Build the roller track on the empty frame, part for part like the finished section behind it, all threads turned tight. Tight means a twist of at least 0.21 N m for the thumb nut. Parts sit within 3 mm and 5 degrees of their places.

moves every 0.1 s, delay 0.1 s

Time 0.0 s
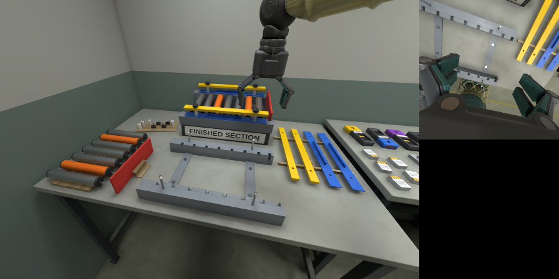C534 R536546367501600500598499480112e609474271 E512534

hold
B498500503
B492500512
B485500523
R497499499 B478499535
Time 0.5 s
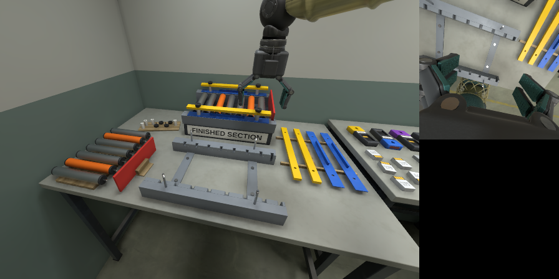C534 R536546367500600500598500480112e609474271 E512534

B471499546
R498500500 B464498555
B460498562
B456497568
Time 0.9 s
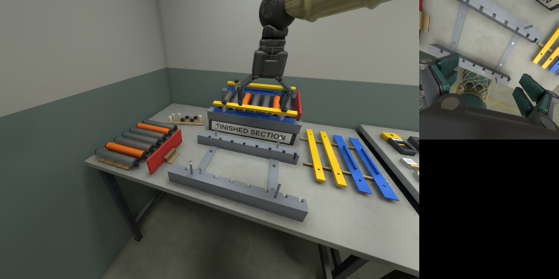C534 R536546367501600500598499480112e608474271 E512534

R499500500 B452497572
B450497574
B450496576
B451496576
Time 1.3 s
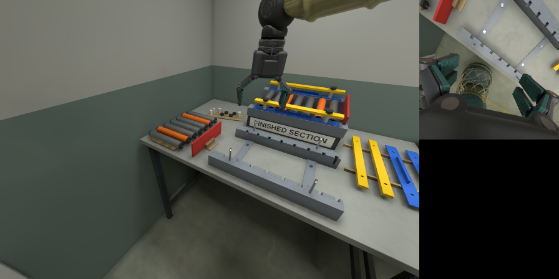C534 R536546367501600500598499480112e608474272 E512534

B453497571
B454497568
B459497563
B464498554
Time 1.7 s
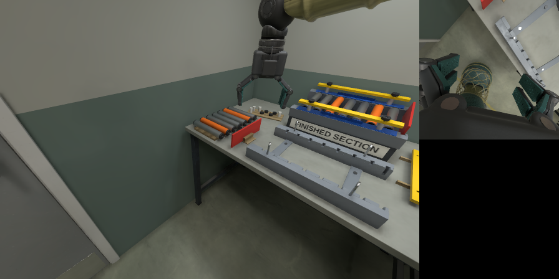C534 R536545367501600500598499480112e608474272 E512534

R501501502 B470498544
B477499535
R501500500 B483499524
B491499512
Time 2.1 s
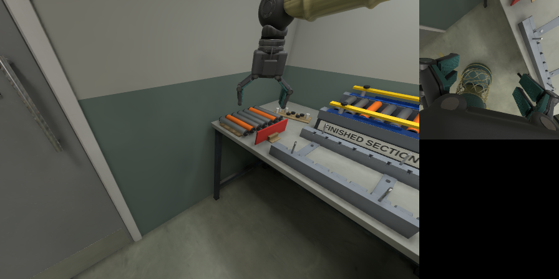C534 R536546367501600500598499480112e609474272 E512534

R503500500 B500499505
B509499501
B517499502
R499501501 B526500503
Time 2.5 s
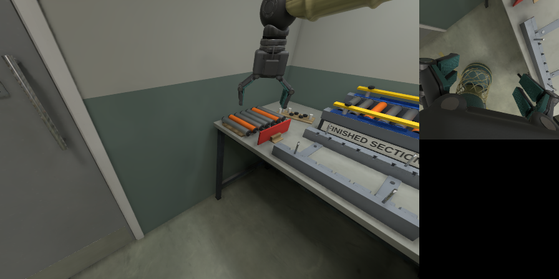C534 R536546367501600500598499480112e609474271 E512534

B535500505
B543500503
B549500503
B555500502
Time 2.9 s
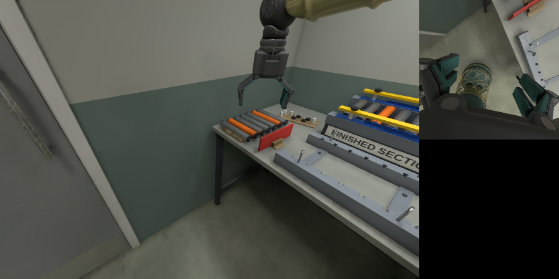C534 R536546367501600500598499480112e609474271 E512534

B560500502
B564500502
B567500501
B568500501
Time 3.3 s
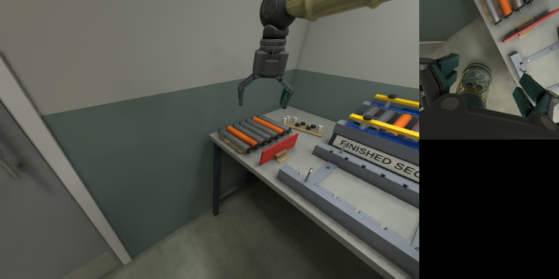C534 R536546367501600500598499480112e609474271 E512534

B569500501
B569500501
B566500501
B563500501
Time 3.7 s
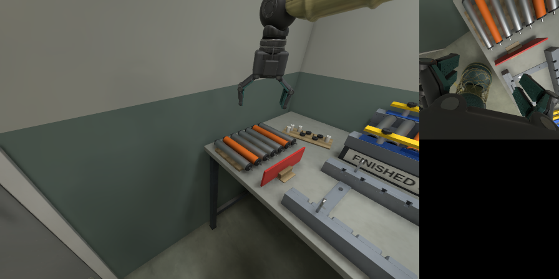C534 R536546367501600500598499480112e609474271 E512534

B558500501
B554500501
B547500500
B539500500
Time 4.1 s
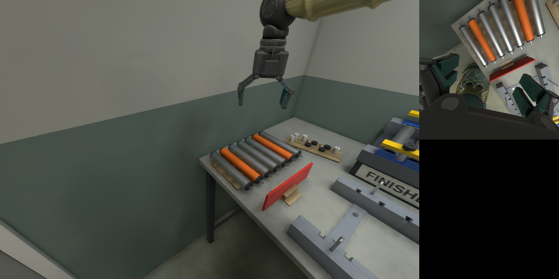C534 R536546367501600500598499480112e609474271 E512534

B531500501
B523500501
B514500500
hold
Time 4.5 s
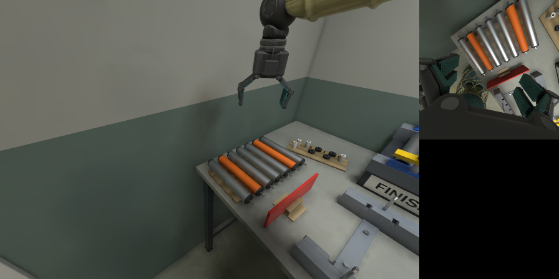C534 R536546367501600500598499480112e609474271 E512534

B500500491
B499500479
B500500466
R502500500 B500500455
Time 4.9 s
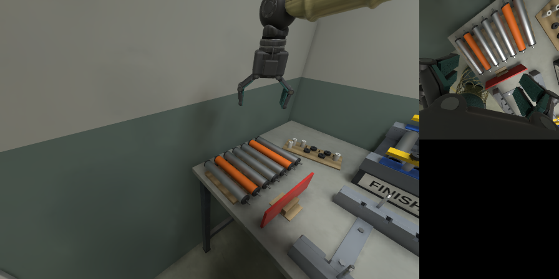C534 R536546367501600500598499480112e609474271 E512534

B500500446
B499500438
R501500499 B499500432
B500500426
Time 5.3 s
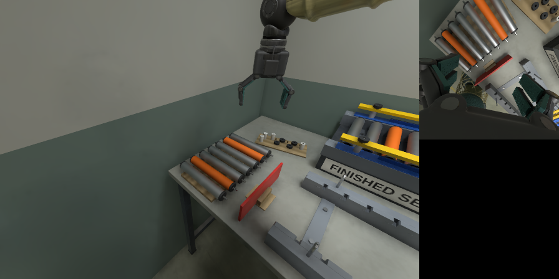C534 R537546367501600500598499480112e609474271 E512534

B500500424
B500500425
B500500426
B500500429
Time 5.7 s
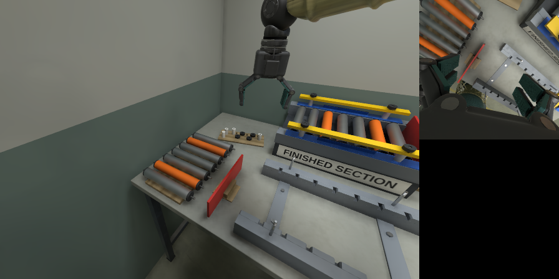C534 R537546367501600500598499480112e609474271 E512534

B499500435
B499500444
R498499500 B500500453
R498500501 B500500464
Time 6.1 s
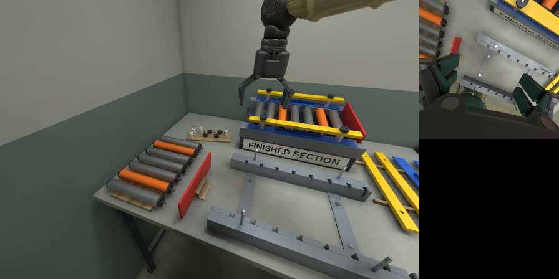C534 R537546367500600500598500480112e609474271 E512534

B500500476
R498500500 B500500489
hold
R498500501
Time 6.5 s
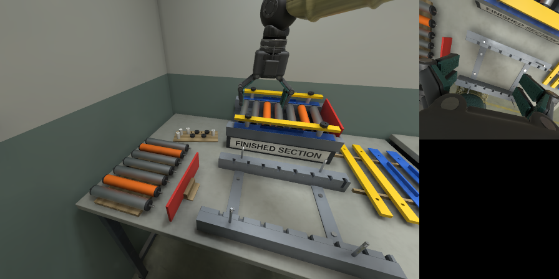C534 R536546367501600500598500480112e609474271 E512534

hold
hold
hold
E488502
E461505
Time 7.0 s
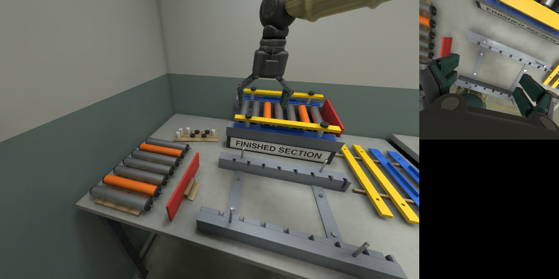C534 R535546368501600500598499481112e608474272 E511534

E430509
E408511
E407512
E426509
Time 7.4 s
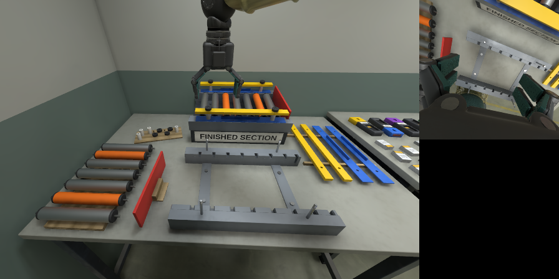C536 R486545373501600500599499514112e587473307 E492536

hold
hold
hold
hold
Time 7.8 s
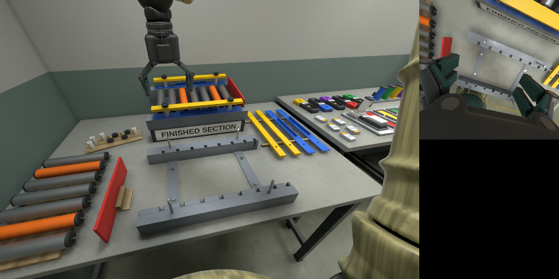C537 R464544369501600500596499529112e574472319 E484537

hold
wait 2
R494503494500497500500
R487507487500494500492
R477513479500489500500
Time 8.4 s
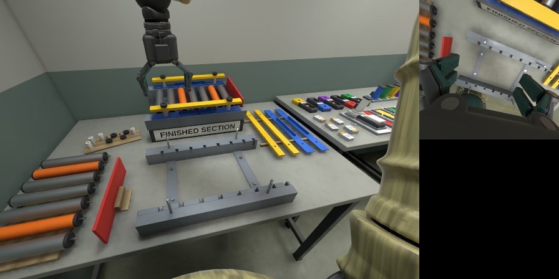C537 R462545368500600500595499532112e572472320 E483537

R470517472500486500488e481502508
R465520468500484500500e477503510
R463521466500482500494e474502509
R463521465500482500500e471502508
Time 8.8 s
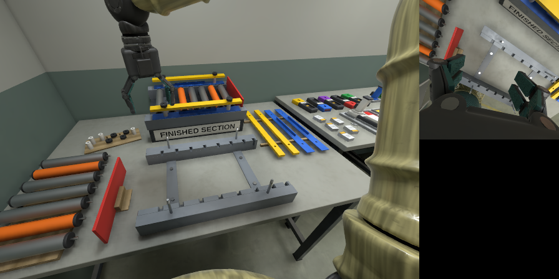C537 R449553355501600501586499552095e562473323 E483537

R463521465500482500493e470504508
R463521465499482500500e468505508
R463521466499482501494e467505508
R464521466500482501500e466506508
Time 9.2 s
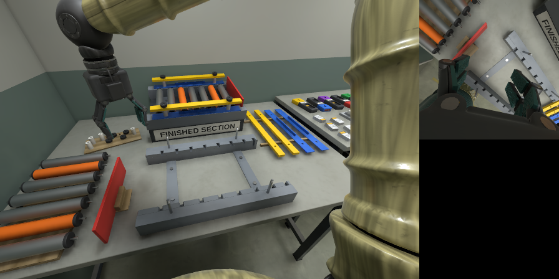C537 R433562340501600501568499573082e547474326 E483537

R464521466500482501494e463508507
R463521465500482500500e461509506
R463521466499483500493
R463521466499483501500
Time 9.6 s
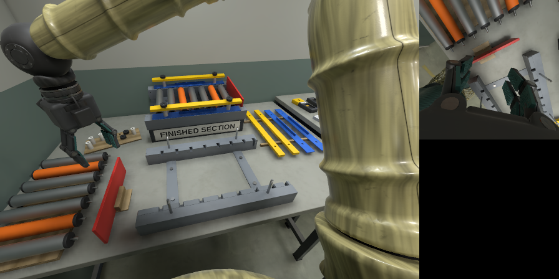C537 R417572324501600501545499589069e529478328 E483537

R463521466500482501494e459512502
R463521466500482501500e458514502
R464522466500483500494e457515500
R463521466500482500500e456516498
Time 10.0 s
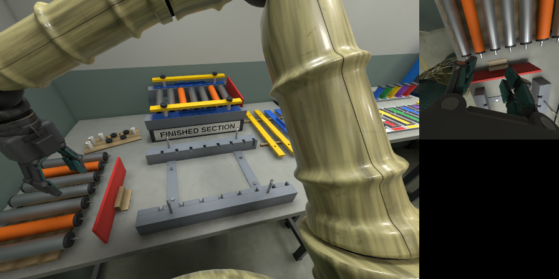C537 R401581309501600501520499598056e510484328 E483537

R463521466500482501494e457518497
R463521466500482501500e457519495
R465521467499483500496e458519493
R470520472499486500500e464518493
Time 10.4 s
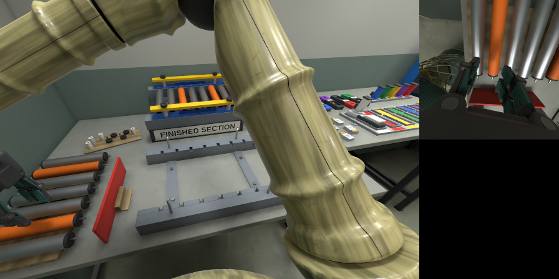C537 R385591294501600501492499600044e490492326 E483537

R477519479500489501500e473515495
R487517488500493501500e482512498
R494514495e491507500
R498510498
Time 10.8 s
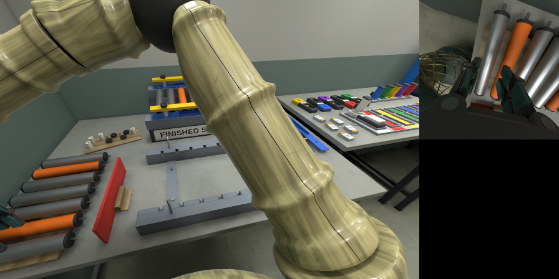C537 R376599286501600501478500598043e481497324 E483537

R500505500
hold
hold
hold
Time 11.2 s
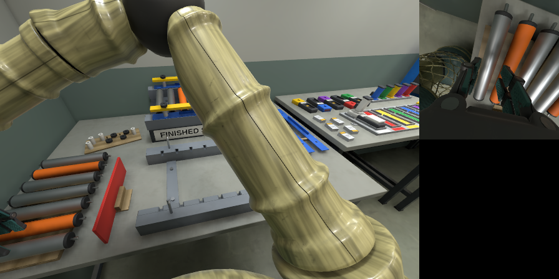C537 R376601286501600500478500598043e481498324 E483537

R501508499
R501517499500499501500
R500523499
R501523500e494510504
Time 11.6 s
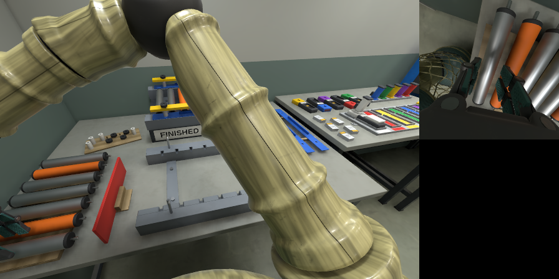C537 R376607286500600500477500597043e479499325 E483537

R501521499
R500517500
R500511500
R500505500
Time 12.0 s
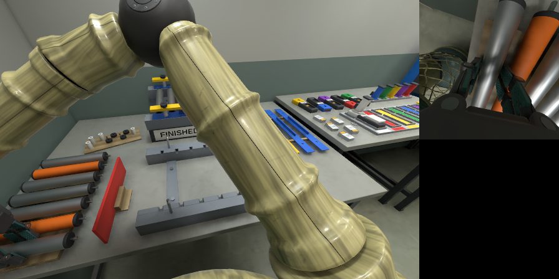C537 R376615285500600500477500597043e477502326 E483537

hold
hold
R500500500500500500460
R500500500500500500460
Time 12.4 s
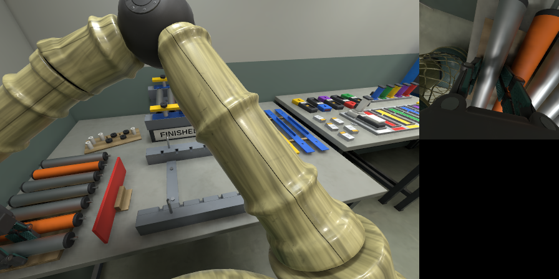C537 R376615285500600500477500597042e477502326 E483537

R500500500500500500460
R500499500500500500490
R500499500500500500490
R500499500500500500490
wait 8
R500490500
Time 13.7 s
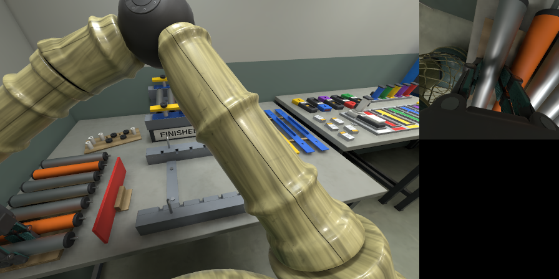C537 R376615285500600500477500597037e477503326 E483537

R500481500
R501473500e510491500
R502468500e512490501
R507465503500502500500e517486501
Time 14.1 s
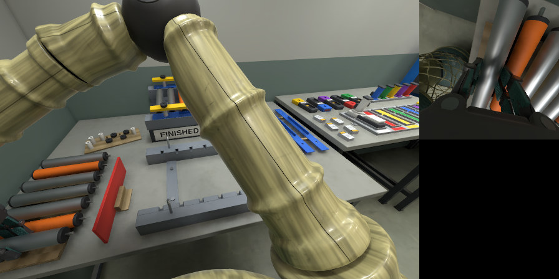C537 R377605286500600500477500597037e481499325 E483537

R513467507500504500500
R524474513500507500500
R533480520500510500500
R541486524499511500500e543484512
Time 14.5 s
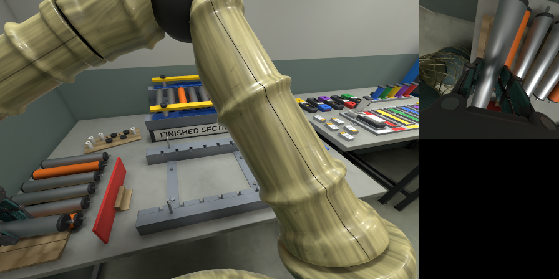C537 R386594291500600501488499599037e494490327 E483537

R545489527499512499500e546486513
R547491528500513499500e548486510
R547491527500514499500e548486506
R548490527500514499500e549487504
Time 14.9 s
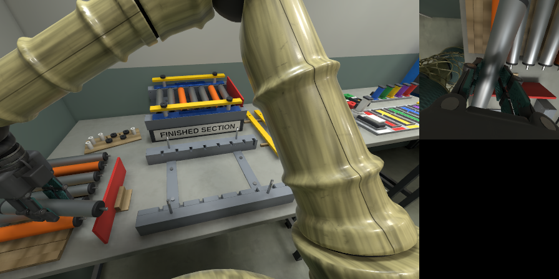C537 R406589303500600500508500600037e515484331 E483537

R547490527500513499500e549489503
R546491528500513499500e549490502
R546491527500513499500e549491500
R546491526501513499500e550493498
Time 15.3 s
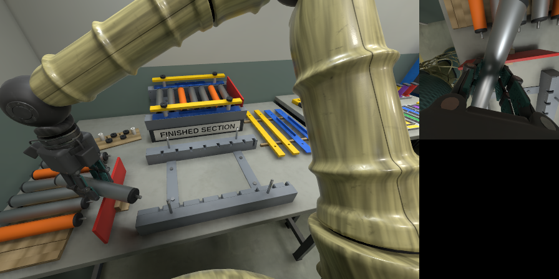C537 R427586316500600500527500596037e537480332 E483537

R547491526501514499500e550495496
R548492525500514500500e551496495
R549493525500513500500e551497494
R550494524500513499500e550499492
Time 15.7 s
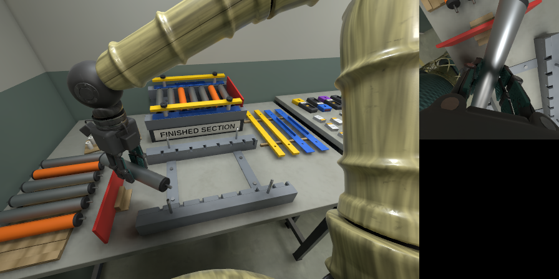C537 R448583327499600500546500589037e560478330 E483537

R549495523500514499500e549501490
R550495522500514499500e549503488
R550496521500514499500e549504487
R550496519500513499500e549506486
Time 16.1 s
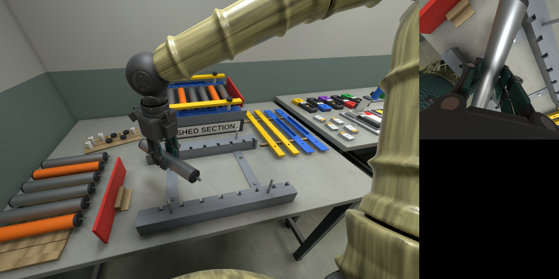C537 R470581337500600500564500577037e583480326 E483537

R551497519501513499500e548508485
R551498518501514499500e548510483
R551499517500514499500e547512482
R552499517500513499500e546514481
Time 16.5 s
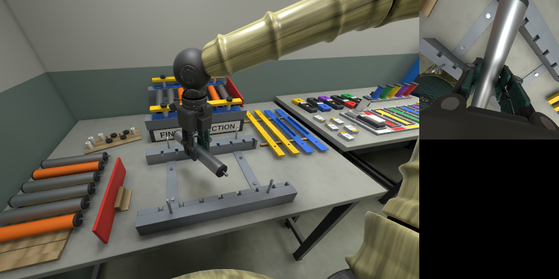C537 R492580344500600500579500562037e605485319 E483537

R552499518500513499500e546516481
R552499518500514499500e544518480
R552499517500514499500e543520479
R551500516501513499500e540522479
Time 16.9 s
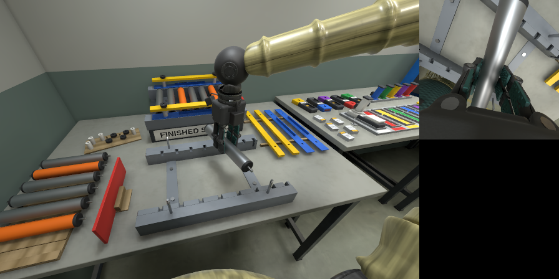C537 R515580352499600500590501545037e625494310 E483537

R548503516501513499500e538526483
R542510515500511499500e537537494
R537517513500510499500e536549504
R528522510500508498500e530552511
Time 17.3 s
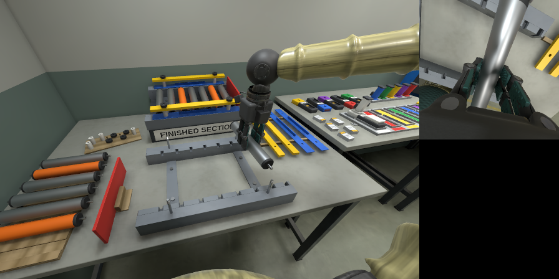C537 R534584358499600500596501529037e643511307 E483537

R520524507500505499500e523548511
R513525504500503499500e515533507
R509524502500502499500e508519504
R504522501
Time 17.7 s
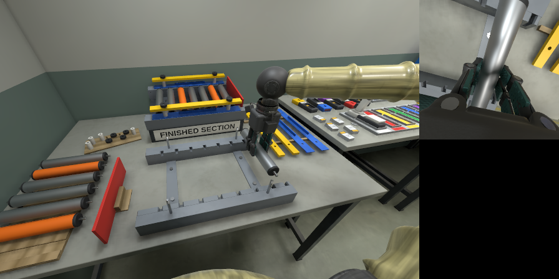C537 R541596361500600500597500523037e650526310 E483537

R501519501500501500500
R500516500
R500513500
R500507500
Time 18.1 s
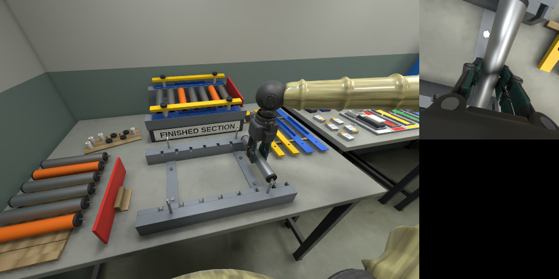C537 R541604361500600500597500522037e650528312 E483537

R499503500
hold
hold
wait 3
R499499499
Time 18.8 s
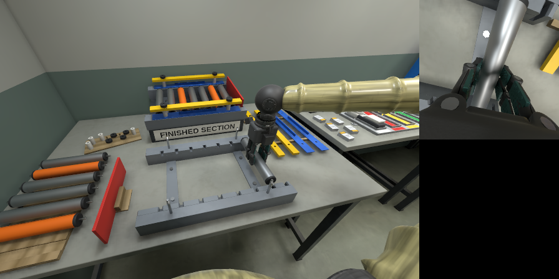C537 R541605361500600500597500522037e650529312 E483537

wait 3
R501499500
R502501500
R502503500
R500505499
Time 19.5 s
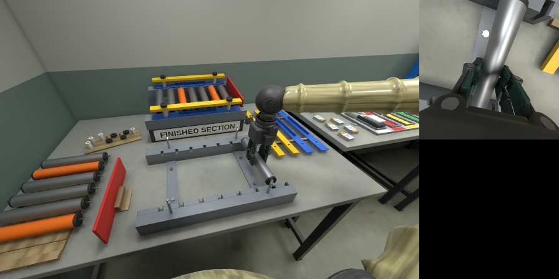C537 R542606361500600500597500522037e651529312 E483537

R499508499
R500509499e501505502
R500506500e501505502
R500502500
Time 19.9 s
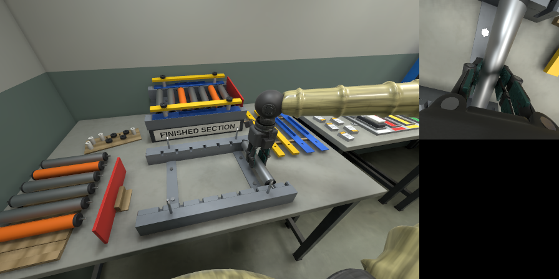C537 R542610361500600500597500522037e651531313 E483537

hold
R499499499
hold
hold
R500500500500500500510
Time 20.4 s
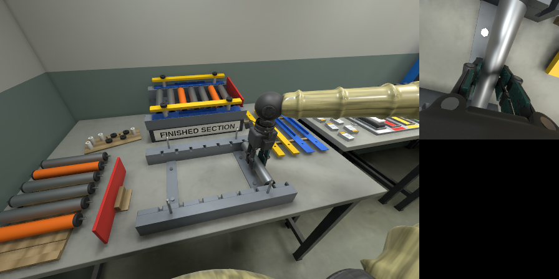C537 R542610361500600500598500522037e651531313 E483537

R500500500500500500509
hold
hold
R499500499
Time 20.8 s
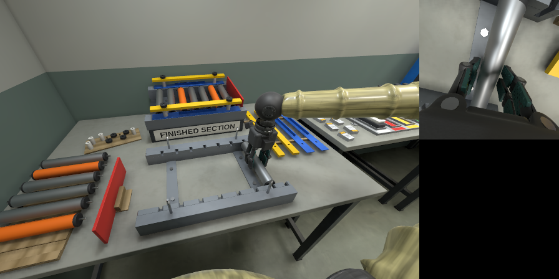C537 R542610361500600500598500522046e651531313 E483537

hold
hold
hold
hold
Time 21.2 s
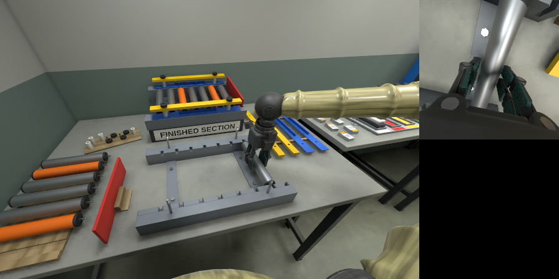C537 R542610361500600500598500522046e651531313 E483537

hold
hold
hold
hold
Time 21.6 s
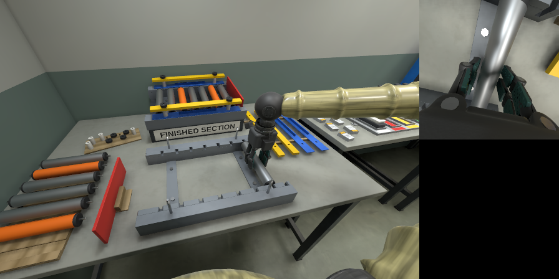C537 R542610361500600500598500522046e651531313 E483537

hold
hold
R500491500
R499481500
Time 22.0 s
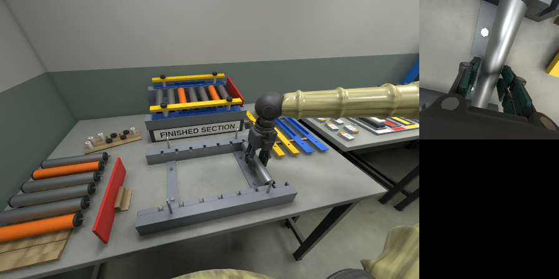C537 R542609361500600500598500522046e651531312 E483537

R496472498500499500500
R492468497500498500500e495486497
R483474494500496499500e488481504
R473484490500493499500
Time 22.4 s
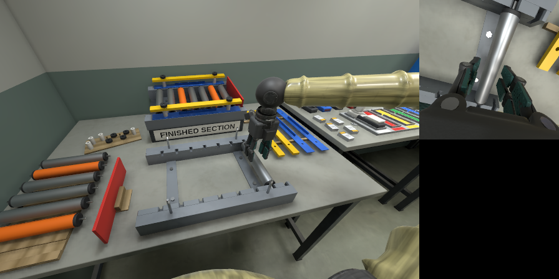C537 R538597360500600500597500525046e648524312 E483537

R461492486500489500500
R453496483500487500500e463469522
R449498481500487500500e458470525
R448499481499487501500e456472524
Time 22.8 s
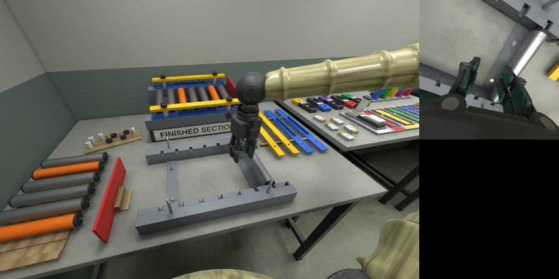C537 R519595352501600501591498542046e632510321 E483537

R448499482499486501500e454474523
R448499482500486501500e452477523
R448499482500486501500e452480521
R449498481500486501500e450482520
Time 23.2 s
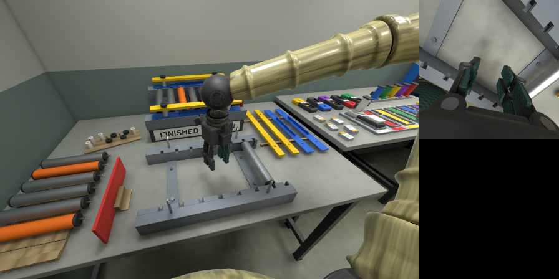C537 R496594344501600500580499560046e610499331 E483537

R449498481500486501500e449485519
R448499481499487501500e449488518
R448499482499487501500e448490516
R449498482500486501500e448492514
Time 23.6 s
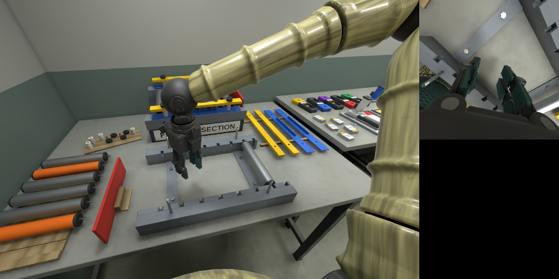C537 R474594336501600500566499575046e586493338 E483537

R448499481500486501500e447494513
R448499482500486501497e447497511
R448499482500486501500e448499509
R448498482500486501500e448501508
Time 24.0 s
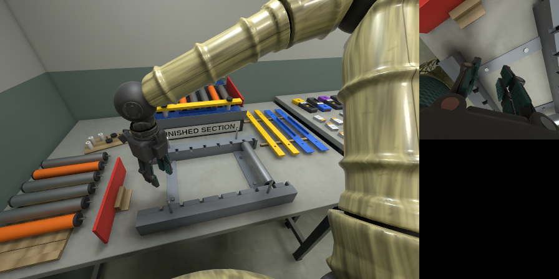C537 R452593327501600501548499588043e562490343 E483537

R448498482499486501500e448503507
R448499482499487501500e449504505
R448499482500487501500e449506503
R448498482500486501500e450507501
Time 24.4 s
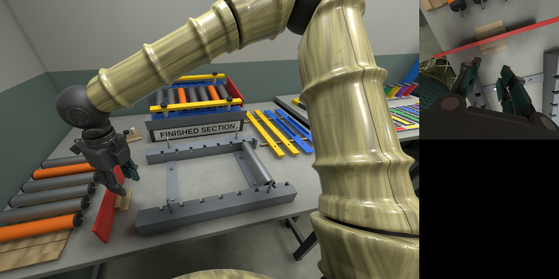C537 R429593319501600500529500596043e539492344 E483537

R448499482500486501500e450509499
R449499483500487501500e451510498
R448499482500487501500e451511496
R448499482500486501500e451512494
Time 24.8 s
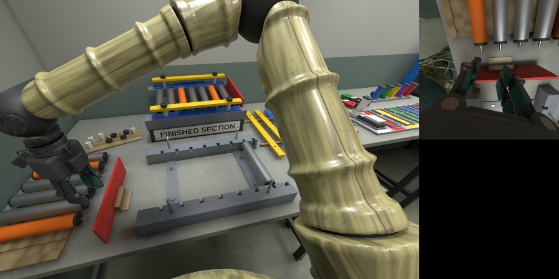C537 R406592311501600500509500600043e516496343 E483537

R449499482500486501500e452514492
R449499483500487501500e454515491
R451500483500487501500e455515489
R456503485501488501500e460515489
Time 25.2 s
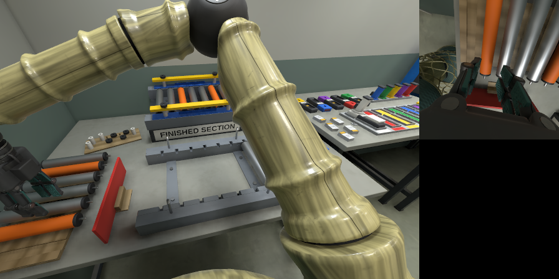C537 R384592302501600499488501599043e495503339 E483537

R467510489501491501500e469515492
R478518493500494501500
R488520497500497501500
R495517500
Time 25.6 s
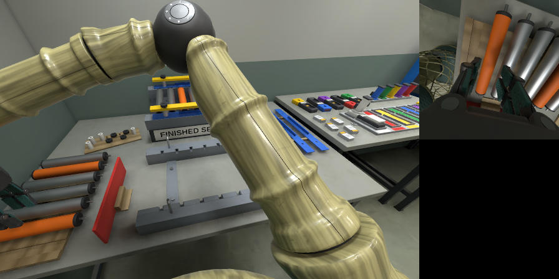C537 R373599299501600500478500598043e484508336 E483537

R499510500
R500505500
R501502500
hold
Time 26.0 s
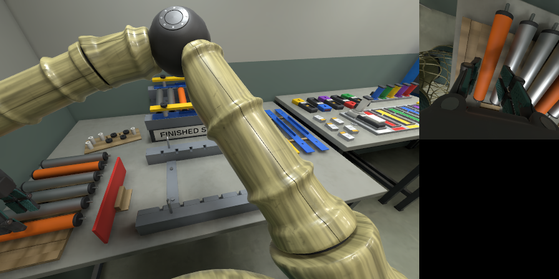C537 R373602299500600500478500597043e483509337 E483537

hold
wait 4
R500500501
hold
hold
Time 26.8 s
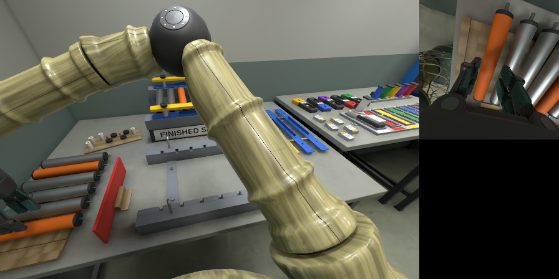C537 R373602299500600500478500598043e483509337 E483537

hold
R500508499
R500516499e496509504
R499522499
R499523500
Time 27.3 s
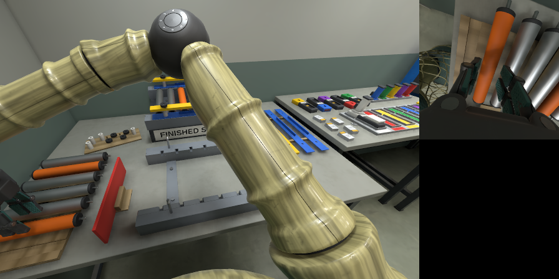C537 R373606299500600500478500598043e482512338 E483537

R500520499
R500515499
R501509500
R501505500
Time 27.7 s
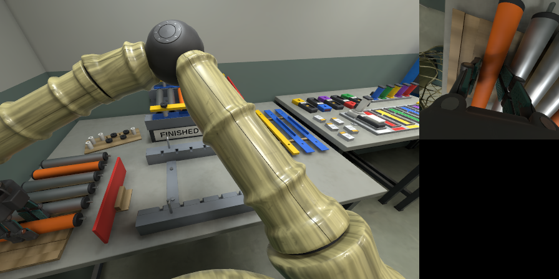C537 R373615299500600500478500598043e480514338 E483537

hold
hold
R499499500500499500460
R500500500500499500460
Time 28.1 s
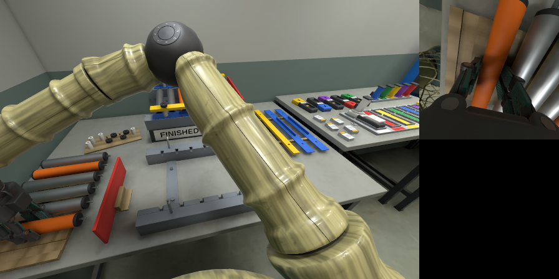C537 R373615299500600500478500597043e480515338 E483537

R500500500500500500460e500503503
R500500500500500500490
R500500500500500500490
R500500500500500500490
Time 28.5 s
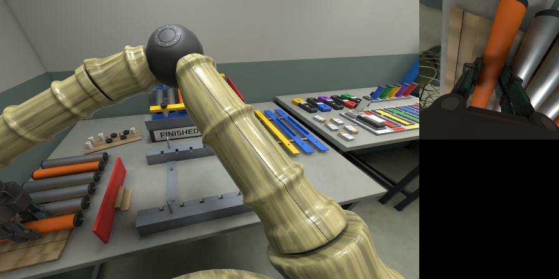C537 R373615299500600500477500597037e480516339 E483537

hold
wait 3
R500492500
R500483500
R501473500
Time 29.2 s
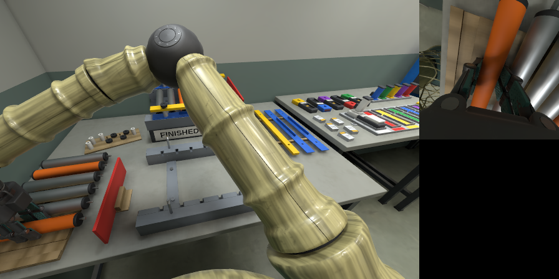C537 R373614299500600500477500597037e481514338 E483537

R502466500e509488498
R504463501e513488500
R509465503
R519469507
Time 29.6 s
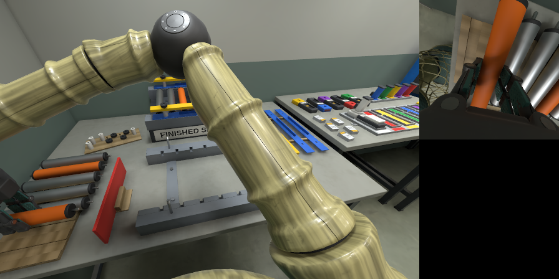C537 R375600299500600500477500597037e486508337 E483537

R529474511e532486510
R540483515e540490515
R547492518e546491517
R550497519e549492516
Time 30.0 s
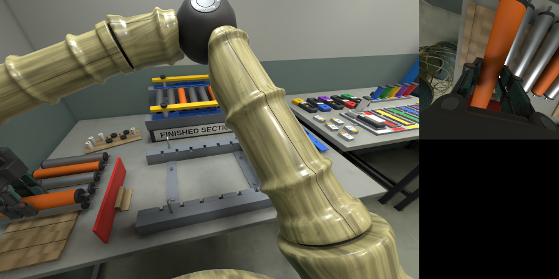C537 R389590305500600500477500597037e503502343 E483537

R551498519500502499500e550493515
R552499519500504499500e551495513
R551499519500505500500e551495510
R552500519500508500500e552494507
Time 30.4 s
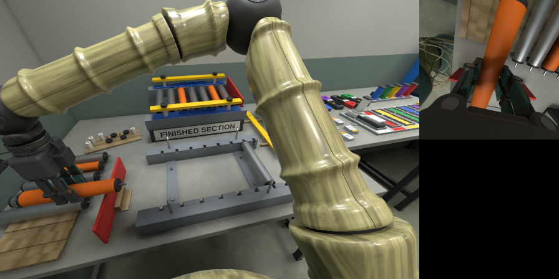C537 R411590313499600500481500598037e526500349 E483537

R552500519500511499500e552494504
R552501520500514499500e552495501
R551501519500516499500e553496498
R551501519500518499500e553496495
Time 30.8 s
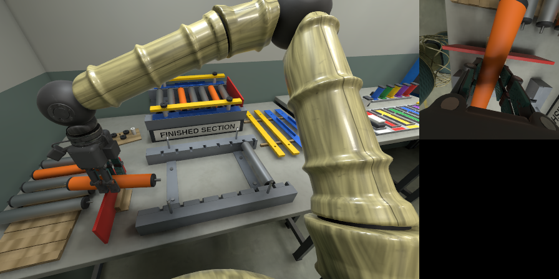C537 R433591322499600500499500600037e550498350 E483537

R551501519500520499500e553496493
R551501519500522499500e554496491
R551501519500522499500e553498489
R551501519500521499500e554501487
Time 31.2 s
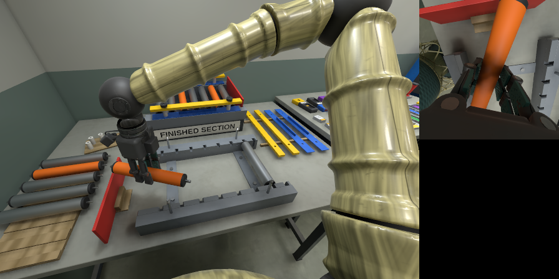C537 R456591330500600500530500596037e574497346 E483537

R551501519500521500500e553503484
R551502520500522499500e553505483
R550501519500522499500e551507483
R550501519500522499500e551510481
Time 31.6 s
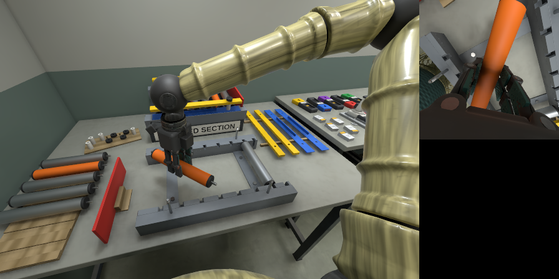C537 R478592339499600500558500581037e597500339 E483537

R552501519500522499500e551512479
R551501519500521499500e549515478
R550501520500521499500e548517477
R550502519500522499500e546519476
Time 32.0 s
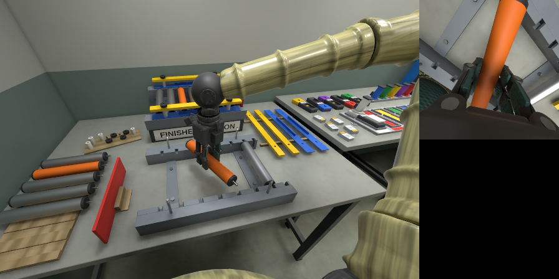C537 R501593348499600500581501558037e620507330 E483537

R550502519500521499500e544521476
R545503517500519499500e538522479
R538506515500516499500
R526513511501512499500
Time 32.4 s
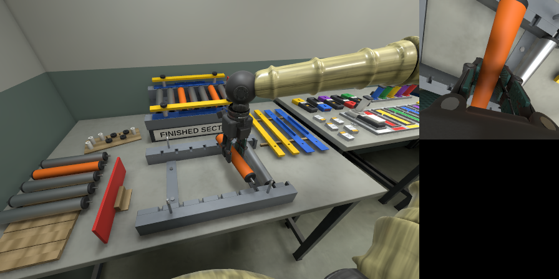C537 R521595355499600500595501531037e637517320 E483537

R515518506501507499500
R506517503500503499500
R502514501
R500508500
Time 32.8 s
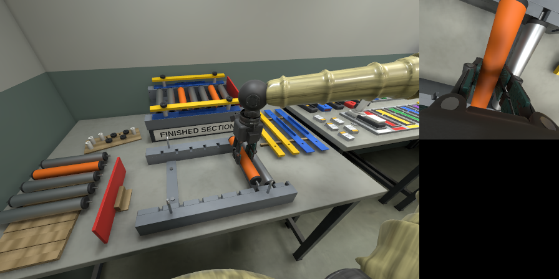C537 R527602358500600500597500523037e640520320 E483537

R500503499
R499500500
R499499500
hold
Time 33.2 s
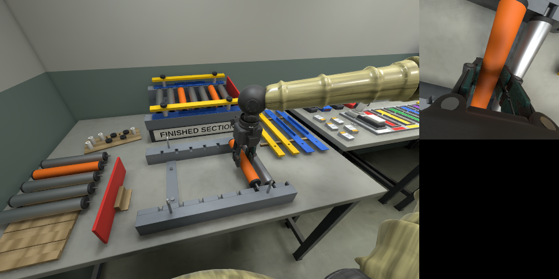C537 R527604358500600500597500523037e639520321 E483537

hold
hold
hold
R499498499
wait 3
R499501500e501503502
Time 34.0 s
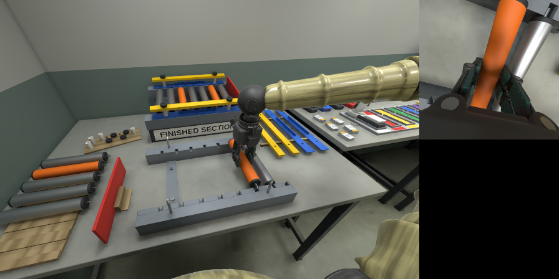C537 R527604358500600500597500523037e639520321 E483537

R499503500
R499505500
R499506500
R500508499
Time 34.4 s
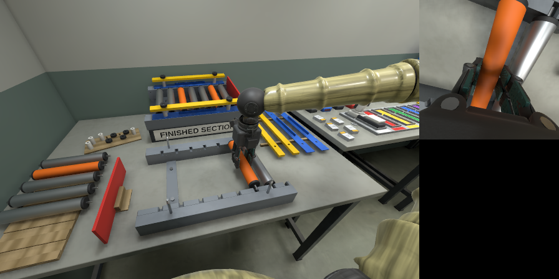C537 R527607358500600500597500523037e639521322 E483537

R500509499
R500506500
R499502500
hold
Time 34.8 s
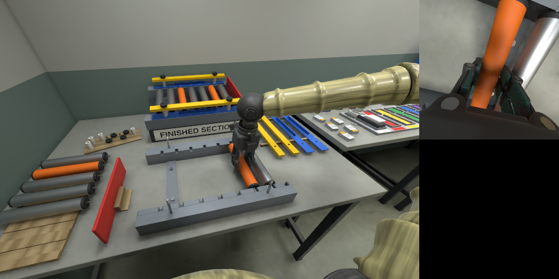C537 R527610358500600500597500522037e639522323 E483537

R500500499500500500500
hold
hold
R499501500500500500510
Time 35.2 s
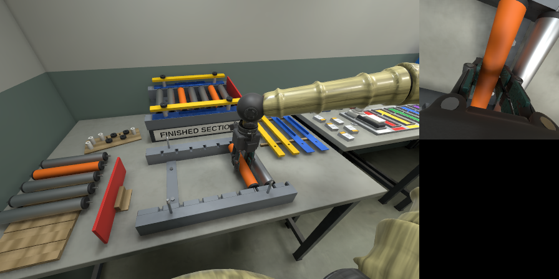C537 R527610358500600500597500522037e639522323 E483537

R499501500500500500509
hold
hold
R500500499
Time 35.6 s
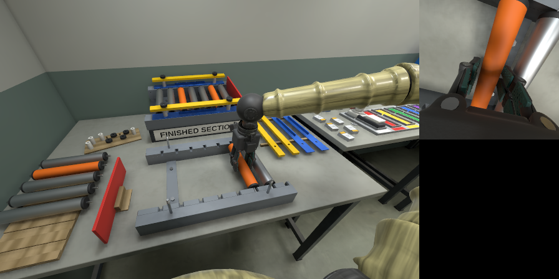C537 R527611358500600500597500522046e639522323 E483537

hold
hold
hold
hold
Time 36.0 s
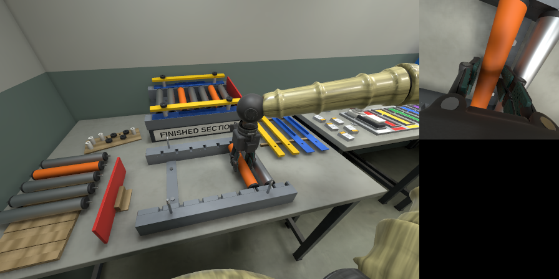C537 R527611358500600500597500522046e639522323 E483537

hold
hold
hold
hold
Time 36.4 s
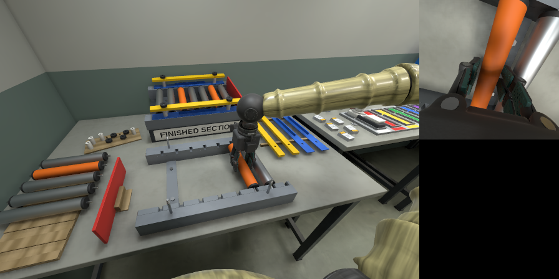C537 R527611358500600500597500522046e639522323 E483537

hold
hold
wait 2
R500491500
R499482500e502497496
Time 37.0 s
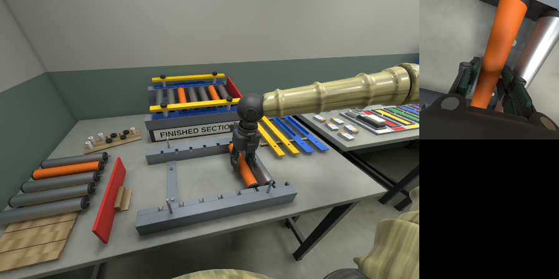C537 R527609358500600500597500522046e639522322 E483537

R496473499500499500500e500493495
R493469498500498500500e496488495
R484474495500496500500e488483501
R474483492500493499500e478479509
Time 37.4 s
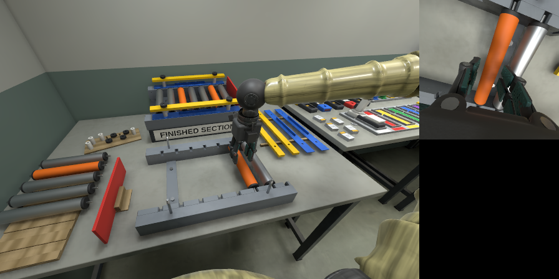C537 R524598357499600500597500526046e637517321 E483537

R462492490500489499500e466477518
R453496487500486500500e458476522
R450498485500486501500e455477523
R449499485500486501500e452479523
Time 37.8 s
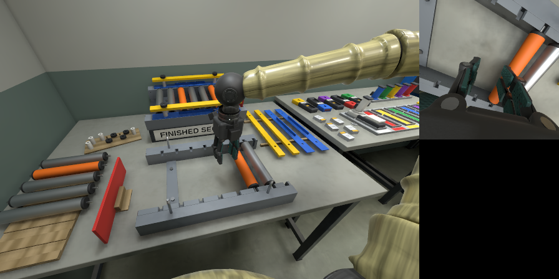C537 R505595351500600500590499543046e620506330 E483537

R448499485500485500500e450482522
R447499485500485501500e449485521
R447498485499485501500e449488520
R449498486500485501500e449490517
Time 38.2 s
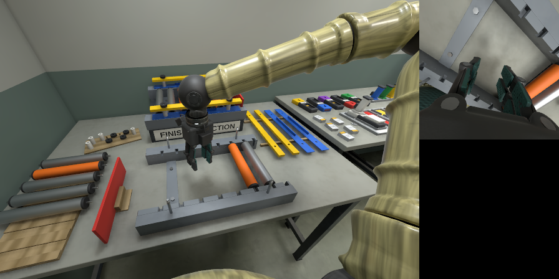C537 R482595345501600500578499562046e597499339 E483537

R448499486500485501500e448493516
R448499485500485501500e449495515
R447498485500485501500e448497514
R448499486500485501497e449499512
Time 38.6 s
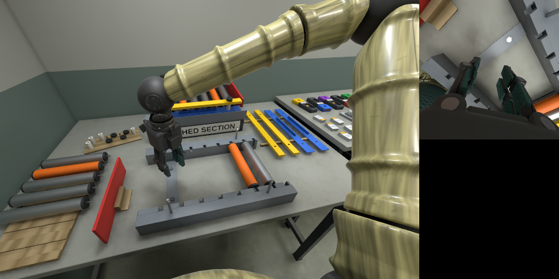C537 R459594338501600500562499579046e573496345 E483537

R448499486500485501497e448501510
R448499485500485501497e449502508
R448498485500486501500e449504507
R448498486500485501500e449506505
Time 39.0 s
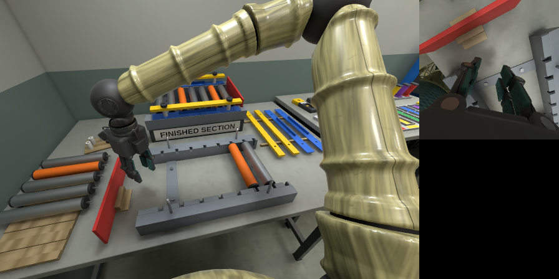C537 R437593331501600500543499590043e550496349 E483537

R448499486500485501500e450508503
R448499486500485501500e450509501
R448499485500485501500e450510500
R448499485500485501500e450511498
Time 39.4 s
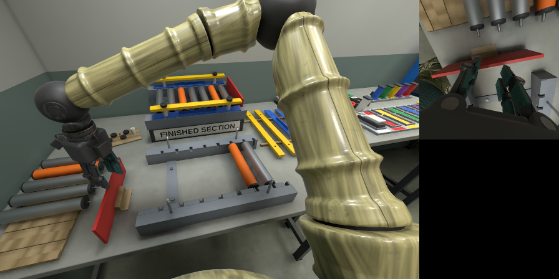C537 R414593325501600500521500598043e527500349 E483537

R448499486500486500500e451512496
R449498487500486500500e452513494
R448499486500485501500e453514493
R449499486500485501500e454515491
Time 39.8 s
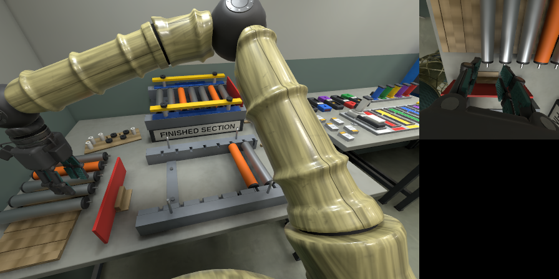C537 R391592318501600499499501600043e505506347 E483537

R452500487500486501500e457515489
R457504488500488501500e461516489
R467511491501491501500e469515492
R479519495501494501500
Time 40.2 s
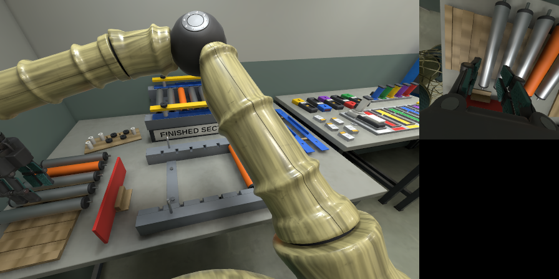C537 R373594313501600499481501598043e488512342 E483537

R489520498500497501500
R496516500500499501500
R500510500
R501504500
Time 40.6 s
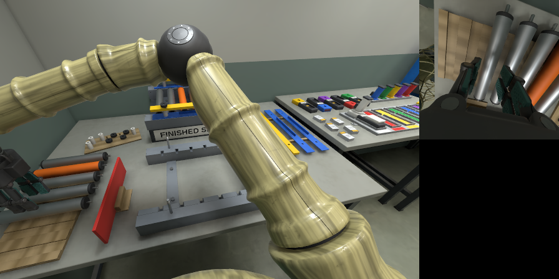C537 R370602312500600500478500597043e484516342 E483537

R500501501
hold
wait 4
R501500501
hold
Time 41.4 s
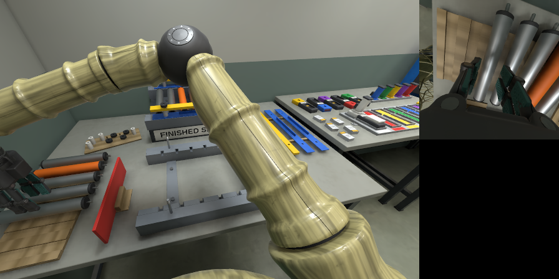C537 R370602312500600500478500597043e485516342 E483537

hold
hold
R500508499e498505502
R499516499501500500500e496508502
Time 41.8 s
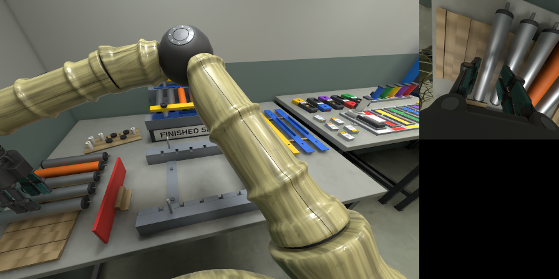C537 R370602312500600500478500597043e484517343 E483537

R499521499e495509502
R500522499
R501520499
R500515500
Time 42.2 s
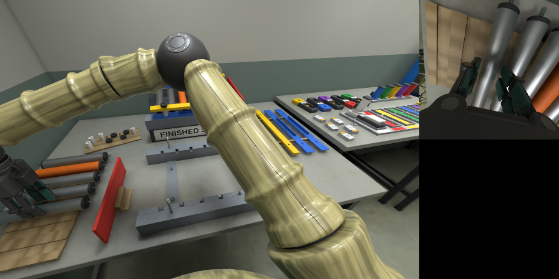C537 R370611312500600500478500597043e482520343 E483537

R500509500
R500504500
R500501500
hold
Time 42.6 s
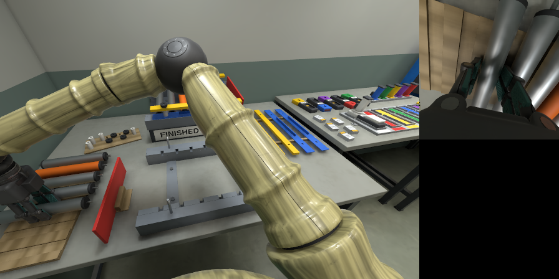C537 R370615312500600501478499597043e482521343 E483537

R500500500500500500460
R500500500500500500460
R500500500500500500460
R500500500500500500490
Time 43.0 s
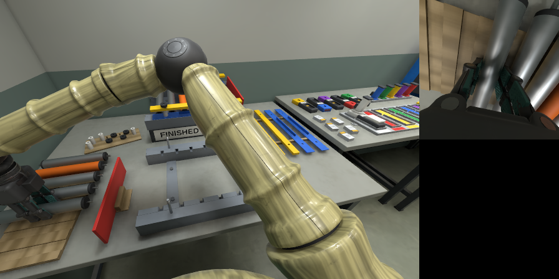C537 R370615312500600501478500597037e482521343 E483537

R500500500500500500490
R500500500500500500490
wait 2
R500492499
R500482499e503494499
R501472500e506491499
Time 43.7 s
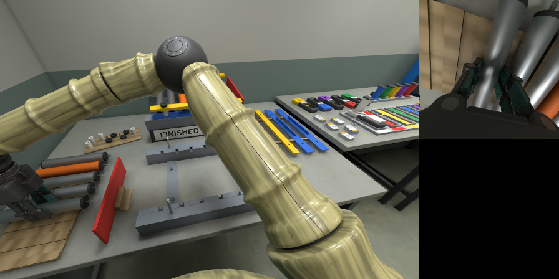C537 R370612312500600500478500597037e482520343 E483537

R503467501500501500500e508487497
R507465502500502500500e512483497
R513465503500504500500e518481499
R524469506500507500500e526480503
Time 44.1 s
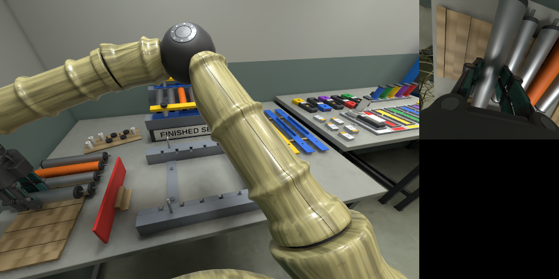C537 R373597313500600501481499598037e488513342 E483537

R534474510500511500500e535479506
R543484512500513500500e541480508
R549492514500515499500e546482509
R552497515499516499500e548484509
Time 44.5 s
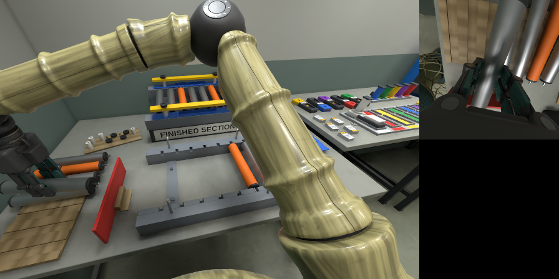C537 R391590318500600501500499600037e506504346 E483537

R552498515499517500500e550485507
R553499515500517500500e550486505
R553499515500516499500e550487502
R553500516499516499500e551489501
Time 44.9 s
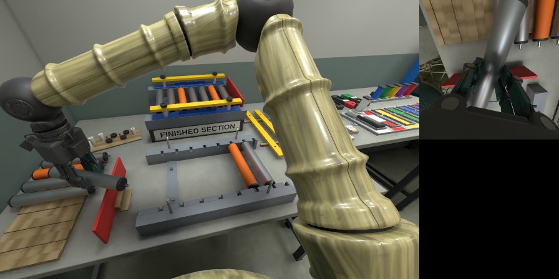C537 R414590325500600501525499597037e528498348 E483537

R552499515500516499500e551491499
R552499515500517499500e551491497
R552499515500517499500e552492495
R553499515500516500500e553494494
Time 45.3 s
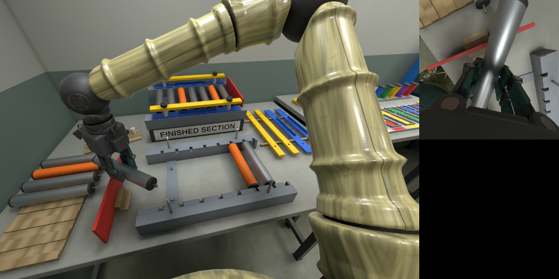C537 R437590332500600501549500587037e551494347 E483537

R553499515500516500500e553496492
R553499516500517499500e552498490
R552500516500517499500e552500488
R552500515499516499500e552502487
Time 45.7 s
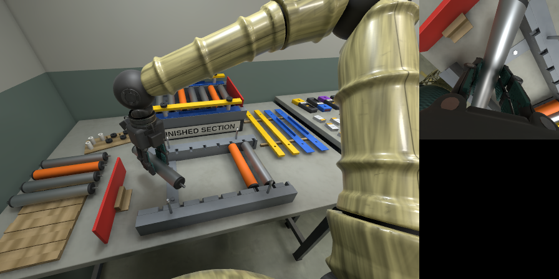C537 R460590339500600501569500572037e575494343 E483537

R552499515500516499500e552504486
R552499516500517499500e553506484
R552499516500517500500e552508481
R553499515500517499500e552511480
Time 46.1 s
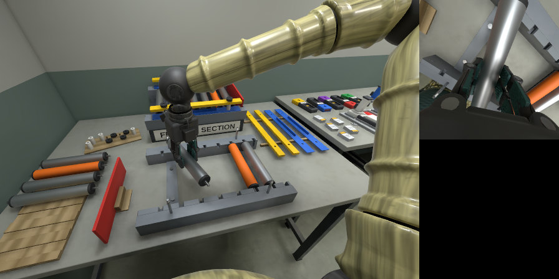C537 R482590346499600500585500553037e598497336 E483537

R553500515500516499500e550513480
R550502515500516499500e547515480
R547504514500515499500e543517481
R538512511500512499500e533517487
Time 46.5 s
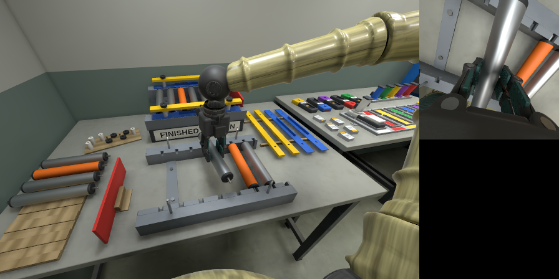C537 R504591352499600500595501531037e620504327 E483537

R527519508500509499500e521515494
R515522505500505499500
R507522503500502499500
R503518501
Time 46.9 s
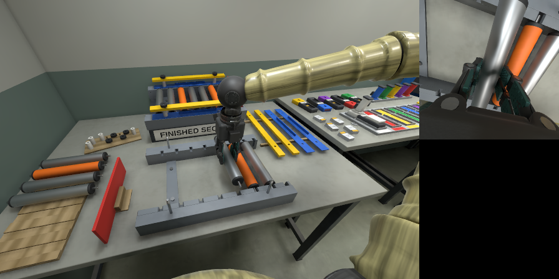C537 R513600355500600500597500523037e625509327 E483537

R501514500500501500500
R501508499
R499503500
hold
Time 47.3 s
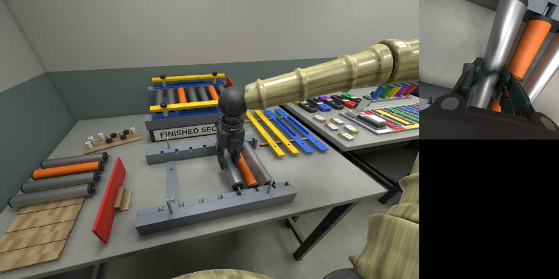C537 R513605355500600500598500522037e625510328 E483537

hold
R500499499
hold
hold
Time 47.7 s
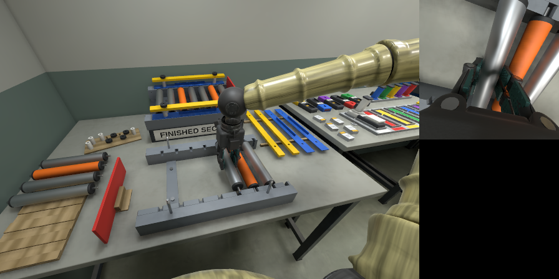C537 R513605355500600500598500522037e625510328 E483537

hold
R499498499
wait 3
R499500500
R499503500e500503503
R499505499e500504504
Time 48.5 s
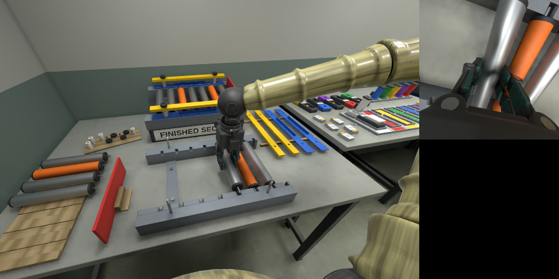C537 R513606355500600500598500522037e625510329 E483537

R499507499500499500500e499503503
R500508500e498503503
R500508500e499503503
R500506499
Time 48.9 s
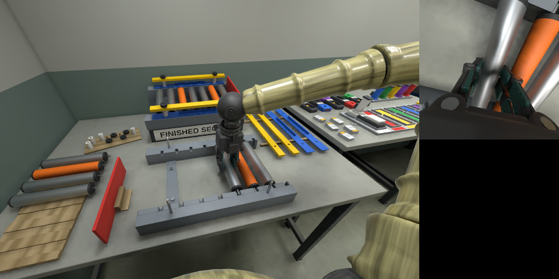C537 R513609355500600500597500523037e624512330 E483537

R500503499
hold
R499500500
hold
hold
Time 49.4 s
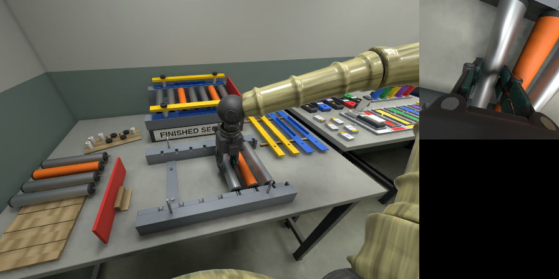C537 R512610354500600500597500523037e624512331 E483537

R500501500500500500510
R500501500500500500509
hold
hold
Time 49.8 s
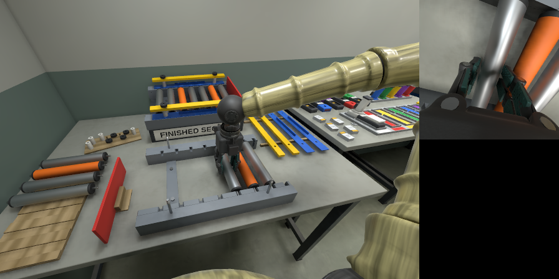C537 R512611355500600500597500523046e624512331 E483537

hold
hold
R500491499
R499481499
R496471499500499500500e501492492
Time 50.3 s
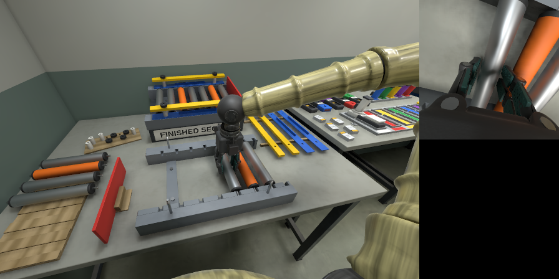C537 R513608354500600500597500523046e624511329 E483537

R491468498500497500500e497490494
R480475496500494500500e485486501
R469484494500491500500e472483510
R457492492500487500500e460483518
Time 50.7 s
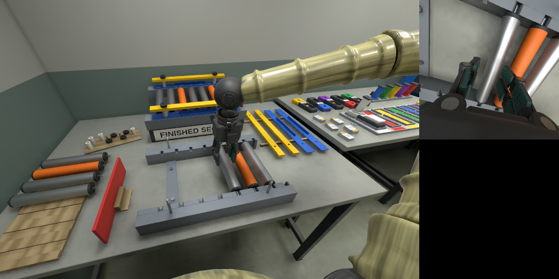C537 R506596353500600500596500529046e618505329 E483537

R450496491500484500500e451484522
R446499489500484500500e447487523
R445499489500484500500e447489522
R444498489500483501500e446492520
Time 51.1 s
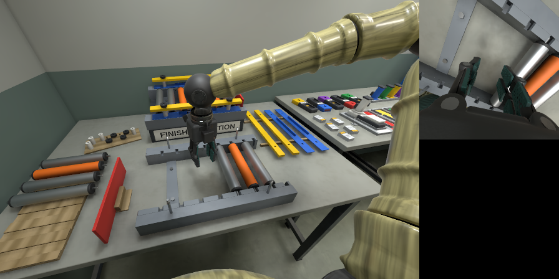C537 R484595349501600500586499550046e595498339 E483537

R444499489500482501500e447495518
R445499490500483501500e447498517
R445498490500483501500e447500515
R445498490500483501500e447501513
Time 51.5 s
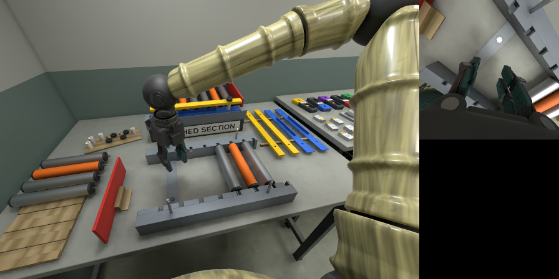C537 R460594344501600500570499571046e571496346 E483537

R445499489500483501497e447504511
R445499490500483501500e448506510
R445499490500483501500e448508508
R445498490500483501500e448509506
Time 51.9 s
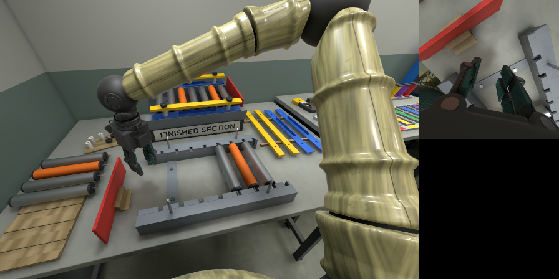C537 R436594339501600500550499587043e548498350 E483537

R445498490500483501500e448510504
R445499490500483501500e449512502
R445499490500483501500e449513500
R445499490500483501500e449514498
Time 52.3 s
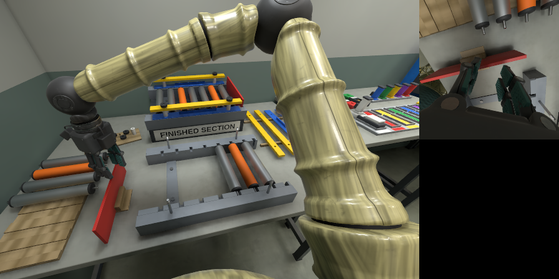C537 R412593334501600500525500597043e525503351 E483537

R444498490500483501500e449515496
R445499490501483501500e450517494
R446499490501483501500e451518492
R448500491500484501500e453517490
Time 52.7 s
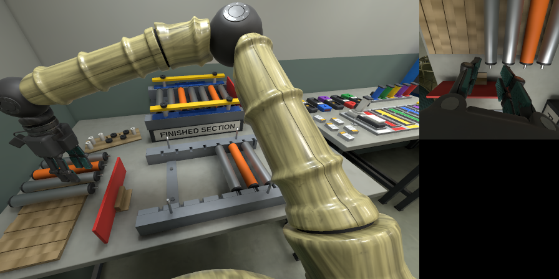C537 R388592329501600500500500600043e502510348 E483537

R452502492500486501500e456517489
R463510494501489501500e466517492
R475518496501492501500
R487519499
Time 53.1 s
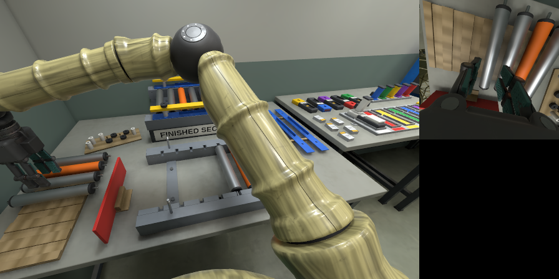C537 R369595325501600500480500598043e486518345 E483537

R495517501500499501500
R499512501
R500506501
hold
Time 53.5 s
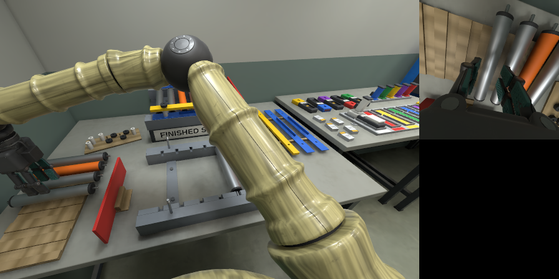C537 R367602325500600500478500598043e485520345 E483537

hold
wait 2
R501500500
hold
hold
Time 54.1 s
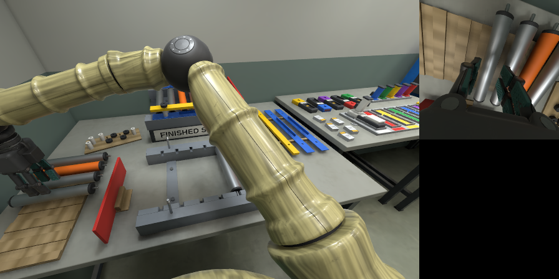C537 R367602325500600500478500598043e485520345 E483537

hold
R500508500501499499500
R500516500e496509502
R499521500e496512504
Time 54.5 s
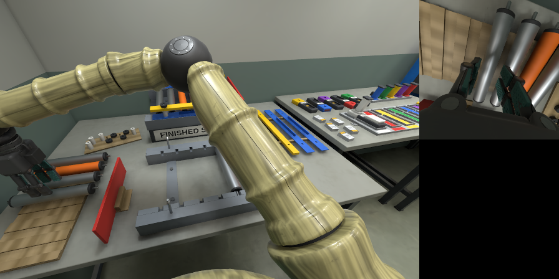C537 R367605325501600501477500597043e484522345 E483537

R500522501e497510504
R500519500e497509503
R500515500
R500510500
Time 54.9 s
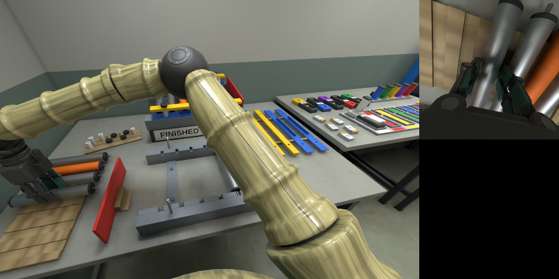C537 R367614326501600501477500597043e482526346 E483537

R501505500
hold
R500500500
R500500500500500500460
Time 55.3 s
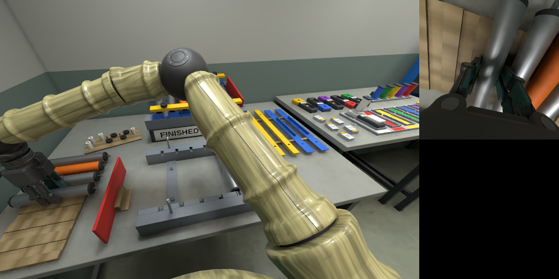C537 R367615326500600501477500597043e482526347 E483537

R500500500500500500460
R500500500500500500460
R500500500500500500490
R500500500500500500490
R500500500500500500490
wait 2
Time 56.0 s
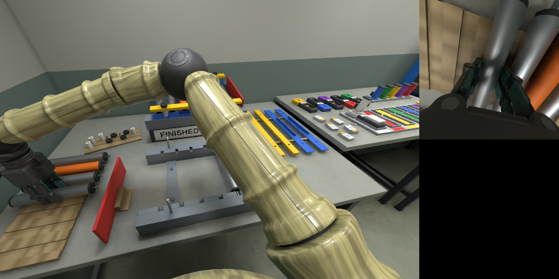C537 R367615326501600500477500597037e482526347 E483537

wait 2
R500491500
R500481500
R500471499e505488497
R501466499e506487497
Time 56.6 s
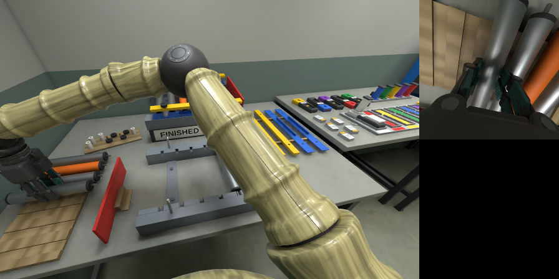C537 R367608325500600500477500597037e483523346 E483537

R506464499e510484497
R512464499e515482499
R523468498e524481503
R534476498e533481507
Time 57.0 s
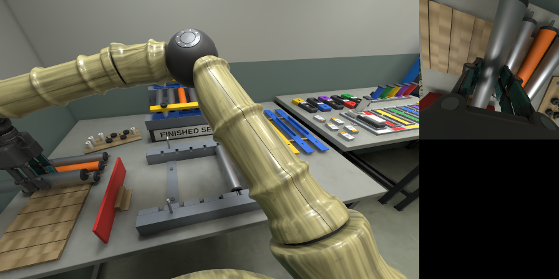C537 R373594325500600501477499597037e491516346 E483537

R545486498e541483510
R552493498e547485513
R556497499500503500500e549487512
R556499501500506499500e550488510
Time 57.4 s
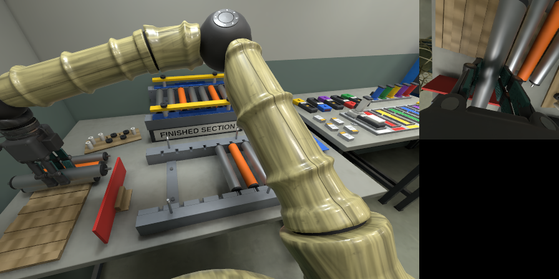C537 R394590325499600501479499598037e511508350 E483537

R556501503499509499500e551490508
R556501506499513499500e553489505
R557501509499517499500e553488502
R555501512500520499500e553488499
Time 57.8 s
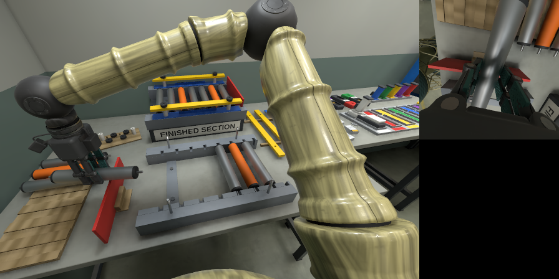C537 R419590327500600500497500600037e534503353 E483537

R555502514500524500500e554489496
R554503515500526500500e553490493
R554502516499527499500e553491491
R554502516499528499500e553492489
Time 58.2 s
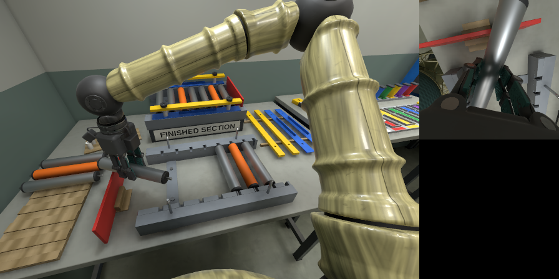C537 R442592334500600500535500594037e558499350 E483537

R554502516500528499500e553494487
R553502516500527499500e552496486
R553502516500527500500e552498484
R554502516500527500500e553499481
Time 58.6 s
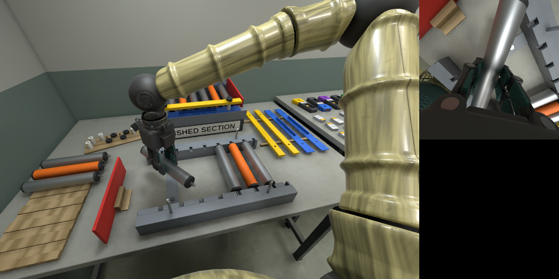C537 R466593341499600500570500571037e582498344 E483537

R554502516500527499500e551502480
R552502516500527499500e549505480
R549504515500525499500e546507480
R542506512500521499500e538508483
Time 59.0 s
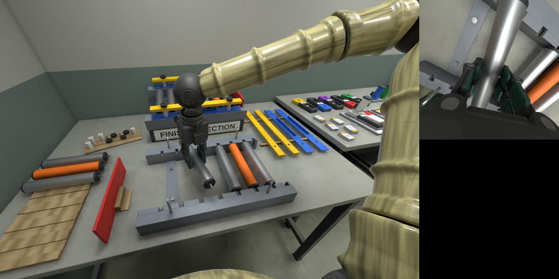C537 R489595348499600500592501538037e604500336 E483537

R529512509500516499500e524508491
R517518506500510499500e511507499
R508520503e502505503
R503516501e499504504
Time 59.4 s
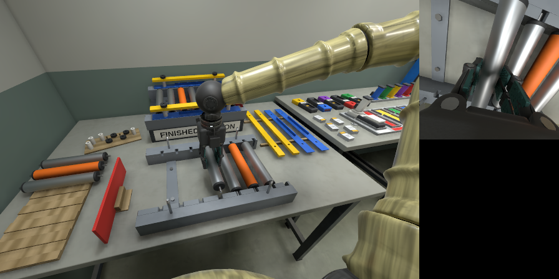C537 R498602351500600500597500523037e611503334 E483537

R501509500501501500500e499503503
R500503500
R499500499500500500500
hold
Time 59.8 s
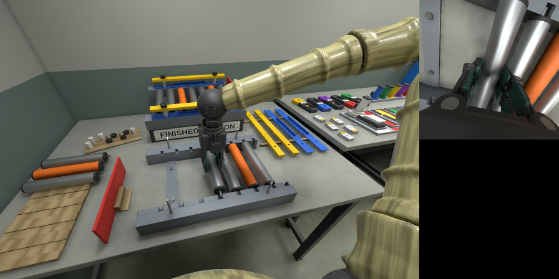C537 R498605351500600501598500522037e610504335 E483537

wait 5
R499499499
hold
hold
hold
R499500500
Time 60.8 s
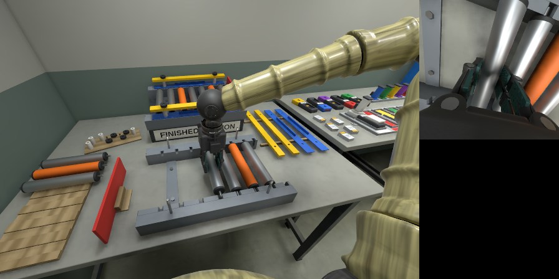C537 R498605351500600500597500522037e610504335 E483537

R499502500
R499505499
R499507499
R500508500
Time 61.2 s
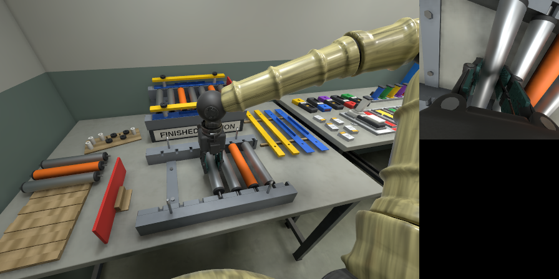C537 R498607351500600500597500522037e609504336 E483537

R500508500
R500506500
R499503500
hold
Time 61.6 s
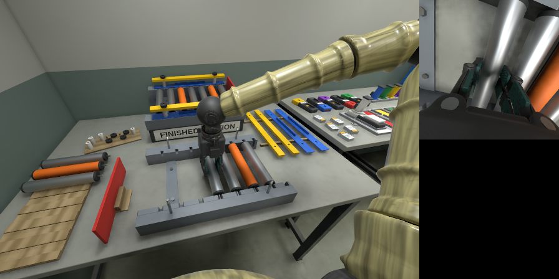C537 R498610351500600500597500522037e608505337 E483537

hold
R500501500500500500510
R500501500500500500509
hold
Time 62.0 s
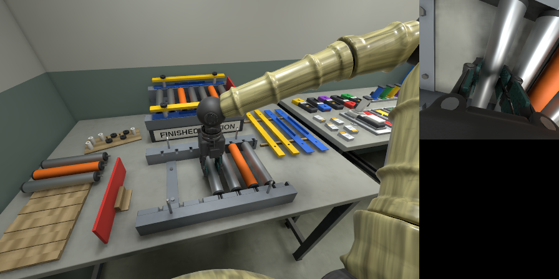C537 R498611351500600500597500523042e608505337 E483537

hold
hold
hold
hold
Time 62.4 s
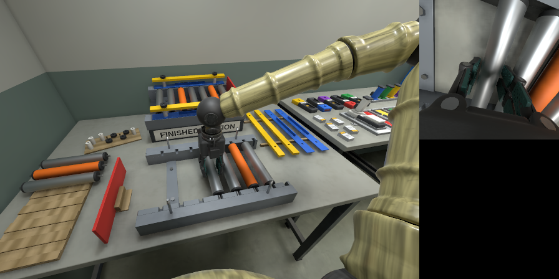C537 R498611351500600500597500523046e608505337 E483537

hold
hold
hold
R499491499
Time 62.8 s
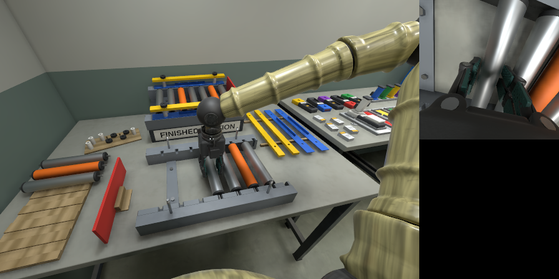C537 R498611351500600500597500522046e608505337 E483537

R499481499e505496493
R496471499500499500500e505494492
R492468499500497500500e500491493
R481474498500494500500e487489499
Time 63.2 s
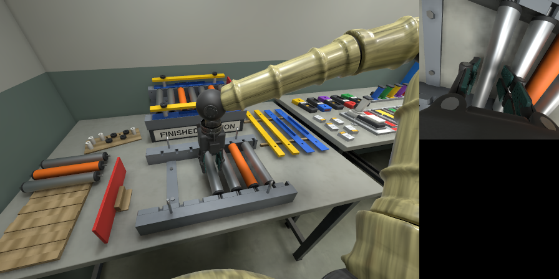C537 R497601351500600500597500524046e609502334 E483537

R470484497500490500500e473489507
R458493497500486500500e460490515
R449497496500483500500e451493520
R446498495500482500500e447496521
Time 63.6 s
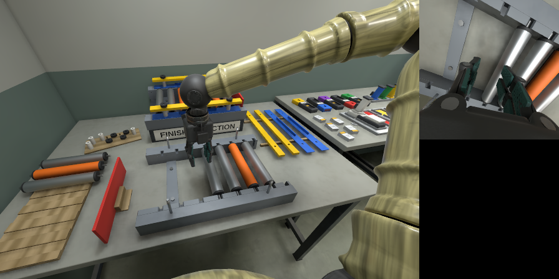C537 R482595350500600500592500540046e593498340 E483537

R445498495500481500500e447498520
R445499495500481501500e448500518
R444499495500481501500e447503516
R444498496500482501500e448505514
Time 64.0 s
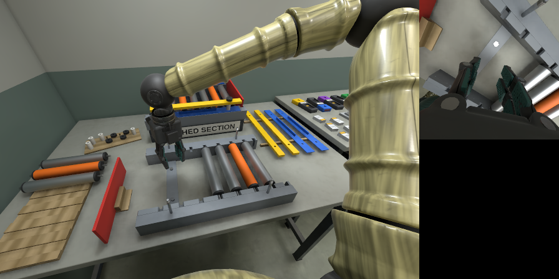C537 R458594347501600500577499564046e569498348 E483537

R444498496500482501500e449507512
R445499495500481501500e449509511
R445499495500481500497e449511509
R445499496501482501500e449511507
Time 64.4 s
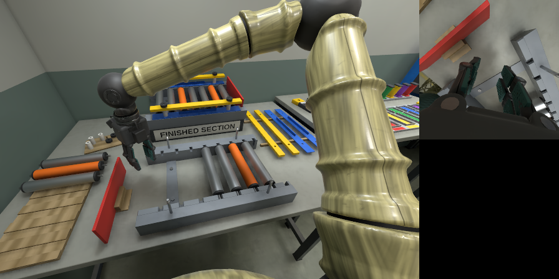C537 R433594345501600500555500583046e546501352 E483537

R445499496501482501500e450512505
R445498496500481501500e450514503
R445499496500481501500e451516501
R445499496501482501500e451516498
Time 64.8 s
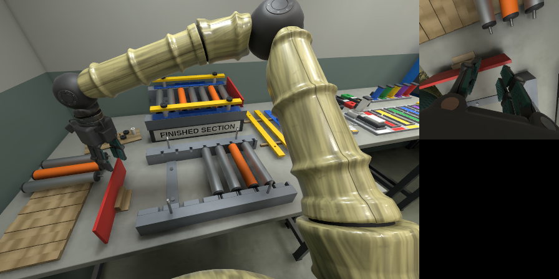C537 R409593343501600500530500595043e523507353 E483537

R445499496501482501500e450517496
R445498496500482501500e451518494
R446499496500481501500e451519492
R448500497501482501500e453518489
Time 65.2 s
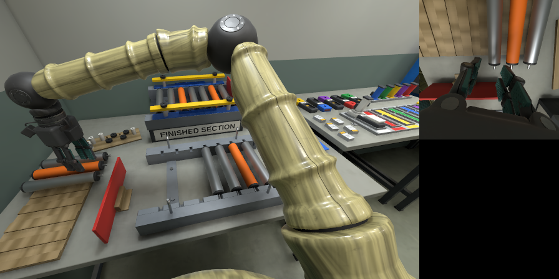C537 R385592340500600499502501600043e501515351 E483537

R453502497501484501500e456517488
R463510497501488501500e465518491
R475518499501492500500e476519496
R487520501501496501500e487514500
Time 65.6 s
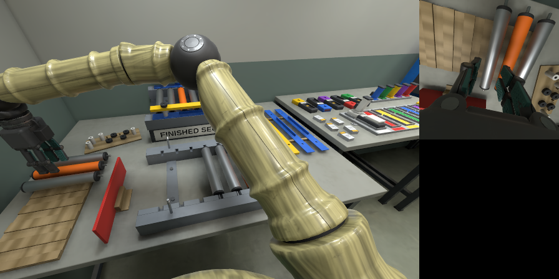C537 R366595338501600500480500598043e485523347 E483537

R496518501500498501500
R500511500
R500505500
R500502500
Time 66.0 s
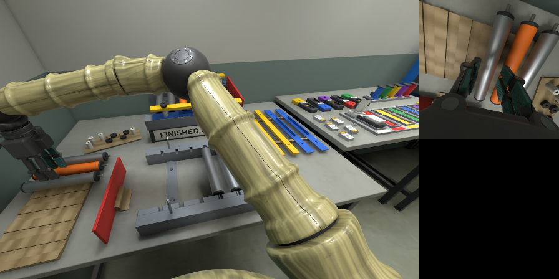C537 R364601339500600500477500597043e484526347 E483537

hold
hold
hold
R500507500
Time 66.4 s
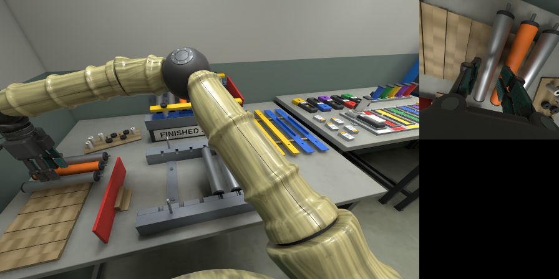C537 R364602339500600500477500597043e484526348 E483537

R500515500501501500500
R500521500
R500522500e498511504
R500520501
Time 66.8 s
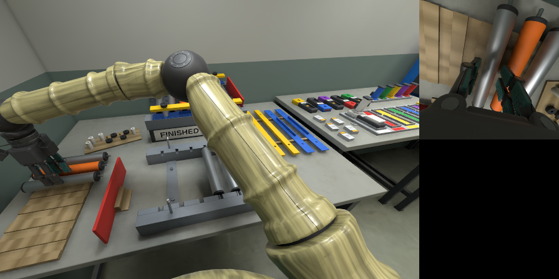C537 R364610339500600501478499598043e483529349 E483537

R500515501
R501509500
R501504500
hold
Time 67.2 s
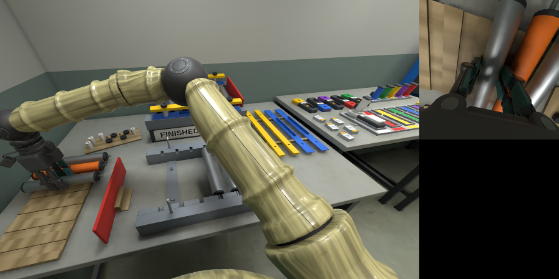C537 R364615339500600501478499598043e482531349 E483537

R500501500
R499500499500500500460
R500500500500500500460
R500500500500500500460
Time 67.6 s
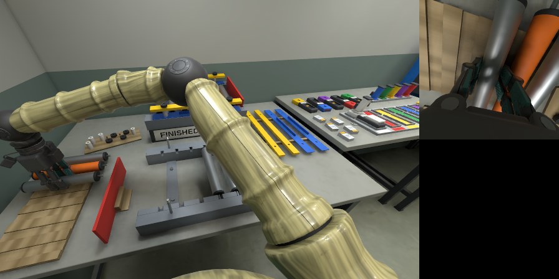C537 R364615339500600501478499598037e482531349 E483537

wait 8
R501500501
hold
R500500500
hold
R500499500
R500492500
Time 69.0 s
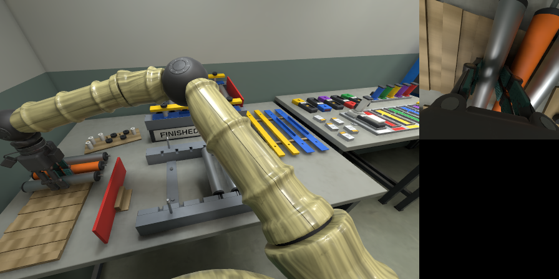C537 R364615339500600501478499598037e482531349 E483537

R500483500e502495499
R500473499e504491498
R502468499500499500500e505487497
R507465500500496500500e510484498
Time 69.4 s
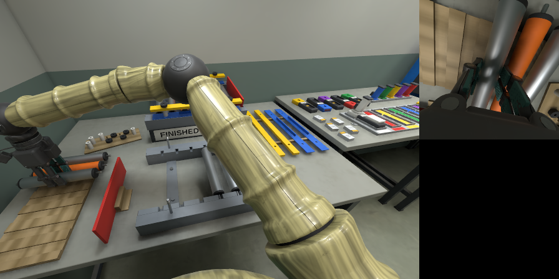C537 R364607339500600501478499598037e484527348 E483537

R514466500500493500500e516483501
R526472501500488500500e526485508
R538478502500483500500e537488514
R546484502500480500500e544491517
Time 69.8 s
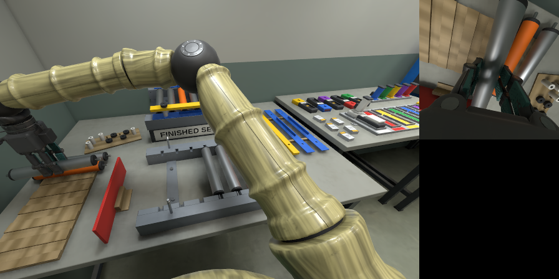C537 R373594339500600501464499593037e496521351 E483537

R551487502500477499500e548495518
R553488502499476499500e549498518
R553488502499476499500e551499516
R553489503499476499500e550501514
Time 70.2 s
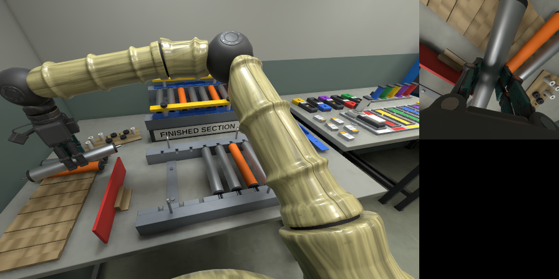C537 R395588340499600501435499576037e518519359 E483537

R553489502500475499500e551503513
R553489502500476499500e550504511
R553489502500476499500e551506509
R553490502499476499500e550507506
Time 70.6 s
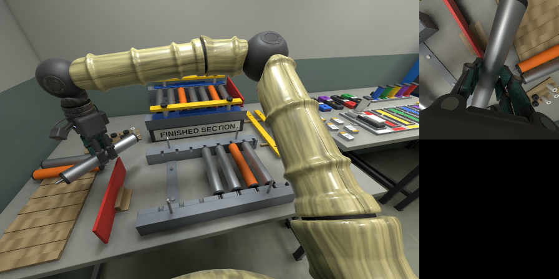C537 R418584342499600501412499547037e541521364 E483537

R552491502499477499500e551508504
R553493502500478499500e551510503
R551495502500479499500e549511501
R543497502499483499500e542510500
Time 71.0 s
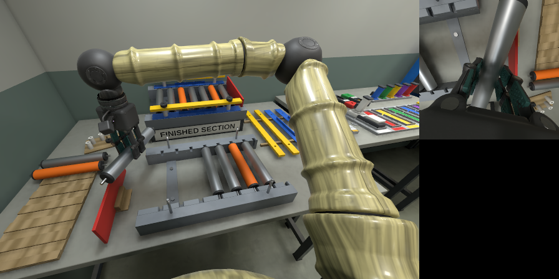C537 R441580343499600501401499513037e563525365 E483537

R533498501499487499500e532509499
R523499501500491499500
R519501500500493499500
R524505501500491499500
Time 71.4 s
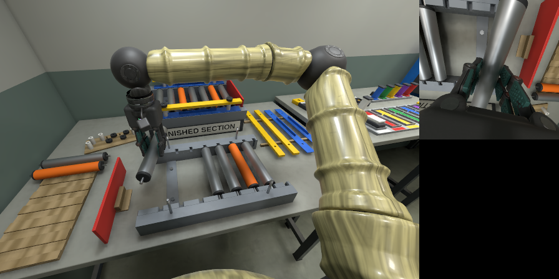C537 R454580344500600501400500495037e575528364 E483537

R530510501500489500500e530516499
R529517501500490500500
R521522501500493499500
R511523500500496499500
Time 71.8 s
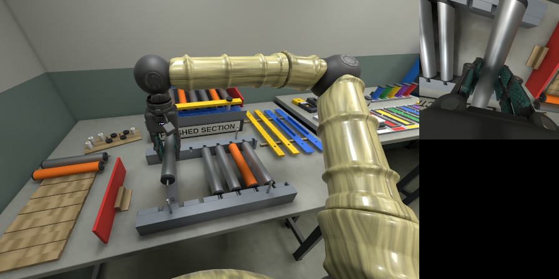C537 R466586344500600501402500481037e586535364 E483537

R505522500500498500500e506515503
R503519500500499500500
R501518500
R500516499
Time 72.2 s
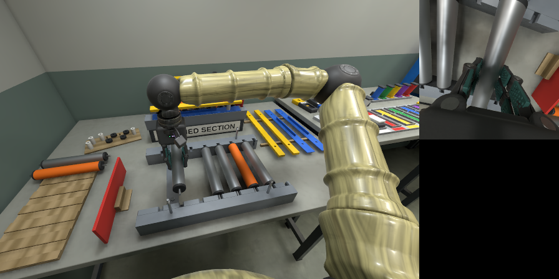C537 R469596344500600501403500478037e588540365 E483537

R500515499
R500514500
R499512500e500509503
R499507500
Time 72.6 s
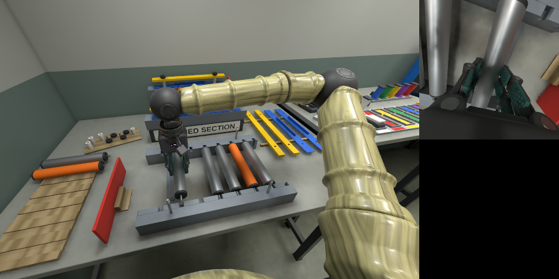C537 R469603344500600501402500478037e588543366 E483537

R500503499
R500500499
hold
hold
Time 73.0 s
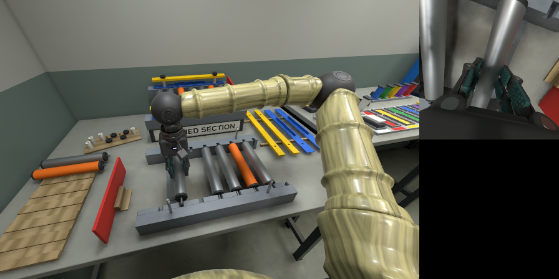C537 R469605344500600501403500478037e588543366 E483537

R499500499
R499502498
R499504498
R499506499
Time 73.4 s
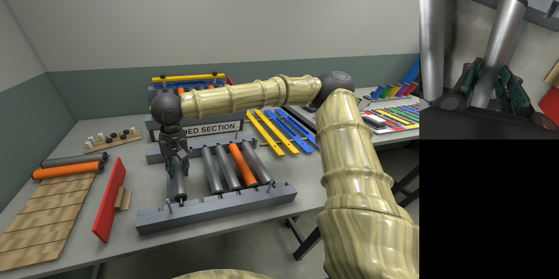C537 R468606344500600501403500478037e587544367 E483537

R499508500
R500508500
R500506500
R500503500
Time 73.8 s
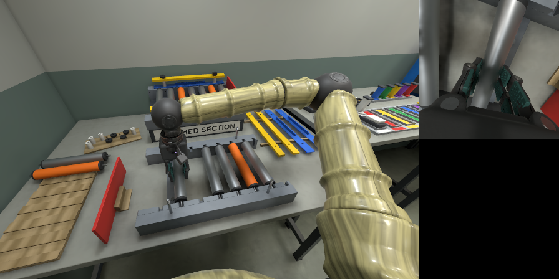C537 R468610344500600501403500478037e587545367 E483537

hold
R500500499500500500500
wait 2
R500501500500500500510
R500501500500500500509
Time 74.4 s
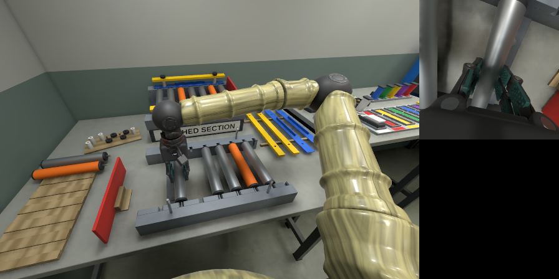C537 R468610344500600500403500478037e587545367 E483537

hold
hold
hold
hold
R499491500e500498500
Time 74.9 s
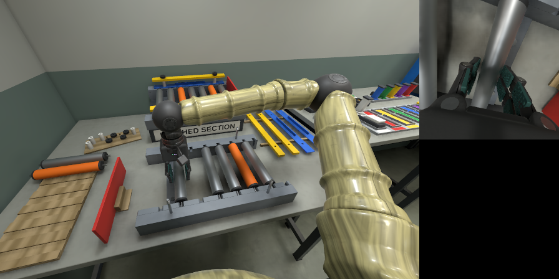C537 R468610344500600500403500478046e587545367 E483537

R499481500e500493498
R497472499500501500500e498487497
R492468500500503500500e493484497
R482474501500507500500e482483500
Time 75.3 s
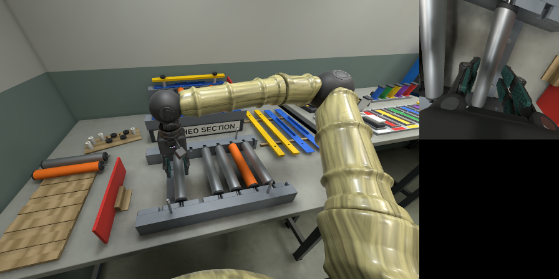C537 R467600344500600500402500480046e586541366 E483537

R471484502500512500500e471485503
R459492503500517500500e459486505
R450496504500521500500e450487506
R446497505500522500500e447487504
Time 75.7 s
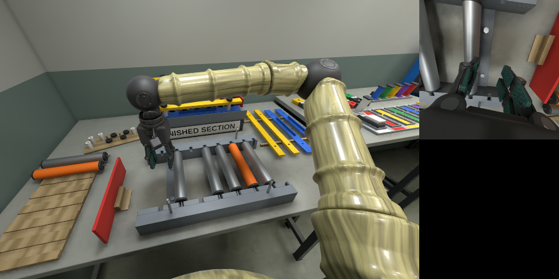C537 R450595345500600500400500504046e569534368 E483537

R445498505501523500500e447488502
R445499504501523501500e446491500
R444498504500523501500e447490497
R445498504500523501500e448492495
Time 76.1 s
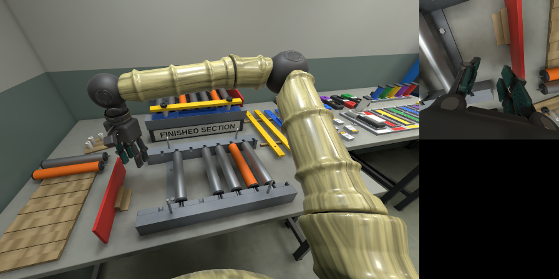C537 R426594347501600500408501538046e545530368 E483537

R446498504501523501497e450493493
R446498505501523501500e449493490
R445498505501523501500e448494488
R444499505501523501500e449497487
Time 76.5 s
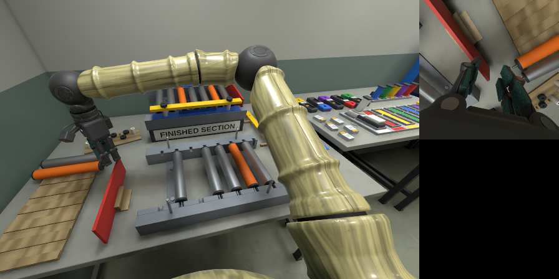C537 R402593349501600500426501567043e522527364 E483537

R445499505500523501500e448498485
R445498505500523501500e448499482
R446498504501523501500e449501480
R448500504501522501500e451504479
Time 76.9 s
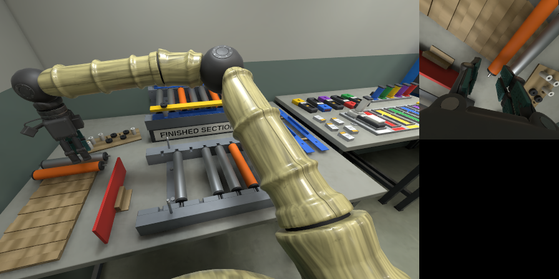C537 R378592351501600499454501589043e499527356 E483537

R454503505501520501500e457507481
R465511504501515501500
R477518502501510501500
R488520501
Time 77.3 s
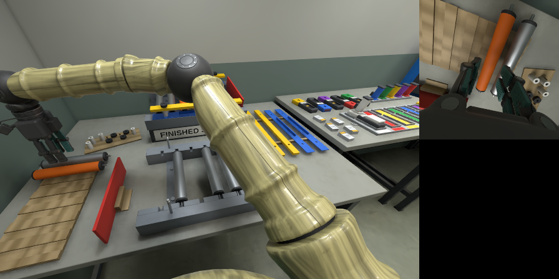C537 R362597352500600500476500597043e483530349 E483537

R495517501500502501500
R499510501
R501505501
R501502500
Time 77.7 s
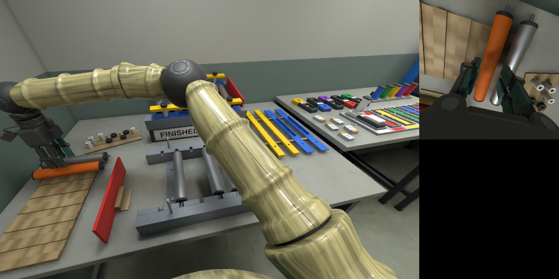C537 R361602352500600500478500597043e482533349 E483537

hold
R500500500
hold
R500501500
R500508500500500499500e497506501
R500515500501500499500e498509502
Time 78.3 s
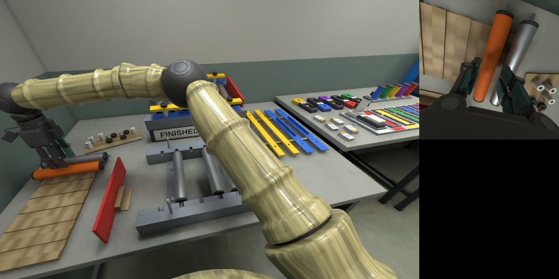C537 R361602352500600500478500597043e482534350 E483537

R500520500e498510503
R500521500e499509503
R500519499e498509503
R500516499
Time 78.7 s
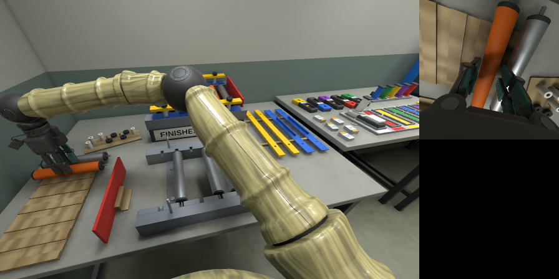C537 R361611352500600501478499597043e481538351 E483537

R500510500
R500504501
hold
R500500500
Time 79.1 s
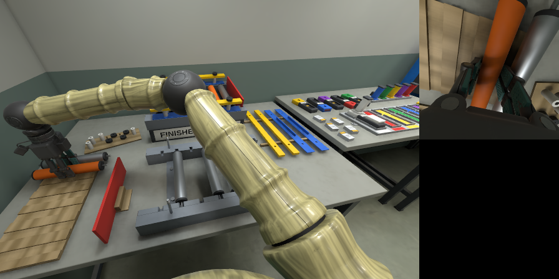C537 R361615352500600501478499597043e481539351 E483537

R500500500500500500460
R500500500500500500460
R500500500500500500460
R500500500500500500490
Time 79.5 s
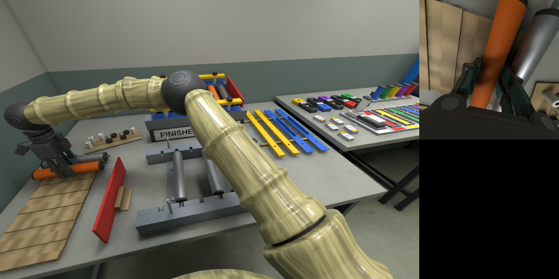C537 R361615352500600501478499597037e481539351 E483537

R500500500500500500490
R500500500500500500490
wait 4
R500491499
R500481499
R501471499e502488497
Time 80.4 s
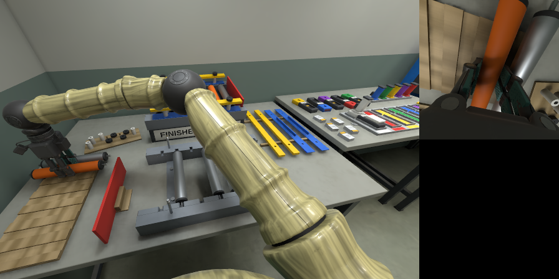C537 R361612352500600501478499597037e481537350 E483537

R503466499500499500500e504486497
R508465499500497500500e510484499
R516467497500493500500
R530475494500488500500
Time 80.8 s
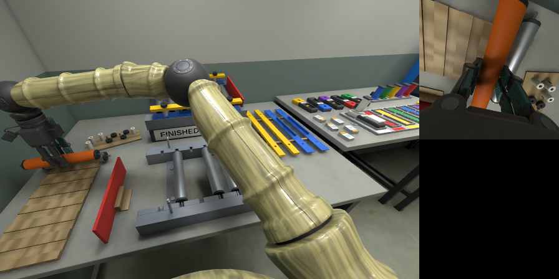C537 R365598352500600501472499596037e486530351 E483537

R542482493500484500500e541485516
R550488492499481500500e547491520
R554491492499479499500e551493519
R555492491499478499500e551495517
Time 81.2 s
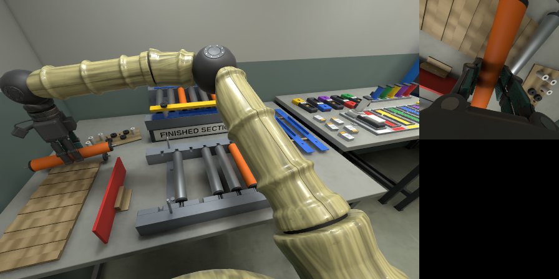C537 R385592348500600501447499585037e506525358 E483537

R556492490499478499500e552497515
R556492490499478499500e551499513
R556493491499478499500e551501511
R555493491499478499500e551502509
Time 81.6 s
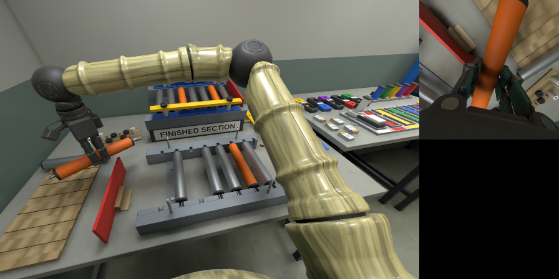C537 R409589345500600501422499562037e529524364 E483537

R555493491500478499500e551503507
R556493491500478499500e552505506
R555493492499479499500e552507504
R556494495499479499500e554508502
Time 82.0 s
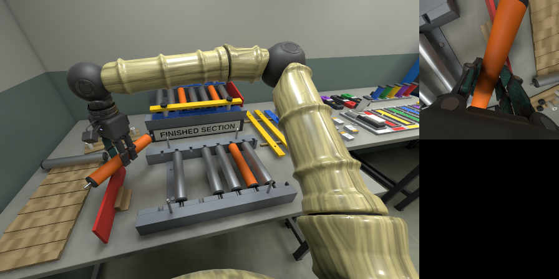C537 R433586341500600501406499534037e552526367 E483537

R556495498499479499500e555509499
R556496502499480499500e556512497
R555497505499482499500e556515495
R555499508500483499500e556517493
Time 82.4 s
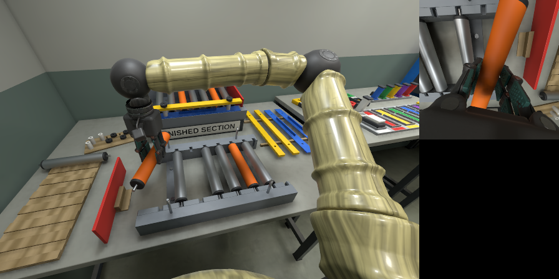C537 R458585342500600500400500504037e577531365 E483537

R553503510500484499500e554518491
R545510509499486499500e547519491
R537517508499489499500e539520492
R526522506500492499500e527519495
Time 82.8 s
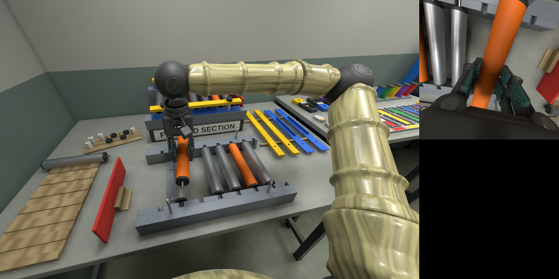C537 R478589346500600500401500483037e598540362 E483537

R516524504500495500500e517516497
R508524502500497500500e510515500
R505522500
R502518500
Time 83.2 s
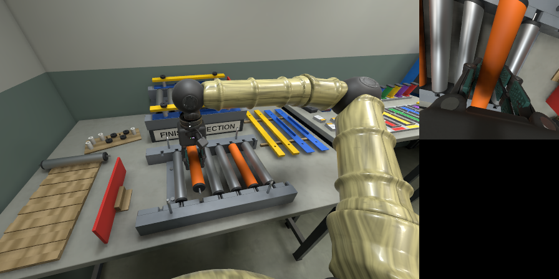C537 R483600347500600500403500478037e603547361 E483537

R500513499
R499508499
R499504500
hold
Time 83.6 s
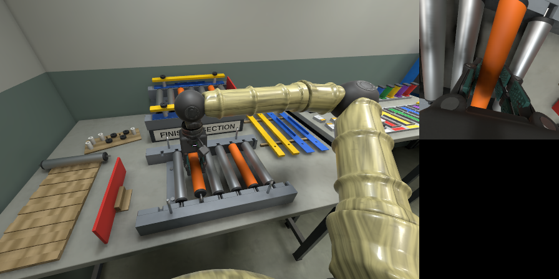C537 R483605347500600500402500478037e603549362 E483537

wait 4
R500498499
hold
hold
hold
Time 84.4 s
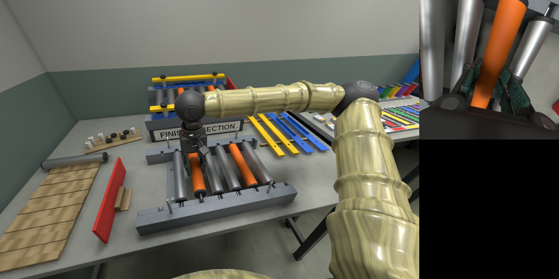C537 R483605347500600500402500478037e603549362 E483537

R499500499500499500500
R499502499
R499505499
R500507500
R500508500e500508502
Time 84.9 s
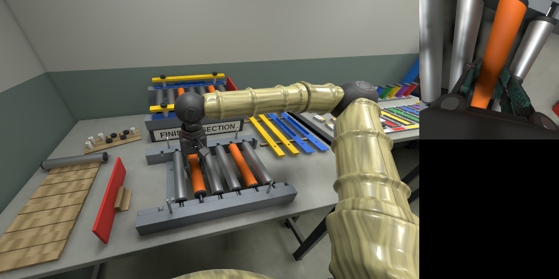C537 R483607347500600500403500477037e603550362 E483537

R500508499
R500506499
R499502500
hold
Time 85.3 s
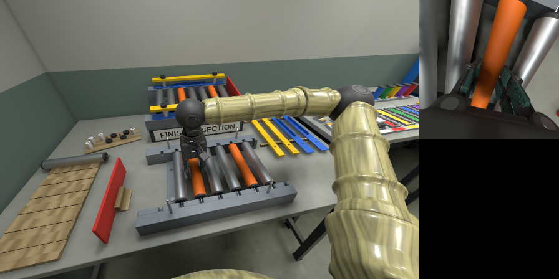C537 R483611347500600500403500477037e603552362 E483537

hold
R500499499
hold
R500500500500500500510
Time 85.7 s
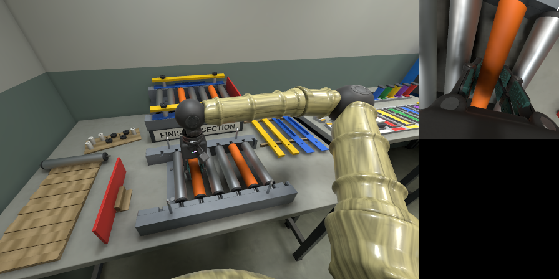C537 R483611347500600500403500477037e603552362 E483537

R500500500500500500509
hold
hold
hold
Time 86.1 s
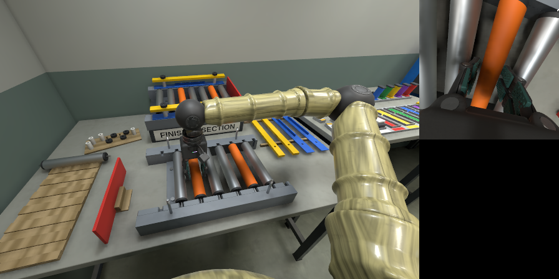C537 R483611347500600500403500477046e603552362 E483537

hold
hold
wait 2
R499492500
R499482500
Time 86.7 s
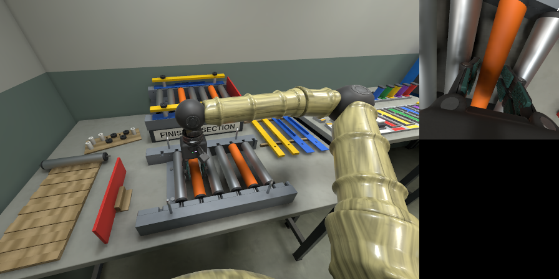C537 R483610347500600500403500477046e603551362 E483537

R497473500500501500500
R493469500500503499500e492486500
R484474502500506499500
R473483504499509500500
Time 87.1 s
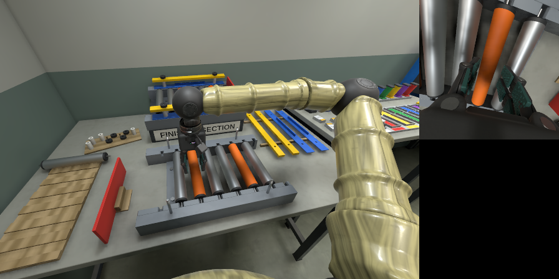C537 R480598348500600500402500480046e599545362 E483537

R462490506500513500500
R453496507500517500500e453488513
R449498508500519500500e449491513
R448499508500519500500e449490510
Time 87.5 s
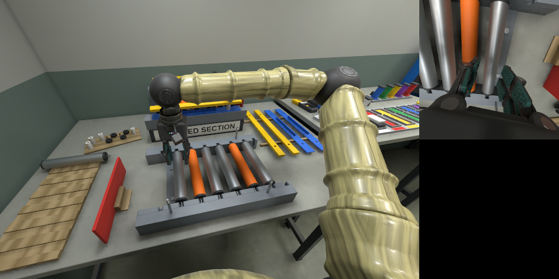C537 R463595350501600499400501502046e580539367 E483537

R447499507501519501500e448490507
R446499507501519501500e449491505
R447498508501519501500e450492503
R448498508501519501500e450492500
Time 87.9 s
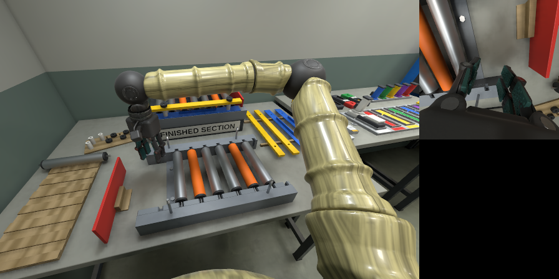C537 R440594353501600500405501530046e557535370 E483537

R448498508500519501500e450492498
R447498508500519501497e450495497
R447498509501519501500e450496495
R448499508501519500500e450496492
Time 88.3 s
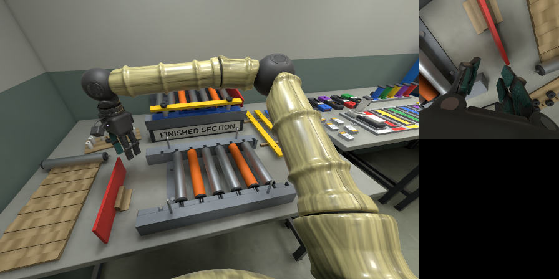C537 R417593357500600499417501556043e534532368 E483537

R448498508501519500500e450496490
R447499508501519501500e450498488
R447499508501519501500e450499486
R447498509501519501500e450501484
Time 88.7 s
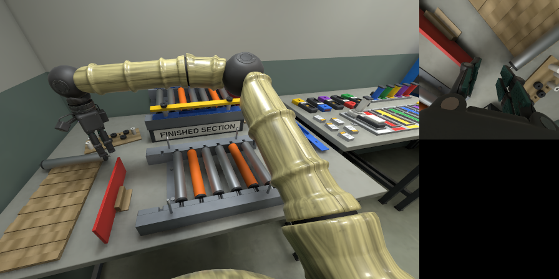C537 R394593360501600499437501578043e511531363 E483537

R448498509501519501500e450502482
R449500508501519501500e450505480
R452501508501518501500e452507479
R456504507501516501500e456511480
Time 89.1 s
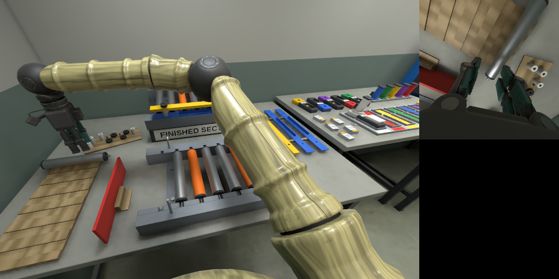C537 R371592363501600500462501592043e489533354 E483537

R467511506501512501500
R479519504501508501500
R490520503
R496516502
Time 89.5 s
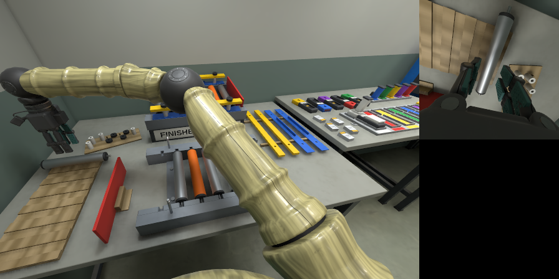C537 R358598365500600500477500597043e478539349 E483537

R500509501
R501505500500501500500
hold
hold
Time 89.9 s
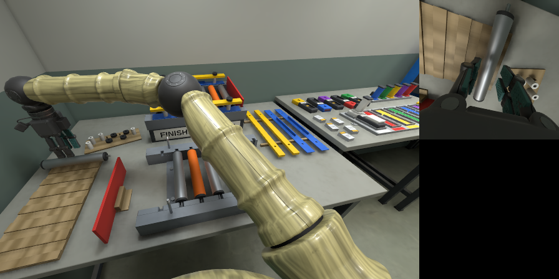C537 R358602365500600500478500597043e478540350 E483537

hold
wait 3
R500500501
hold
hold
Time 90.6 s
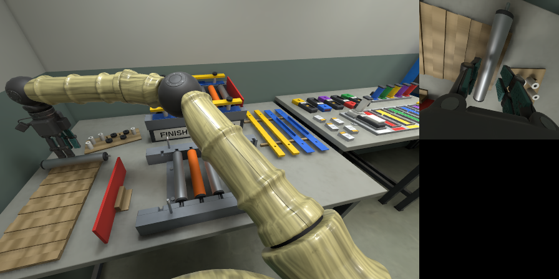C537 R358602366500600500478500597043e478540350 E483537

hold
R501508499
R501516499e501509504
R500521499e501511504
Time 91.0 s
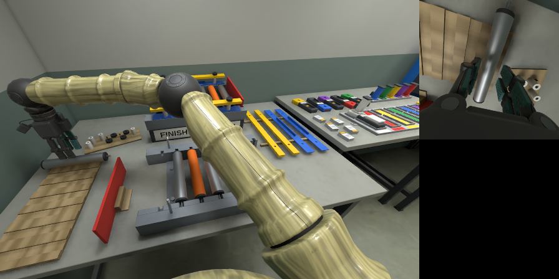C537 R358605366500600500478500598043e478541351 E483537

R500521499500499500500e501511504
R500518499
R500515500
R500510500
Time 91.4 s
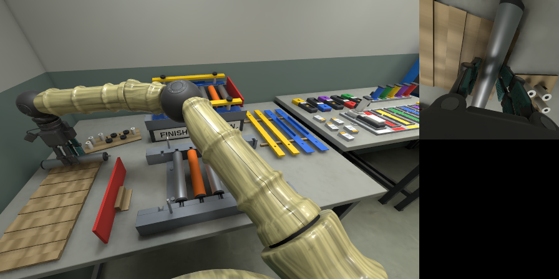C537 R358613365500600500477500597043e478546352 E483537

R500505500
hold
hold
R500499500500500500460
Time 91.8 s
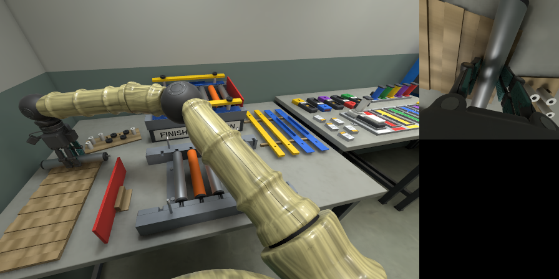C537 R358615365500600500477500597043e478546352 E483537

R500500500500500500460
R500500500500500500460
hold
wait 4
R500493499
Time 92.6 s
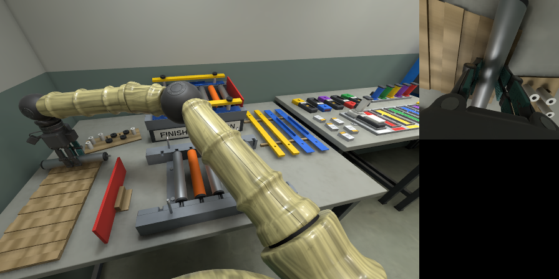C537 R358615366500600500477500597037e478546352 E483537

R502485499501499500500
R510481499501496500500e511490504
R520482498500492500500
R532482499499486500500
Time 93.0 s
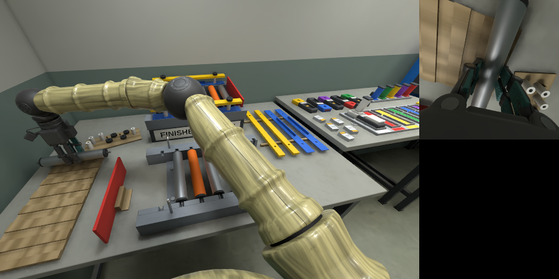C537 R362609365500600501471499596037e483542354 E483537

R542480498499481500500e543486519
R548478496499479500500e549487520
R551479497499478499500e550488518
R550479496499478499500e549489515
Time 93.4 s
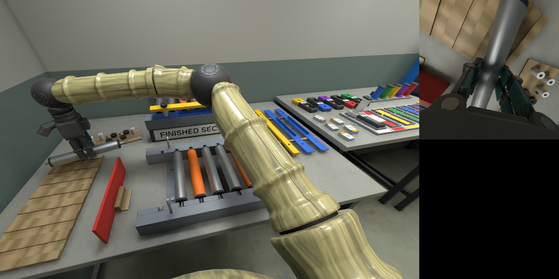C537 R382600364500600501443499582037e504536362 E483537

R550481494499478499500e549491513
R551482492499477499500e550493511
R551484490499476500500e550495510
R551487488500476500500e550497508
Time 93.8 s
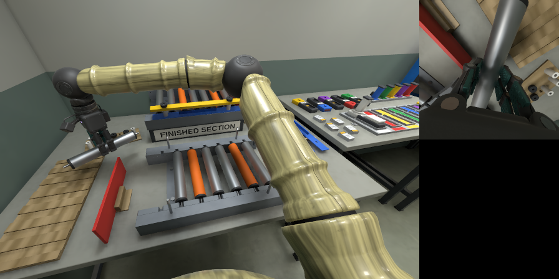C537 R404593361499600500418499557037e526532367 E483537

R551489485500476499500e548499506
R550493482499476499500e546502505
R549494480499476499500e545502503
R549497478499476499500e545504502
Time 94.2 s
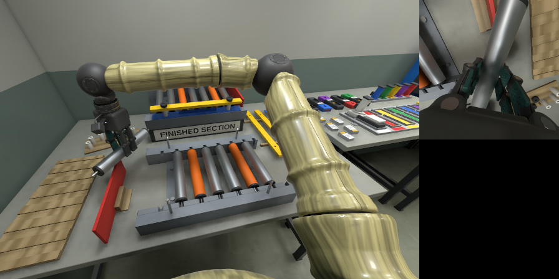C537 R426590354500600500403499524037e547533369 E483537

R548498477500477499500e543506501
R547501477500477499500e542508500
R543505478499478499500e538509499
R534512483499483499500e530511500
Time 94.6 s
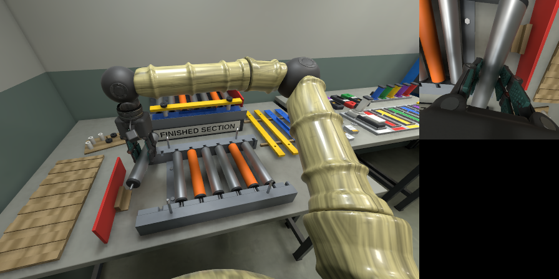C537 R446591344500600501401500490037e565536369 E483537

R524519488499488499500e520514502
R513523493499493499500e511514503
R506522496e505512503
R502517498500499500500
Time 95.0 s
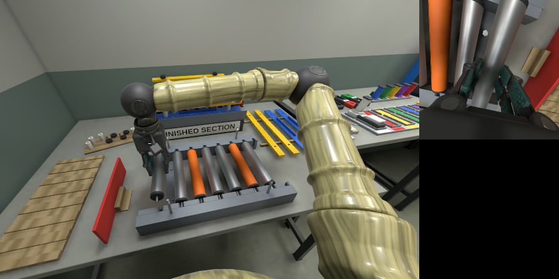C537 R453600341500600500402500478037e571542370 E483537

R501513499
R500508500
R500503500
hold
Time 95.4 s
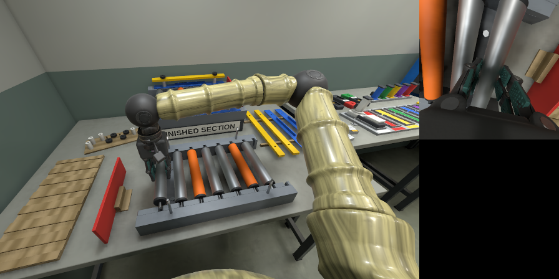C537 R454605341500600500403500477037e571544371 E483537

R500499499
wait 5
R499498499
hold
hold
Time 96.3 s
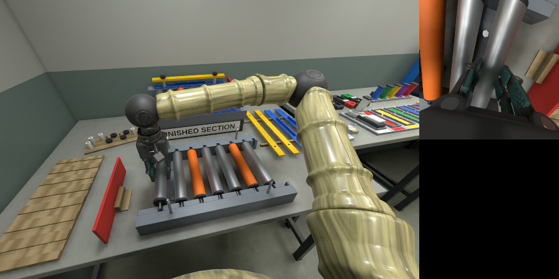C537 R454605340500600500403500477037e571544371 E483537

hold
R500501500
R500503501
R500505501
R499506500
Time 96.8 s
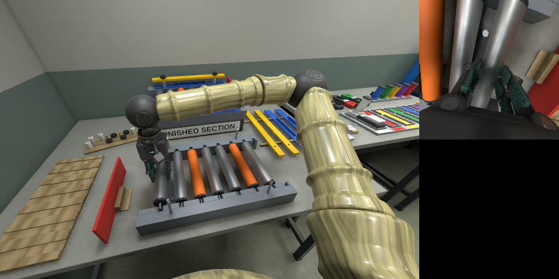C537 R454606341500600500403500477037e571544371 E483537

R499508499e499507502
R500509500
R500507500
R500502500
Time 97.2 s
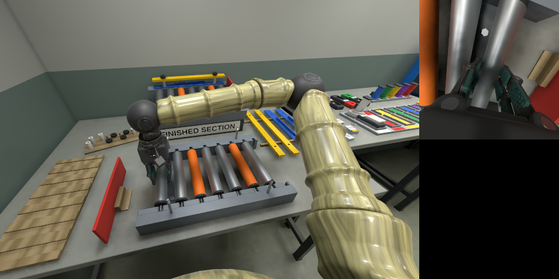C537 R454610341500600500403500477037e571547371 E483537

R500500499
hold
hold
R500501500500500500510
R500501500500500500509
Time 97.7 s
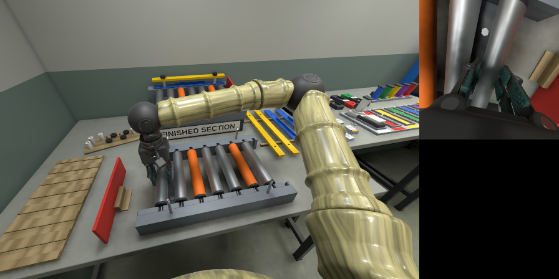C537 R453610341500600500403500477037e571547372 E483537

hold
hold
hold
hold
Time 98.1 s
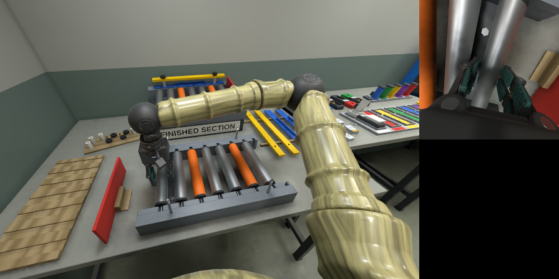C537 R454611341500600500403500477046e571547372 E483537

R500492500
R500483499
R499474499e500489497
R499470500e501489497
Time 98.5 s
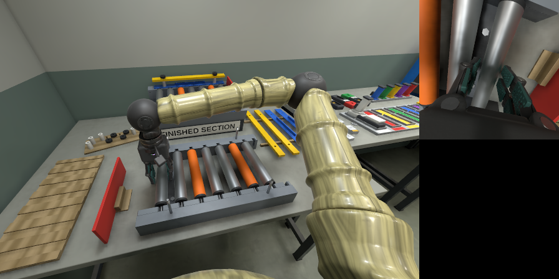C537 R454606341500600500403500477046e571543371 E483537

R500475500
R500483500
R500491500
R500496500
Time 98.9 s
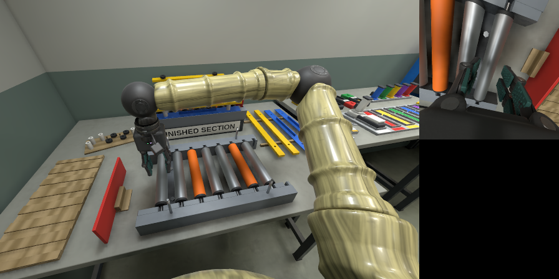C537 R453596341500600500403500477046e572539369 E483537

hold
hold
hold
B499500495
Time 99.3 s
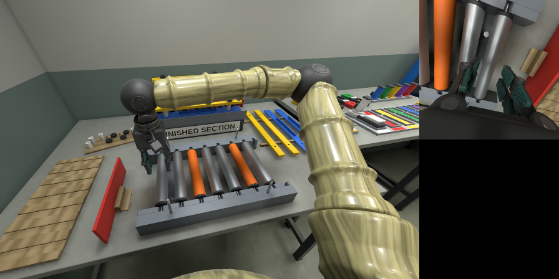C537 R454596341500600500403500477046e572539369 E483537

B497500483
B494500466
R502499500 B492500451
B490501441
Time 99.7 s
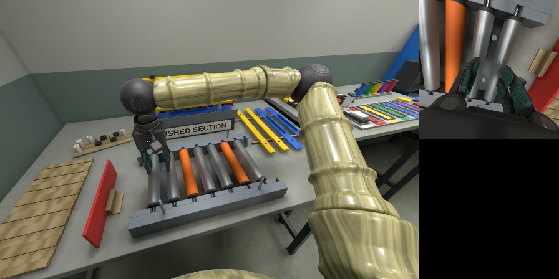C537 R454596341500600500403500477046e572539369 E483537

R501500500 B489501437
B489501439
B491501445
B493500457
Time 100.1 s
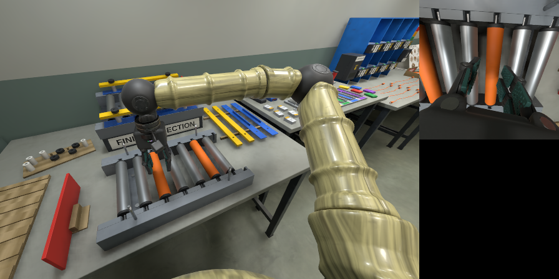C537 R454596341500600500403500477046e572539369 E483537

B495500472
B497500488
R498500499
hold
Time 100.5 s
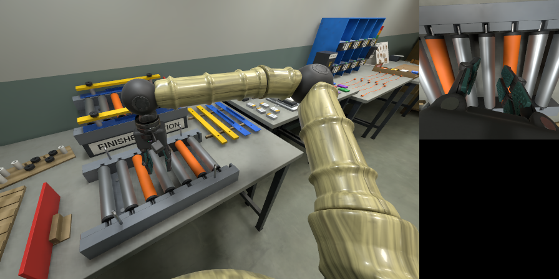C537 R454596341500600500403500477046e572539369 E483537

hold
hold
E503500
E521499
E549497
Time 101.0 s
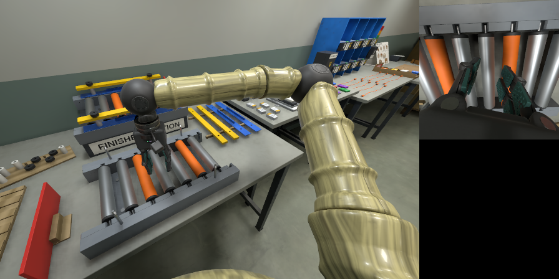C537 R455596341500600500402500478046e573539369 E484537

E574495
E582495
E565496
hold
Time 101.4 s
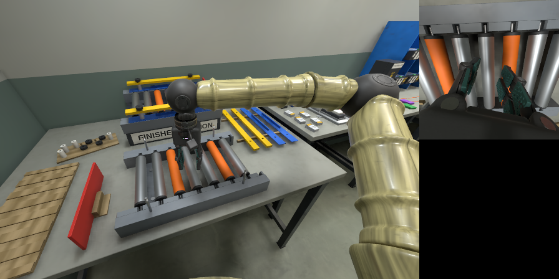C536 R490596348500600500400500507046e611540340 E501536

hold
hold
hold
hold
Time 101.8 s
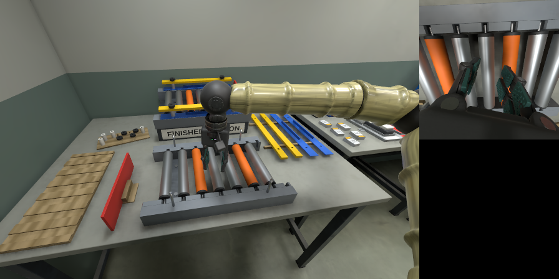C536 R501596348500600500401500516046e621540330 E506536

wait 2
R491499499500499500500
R481498497500498500496
R467497495500496500500e471495515
R456496493500495500493e460494520
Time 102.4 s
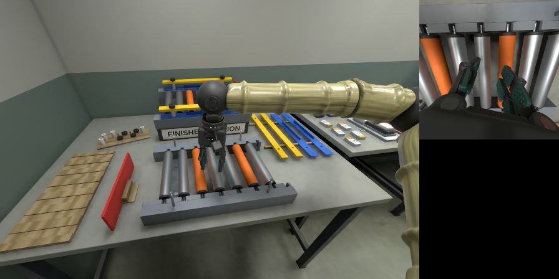C536 R495596347500600500401500514042e613538333 E506536

R450495493500494500500e453492521
R446494492500494500497e448492520
R446494492500494501500e448494517
R446494492500494501497e448494514
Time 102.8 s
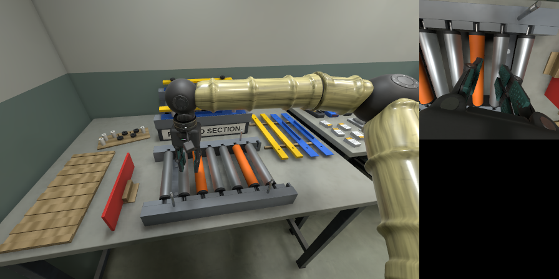C536 R473594344500600500400500505035e591535342 E506536

R446494492501494501500e447494512
R447495492501494500497e448495510
R446495492500493501500e447496508
R446495493500493501497e447497505
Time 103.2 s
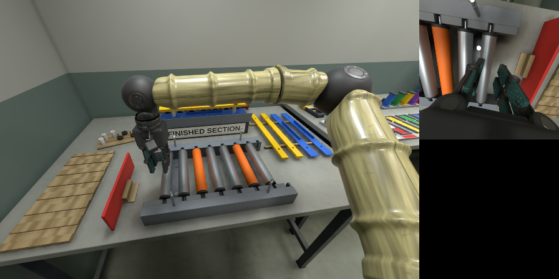C536 R449591340501600500400501496029e567532347 E506536

R447494493500494501500e448497502
R450495492500495501500e451498500
R459498494501495501500e460499499
R470502496501496501500e469501499
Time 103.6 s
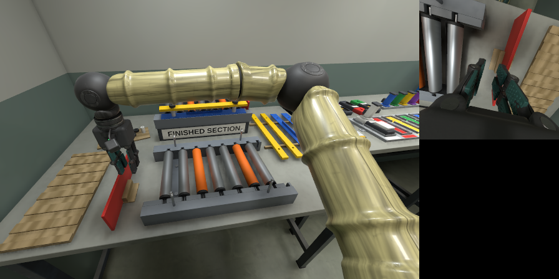C536 R427589337500600499401500487026e546531347 E506536

R483507498e483505501
R492510499500499501497
R498508500
R500505500
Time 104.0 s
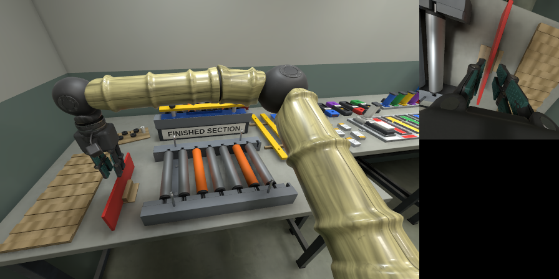C536 R420592336500600500401500484023e541533347 E506536

hold
hold
hold
R500506500
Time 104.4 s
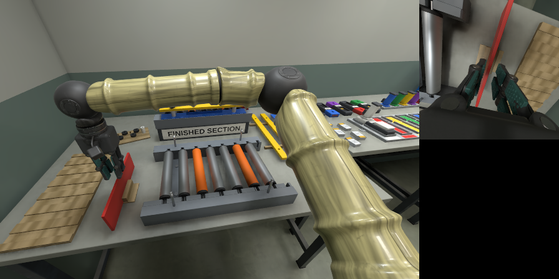C536 R420593336499600500401499484023e541533347 E506536

R500513500
R500518500e499509503
R500520500500501500500e499511504
R500521500e499510503
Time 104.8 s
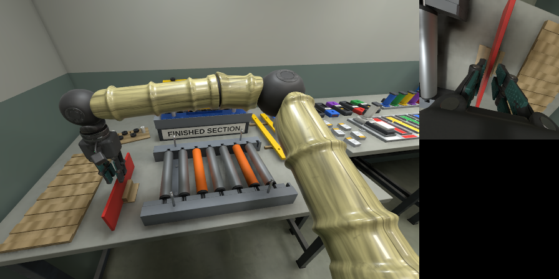C536 R420601336499600500401499484023e541537349 E506536

R500519500e499509503
R500514500e498507502
R500510500e498504501
R500507500e499504501
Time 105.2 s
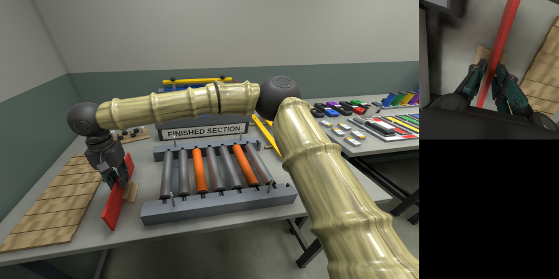C536 R420607336500600500401499485023e541540349 E506536

R500503500e500503501
hold
hold
R500500500500500500477
hold
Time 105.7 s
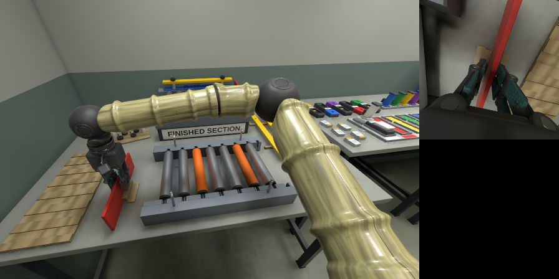C536 R420608336499600500401499485023e541540350 E506536

hold
hold
hold
hold
R500491500
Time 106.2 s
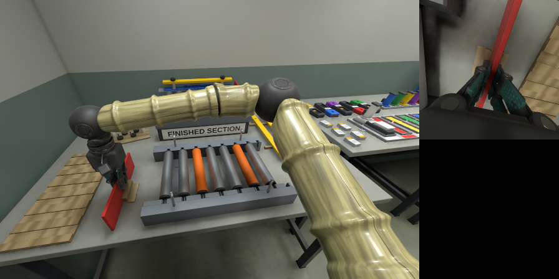C536 R420608336499600500401499485007e541541350 E506536

R501481500
R504471500e505487496
R509466501e510486496
R519464504e520484496
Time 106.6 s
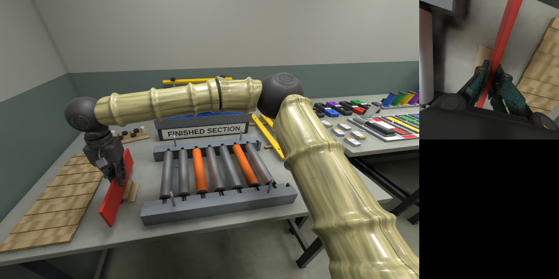C536 R421599336499600500401499485007e543535348 E506536

R530465506e530485496
R540469508e539489496
R546473510e545491495
R549475511e547493494
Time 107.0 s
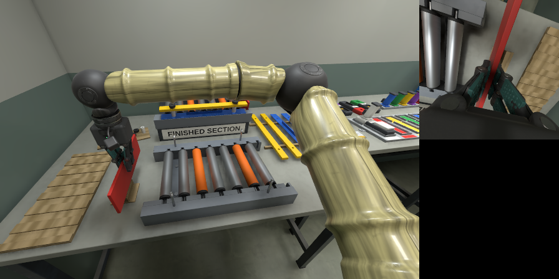C536 R436585340499600500401499485007e560530346 E506536

R550478511e547496493
R551480511e547497491
R552483511e548498489
R553486512e549501488
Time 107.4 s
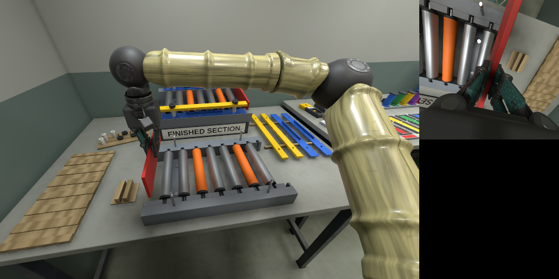C536 R457575345499600500401499485007e582528342 E506536

R553490512e548504487
R554494512e549507485
R555497512e549509483
R555499512e547510482
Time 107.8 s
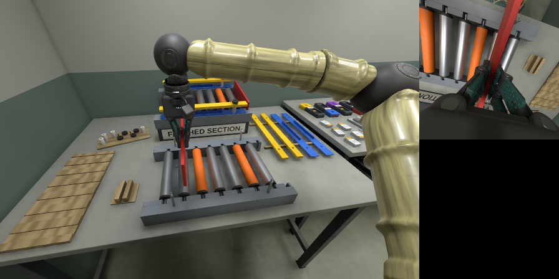C536 R481571350499600500401499485007e604531336 E506536

R554500512e545511481
R554500512500499499500e544512479
R554500512e543501472
R554500512e542493467
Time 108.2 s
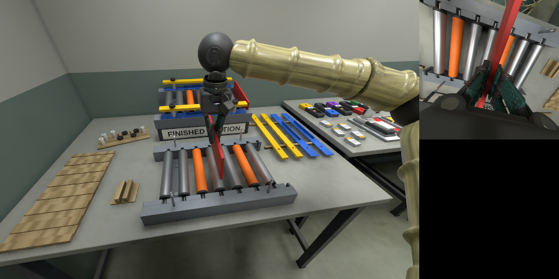C536 R505571355499600500401499484007e624535325 E506536

R553499511e539500469
R554500512e537509472
R554500513e534513474
R553500512e531504470
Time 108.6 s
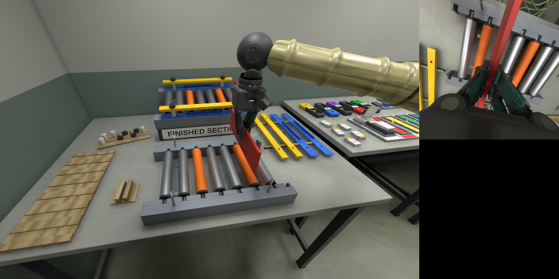C536 R529572361499600500401499484007e641538312 E506536

R550503511e528498468
R544509509
R536517508
R525523506
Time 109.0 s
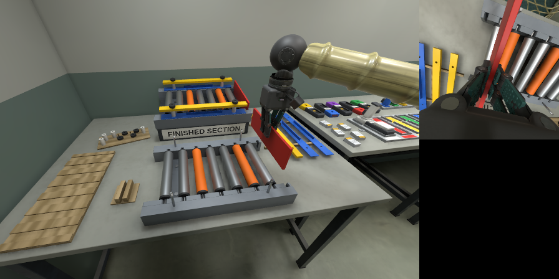C536 R550575366499600500401499484007e652540301 E506536

R515525504
R507524502e506514498
R503522501
R501518500
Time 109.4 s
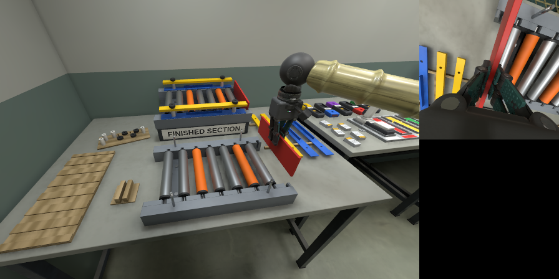C536 R556585367500600500401500484007e655546299 E506536

R500514500
R499509499
R499504500
hold
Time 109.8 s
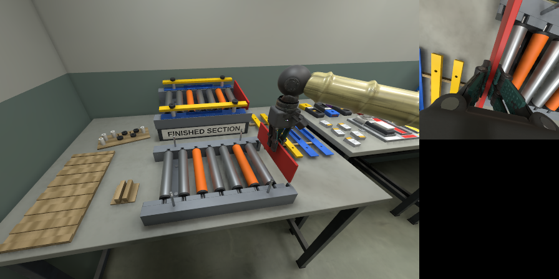C536 R557591367500600500401500484007e656547298 E506536

hold
hold
R500501500
R500503500
R499506500
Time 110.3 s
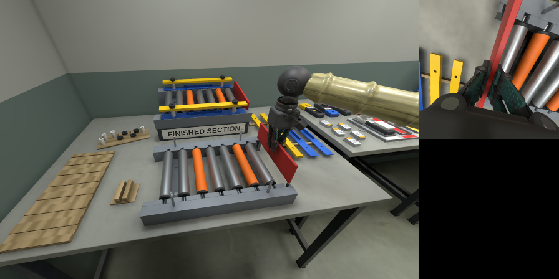C536 R557592368500600500401500484007e656548299 E506536

R499508500
R499511500e501506501
R500513500e501510502
R500515500
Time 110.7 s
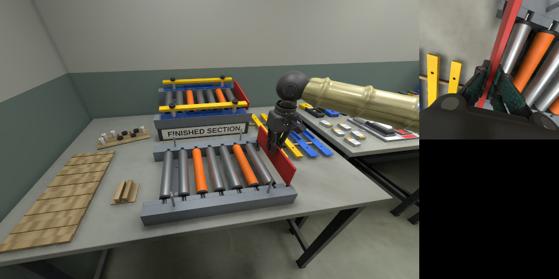C536 R556596368500600500401500484007e656550299 E506536

R500515500
R499514500
R499511500
R499507500
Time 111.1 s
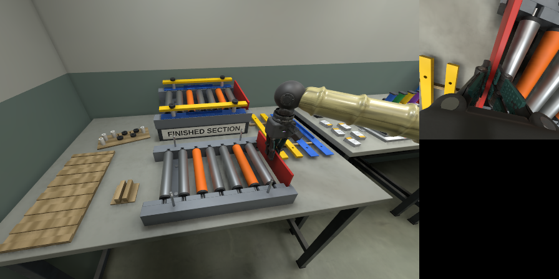C536 R557603368500600500401500484007e657553299 E506536

R499503499
hold
hold
hold
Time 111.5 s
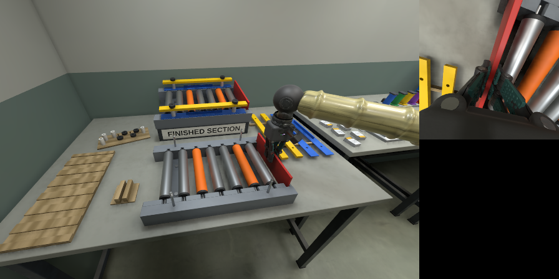C536 R556604368500600500401500484007e657553299 E506536

R500500500500500500514
hold
hold
hold
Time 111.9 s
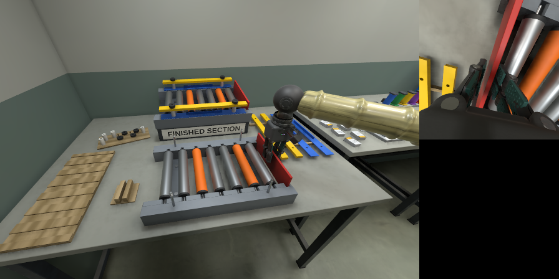C536 R557604368500600500401500484022e657553299 E506536

hold
hold
R499491500
R500481500
R500471501e497490500
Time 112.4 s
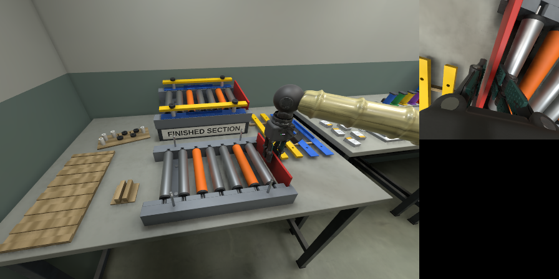C536 R556602368500600500401500484022e656551299 E506536

R501467502500502500500e497489500
R503475505500507500500e497490500
R506486508500512500500e498494500
R510496514500518499500e499497500
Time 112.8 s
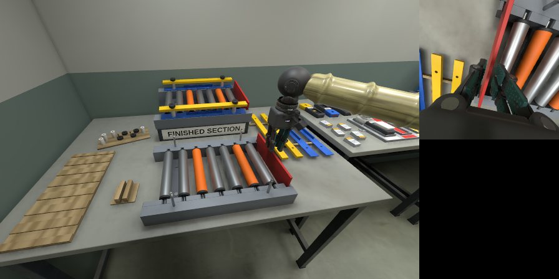C536 R558590369500600500400500491022e656547299 E506536

R513500518500524500500e499498500
R514501519500527500500e500500500
R515501520500527500500
R515502521500527500500
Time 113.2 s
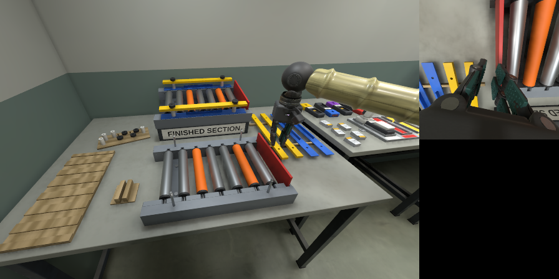C536 R564590377500600500404500527022e655547299 E506536

R515502521500528499500
R515501520500528499500e498500503
R515501520501528500500
R515502520501528500500
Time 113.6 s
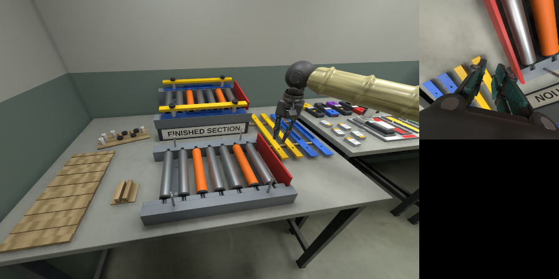C536 R571591387500600500424500565022e655546300 E506536

R515502520500528499500
R514501520500527499500e496499505
R514501521501527500500e497500504
R516502521501527500500e497500504
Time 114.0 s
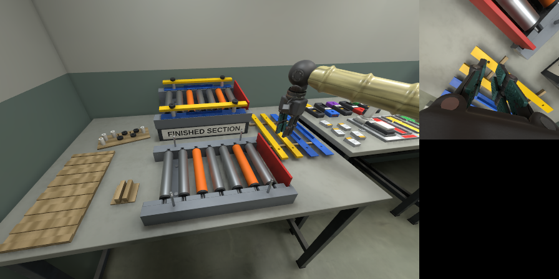C536 R577592396500600500458500591022e653545302 E506536

R515501520500528500500e496499505
R514501520500528500500e495499506
R515501521500527499500e494498506
R515502520501527499500e494497506
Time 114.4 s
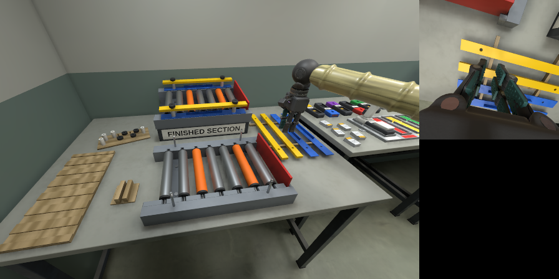C536 R584593405500600500499500600022e650544304 E506536

R515502520501528499500e495498505
R515501520500528500500e494499507
R515501521500528500500e493499508
R515502521500527499500e492499508
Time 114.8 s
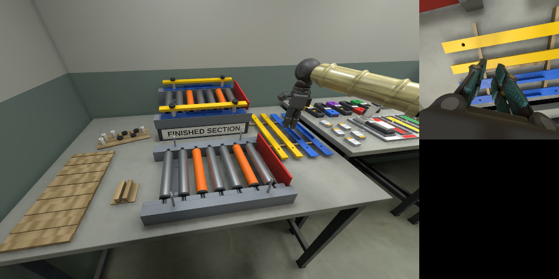C536 R591593414500600500541501591022e647544308 E506536

R515502520501527499497e492498508
R514501520501528500500e492499509
R515500520500528500500e491500510
R515502520500527500500e490500511
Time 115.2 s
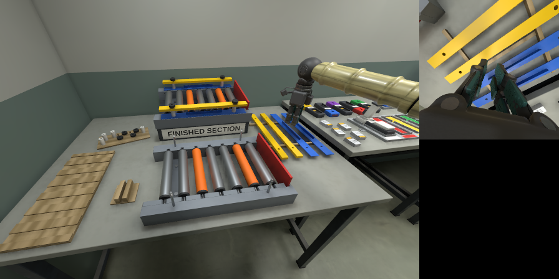C536 R598594423500600500575500566019e644543312 E506536

R514502521501527499500e490500510
R514502519501526499500
R513504517500524500500
R510511514500519500500
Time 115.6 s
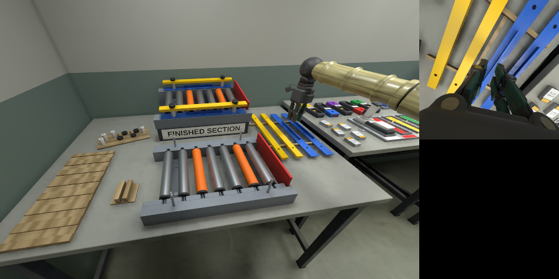C536 R604595432500600500595500531019e639544317 E506536

R507518510501513499500
R503520505501507499500e501510503
R501517501
R500511500
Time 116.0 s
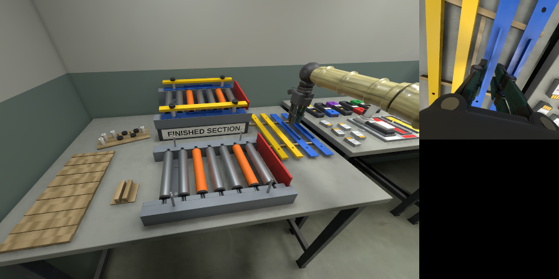C536 R607603436500600500599500514019e638547318 E506536

R499504500
hold
hold
hold
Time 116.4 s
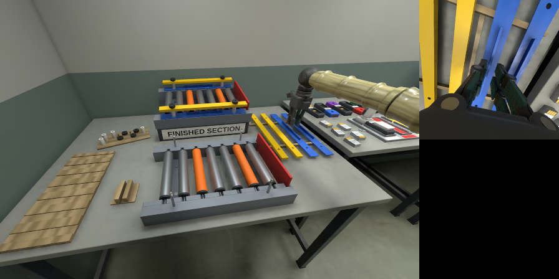C536 R607605436500600500599500514019e638548318 E506536

R499506500
R499512500
R499516500
R499517499
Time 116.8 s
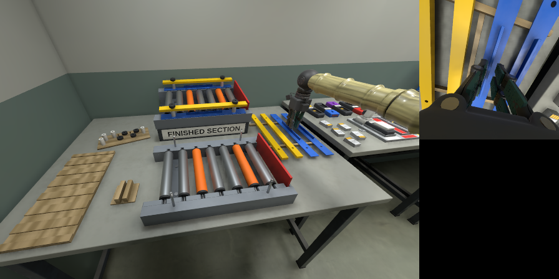C536 R607610436500600500599500514019e639549319 E506536

R499514499e501507502
R500509500e501507502
R500505500
hold
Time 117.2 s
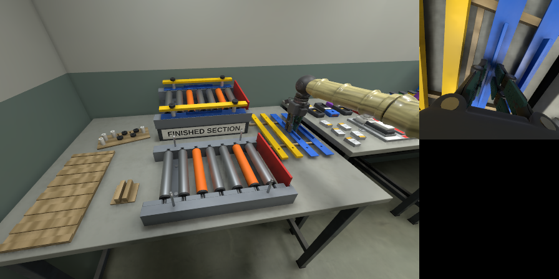C536 R607615436500600500599500514019e639551319 E506536

hold
R499500500499500500481
hold
hold
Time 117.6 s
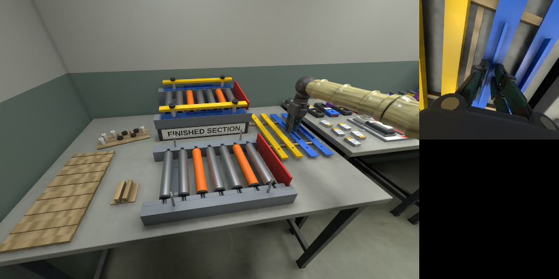C536 R607615436500600500599500514005e639551319 E506536

hold
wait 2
R499492500
R498484498500501500500
R491477493501503500500
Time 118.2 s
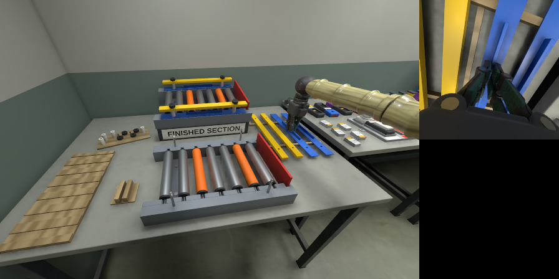C536 R607613436500600499599500514005e638550319 E506536

R483474488501506500500e504489493
R474471482500509500500
R468469478499511500500
R464467475499512500500
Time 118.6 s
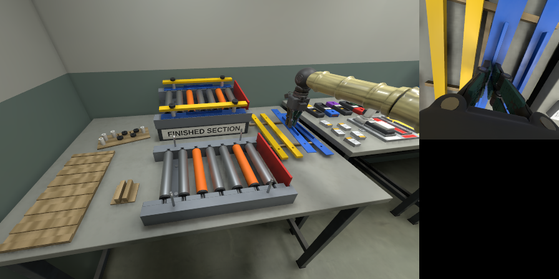C536 R598602430501600501600499503005e640543315 E506536

R463467474499513500500e501482491
R461470475499515501500e499484494
R458474477499516501500e495483496
R454477479500517500500e491483500
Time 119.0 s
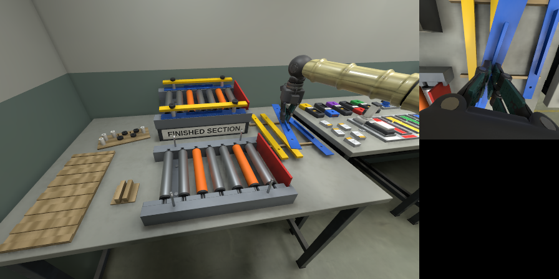C536 R582589419500600500598500482005e639535312 E506536

R451481480500518500500e489483502
R449487482499519501500e485483505
R448492484499520501500e482484508
R447495486500521500500e479485510
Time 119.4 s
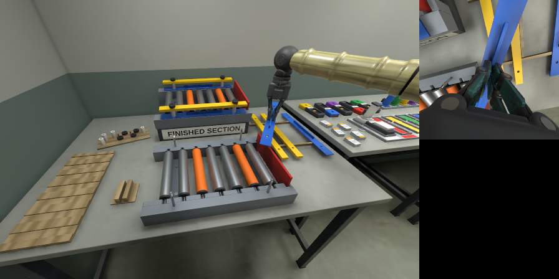C536 R561582410500600500589500455005e633527314 E506536

R446497487500521500500e477486512
R446499487500521500500e475486512
R447499488500521501500e473485512
R447499487500521501500e471485512
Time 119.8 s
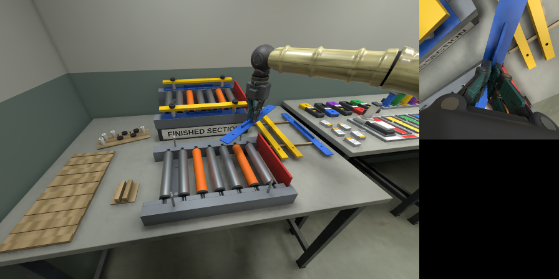C536 R538582404501600500570500428005e622521319 E506536

R447499487500521500500e469485512
R447499487500521500500e467485512
R447498488500521501500e466485511
R449499488500520501500e465485509
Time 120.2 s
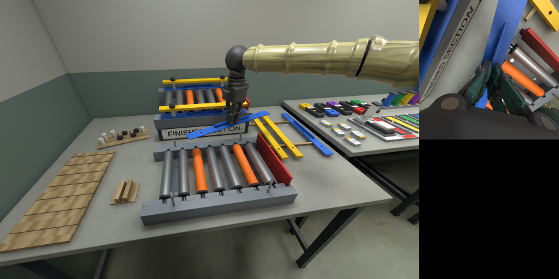C536 R514582399501600500543500410005e608514324 E506536

R453499489500518500500e466487508
R464501492500514500500e474491506
R477504495500509501500e484495505
R489508497500505501500e493500504
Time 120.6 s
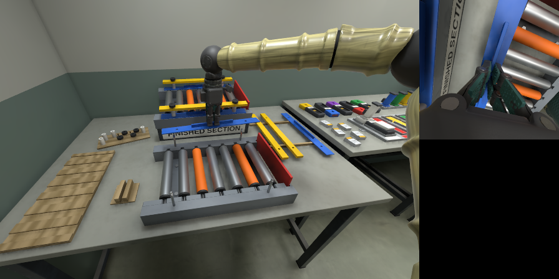C536 R496582394501600500519500402005e596509327 E506536

R497511499e498504503
R499509500
R500504500
hold
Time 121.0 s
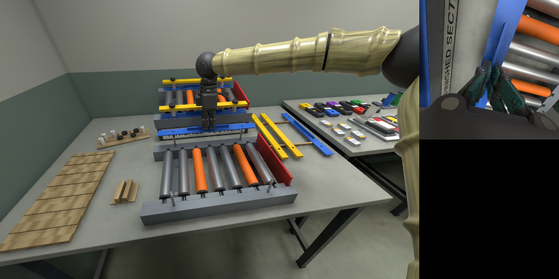C536 R494586394500600500516500401005e595511328 E506536

hold
hold
R500501500
R501504500
R501506500
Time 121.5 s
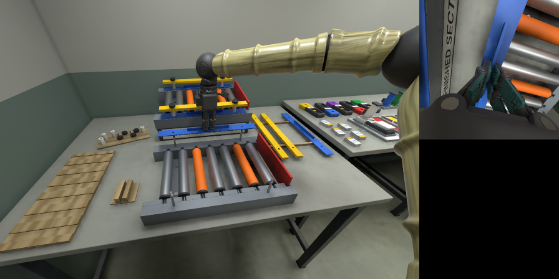C536 R495587394500600500516500401005e595511328 E506536

R500506500
R499506499
R499507499
R500507500
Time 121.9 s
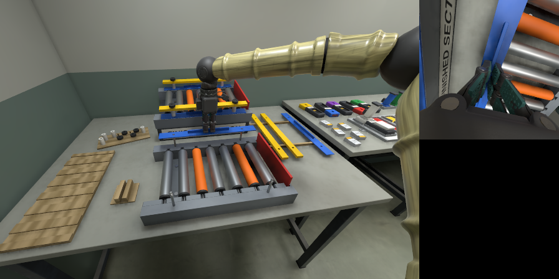C536 R495590394500600500516500401005e595512329 E506536

R500506500e502505503
R500503500
hold
hold
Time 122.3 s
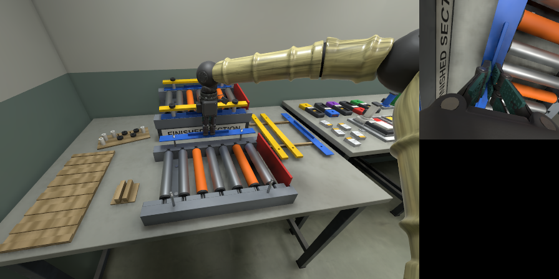C536 R495593394500600500516500401005e595513330 E506536

R499506500
R500513500
R500518499
R500519499e501509505
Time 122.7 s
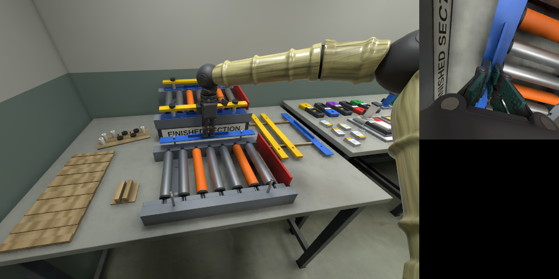C536 R495597394500600500516500401005e595515331 E506536

R499517499e501509505
R500513500e500506503
R500507500e500503502
R499503500
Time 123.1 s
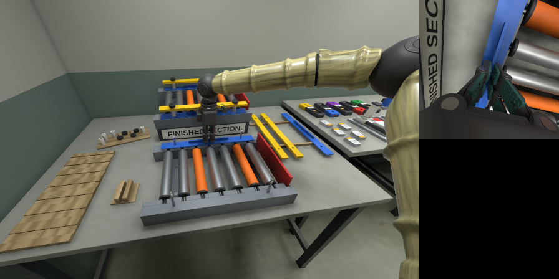C536 R495604394500600500516500401005e595517332 E506536

hold
hold
hold
R500500500500500500512
hold
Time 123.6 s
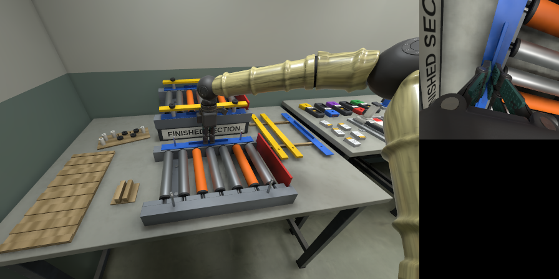C536 R495605394500600500516500401005e595518333 E506536

hold
hold
hold
hold
R500491499
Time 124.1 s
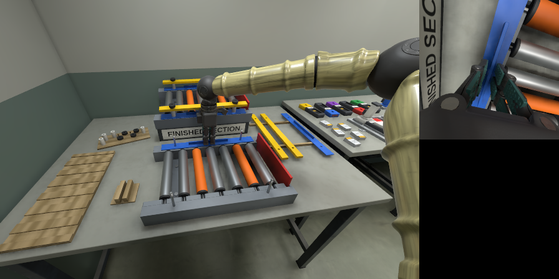C536 R495605394500600500516500401018e595518333 E506536

R501481500
R505469501e504490492
R511463503e508490490
R521465507e513491488
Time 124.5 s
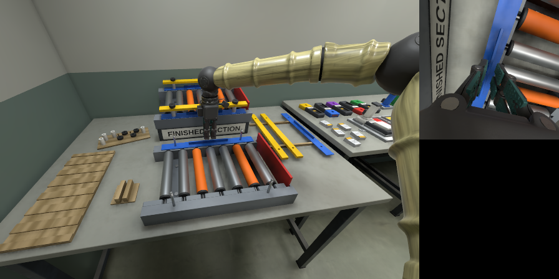C536 R497593395500600500516500401018e597513329 E506536

R531474510e518494488
R541485514e524501489
R548494516e528506490
R552499518500498499500e529510490
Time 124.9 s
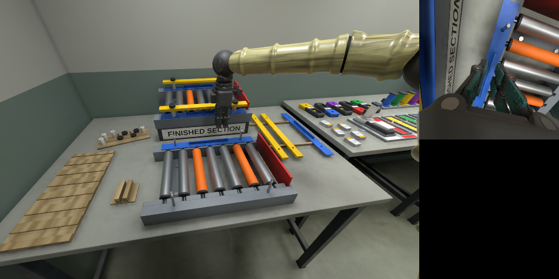C536 R514585401500600500516500401018e608513324 E506536

R552501518500495499500e527511491
R551503517500492500500e527513491
R551504517500489500500e526514491
R552506517500485499500e525516492
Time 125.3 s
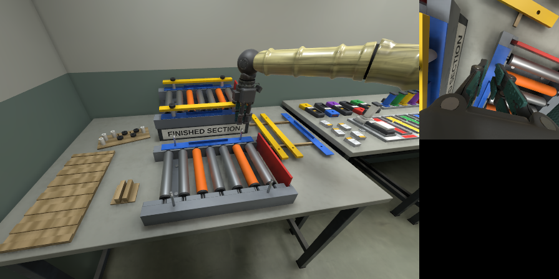C536 R537586409500600500528500404018e620519320 E506536

R551507517501481499500e523516493
R551507517501478499500e522517493
R550508517500477500500e520518494
R550509517500476500500e518518495
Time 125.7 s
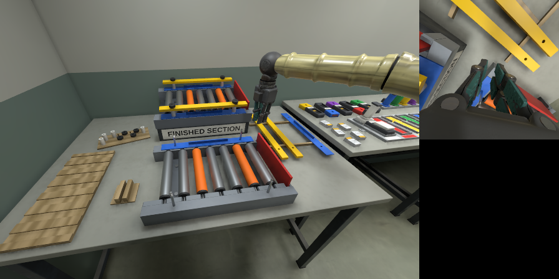C536 R560589416500600500557500418018e630527317 E506536

R551508517500475499500e516517495
R551508517500475499500e514517496
R551508517501475499500e513515496
R551509517501474499500e511515497
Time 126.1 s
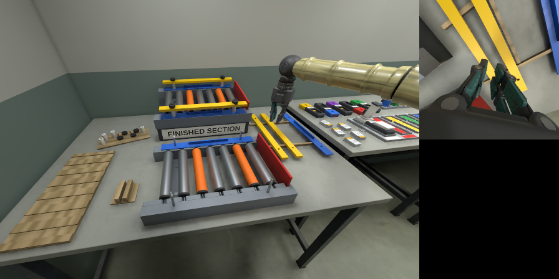C536 R582593424500600500583500444018e636535315 E506536

R551508517500474500500e508514499
R550508517500475500500e506514500
R550508517501475499500e505514501
R550508517501475499500e503514502
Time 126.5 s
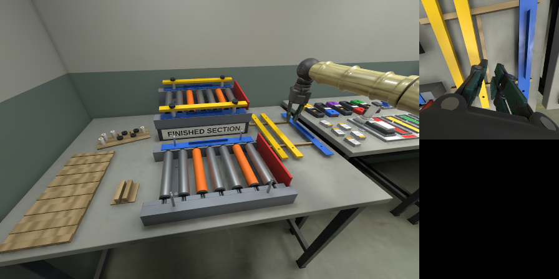C536 R605597432500600500598500480018e639541315 E506536

R548507516501477499500e500512506
R540508514501480499500e499511506
R530509511501484499500
R517511506500490499500
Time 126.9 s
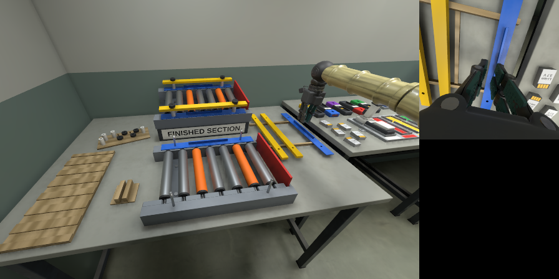C536 R624601438500600500599500511018e639546317 E506536

R506513503500496499500
R501509502
R499504500
hold
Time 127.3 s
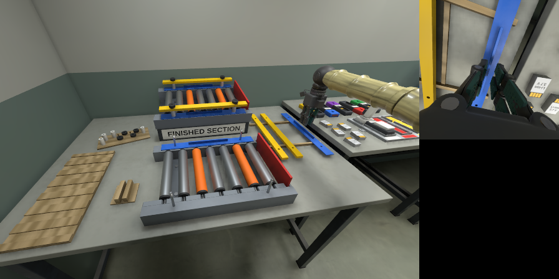C536 R626605439500600500599500514018e639548318 E506536

hold
hold
R500505500
R500512500
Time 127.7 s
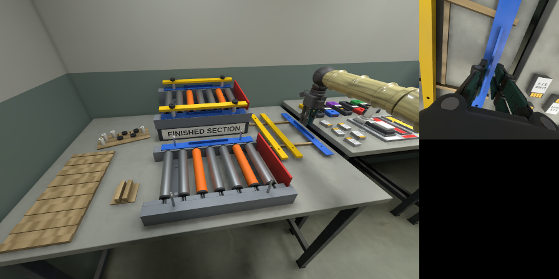C536 R626606439501600500599499514018e639548318 E506536

R500516500
R500517500501500500500e504510500
R499514500
R499509500
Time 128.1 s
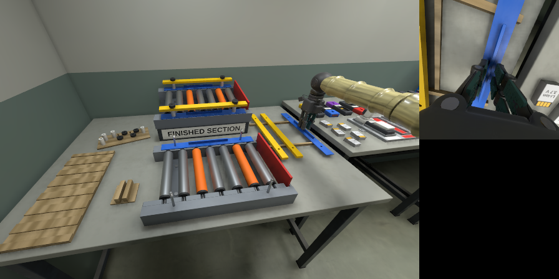C536 R626613439501600501599499514018e640552318 E506536

R499505500
hold
hold
R500500500500500500482
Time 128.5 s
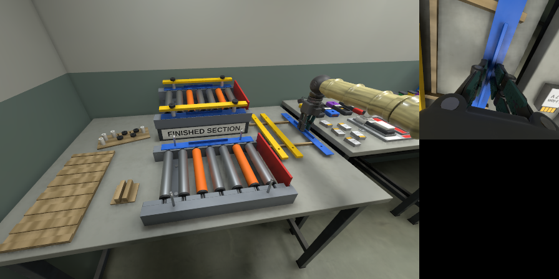C536 R626614439501600501599499514018e640552318 E506536

hold
hold
hold
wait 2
R499492499
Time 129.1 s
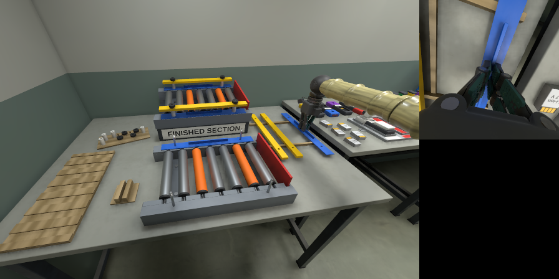C536 R626615439500600501599499514005e640552318 E506536

R497484497
R493480491
R488479484
R482477474e516489480
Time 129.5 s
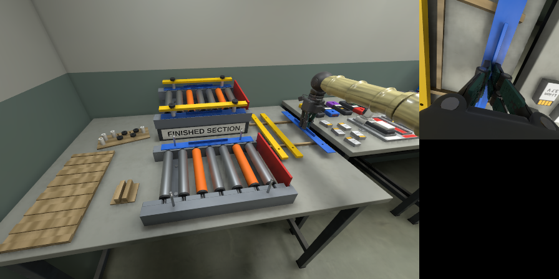C536 R624609436501600501599499514005e642548315 E506536

R476474466e518487477
R473473462e518487475
R472472461e516487475
R471474461499499501500e514488477
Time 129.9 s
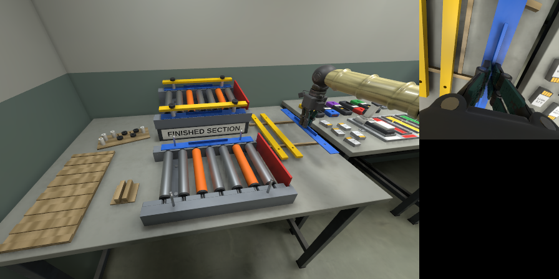C536 R614599422501600502599499514005e650542303 E506536

R471475461499498501500e512489479
R469477461499496501500e510490481
R467479461499493501500e508491483
R465482461499491501500e507493485
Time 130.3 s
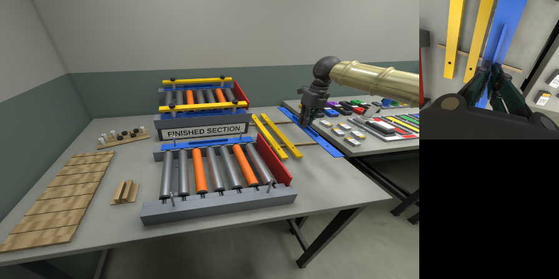C536 R601589404500600501598499519005e655538294 E506536

R463485462499489500500e505493488
R462488463499487500500e503493491
R460490463499485501500e502495494
R459493464499482501500e500496497
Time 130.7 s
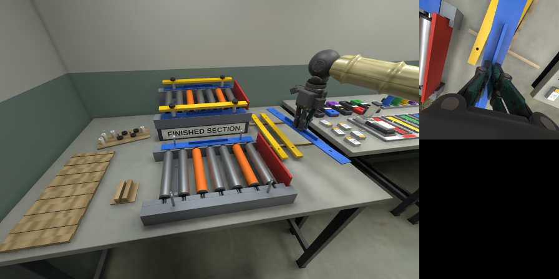C536 R585583388500600501593499536005e657535290 E506536

R458496465499480500500e498496500
R457498466499479500500e496495503
R457499466499479500500e495495505
R457499466499479500500e494495507
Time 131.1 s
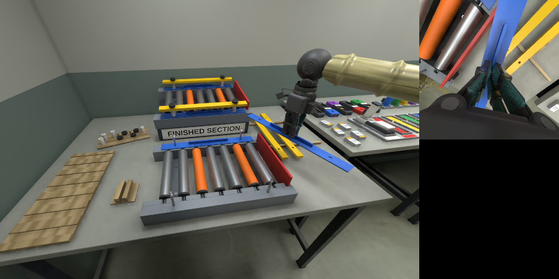C536 R568582373500600501579499562005e656533290 E506536

R456499465499479500500e492494509
R457499466499479501500e490493510
R457499466499478501500e488492512
R457499466500479500500e486492515
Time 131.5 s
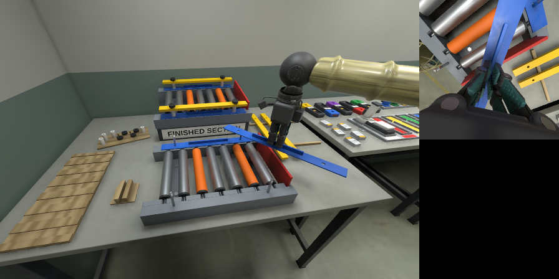C536 R549582357500600500556500583005e652530294 E506536

R457499466500479500500
R456500466499478501500
R456499466499478501500e478490520
R457499467499479500500e476491522
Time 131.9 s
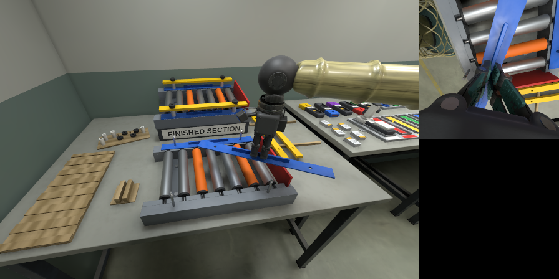C536 R531582342500600501526499597005e644525302 E506536

R457500467499479500500e473490523
R459499468499480500500e472489522
R463499470500482501500e472490520
R471502478500486501500e478494517
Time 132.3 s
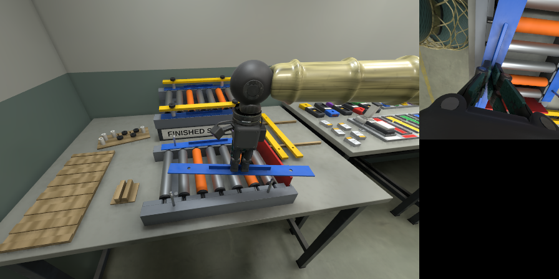C536 R514582328501600500496500600005e632520311 E506536

R480505485499490501500
R490509493499495500500
R496511497
R499508499
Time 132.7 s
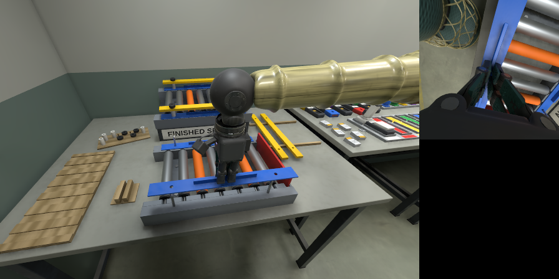C536 R507585322500600500484500599005e627520315 E506536

R500504500
hold
hold
R499499500
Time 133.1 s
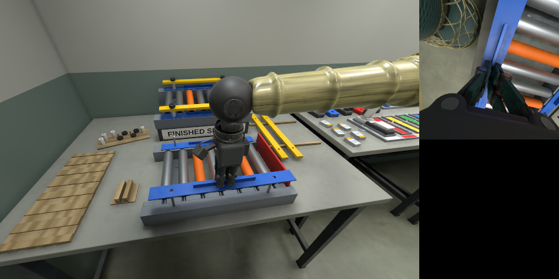C536 R506587322500600500484500599005e627521315 E506536

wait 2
R498500500
R497501500
R498503500
R499504500
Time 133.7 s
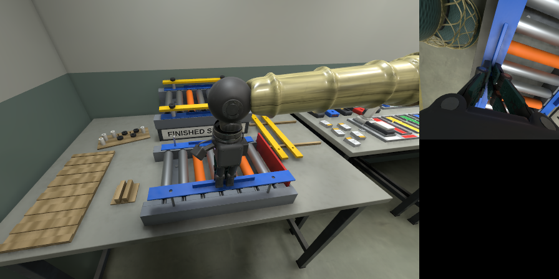C536 R506588322500600500484500599005e626521316 E506536

R500505500e501506503
R500506500
R500506500
R499505500
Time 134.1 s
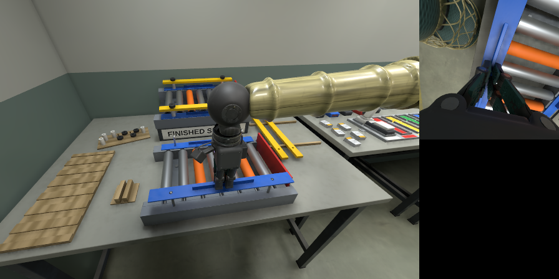C536 R506590322500600500484500599005e626523317 E506536

R499505499
R500505500
R500504500
hold
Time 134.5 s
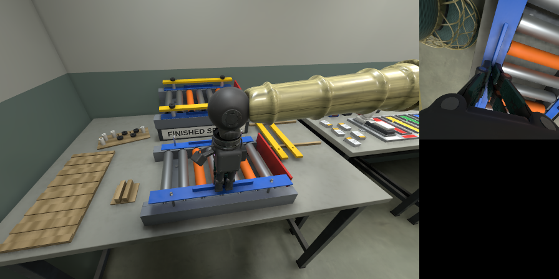C536 R506593322500600500484500599006e626523318 E506536

hold
hold
R500506500
R500513500
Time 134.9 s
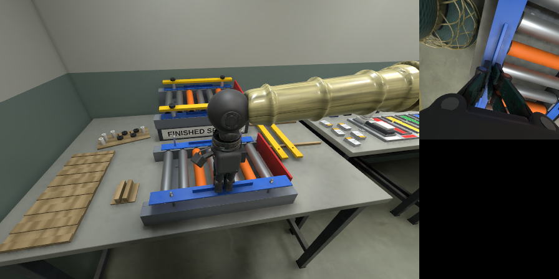C536 R506594322500600500484500599006e626524318 E506536

R500517499e500510506
R500518499
R500517500
R500513499
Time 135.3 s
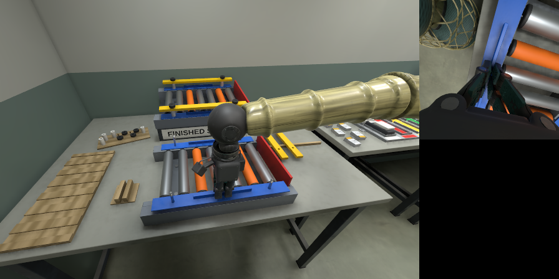C536 R506602322500600500484500599005e626527320 E506536

R500507499
R500503500
hold
hold
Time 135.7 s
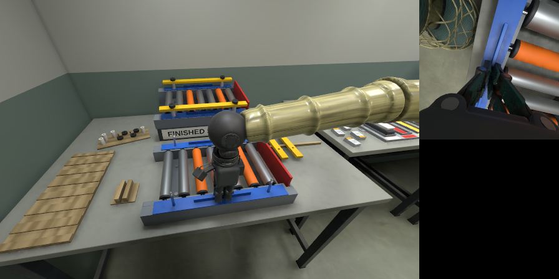C536 R506604322500600500484500599005e626528321 E506536

hold
R499500500500499500512
hold
R500500500500500500500
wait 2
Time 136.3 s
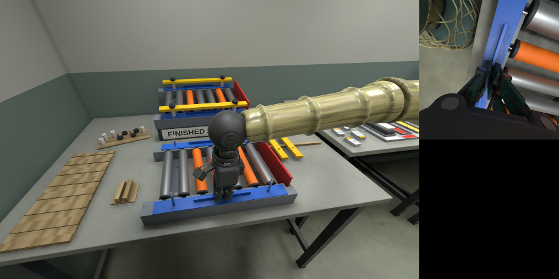C536 R506604322500600500483500599005e626528321 E506536

hold
hold
hold
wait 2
R499491499e500498499
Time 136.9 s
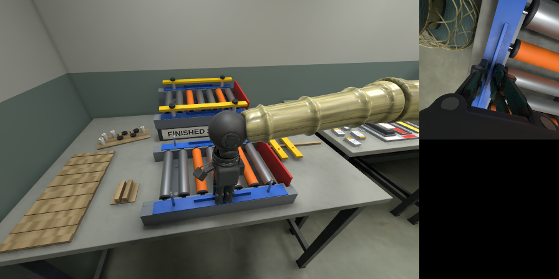C536 R506605322500600500483500599018e626528321 E506536

R499481499e501493496
R500472500e502488492
R500467500e502486490
R500464500e501485489
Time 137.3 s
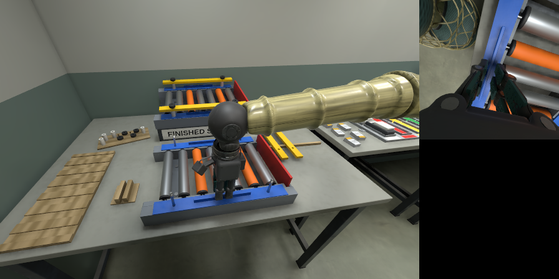C536 R506596322500600500483500599018e627524318 E506536

R500464500e501485490
R499472500e500488493
R499481500e499492495
R499489500e499495497
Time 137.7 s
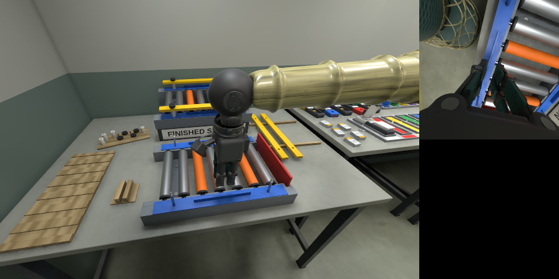C536 R506582322500600500483500599018e627519314 E506536

R500494500e500498499
hold
hold
hold
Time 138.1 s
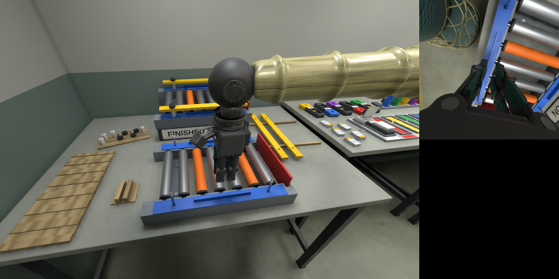C536 R506579322500600500483500599018e627518314 E506536

hold
B500500498
B501500492
B501500484
B502500476
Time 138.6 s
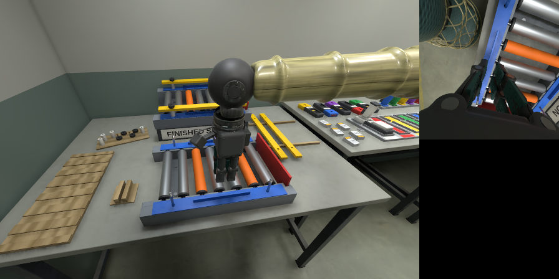C536 R506579322500600500483500599018e628518313 E506536

B503500469
R500500500 B504500461
B504500454
B505500447
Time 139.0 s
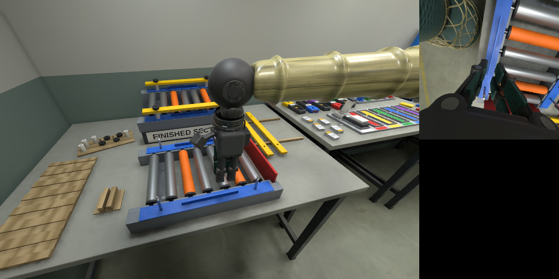C536 R506580322500600500483500599018e629518312 E506536

B505500441
R501500500 B506500435
B507500431
B507500427
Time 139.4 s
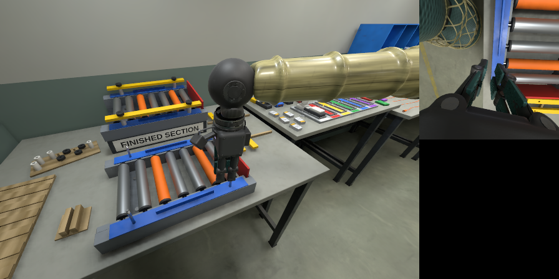C536 R506580322500600500483500599018e630518311 E506536

B507499423
B507499420
B507499419
B508499418
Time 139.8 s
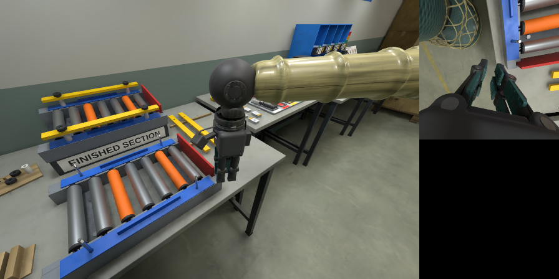C536 R506580322500600500483500599018e630518310 E506536

B508499417
B507499419
B507499421
B507499423
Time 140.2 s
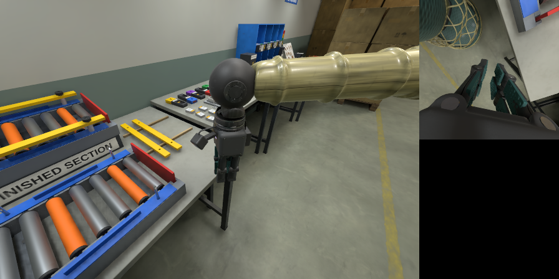C536 R506580322500600500483500599018e630518310 E506536

B507499427
B506499429
B506499435
B506499440
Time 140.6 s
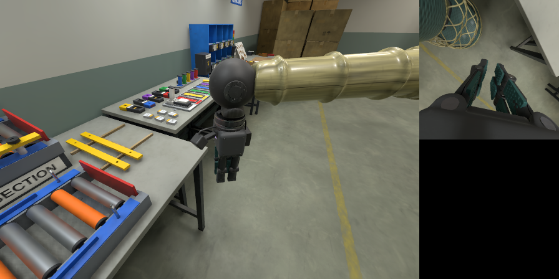C536 R506580322500600500483500599018e630518311 E506536

B505499447
R499500500 B504499453
B503499459
B503499466
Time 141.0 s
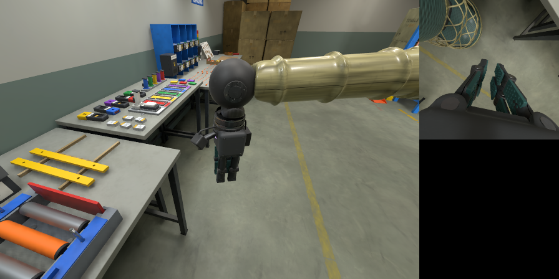C536 R506580322500600500483500599018e629518312 E506536

R499500500 B502500475
B501500483
R498500500 B501500491
B497500497
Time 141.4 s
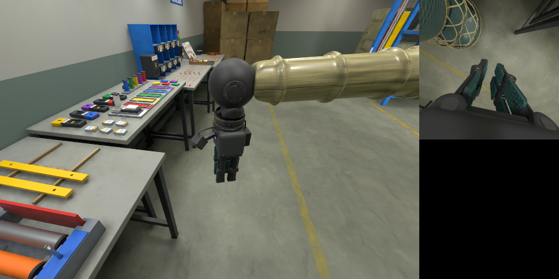C536 R506580322500600500483500599018e627518314 E506536

B488500500
B475500500
B463500498
B453500497
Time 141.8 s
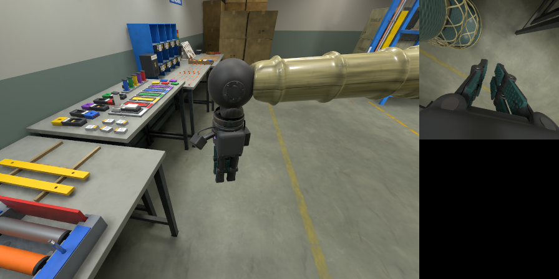C536 R506580322500600500483500599018e626518311 E506536

B446500497
B440500497
B437500498
B438500499
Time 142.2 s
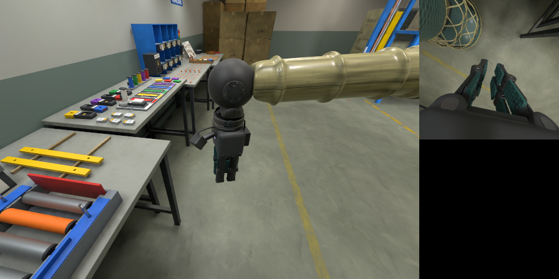C536 R506580322500600500483500599018e626518310 E506536

B442500499
B448500499
B458500499
B468500499
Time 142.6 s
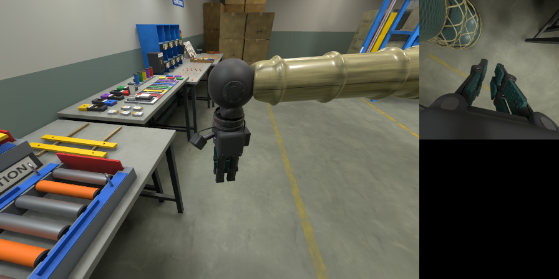C536 R506579322500600500483500599018e627518313 E506536

B480500499
B492500500
B499500505
B501500514
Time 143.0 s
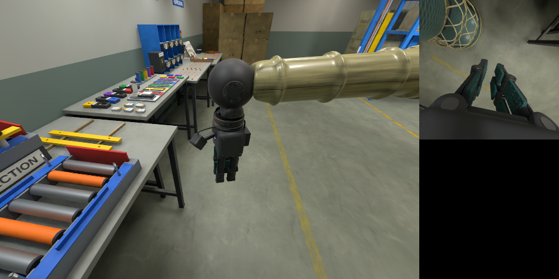C536 R506579322500600500483500599018e626518315 E506536

B501500523
B500500531
R499500500 B500500537
B501500543
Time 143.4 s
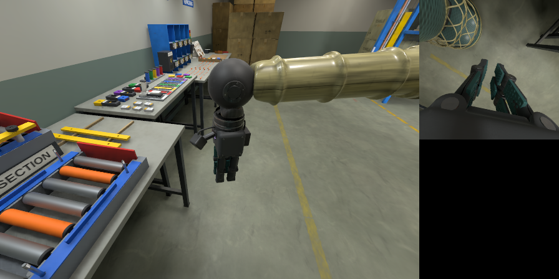C536 R506580322500600500483500599018e625518316 E506536

B501500549
R499500501 B500500555
B500500560
B500500566
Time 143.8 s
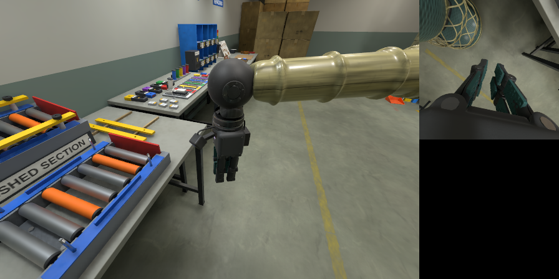C536 R506580322500600500483500599018e624518317 E506536

R499500500 B500500571
B500500575
B500500576
B500500579
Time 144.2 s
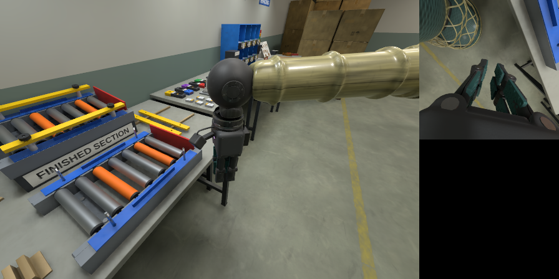C536 R505580322500600500483500599018e623518318 E506536

B501500581
R499500500 B501500583
B500500583
B500500582
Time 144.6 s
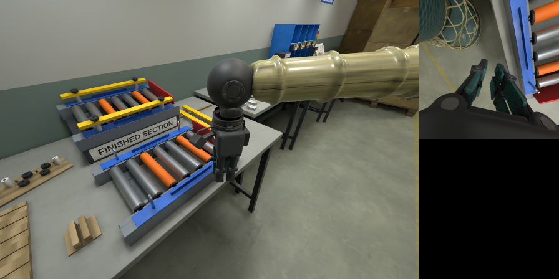C536 R505580322500600500483500599018e623518318 E506536

B500500579
B500500579
B500500576
B501500573
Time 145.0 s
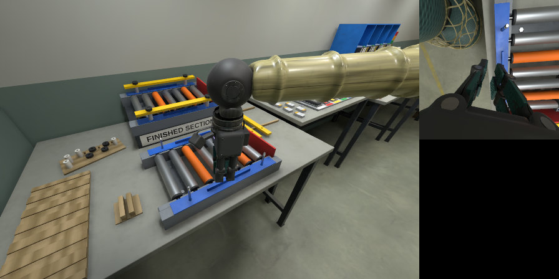C536 R505580322500600500483500599018e623518318 E506536

B501500568
B500500564
B500500558
B500500552
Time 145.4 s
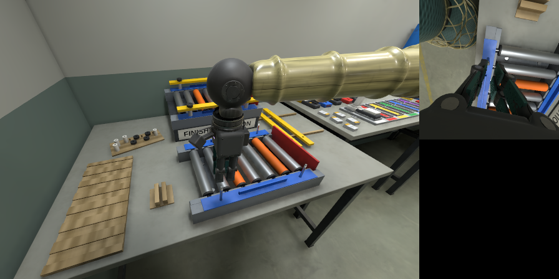C536 R505580322500600500483500599018e624518317 E506536

B500500546
B500500540
B500500533
R501500500 B500500524
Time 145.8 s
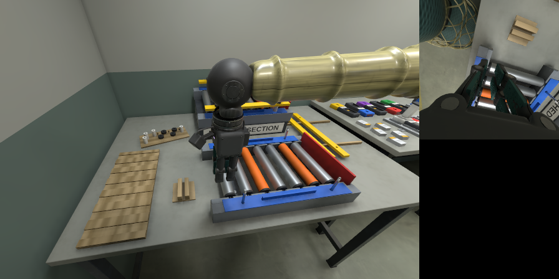C536 R505580322500600500483500599018e625518316 E506536

B500500517
R501499499 B500500509
hold
hold
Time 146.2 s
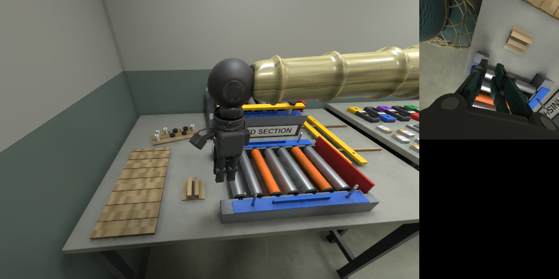C536 R506579322500600500483500599018e627518314 E506536

hold
hold
E499500
E483499
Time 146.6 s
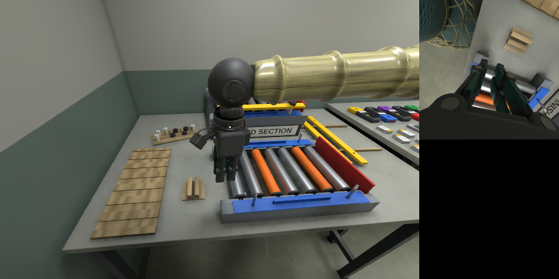C536 R506579322500600500483500599018e627518314 E506536

E456497
E427494
E414493
E423494
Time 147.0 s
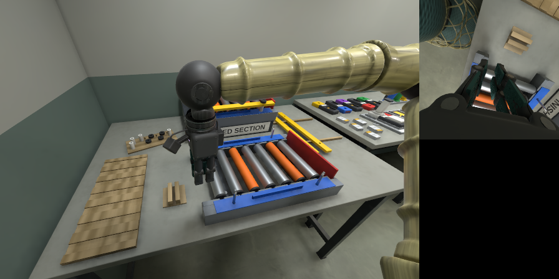C535 R482580321500600500459500591018e601518343 E492535

E450496
hold
hold
hold
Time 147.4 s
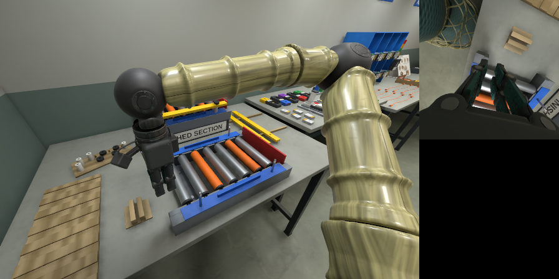C534 R466580317500600500444500583018e579519359 E482534

hold
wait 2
R492501504500497500500
R482503509500493500503
R469506515500488500503
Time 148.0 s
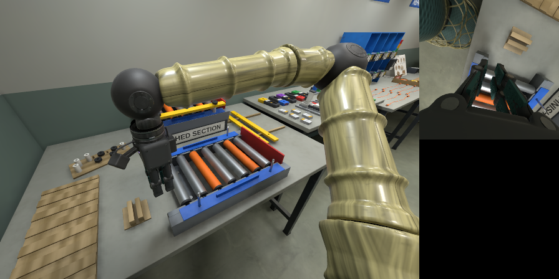C534 R463580318500600500441500581018e575519361 E482534

R459507519500484500500e462512514
R454508522500482500500e457516515
R451509524501481500500e455514512
R450509524501481501500e456514510
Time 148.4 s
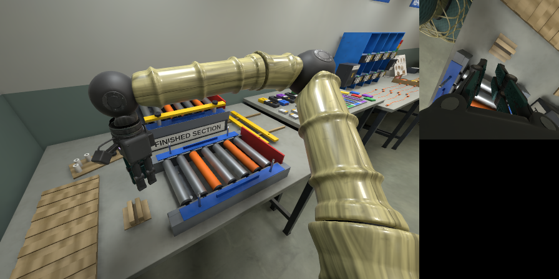C534 R445584327501600499424501565021e557525366 E482534

R449509524500480501503e456515508
R450510525500480501500e457516506
R450510525501481501500e457516504
R450509524501481501500e457516503
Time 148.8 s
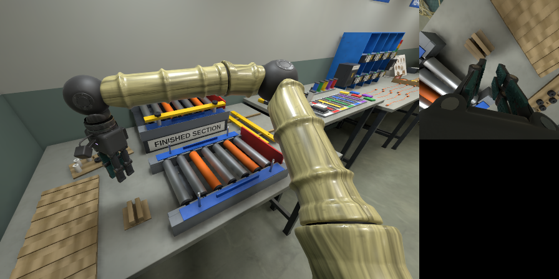C534 R423588338501600499408501539024e538532369 E482534

R450508524501480501503e458516501
R450509524501480501500e457515498
R450509525501481501500e457515496
R450508524501481501500e456515494
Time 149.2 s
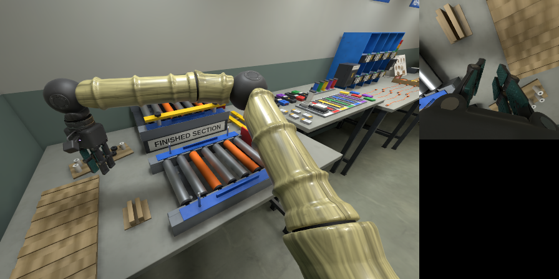C534 R401592348501600499401501511027e518539368 E482534

R450509524501480501503e455516492
R450509524501480501500e455514489
R450509525501480501500e454514486
R450509525501481501500e453514483
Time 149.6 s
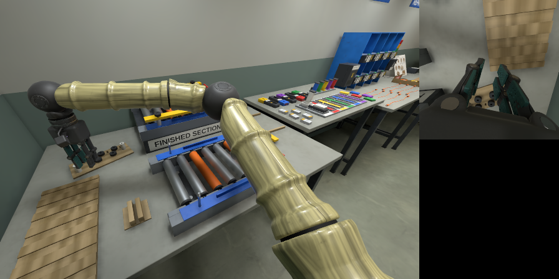C534 R380596359501600499402501481030e497546364 E482534

R452509524501481501500e453514480
R459509520501484502500e458512481
R468509515501488502500e468511484
R481511509501492501500e481509490
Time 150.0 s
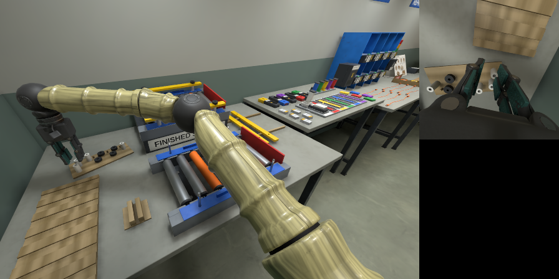C534 R361600368501600499410500457030e479552355 E482534

R491513505501496501500e492508497
R497510502
R499505500
hold
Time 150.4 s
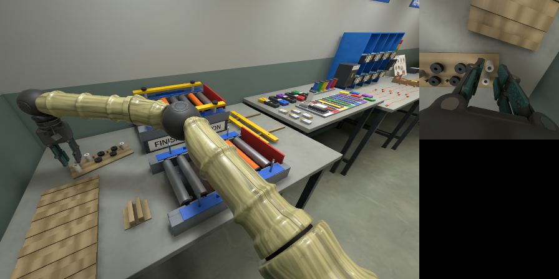C534 R357605370500600499412500452030e477554354 E482534

R500500500
hold
hold
R500505499
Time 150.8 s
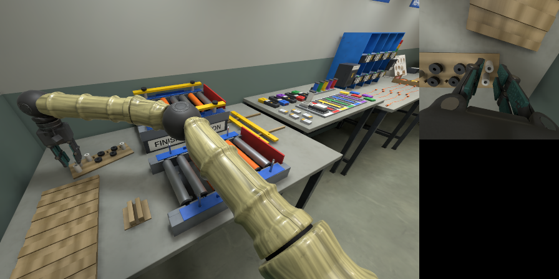C534 R357606370500600500412500452030e477554355 E482534

R500511498501500500500
R500515499
R500516499
R500513499e500509502
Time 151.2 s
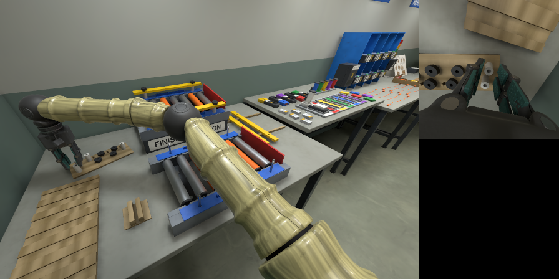C534 R357610370500600501412500452030e477556355 E482534

R500509500e502509502
R500505500
R500502499
hold
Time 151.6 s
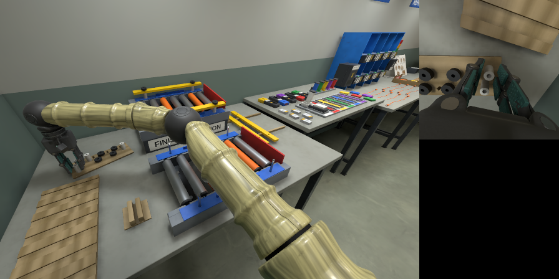C534 R357614369500600501412500452030e477559356 E482534

R500500500
R500500500500500500470
R500500500
hold
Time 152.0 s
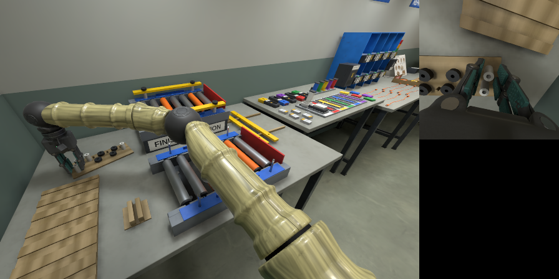C534 R357614369500600501412500452024e477559356 E482534

hold
hold
hold
hold
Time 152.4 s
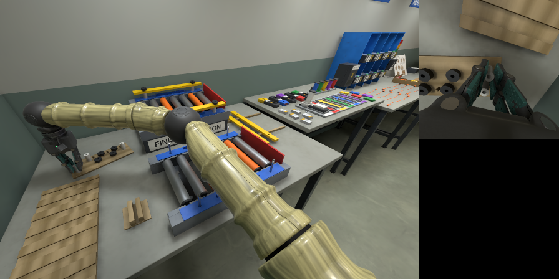C534 R357614369500600501412500452015e477559356 E482534

R501491500
R502482500
R507475501
R514474502e515488506
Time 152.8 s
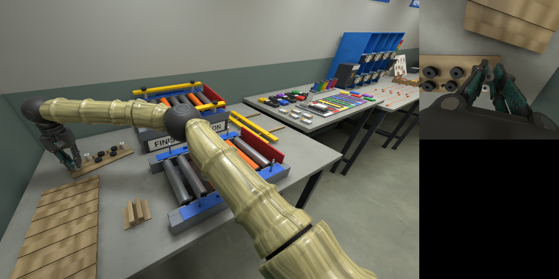C534 R358608370500600501412500452015e479554356 E482534

R528477506e528489514
R539483508e539489519
R547485509e546490521
R550485509e549491520
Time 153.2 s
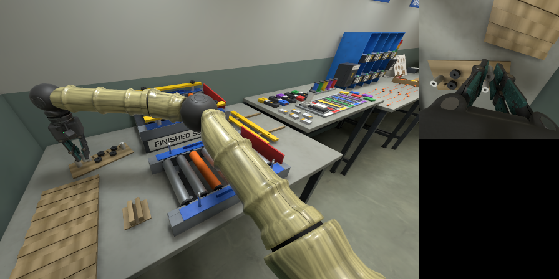C534 R373599373499600501412500452015e495549363 E482534

R551485509e550492518
R553484510e551490515
R553485510e550492513
R552485510e549495511
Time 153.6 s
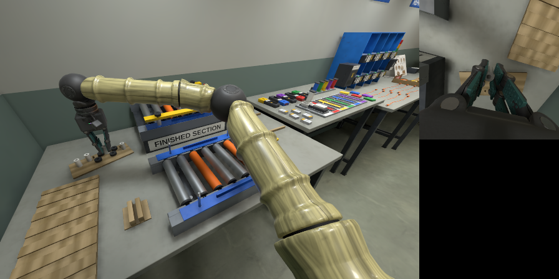C534 R396593377499600501412500452015e517546370 E482534

R552486511e550494508
R553486511e550495506
R552486511e548496504
R552487512e548496502
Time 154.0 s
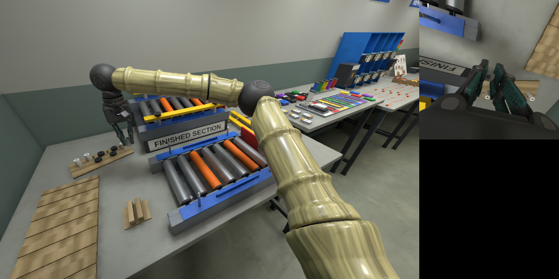C534 R419586382499600501412500452015e539544373 E482534

R552490513e548497500
R553491515e548500499
R552492516e547501497
R551493517e545502496
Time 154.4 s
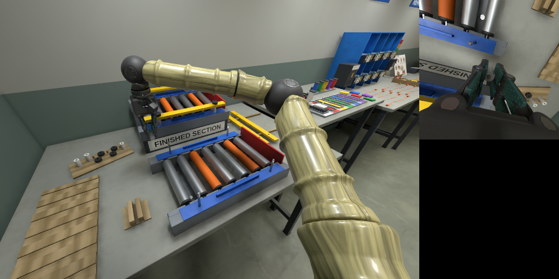C534 R441582388499600501412500452015e561543373 E482534

R551494518e545503494
R551495519e543504493
R551497520
R550498521e542492486
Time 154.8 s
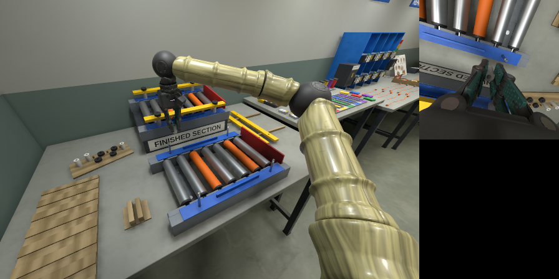C534 R464580397499600501412500452015e580545370 E482534

R549499521
R549499520
R550500522e535506488
R550500522e534509488
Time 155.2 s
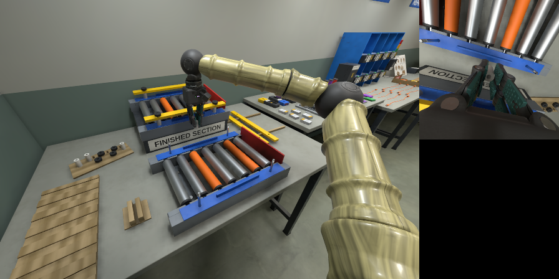C534 R486580407500600500412500452015e598544363 E482534

R548500521e531508488
R548499521e529506487
R547499521e526507488
R543500520e523508489
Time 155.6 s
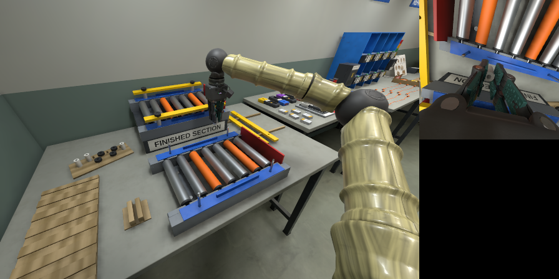C534 R508580417500600500412500452015e611548358 E482534

R532502515
R521504509
R510508504500500499500
R503512501
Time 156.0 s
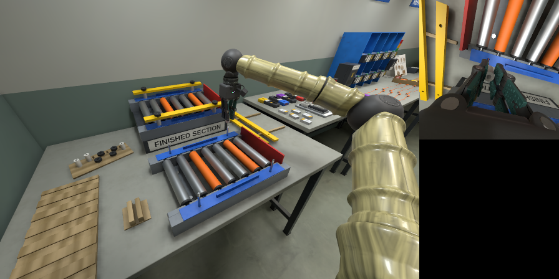C534 R518582421500600500412500452015e617550355 E482534

R500510500
R499504500
R499500499
R499500499
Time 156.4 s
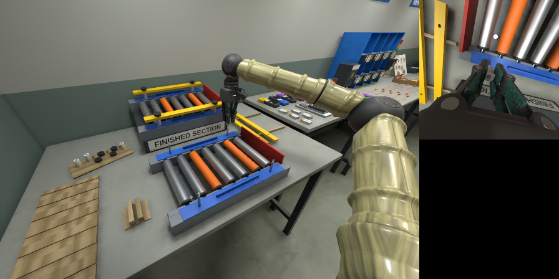C534 R518585421500600500412500452015e617551355 E482534

hold
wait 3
R499499500
R498499500
hold
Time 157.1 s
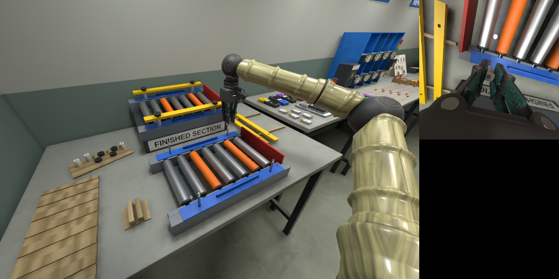C534 R518585422500600500412500452015e617551355 E482534

hold
hold
R500501499
R500503498
R500505498
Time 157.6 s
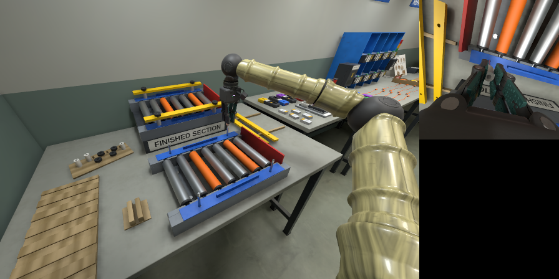C534 R518585421500600500412500452015e617551355 E482534

R500506499
R500507500
R500507500e501506501
R499507499
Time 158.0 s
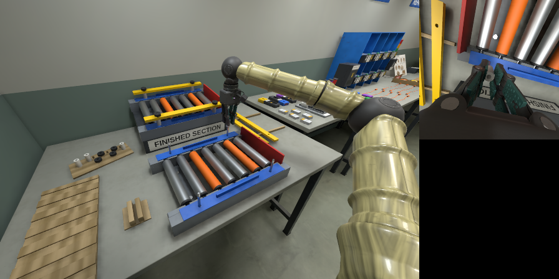C534 R518588421500600500412500452015e618552355 E482534

R499506499
hold
hold
hold
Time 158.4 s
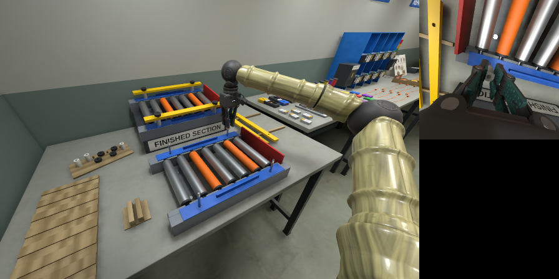C534 R518590421500600500412500452015e618553355 E482534

R499506500
R499513500
R500518500
R500519500
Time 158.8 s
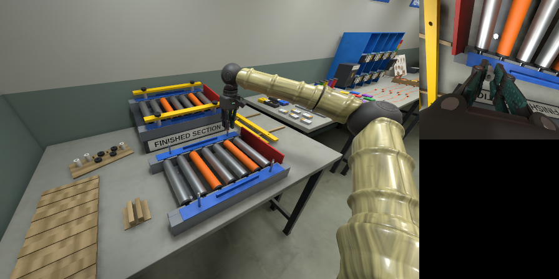C534 R518595421500600500412500452015e618555355 E482534

R500517499e503510500
R499512499
R499507500
R499503500
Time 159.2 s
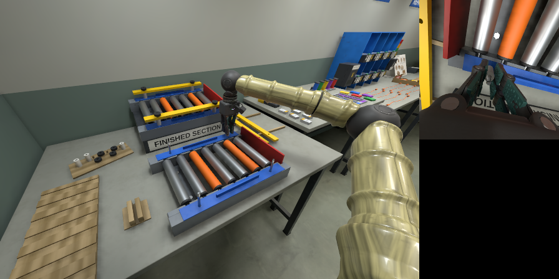C534 R518601421500600500412500452015e619557355 E482534

hold
hold
R500501499500500500515
hold
hold
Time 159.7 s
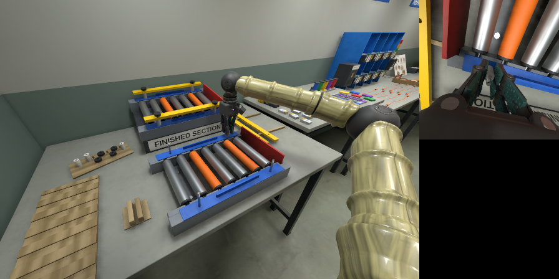C534 R518601421500600500412500452020e619557355 E482534

R499499500
R499499500
hold
hold
R500490500
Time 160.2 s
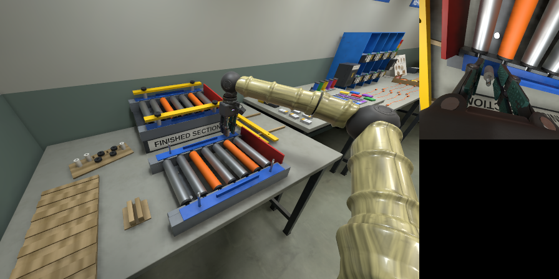C534 R518601421500600500412500452030e619557355 E482534

R499480499
R498471498
R495468498e493489502
R487474496500501500500e489491505
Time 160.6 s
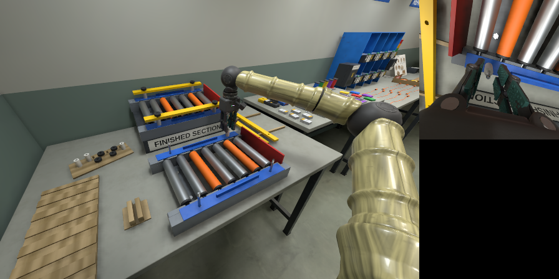C534 R518592421500600500412500452030e617553355 E482534

R477485492e486493507
R464493487500502500500e478491511
R453498484500503500500e472492514
R447500482500503500500e468492515
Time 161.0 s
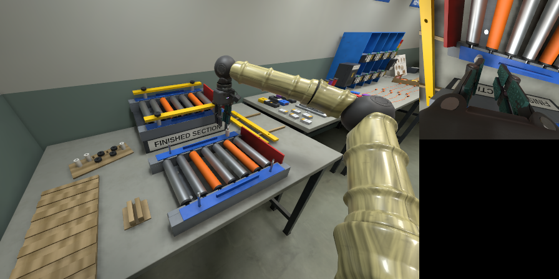C534 R505586417500600500411500454030e608549360 E482534

R447500482500503500500e466493515
R448499481500503500500e464492514
R447500481500504500500e463492513
R447500482500503501500e460493513
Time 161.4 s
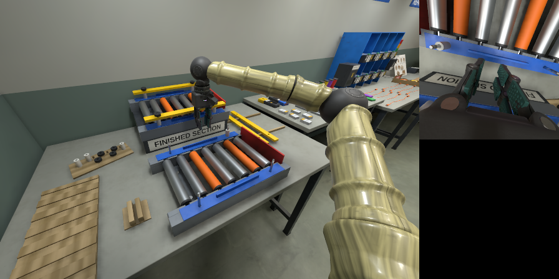C534 R482586408501600500409501458030e592545366 E482534

R447500482500503501500e460493511
R448500482500503500500e458493510
R447499481500503500500e456493509
R447499481500503501500e456493507
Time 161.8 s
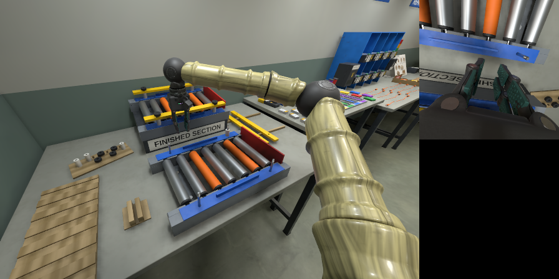C534 R459586400501600500407501463030e573542371 E482534

R447500481500503501500e455494505
R447500482500503501500e453495504
R447500482500504500500e453495502
R447500482501504500500e451495500
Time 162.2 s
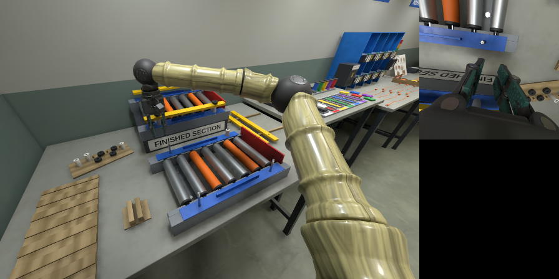C534 R436586392500600500405500468030e552540372 E482534

R446501482501505501500e451496498
R446502484500506501500e451497496
R447504486500508501500e450500495
R446506488500511501500e448502493
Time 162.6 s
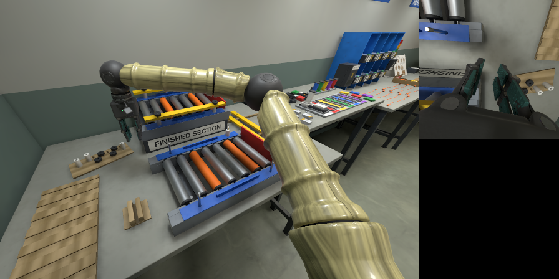C534 R412587385500600500403500476030e530539371 E482534

R446508489500513500500e447502490
R446510491500515500500e446503487
R446511493501517501500e447504485
R446512496501519501500e447508483
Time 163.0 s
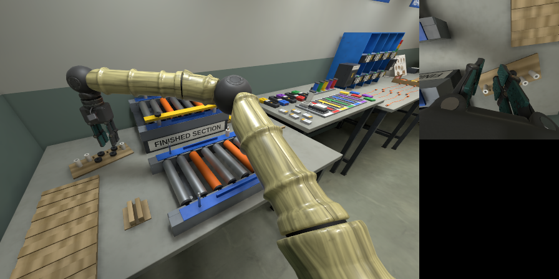C534 R388591380501600499400501497030e506540365 E482534

R446513497501520501500e445509480
R446515497500521500500e444511475
R448514497500521500500e444513472
R456514498501518501500e453514475
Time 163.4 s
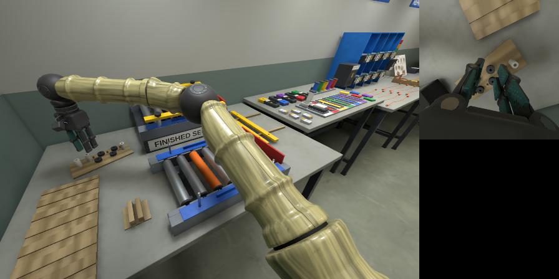C534 R365597378501600499404501527030e480545354 E482534

R466514499501514501500
R480514500501508501500
R490514501501504501500
R497510501
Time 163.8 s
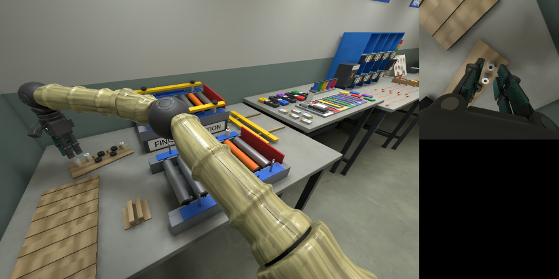C534 R352603377500600499410501543030e469550347 E482534

R500506500
hold
R501500501
hold
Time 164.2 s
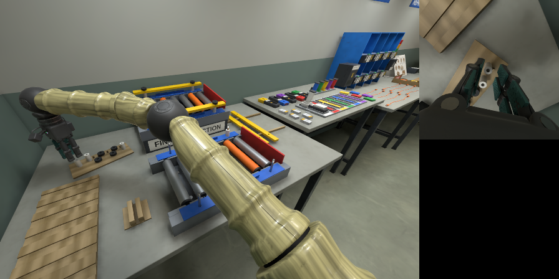C534 R351605377500600500410500544030e469550348 E482534

hold
hold
hold
R501500500
hold
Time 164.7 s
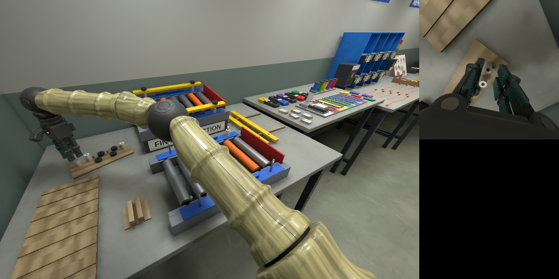C534 R351605377500600500410500544030e469550348 E482534

R501500500
hold
hold
R500505500
R500511500501500499500
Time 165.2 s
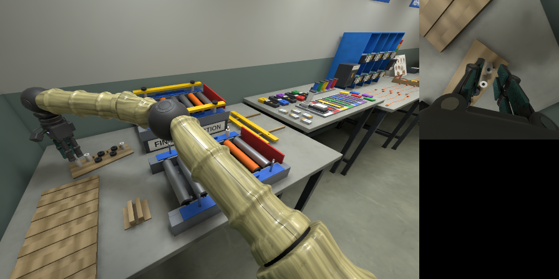C534 R352605377500600500410500544030e469551348 E482534

R500516501
R500516500e500510503
R500513500
R500509500
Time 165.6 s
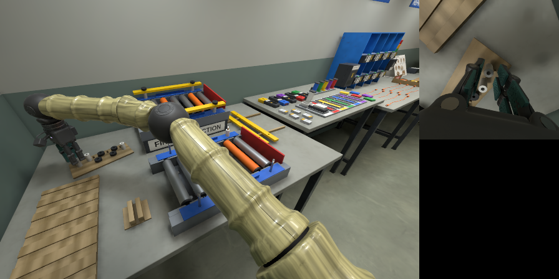C534 R352612378501600501410500544030e469554349 E482534

R500505500
R500502500
hold
R500500499500500500470
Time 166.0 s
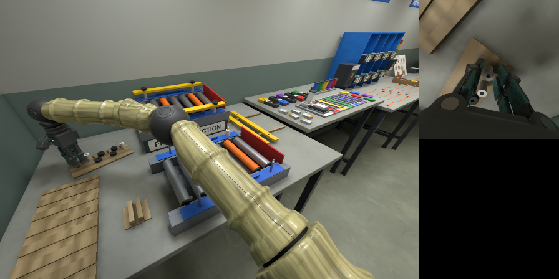C534 R352614378500600501410500544030e469555349 E482534

hold
R500500500
hold
hold
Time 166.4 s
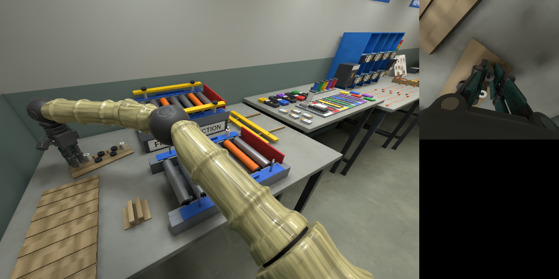C534 R352614378500600501410500544015e469555349 E482534

hold
R500491500
R501482500
R502474499
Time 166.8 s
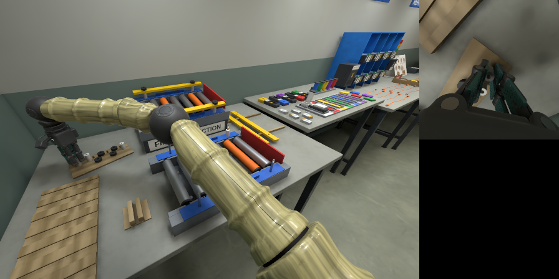C534 R352611378500600501410500544015e469553348 E482534

R504471499e503487499
R511472501e512487505
R521478501e523485512
R535483502e538484521
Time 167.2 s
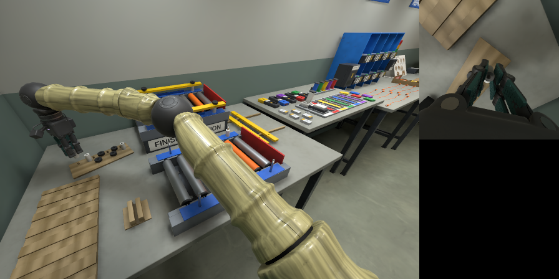C534 R357599378500600501410500544015e475546351 E482534

R545487503e550485526
R550489503e554485525
R553490503e555487523
R553489503e555488519
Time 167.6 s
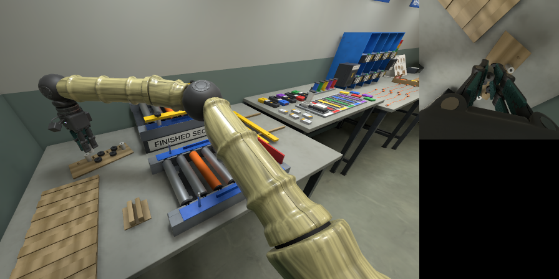C534 R378594379500600501410499544015e498539362 E482534

R554490504e555489516
R554490503e554490513
R555490503e554492511
R554490503e553494509
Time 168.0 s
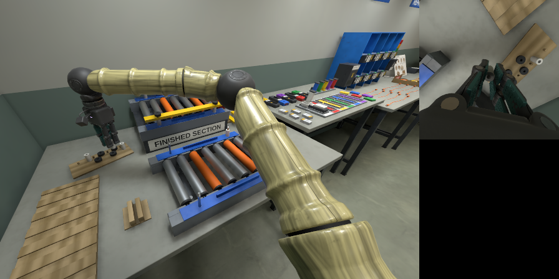C534 R401590381500600501410499544015e522535368 E482534

R554490503e553494506
R553489503e552496504
R553489503e552497502
R554490504e553496499
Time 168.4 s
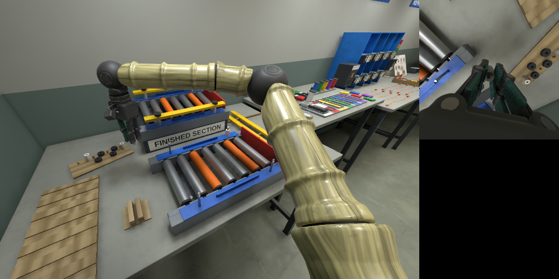C534 R424585382500600501410499544015e545533370 E482534

R553490503e551498497
R550490503e547499496
R545491503499500499500e543500495
R534496502
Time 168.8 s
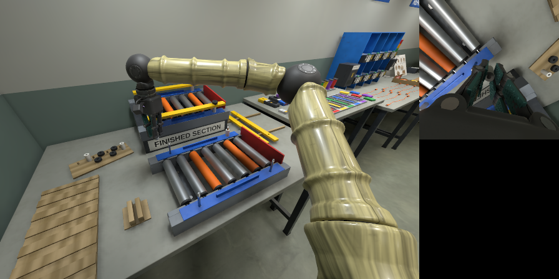C534 R447581384500600501410500544015e567532368 E482534

R522501501
R511507501
R504511500
R500509500
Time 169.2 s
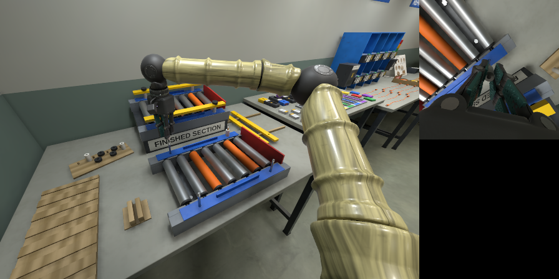C534 R453583384501600500410500544015e573533367 E482534

R499505500
hold
hold
hold
R500502500
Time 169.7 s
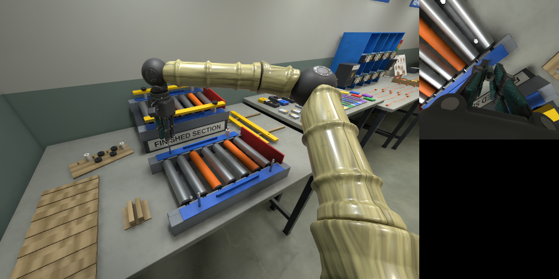C534 R453585384501600500410501544014e573533368 E482534

R500504500
R500506500e501506502
R500507500
R500508500
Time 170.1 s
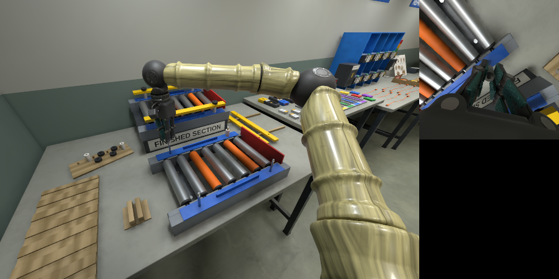C534 R453587385501600500410500544014e573535368 E482534

R499507499
R499507499
R500506500
R500504500
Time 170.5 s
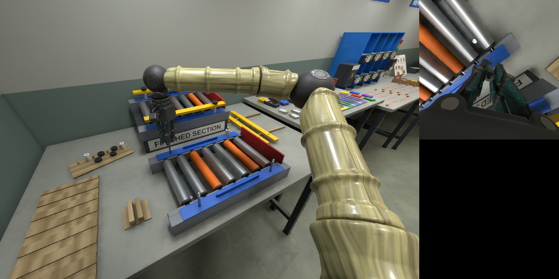C534 R453590385501600500410501544014e573536369 E482534

hold
hold
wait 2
R500506499
R500512499
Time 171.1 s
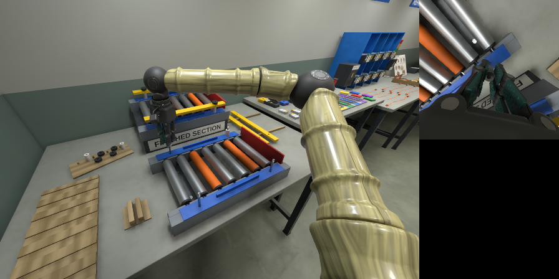C534 R453591385501600500410500544014e573536369 E482534

R500517500e501512504
R500519500e501512504
R500517500
R499511500
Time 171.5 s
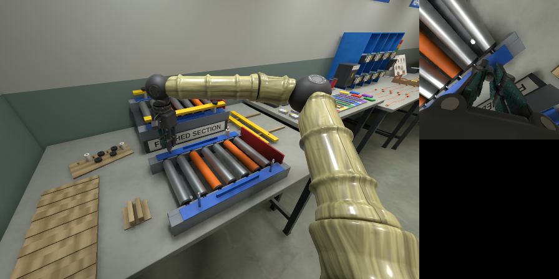C534 R453599384501600500410501544014e573540370 E482534

R499507500
R500504500
hold
R500500499
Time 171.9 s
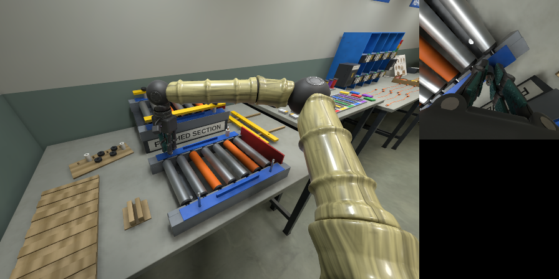C534 R453601385501600500410500544014e573541370 E482534

hold
hold
R500500500500500500515
hold
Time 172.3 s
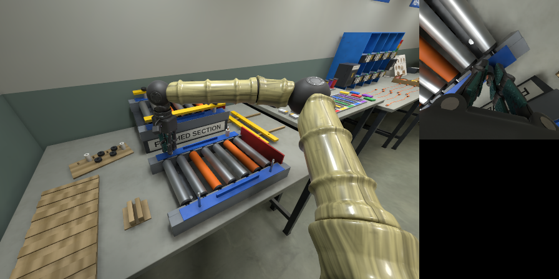C534 R453601384501600500410500544021e573541370 E482534

hold
hold
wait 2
R499491500
R499482500
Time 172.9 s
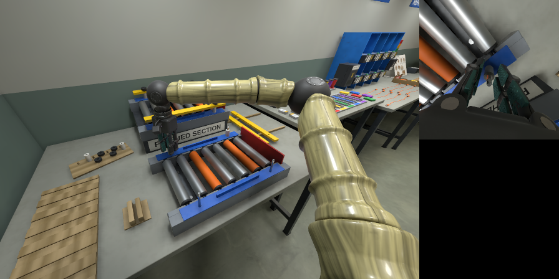C534 R453601384501600500410501544030e573540370 E482534

R499473499e500491497
R497469499e497490497
R490475498
R480483497
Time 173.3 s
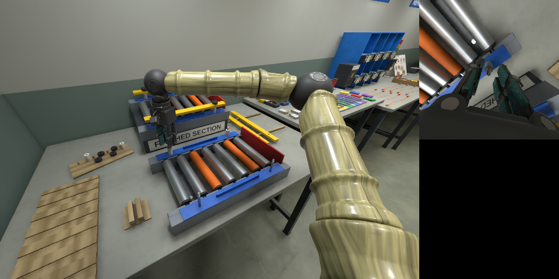C534 R452589384500600500410500544030e571535369 E482534

R467491495e469494503
R457497494e459497504
R451502494e454498503
R449501495e450499502
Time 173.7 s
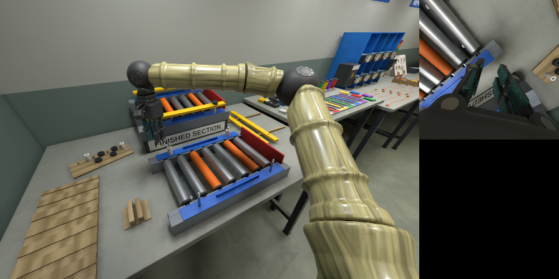C534 R436586382501600500410501544030e554533370 E482534

R448503500e451500500
R448506507500499501500e450504499
R451510515500498501500e451509499
R455512523500498501503e453512498
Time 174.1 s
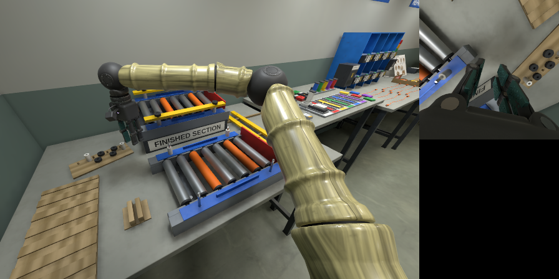C534 R414588383501600499410501543030e531535370 E482534

R460514530501497501500e456514497
R464517535501497501500e458519497
R467518538501497501500e459519495
R470518538501497501500e459517493
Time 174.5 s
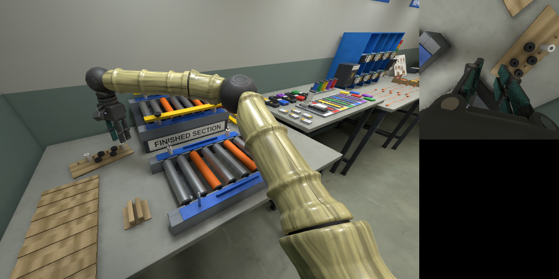C534 R396594396500600499408501539033e511543368 E482534

R476516531e467515493
R482516524502498500500e474516494
R490516515
R497514507
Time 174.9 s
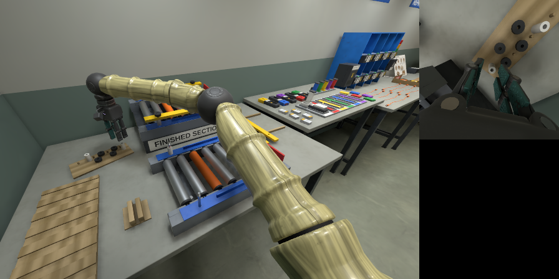C534 R387602408501600499407501536033e499549365 E482534

R500509502501500501500
hold
R500501500
hold
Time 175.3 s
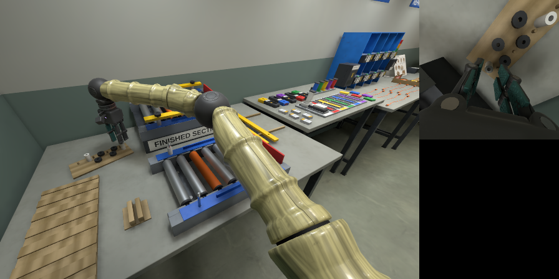C534 R386605409500600500407500536033e499550366 E482534

hold
hold
R500506500
R500511500
R500516501
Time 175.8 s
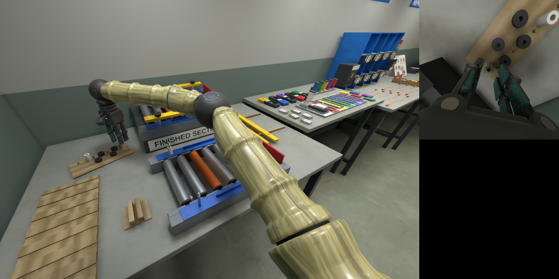C534 R386608409500600500407500536033e499551366 E482534

R500516500
R500514499
R500509500
R500505500
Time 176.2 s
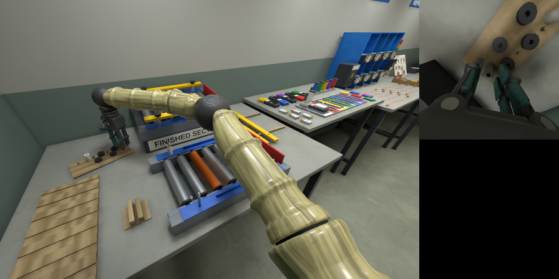C534 R386614410500600500407500536033e500554366 E482534

R500502500
hold
R500500500500500500467
hold
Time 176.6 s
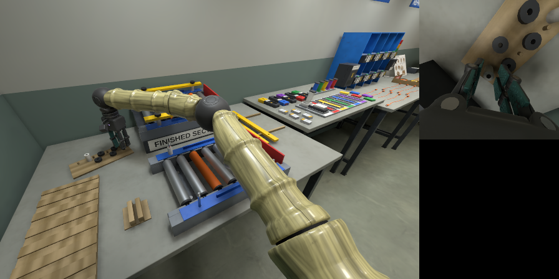C534 R386614410500600500407500536032e499554367 E482534

R500500499
hold
hold
hold
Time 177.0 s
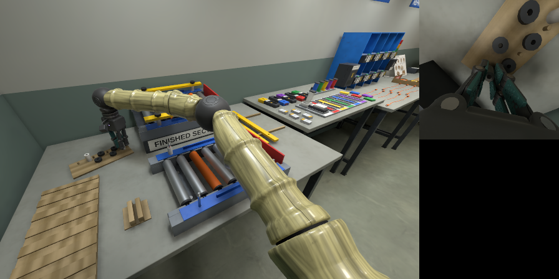C534 R386615409500600500407500536015e500554367 E482534

R500491500e499500500
R500482500
R501473499
R503468497
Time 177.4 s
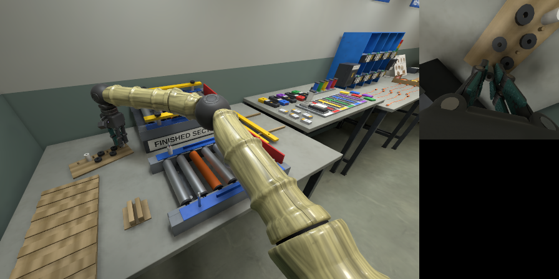C534 R386608409500600500407500536015e500551366 E482534

R506465495e506483498
R510465493e510483500
R516466488e518481502
R521467483e526481504
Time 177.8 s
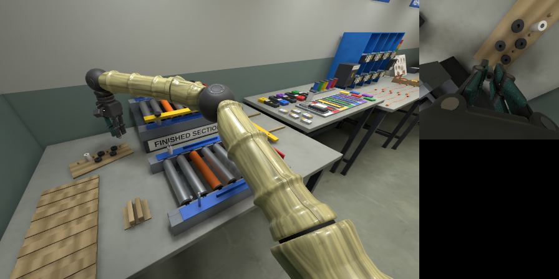C534 R391592406500600501407500536015e505543366 E482534

R527473478
R533479475
R538486471
R541490468e548490506
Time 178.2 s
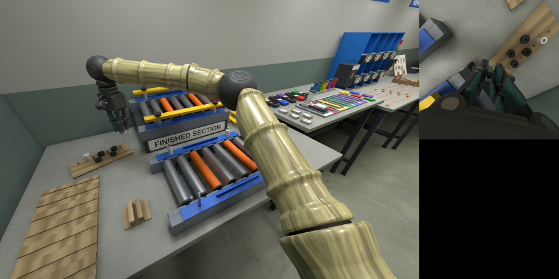C534 R405583395499600501407499536015e523534368 E482534

R543494468e549494505
R545496470e549494503
R548497472e550495501
R549498474e550497500
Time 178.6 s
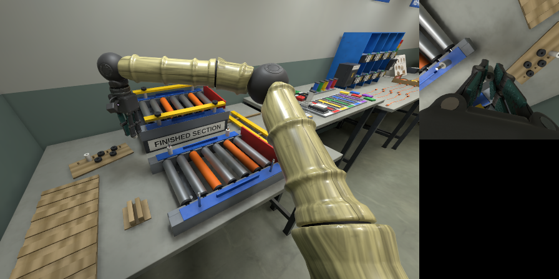C534 R424580382499600501407499536015e545531369 E482534

R550498478e550499498
R551499481e551500496
R552499483e551502494
R553499486e552503492
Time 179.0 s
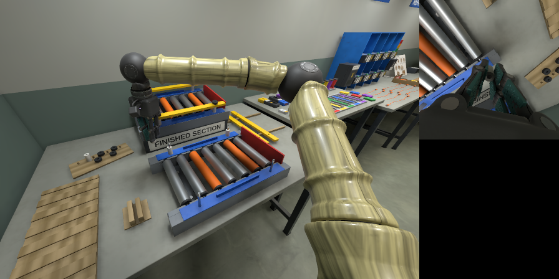C534 R447580374499600501407499536015e568531367 E482534

R554500489e552504490
R554500491e552506488
R554500492e552508486
R554500492e551510484
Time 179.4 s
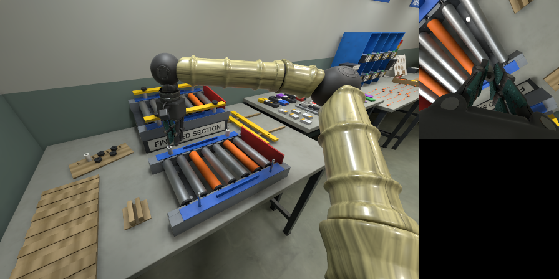C534 R470580370499600501407499536015e592533362 E482534

R554500492e551512482
R554501492
R555501492
R555500492e549515474
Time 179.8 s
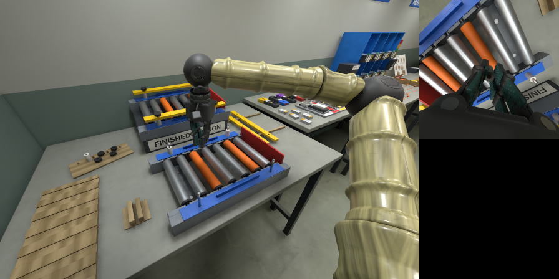C534 R494580366499600500407499536015e614538352 E482534

R554500492e547518473
R555501493e546518470
R555500492e544519468
R555500492e543522466
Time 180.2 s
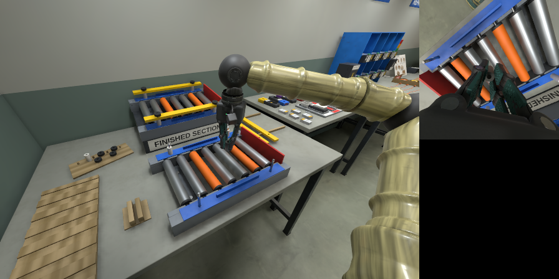C534 R518579363499600500407499536015e635547339 E482534

R554501492
R554501492
R552500493
R548500493
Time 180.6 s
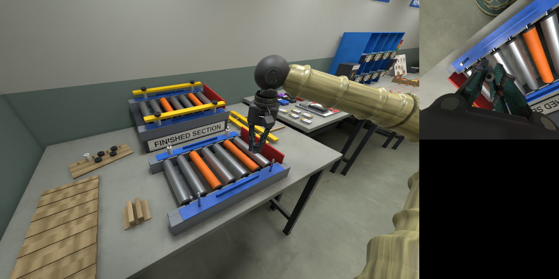C534 R542579360499600500407499536015e652557323 E482534

R537502495
R525505497
R512510499
R504512499
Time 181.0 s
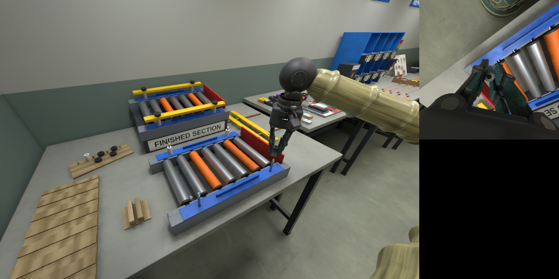C534 R554582358500600500407500536015e659563313 E482534

R500509499
R499505500
hold
hold
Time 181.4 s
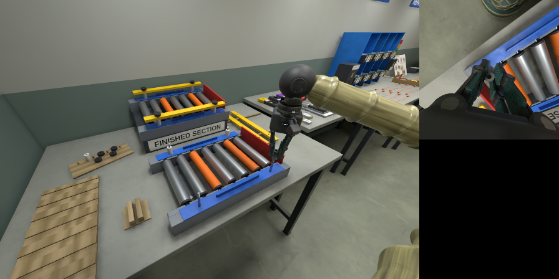C534 R554585358500600500407500536015e660564313 E482534

hold
hold
hold
R499499500
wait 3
R499502500
R499504500
R500506499
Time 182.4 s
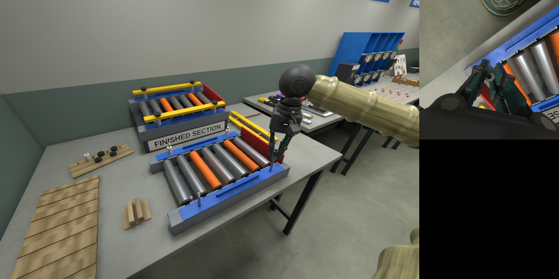C534 R554585358500600500407500536015e660564313 E482534

R500506499
R500506500
R499507500
R499507500
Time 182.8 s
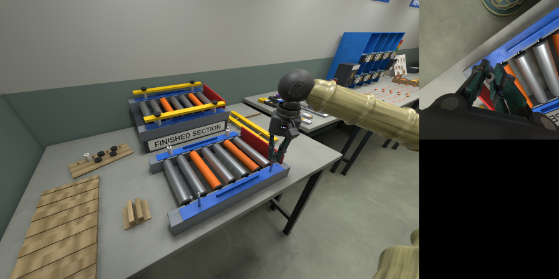C534 R554588358500600500407500536015e660565312 E482534

R499505500
hold
R500504500
hold
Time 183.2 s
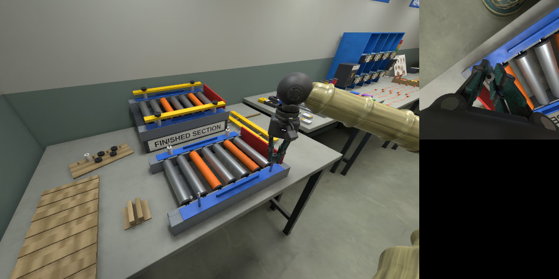C534 R554589358500600500407500536015e661565312 E482534

hold
R500503500
R500502500
hold
R501502500
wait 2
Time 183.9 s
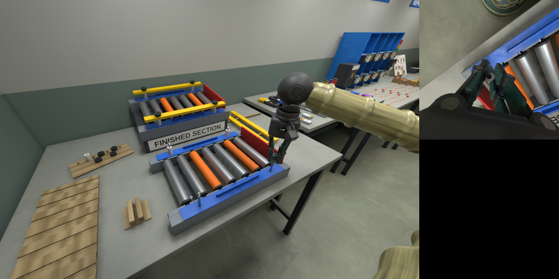C534 R554590358500600500407500536015e661566312 E482534

R499501499
hold
hold
R499500500
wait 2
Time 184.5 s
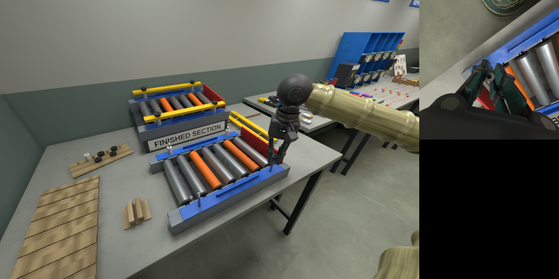C534 R554590358500600500407500536015e661566312 E482534

R500506500
R500513499
R500517499
R499518500
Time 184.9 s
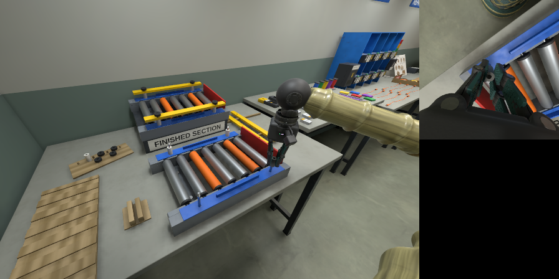C534 R554595358500600500407500536015e661567311 E482534

R499516500
R499512500
R500507499
R500503499
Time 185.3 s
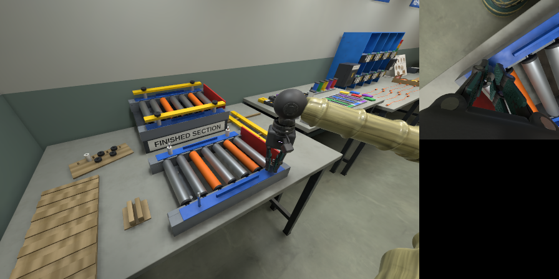C534 R554601358500600500407500536015e662569310 E482534

R499501500
hold
hold
hold
R500500500500500500515
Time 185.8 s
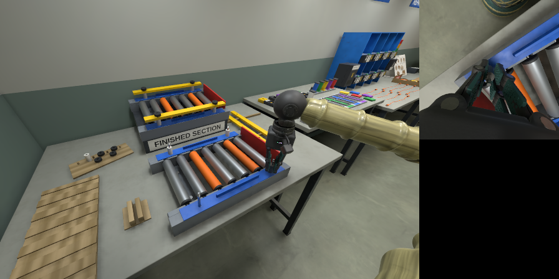C534 R554601358500600500407500536015e662569310 E482534

hold
hold
R499500499
hold
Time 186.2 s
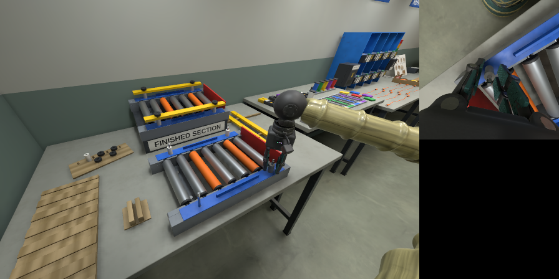C534 R554601358500600500407500536030e662569310 E482534

hold
hold
R500491500
R499481500
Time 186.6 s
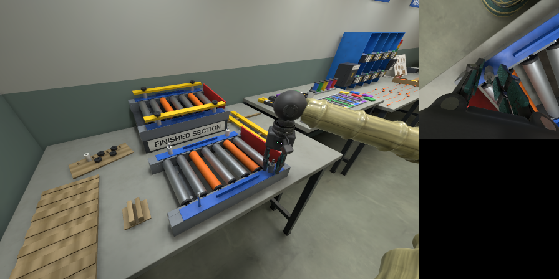C534 R554600358500600500407500536030e662568310 E482534

R498472500
R496469500e493492510
R489475501
R480484503
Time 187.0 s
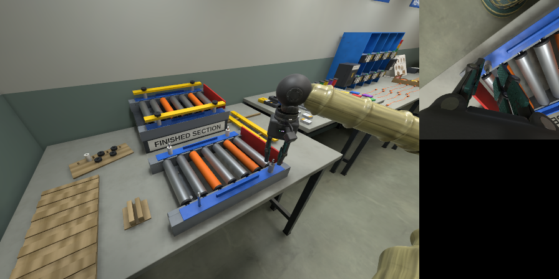C534 R552588358500600500407500536030e659565314 E482534

R467492506
R456498507
R450500507
R447500507e462479540
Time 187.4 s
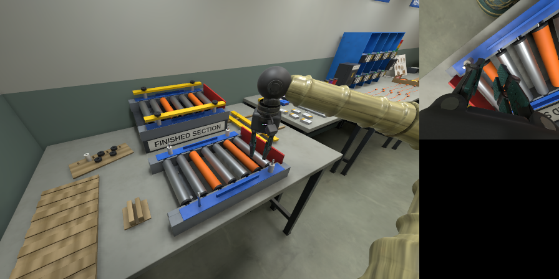C534 R534586361500600500407501536030e647555328 E482534

R446500508
R446501508
R446500508
R447499507e454484532
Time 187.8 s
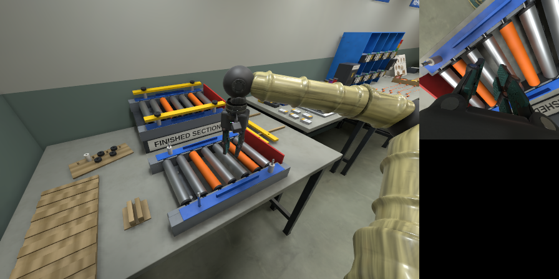C534 R511586365501600499407501536030e629545345 E482534

R446499508e453488531
R446501509e452488528
R447501508e452489525
R447500507e452489522
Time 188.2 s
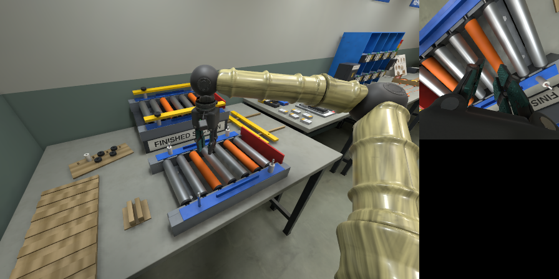C534 R487587368501600499407501536030e607540357 E482534

R446501508e450490520
R447502509e450492518
R448502508e450494516
R447503508501500501503e450495514
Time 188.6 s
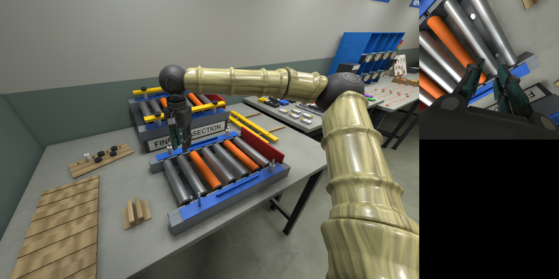C534 R464587371501600499407501536030e585536365 E482534

R446504508e449497512
R447504509e448499510
R448504509e449500508
R447505509e449499505
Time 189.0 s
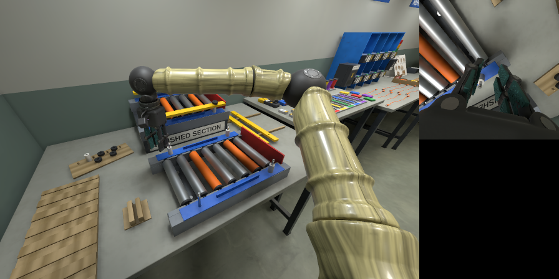C534 R440589375501600500407501536033e561535370 E482534

R447506509e448501503
R447507509e448504502
R448507509e449505500
R447507509e448506498
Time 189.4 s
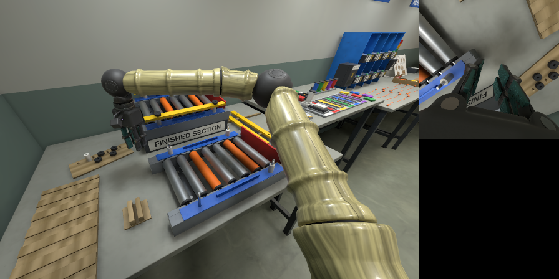C534 R417592378501600500407501536033e538536371 E482534

R447507508e448508496
R447507509e447507493
R448507509e447507490
R448507509e446509488
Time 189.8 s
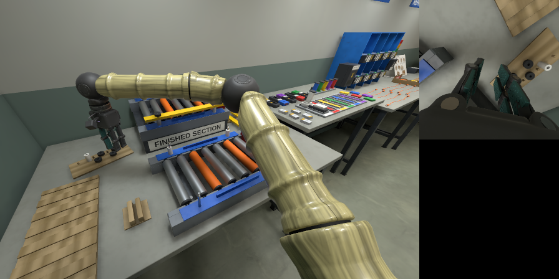C534 R394595381501600499407501536033e514539368 E482534

R447507509e445511485
R448507509e444512482
R448507509e443512477
R451507509e444515475
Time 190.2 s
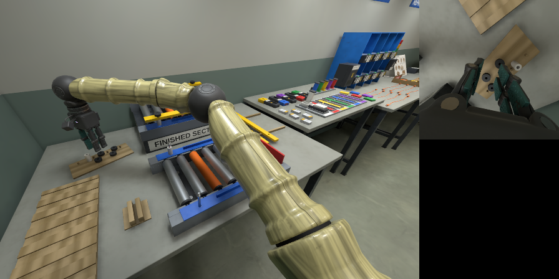C534 R371598385500600499407501536033e489545359 E482534

R460508508
R470510506
R483512505
R493512503
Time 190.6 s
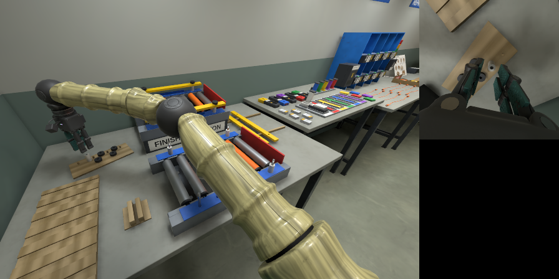C534 R357603387500600500407500536033e472551350 E482534

R499508503
R500504501500500500500
hold
hold
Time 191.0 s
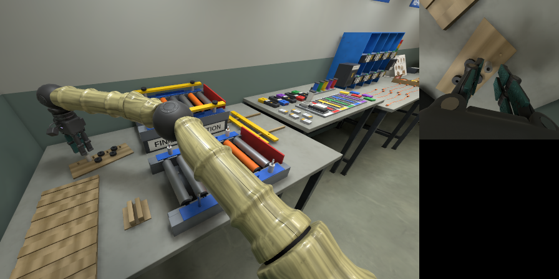C534 R356605387500600500407500536033e471552350 E482534

hold
hold
hold
R501500500
hold
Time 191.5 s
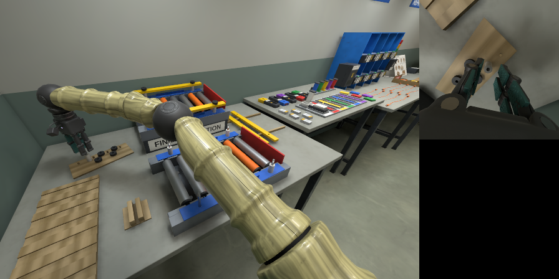C534 R356605387500600500407500536033e472552350 E482534

R501500500
hold
hold
R500505500
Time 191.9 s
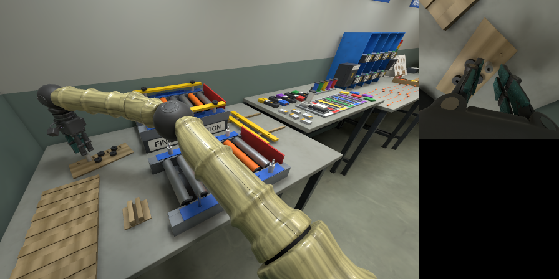C534 R357605387500600500407500536033e472552350 E482534

R500511500
R500515500
R500516500
R500513500
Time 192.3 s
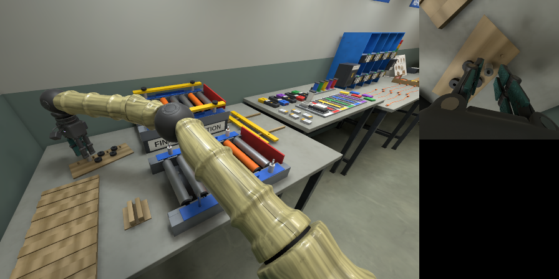C534 R357611387500600500407500536033e472554351 E482534

R500509500e501507502
R500505500e501506502
hold
hold
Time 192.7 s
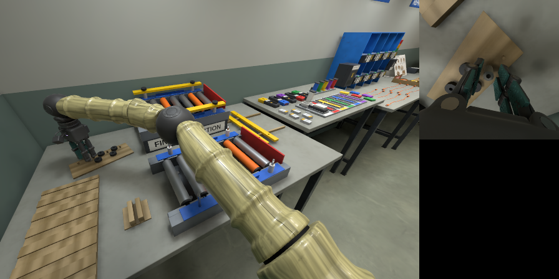C534 R357614387500600500407500536033e472557352 E482534

R500501499500500500467
hold
hold
hold
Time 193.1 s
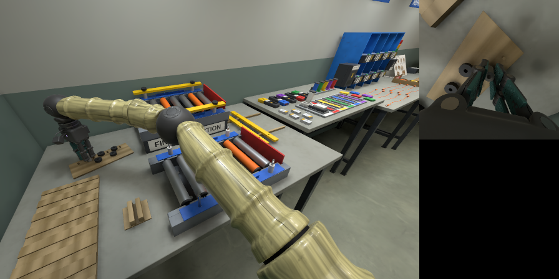C534 R357615387500600500407500536015e472557352 E482534

hold
hold
R500491500
R502482499
R507476496
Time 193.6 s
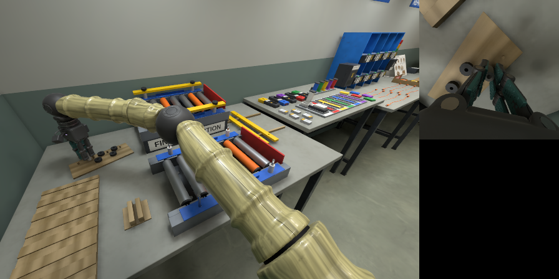C534 R357611387500600500407500536015e473555352 E482534

R514475493
R526480487e533483517
R536486482e546485523
R544490478e552485524
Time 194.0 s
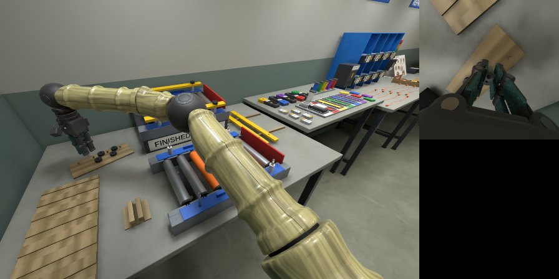C534 R367602382500600501407499536015e487546358 E482534

R546490475e552484520
R549490475e552486518
R549491476e550487514
R549491476e549486511
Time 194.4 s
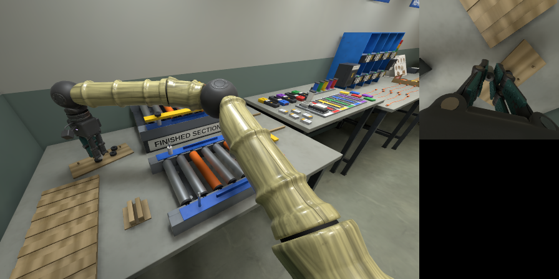C534 R388598371499600501407499536015e510539366 E482534

R549490474e547488509
R548490475e546490507
R548491475e545489504
R548491475e544490502
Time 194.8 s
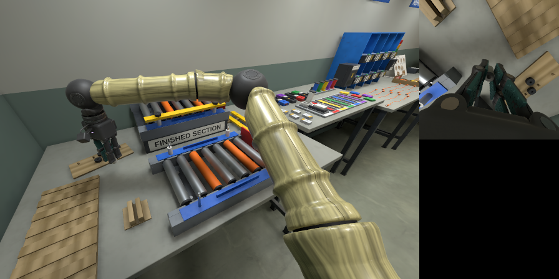C534 R409595361499600501407499536015e531534369 E482534

R549490475e545492501
R549491475e545494500
R548491476e543494498
R547490475e543493496
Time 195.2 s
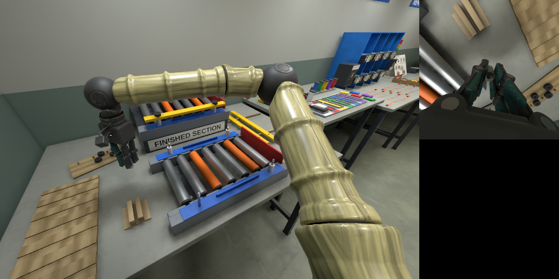C534 R431590350499600500407499536015e551531369 E482534

R548490475e543495495
R549491475e544495493
R548491476e543495491
R548491475e543497490
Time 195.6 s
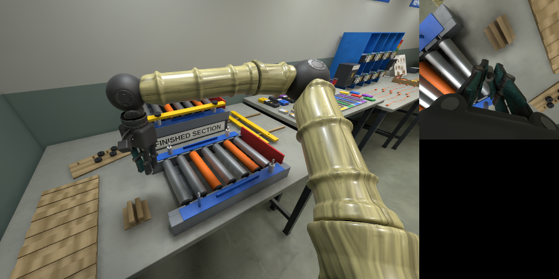C534 R452586340499600500407499536015e570528366 E482534

R548491475e544497488
R548491475e544499487
R548491475e544501485
R546491477e542501484
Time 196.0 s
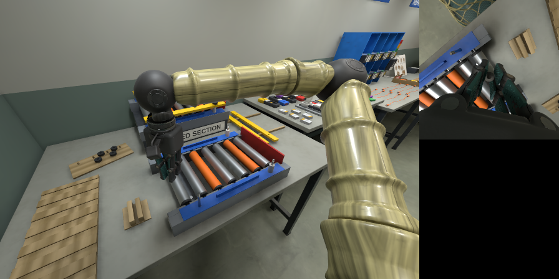C534 R473582329499600500407499536015e591528360 E482534

R541492479e538501484
R531496484e529503488
R521501489
R510507495
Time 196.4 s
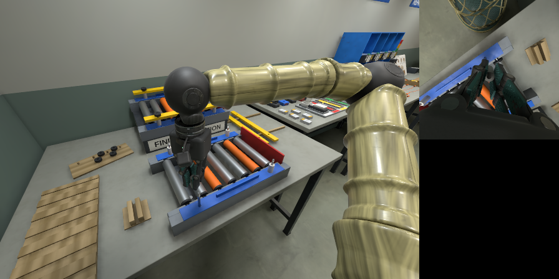C534 R487581322500600500407500536015e604529355 E482534

R503511498
R500509499
R499505500
hold
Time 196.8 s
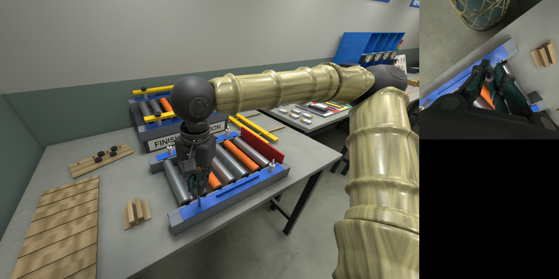C534 R488584321500600500407500536015e605530355 E482534

hold
hold
R500502499
R500504499
R500506500
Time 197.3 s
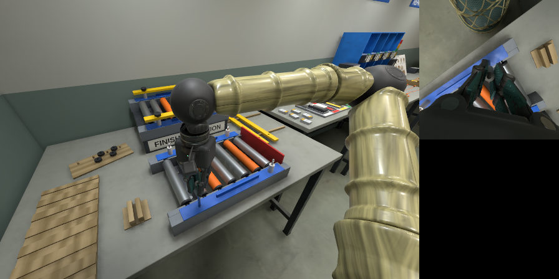C534 R488585321500600500407500536015e605531355 E482534

R500506500
R499507500
R499507500
R499507500
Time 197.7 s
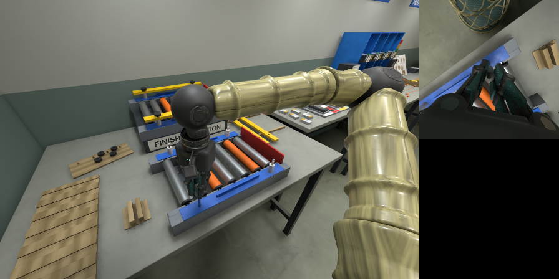C534 R488589321500600500407500536015e604532356 E482534

R500506500e499505502
R500503499e500504502
Re500503501
hold
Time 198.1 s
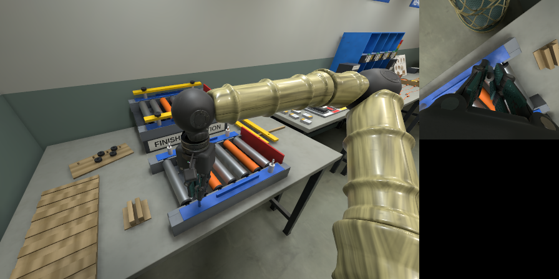C534 R488589321500600500407500536015e604533356 E482534

hold
R500502499
hold
R501501499
hold
R501501499
R500501499
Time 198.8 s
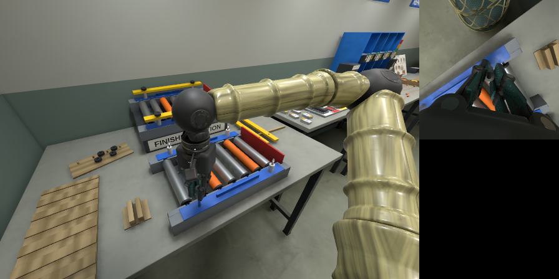C534 R488589321500600500407500536015e605533356 E482534

hold
R499501500
hold
hold
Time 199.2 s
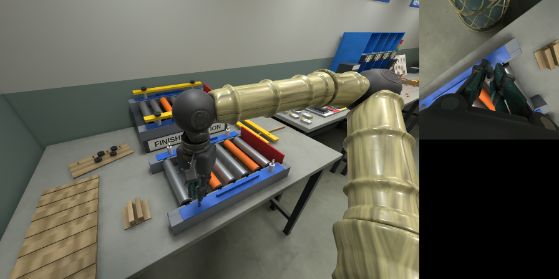C534 R488590321500600500407500536015e604533356 E482534

R500500499
hold
R500501500
R500507500
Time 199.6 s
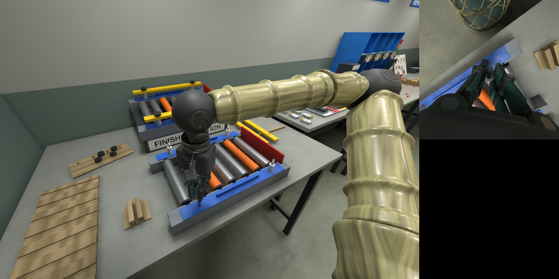C534 R488590321500600500407500536015e604533356 E482534

R500513500
R499517500
R499518500
R500516500e497509504
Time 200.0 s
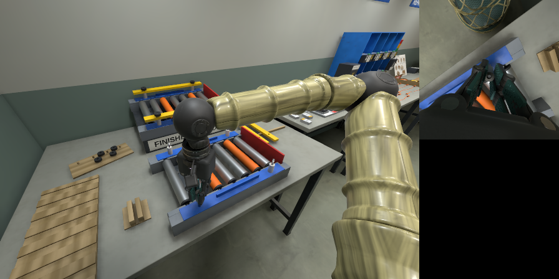C534 R488596321500600499407501536015e604535357 E482534

R500512499e499509504
R500508500
R500504500
hold
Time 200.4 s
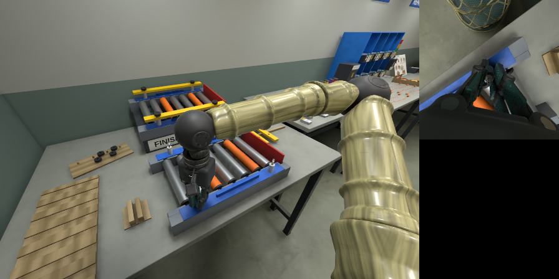C534 R488601321500600500407500536015e604538358 E482534

hold
R499500499500500500515
hold
R500500500
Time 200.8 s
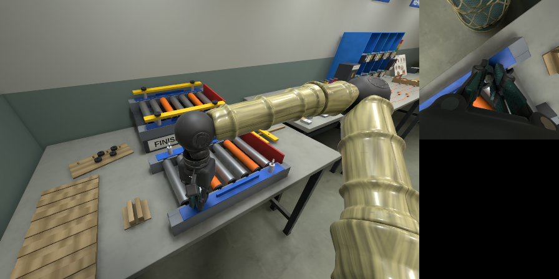C534 R488601321500600500407500536028e603538359 E482534

hold
R500500500
hold
hold
R500491500
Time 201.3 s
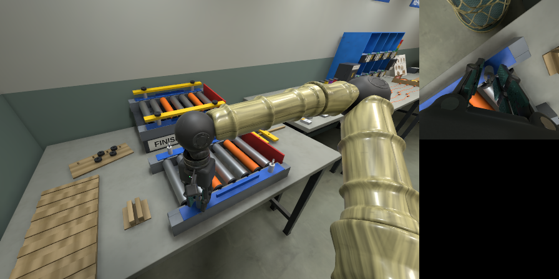C534 R488601321500600500407500536030e604538359 E482534

R500481500
R500472500500501500500e502488494
R501469503500502500500e504488493
R505475511500505500500e510494492
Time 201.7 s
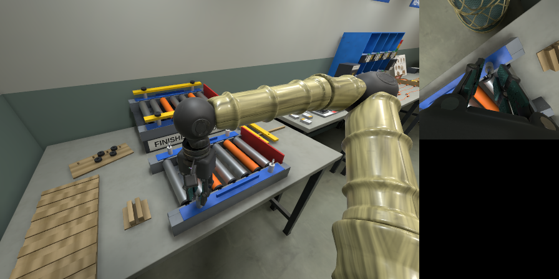C534 R489591322500600500407500538030e605533356 E482534

R510484519500510500503
R516494531500516500500
R521499541500521499500
R524500547500524499500e531513486
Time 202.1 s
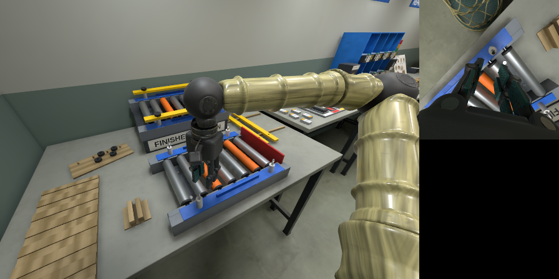C534 R495586335500600499418501558033e615535351 E482534

R525500549501525500500e528516487
R525500549501526500500e525514487
R525500548501525499503e519511489
R525500548501525499500
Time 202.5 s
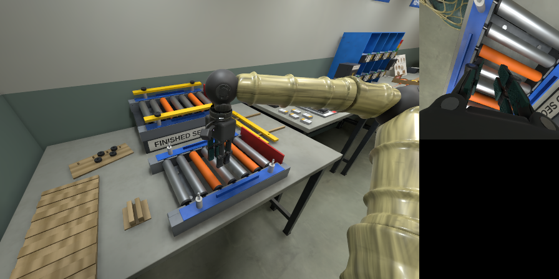C534 R506586356500600499446501584035e626542345 E482534

R525501549501526499500
R525501549501526500500
R525500550501525500503e508508495
R525500550501525499500e506507497
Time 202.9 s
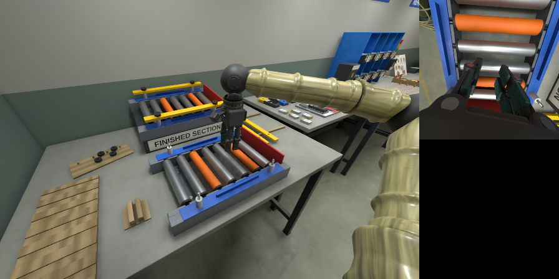C534 R517586378500600499481501598039e632545342 E482534

R524501549501525499500e504504498
R524500549501526499500e502502499
R524500549501525499500e500502501
R523502550501525499500e498503503
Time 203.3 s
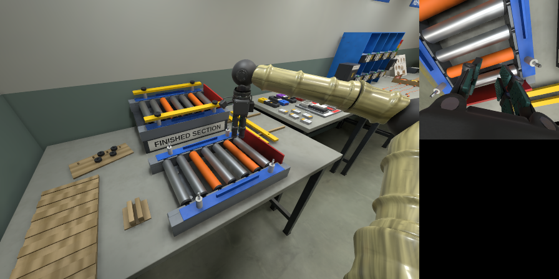C534 R528587400500600499520501598039e633547341 E482534

R521503551501524500503
R518505552501523500500
R516506552501522499500
R514508552501522499500e483500514
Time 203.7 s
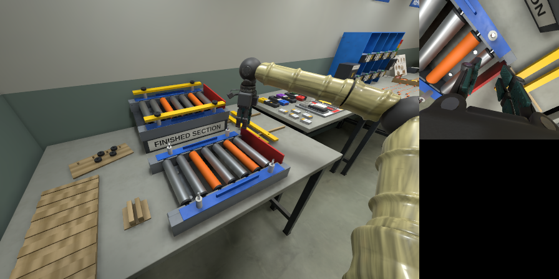C534 R537588422500600499552501585042e629546345 E482534

R512510553502521499500e481502516
R511511554502520499500e477501518
R508511553501519499500e474502519
R507512551501518499500
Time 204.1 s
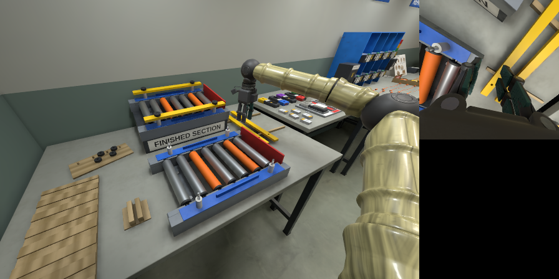C534 R542593446500600499576501565042e619547353 E482534

R507515548502517499500
R505520537502513500500
R502524525501509500500
R501523513501505499500e493511507
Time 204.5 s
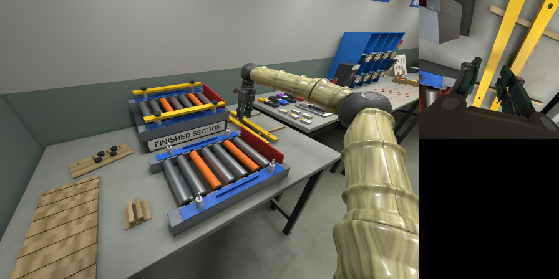C534 R545601462500600499587501549042e608549359 E482534

R500519506
R498511501
R498505500501500500500
R499501499
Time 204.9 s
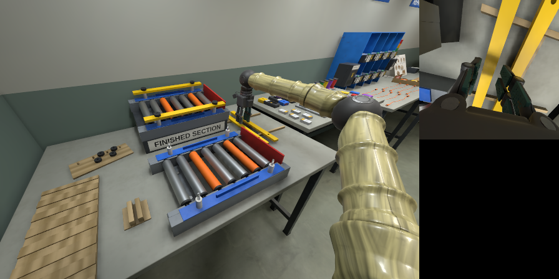C534 R545607464500600500588500547042e608552360 E482534

hold
R500499500
hold
R499500500
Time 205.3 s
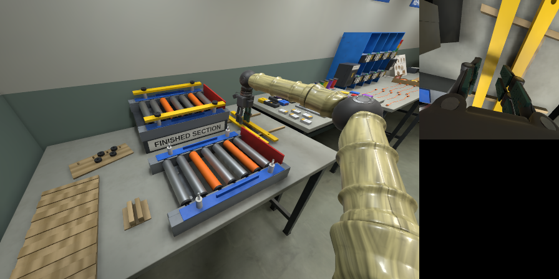C534 R545607464500600500588500547042e608552360 E482534

R500505499
R500511500
R500515500
R500516500
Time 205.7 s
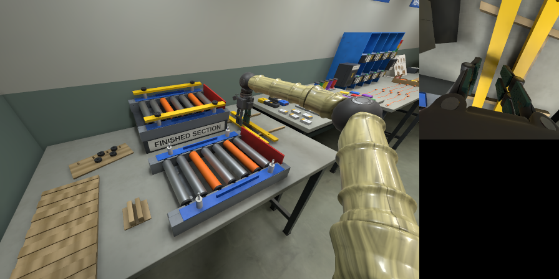C534 R545612464500600500588500547042e609553360 E482534

R500513499501500501500
R500509499
R500505499
R499502500
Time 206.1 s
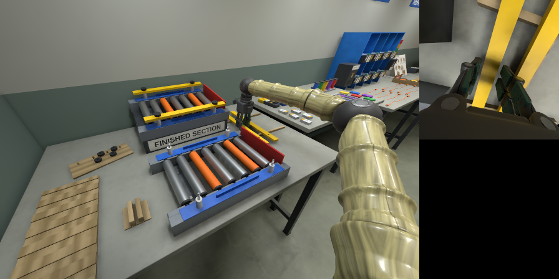C534 R545617464499600501588500547042e610555360 E482534

hold
R499499500500500500460
R499499500500500500460
R499500500500500499460
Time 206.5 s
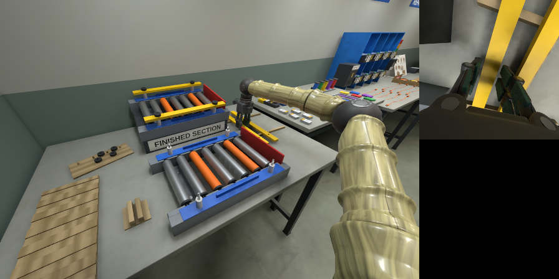C534 R545617464499600501588500547029e609555360 E482534

R500500499500500499471
hold
hold
hold
R499491500e500501499
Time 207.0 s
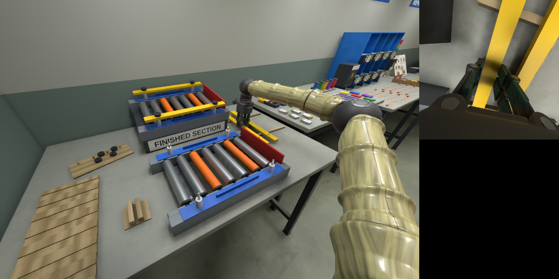C534 R545617464500600501588500547029e610555360 E482534

R499481499
R498470497500501500500
R497464494500503500500
R496462489500505500500e503487495
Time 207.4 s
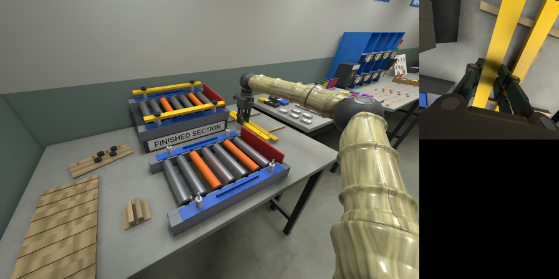C534 R545605463500600501589500545029e609550359 E482534

R494463483500508500500
R491466474500513500500
R487470466499516500500
R484478459499519500500e516490487
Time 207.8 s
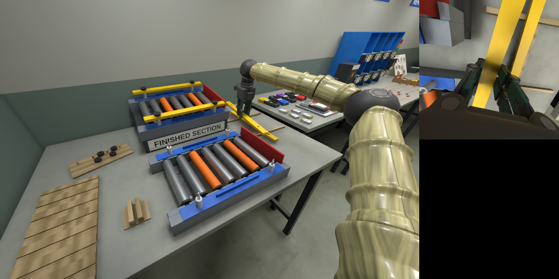C534 R541591452500600501596499528029e614544355 E482534

R483486456499522500500e518496487
R481491455499523500500
R479492456498523501500
R475492459499524501500
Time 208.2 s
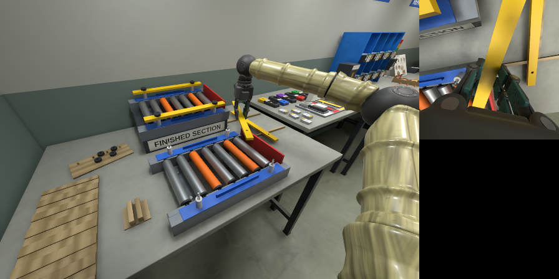C534 R533586433500600501600500494029e621541349 E482534

R472494462499524500500
R469496466499523500500e495491500
R465496470499523500500e490493504
R461497474499523500500e484490507
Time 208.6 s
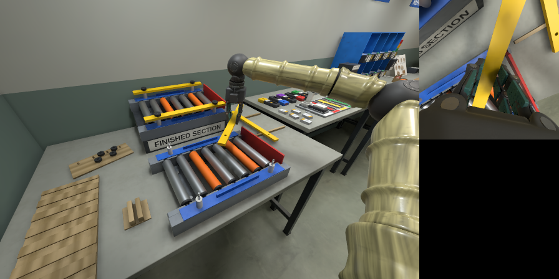C534 R520584418501600501591500459029e619537348 E482534

R457498477499523500500e479487509
R455499479499523501500e476487510
R454499481500523501500e472485510
R454499483500523500500e470484510
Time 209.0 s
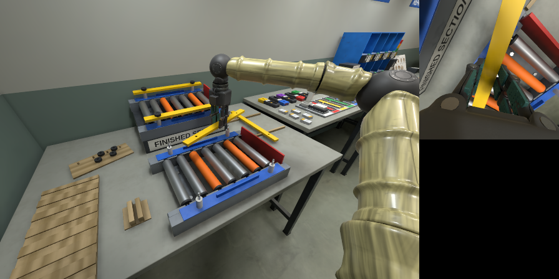C534 R501584409500600500571500430029e609531353 E482534

R457499485500521500500e470485509
R466501488500516500500e476489507
R478503492500511501500e485495505
R489508496500506501500e493501504
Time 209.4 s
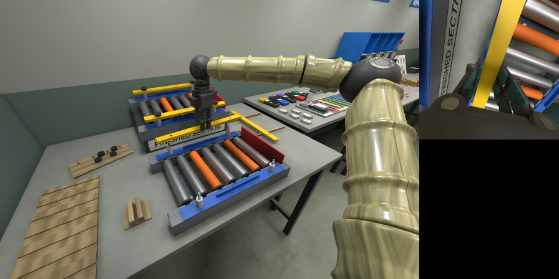C534 R487585403501600500551500414029e598526356 E482534

R495512498
R498510499
R499504500
hold
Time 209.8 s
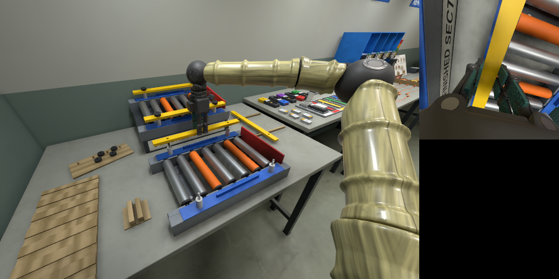C534 R485589403500600500549500413029e597527357 E482534

R500500499500501500500
hold
R500499500500500500500
R500499500
R500501500
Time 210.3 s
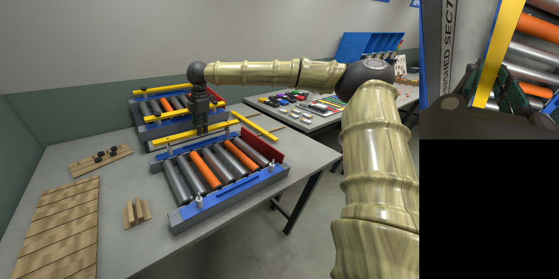C534 R485589403500600500549500413029e597527357 E482534

R501502500501500499500
R500504500
R500505500
R500507500
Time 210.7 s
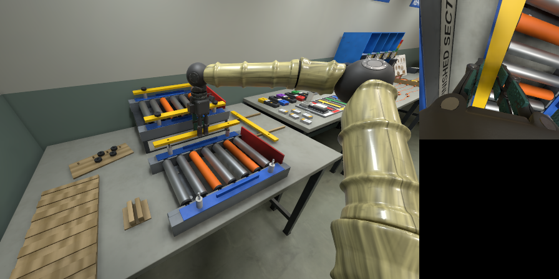C534 R486591403501600501549500413029e597527357 E482534

R500507499
R500507499
R499506500
R499503500
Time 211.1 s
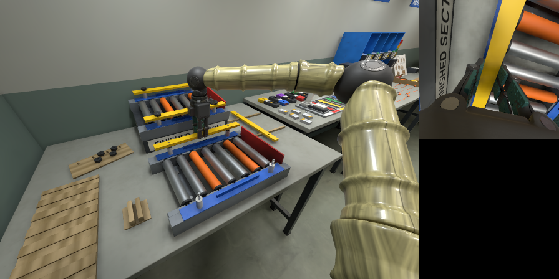C534 R486594403501600501549500413029e597528357 E482534

hold
hold
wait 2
R500503500e501505502
R500506500
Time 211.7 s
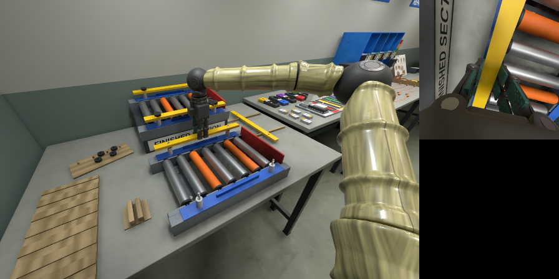C534 R486595403501600501549500413029e597529358 E482534

R500505500
R500502500
hold
hold
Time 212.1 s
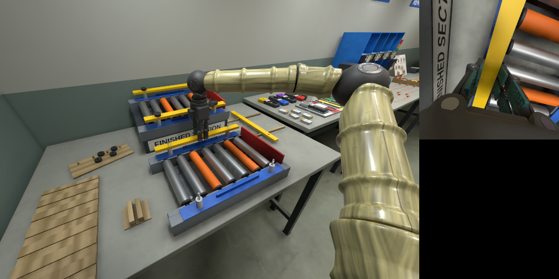C534 R486597403501600501549500413029e598530358 E482534

R500501499499500500510
hold
R499501500500500500500
hold
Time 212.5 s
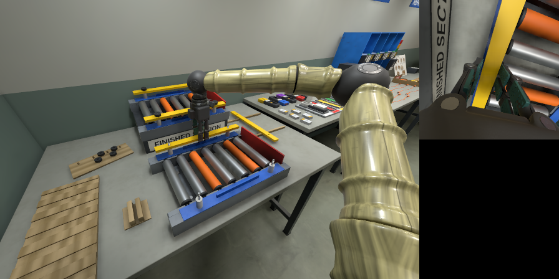C534 R486597403501600500549499413039e597530358 E482534

hold
hold
R500491500
R501482500500499500500
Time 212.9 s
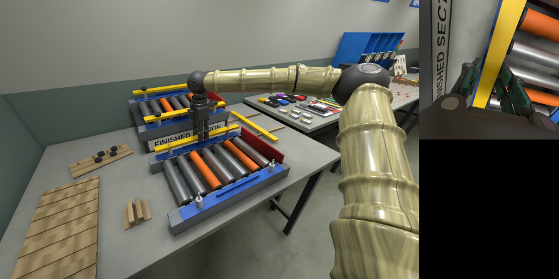C534 R486596403501600500549500413039e597529358 E482534

R506477503500496500500e504496496
R513479508500492500500
R524487516500487500500
R533494523500482500500e519510495
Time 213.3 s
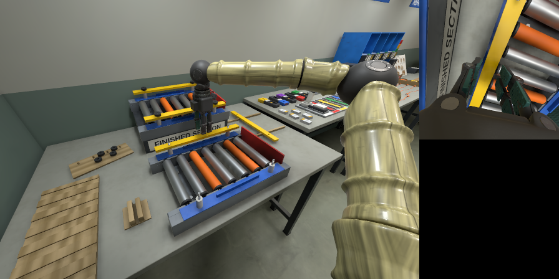C534 R492587407501600500559500420039e601528355 E482534

R540498527500478500500e523516495
R543500530500475500500e523516495
R545501530500474500500e522515494
R545500530500475500500e519513494
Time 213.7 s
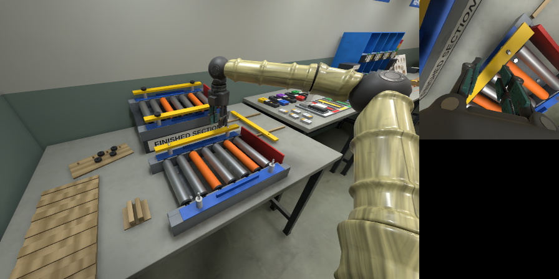C534 R510587420500600500584500446039e611535353 E482534

R545500530500475499500e517513494
R544500531501474499500e515512495
R544501531501474500500e513511496
R543502531501475500500e510510497
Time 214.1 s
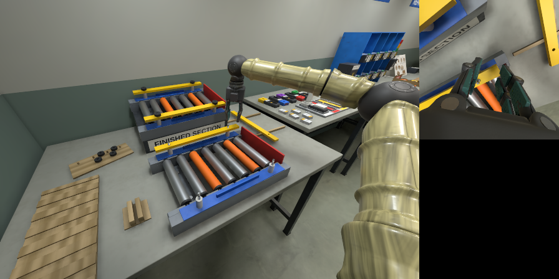C534 R530587434500600500598500482039e618541351 E482534

R541505534501476499500e505510500
R537509536500477499503e499510504
R533513538500478500500e494509507
R530517540501480500500e490510510
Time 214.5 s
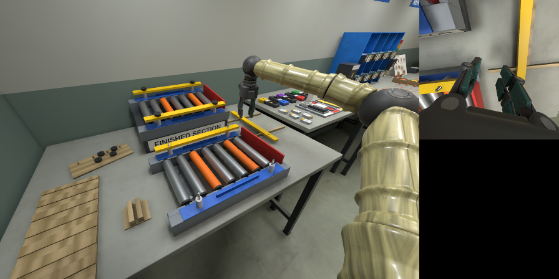C534 R547591450499600499599501517042e618545352 E482534

R527519542501481499500e485511513
R524521542501483499500
R518521535501486499500
R513520527502489500500
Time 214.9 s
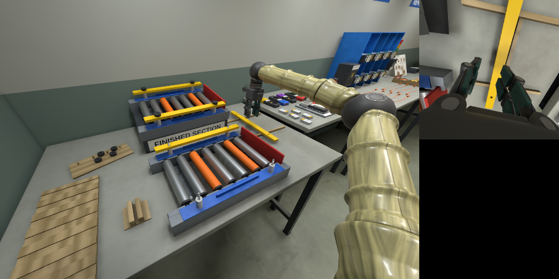C534 R558600467500600499591501542042e610550358 E482534

R507517516502494500500
R502514507501497499500
R499509502
R497504500
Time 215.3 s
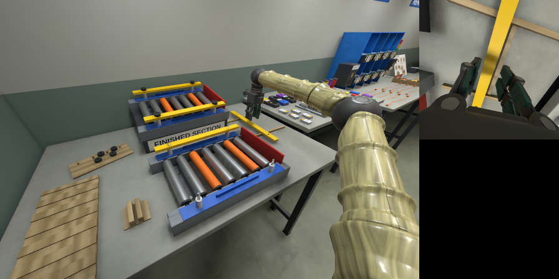C534 R561607472500600500588500547042e608552360 E482534

R498501499
R500500499
hold
hold
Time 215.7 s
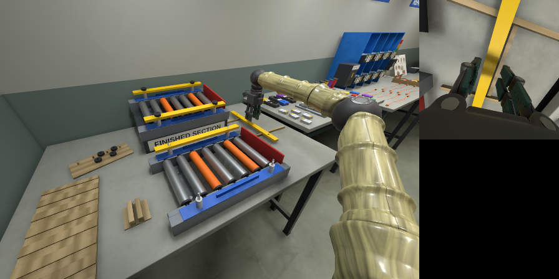C534 R561607472500600500588500547042e608553360 E482534

hold
hold
R499498500
R498498500
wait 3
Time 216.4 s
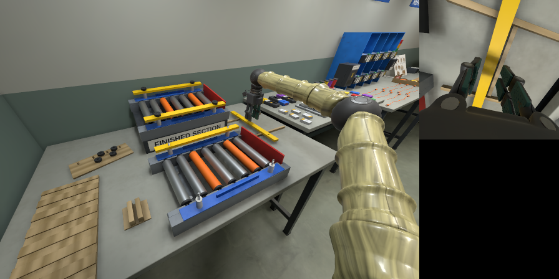C534 R560607472500600500588500547042e608552360 E482534

R500505499e502505500
R500512499e503508500
R501517500e503509500
R501517500
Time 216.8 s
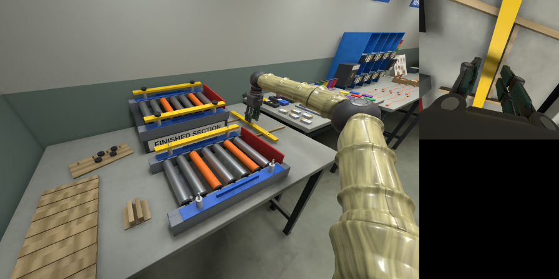C534 R560611472500600500588500547042e609555361 E482534

R500514499
R499509499
R499505499
R499502500
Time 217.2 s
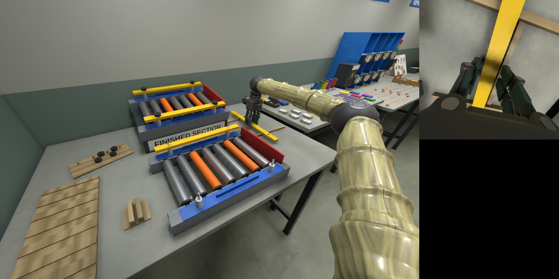C534 R561616472500600500588500547043e609557361 E482534

hold
hold
R500499499501500500460
R500500499501500500460
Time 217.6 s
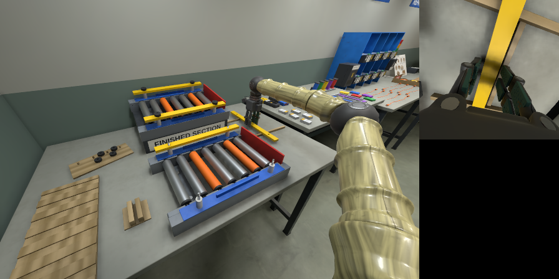C534 R561617472500600501588500547039e610557361 E482534

R499500499500500500460
hold
hold
hold
hold
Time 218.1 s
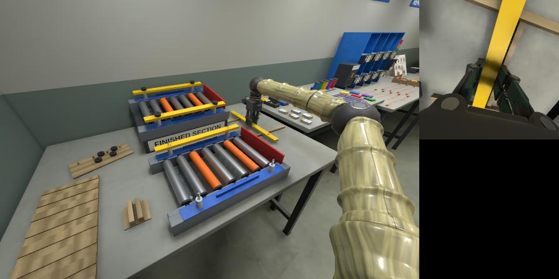C534 R560617472500600501588500547029e610557361 E482534

hold
R500491499
R500481499
R499471496
R500465492e504488495
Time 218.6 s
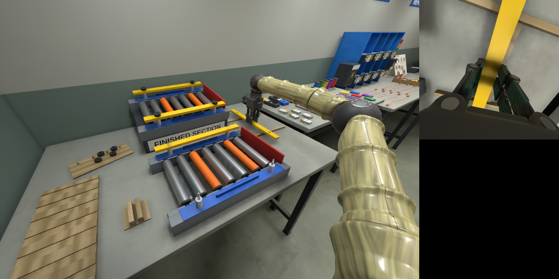C534 R560610471500600501588500547029e610553360 E482534

R502464485e511489491
R503465478e517489487
R504469467e526490481
R505474458e533493476
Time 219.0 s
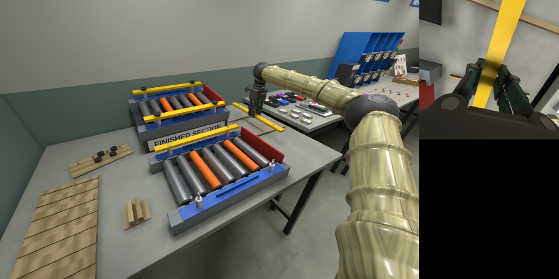C534 R562595462501600501588499547029e618549354 E482534

R507480452e537497472
R507484449e537501471
R504486446498497501500e535504471
R500487446498494501500e530506474
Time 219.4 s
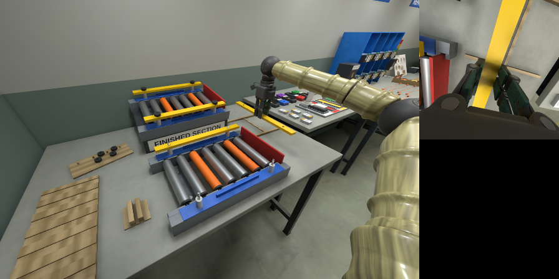C534 R565588440500600501587499549029e634549341 E482534

R495489446499491500500
R490491446499487500500
R485494447498483500500
R481496448498480500500
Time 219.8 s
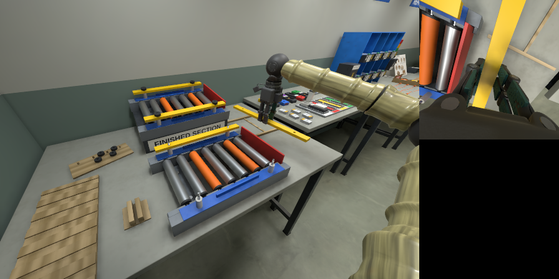C534 R561584417500600501577499564029e644551331 E482534

R478497452499479500500
R476499455499478501500e507505493
R475499456499477501500e504504496
R475500457499477500500e503502497
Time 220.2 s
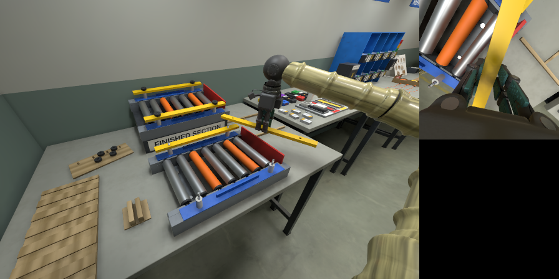C534 R552583397500600501551499586029e648552327 E482534

R475500456499476500500
R475499456499477500500
R475499456499477500500
R475499456499477500500
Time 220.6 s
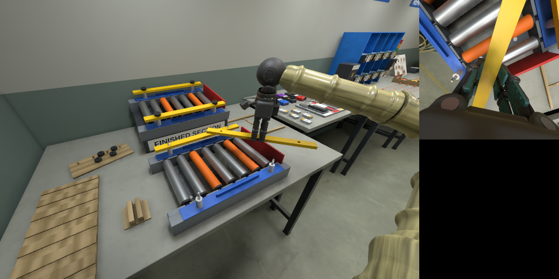C534 R541583377500600501518499598029e648551326 E482534

R475499457499477501500
R475500457499477501500e495496505
R476500456499477500500e493495507
R475500456499477500500e492492508
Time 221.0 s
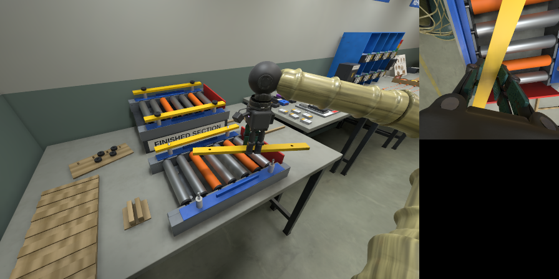C534 R531584358500600501484499599029e646549328 E482534

R476499458499478500500e489489509
R478500462499479500500e489490510
R483502471499484500500
R488505480499490501500
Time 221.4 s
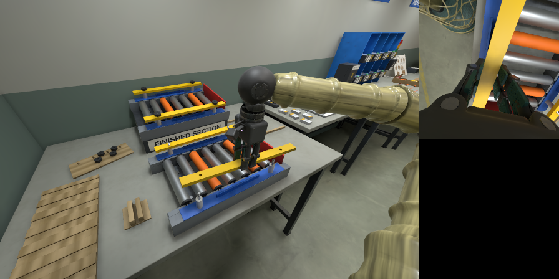C534 R523584342501600501456500590029e642545332 E482534

R493508489499494501500
R497511496
R499509500
R500505500
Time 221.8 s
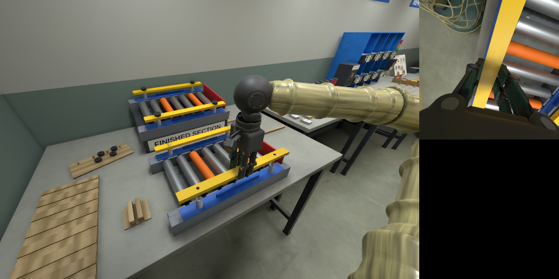C534 R521588340500600500451500587029e641545333 E482534

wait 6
R500500500
hold
hold
hold
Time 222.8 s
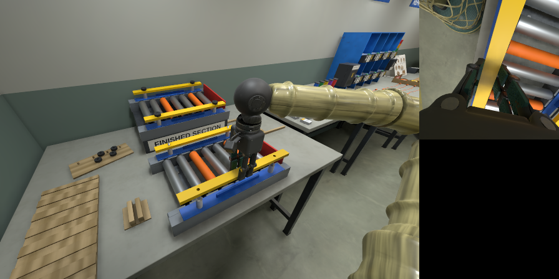C534 R521589340500600500451500587029e641546333 E482534

R500501500
R500503500
R500505500
R500506499
R499506499
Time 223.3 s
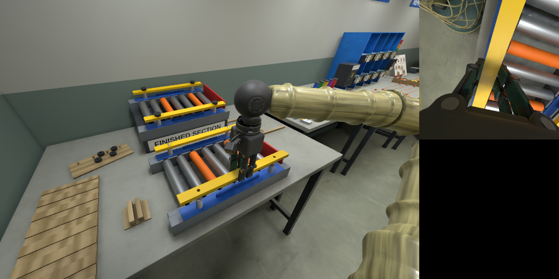C534 R521591340500600500451500587029e641546333 E482534

R499506500
R499506500
R500506499
hold
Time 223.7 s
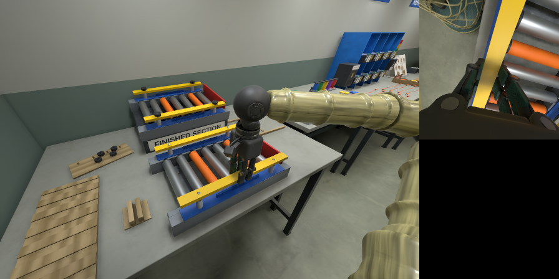C534 R521594340500600500451500587029e642547333 E482534

hold
R499499500
hold
hold
R500503500
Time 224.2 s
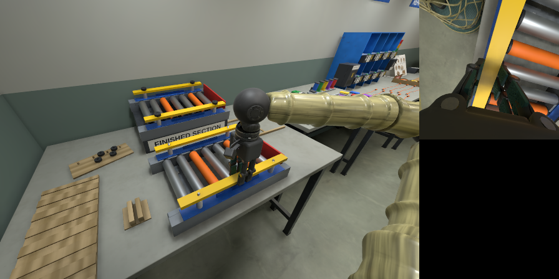C534 R521594340500600500451500587029e642547333 E482534

R500506500
R500505501
R499502500
hold
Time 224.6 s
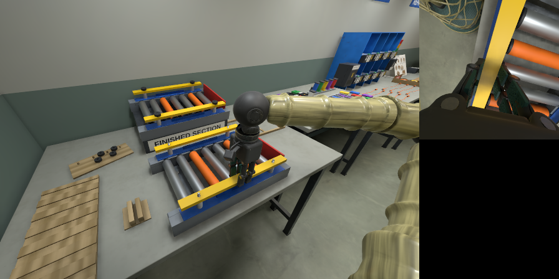C534 R521596340500600500451500587029e642548333 E482534

hold
R500500500
hold
R500501500500500500510
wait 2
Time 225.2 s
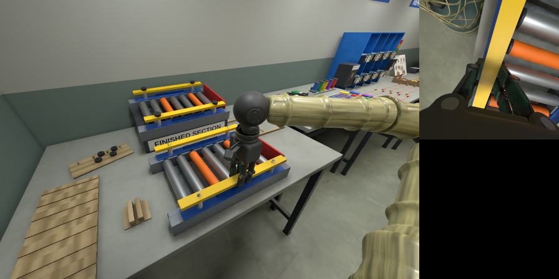C534 R521597340500600500451500587039e642548333 E482534

hold
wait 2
R499491500
R498482500
R492478502500499499500e492489506
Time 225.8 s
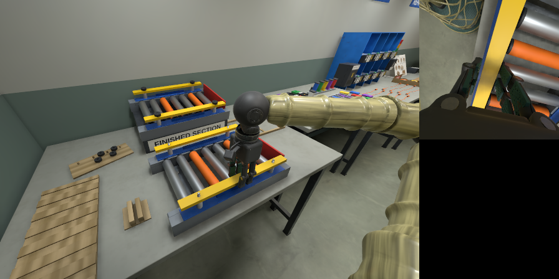C534 R521594340499600500451500587039e641547333 E482534

R484479506500497499500e484487513
R472486512500494500500e474485520
R462494515500491500500e464483527
R454499518500490500500e457483531
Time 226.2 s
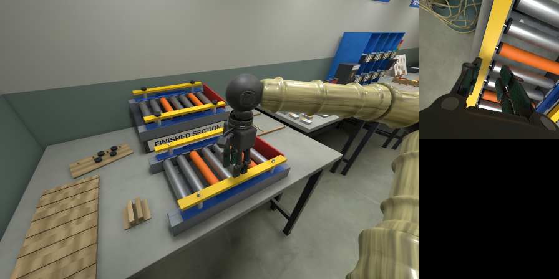C534 R512586344500600500445500584039e630540341 E482534

R450499520500490500500e453485531
R449500521501489501500e451488529
R449500521501489501500e451491527
R449500520500489501500
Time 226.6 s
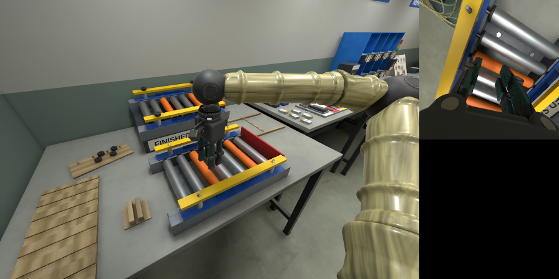C534 R491587352500600500432501574039e609534354 E482534

R449501521500489501500
R449501521501489501500e451496520
R448500521501489501500e448499519
R448500521501489501500e450499516
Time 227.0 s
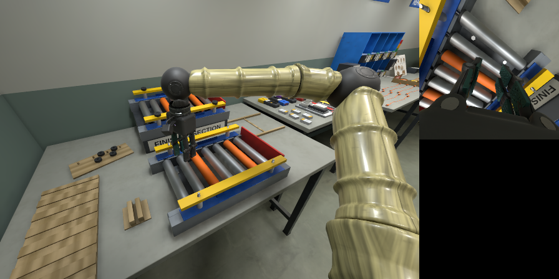C534 R468587361500600499421501561039e586532363 E482534

R449500521501489501500e451500513
R450500521501489501500e451502512
R450501521501489501500e450503510
R449502521501488501500e450504508
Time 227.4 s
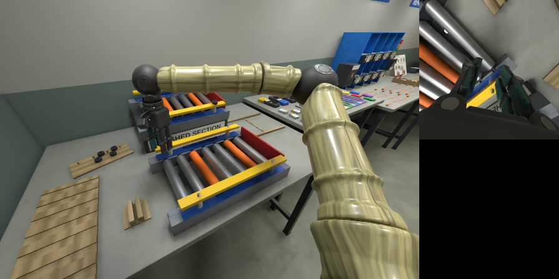C534 R446587370500600499412501547039e564533369 E482534

R449503521501486501500e449507507
R450506521501485501500e450509505
R450508521501483501500e449510503
R450511521501481501500e450513502
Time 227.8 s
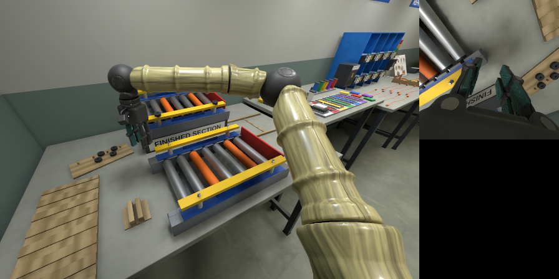C534 R423589379500600499404501527039e541536371 E482534

R451513521501480501500e449515500
R452516520501479500500e449518498
R452517520501477501500e449519496
R452518520501476501500e450519493
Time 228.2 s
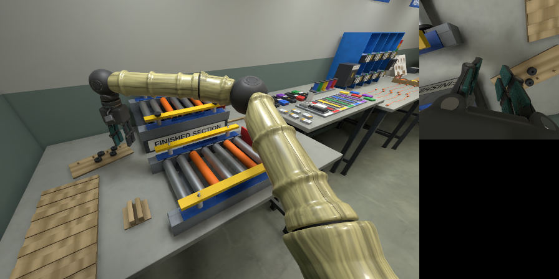C534 R402595387501600498400501496039e518544370 E482534

R454518520502477501500e450518490
R461517517502480501500e458514489
R470517513501484501500e467515491
R483516509501491501500
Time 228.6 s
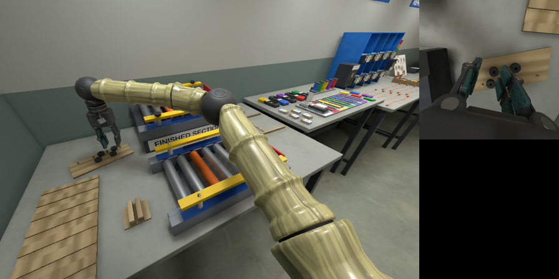C534 R383603395501600499407500464039e499551366 E482534

R493515505501496501500
R499509502
R499504500
hold
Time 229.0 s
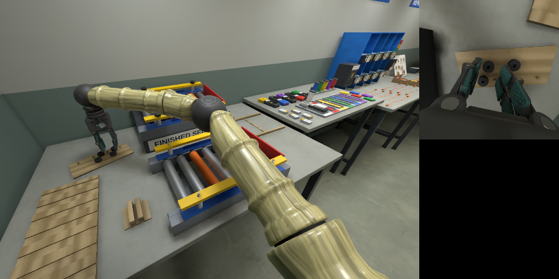C534 R380608396500600499409500459039e496554365 E482534

R501501501
R502500501
hold
hold
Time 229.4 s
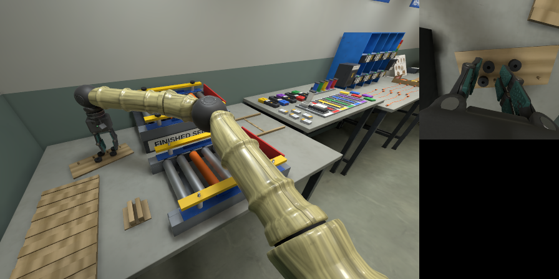C534 R380608397500600500409500459039e497554365 E482534

R500505500
R501512500
R501517500
R500518500e502510502
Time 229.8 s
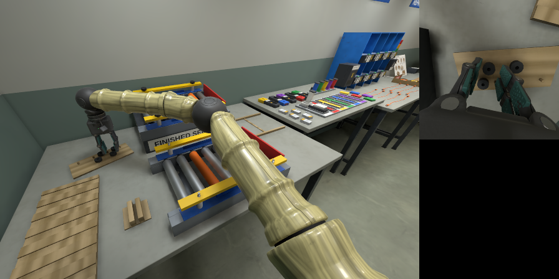C534 R380613397500600500409500459039e497555366 E482534

R500515499e501510502
R500511500e500509502
R500505500e500504501
R500502499
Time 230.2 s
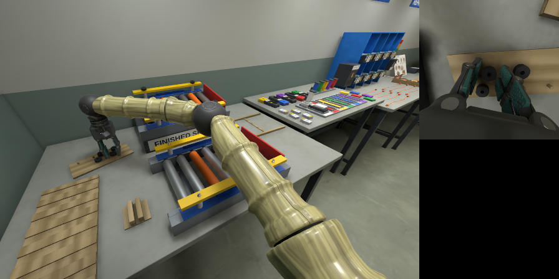C534 R380618397500600500409500459039e498559367 E482534

R500501499
hold
R500500500500500500460
hold
hold
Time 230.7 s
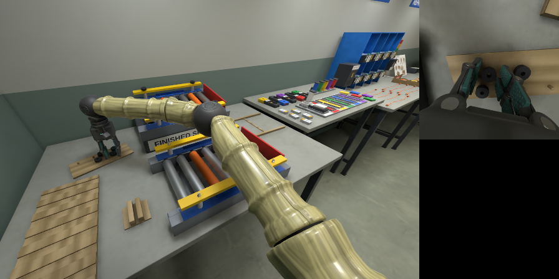C534 R380618397500600500409500459035e498559367 E482534

hold
hold
hold
R500491500
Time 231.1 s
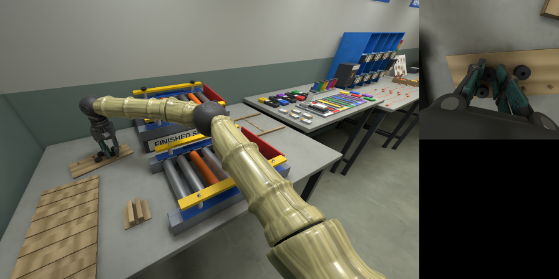C534 R380618397500600500409500459025e498559367 E482534

R500482500
R502472499
R505467498e504485499
R509465497e508484500
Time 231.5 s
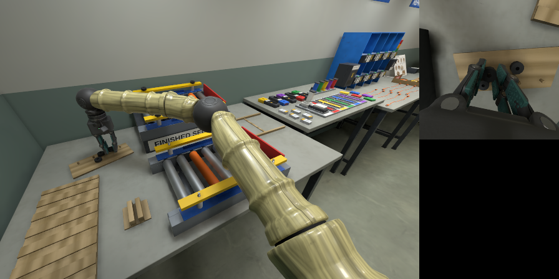C534 R381607396500600500409500459025e499553366 E482534

R514464496e513481501
R521465494e522480503
R529466492e529481506
R536471490e537485508
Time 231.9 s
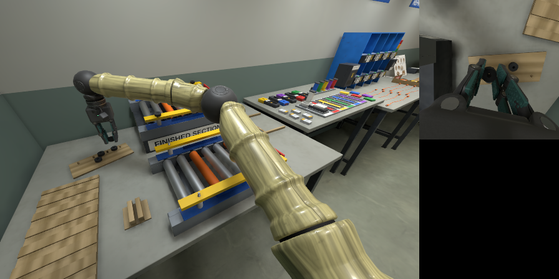C534 R390592394499600500409500459025e508545368 E482534

R542476489499500499500e542486508
R547480488e547487507
R551482489e551489506
R553485493499499499500e552492505
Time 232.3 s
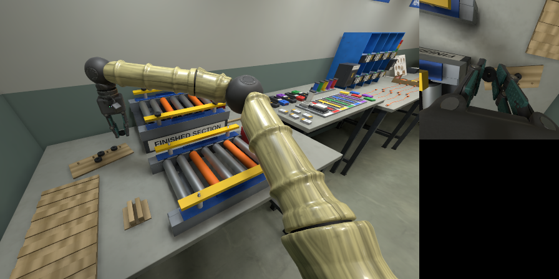C534 R410582389500600500409500459025e529538371 E482534

R554488497e552496504
R554490501499498499500e552498502
R554492505499498499500e550500500
R554495510499497499500e549503499
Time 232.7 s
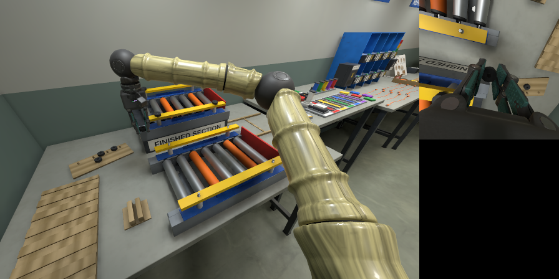C534 R433578389500600500410500457025e552537372 E482534

R554497515499497499500e549504497
R552499518499497500500e546506496
R551500519500496500500e544508495
R551501520500496499500e542508494
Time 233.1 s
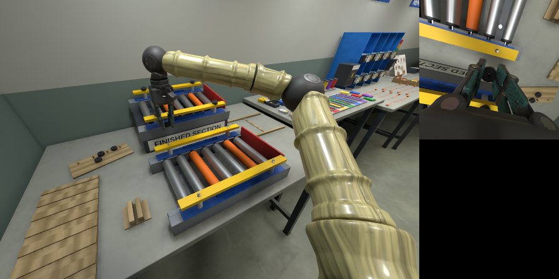C534 R456577397500600500412500452025e573540370 E482534

R552500520500496499500e541507492
R551500519500496500500e540508491
R551500519500496500500e538508490
R551499520500496499500e536508489
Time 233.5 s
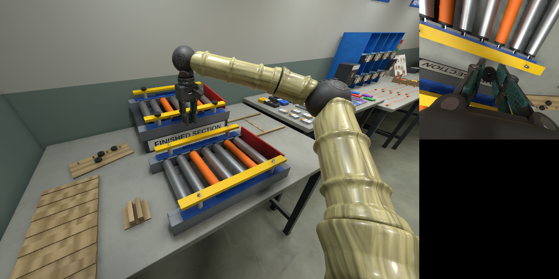C534 R479577406500600499416499447025e591544366 E482534

R551500520500497499500e534507488
R550500519500497500500e533509488
R549499519500496500500e530508488
R548500519500496499500e528506487
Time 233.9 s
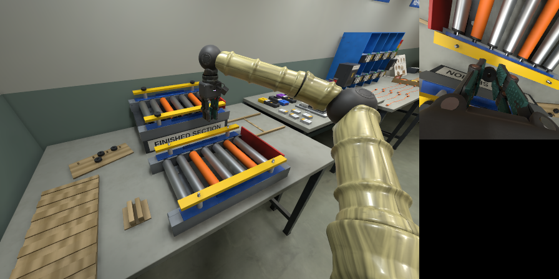C534 R501577415500600499419499442025e606547360 E482534

R545500517500497499500e525506488
R534501512e520506490
R523504508500498500500e514506493
R511509505
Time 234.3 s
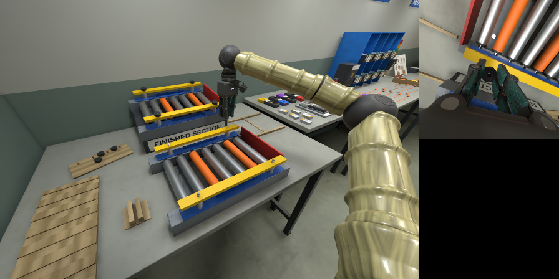C534 R517578421500600499421499439025e615550356 E482534

R503512502
R500509500
R499504499
hold
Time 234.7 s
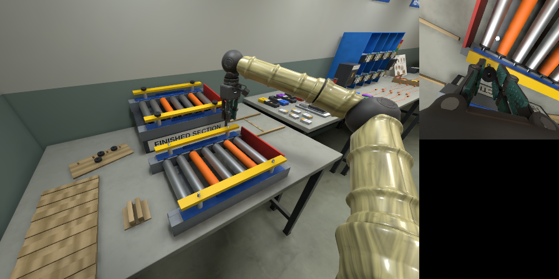C534 R518582421500600499421499438025e616551356 E482534

hold
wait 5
R499505500
R499511500
R500514500
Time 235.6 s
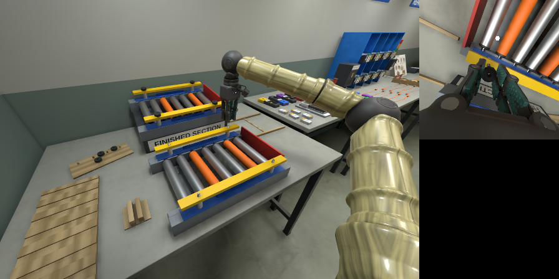C534 R518584422500600499421500438025e616552356 E482534

R500514499
R499512499
R499510500e501507501
R499508500
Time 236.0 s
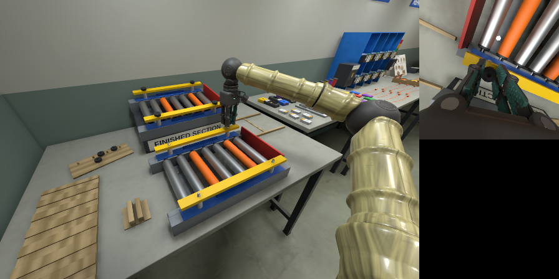C534 R518589421500600499421499438025e617555356 E482534

R500506500
hold
R499500499
hold
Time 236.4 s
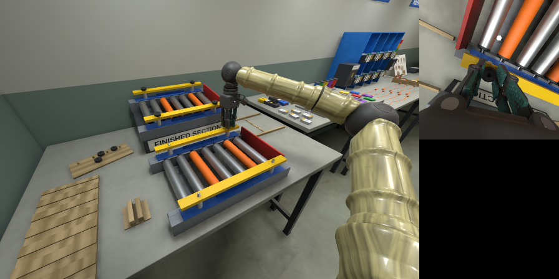C534 R518592421500600499421499438025e617555356 E482534

hold
R499502500
R499503500501504500500
R499502500501521500500
R499503500500540499500e501499499
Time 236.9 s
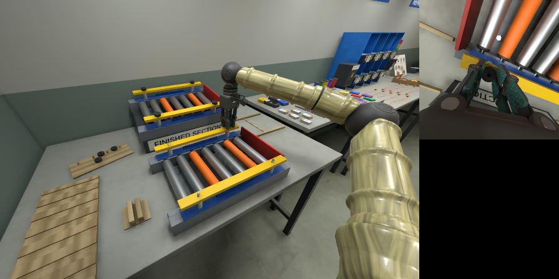C534 R518592421500600499414500449025e618555356 E482534

R499503500500549499500
R499502500500550499500e499497500
R499502500500550499500
R499502500500551499500e499497500
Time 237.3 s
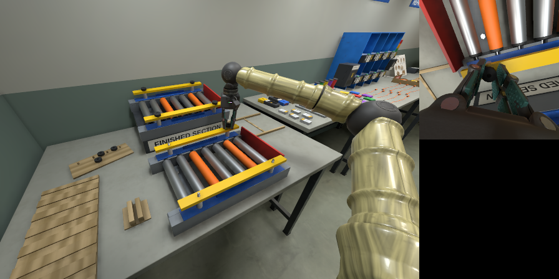C534 R518592421500600499402500521025e618553355 E482534

R499502500500550499500
R499502500500550499500e498495500
R499502500500551499500
R499502500499550499500e499497500
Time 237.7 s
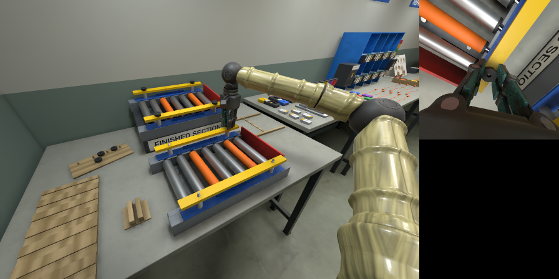C534 R518592422500600500444500583025e618551354 E482534

R499502500499550499500
R499502500499551499500e498496500
R498502500499550499500
R498502500499550499500e498496500
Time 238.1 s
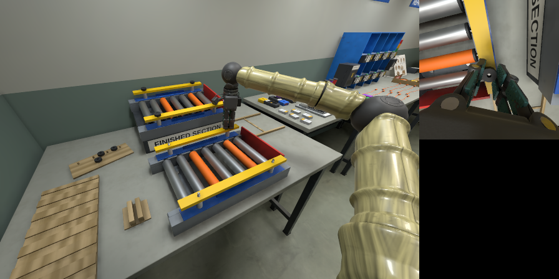C534 R518592422500600500516500599025e618549354 E482534

R499502500499550499500
R499502500499550499500e498495500
R499502500499550499500
R498502500500550499500e498495500
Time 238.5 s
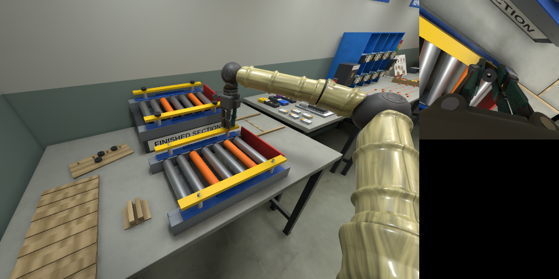C534 R518592422500600500579500561025e617547353 E482534

R498502500500550499500
R498502500500550500500e499495499
R499502499500550500500e500497499
R499502499500550499500
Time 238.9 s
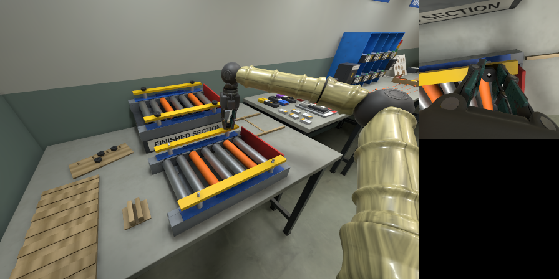C534 R518592422500600500599500490025e617545353 E482534

R498502500500550499500e497494500
R498502500500551499500
R498502500500550500500e499495499
R498502499500551499500
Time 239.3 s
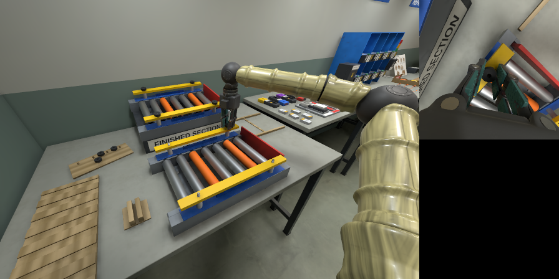C534 R518592422500600500565500424025e617542352 E482534

R497502500500552499500e498494499
R498502499500553500500
R498502499500552500500e498494499
R497502500499534500500
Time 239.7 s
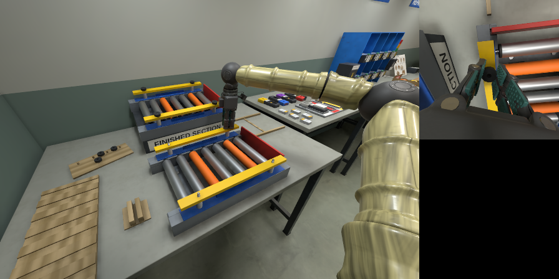C534 R518592422501600500492500400024e616538351 E482534

R497502500500514500500
R498501500500503500500
hold
R498501499500500500511
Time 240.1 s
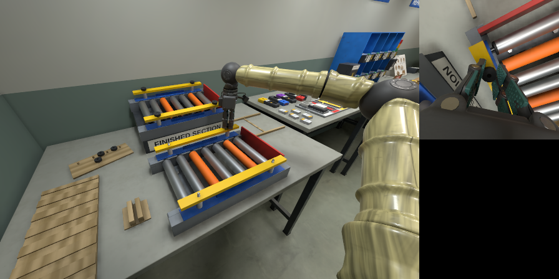C534 R518592422501600500480500402024e616538351 E482534

R498501499500498500500
R498501500500495500500
R499500500500480500500e500505502
R500500500500461501500
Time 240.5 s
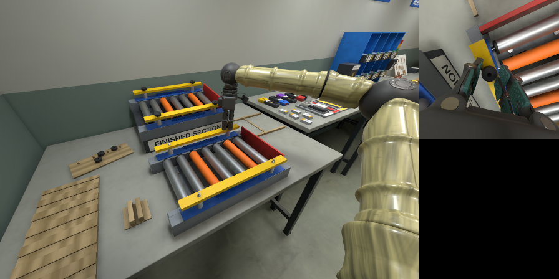C534 R518593422501600500494500400036e616539351 E482534

R500500500500451501500e502508502
R500499499500447500500
R500499499500448500500e501508502
R500500499500450500500
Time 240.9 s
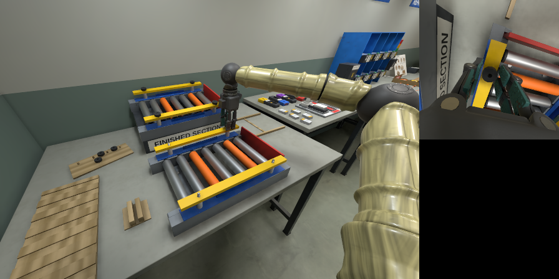C534 R518593421501600500565499424036e617542352 E482534

R500500500500451500500e501508502
R499499500500450500500
R499500500499450500500e500506502
R500499499499450500500
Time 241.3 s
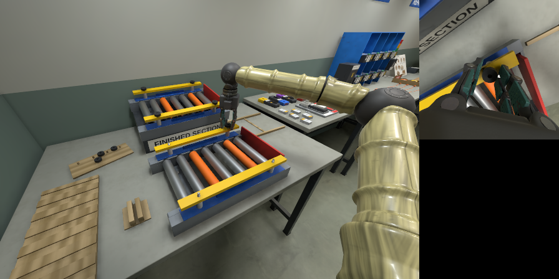C534 R518593421501600499599499489036e617544353 E482534

R500500499500450501500e501507502
R499500500500451501500
R500500500500451500500e500507502
R499499500500450500500
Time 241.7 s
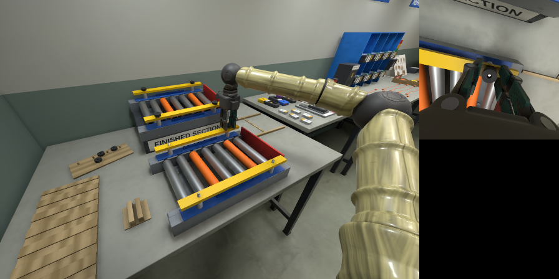C534 R518593421501600499580500561036e617547353 E482534

R499500499500450500500e500507502
R499500499500450501500
R500500500500450501500e501506501
R500499500500450500500
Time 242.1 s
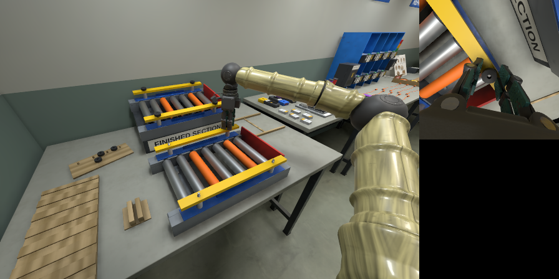C534 R518593421500600499516501599036e618550354 E482534

R499500499500451500500e499505502
R499499499500451500500
R500500500500450500500e501506501
R500499500500450501500
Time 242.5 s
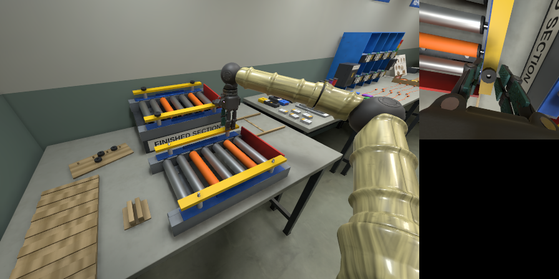C534 R518593421501600499443501582036e617552355 E482534

R499500500500451501500e501507501
R499500499500450500500
R500500499500450500500e500505501
R500499500500450500500
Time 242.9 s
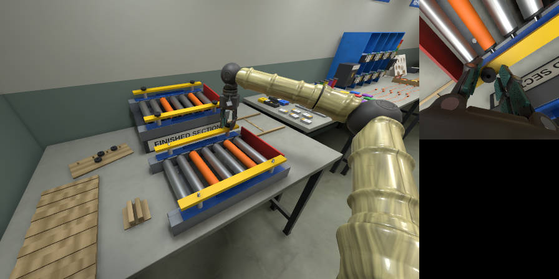C534 R518593421501600500402501521036e618554355 E482534

R500500500500451500500e499505502
R499500500500451500500
R499500499499451501486e500505501
R500498499500462501500
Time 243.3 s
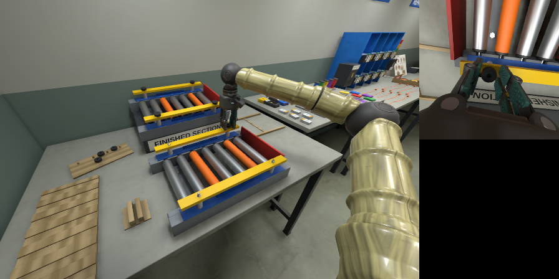C534 R518593421500600499414500449035e617555356 E482534

R500499500500482500500
R499499500500508500500
R499499500500533500500e500498500
R499499499500547499500
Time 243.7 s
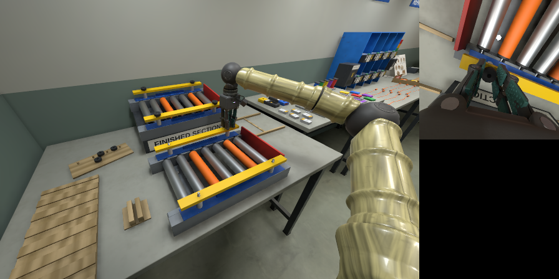C534 R518593421500600499411500455025e618555356 E482534

R499499499500550499500e500496499
R499499499500551499500
R499499499500551499500e500497499
R499499499500550499500
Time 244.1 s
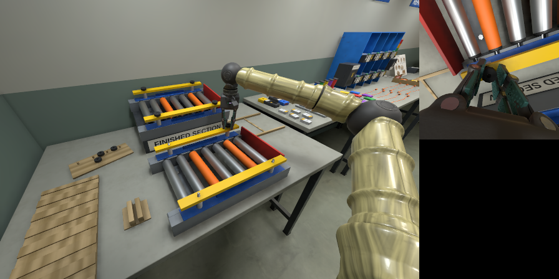C534 R518593421500600499405500530025e618553355 E482534

R499499499500550499500e500496499
R499499499500550499500
R499499499500550499500e499496500
R498499499500550499500
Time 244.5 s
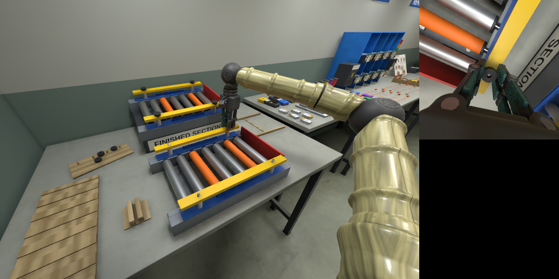C534 R518593421500600499452501588025e618552354 E482534

R498499500500550499500e500497499
R498499500500551500500
R499499500500551500500e499494499
R499499500500551499500
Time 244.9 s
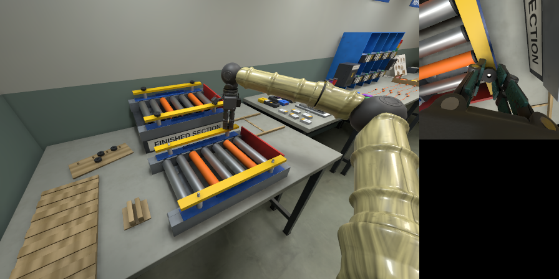C534 R518593421500600499527501596025e618549354 E482534

R498499500500550499500e498495500
R498499500500551499500
R498499500501551500500e500497499
R498499500501550500500
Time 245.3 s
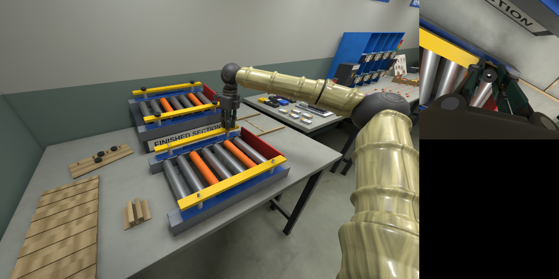C534 R518593421501600499586500551025e617547353 E482534

R499499500500550500500e499494499
R498499500500551499500
R498499500500550499500e498494499
R498499500500550500500
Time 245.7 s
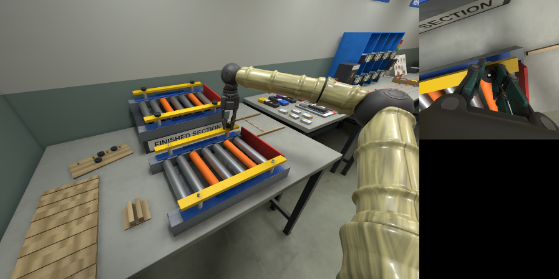C534 R518593421501600499597499477025e617544353 E482534

R498499500501551500500e500495498
R498499499501551499500
R498499500500551499500e499494499
R498499500500551500500
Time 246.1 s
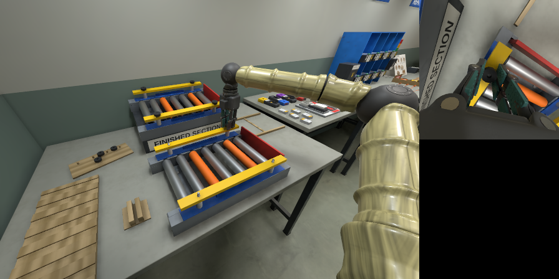C534 R518593421501600499554499416025e617541352 E482534

R498499500500551500500e499494498
R498499499500551500500
R498499499500544500500e498494499
R498499499500525500500
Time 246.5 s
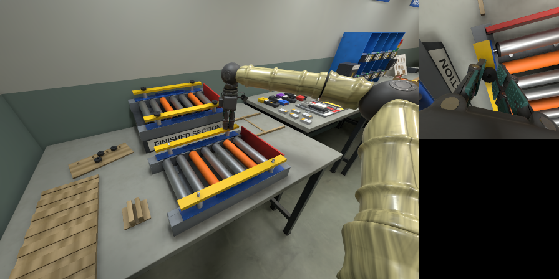C534 R518593421500600499483499401025e616538351 E482534

hold
hold
R498498500500498500511
R498498500500493500500
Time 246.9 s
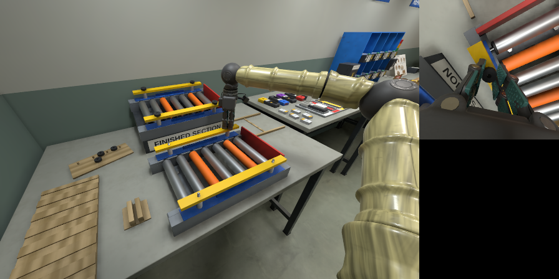C534 R518593421500600499477499403025e616538351 E482534

R498499499500476500500e500505502
R499500499500459500500
R500500500500452501500e502508502
R500499500500450501500
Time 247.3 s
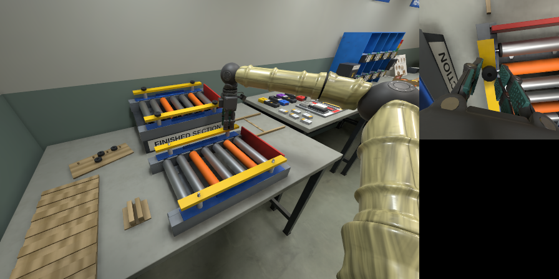C534 R518593421500600499529499404036e617540352 E482534

R500500500500450500500e501508502
R500500500500450500500
R500500500500450500500e501508502
R500499499500450500500
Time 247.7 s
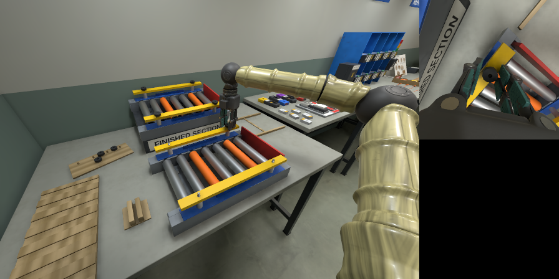C534 R518593422501600500587499451036e617543352 E482534

R500500499500450500500e501507502
R499499500500450501500
R499500500500451501500e500506502
R499500499500450500500
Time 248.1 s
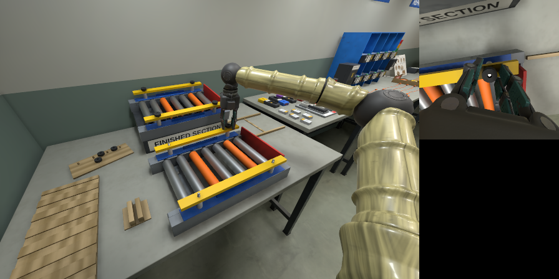C534 R518593422500600500597500525036e617546353 E482534

R500500499500450500500e500507502
R500499500500450500500
R500500500500450500500e500506502
R499499499500450500500
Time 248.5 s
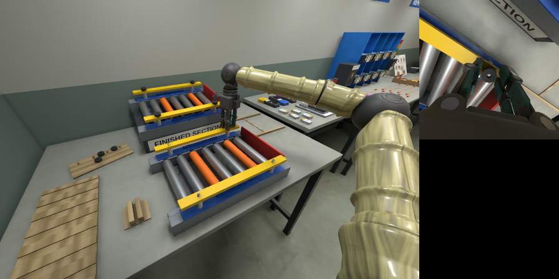C534 R518593421501600499553500585036e617549354 E482534

R499499499500450500500e499505502
R499499500500450500500
R500500500500450501500e500507502
R500500500500450501500
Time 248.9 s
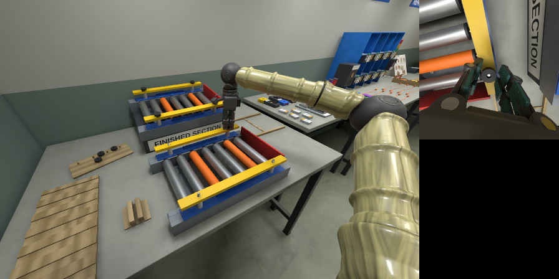C534 R518593421500600500480501598036e618551354 E482534

R500500499500450500500e499505502
R499499499500450500500
R499500499500450500500e499506502
R500500500500450500500
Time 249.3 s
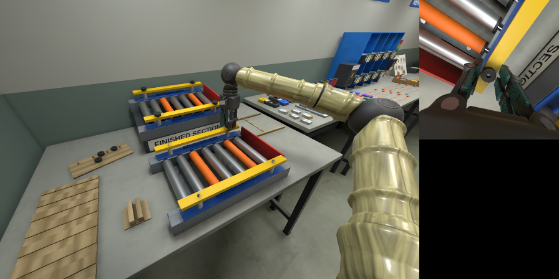C534 R518593421501600500418501557036e618553355 E482534

R500500500499450500500e500505501
R499498500500450501500
R499499499500450501500e499505502
R500500499500450500500
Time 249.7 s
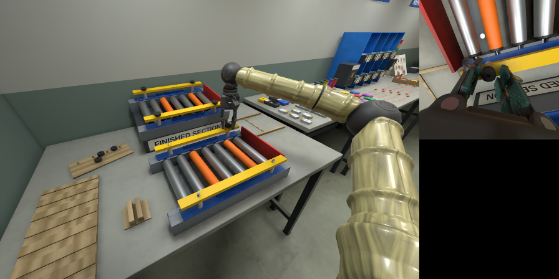C534 R518592421500600499401500484036e618554355 E482534

R500501500500450500486e500505501
R500499500500462500500
R499499500500482500500
R499499499500508500500
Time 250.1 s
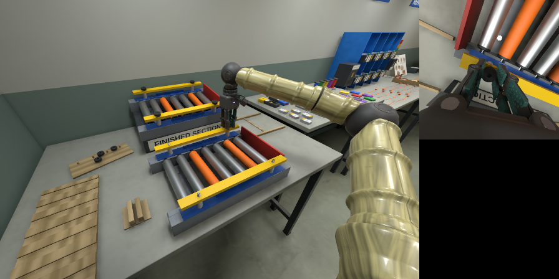C534 R518593421501600500423500436025e617555356 E482534

R499499499500533500500e500499500
R499499499500547500496
R499499499500550500500e501498499
R499499499500551499500
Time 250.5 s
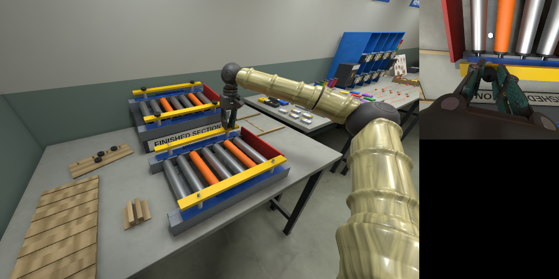C534 R518593421500600499400500491025e618555355 E482534

R499499499500551499500e500496499
R499499499500551499500
R499499499500550499500e500496499
R499499499500550499500
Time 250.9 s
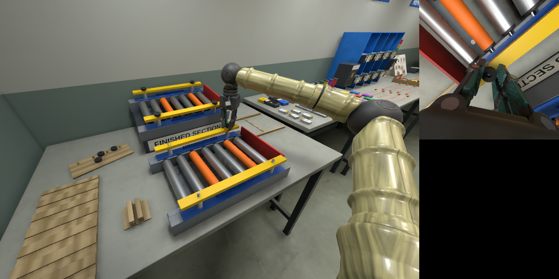C534 R518593421500600499422501563025e618553355 E482534

R499499499500551499500e500496499
R498499499500551499500
R498499499500550500500e499494499
R498499500500550500500e500496499
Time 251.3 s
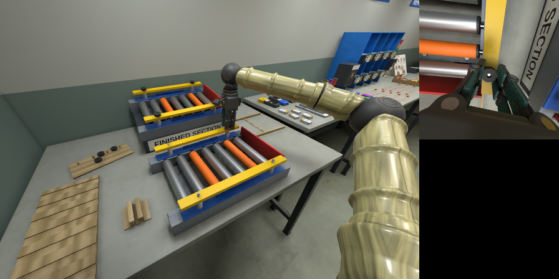C534 R518593421500600499488501599025e618550354 E482534

R498499500500551499500
R498499500500551499500e499495499
R498499500500551500500
R498499500501550500500e500496499
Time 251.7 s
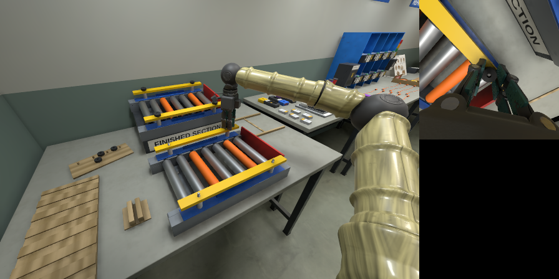C534 R518593421501600499561500579025e617548354 E482534

R498499500501550500500
R498499500500550500500e499495499
R498499500500551499500
R498499500500551499500e499495499
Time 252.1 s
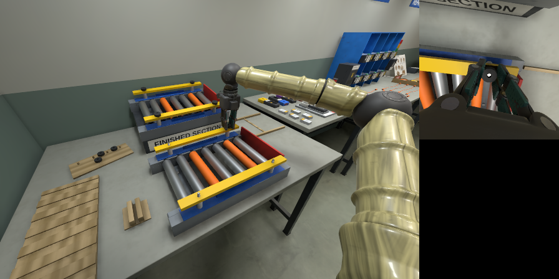C534 R518593421501600499599500515025e617545353 E482534

R498499500501551500500
R498499500501550500500e499495499
R498499500500550499500
R498499500500551500500e499495499
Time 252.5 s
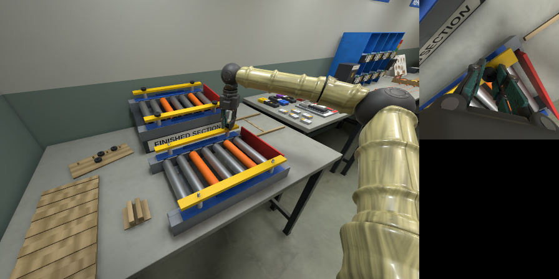C534 R518593421501600499582499442025e617543352 E482534

R498499500500551500500
R498499500500551499500e499493498
R498498499500550499500
R498498499500551499500e499493498
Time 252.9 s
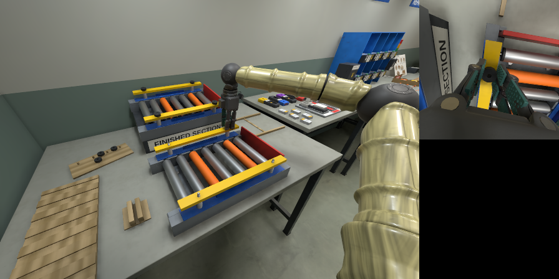C534 R518593421501600499518499402025e617540351 E482534

R498498499500544500500
R498498500500525500500
hold
hold
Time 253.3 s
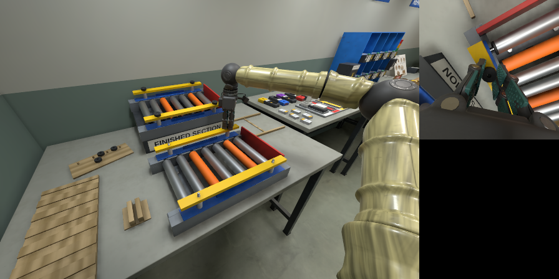C534 R518593421501600499476499403025e616538351 E482534

R498498499500498500511
R498498499500493500500
R499499500500476500500e501507502
R500500500500459500500
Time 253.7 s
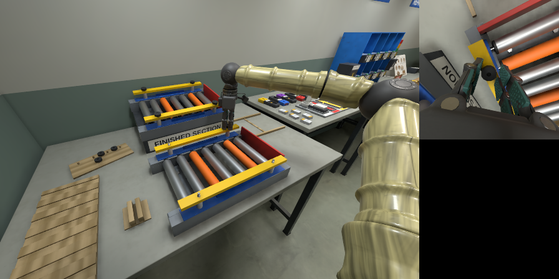C534 R518593421501600499493499400036e617539352 E482534

R500501500500452501500e502509502
R499499499500450501500
R500499499500450500500e501507502
R500500500500451500500
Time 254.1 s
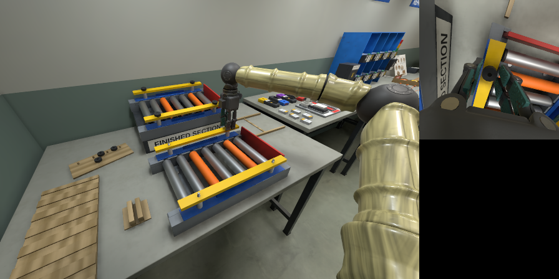C534 R518593421501600499563499422036e617542352 E482534

R500500500500450501500e501508502
R500500500500450500500
R500500500500450500500e500507502
R499499500500450500500
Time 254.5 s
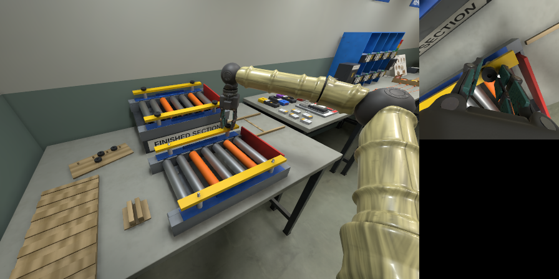C534 R518593421501600499599499486036e617545353 E482534

R499499499500449501500e501507502
R499499499500450501500
R500500500500450500500e500507502
R500500500500451500500
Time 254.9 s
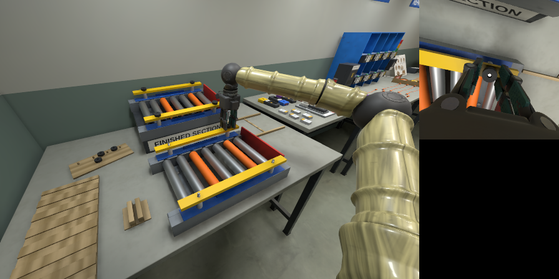C534 R518593421500600500581500559036e617547354 E482534

R499500499500450500500e500506502
R499499499500450500500
R499499500500450500500e499505502
R500500500500450500500
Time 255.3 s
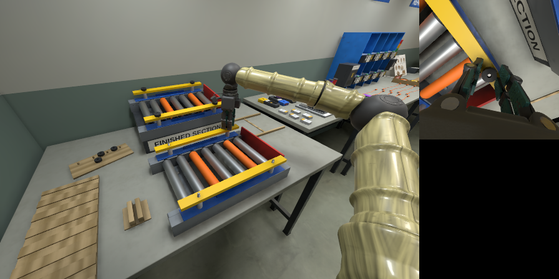C534 R518593421501600499517500598036e617550354 E482534

R500500500500450501500e501506501
R500499499500450501500
R500500499500450500500e499505502
R499499500500450500500
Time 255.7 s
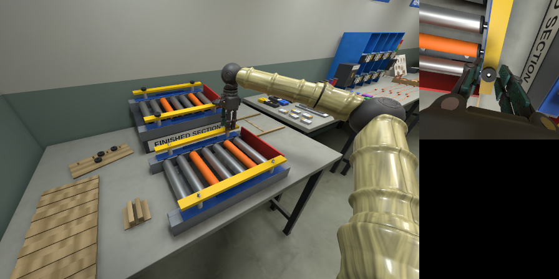C534 R518593421501600499444501583036e618552355 E482534

R499500500500450500500e499506502
R499500499500450500500
R500500499500450501500e501507501
R500498500500450501500
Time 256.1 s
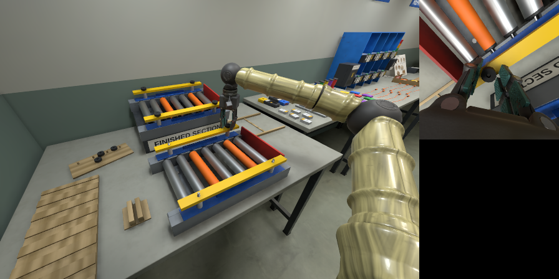C534 R518593421500600500403500522036e618554355 E482534

R500500500500450500500e499505502
R499500500500450500500
R499500499500450500486e500505501
R500499499500463500500
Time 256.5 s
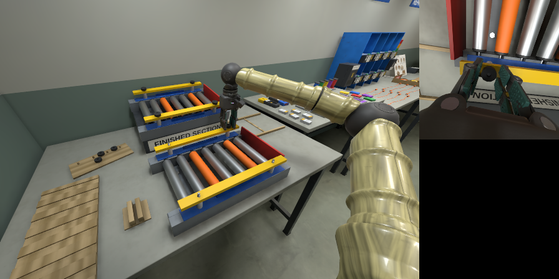C534 R518593421501600500414500449033e618556356 E482534

R500500500500481500500
R499500500500507500500
R499500500500533500500e501498499
R499500500500547500496
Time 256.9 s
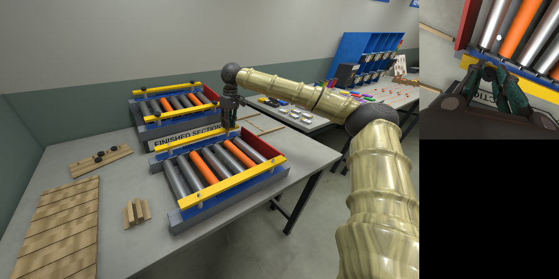C534 R518593421501600500411500455025e618556356 E482534

R499500500500550500500e499497500
R499500500500551499500
R499500500500551499500e500496499
R499500499500550499500
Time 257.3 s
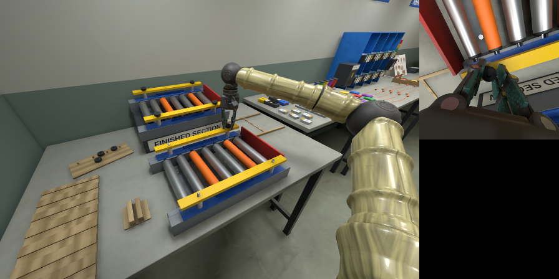C534 R518593421500600499405501530025e618554355 E482534

R499499499500550499500e500496499
R499499499500550499500
R499499500500551499500e500496499
R498499500500551499500
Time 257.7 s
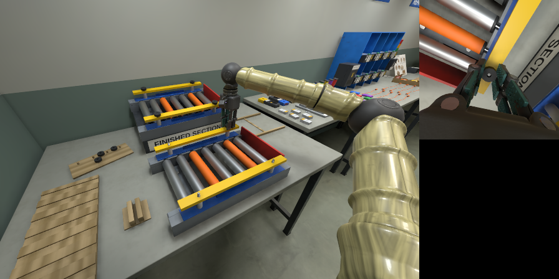C534 R518593421501600499452501587025e618552355 E482534

R498499500500551500500e500497499
R498499500500550500500
R499499500500551499500e499494499
R498499500500550499500
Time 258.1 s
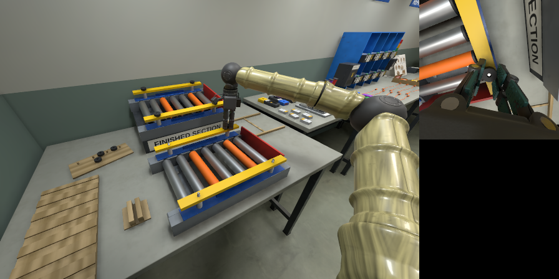C534 R518593421500600499527501596025e617549354 E482534

R498499500501550499500e500496499
R498499500501551500500
R499499500500551500500e500496499
R499499500500551500500
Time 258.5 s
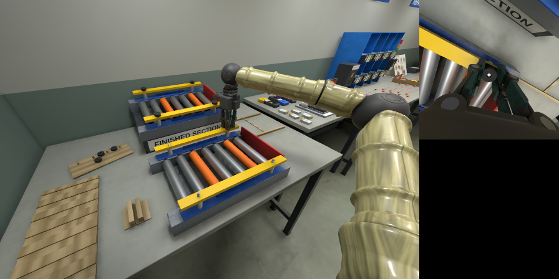C534 R518593421500600499586500551025e617547354 E482534

R498499500500550499500e499495499
R498499500500551499500
R498499500501550499500e499493498
R498499499501550499500
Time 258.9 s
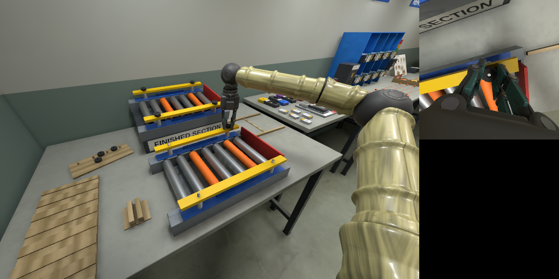C534 R518593421501600499597499477025e617544353 E482534

R498499499500551500500e499495499
R498499499500551500500
R498499499500550500500e499495499
R498499499500550499500
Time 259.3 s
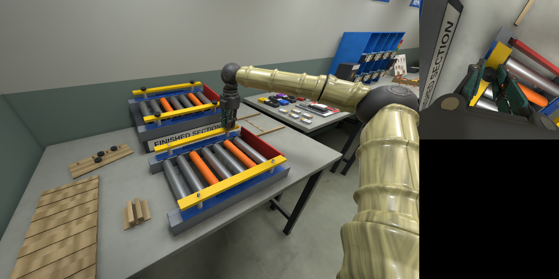C534 R518593421500600499554499416025e617542352 E482534

R498499499500550500500e498493499
R498499499500550500500
R498499499500544500500e499495499
R498499499500526500500
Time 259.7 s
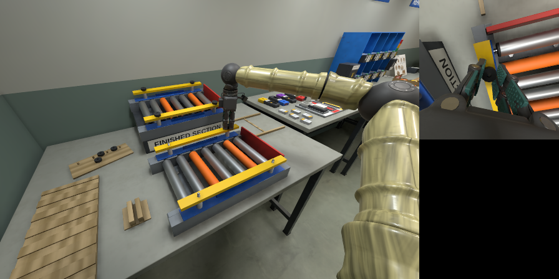C534 R518593421501600499484499401025e617539351 E482534

hold
hold
R498499500500498500511
R498499500500493500500
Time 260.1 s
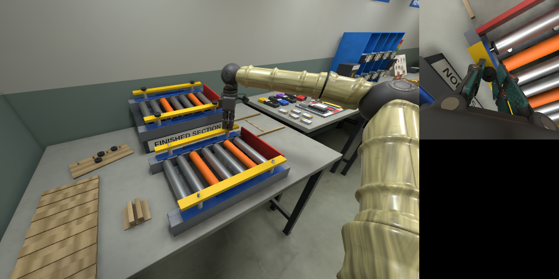C534 R518593421501600499477499403025e616539351 E482534

R498498499500476500500
R499498499500458501500e502507501
R500499500500450501500
R501501500500449500500e501508502
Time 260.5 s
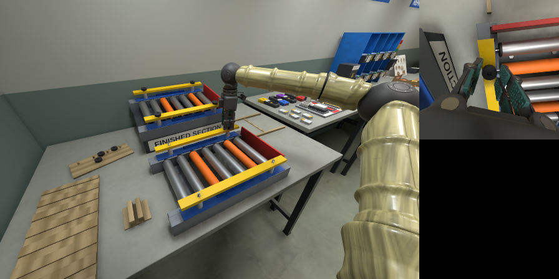C534 R518593421500600499530499405036e617540352 E482534

R500500499500449500500
R499500499500449500500e502509502
R499499500500448501500
R500500500500448500500e501508502
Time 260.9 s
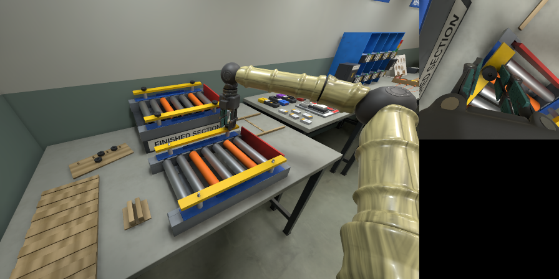C534 R518593421500600499589499454036e617544353 E482534

R500499500500449500500
R500500500500449500500e500507502
R499500500500449500500
R500500499500449500500e500506502
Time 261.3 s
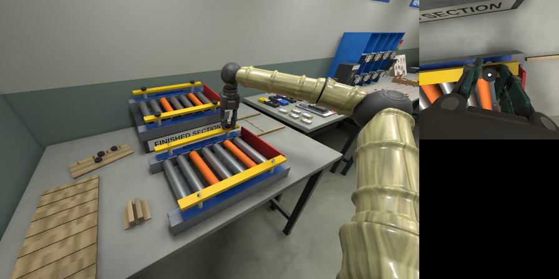C534 R518593422501600500596499529036e617546353 E482534

R499499499500448501500
R499499499499449501500e500506502
R500500500500449500500
R500500500500449500500e500507502
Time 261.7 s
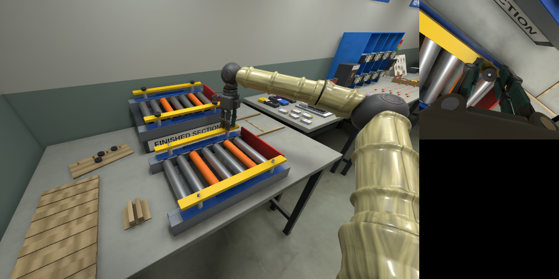C534 R518593421500600499547500588036e618549354 E482534

R499499499500449500500
R499500500500449500500e499505502
R499500500500448501500
R500500499500448501500e501506501
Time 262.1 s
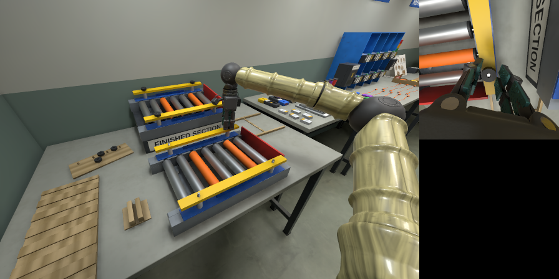C534 R518593421500600499471501596036e618551354 E482534

R500499499500449500500
R499499500500449500500e499506502
R499499500500449500500
R500500500500449500500e501507501
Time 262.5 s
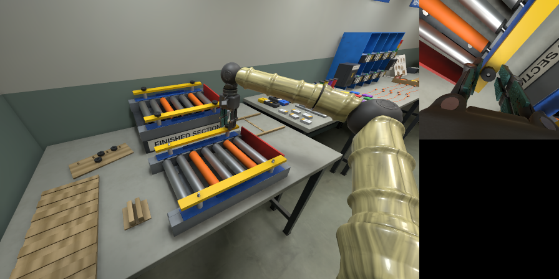C534 R518593421501600499412501548036e617553355 E482534

R500499499500449501500
R500500499500452501464
R500500500500468500500e501503500
R499500500500490500500
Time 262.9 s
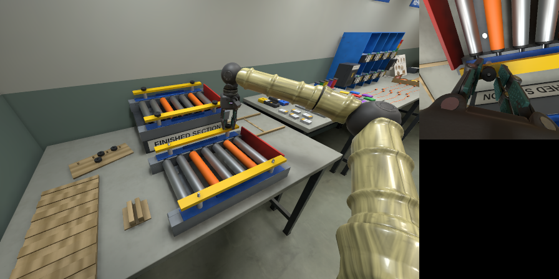C534 R518593421500600500401500485027e618555355 E482534

R499500500500518500500
R499500500500540500500e499497500
R499500500500549499500
R499500500500551499500e500496499
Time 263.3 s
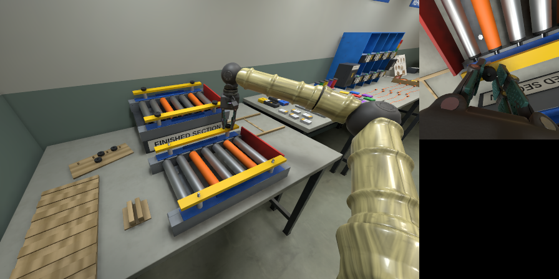C534 R518593421500600499405500531026e618554355 E482534

R499500500500550499500
R499500500500550499500e500496499
R499500500500551499500
R499500500500550499500e498495500
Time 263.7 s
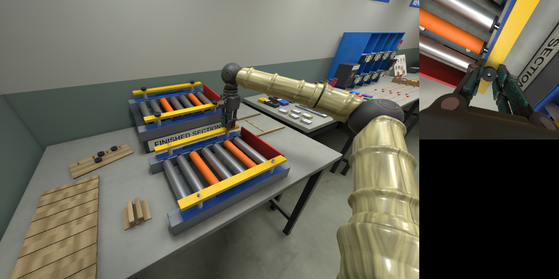C534 R518593421500600499453501588026e618552355 E482534

R499500500500550499500
R499500500500550499500e500497499
R499500500500550499500
R499500500500549500500e499494499
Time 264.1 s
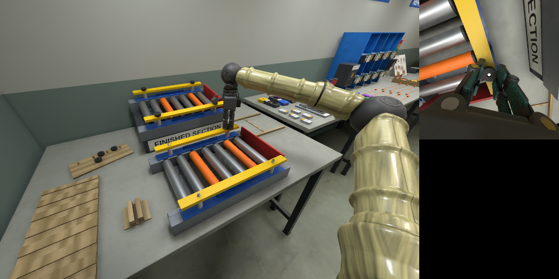C534 R518593421501600499527500596026e617549354 E482534

R498500500500549500500e500496499
R499500500500550499500
R498500500500551499500e499495499
R498500500500550499500
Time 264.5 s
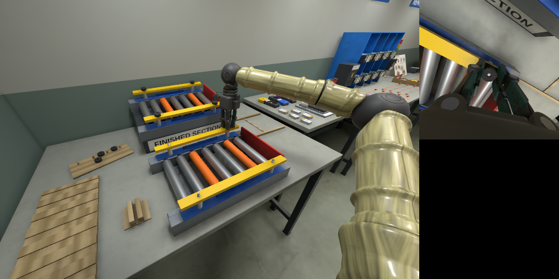C534 R518593422500600499586500552026e617547354 E482534

R498500499501550499500e499495499
R499499499501550499500
R499499499500551500500e500494498
R498499500500548500500
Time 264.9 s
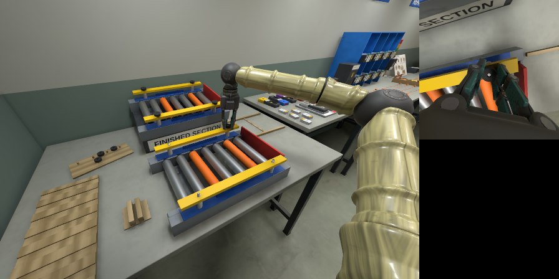C534 R518593421501600499598499479025e617545353 E482534

R498499500500537500500e500497499
R498499500500527500500
R498499500500520500500
R498499499501514500500
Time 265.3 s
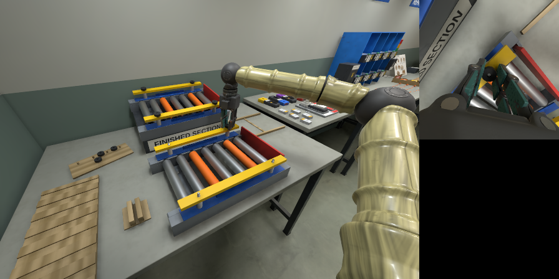C534 R518593421501600499581499441025e617543352 E482534

R498499499501509500500
R498499499500505500500
hold
hold
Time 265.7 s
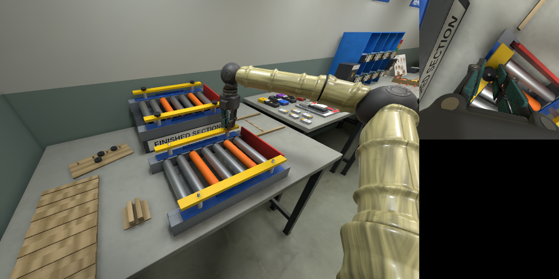C534 R518593421501600500576499435025e617542352 E482534

R498499500500502500513
hold
hold
hold
hold
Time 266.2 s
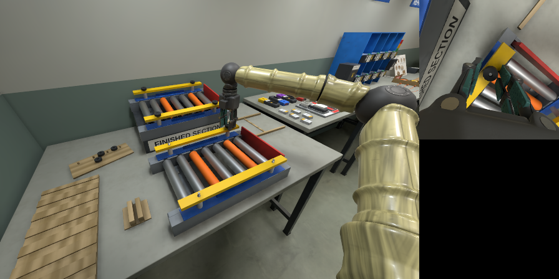C534 R518593422501600500575499434038e617542352 E482534

hold
R500500499
hold
hold
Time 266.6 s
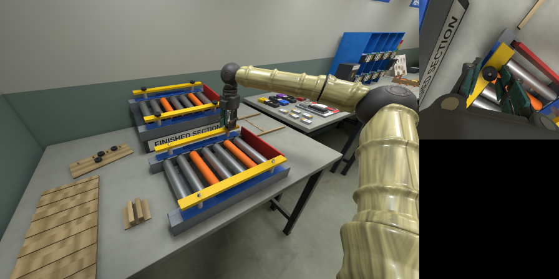C534 R518593421501600500575499434038e617542352 E482534

hold
R499490500
R498481499e498496500
R492477495
R484479491
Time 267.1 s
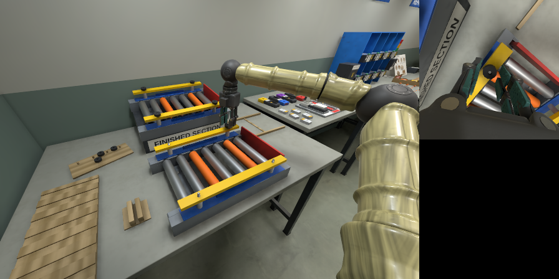C534 R517588421501600500575499434038e616541352 E482534

R471485486
R460493480e480492509
R454498476e476493511
R452500474e473491511
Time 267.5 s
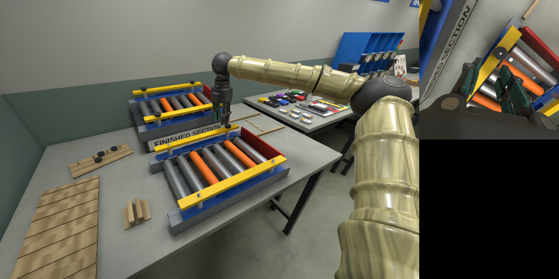C534 R504583414501600500575499434038e607536356 E482534

R450500473e470490511
R448500473500500501500e468490511
R449500474e466490511
R450500475500499501500e465491510
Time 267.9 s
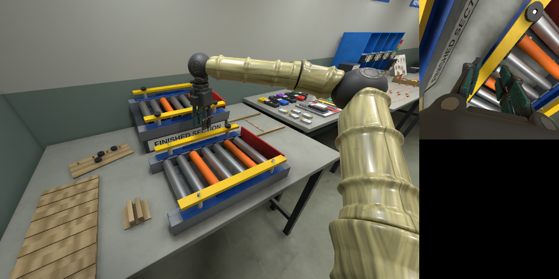C534 R482583402501600500575499434038e593531360 E482534

R449501476500497501500e461492510
R448502479500496500500e459493510
R447503481500494500500e456495510
R447505483500492501500e455498509
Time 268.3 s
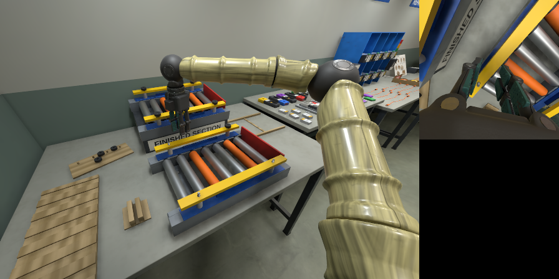C534 R459584392501600500578499438038e574528365 E482534

R446507486500489501500e453501509
R446508488500487501500e451503508
R445509491500485501500e449504506
R445510494500484500500e448508505
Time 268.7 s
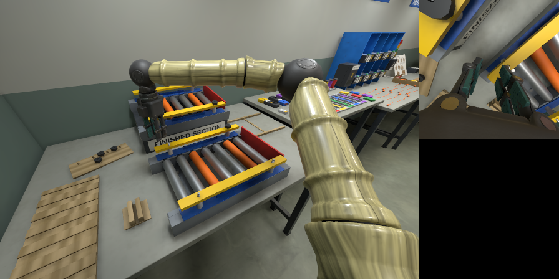C534 R436587386500600500588500452038e553529368 E482534

R445511497500482500500e447512504
R445513499500479501500e448514502
R446514500500478501500e448515499
R446513501501478501500e447516497
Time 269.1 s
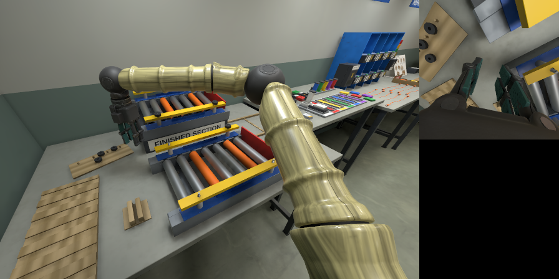C534 R411592384501600499598499480038e528534369 E482534

R445514502501477501500e446518495
R446514503501477501500e446518492
R446514503501478501500e445518488
R448514502501479501500e446517485
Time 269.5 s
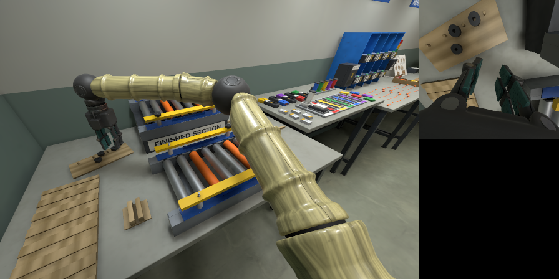C534 R387598385501600499599499514038e504542365 E482534

R455513502501481501500e453516485
R465513502501485501500e463515487
R479514502501491501500
R491515502501496501500
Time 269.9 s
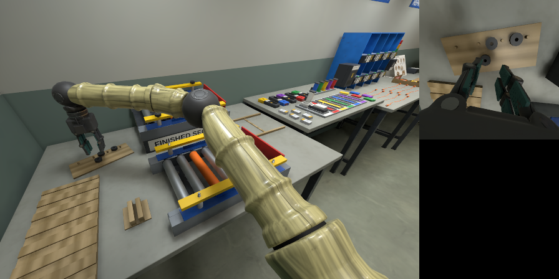C534 R369604385501600499592500538038e487549359 E482534

R498510502
R500504501500499500500
R500501500
hold
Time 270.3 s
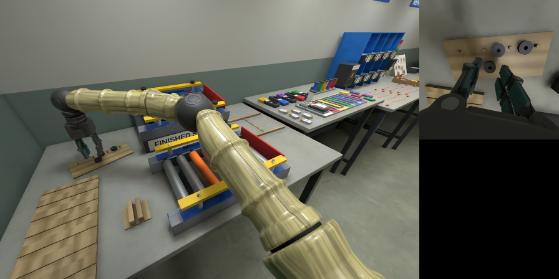C534 R368608385500600499591500541038e486550359 E482534

R501500501
hold
hold
hold
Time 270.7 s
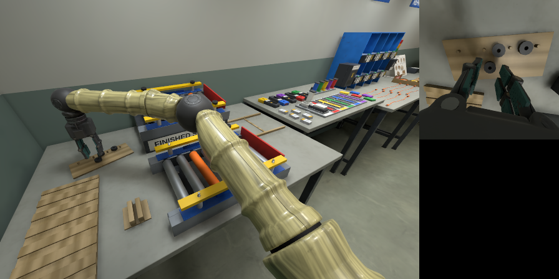C534 R368608385500600499591500541038e486550359 E482534

R501500500
hold
hold
hold
R501506500501500500500
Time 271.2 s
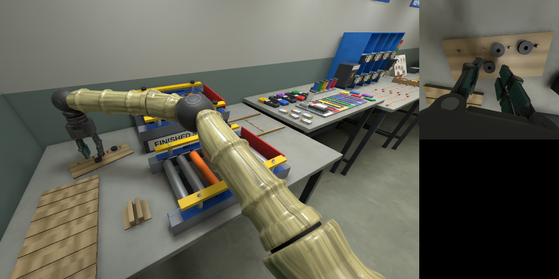C534 R368608385500600499591500541038e486550359 E482534

R501512500
R500517500e502510503
R500518500e501511503
R500516499e501509502
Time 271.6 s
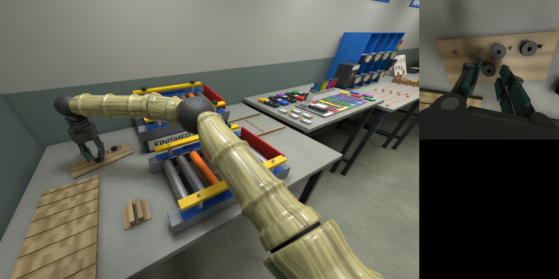C534 R369615386500600500591500541038e487554361 E482534

R500511499
R500506500
R500503500
hold
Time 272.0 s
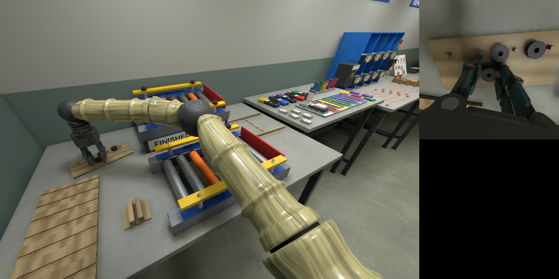C534 R369618386500600500591500541038e487555361 E482534

R500500500500500500462
hold
hold
hold
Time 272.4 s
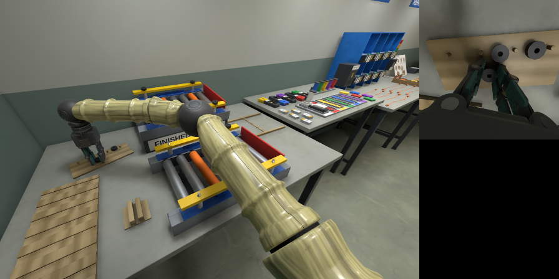C534 R369618386500600500591500541025e487555361 E482534

hold
hold
R500490499
R501481498500499500500
R504472494500494500500e505487500
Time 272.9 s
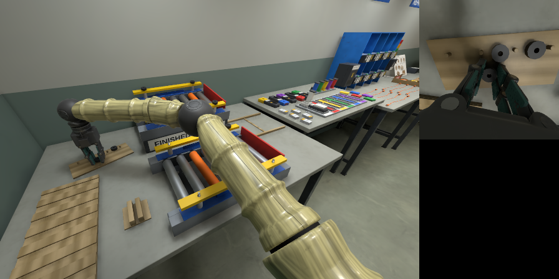C534 R369616385500600500591500541024e487553360 E482534

R507469490500487500500e510487502
R511472484500479500500e515484503
R515475478500472500500e520485505
R518476474500468500500e522488507
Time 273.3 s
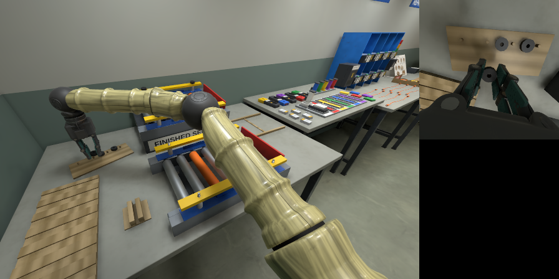C534 R372603380500600501579500562024e494546362 E482534

R519476473499466499500e522489506
R520475473499465499500e520491506
R520476473499464499500e520491505
R521477475499464499500e521493505
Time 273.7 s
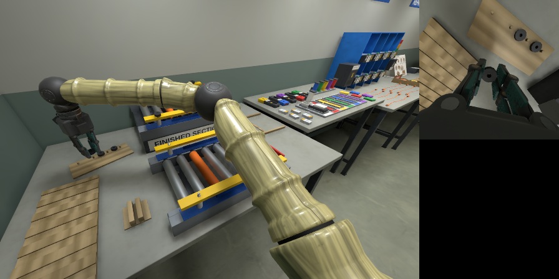C534 R381593368500600501537499593024e503542365 E482534

R522479479499465499500e520495505
R525481484499465500500e522495506
R528483488499464500500e525498507
R531485494499465499500e526502508
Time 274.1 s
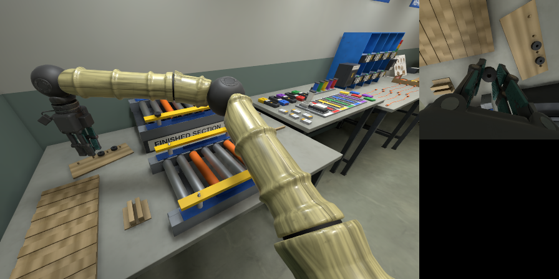C534 R391584360499600500484499599024e514539367 E482534

R532488499500465499500e527503508
R534490504500464500500e531502508
R537491507499465500500e536491504
R540493512499465499500e539493504
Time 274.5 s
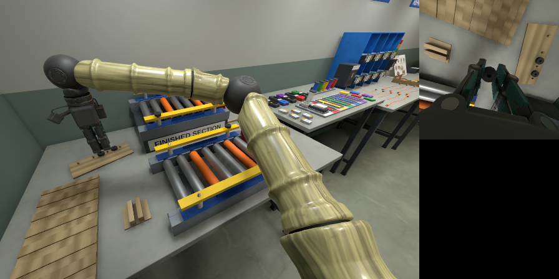C534 R406579360499600500436499576024e528539370 E482534

R542495516500465499500e540504506
R543499522500465500500e543502504
R545500525499465500500e546497501
R546499525500465500500e544503501
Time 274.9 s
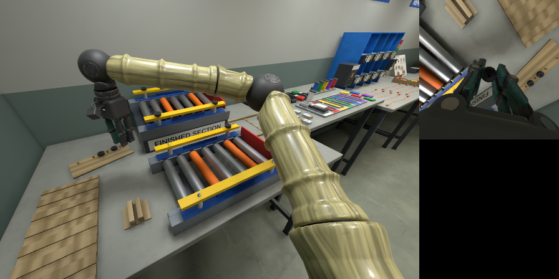C534 R424577368499600500406499533024e547538372 E482534

R546500526501464499500e543502499
R545500526500466499500e542497496
R542499523500468500500e539501496
R532501518500475500500e529508498
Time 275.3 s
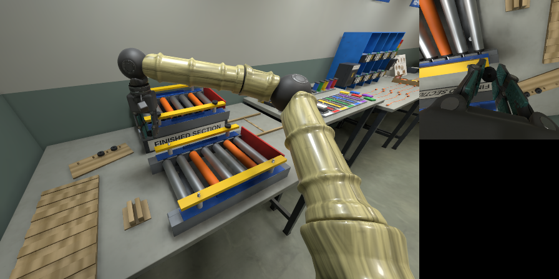C534 R444577380500600500402500481024e566540371 E482534

R522505513500483499500e518510500
R510509506500491499500
R503512501
R500510500500499500500
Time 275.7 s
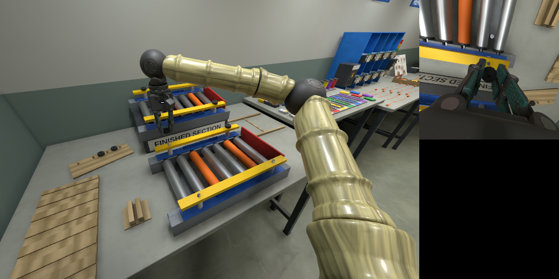C534 R453580384500600500408500460024e572543371 E482534

R500505500
hold
hold
R499500500
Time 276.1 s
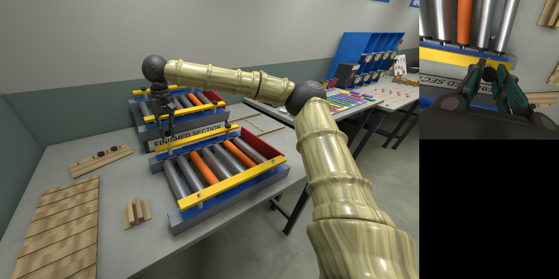C534 R453582384500600499409500460024e572544371 E482534

hold
hold
hold
R500505500
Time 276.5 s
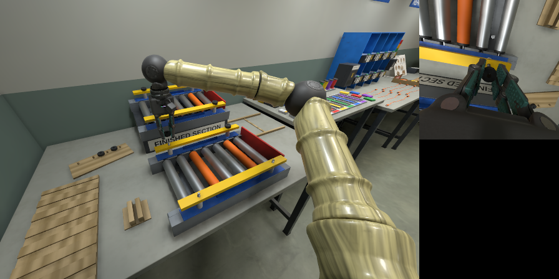C534 R453582384500600499409500460024e572544371 E482534

R500511500
R500514500
R499514500e501509502
R499512500e500508502
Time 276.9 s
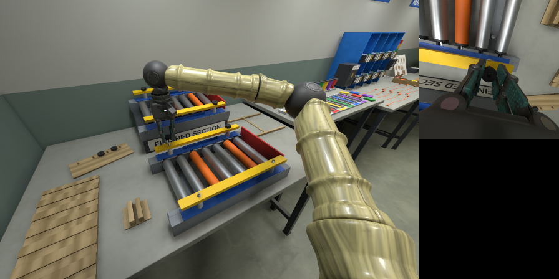C534 R453588385500600500408500460024e572546372 E482534

R500511500e502505501
R500508499e501504501
R500506499e500504501
R500504500
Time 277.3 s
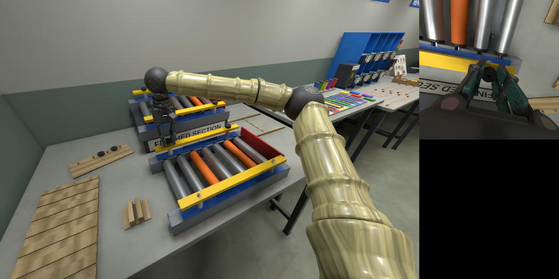C534 R453592385500600499409500460024e573549372 E482534

hold
hold
R500502500
R499504500500503500500
R500503500500521500500e500497499
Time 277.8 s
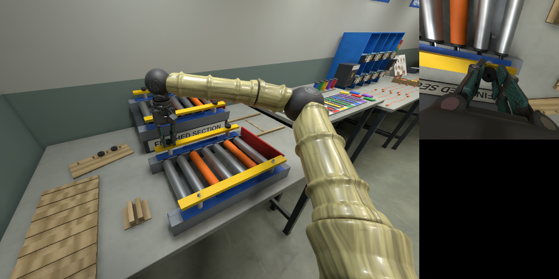C534 R453592385500600500408500460024e573549372 E482534

R500502500500541500500e500493498
R500502500500549499500e500492498
R500502500500551499500
R500502500500551499500e500489497
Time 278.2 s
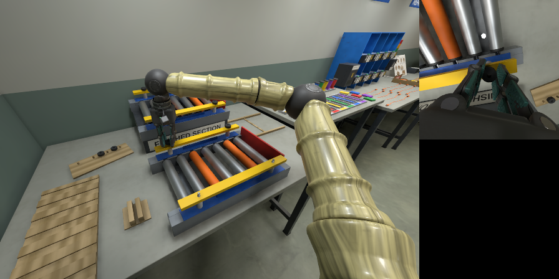C534 R453593385500600500402500517024e573545371 E482534

R500502500500552499500
R500502500500551500500e500490497
R500502500500551499500
R500502500499551499500e498490497
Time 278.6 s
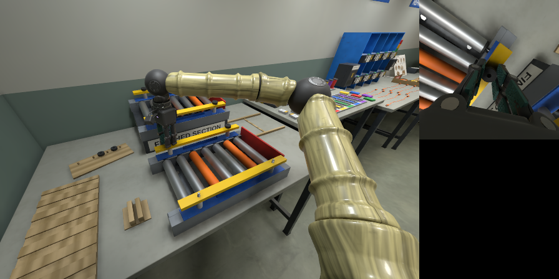C534 R453593385500600500442500581024e573539370 E482534

R499502500499551500500
R499502500499551500500e499488496
R499502500500550499500e499489496
R499502500500550499500
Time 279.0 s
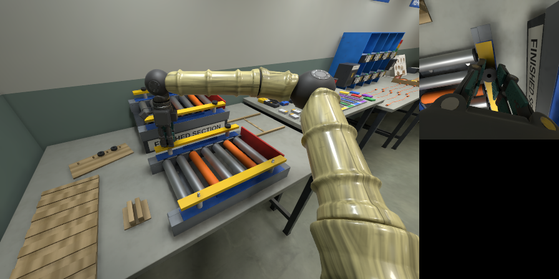C534 R453593385500600500515500599024e573534368 E482534

R499502500499552500500e498486495
R499502500499553500500e499489496
R499502500499553500500
R499502500499553500500e497484493
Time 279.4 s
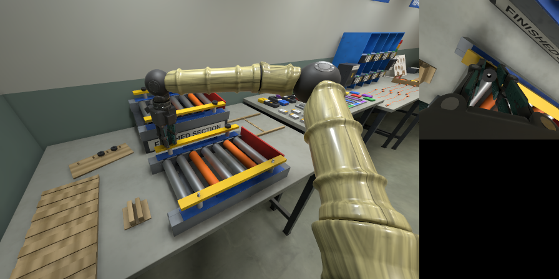C534 R453593385500600500581500558024e572527365 E482534

R499501500499553500500e497486494
R499501500499554500500e497484493
R499501499500553500500e496483493
R499501499500553499500
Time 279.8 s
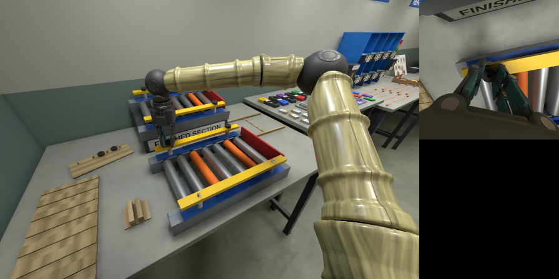C534 R453593385500600500598500481024e571520362 E482534

R499501499499552500500e494482491
R499501499500552500500e495483491
R499501499499553500500e493481490
R499501499499544500500e493484491
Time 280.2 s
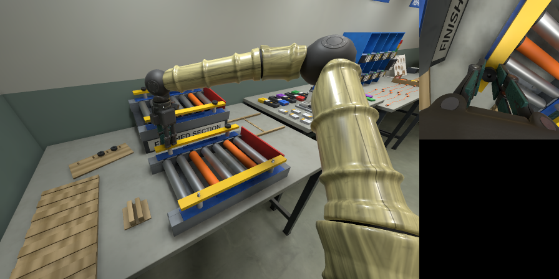C534 R453593385500600500555500417024e569511357 E482534

R499501499500522500500
R499501499500506500500
hold
hold
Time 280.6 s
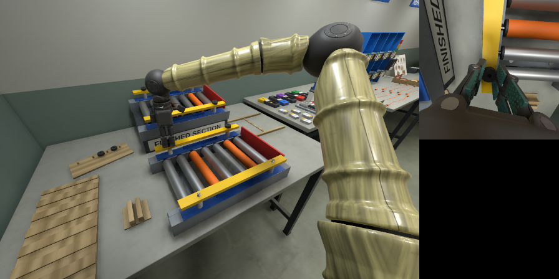C534 R453593385500600500528500404024e568509356 E482534

R499501499499498500511
R499501499499493500500
R499501499500476500500e502511507
R500499500500458500500e505518510
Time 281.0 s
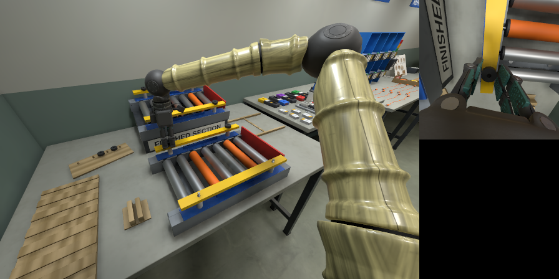C534 R453593384500600500543500410035e569511357 E482534

R500500501500450500500e506520511
R500500500500449500500
R500500499500449500500e505518509
R500500500501449500500e504521510
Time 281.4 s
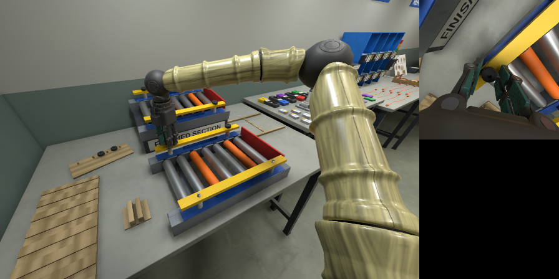C534 R453593385500600500594500465035e571519362 E482534

R500501501500449500500
R499500500500448500500e503516507
R499499499500448500500
R500500500500449501500e503517507
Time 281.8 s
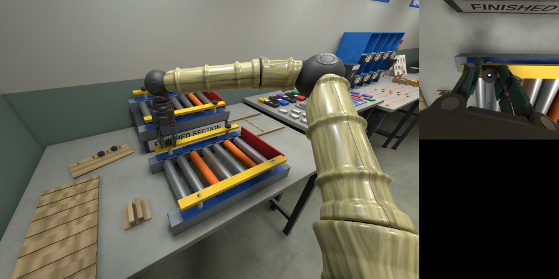C534 R453593385500600500591500541036e572526365 E482534

R500500500500449500500e503518507
R500501500500449500500
R500500500500449500500e502513505
R500499499500449500500e501516506
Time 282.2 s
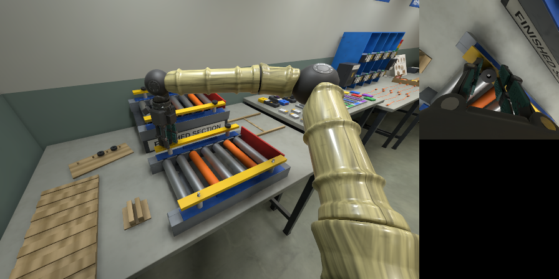C534 R453593385500600500535500593035e573533368 E482534

R500500500500449500500
R499501500500449500500e500514505
R499500499500448500500
R500500500500449500500e501513504
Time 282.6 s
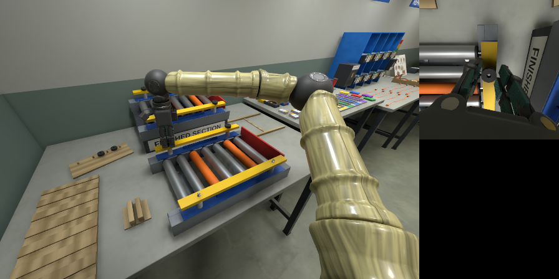C534 R453593385500600500459501591035e573539370 E482534

R500500500500449501500
R500500500500449501500e501513504
R500500499500449500500e501513504
R500500500500449500500e499513504
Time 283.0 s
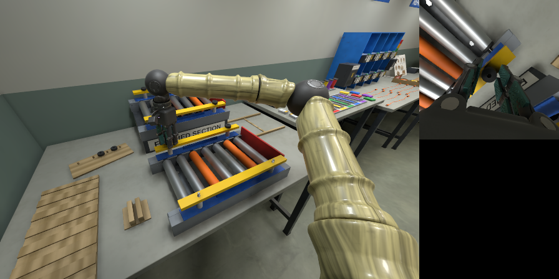C534 R453593385500600500407500537035e573545371 E482534

R500501500500449500500
R500500500501449500500e499511503
R499500499501449500500
R499500500500449500500e498511503
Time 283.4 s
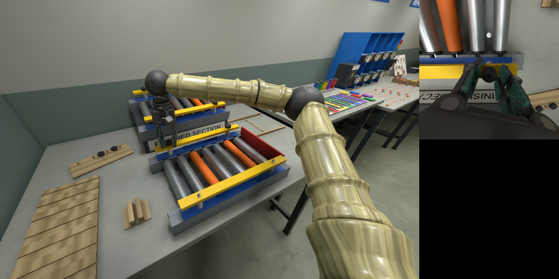C534 R453593385500600500408500461035e573549373 E482534

R500499500500449500500
R500500500500452500486e500509502
R500500500500469500500
R500500500500491500500
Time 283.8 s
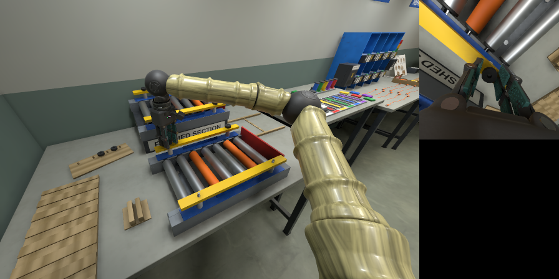C534 R453593384500600500451500413025e572553373 E482534

R500500500500518500500e501497499
R500500500500540500500e499495499
R500500500500549500500
R500500500500551500500e501488497
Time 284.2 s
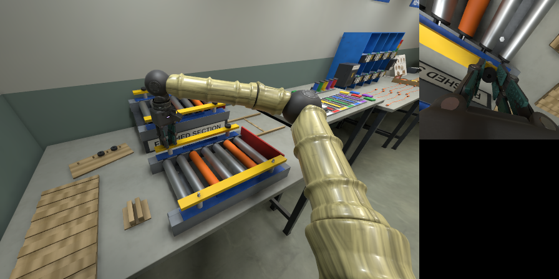C534 R453593384500600500416500445025e573550373 E482534

R500500500500551500500e500492498
R500500500500550500500
R500499500500551500500e500489497
R500499500500551500500
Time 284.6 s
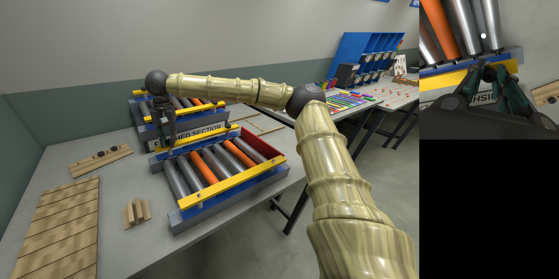C534 R453593385500600500402500519025e573546372 E482534

R500499500500550500500e500489497
R500499500500550499500
R500499500499551500500e499489497
R500499500500551500500
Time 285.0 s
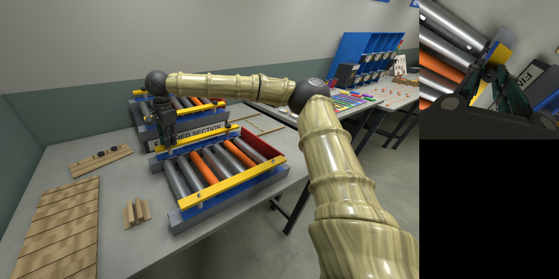C534 R453593385500600500443500582025e574541370 E482534

R500499500500551499500e499488496
R499499500500551499500
R499499500500551500500e499488496
R499499500500550500500
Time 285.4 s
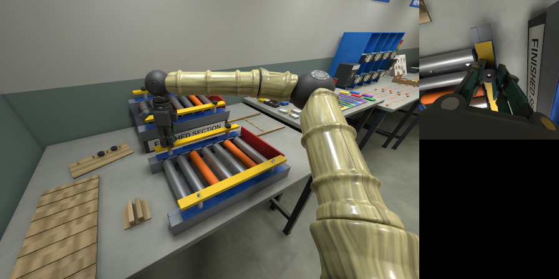C534 R453593385500600500516500599025e573535368 E482534

R500499500500551500500e499486495
R499499500500552500500e499487495
R499499500500552500500e498485494
R499499500500553500500e498483493
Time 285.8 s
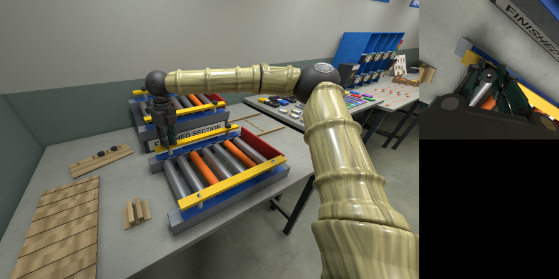C534 R453593385500600500581500558025e573529366 E482534

R499499500499553500500e497484493
R499499500499553500500e497483493
R499499500500553499500e496483493
R499499499500553499500
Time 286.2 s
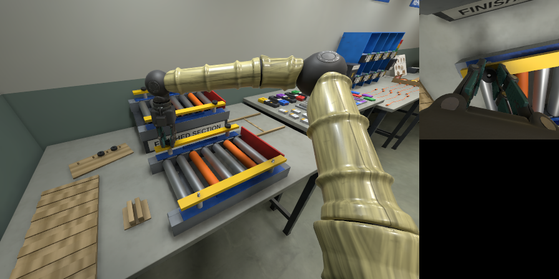C534 R453594385500600500598500482025e571522363 E482534

R499498499500553500500e495481491
R499498499500553500500e495482491
R499498499500553500500e494481490
R499498499500553499500
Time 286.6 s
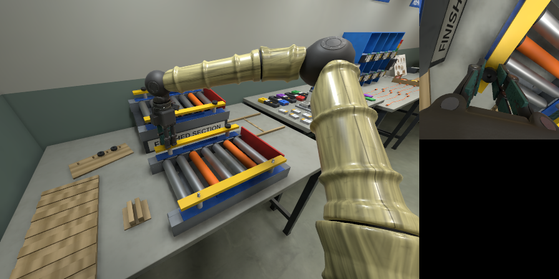C534 R453593385500600500554500416025e569513359 E482534

R499498499500546499500e493481490
R499498499500526500500
hold
R499498499500501500500
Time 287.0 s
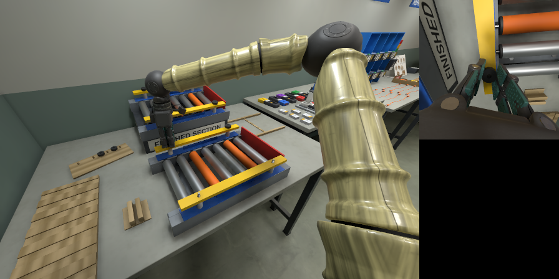C534 R453594385500600500514500401025e568509356 E482534

hold
hold
R499498499500498500511
R499498499500493500500
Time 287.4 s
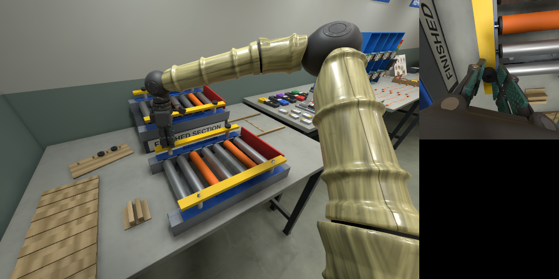C534 R453594385500600500514500401027e567508356 E482534

R499499499500475500500e504511506
R500500500500457500500
R501501501500450501500e507521511
R500500500500448501500e507523512
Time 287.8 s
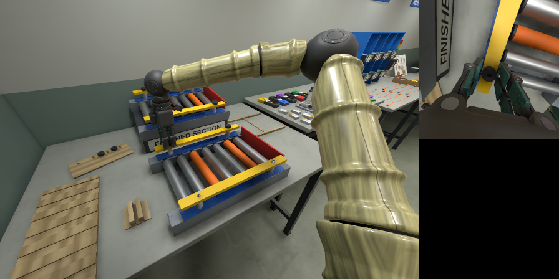C534 R453593384500600500564500423036e570514359 E482534

R500501500500447500500e505522511
R500500500500447500500
R500500500500448500500e503518508
R500500500500447500500e503519509
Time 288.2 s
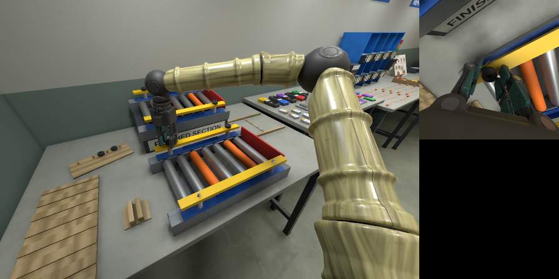C534 R453593385500600500600500492036e572523363 E482534

R500501500500447500500e502518508
R499500500500448500500e502516507
R500499499500448500500
R500499500500448500500e502515506
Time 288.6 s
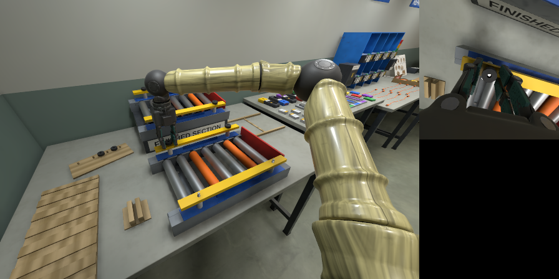C534 R453593385500600499575500566036e573530366 E482534

R500500500501447500500
R499501500500448501500e501515505
R499500499500448500500e501517506
R500500500500448500500
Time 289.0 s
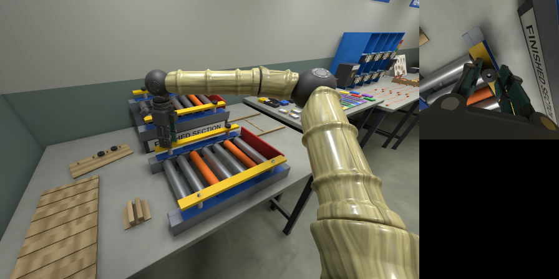C534 R453593385500600500505500600036e573537369 E482534

R500500500500447500500e500512504
R500500499500447500500e499515505
R500501500500448500500
R500500500500448500500e500513504
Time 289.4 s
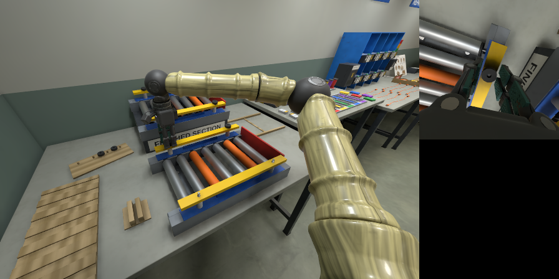C534 R453593385500600499431501573036e573542370 E482534

R500499500500449501500
R500500500500449501500e500511503
R500500500500450500500e499511503
R499500499501450500500e498511503
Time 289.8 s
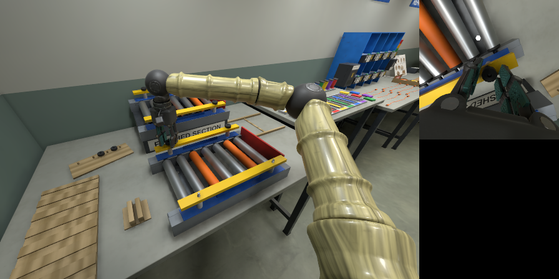C534 R453593385500600499400500504036e573547372 E482534

R499500500500450500500
R500500500500450500500e499510503
R500500500500450500500
R500500499500450500486e500509502
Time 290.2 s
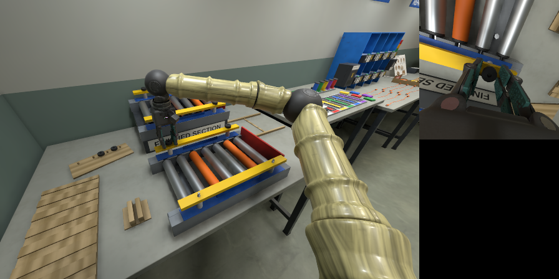C534 R453593385500600500425500434036e573551373 E482534

R500500499500462500500
R500500500500482500500
R500500500500508500500e500500500
R500500500500533500500e501497499
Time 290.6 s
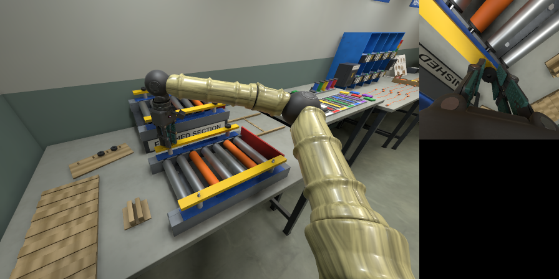C534 R453593385500600500446500416025e573553373 E482534

R500500500500547500496e501492498
R500500500500550500500e501491498
R500500500500550500500
R500500500500551500500e501489497
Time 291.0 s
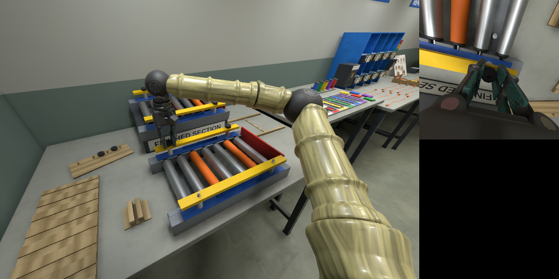C534 R453593384500600500404500473025e573549372 E482534

R500500500500551499500e499492498
R500500500500550499500
R500499500500550500500e500489497
R500499500500551500500
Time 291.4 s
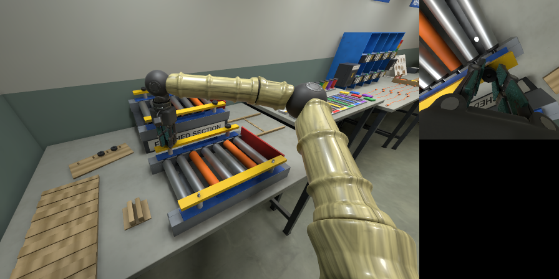C534 R453593385500600500412500548025e573544371 E482534

R500499500500551499500e498489497
R500499500500551499500
R500499500500551500500e499488496
R500499500500550500500
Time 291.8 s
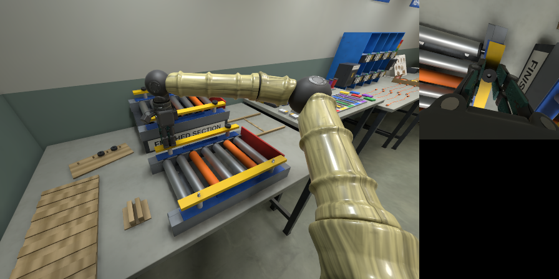C534 R453593385500600500471500596025e574539370 E482534

R500499500500550499500e499487496
R500499500500551499500
R500499500500550500500e499486495
R500499500500552500500e499487495
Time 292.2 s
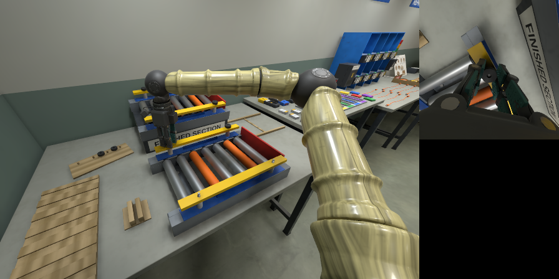C534 R453593385500600500545500589025e573533368 E482534

R500499500500552500500e498486495
R499499500500553499500e497484494
R499499500499553499500
R499499499500553500500e498483493
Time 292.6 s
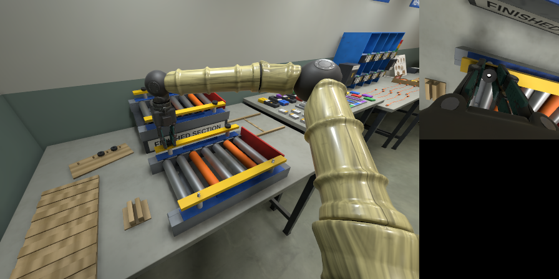C534 R453593385500600499596500530025e572526365 E482534

R499499499500554500500e498484493
R499499499500553500500e496483492
R498499499500553500500e495482491
R498499499500553500500e494481491
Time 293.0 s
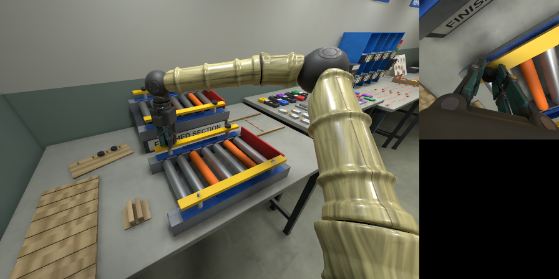C534 R453593385500600500587500451025e571519361 E482534

R498499499500553500500e494481491
R498498499500553500500
R498498499499552500500e492479489
R498498499500535500500
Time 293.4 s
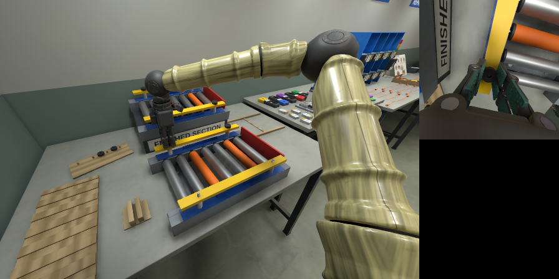C534 R453594385500600500526500403025e568510357 E482534

R498498499500514500500
hold
R499498499500500500500
R499498499500500500511
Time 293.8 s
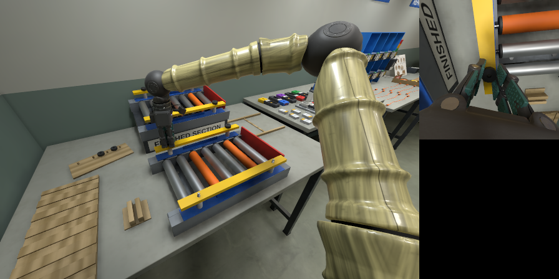C534 R453594385500600500513500401025e568509356 E482534

R499498499500498500500
R499498499500495500500e501505503
R499500500500480500500e504512507
R500501501500460500500
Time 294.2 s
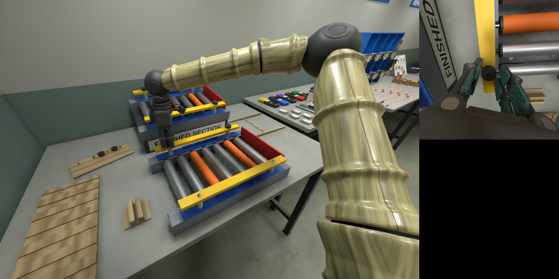C534 R453593385500600500527500404036e568511357 E482534

R500501500500450500500e506520510
R500500499500448500500
R500500500500448500500e506520510
R500499500500447500500
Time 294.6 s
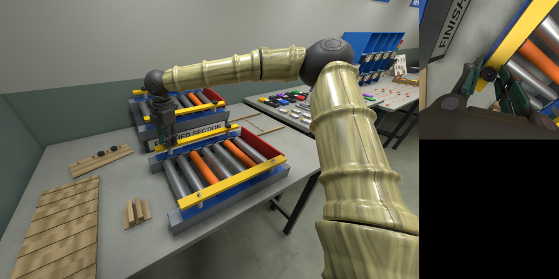C534 R453593385500600500587500450036e571519361 E482534

R500500500500447500500e504519509
R500500500500447500500
R500501500500448500500e503518508
R499500500500448500500
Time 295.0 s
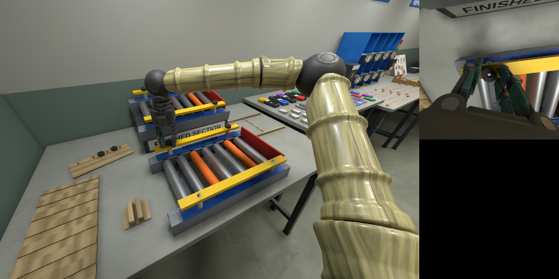C534 R453593385500600500596500528036e572527365 E482534

R500501500500448500500e502517507
R500500500500448501500e503519507
R500500500500448500500
R500500499500448500500e500513505
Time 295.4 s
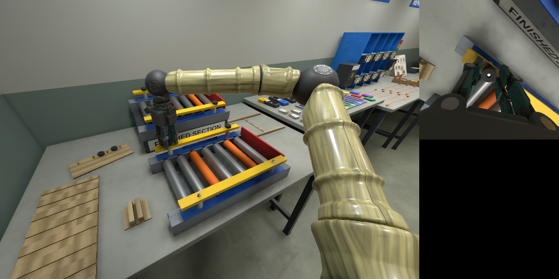C534 R453593385500600500547500588036e573533367 E482534

R499499499500448500500e501514505
R500501500500447500500e500515505
R500500500500448500500e500515505
R499500499500448500500
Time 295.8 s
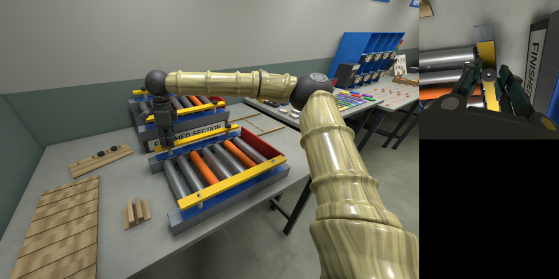C534 R453593385500600499469501595036e573540370 E482534

R500500500500448500500e499512504
R500500500500447500500
R500501500500448501500e501512503
R500499499500450501500e499514504
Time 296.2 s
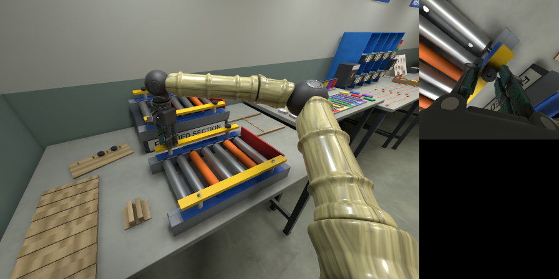C534 R453593385500600500411500545036e573544371 E482534

R500500500500450500500
R500500501501450500500e498510503
R500500499501450500500
R500500499500450500500e498511503
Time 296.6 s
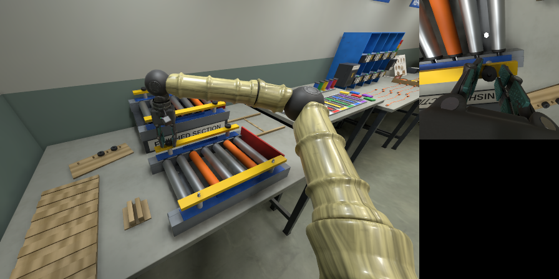C534 R453593385500600500404500471036e573549372 E482534

R499499500500450500500
R499501500500450500500e500509502
R500500500500459500486
R500500500500478500500e500505501
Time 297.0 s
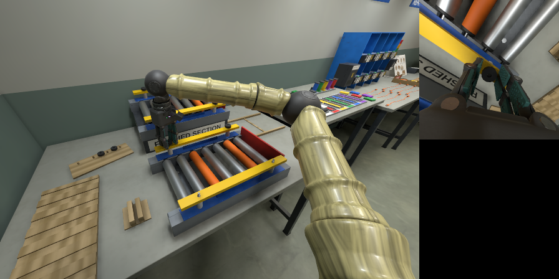C534 R453593385500600500447500415035e572553373 E482534

R500499500500502500500
R500500500500528500500e501496499
R500500500500545500500e501492498
R500500500500551500496e501491498
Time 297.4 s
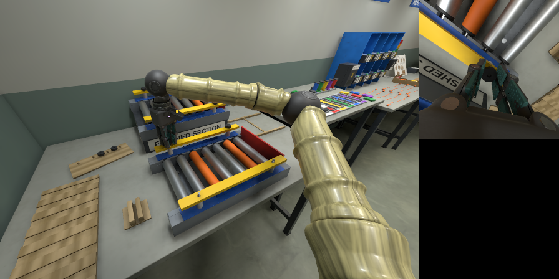C534 R453593385500600500423500437025e573551373 E482534

R500500500500551500500e501492498
R500500500500550500500
R500500500500551500500e500489497
R500500500500551499500e500492498
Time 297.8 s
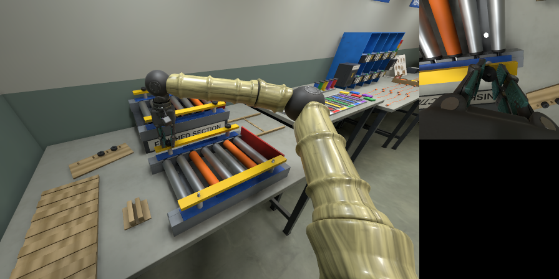C534 R453593385500600500400500508025e573547372 E482534

R500500500499551499500
R500499500500550500500e500489497
R500499500500550500500
R500499500500551499500e500487496
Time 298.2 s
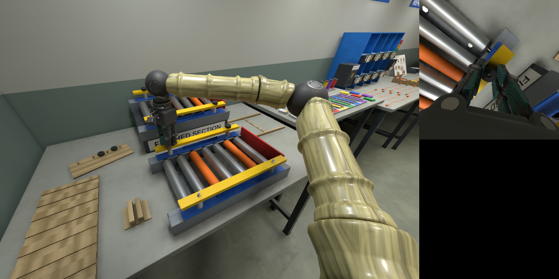C534 R453593385500600500434500575025e574542370 E482534

R499499500500551499500
R499499500500550499500e499487496
R499499500500550500500e500490497
R499499500500551500500
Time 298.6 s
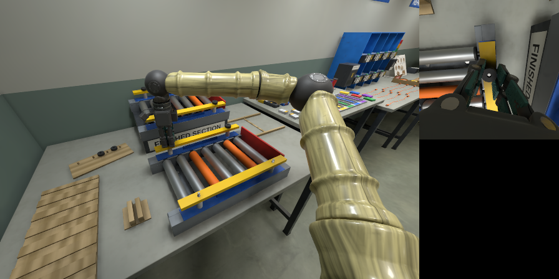C534 R453593385500600500506500600025e573537369 E482534

R499499500500550500500e499486495
R499499500500551500500e499488495
R499499500500552500500e498486495
R499499500500553500500e498484494
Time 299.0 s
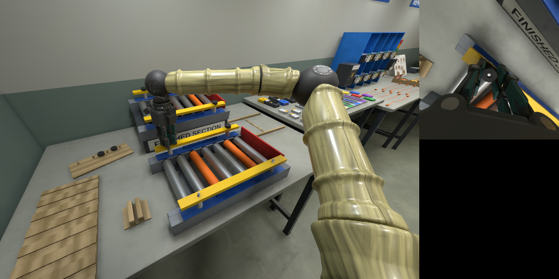C534 R453593385500600500574500567025e573531367 E482534

R499499500500553499500e497484494
R499499500500553499500
R499499500500553500500e497482492
R499498500500553500500e497484493
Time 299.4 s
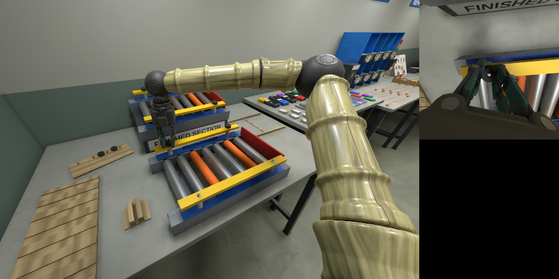C534 R453593385500600500600500493025e572524364 E482534

R499498500500553500500e496483492
R499498499500553500500e496481491
R499498499500553499500e494480490
R499498499500553499500e493479490
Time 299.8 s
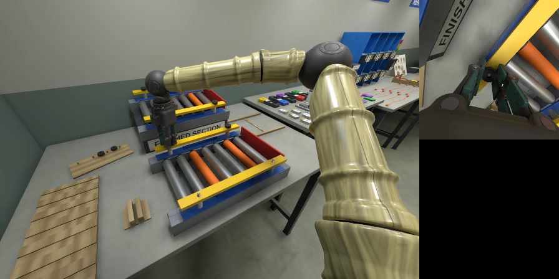C534 R453593385500600500564500423025e570516360 E482534

R499498499500553500500
R499498499500539500500e494484491
R499498499500517500500
R499498499500504500500
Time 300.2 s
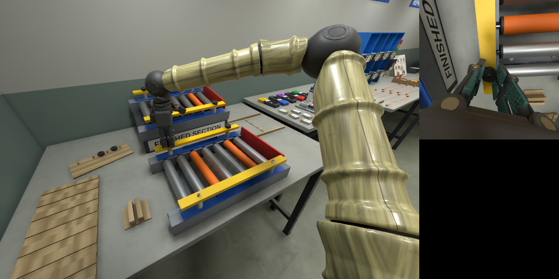C534 R453593385500600500514500401025e568510356 E482534

hold
R499498499500500500511
R499498499500498500500
R499498499500497500500
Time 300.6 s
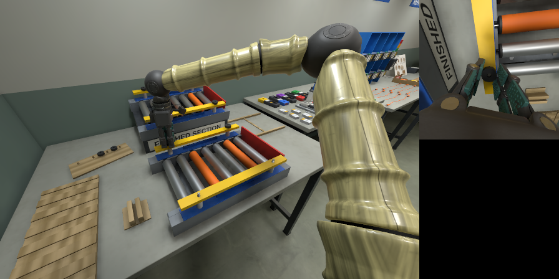C534 R453593384500600500514500401036e568509356 E482534

R500500500500484500500e503508505
R500501501500463500500
R501501501500451500500e506520511
R500500500500447500500
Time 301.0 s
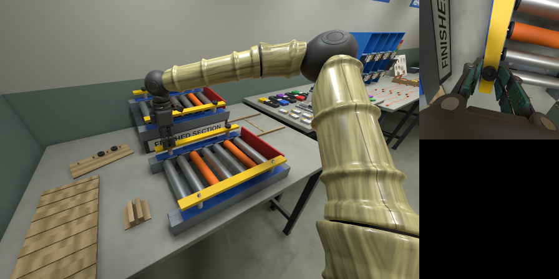C534 R453593385500600500557500418036e570515359 E482534

R500500500500447500500e505520510
R500499499500448500500e505521510
R500500499500448500500
R499500500500447500500e503517507
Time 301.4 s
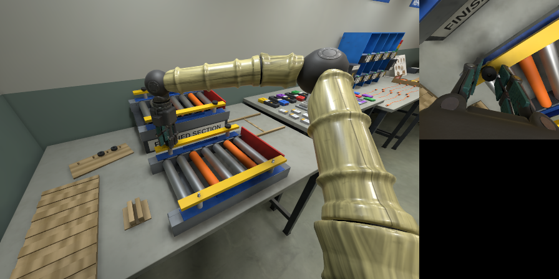C534 R453593385500600500599500484036e572523363 E482534

R499500500500447500500
R500500501500447500500e503517507
R501500500500447500500e503519508
R500500499500447500500
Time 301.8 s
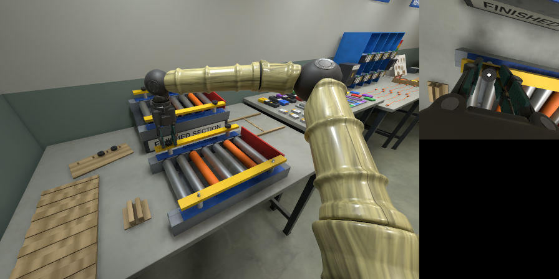C534 R453593385500600500580500560036e573531367 E482534

R499500499500448500500e501514505
R499500499500448500500
R500501501500448500500e501514505
R500500500500447501500e501516506
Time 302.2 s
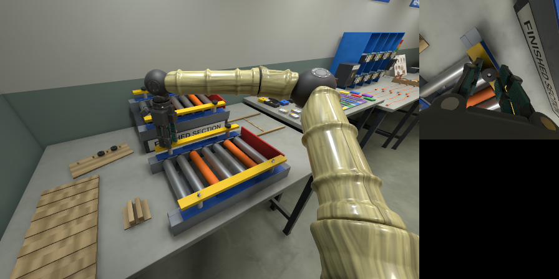C534 R453593385500600500512500599036e573536369 E482534

R500500499500448500500e501515505
R500500500500447500500
R499500500500447500500e500513504
R500500500500449500500
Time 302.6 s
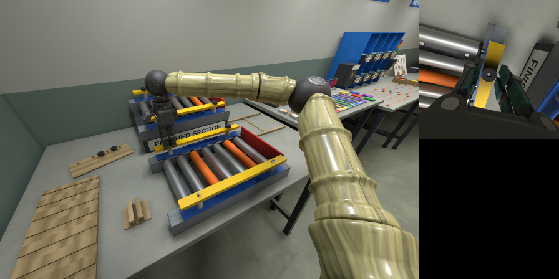C534 R453593385500600500438500578036e573542371 E482534

R500501500500450500500e499513504
R500499500500450500500
R500500499500450500500e500511503
R500500499500451501500
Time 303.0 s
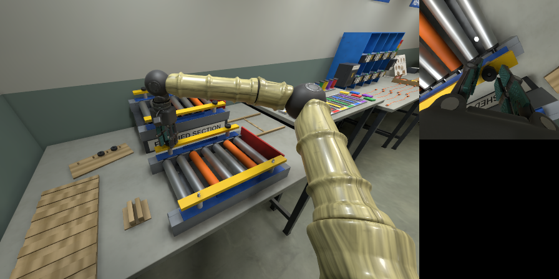C534 R453593385500600500401500513036e573547372 E482534

R500500500500450501500e500512503
R500499500500450500500
R499500500500450500500e497511503
R499500500500450500500
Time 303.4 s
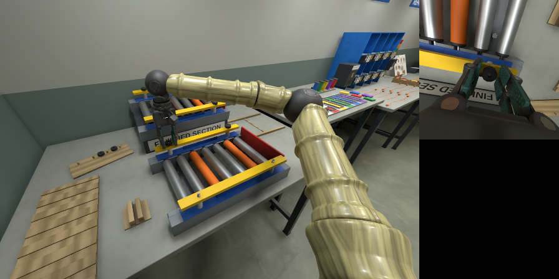C534 R453593385500600500419500441036e573552373 E482534

R500501500500454500464e499509502
R500499500500472500500
R500500499500494500500
R500500500501521500500e501497499
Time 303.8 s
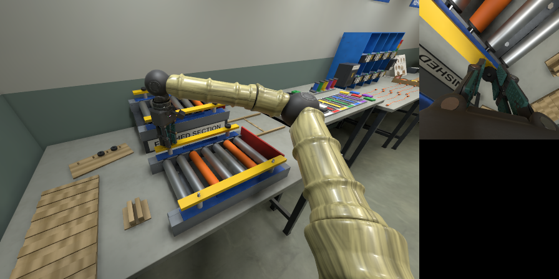C534 R453593385500600499451499413025e572554374 E482534

R500500500500542500500
R500500500500550500500e501491498
R500500500500551499500e501491498
R500500500500551499500e500491498
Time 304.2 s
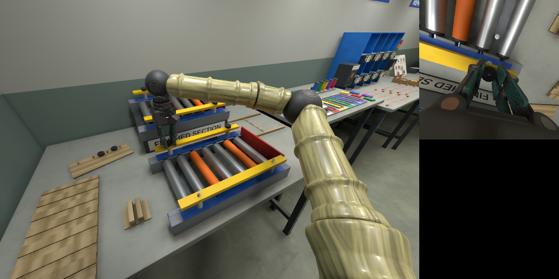C534 R453593384500600499407500464025e573550373 E482534

R500500500500552499500
R500500500500551499500e500489497
R500500500500551499500e499492498
R500500500500552499500
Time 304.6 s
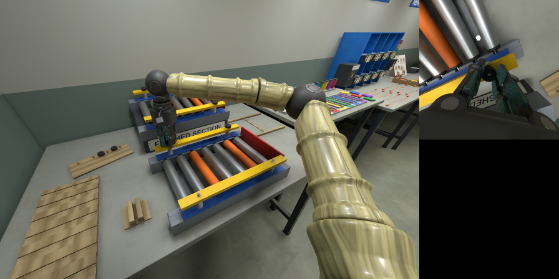C534 R453593385499600500408500540025e573546372 E482534

R500499500500552499500e499488497
R500499500500551499500
R500499500499551499500e499487496
R499499500499551499500e498489497
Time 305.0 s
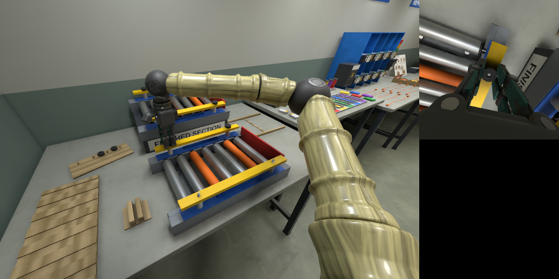C534 R453593385500600500464500593025e574540370 E482534

R499499500499551499500
R499499500499551500500e498487496
R499499500500551500500
R500499500500551500500e499487495
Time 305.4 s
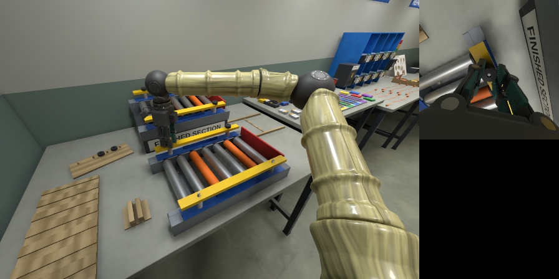C534 R453593385500600500539500592025e573534368 E482534

R499499500499551500500
R499499500499551500500e498486495
R499499500500551500500e498487495
R499499500500551500500
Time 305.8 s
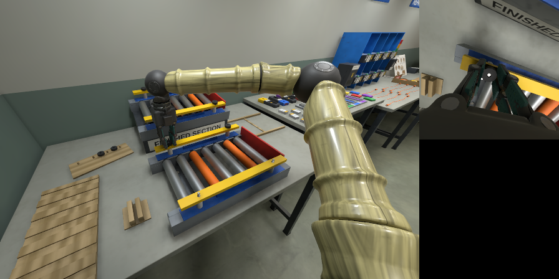C534 R453593385500600500592500539025e573529366 E482534

R499499500500552500500e497483493
R499499500500550500500e497485494
R499499500500540500500
R499499499500530500500e498491496
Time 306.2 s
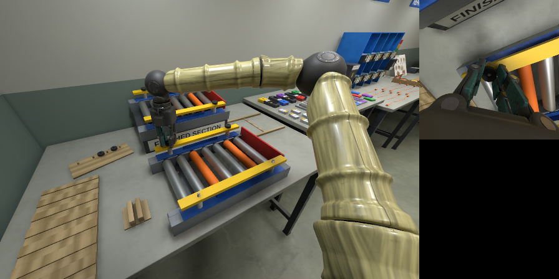C534 R453593385500600500596500472026e571522363 E482534

R499499499500521500500
R499499500500516500500
R499499500500511500500
R499499500500507500500
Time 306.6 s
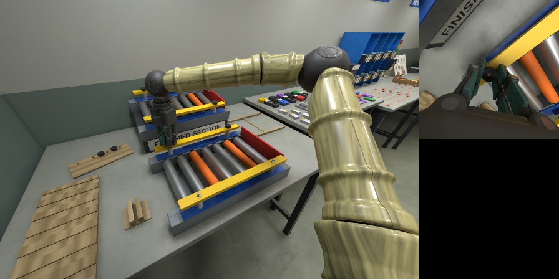C534 R453593385500600500588500452026e571520362 E482534

hold
hold
R499499499500503500512
hold
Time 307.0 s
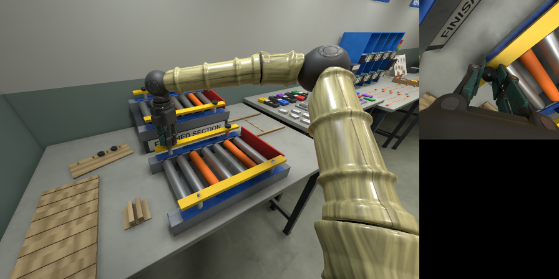C534 R453593385500600500587500450032e571520362 E482534

hold
hold
hold
hold
R500491500
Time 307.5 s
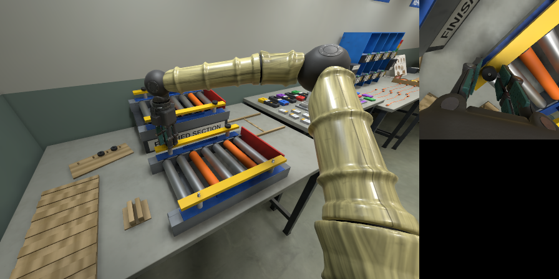C534 R453593384500600500586500449038e571520362 E482534

R498482500500499500500e500495497
R492477496500495500500e495495498
R485479493500489500500e488495500
R474486489500481500500e478497503
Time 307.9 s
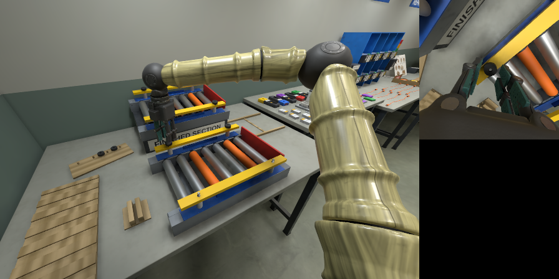C534 R450585383500600500589500454038e568517361 E482534

R464494485500474500500e468502506
R457500483500469500500e462506507
R455501485500466500500e459509507
R457503490500465500500e460512508
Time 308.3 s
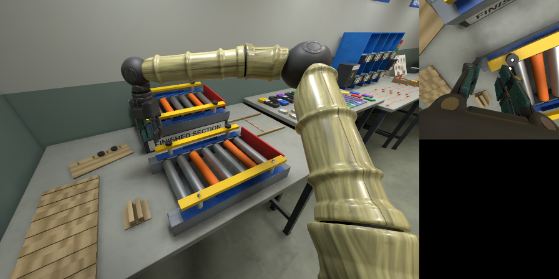C534 R435583377500600499600500493038e553519364 E482534

R461505497500465501500e463515508
R466508505500466501500e468517507
R469509512501466501500e470519507
R470510516501465501500e471520506
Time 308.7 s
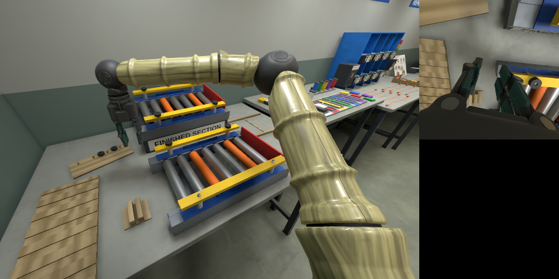C534 R418586377500600499590500544038e537526367 E482534

R472512518500465500500e471521505
R473512519500465500500e471521504
R474511520501465501500e473520503
R474511520501465501500e473519501
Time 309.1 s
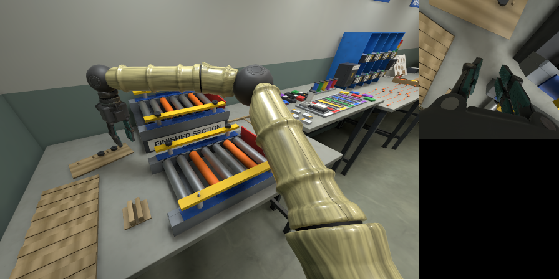C534 R406591385501600499554501584038e524536369 E482534

R474511520501466501500e471518500
R473512520501465501500e469518499
R473512520501465500500e469517496
R474511520501465500500e468516494
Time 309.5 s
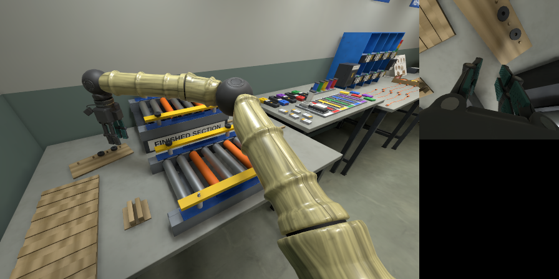C534 R394596394500600499504501600038e510544368 E482534

R473511520501465501500e467516493
R473511520501466501500e467515491
R475511519501467501500e467514490
R479511516501472500500e471513489
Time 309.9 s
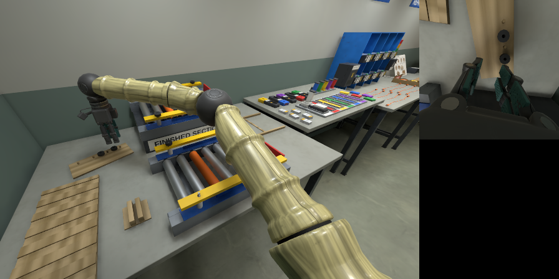C534 R382601402500600499453501588038e495551364 E482534

R484511512501479500500e477512491
R490513508501487501500
R496513505501494501500
R500510502
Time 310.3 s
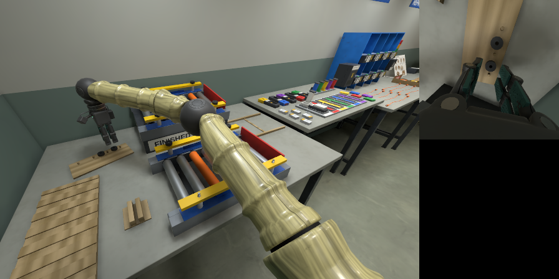C534 R376606407500600499431501572038e488556362 E482534

R500505500
hold
R500500500
hold
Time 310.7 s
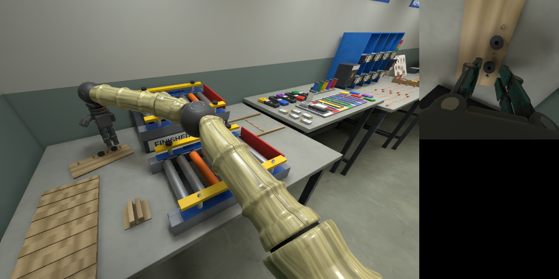C534 R376608407500600500430500572038e488556362 E482534

hold
R499506500
R499512500500500499500
R499517500
R499518500
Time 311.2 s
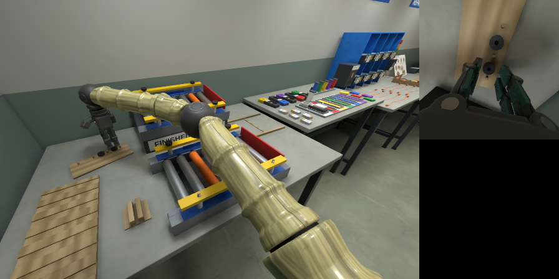C534 R376612407501600500430501572038e487558362 E482534

R500515499
R501511500e503508502
R500506500e501506501
R500503500e500505501
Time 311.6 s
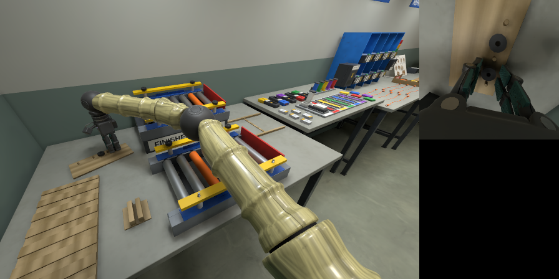C534 R376618407501600500430501572038e488561362 E482534

Re501500500
hold
hold
R500500500500500500462
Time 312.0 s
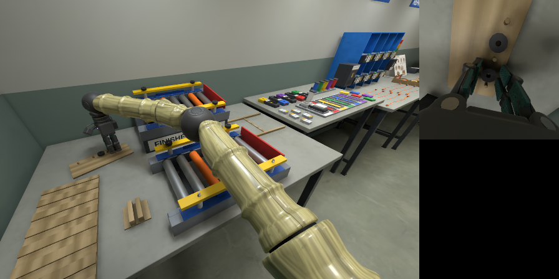C534 R376618407501600500430501572038e488561362 E482534

hold
hold
R500500499
hold
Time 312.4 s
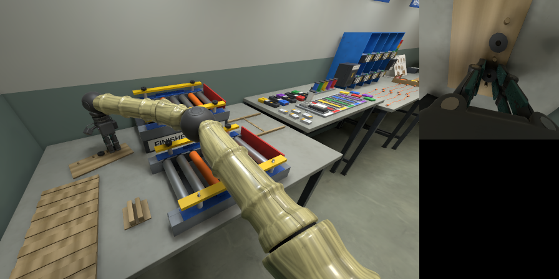C534 R376618407501600500430501572024e488561362 E482534

hold
hold
R500491500
R501481499
R507474495500498500500
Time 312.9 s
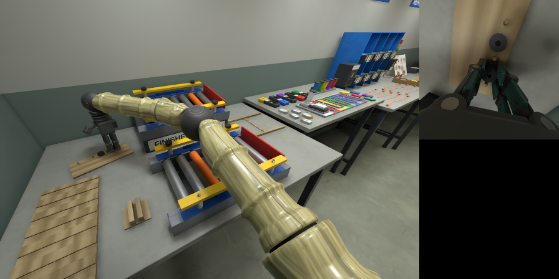C534 R376614407501600500430501572024e488559362 E482534

R516473491500495500500e522485508
R529475487500492500500e538486515
R539480481499490500500e550487518
R545481476499489500500e555486517
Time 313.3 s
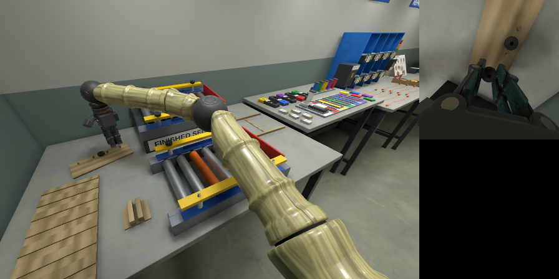C534 R387604401500600501423500564024e504552368 E482534

R546481474499488500500e555487514
R547482474498487500500e553489511
R548483475498487499500e551490508
R548482476499487499500e551490505
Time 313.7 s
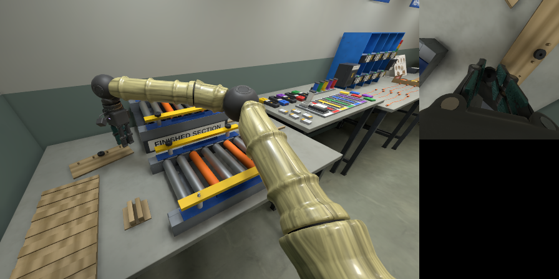C534 R408597390500600500412500548024e528547373 E482534

R548481475499487499500e549492503
R547482474499487499500e548493501
R547483475499487499500e545495500
R548483476499487499500e547495498
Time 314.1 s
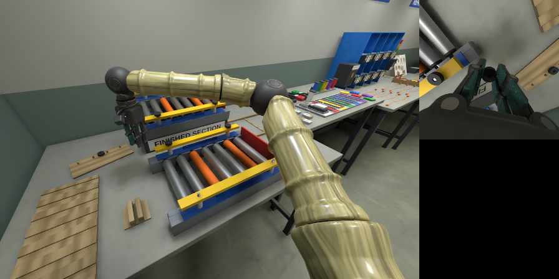C534 R428589379500600501405500530024e549543373 E482534

R549483477499488500500e547496496
R550484478499487500500e548497494
R550486480499487499500e547500493
R551489482499487499500e548501491
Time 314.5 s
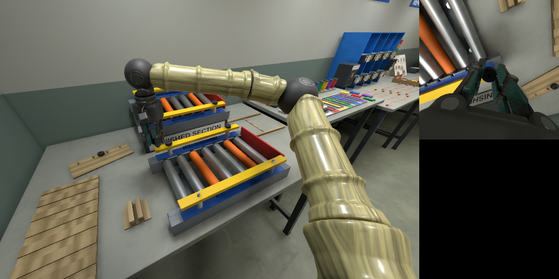C534 R450582370499600501401499511024e571542371 E482534

R553490484499486499500e549505490
R554491486499486499500e550507488
R554493488499486499500e552499482
R555494490499486499500e555492476
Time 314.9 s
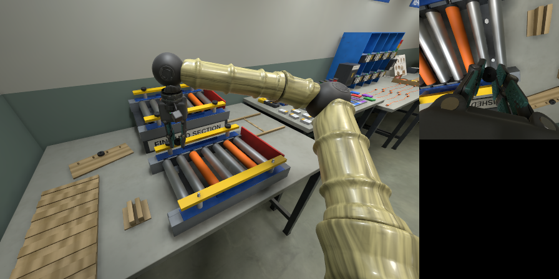C534 R473578364500600501400500490024e593543365 E482534

R556495491499487499500e555499475
R556497493499487499500e552509476
R556500496499486500500e550516475
R556500497499486500500e550519473
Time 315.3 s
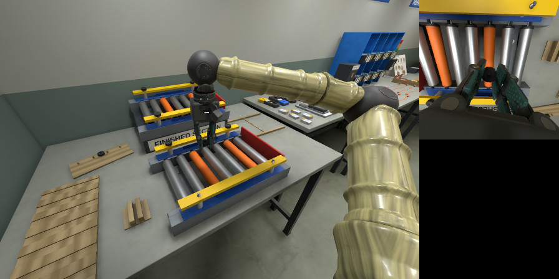C534 R498577361499600500404499471024e616546354 E482534

R557499496500487499500e547519471
R556500496500487499500
R555500496500486499500
R556499497500486499500
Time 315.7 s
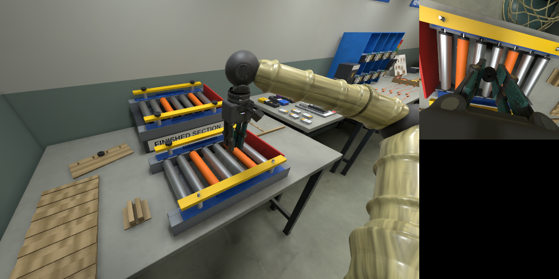C534 R522577360500600500412500452024e637554339 E482534

R556499497500487499500
R554500497499487499500e537522462
R551501497499488499500e533522463
R540502498500491499500e524516470
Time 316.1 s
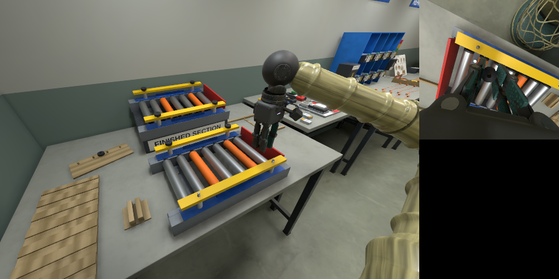C534 R546577358500600500423499436024e654563322 E482534

R526503498500493499500
R513508499
R505512500
R501510500
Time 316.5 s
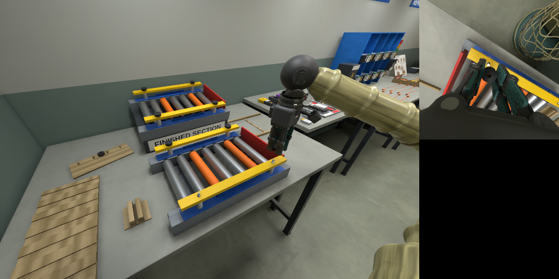C534 R554581358500600500427500431024e658566316 E482534

R500505500
hold
hold
R499505500
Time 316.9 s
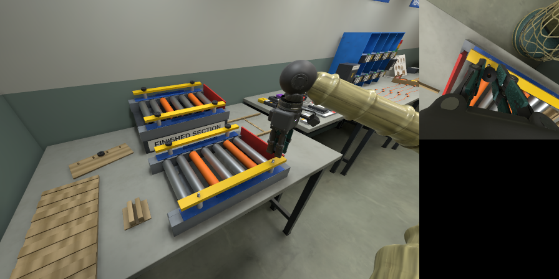C534 R554582358500600500427500431024e659567315 E482534

R498511500
R498514500
R499514500
R500512500
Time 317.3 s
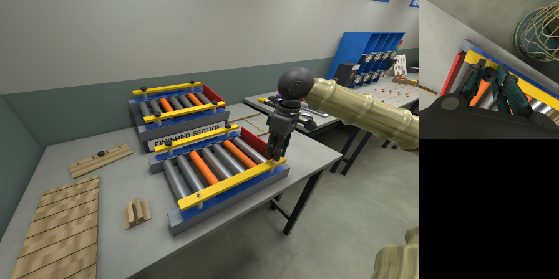C534 R553588358500600500427500431024e659568314 E482534

R500510499
R499508499
R499506500
R499503500
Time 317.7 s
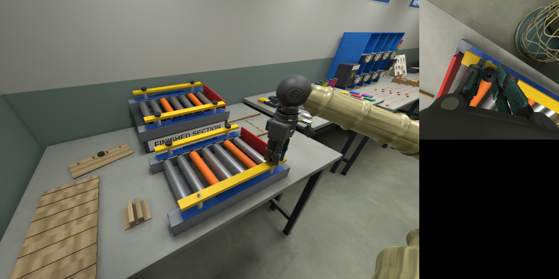C534 R554592358501600500427500431024e660569313 E482534

hold
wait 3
R499501500
R499503500500503501500
R499503499500521500500
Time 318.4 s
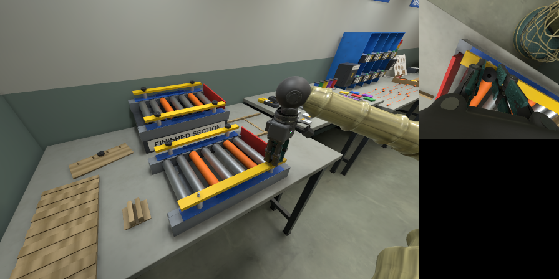C534 R554592358501600500427500432024e660569313 E482534

R499502500500541500500
R499502500500550500500
R499502500500552500500
R499502500500552500500e500502500
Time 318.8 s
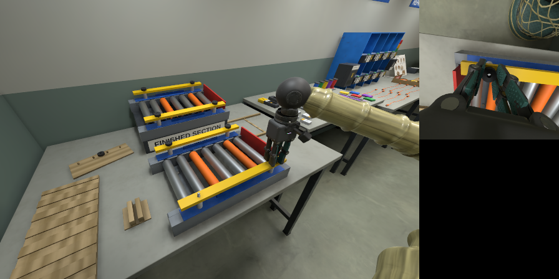C534 R554592358500600500401500485024e660569313 E482534

R499502500500552500500
R499502500500552500500
R499502500500552500500
R499502500500552500500
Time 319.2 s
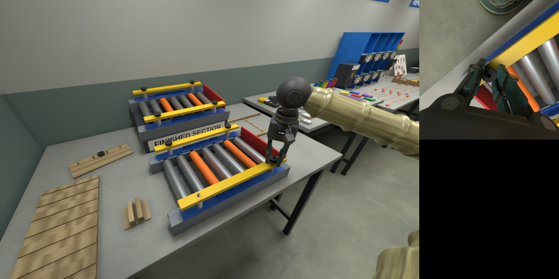C534 R554592358500600500419500558024e661569313 E482534

R499502500500553500500
R499502500500552500500e499502501
R499502500500552500500
R499502500499552500500
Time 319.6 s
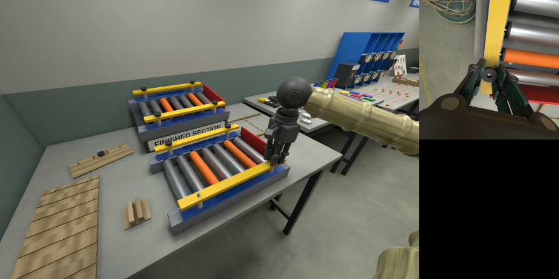C534 R554592358500600500484500599024e661569312 E482534

R499502500499552499500
R499501500500552499500
R499501500500552500500
R499501500500552500500
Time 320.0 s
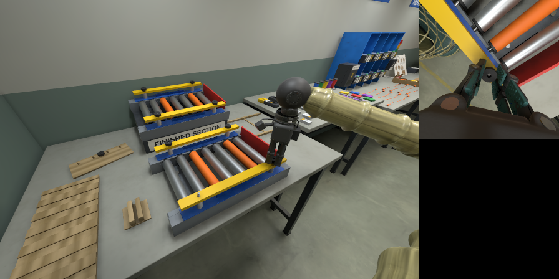C534 R554592358500600500558500582024e661568312 E482534

R499501500500553500500
R499501500500553500500e499501501
R499501500499551500500
R499501500499551500500
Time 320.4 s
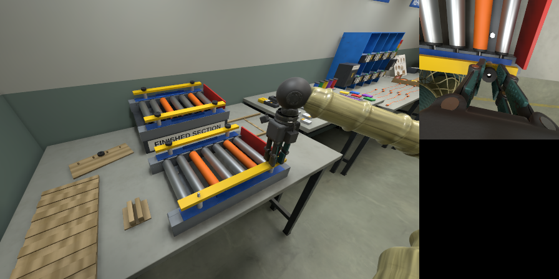C534 R554592358500600500599500516024e661568312 E482534

R498501499500552500500
R498501499500552500500
R499501500500552500500
R498501499500552500500e501503500
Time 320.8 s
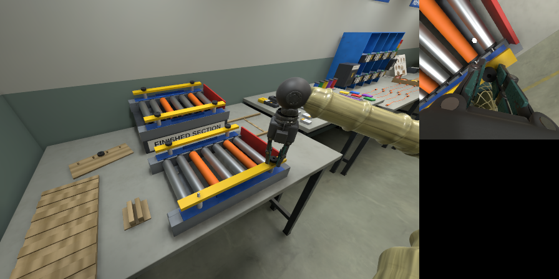C534 R554592358500600500582500443024e661567312 E482534

R498501500499552500500
R498501500499551500500
R498501500500548500500
R498501499500530500500
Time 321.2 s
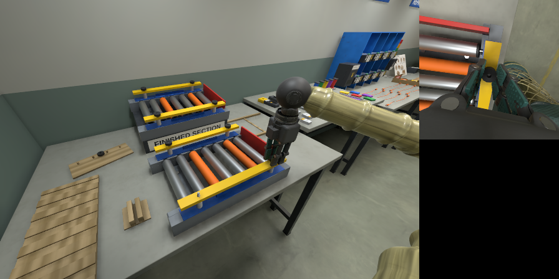C534 R554592358500600500518500402024e661567312 E482534

R499501499500511500500
R498501500
hold
R498501500500499500512
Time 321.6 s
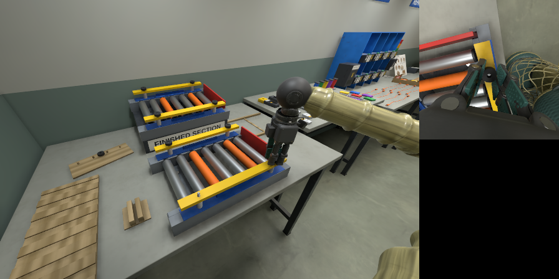C534 R554592358500600500500500400024e661567312 E482534

R498501500500498500500
R499500499500494500500
R500499499500477500500
R500500500500459500500
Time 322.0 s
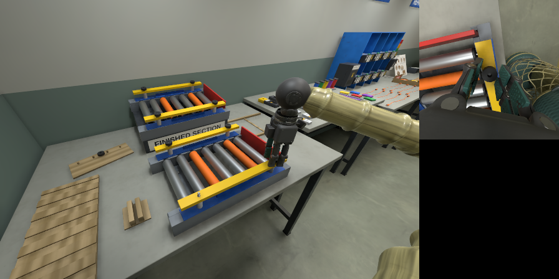C534 R553593358500600500509500400036e661567312 E482534

R500500500500451500500
R500499500500451500500e500503501
R499499499500451500500
R499500500500450500500
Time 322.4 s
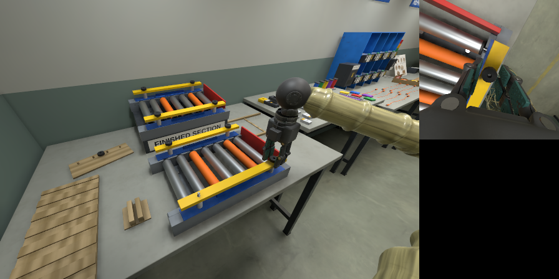C534 R554592358500600500573500431036e661568312 E482534

R499500500500450500500
R500500499500450500500
R500500500500450500500
R499499500500450500500
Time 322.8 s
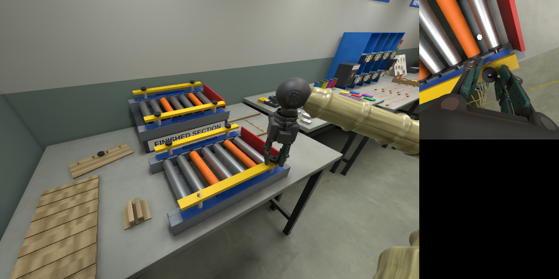C534 R554593358500600500600500501036e661568312 E482534

R499499500500450500500e500504502
R499499499500450500500
R500501499500451500500
R500500500500451500500
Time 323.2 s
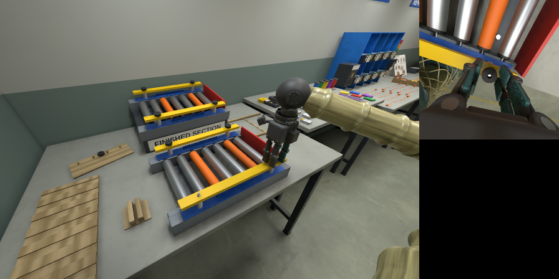C534 R553593358500600500572500569036e660569313 E482534

R500499500500450500500
R499499500500449501500
R499500499500449501500
R500500499500450500500
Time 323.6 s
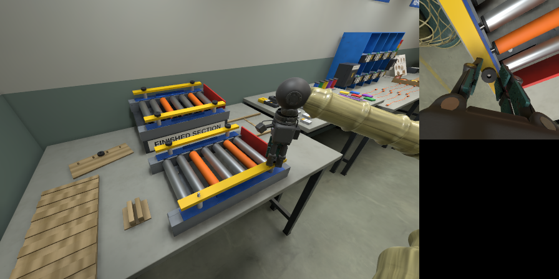C534 R553593358500600500504501600036e661568312 E482534

R500500500500451500500
R499500500500450500500e499502502
R499500500500449500500
R499499500500450500500
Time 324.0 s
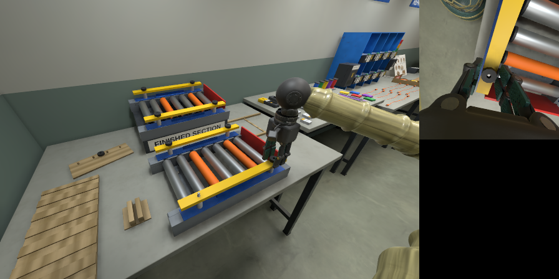C534 R553593358500600499434501575036e660569313 E482534

R500499500501451500500
R500500499500450501500
R500500499500450500500e500504501
R499500500500450500500
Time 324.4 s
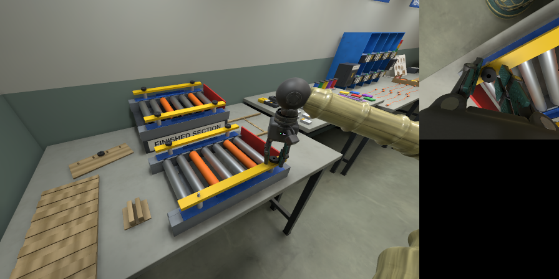C534 R554593358500600499400500509036e660569313 E482534

R499500500500450500500
R500499500500450500500
R500499499500450500486
R499500500500462500500
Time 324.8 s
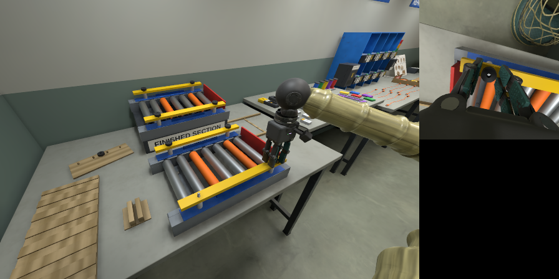C534 R554593358500600500421500438036e660570313 E482534

R499500500500481500500
R499499499500508500500
R499499499500533500500
R499499499500546500496
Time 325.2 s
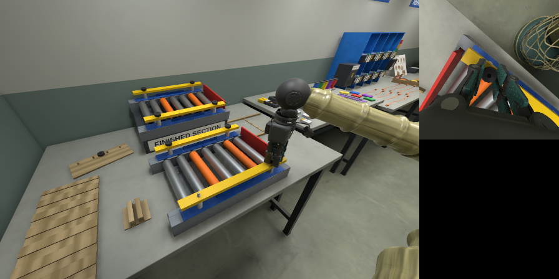C534 R554593358500600500429500430025e660569313 E482534

R499499499500551500500e501503500
R499499499500551500500
R499499499500551500500
R499499499500552500500
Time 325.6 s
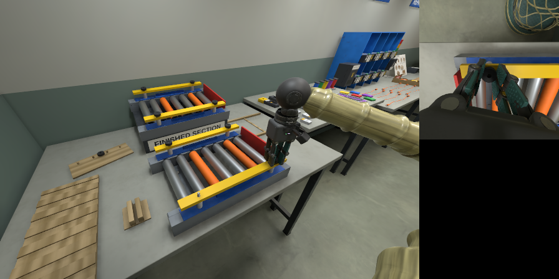C534 R554593358500600500400500497025e660569313 E482534

R499499499500552500500
R499499499500551500500
R498499499500551500500
R498499499500551500500
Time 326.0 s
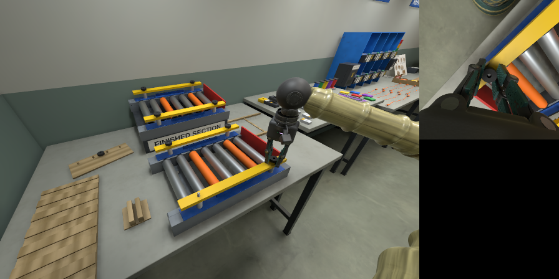C534 R554593358500600500427500568025e661569312 E482534

R498499499500550500500
R498499499500551500500e499502502
R498499500499551500500
R498499500499551500500
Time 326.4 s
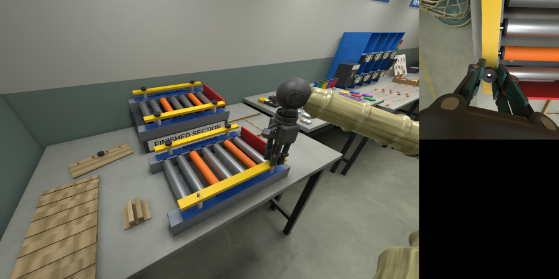C534 R554593358500600500495500600025e660569313 E482534

R498499500500550500500
R499499500500550500500
R499499500500551500500
R499499500500552500500
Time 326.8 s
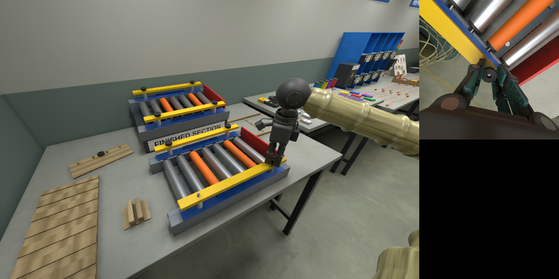C534 R554593358500600499565501576025e661568312 E482534

R498499500500551500500
R498499500500550499500
R498499500500550499500e499502503
R499499500500550500500
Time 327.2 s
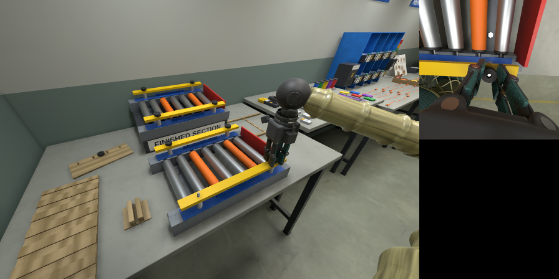C534 R554593358500600499600500509025e660568312 E482534

R499499500500551500500
R499499500500551500500
R498499500500551500500
R498499500500550499500
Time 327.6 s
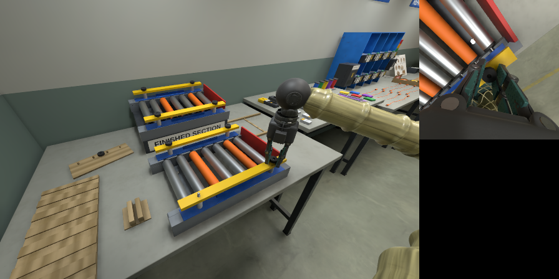C534 R554593358500600500577500437025e661568312 E482534

R498499500500550500500
R499499500500551500500
R499499499500545500500
R499499499500525500500
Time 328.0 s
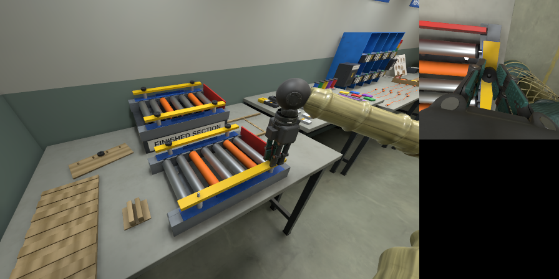C534 R554593358500600500513500401025e661567312 E482534

R498499500500508500500
hold
hold
R499499499500498500511
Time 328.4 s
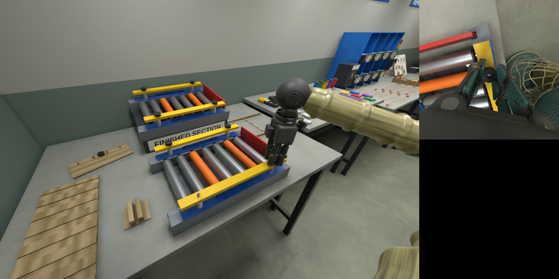C534 R554593358500600500498500400025e661567312 E482534

R499499499500493500500
R499499500500476500500e499503502
R499499500500459500500
R500500500500451500500
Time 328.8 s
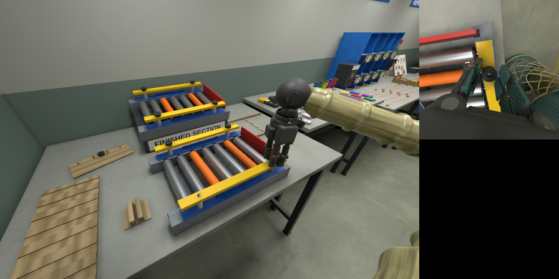C534 R554593358500600500523500403036e661568312 E482534

R499499499500450500500
R499499499500450500500
R499500500500450500500
R500500500500450501500
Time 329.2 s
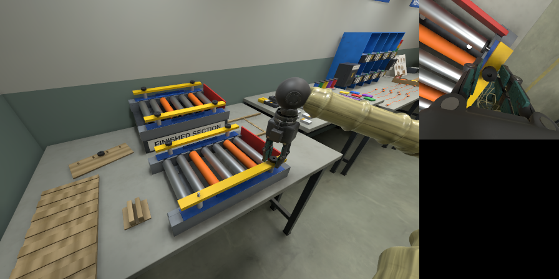C534 R553592358500600500584500446036e661567312 E482534

R500500500500450501500e499504501
R500500500500450500500
R499500500500450500500
R499499499500450500500
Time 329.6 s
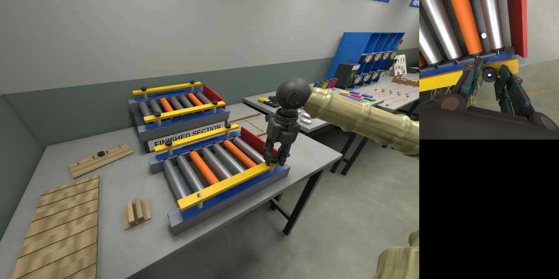C534 R554593358500600499598500519036e661568312 E482534

R500499499500450500500
R500500500500450500500
R499500500500450500500
R499499500501450500500
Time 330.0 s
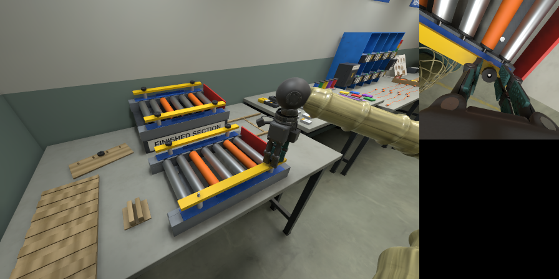C534 R554593358500600499558501582036e660568312 E482534

R499499500501451501500e500503500
R500499499500450501500
R500500499500449500500
R499500500500450500500
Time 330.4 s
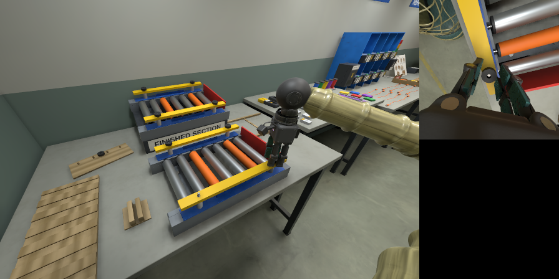C534 R554593358500600500486500599036e661569312 E482534

R499500500500450500500
R500500500500451500500
R500499499500450500500e500503501
R499499499500450500500
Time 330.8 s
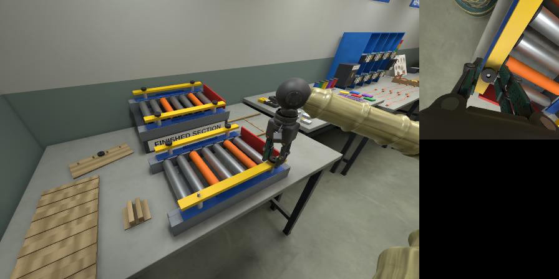C534 R554593358500600499422500562036e660569313 E482534

R499500500500450500500
R500499500500450500500
R500499500500450500500
R499500500500450501500
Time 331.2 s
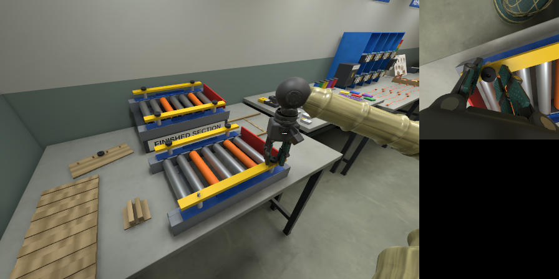C534 R554592358500600499401500490036e660569313 E482534

R499500500500450501500
R500500499500450500486e500503501
R500500499500462500500
R499500500500482500500
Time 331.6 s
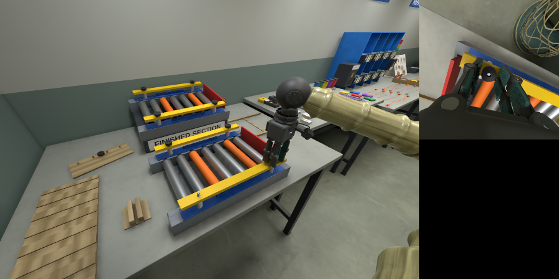C534 R553593358500600499433500426029e660570313 E482534

R499499499500507500500
R499500499500533500500
R499499499500547500496
R499499499500551500500
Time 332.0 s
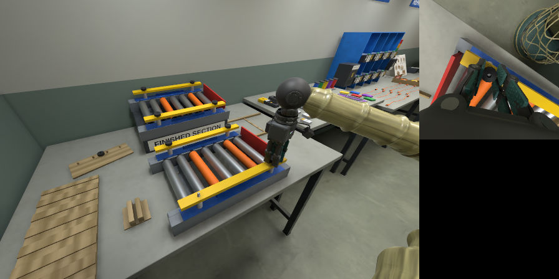C534 R554593358500600500418500443025e660569313 E482534

R499499499500552500500
R499499499500551499500e499501502
R499499499500551499500
R499499499500552500500
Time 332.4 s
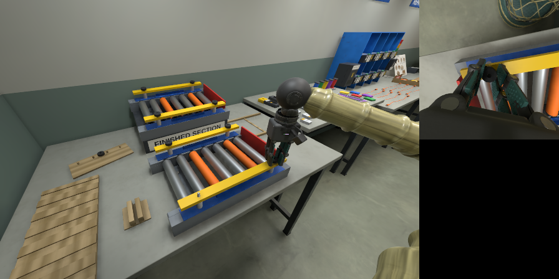C534 R554593358500600500401500516025e660569313 E482534

R499499499500552500500
R499499499500550500500
R498499500500550500500
R498499500500551499500
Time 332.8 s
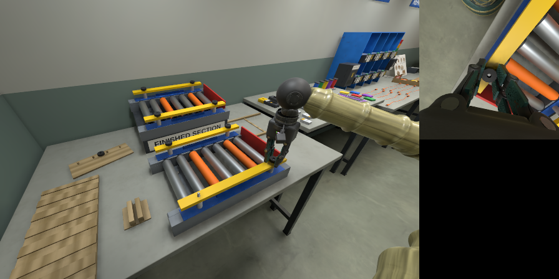C534 R554593358500600500441500581025e661569312 E482534

R498499500500550500500e499502502
R499499500500551500500
R499499499500551500500
R498499500500550500500
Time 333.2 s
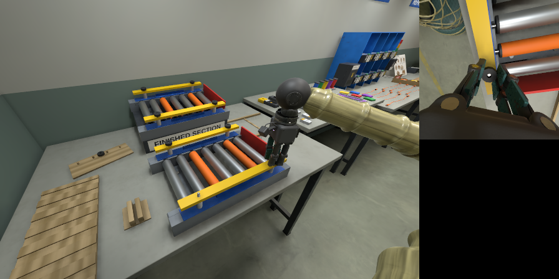C534 R554593358500600500514500599025e661569312 E482534

R499499500500550500500
R499499500500551500500
R499499500500551500500
R499499500500551500500
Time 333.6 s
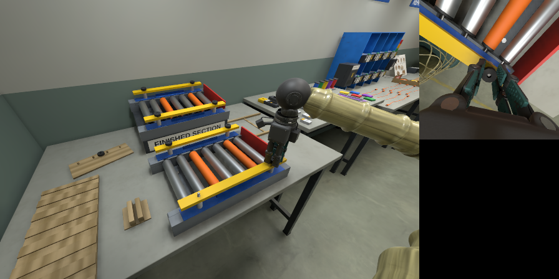C534 R554593358500600500579500562025e661568312 E482534

R498499500500550500500
R498499500500551500500e499502502
R499499500500551500500
R499499500500550500500
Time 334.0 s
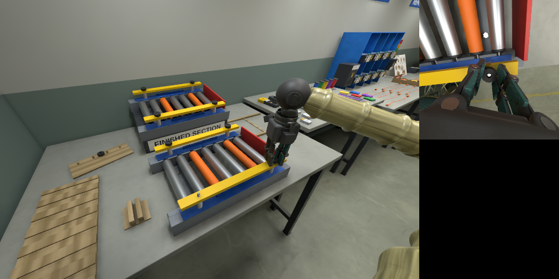C534 R554593358500600500599500489025e661568312 E482534

R499499500500550500500
R499499500500551500500
R498499500500551500500
R498499500500550500500
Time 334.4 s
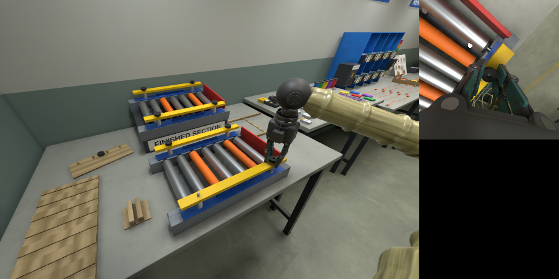C534 R554593358500600500564500423025e661568312 E482534

R498499500499550500500
R499499500499545500500
R499499499500526500500
hold
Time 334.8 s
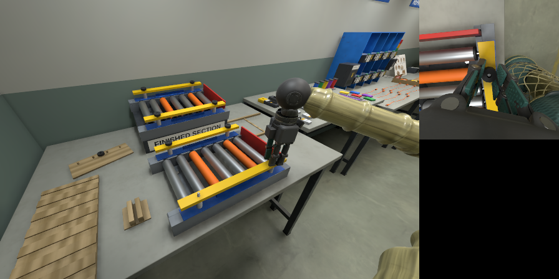C534 R554593358500600500501500400025e661567311 E482534

hold
R498499500500498500511
R498499500500493500500
R499499499500476500500e498504503
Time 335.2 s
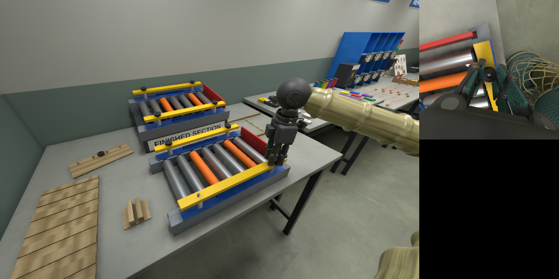C534 R553593358500600500501500400034e661567312 E482534

R500499499500459500500
R500500500500452500500
R499499500500450500500
R499499500500450500500
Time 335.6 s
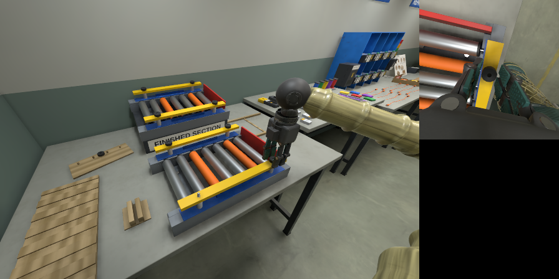C534 R553593358500600500558500418036e660568312 E482534

R500500500500450500500
R500500500500450500500
R499500499500450500500
R499500499500450501500
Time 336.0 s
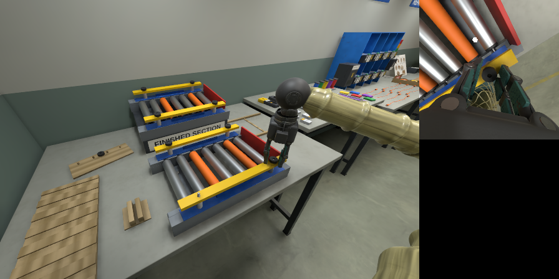C534 R554593358500600500598500481036e660568312 E482534

R500500500500450501500e499504501
R500499500500450500500
R499500500500450500500
R499499499501450500500
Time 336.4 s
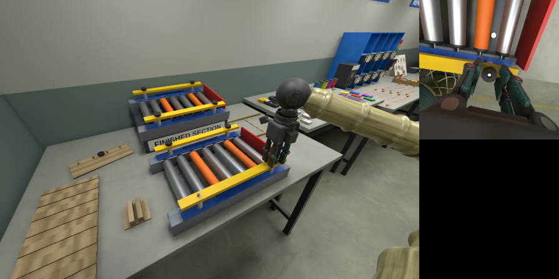C534 R553593358500600499584500554036e660569312 E482534

R500499499501450500500
R500499500500450500500
R499500500500450500500
R499500500500450500500
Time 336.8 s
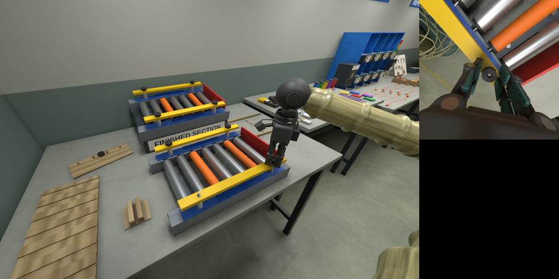C534 R554593358500600500523500597036e661568312 E482534

R500500499500450500500e501504500
R500500500500451500500
R499500500500451500500
R499499500500450500500
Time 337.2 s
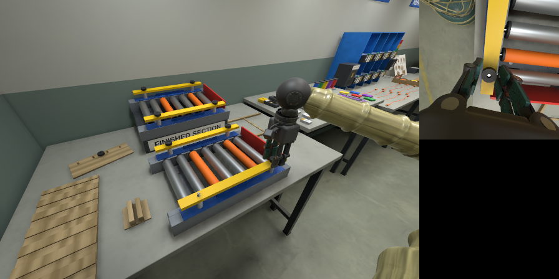C534 R554593358500600500450500587036e660569313 E482534

R499499499500449500500
R500499499500451500500
R500500500500450500500
R500500500500450500500e500504501
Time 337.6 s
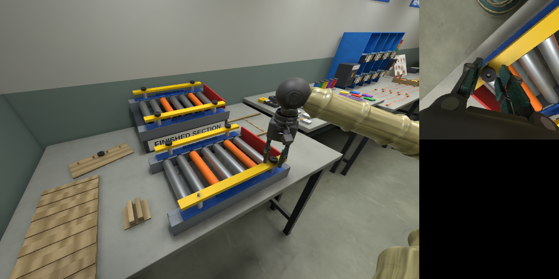C534 R554593358500600500404500528036e660569313 E482534

R499499500500450500500
R499500500500450500500
R499499499500450501500
R500499499500450500486
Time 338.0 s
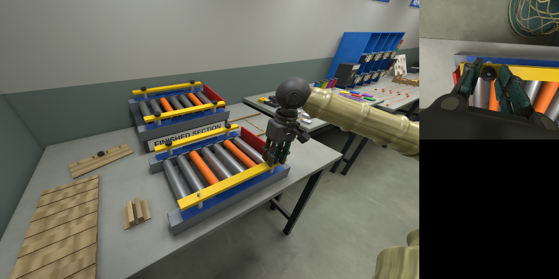C534 R553593358500600500411500454036e660569313 E482534

R500500500500463500500
R499500500500482500500
R499500499500507500500
R499500499500533500500
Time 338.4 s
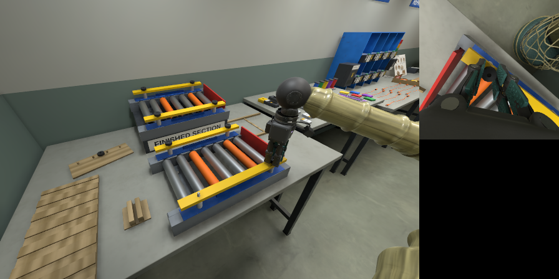C534 R554592358500600500438500422025e660569313 E482534

R499500499500547500496
R499500500500551500500e499503502
R499500500500552500500
R499500500500552500500
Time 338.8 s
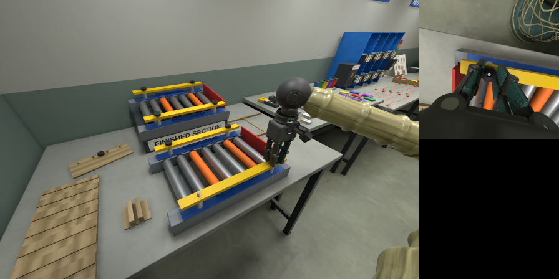C534 R554593358500600500402500478025e660570313 E482534

R499500499500551500500
R499500499500551500500
R499500499500551500500
R499500500500550500500
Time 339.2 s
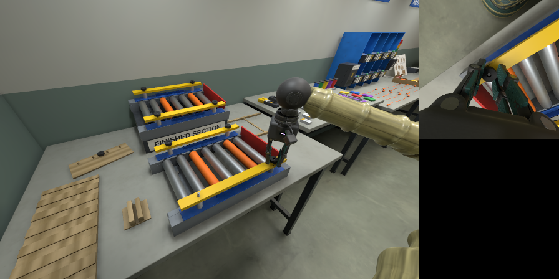C534 R554593358500600500415500553025e661569312 E482534

R499500500500550500500
R498500500500551500500
R499500500500551500500
R499500500500551500500e500503501
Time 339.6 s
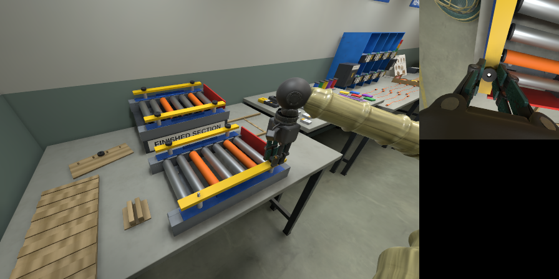C534 R554593358500600500476500597025e661568312 E482534

R499500500499550500500
R499500500499550500500
R498500500500551500500
R499500500500551500500
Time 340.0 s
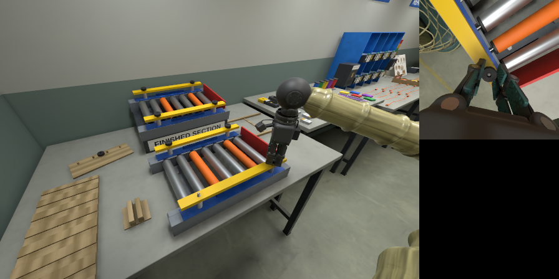C534 R554593358500600500550500587025e661569312 E482534

R499500500500551500500
R499500500500551500500
R499500500500551500500
R498500500500551499500
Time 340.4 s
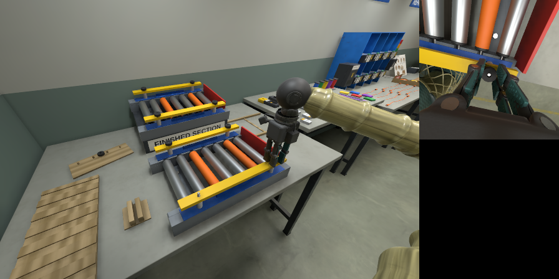C534 R554593358500600500596500527025e661568312 E482534

R498499500500550499500
R499499500500550500500e499501501
R499499499500551500500
R499499499500550500500
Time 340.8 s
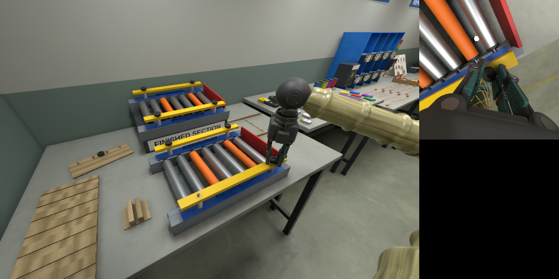C534 R554593358500600500588500452025e661568312 E482534

R498499499500550500500
R498499500500551500500
R498499500500551500500
R498499500500544500500e500502501
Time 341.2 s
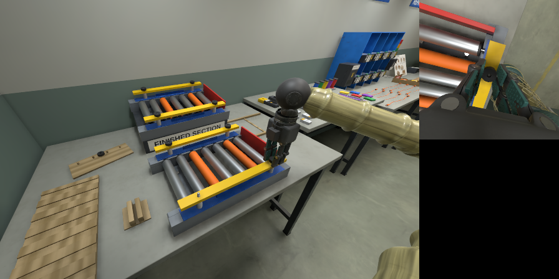C534 R554593358500600500530500405025e661567312 E482534

R499499499500525500500
hold
hold
R498499500500499500510
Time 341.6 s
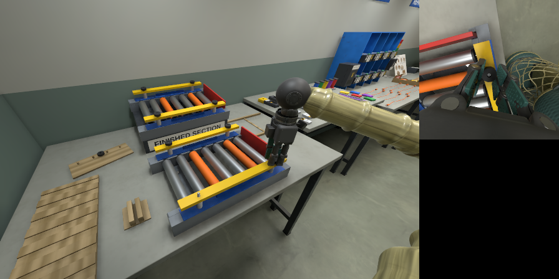C534 R554593358500600500499500400025e661568312 E482534

R498499500500494500500
R499499500500476500500
R500500499500459501500
R500500499500452501500
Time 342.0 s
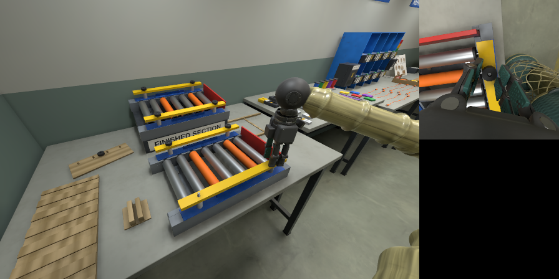C534 R554593358500600500523500403035e661568312 E482534

R499499500500450500500
R499499500500450500500
R500500500500450500500
R500500499500450500500e500505502
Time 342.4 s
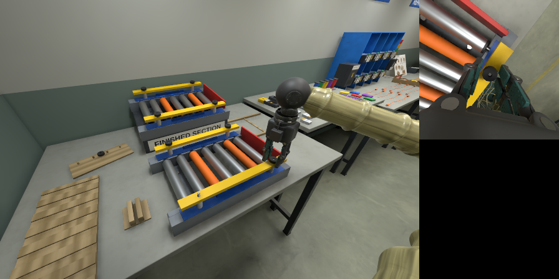C534 R554592358500600499584500445035e661567312 E482534

R499500499500451500500
R499500500500450500500
R500499500500450500500
R500499500500450500500
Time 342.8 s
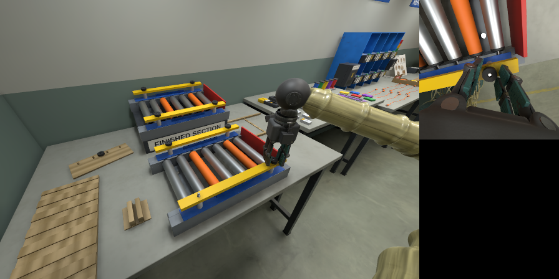C534 R553593358500600499598500518035e660569313 E482534

R499500500500451501500
R499500500500451501500
R500499499501451500500
R499499499501450500500
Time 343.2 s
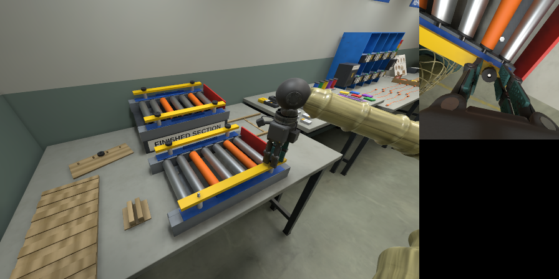C534 R554593358500600499560501580035e661568312 E482534

R499500500500450500500
R500500500500451500500e499502501
R500500500500450500500
R500500499500450500500
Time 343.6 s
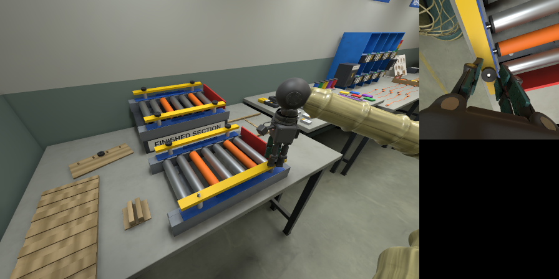C534 R554593358500600500489500599035e661569312 E482534

R499499500500450500500
R499499500500451500500
R499500500500451500500e501504501
R500500499500450501500
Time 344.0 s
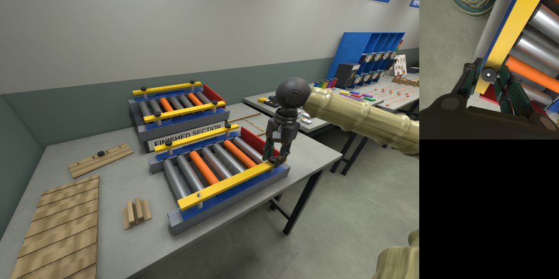C534 R554592358500600500423500564035e660569313 E482534

R500500499500450500500
R500499500500450500500
R499499500500450500500
R499500500500451500464
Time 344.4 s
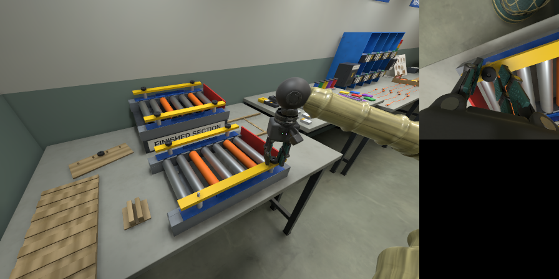C534 R554592358500600499400500494035e660569313 E482534

R499500499500464500500
R499499499500484500500
R499499499500510500500
R499499499500535500500
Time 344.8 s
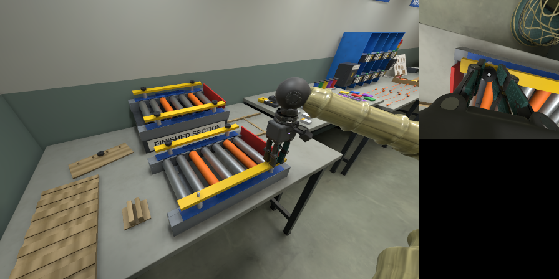C534 R554593358500600500410500456025e660569313 E482534

R499499499500548500500e500503501
R499499499500552500500
R499499499500552500500
R499499499500552500500
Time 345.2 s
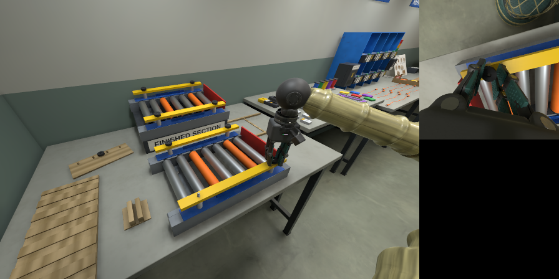C534 R554593358500600500403500524025e660570313 E482534

R499499499500551500500
R499499499500551499500
R498499499500552499500
R498499500500552500500
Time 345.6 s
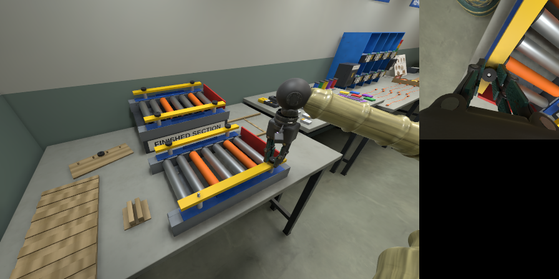C534 R554593358500600500447500585025e661569312 E482534

R499499500500551500500
R499499499500551500500e498502502
R499499499500551500500
R498499500499551500500
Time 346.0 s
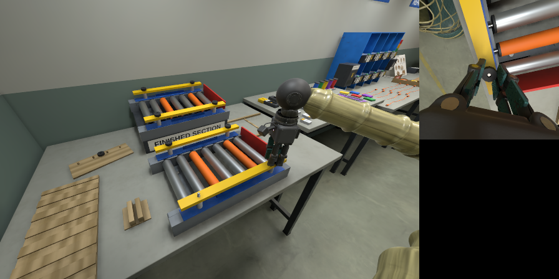C534 R554593358500600500522500598025e661569312 E482534

R498499500499550500500
R498499500500550500500
R499499500500551500500
R499499500500551500500
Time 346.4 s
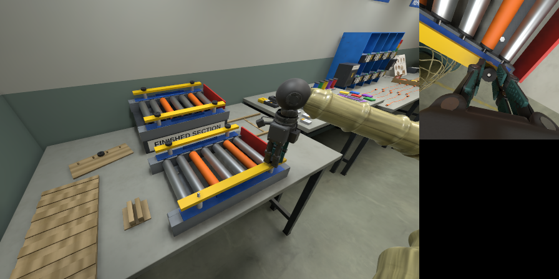C534 R554593358500600500583500555025e661568312 E482534

R499499500500551500500
R498499500500551500500
R498499500500544500500
R498499500500534500500e499502502
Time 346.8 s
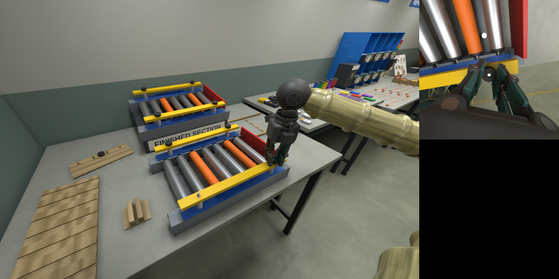C534 R554593358500600500599500486025e661568312 E482534

R499499500500524500500
R499499500500518500500
R499499500500513500500
R498499500500509500500
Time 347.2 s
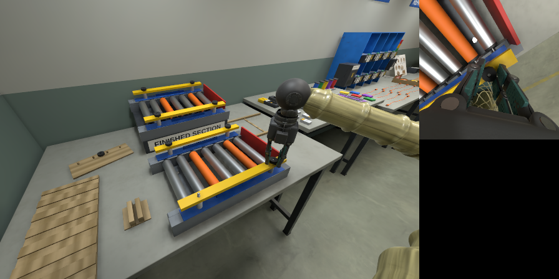C534 R554593358500600500591500458026e661568312 E482534

hold
hold
R499499500500504500511
hold
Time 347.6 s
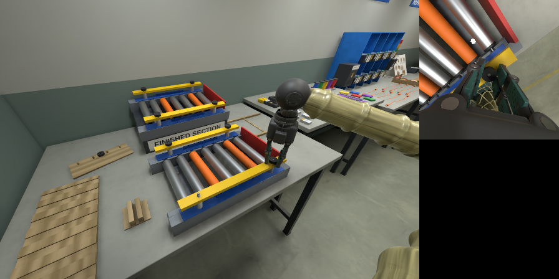C534 R554593358500600500589500455026e661568312 E482534

hold
hold
hold
hold
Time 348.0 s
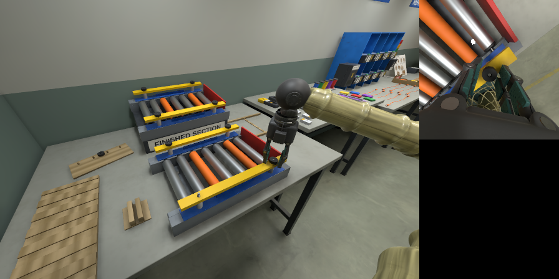C534 R554593358500600500588500452037e661568312 E482534

R499491499
R497482499500499500500
R491477500500496500500
R483479502500493500500
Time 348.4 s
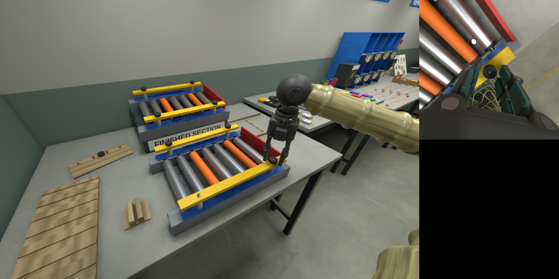C534 R553588358500600500588500453037e659566315 E482534

R469486504500487500500
R457494504500482500500
R449498505500478500500e466481540
R445499505500477500500e461484543
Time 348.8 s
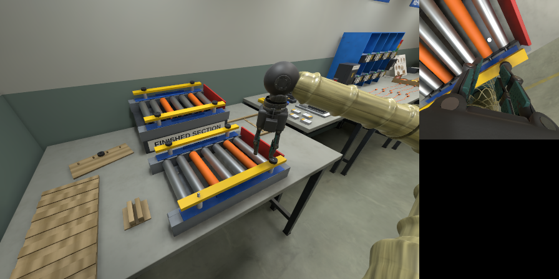C534 R538583360500600500596500473037e648557329 E482534

R444500506500476500500e458484542
R444500506500476501500e456485539
R444500506500476501500e455488537
R444500505500476501500e452489535
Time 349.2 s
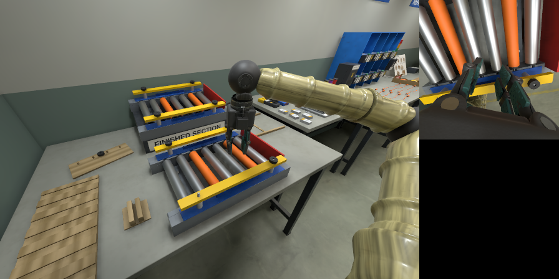C534 R514583362501600499600500510037e628551347 E482534

R443500506500476501500e449490533
R444500506501476501500e449492530
R445501506501476501500e449494527
R445501507500476501500e448496525
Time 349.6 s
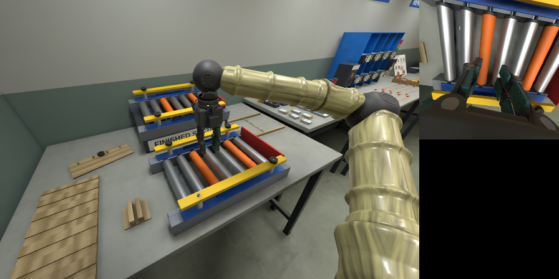C534 R489583364501600499589500545037e605547361 E482534

R445502508500476501500e447497522
R445503509501476501500e447500520
R446504510501476501500e447504518
R445505511500476501500e446505516
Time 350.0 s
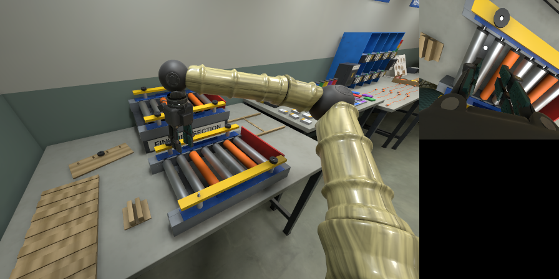C534 R465584368501600499567500574037e581547370 E482534

R446507513500476501500e448503512
R447508513501476501500e449505510
R447508514501476501500e449507508
R447509516501477501500e448508506
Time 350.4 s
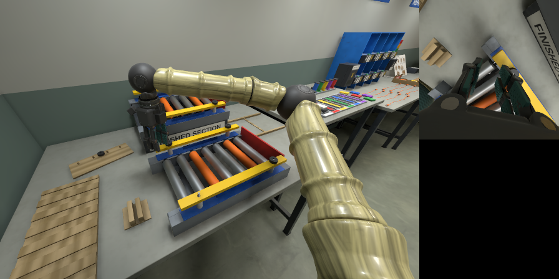C534 R441587373500600499536501593037e558549375 E482534

R448511517501477501500e449510504
R448511517501476501500e449509501
R448511517501477501500e450507498
R449511517501477501500e450507496
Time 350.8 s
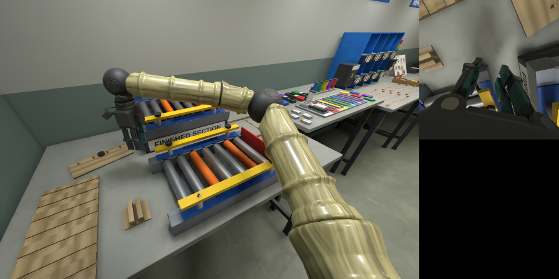C534 R418592380501600499501501600037e535552375 E482534

R449511518501477501500e448509494
R449512518501477501500e447510492
R449512518501476501500e448507488
R448511518501476501500e445507484
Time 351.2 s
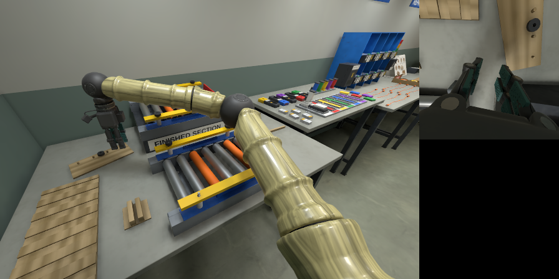C534 R395597387501600498466502594037e511556371 E482534

R449511518501477501500e444508481
R451511517501478501500e443508478
R458512515502481501500e452506477
R468513512502485501500e461506480
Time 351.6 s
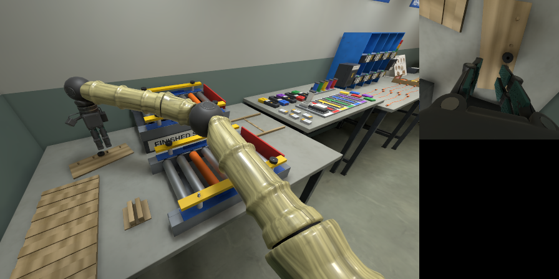C534 R373602393501600498436502577037e486560361 E482534

R481513509502491501500e477508488
R491513505501496501500
R498509503
R500505501
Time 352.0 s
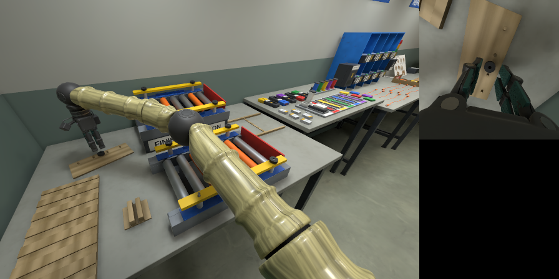C534 R365607396500600499427501569037e479562357 E482534

hold
hold
R501500501
hold
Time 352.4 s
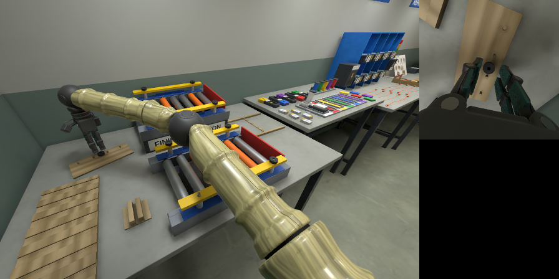C534 R365608396500600499427501569037e479563358 E482534

R501501500
R500506500
R500512501
R500517501
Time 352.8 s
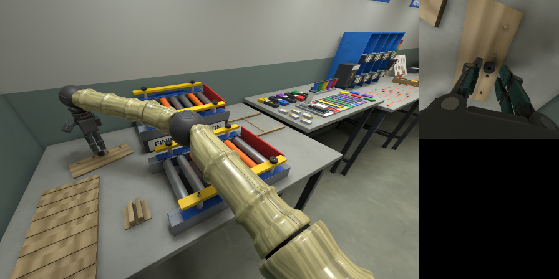C534 R365610396500600499428500569037e480564358 E482534

R501518500
R500514500e500511502
R500510500
R500507500
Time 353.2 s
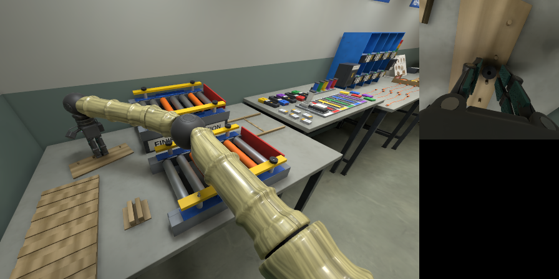C534 R365617397500600499427501569037e480568359 E482534

R500503500
hold
hold
R500500500500500500462
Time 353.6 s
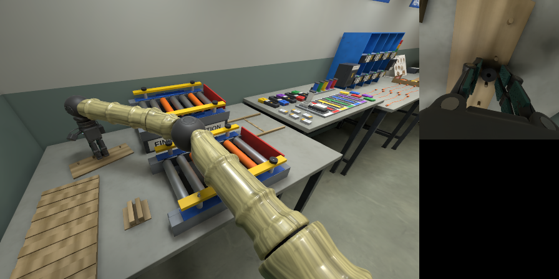C534 R365619397500600499427501569037e480568359 E482534

hold
hold
hold
hold
hold
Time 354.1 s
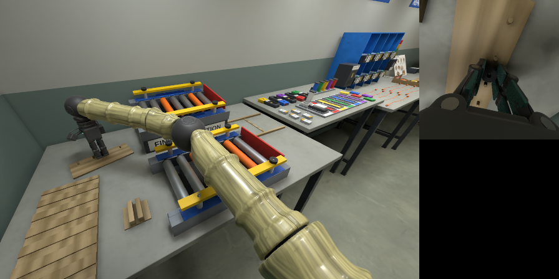C534 R365619397500600499427500569024e480568359 E482534

hold
R501492499
R502485498500499500500
R508484495501496500500
R516488490500491500500
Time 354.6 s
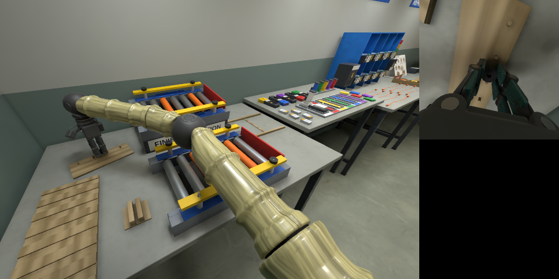C534 R367614396500600500426500567024e483565360 E482534

R528489484499485500500e535497519
R537487478499480500500e545498522
R543486474500477500500e550494521
R545486472499476499500e550495518
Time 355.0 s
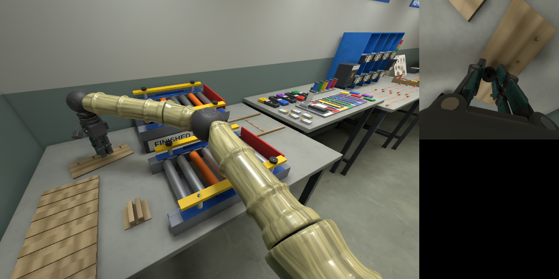C534 R382608387499600501410499543024e502562369 E482534

R545486472499476499500e546496515
R544487472499476499500e545495512
R545487471498475499500e544496510
R546486471498475499500e542497508
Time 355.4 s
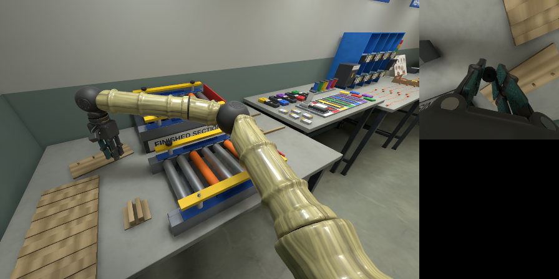C534 R401603375499600501400499508024e522561375 E482534

R546486472499476499500
R545486472499476499500e543481502
R544485472499475499500e542479500
R544486471499475499500e539489500
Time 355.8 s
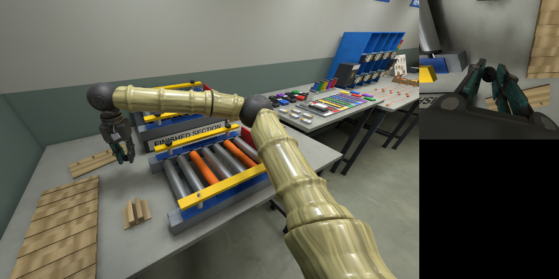C534 R421597363500600501404500472024e541554376 E482534

R545487472499475499500e538497500
R545487473499476499500e539496499
R545486472499476499500e541482494
R545486472499475499500e541481492
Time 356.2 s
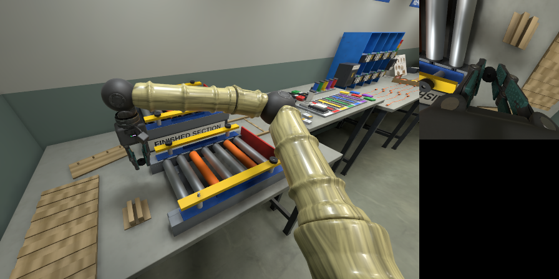C534 R440591351500600501421500439024e558550375 E482534

R545486472499475500500e539492493
R545487472499476500500e537500494
R545487472499476499500e535500493
R544487472499475499500e535503493
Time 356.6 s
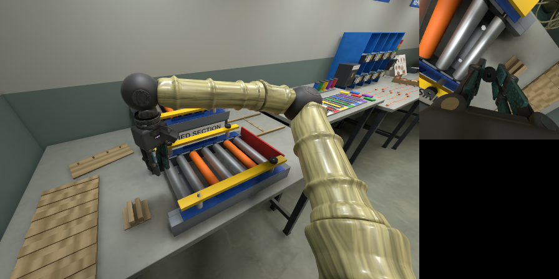C534 R460585339499600501448500415024e575548372 E482534

R545486472499475499500e534504492
R545487472500476499500e534503491
R542487473500477499500e531501490
R537489476499479499500e526502490
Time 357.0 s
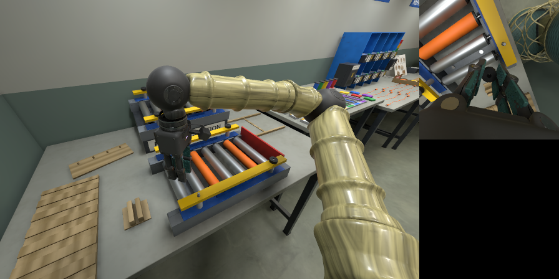C534 R479580327499600501482501402024e590549368 E482534

R527494483499484499500
R518500489499490499500
R509506494499495499500
R503510497500498499500
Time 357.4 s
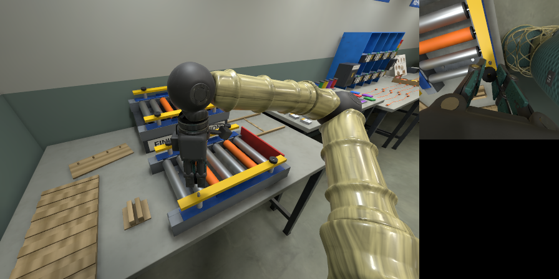C534 R488579321500600500499500400024e597551365 E482534

R501508500
R500505500
hold
hold
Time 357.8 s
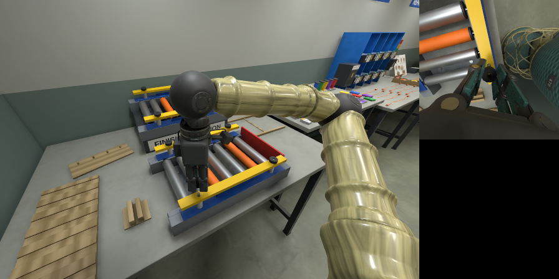C534 R488582321500600500499500400024e598552365 E482534

hold
R499505500
R498511500
R498514500e499510503
R499514500e500512503
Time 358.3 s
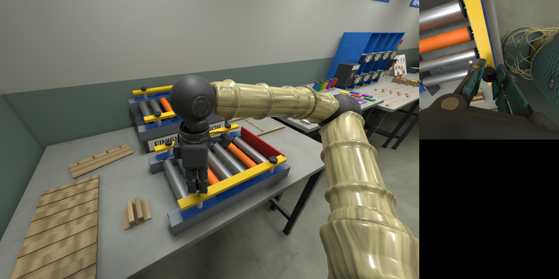C534 R488585321500600500499500400024e597554366 E482534

R500513499
R500510500
R500507500
R500506499
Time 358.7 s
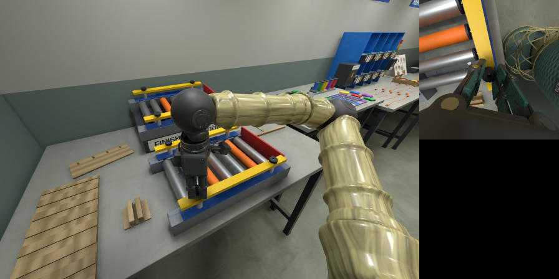C534 R488590321500600500499500400024e598557367 E482534

R500505499
hold
R499499500
R499499500
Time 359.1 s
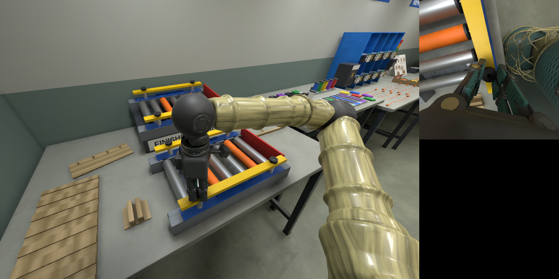C534 R488592321500600500499500400024e598558367 E482534

hold
hold
R499502500
R499504500500503500500
R499503500500522501500e503495497
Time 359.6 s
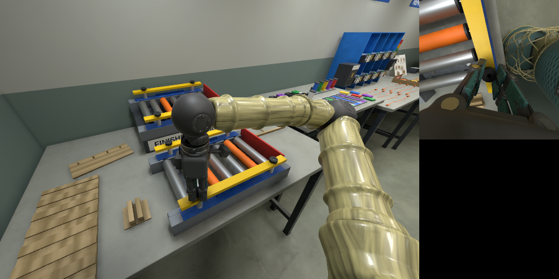C534 R488592321500600500498500400024e598558367 E482534

R499502500500541501500e505489495
R499502500500550500500
R498502500500552500500e504484495
R499501500500552501500
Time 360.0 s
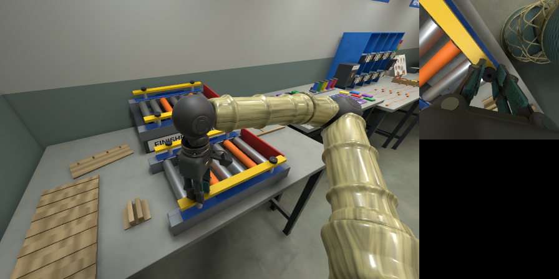C534 R488592321500600500442500418024e600551364 E482534

R499501500500552501500e506485493
R499501499500553500500
R498501499500553500500e504485495
R498501499500552500500
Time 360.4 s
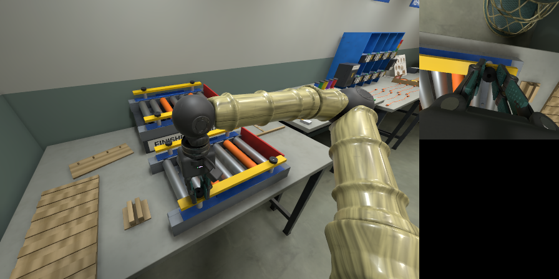C534 R488592321500600500401500484024e602544361 E482534

R498501499500552501500e504484493
R498501499500552500500
R498501499500552500500e503484493
R498501499500552501500
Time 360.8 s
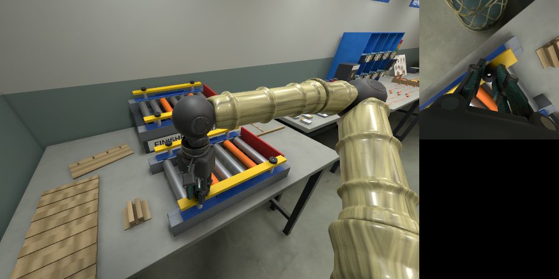C534 R488593321500600500418500558024e603537358 E482534

R498501499500552501500e502484492
R498501499500552500500
R498501499500553500500e502483492
R498501499500553501500
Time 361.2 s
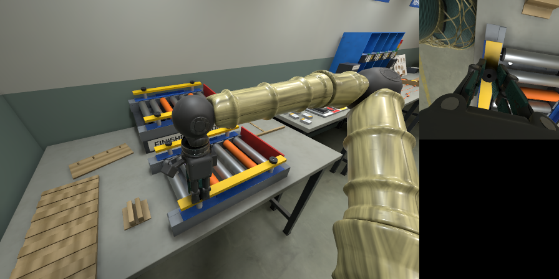C534 R488593321500600500482500598024e604529354 E482534

R498501499500552501500e501483491
R498501499500551500500
R498500499499553500500e500483490
R498500499500553501500
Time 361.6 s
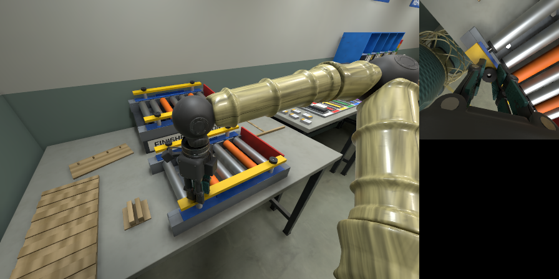C534 R488593321500600500557500582024e605521350 E482534

R498500499500552501500e499482489
R498500499499552500500
R497500499499552501500e499480488
R497500499500553501500e498481487
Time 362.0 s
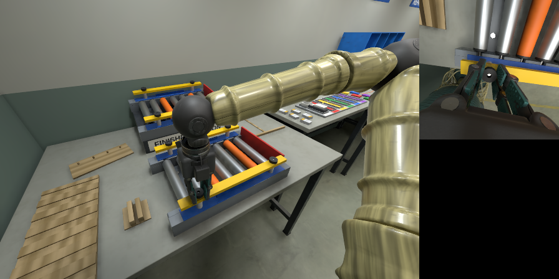C534 R488593321500600500598500518024e605513345 E482534

R497500499500552500500
R497500499500552501500e498479485
R497500499500549501500
R497500499500531501500
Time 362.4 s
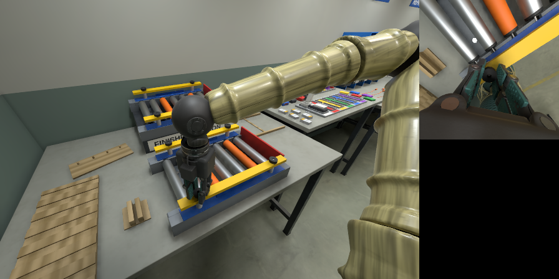C534 R488593322500600500583500444024e603503338 E482534

R497500498500511501500
hold
hold
R497500499500499501512
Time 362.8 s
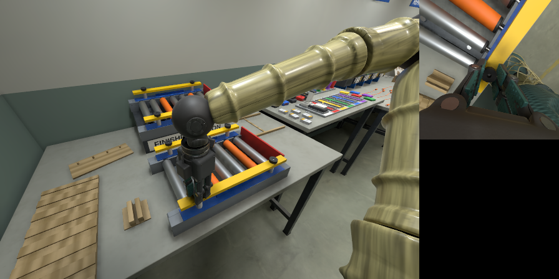C534 R488593321500600500571500430024e603502337 E482534

R497500499500494501500e501506505
R498500499500475500500
R501500500500457500500e504521514
R501500500500448500500
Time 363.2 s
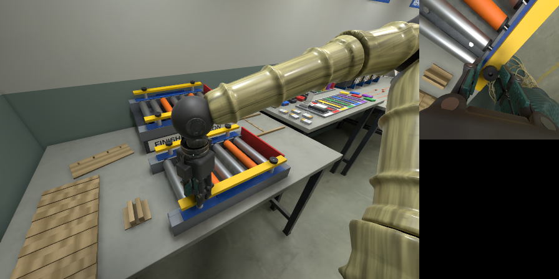C534 R488593321500600500587500451036e604507341 E482534

R500500500500447500500e503524516
R499500500500446500500
R499501500500446500500e501523515
R500500500500446500500
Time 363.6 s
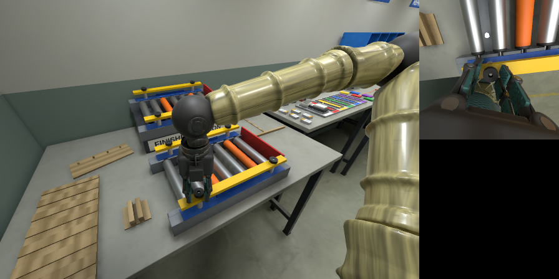C534 R488593321500600500596500529036e605516347 E482534

R500500500500446500500e500522513
R500500500500446500500
R500501500500446500500e499520511
R500500499500447500500e498520511
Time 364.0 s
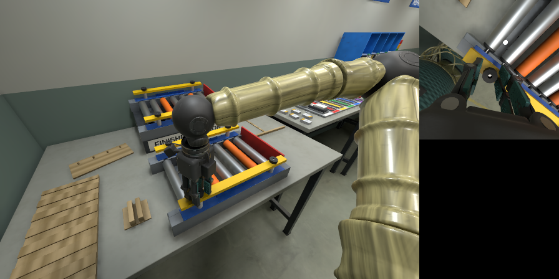C534 R488593321500600500544500590036e605525352 E482534

R499500500501446500500
R500500500501447500500e497518510
R500500499500446500500
R500501500500446500500e497519509
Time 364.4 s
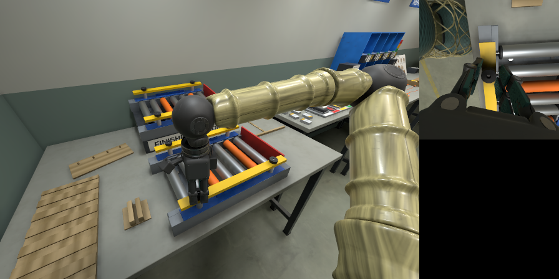C534 R488593321500600500464500593036e604533357 E482534

R499501500500446500500
R499500500500448500500e496518508
R500500500501449500500
R500500500501449500500e496518508
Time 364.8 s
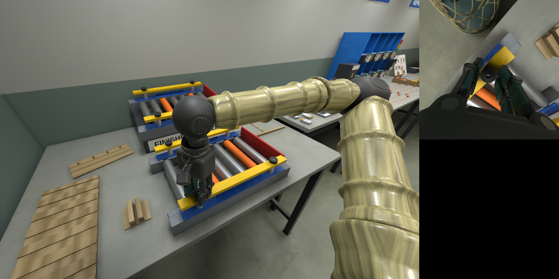C534 R488593321500600500408500539036e603541360 E482534

R500500500500449500500
R500501500500449499500e495518508
R500500500500448499500
R499500500500449500500e495518507
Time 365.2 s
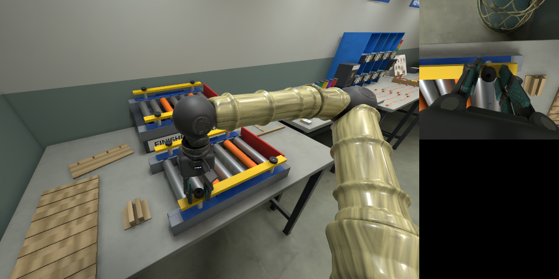C534 R488593321500600500408500462036e601548363 E482534

R500500499500449500500
R500501500500449500500e495517506
R499500500500449500500
R499500500500460500485e495514505
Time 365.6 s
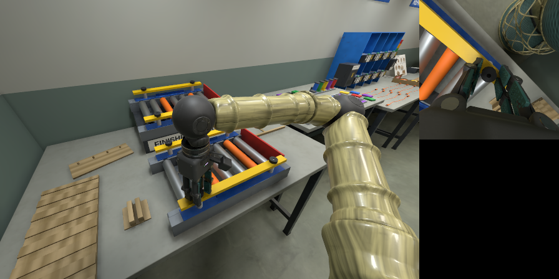C534 R488593321500600500461500408036e599556366 E482534

R500500499500479500500
R500500499500505500500
R499500500500533500500e502489496
R499500500500549500500
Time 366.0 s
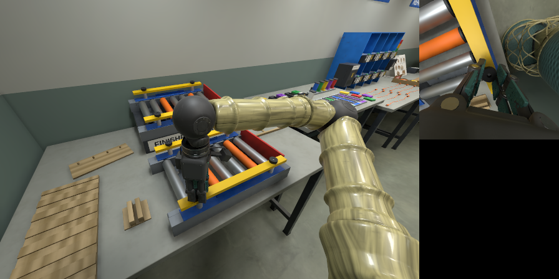C534 R488593321499600500475500403025e599556366 E482534

R499500499500553500500e505483494
R499500499500553500500
R499500499500554500500e503483494
R499500499500554500500
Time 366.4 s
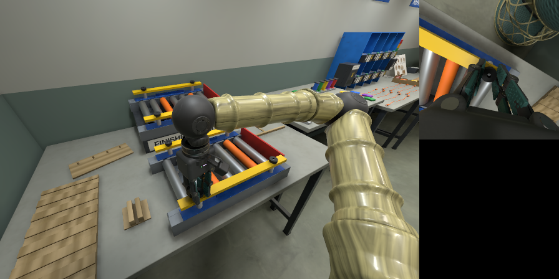C534 R488593321500600500413500450025e601547363 E482534

R499500499500553500500e504484494
R499500499500553500500
R498500499500554501500e504482492
R498499499500554501500e504483492
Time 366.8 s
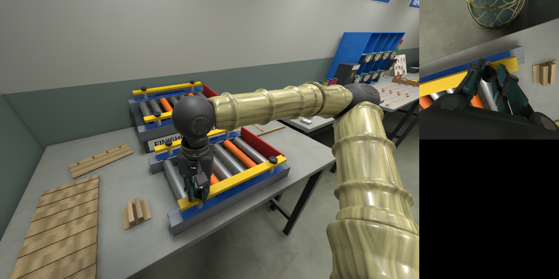C534 R488593321500600500404500528025e603540360 E482534

R498499499499553501500
R498499499499553500500e503483492
R498499499500554500500e501484493
R498499499500554500500
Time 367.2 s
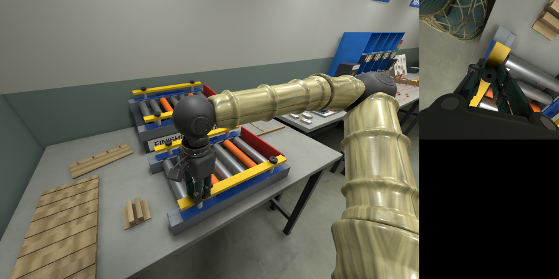C534 R488593321500600500454500589025e604533356 E482534

R498499499500554500500e502481491
R498499499500553500500
R498499499500553501500e501481489
R498499499500553501500e501483490
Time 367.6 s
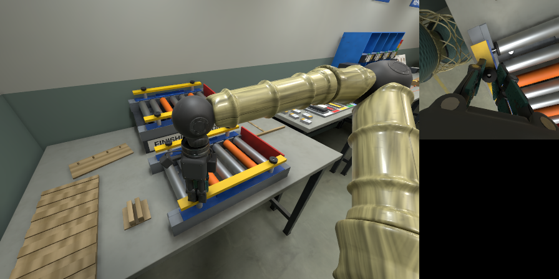C534 R488593321500600500532500595025e605524352 E482534

R498499499500554500500
R498499499500554500500e500480489
R498499499500553501500
R498498499499553501500e499480487
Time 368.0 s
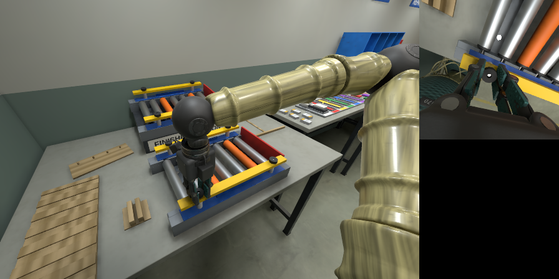C534 R488593321500600500591500542025e605516347 E482534

R498498499500554500500e498479487
R497498499500554500500
R497498499500553500500e498477485
R497498498500553501500
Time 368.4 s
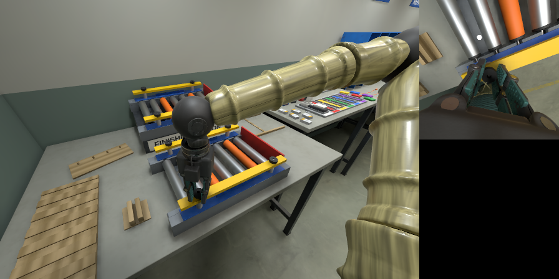C534 R488593321500600500593500463025e604507341 E482534

R497498498500554501500e497476482
R497498498500541500500
R497498498500519500500
R497498499500505501500
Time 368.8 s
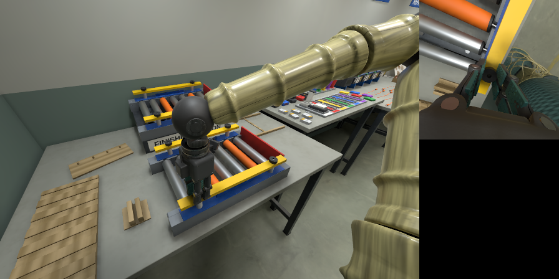C534 R488593321501600500551500414025e602499335 E482534

hold
hold
R497498499500498501511
R497498499500493501500
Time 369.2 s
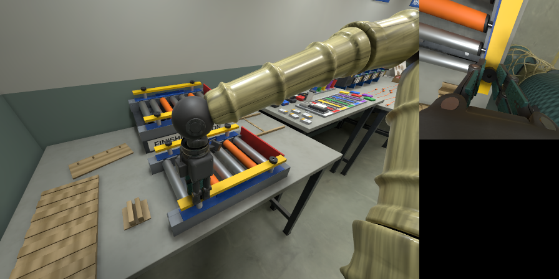C534 R488593321501600500549500413025e602499335 E482534

R498498499500476501500e503513510
R500500499500457500500e505523517
R501501500500448500500
R500500500500447500500e503524516
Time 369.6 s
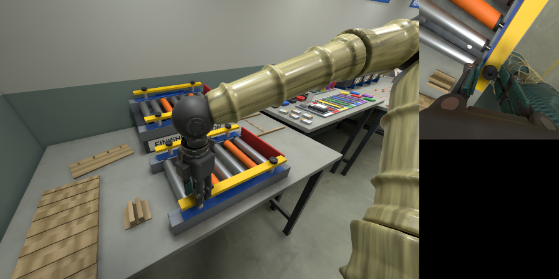C534 R488593321500600500582500443036e604506340 E482534

R499500500500448500500
R499501501500448500500e501523516
R500500500500447500500
R500500499500448500500e501521513
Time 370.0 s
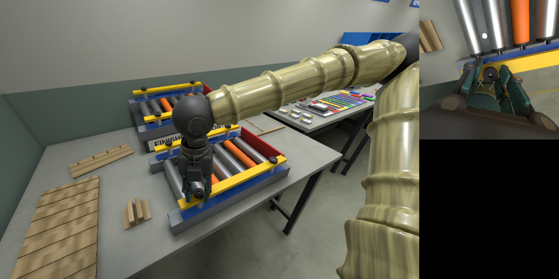C534 R488593321500600500598500520036e605515346 E482534

R500500499500448500500e500521513
R500501501500448500500e499520512
R500500501501447500500e499519511
R500500499501447500500
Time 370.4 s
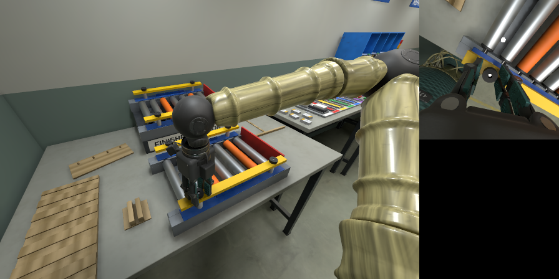C534 R488593321500600500554500584036e605525352 E482534

R500500499500448500500e498518509
R499500500500448500500e497520510
R500500501500447500500e497519509
R500500500500448500500e497518509
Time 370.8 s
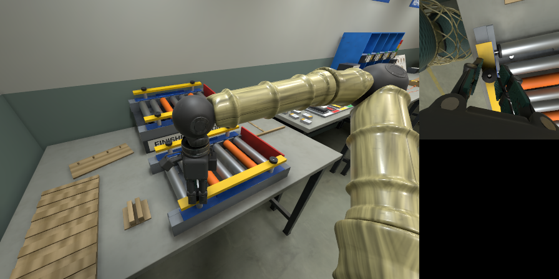C534 R488593321499600500478500598036e604532356 E482534

R500500499501448500500
R500501500501448500500e496517508
R499500500500448500500
R499500500500448500500e494518508
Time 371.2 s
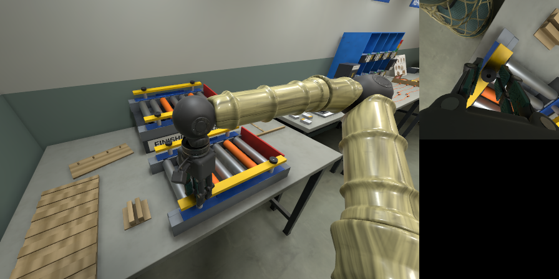C534 R488593321500600500415500552036e603540359 E482534

R500500500500448500500
R500501500500447500500e495518507
R500500500500447500500e494520508
R500500499500448500500
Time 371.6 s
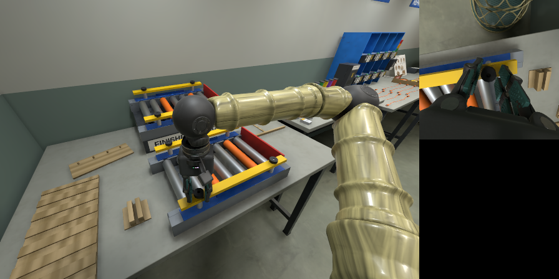C534 R488593321500600500403499475036e601548363 E482534

R500500499500448500500e495516506
R500500500501448500500
R499501501501448500500e493519507
R499500500500451499486
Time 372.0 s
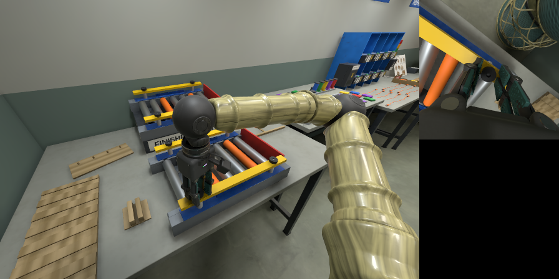C534 R488593321499600500450500413036e599555366 E482534

R499500499500468499500
R500500499500490500500
R500500499500519500500e503497499
R500500499500542500500
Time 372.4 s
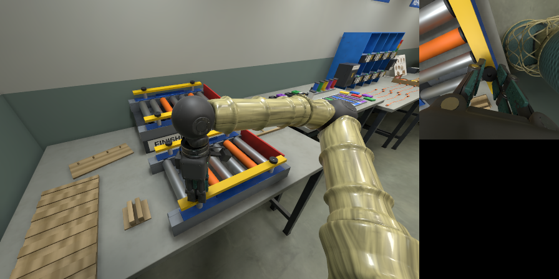C534 R488593321500600500481500402025e598557366 E482534

R499500499500552500496e505482494
R499499499500553500500e504483494
R499499499500554500500
R499499499500554501500e505484493
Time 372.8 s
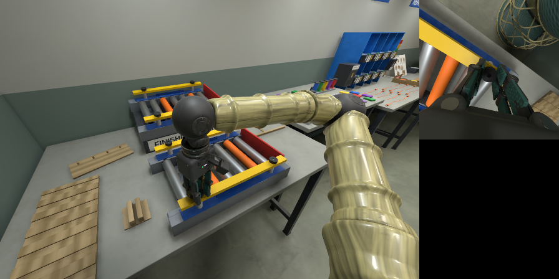C534 R488593321500600500418500442025e601548363 E482534

R499499499500554501500
R499499499499553500500e504483493
R498499499500553500500
R498499499500553500500e503483493
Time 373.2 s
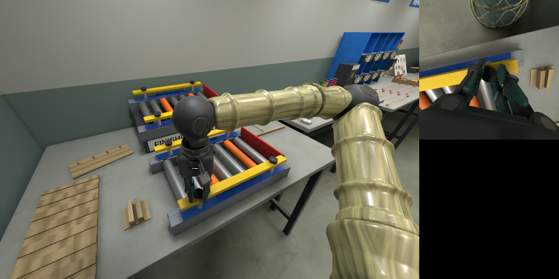C534 R488593321500600500402500520025e603541360 E482534

R498499499500553500500
R498499499500554501500e503483492
R498499499500554501500
R498499499500553501500e502484492
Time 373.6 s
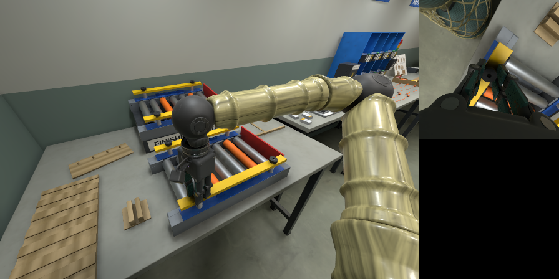C534 R488593321500600500446500584025e604533356 E482534

R498499499500553500500
R498499499499553500500e501482491
R498498499500553500500
R498498499500553501500e501481489
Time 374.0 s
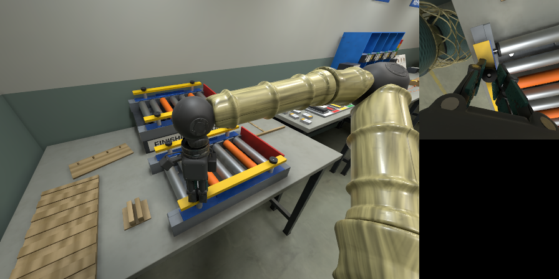C534 R488593321500600500524500597025e604525352 E482534

R498498499500554501500
R498498499500553500500e500481489
R498498499500553500500
R498498499500554500500e499480488
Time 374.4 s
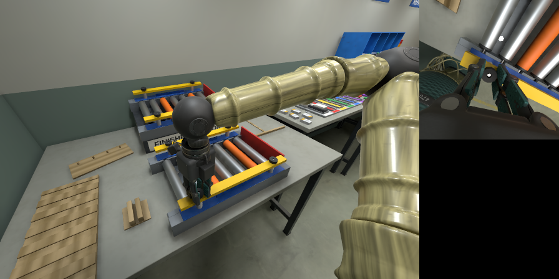C534 R488593321500600500587500550025e605517347 E482534

R498498499500553501500
R498498499499553501500e499478485
R498498498499553500500e497479486
R497498498500553500500e496478486
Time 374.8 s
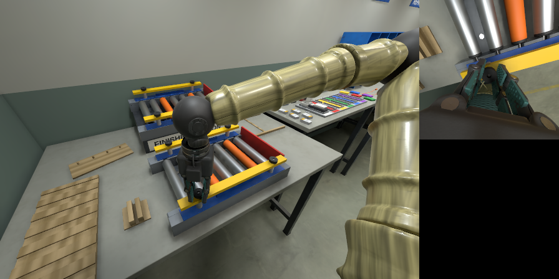C534 R488593321500600500596500472025e604508341 E482534

R497498498500553500500
R497498498500550500500e496477484
R497498498500531501500
R497498499500511501500
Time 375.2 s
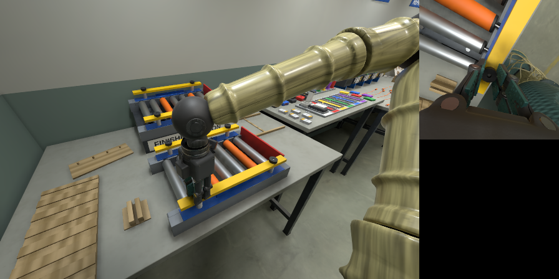C534 R488593321501600500551500414025e603500335 E482534

hold
hold
R497498499500498501511
R497498499500493501500
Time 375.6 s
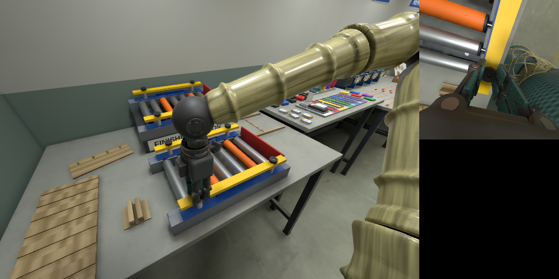C534 R488593321500600500548500412025e603499335 E482534

R498498499500475500500
R500500500500457500500e504520515
R501501500500449500500e505526519
R501501500500447500500e504525517
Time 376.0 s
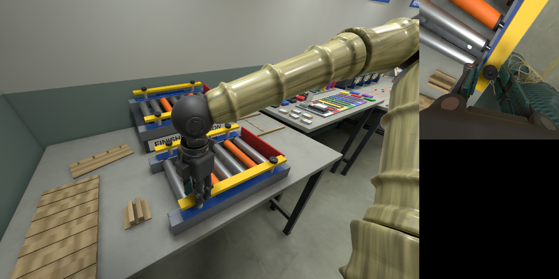C534 R488593321500600500582500443036e604507341 E482534

R500500499500447500500e502523515
R499500500500447500500e501522515
R499500501500448500500e501521514
R500500500500448500500
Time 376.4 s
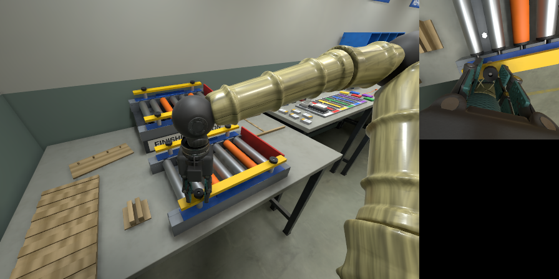C534 R488593321500600500598500519036e605516347 E482534

R500500499500447500500e500520512
R500500499501448500500
R500501501501448500500e499519511
R499500500500448500500e498521512
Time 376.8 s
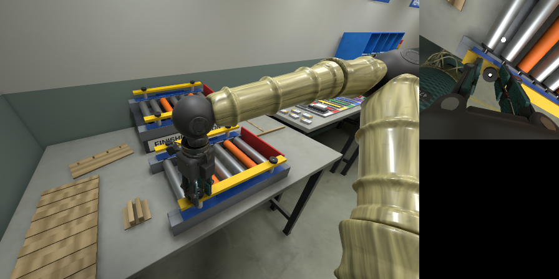C534 R488593321500600500555500584036e605524352 E482534

R500500500500447500500
R500500500500448500500e498518509
R500500499500448500500
R499500500500447500500e496519510
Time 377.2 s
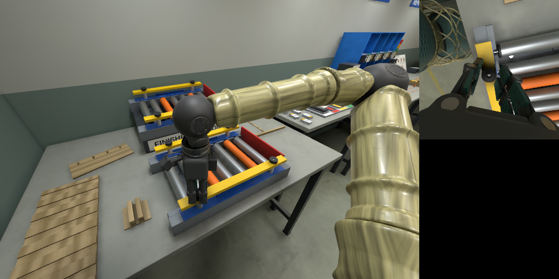C534 R488593321499600500478500598036e604532356 E482534

R500500500501447500500
R500501500501448500500e496517508
R500500500500447500500e496519508
R500500500500447499500
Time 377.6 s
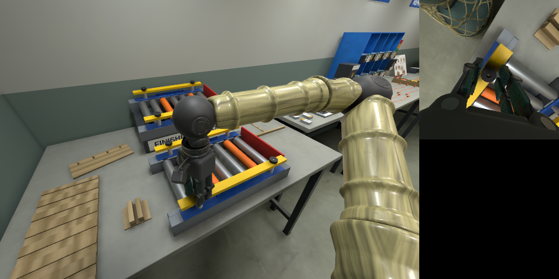C534 R488593321500600500415500552036e603540360 E482534

R499500500500448500500e495517508
R499500499500448500500
R500501500500447500500e496518507
R500500500500447500500e495519507
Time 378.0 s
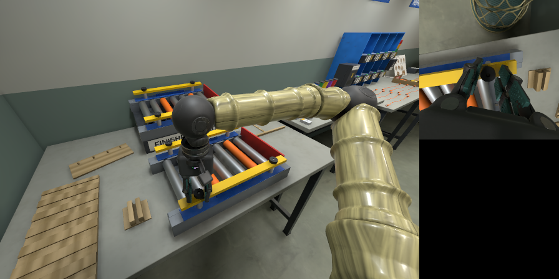C534 R488593321500600500403500475036e601548363 E482534

R500500500500447500500e495519507
R500500500500447500500
R500500500500447500500e494518506
R500500500501452500486
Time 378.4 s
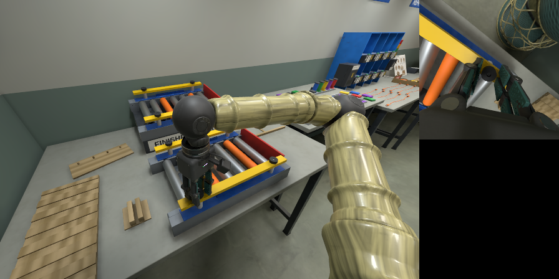C534 R488593321500600500451500413036e599556366 E482534

R499501500500468500500
R499500499500490500500e497505502
R499500500500519500500
R499500500500542500500e504487496
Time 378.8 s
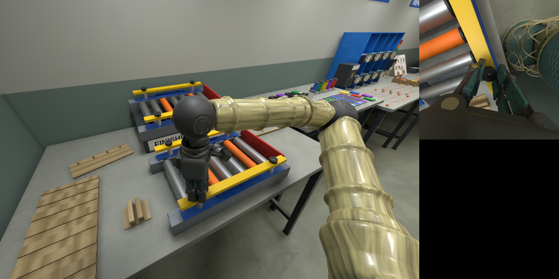C534 R488593321500600500482500402025e599557366 E482534

R499500499500552500496
R499500499500554500500e505482494
R499499499500554500500
R498499499500554500500e504482494
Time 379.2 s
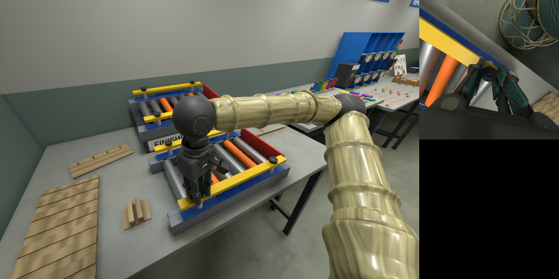C534 R488593321500600500419500441025e601549363 E482534

R499499499500554500500
R499499499500554500500e504483493
R498499499500554500500
R498499499500554501500e503483493
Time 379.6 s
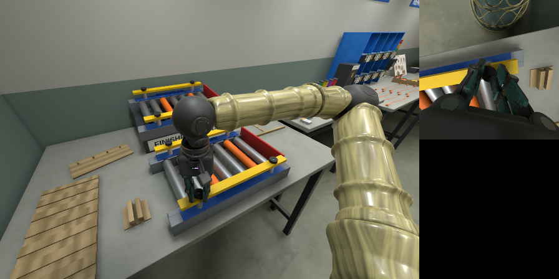C534 R488593321500600500402500518025e602541360 E482534

R498499499500555501500
R498499499499554501500e503483491
R498499499500553500500e502484493
R498499499500553500500
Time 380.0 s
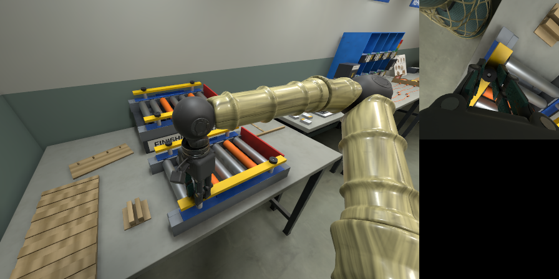C534 R488593321500600500445500584025e604534357 E482534

R498499499500554500500e502481491
R498498499500554501500
R498498499500553501500e502482490
R498498499500554501500
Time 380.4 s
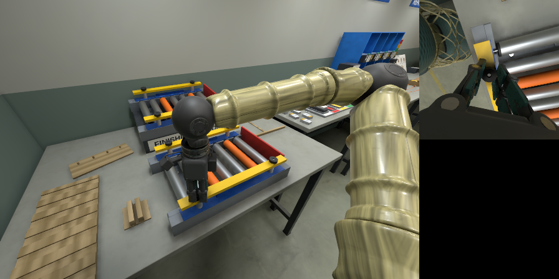C534 R488593321500600500522500598025e604526353 E482534

R498498499499555500500e501481489
R498498499499554500500
R498498499500553501500e500480488
R498498499500553501500e500481488
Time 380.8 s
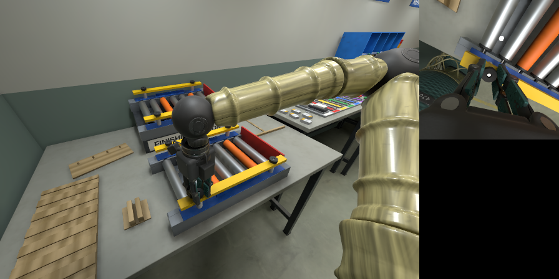C534 R488593321500600500586500551025e605517348 E482534

R498498499500553500500e499480488
R498498499500554500500
R497498499500554500500e498477486
R497498498500554500500
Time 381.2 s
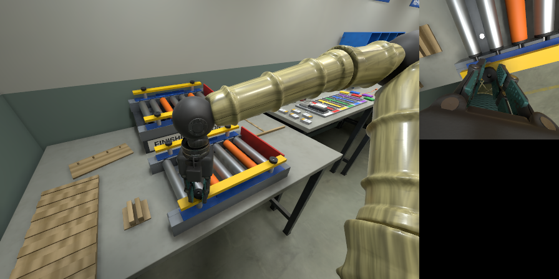C534 R488593321500600500596500473025e604509342 E482534

R497497498500554501500e497476483
R497497498500550501500
R497497498499531501500
hold
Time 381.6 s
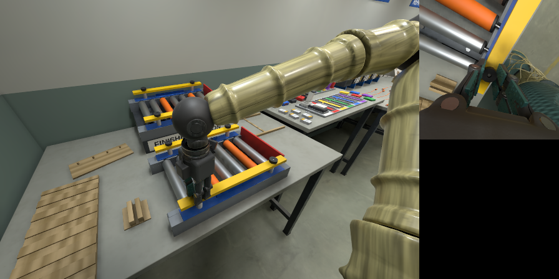C534 R488594321500600500553500415025e603500335 E482534

R497497499500502500500
hold
hold
R497497499500498501511e502504502
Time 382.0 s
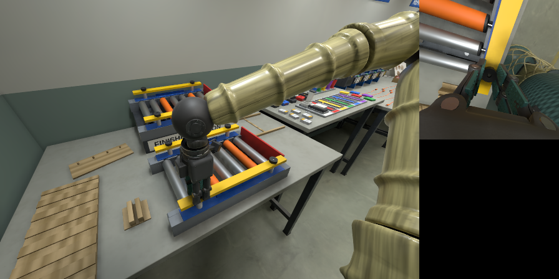C534 R488594321501600500549500413025e602499335 E482534

R497497499500493501500e503507504
R498497499500476501500
R500500499500458500500e504520515
R500501500500450500500
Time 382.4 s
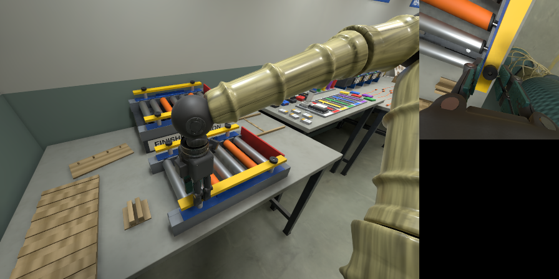C534 R488593321500600501569500428036e604504339 E482534

R500501501500448500500e503524517
R500500499500448500500
R500500500500448500500e502522514
R500500500500448500500e501523514
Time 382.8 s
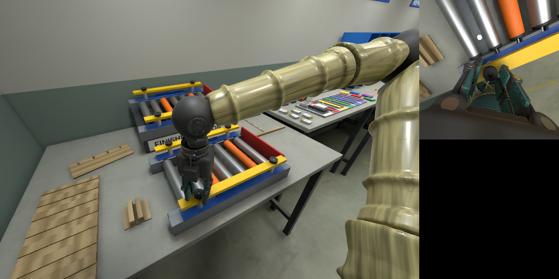C534 R488593321500600500600500498036e605514345 E482534

R500500500500448500500e500522513
R499500500500448500500
R499500500500448500500e499519512
R500500500501448500500
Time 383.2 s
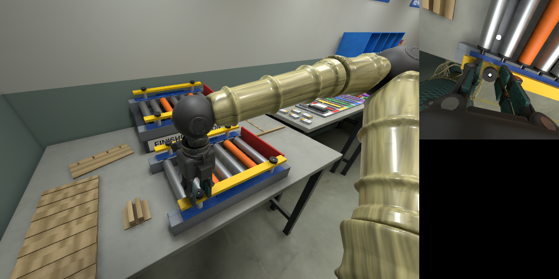C534 R488593321500600500571500570036e605523351 E482534

R500501500501448500500e499519511
R500500499500448500500
R500500500500448500500e498519509
R500500500500448500500e497519509
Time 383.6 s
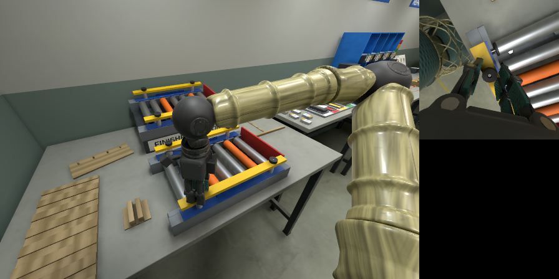C534 R488593321500600500500500600036e605531355 E482534

R500500500500448500500e496519509
R499500500501448500500
R500500500501448500500e496517508
R500500499500448500500
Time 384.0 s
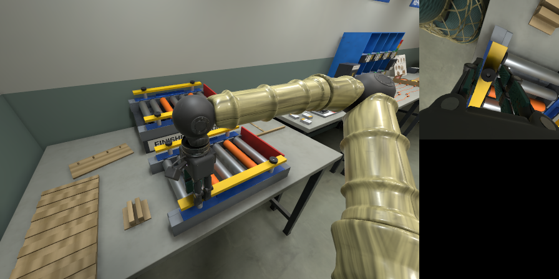C534 R488593321500600500429500570036e603538359 E482534

R500501500500448500500e496519508
R499500500500448500500
R499500500500448499500e495518509
R500500500501448500500
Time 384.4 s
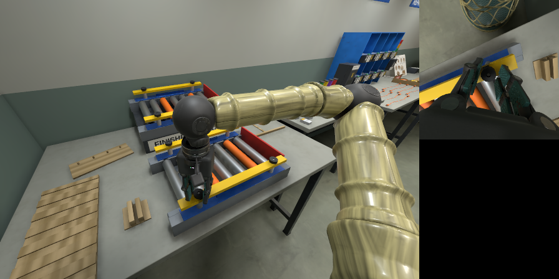C534 R488593321500600500400500499036e601546362 E482534

R500501500500448500500e496516506
R500500499500449500500e494518507
R499500500500451500464
R500500500500468500500
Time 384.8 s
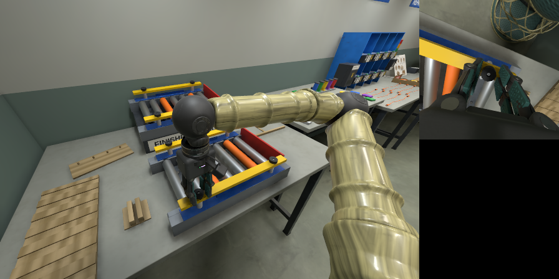C534 R488593321499600500430500428035e600553365 E482534

R500500500500491500500
R500500499500518500500e501496498
R500500499500540500500e502490496
R500500499500549500500
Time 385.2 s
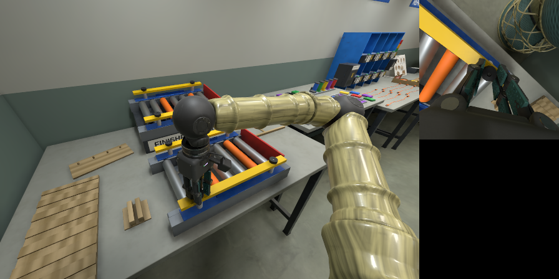C534 R488593321499600500429500430027e600552364 E482534

R499500499500551500500e503481493
R499500499500552500500e503484494
R499500498500551500500
R499499498499551500500e503483493
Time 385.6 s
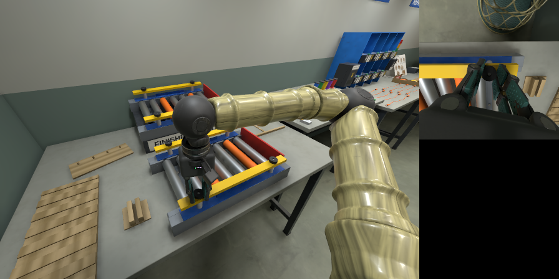C534 R488593321500600500400500498027e602544361 E482534

R498499498499552500500
R498499498499551500500e501483493
R497499498499552500500
R497499498499551500500e501484493
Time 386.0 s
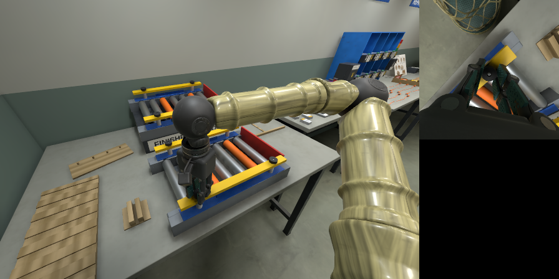C534 R488593321500600500427500568027e603536358 E482534

R497499498500551500500
R497499498500551501500e501483492
R497499499500552501500
R496499499499552501500e501484492
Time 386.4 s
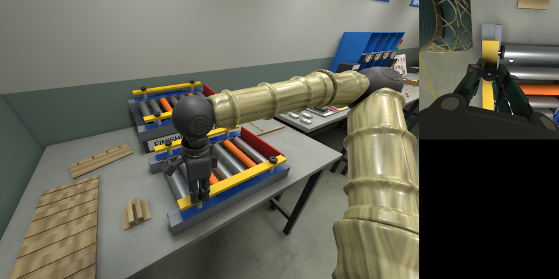C534 R488593321500600500494500600027e604529354 E482534

R496499499500552501500e501483491
R497499499500552501500e501482490
R497499499500551501500
R497499499500552501500e501481489
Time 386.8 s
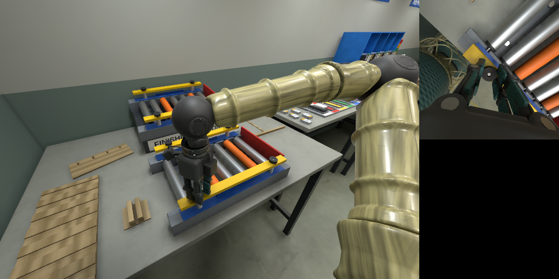C534 R488593321501600500565500576027e605521350 E482534

R497499500500551501500
R498499499499541501500e500486490
R498499499500529500500
R498499499500521500500
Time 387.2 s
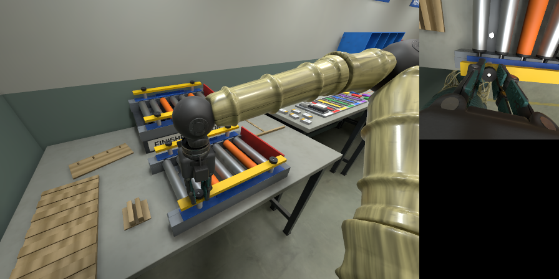C534 R488593321500600500598500522025e605515346 E482534

R498499499500515501500e500495497
R498499499500510501500
R498499499499507501500
hold
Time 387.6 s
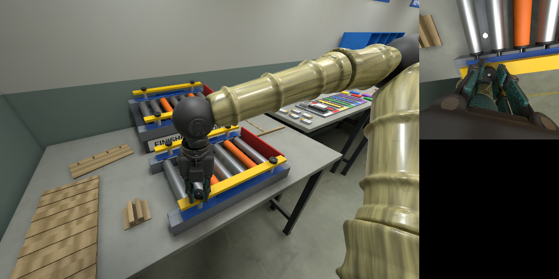C534 R488593321500600500600500505025e605514345 E482534

hold
R498499499500503500513
hold
hold
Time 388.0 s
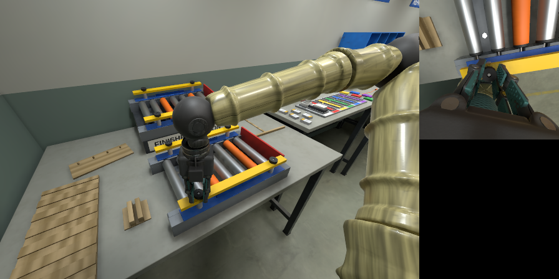C534 R488593321500600500600500504028e604513345 E482534

R499499499
hold
hold
R500493500
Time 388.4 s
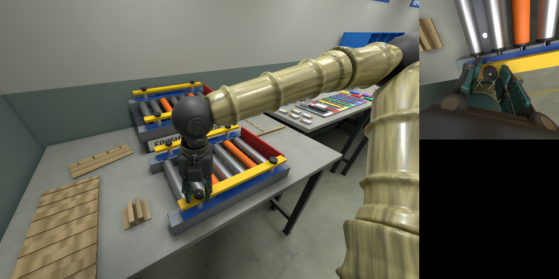C534 R488593321500600500600500502038e604513345 E482534

R500485500
R500475500e505495493
R499468500500500500503e506494492
R500464500e505491490
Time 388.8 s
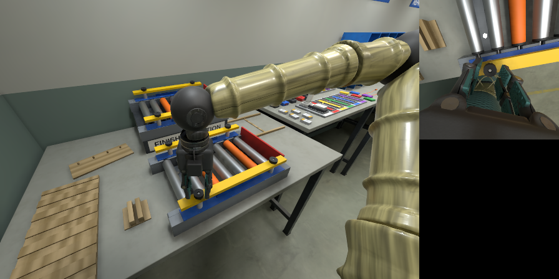C534 R488585321500600500600500502038e607511342 E482534

R500461500500500500510e505489489
R499459500e504488488
R500458500500500500507e502488488
R500461499e501489490
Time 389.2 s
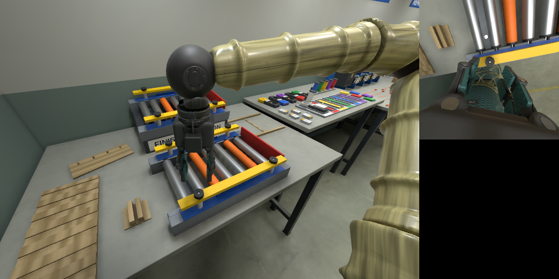C534 R488567321499600500600501502052e609505337 E482534

R500467499500500499503e500490492
R499477500e499493495
R499486500
R500493500500500500500
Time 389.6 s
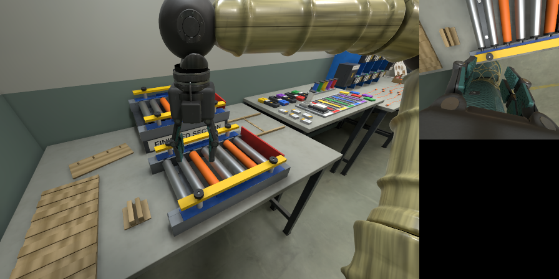C534 R488554321500600500600500502059e608502334 E482534

R500497500
hold
R499500500
hold
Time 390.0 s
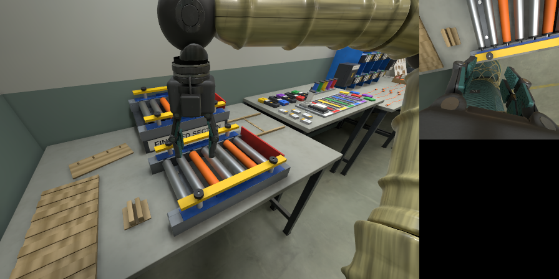C534 R488553321500600500600500502059e609502334 E482534

hold
hold
hold
hold
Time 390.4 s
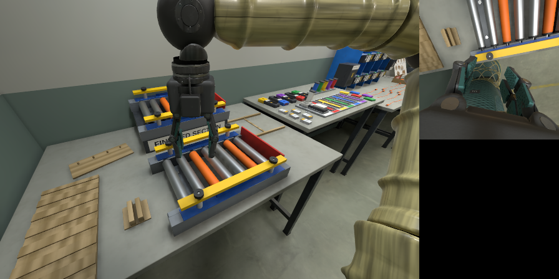C534 R488553321500600500600500502059e608502334 E482534

hold
hold
hold
hold
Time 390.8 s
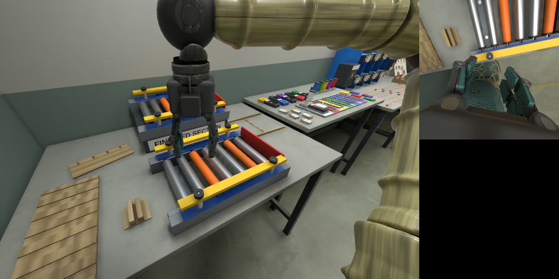C534 R488553321500600500600500502059e608502334 E482534

done
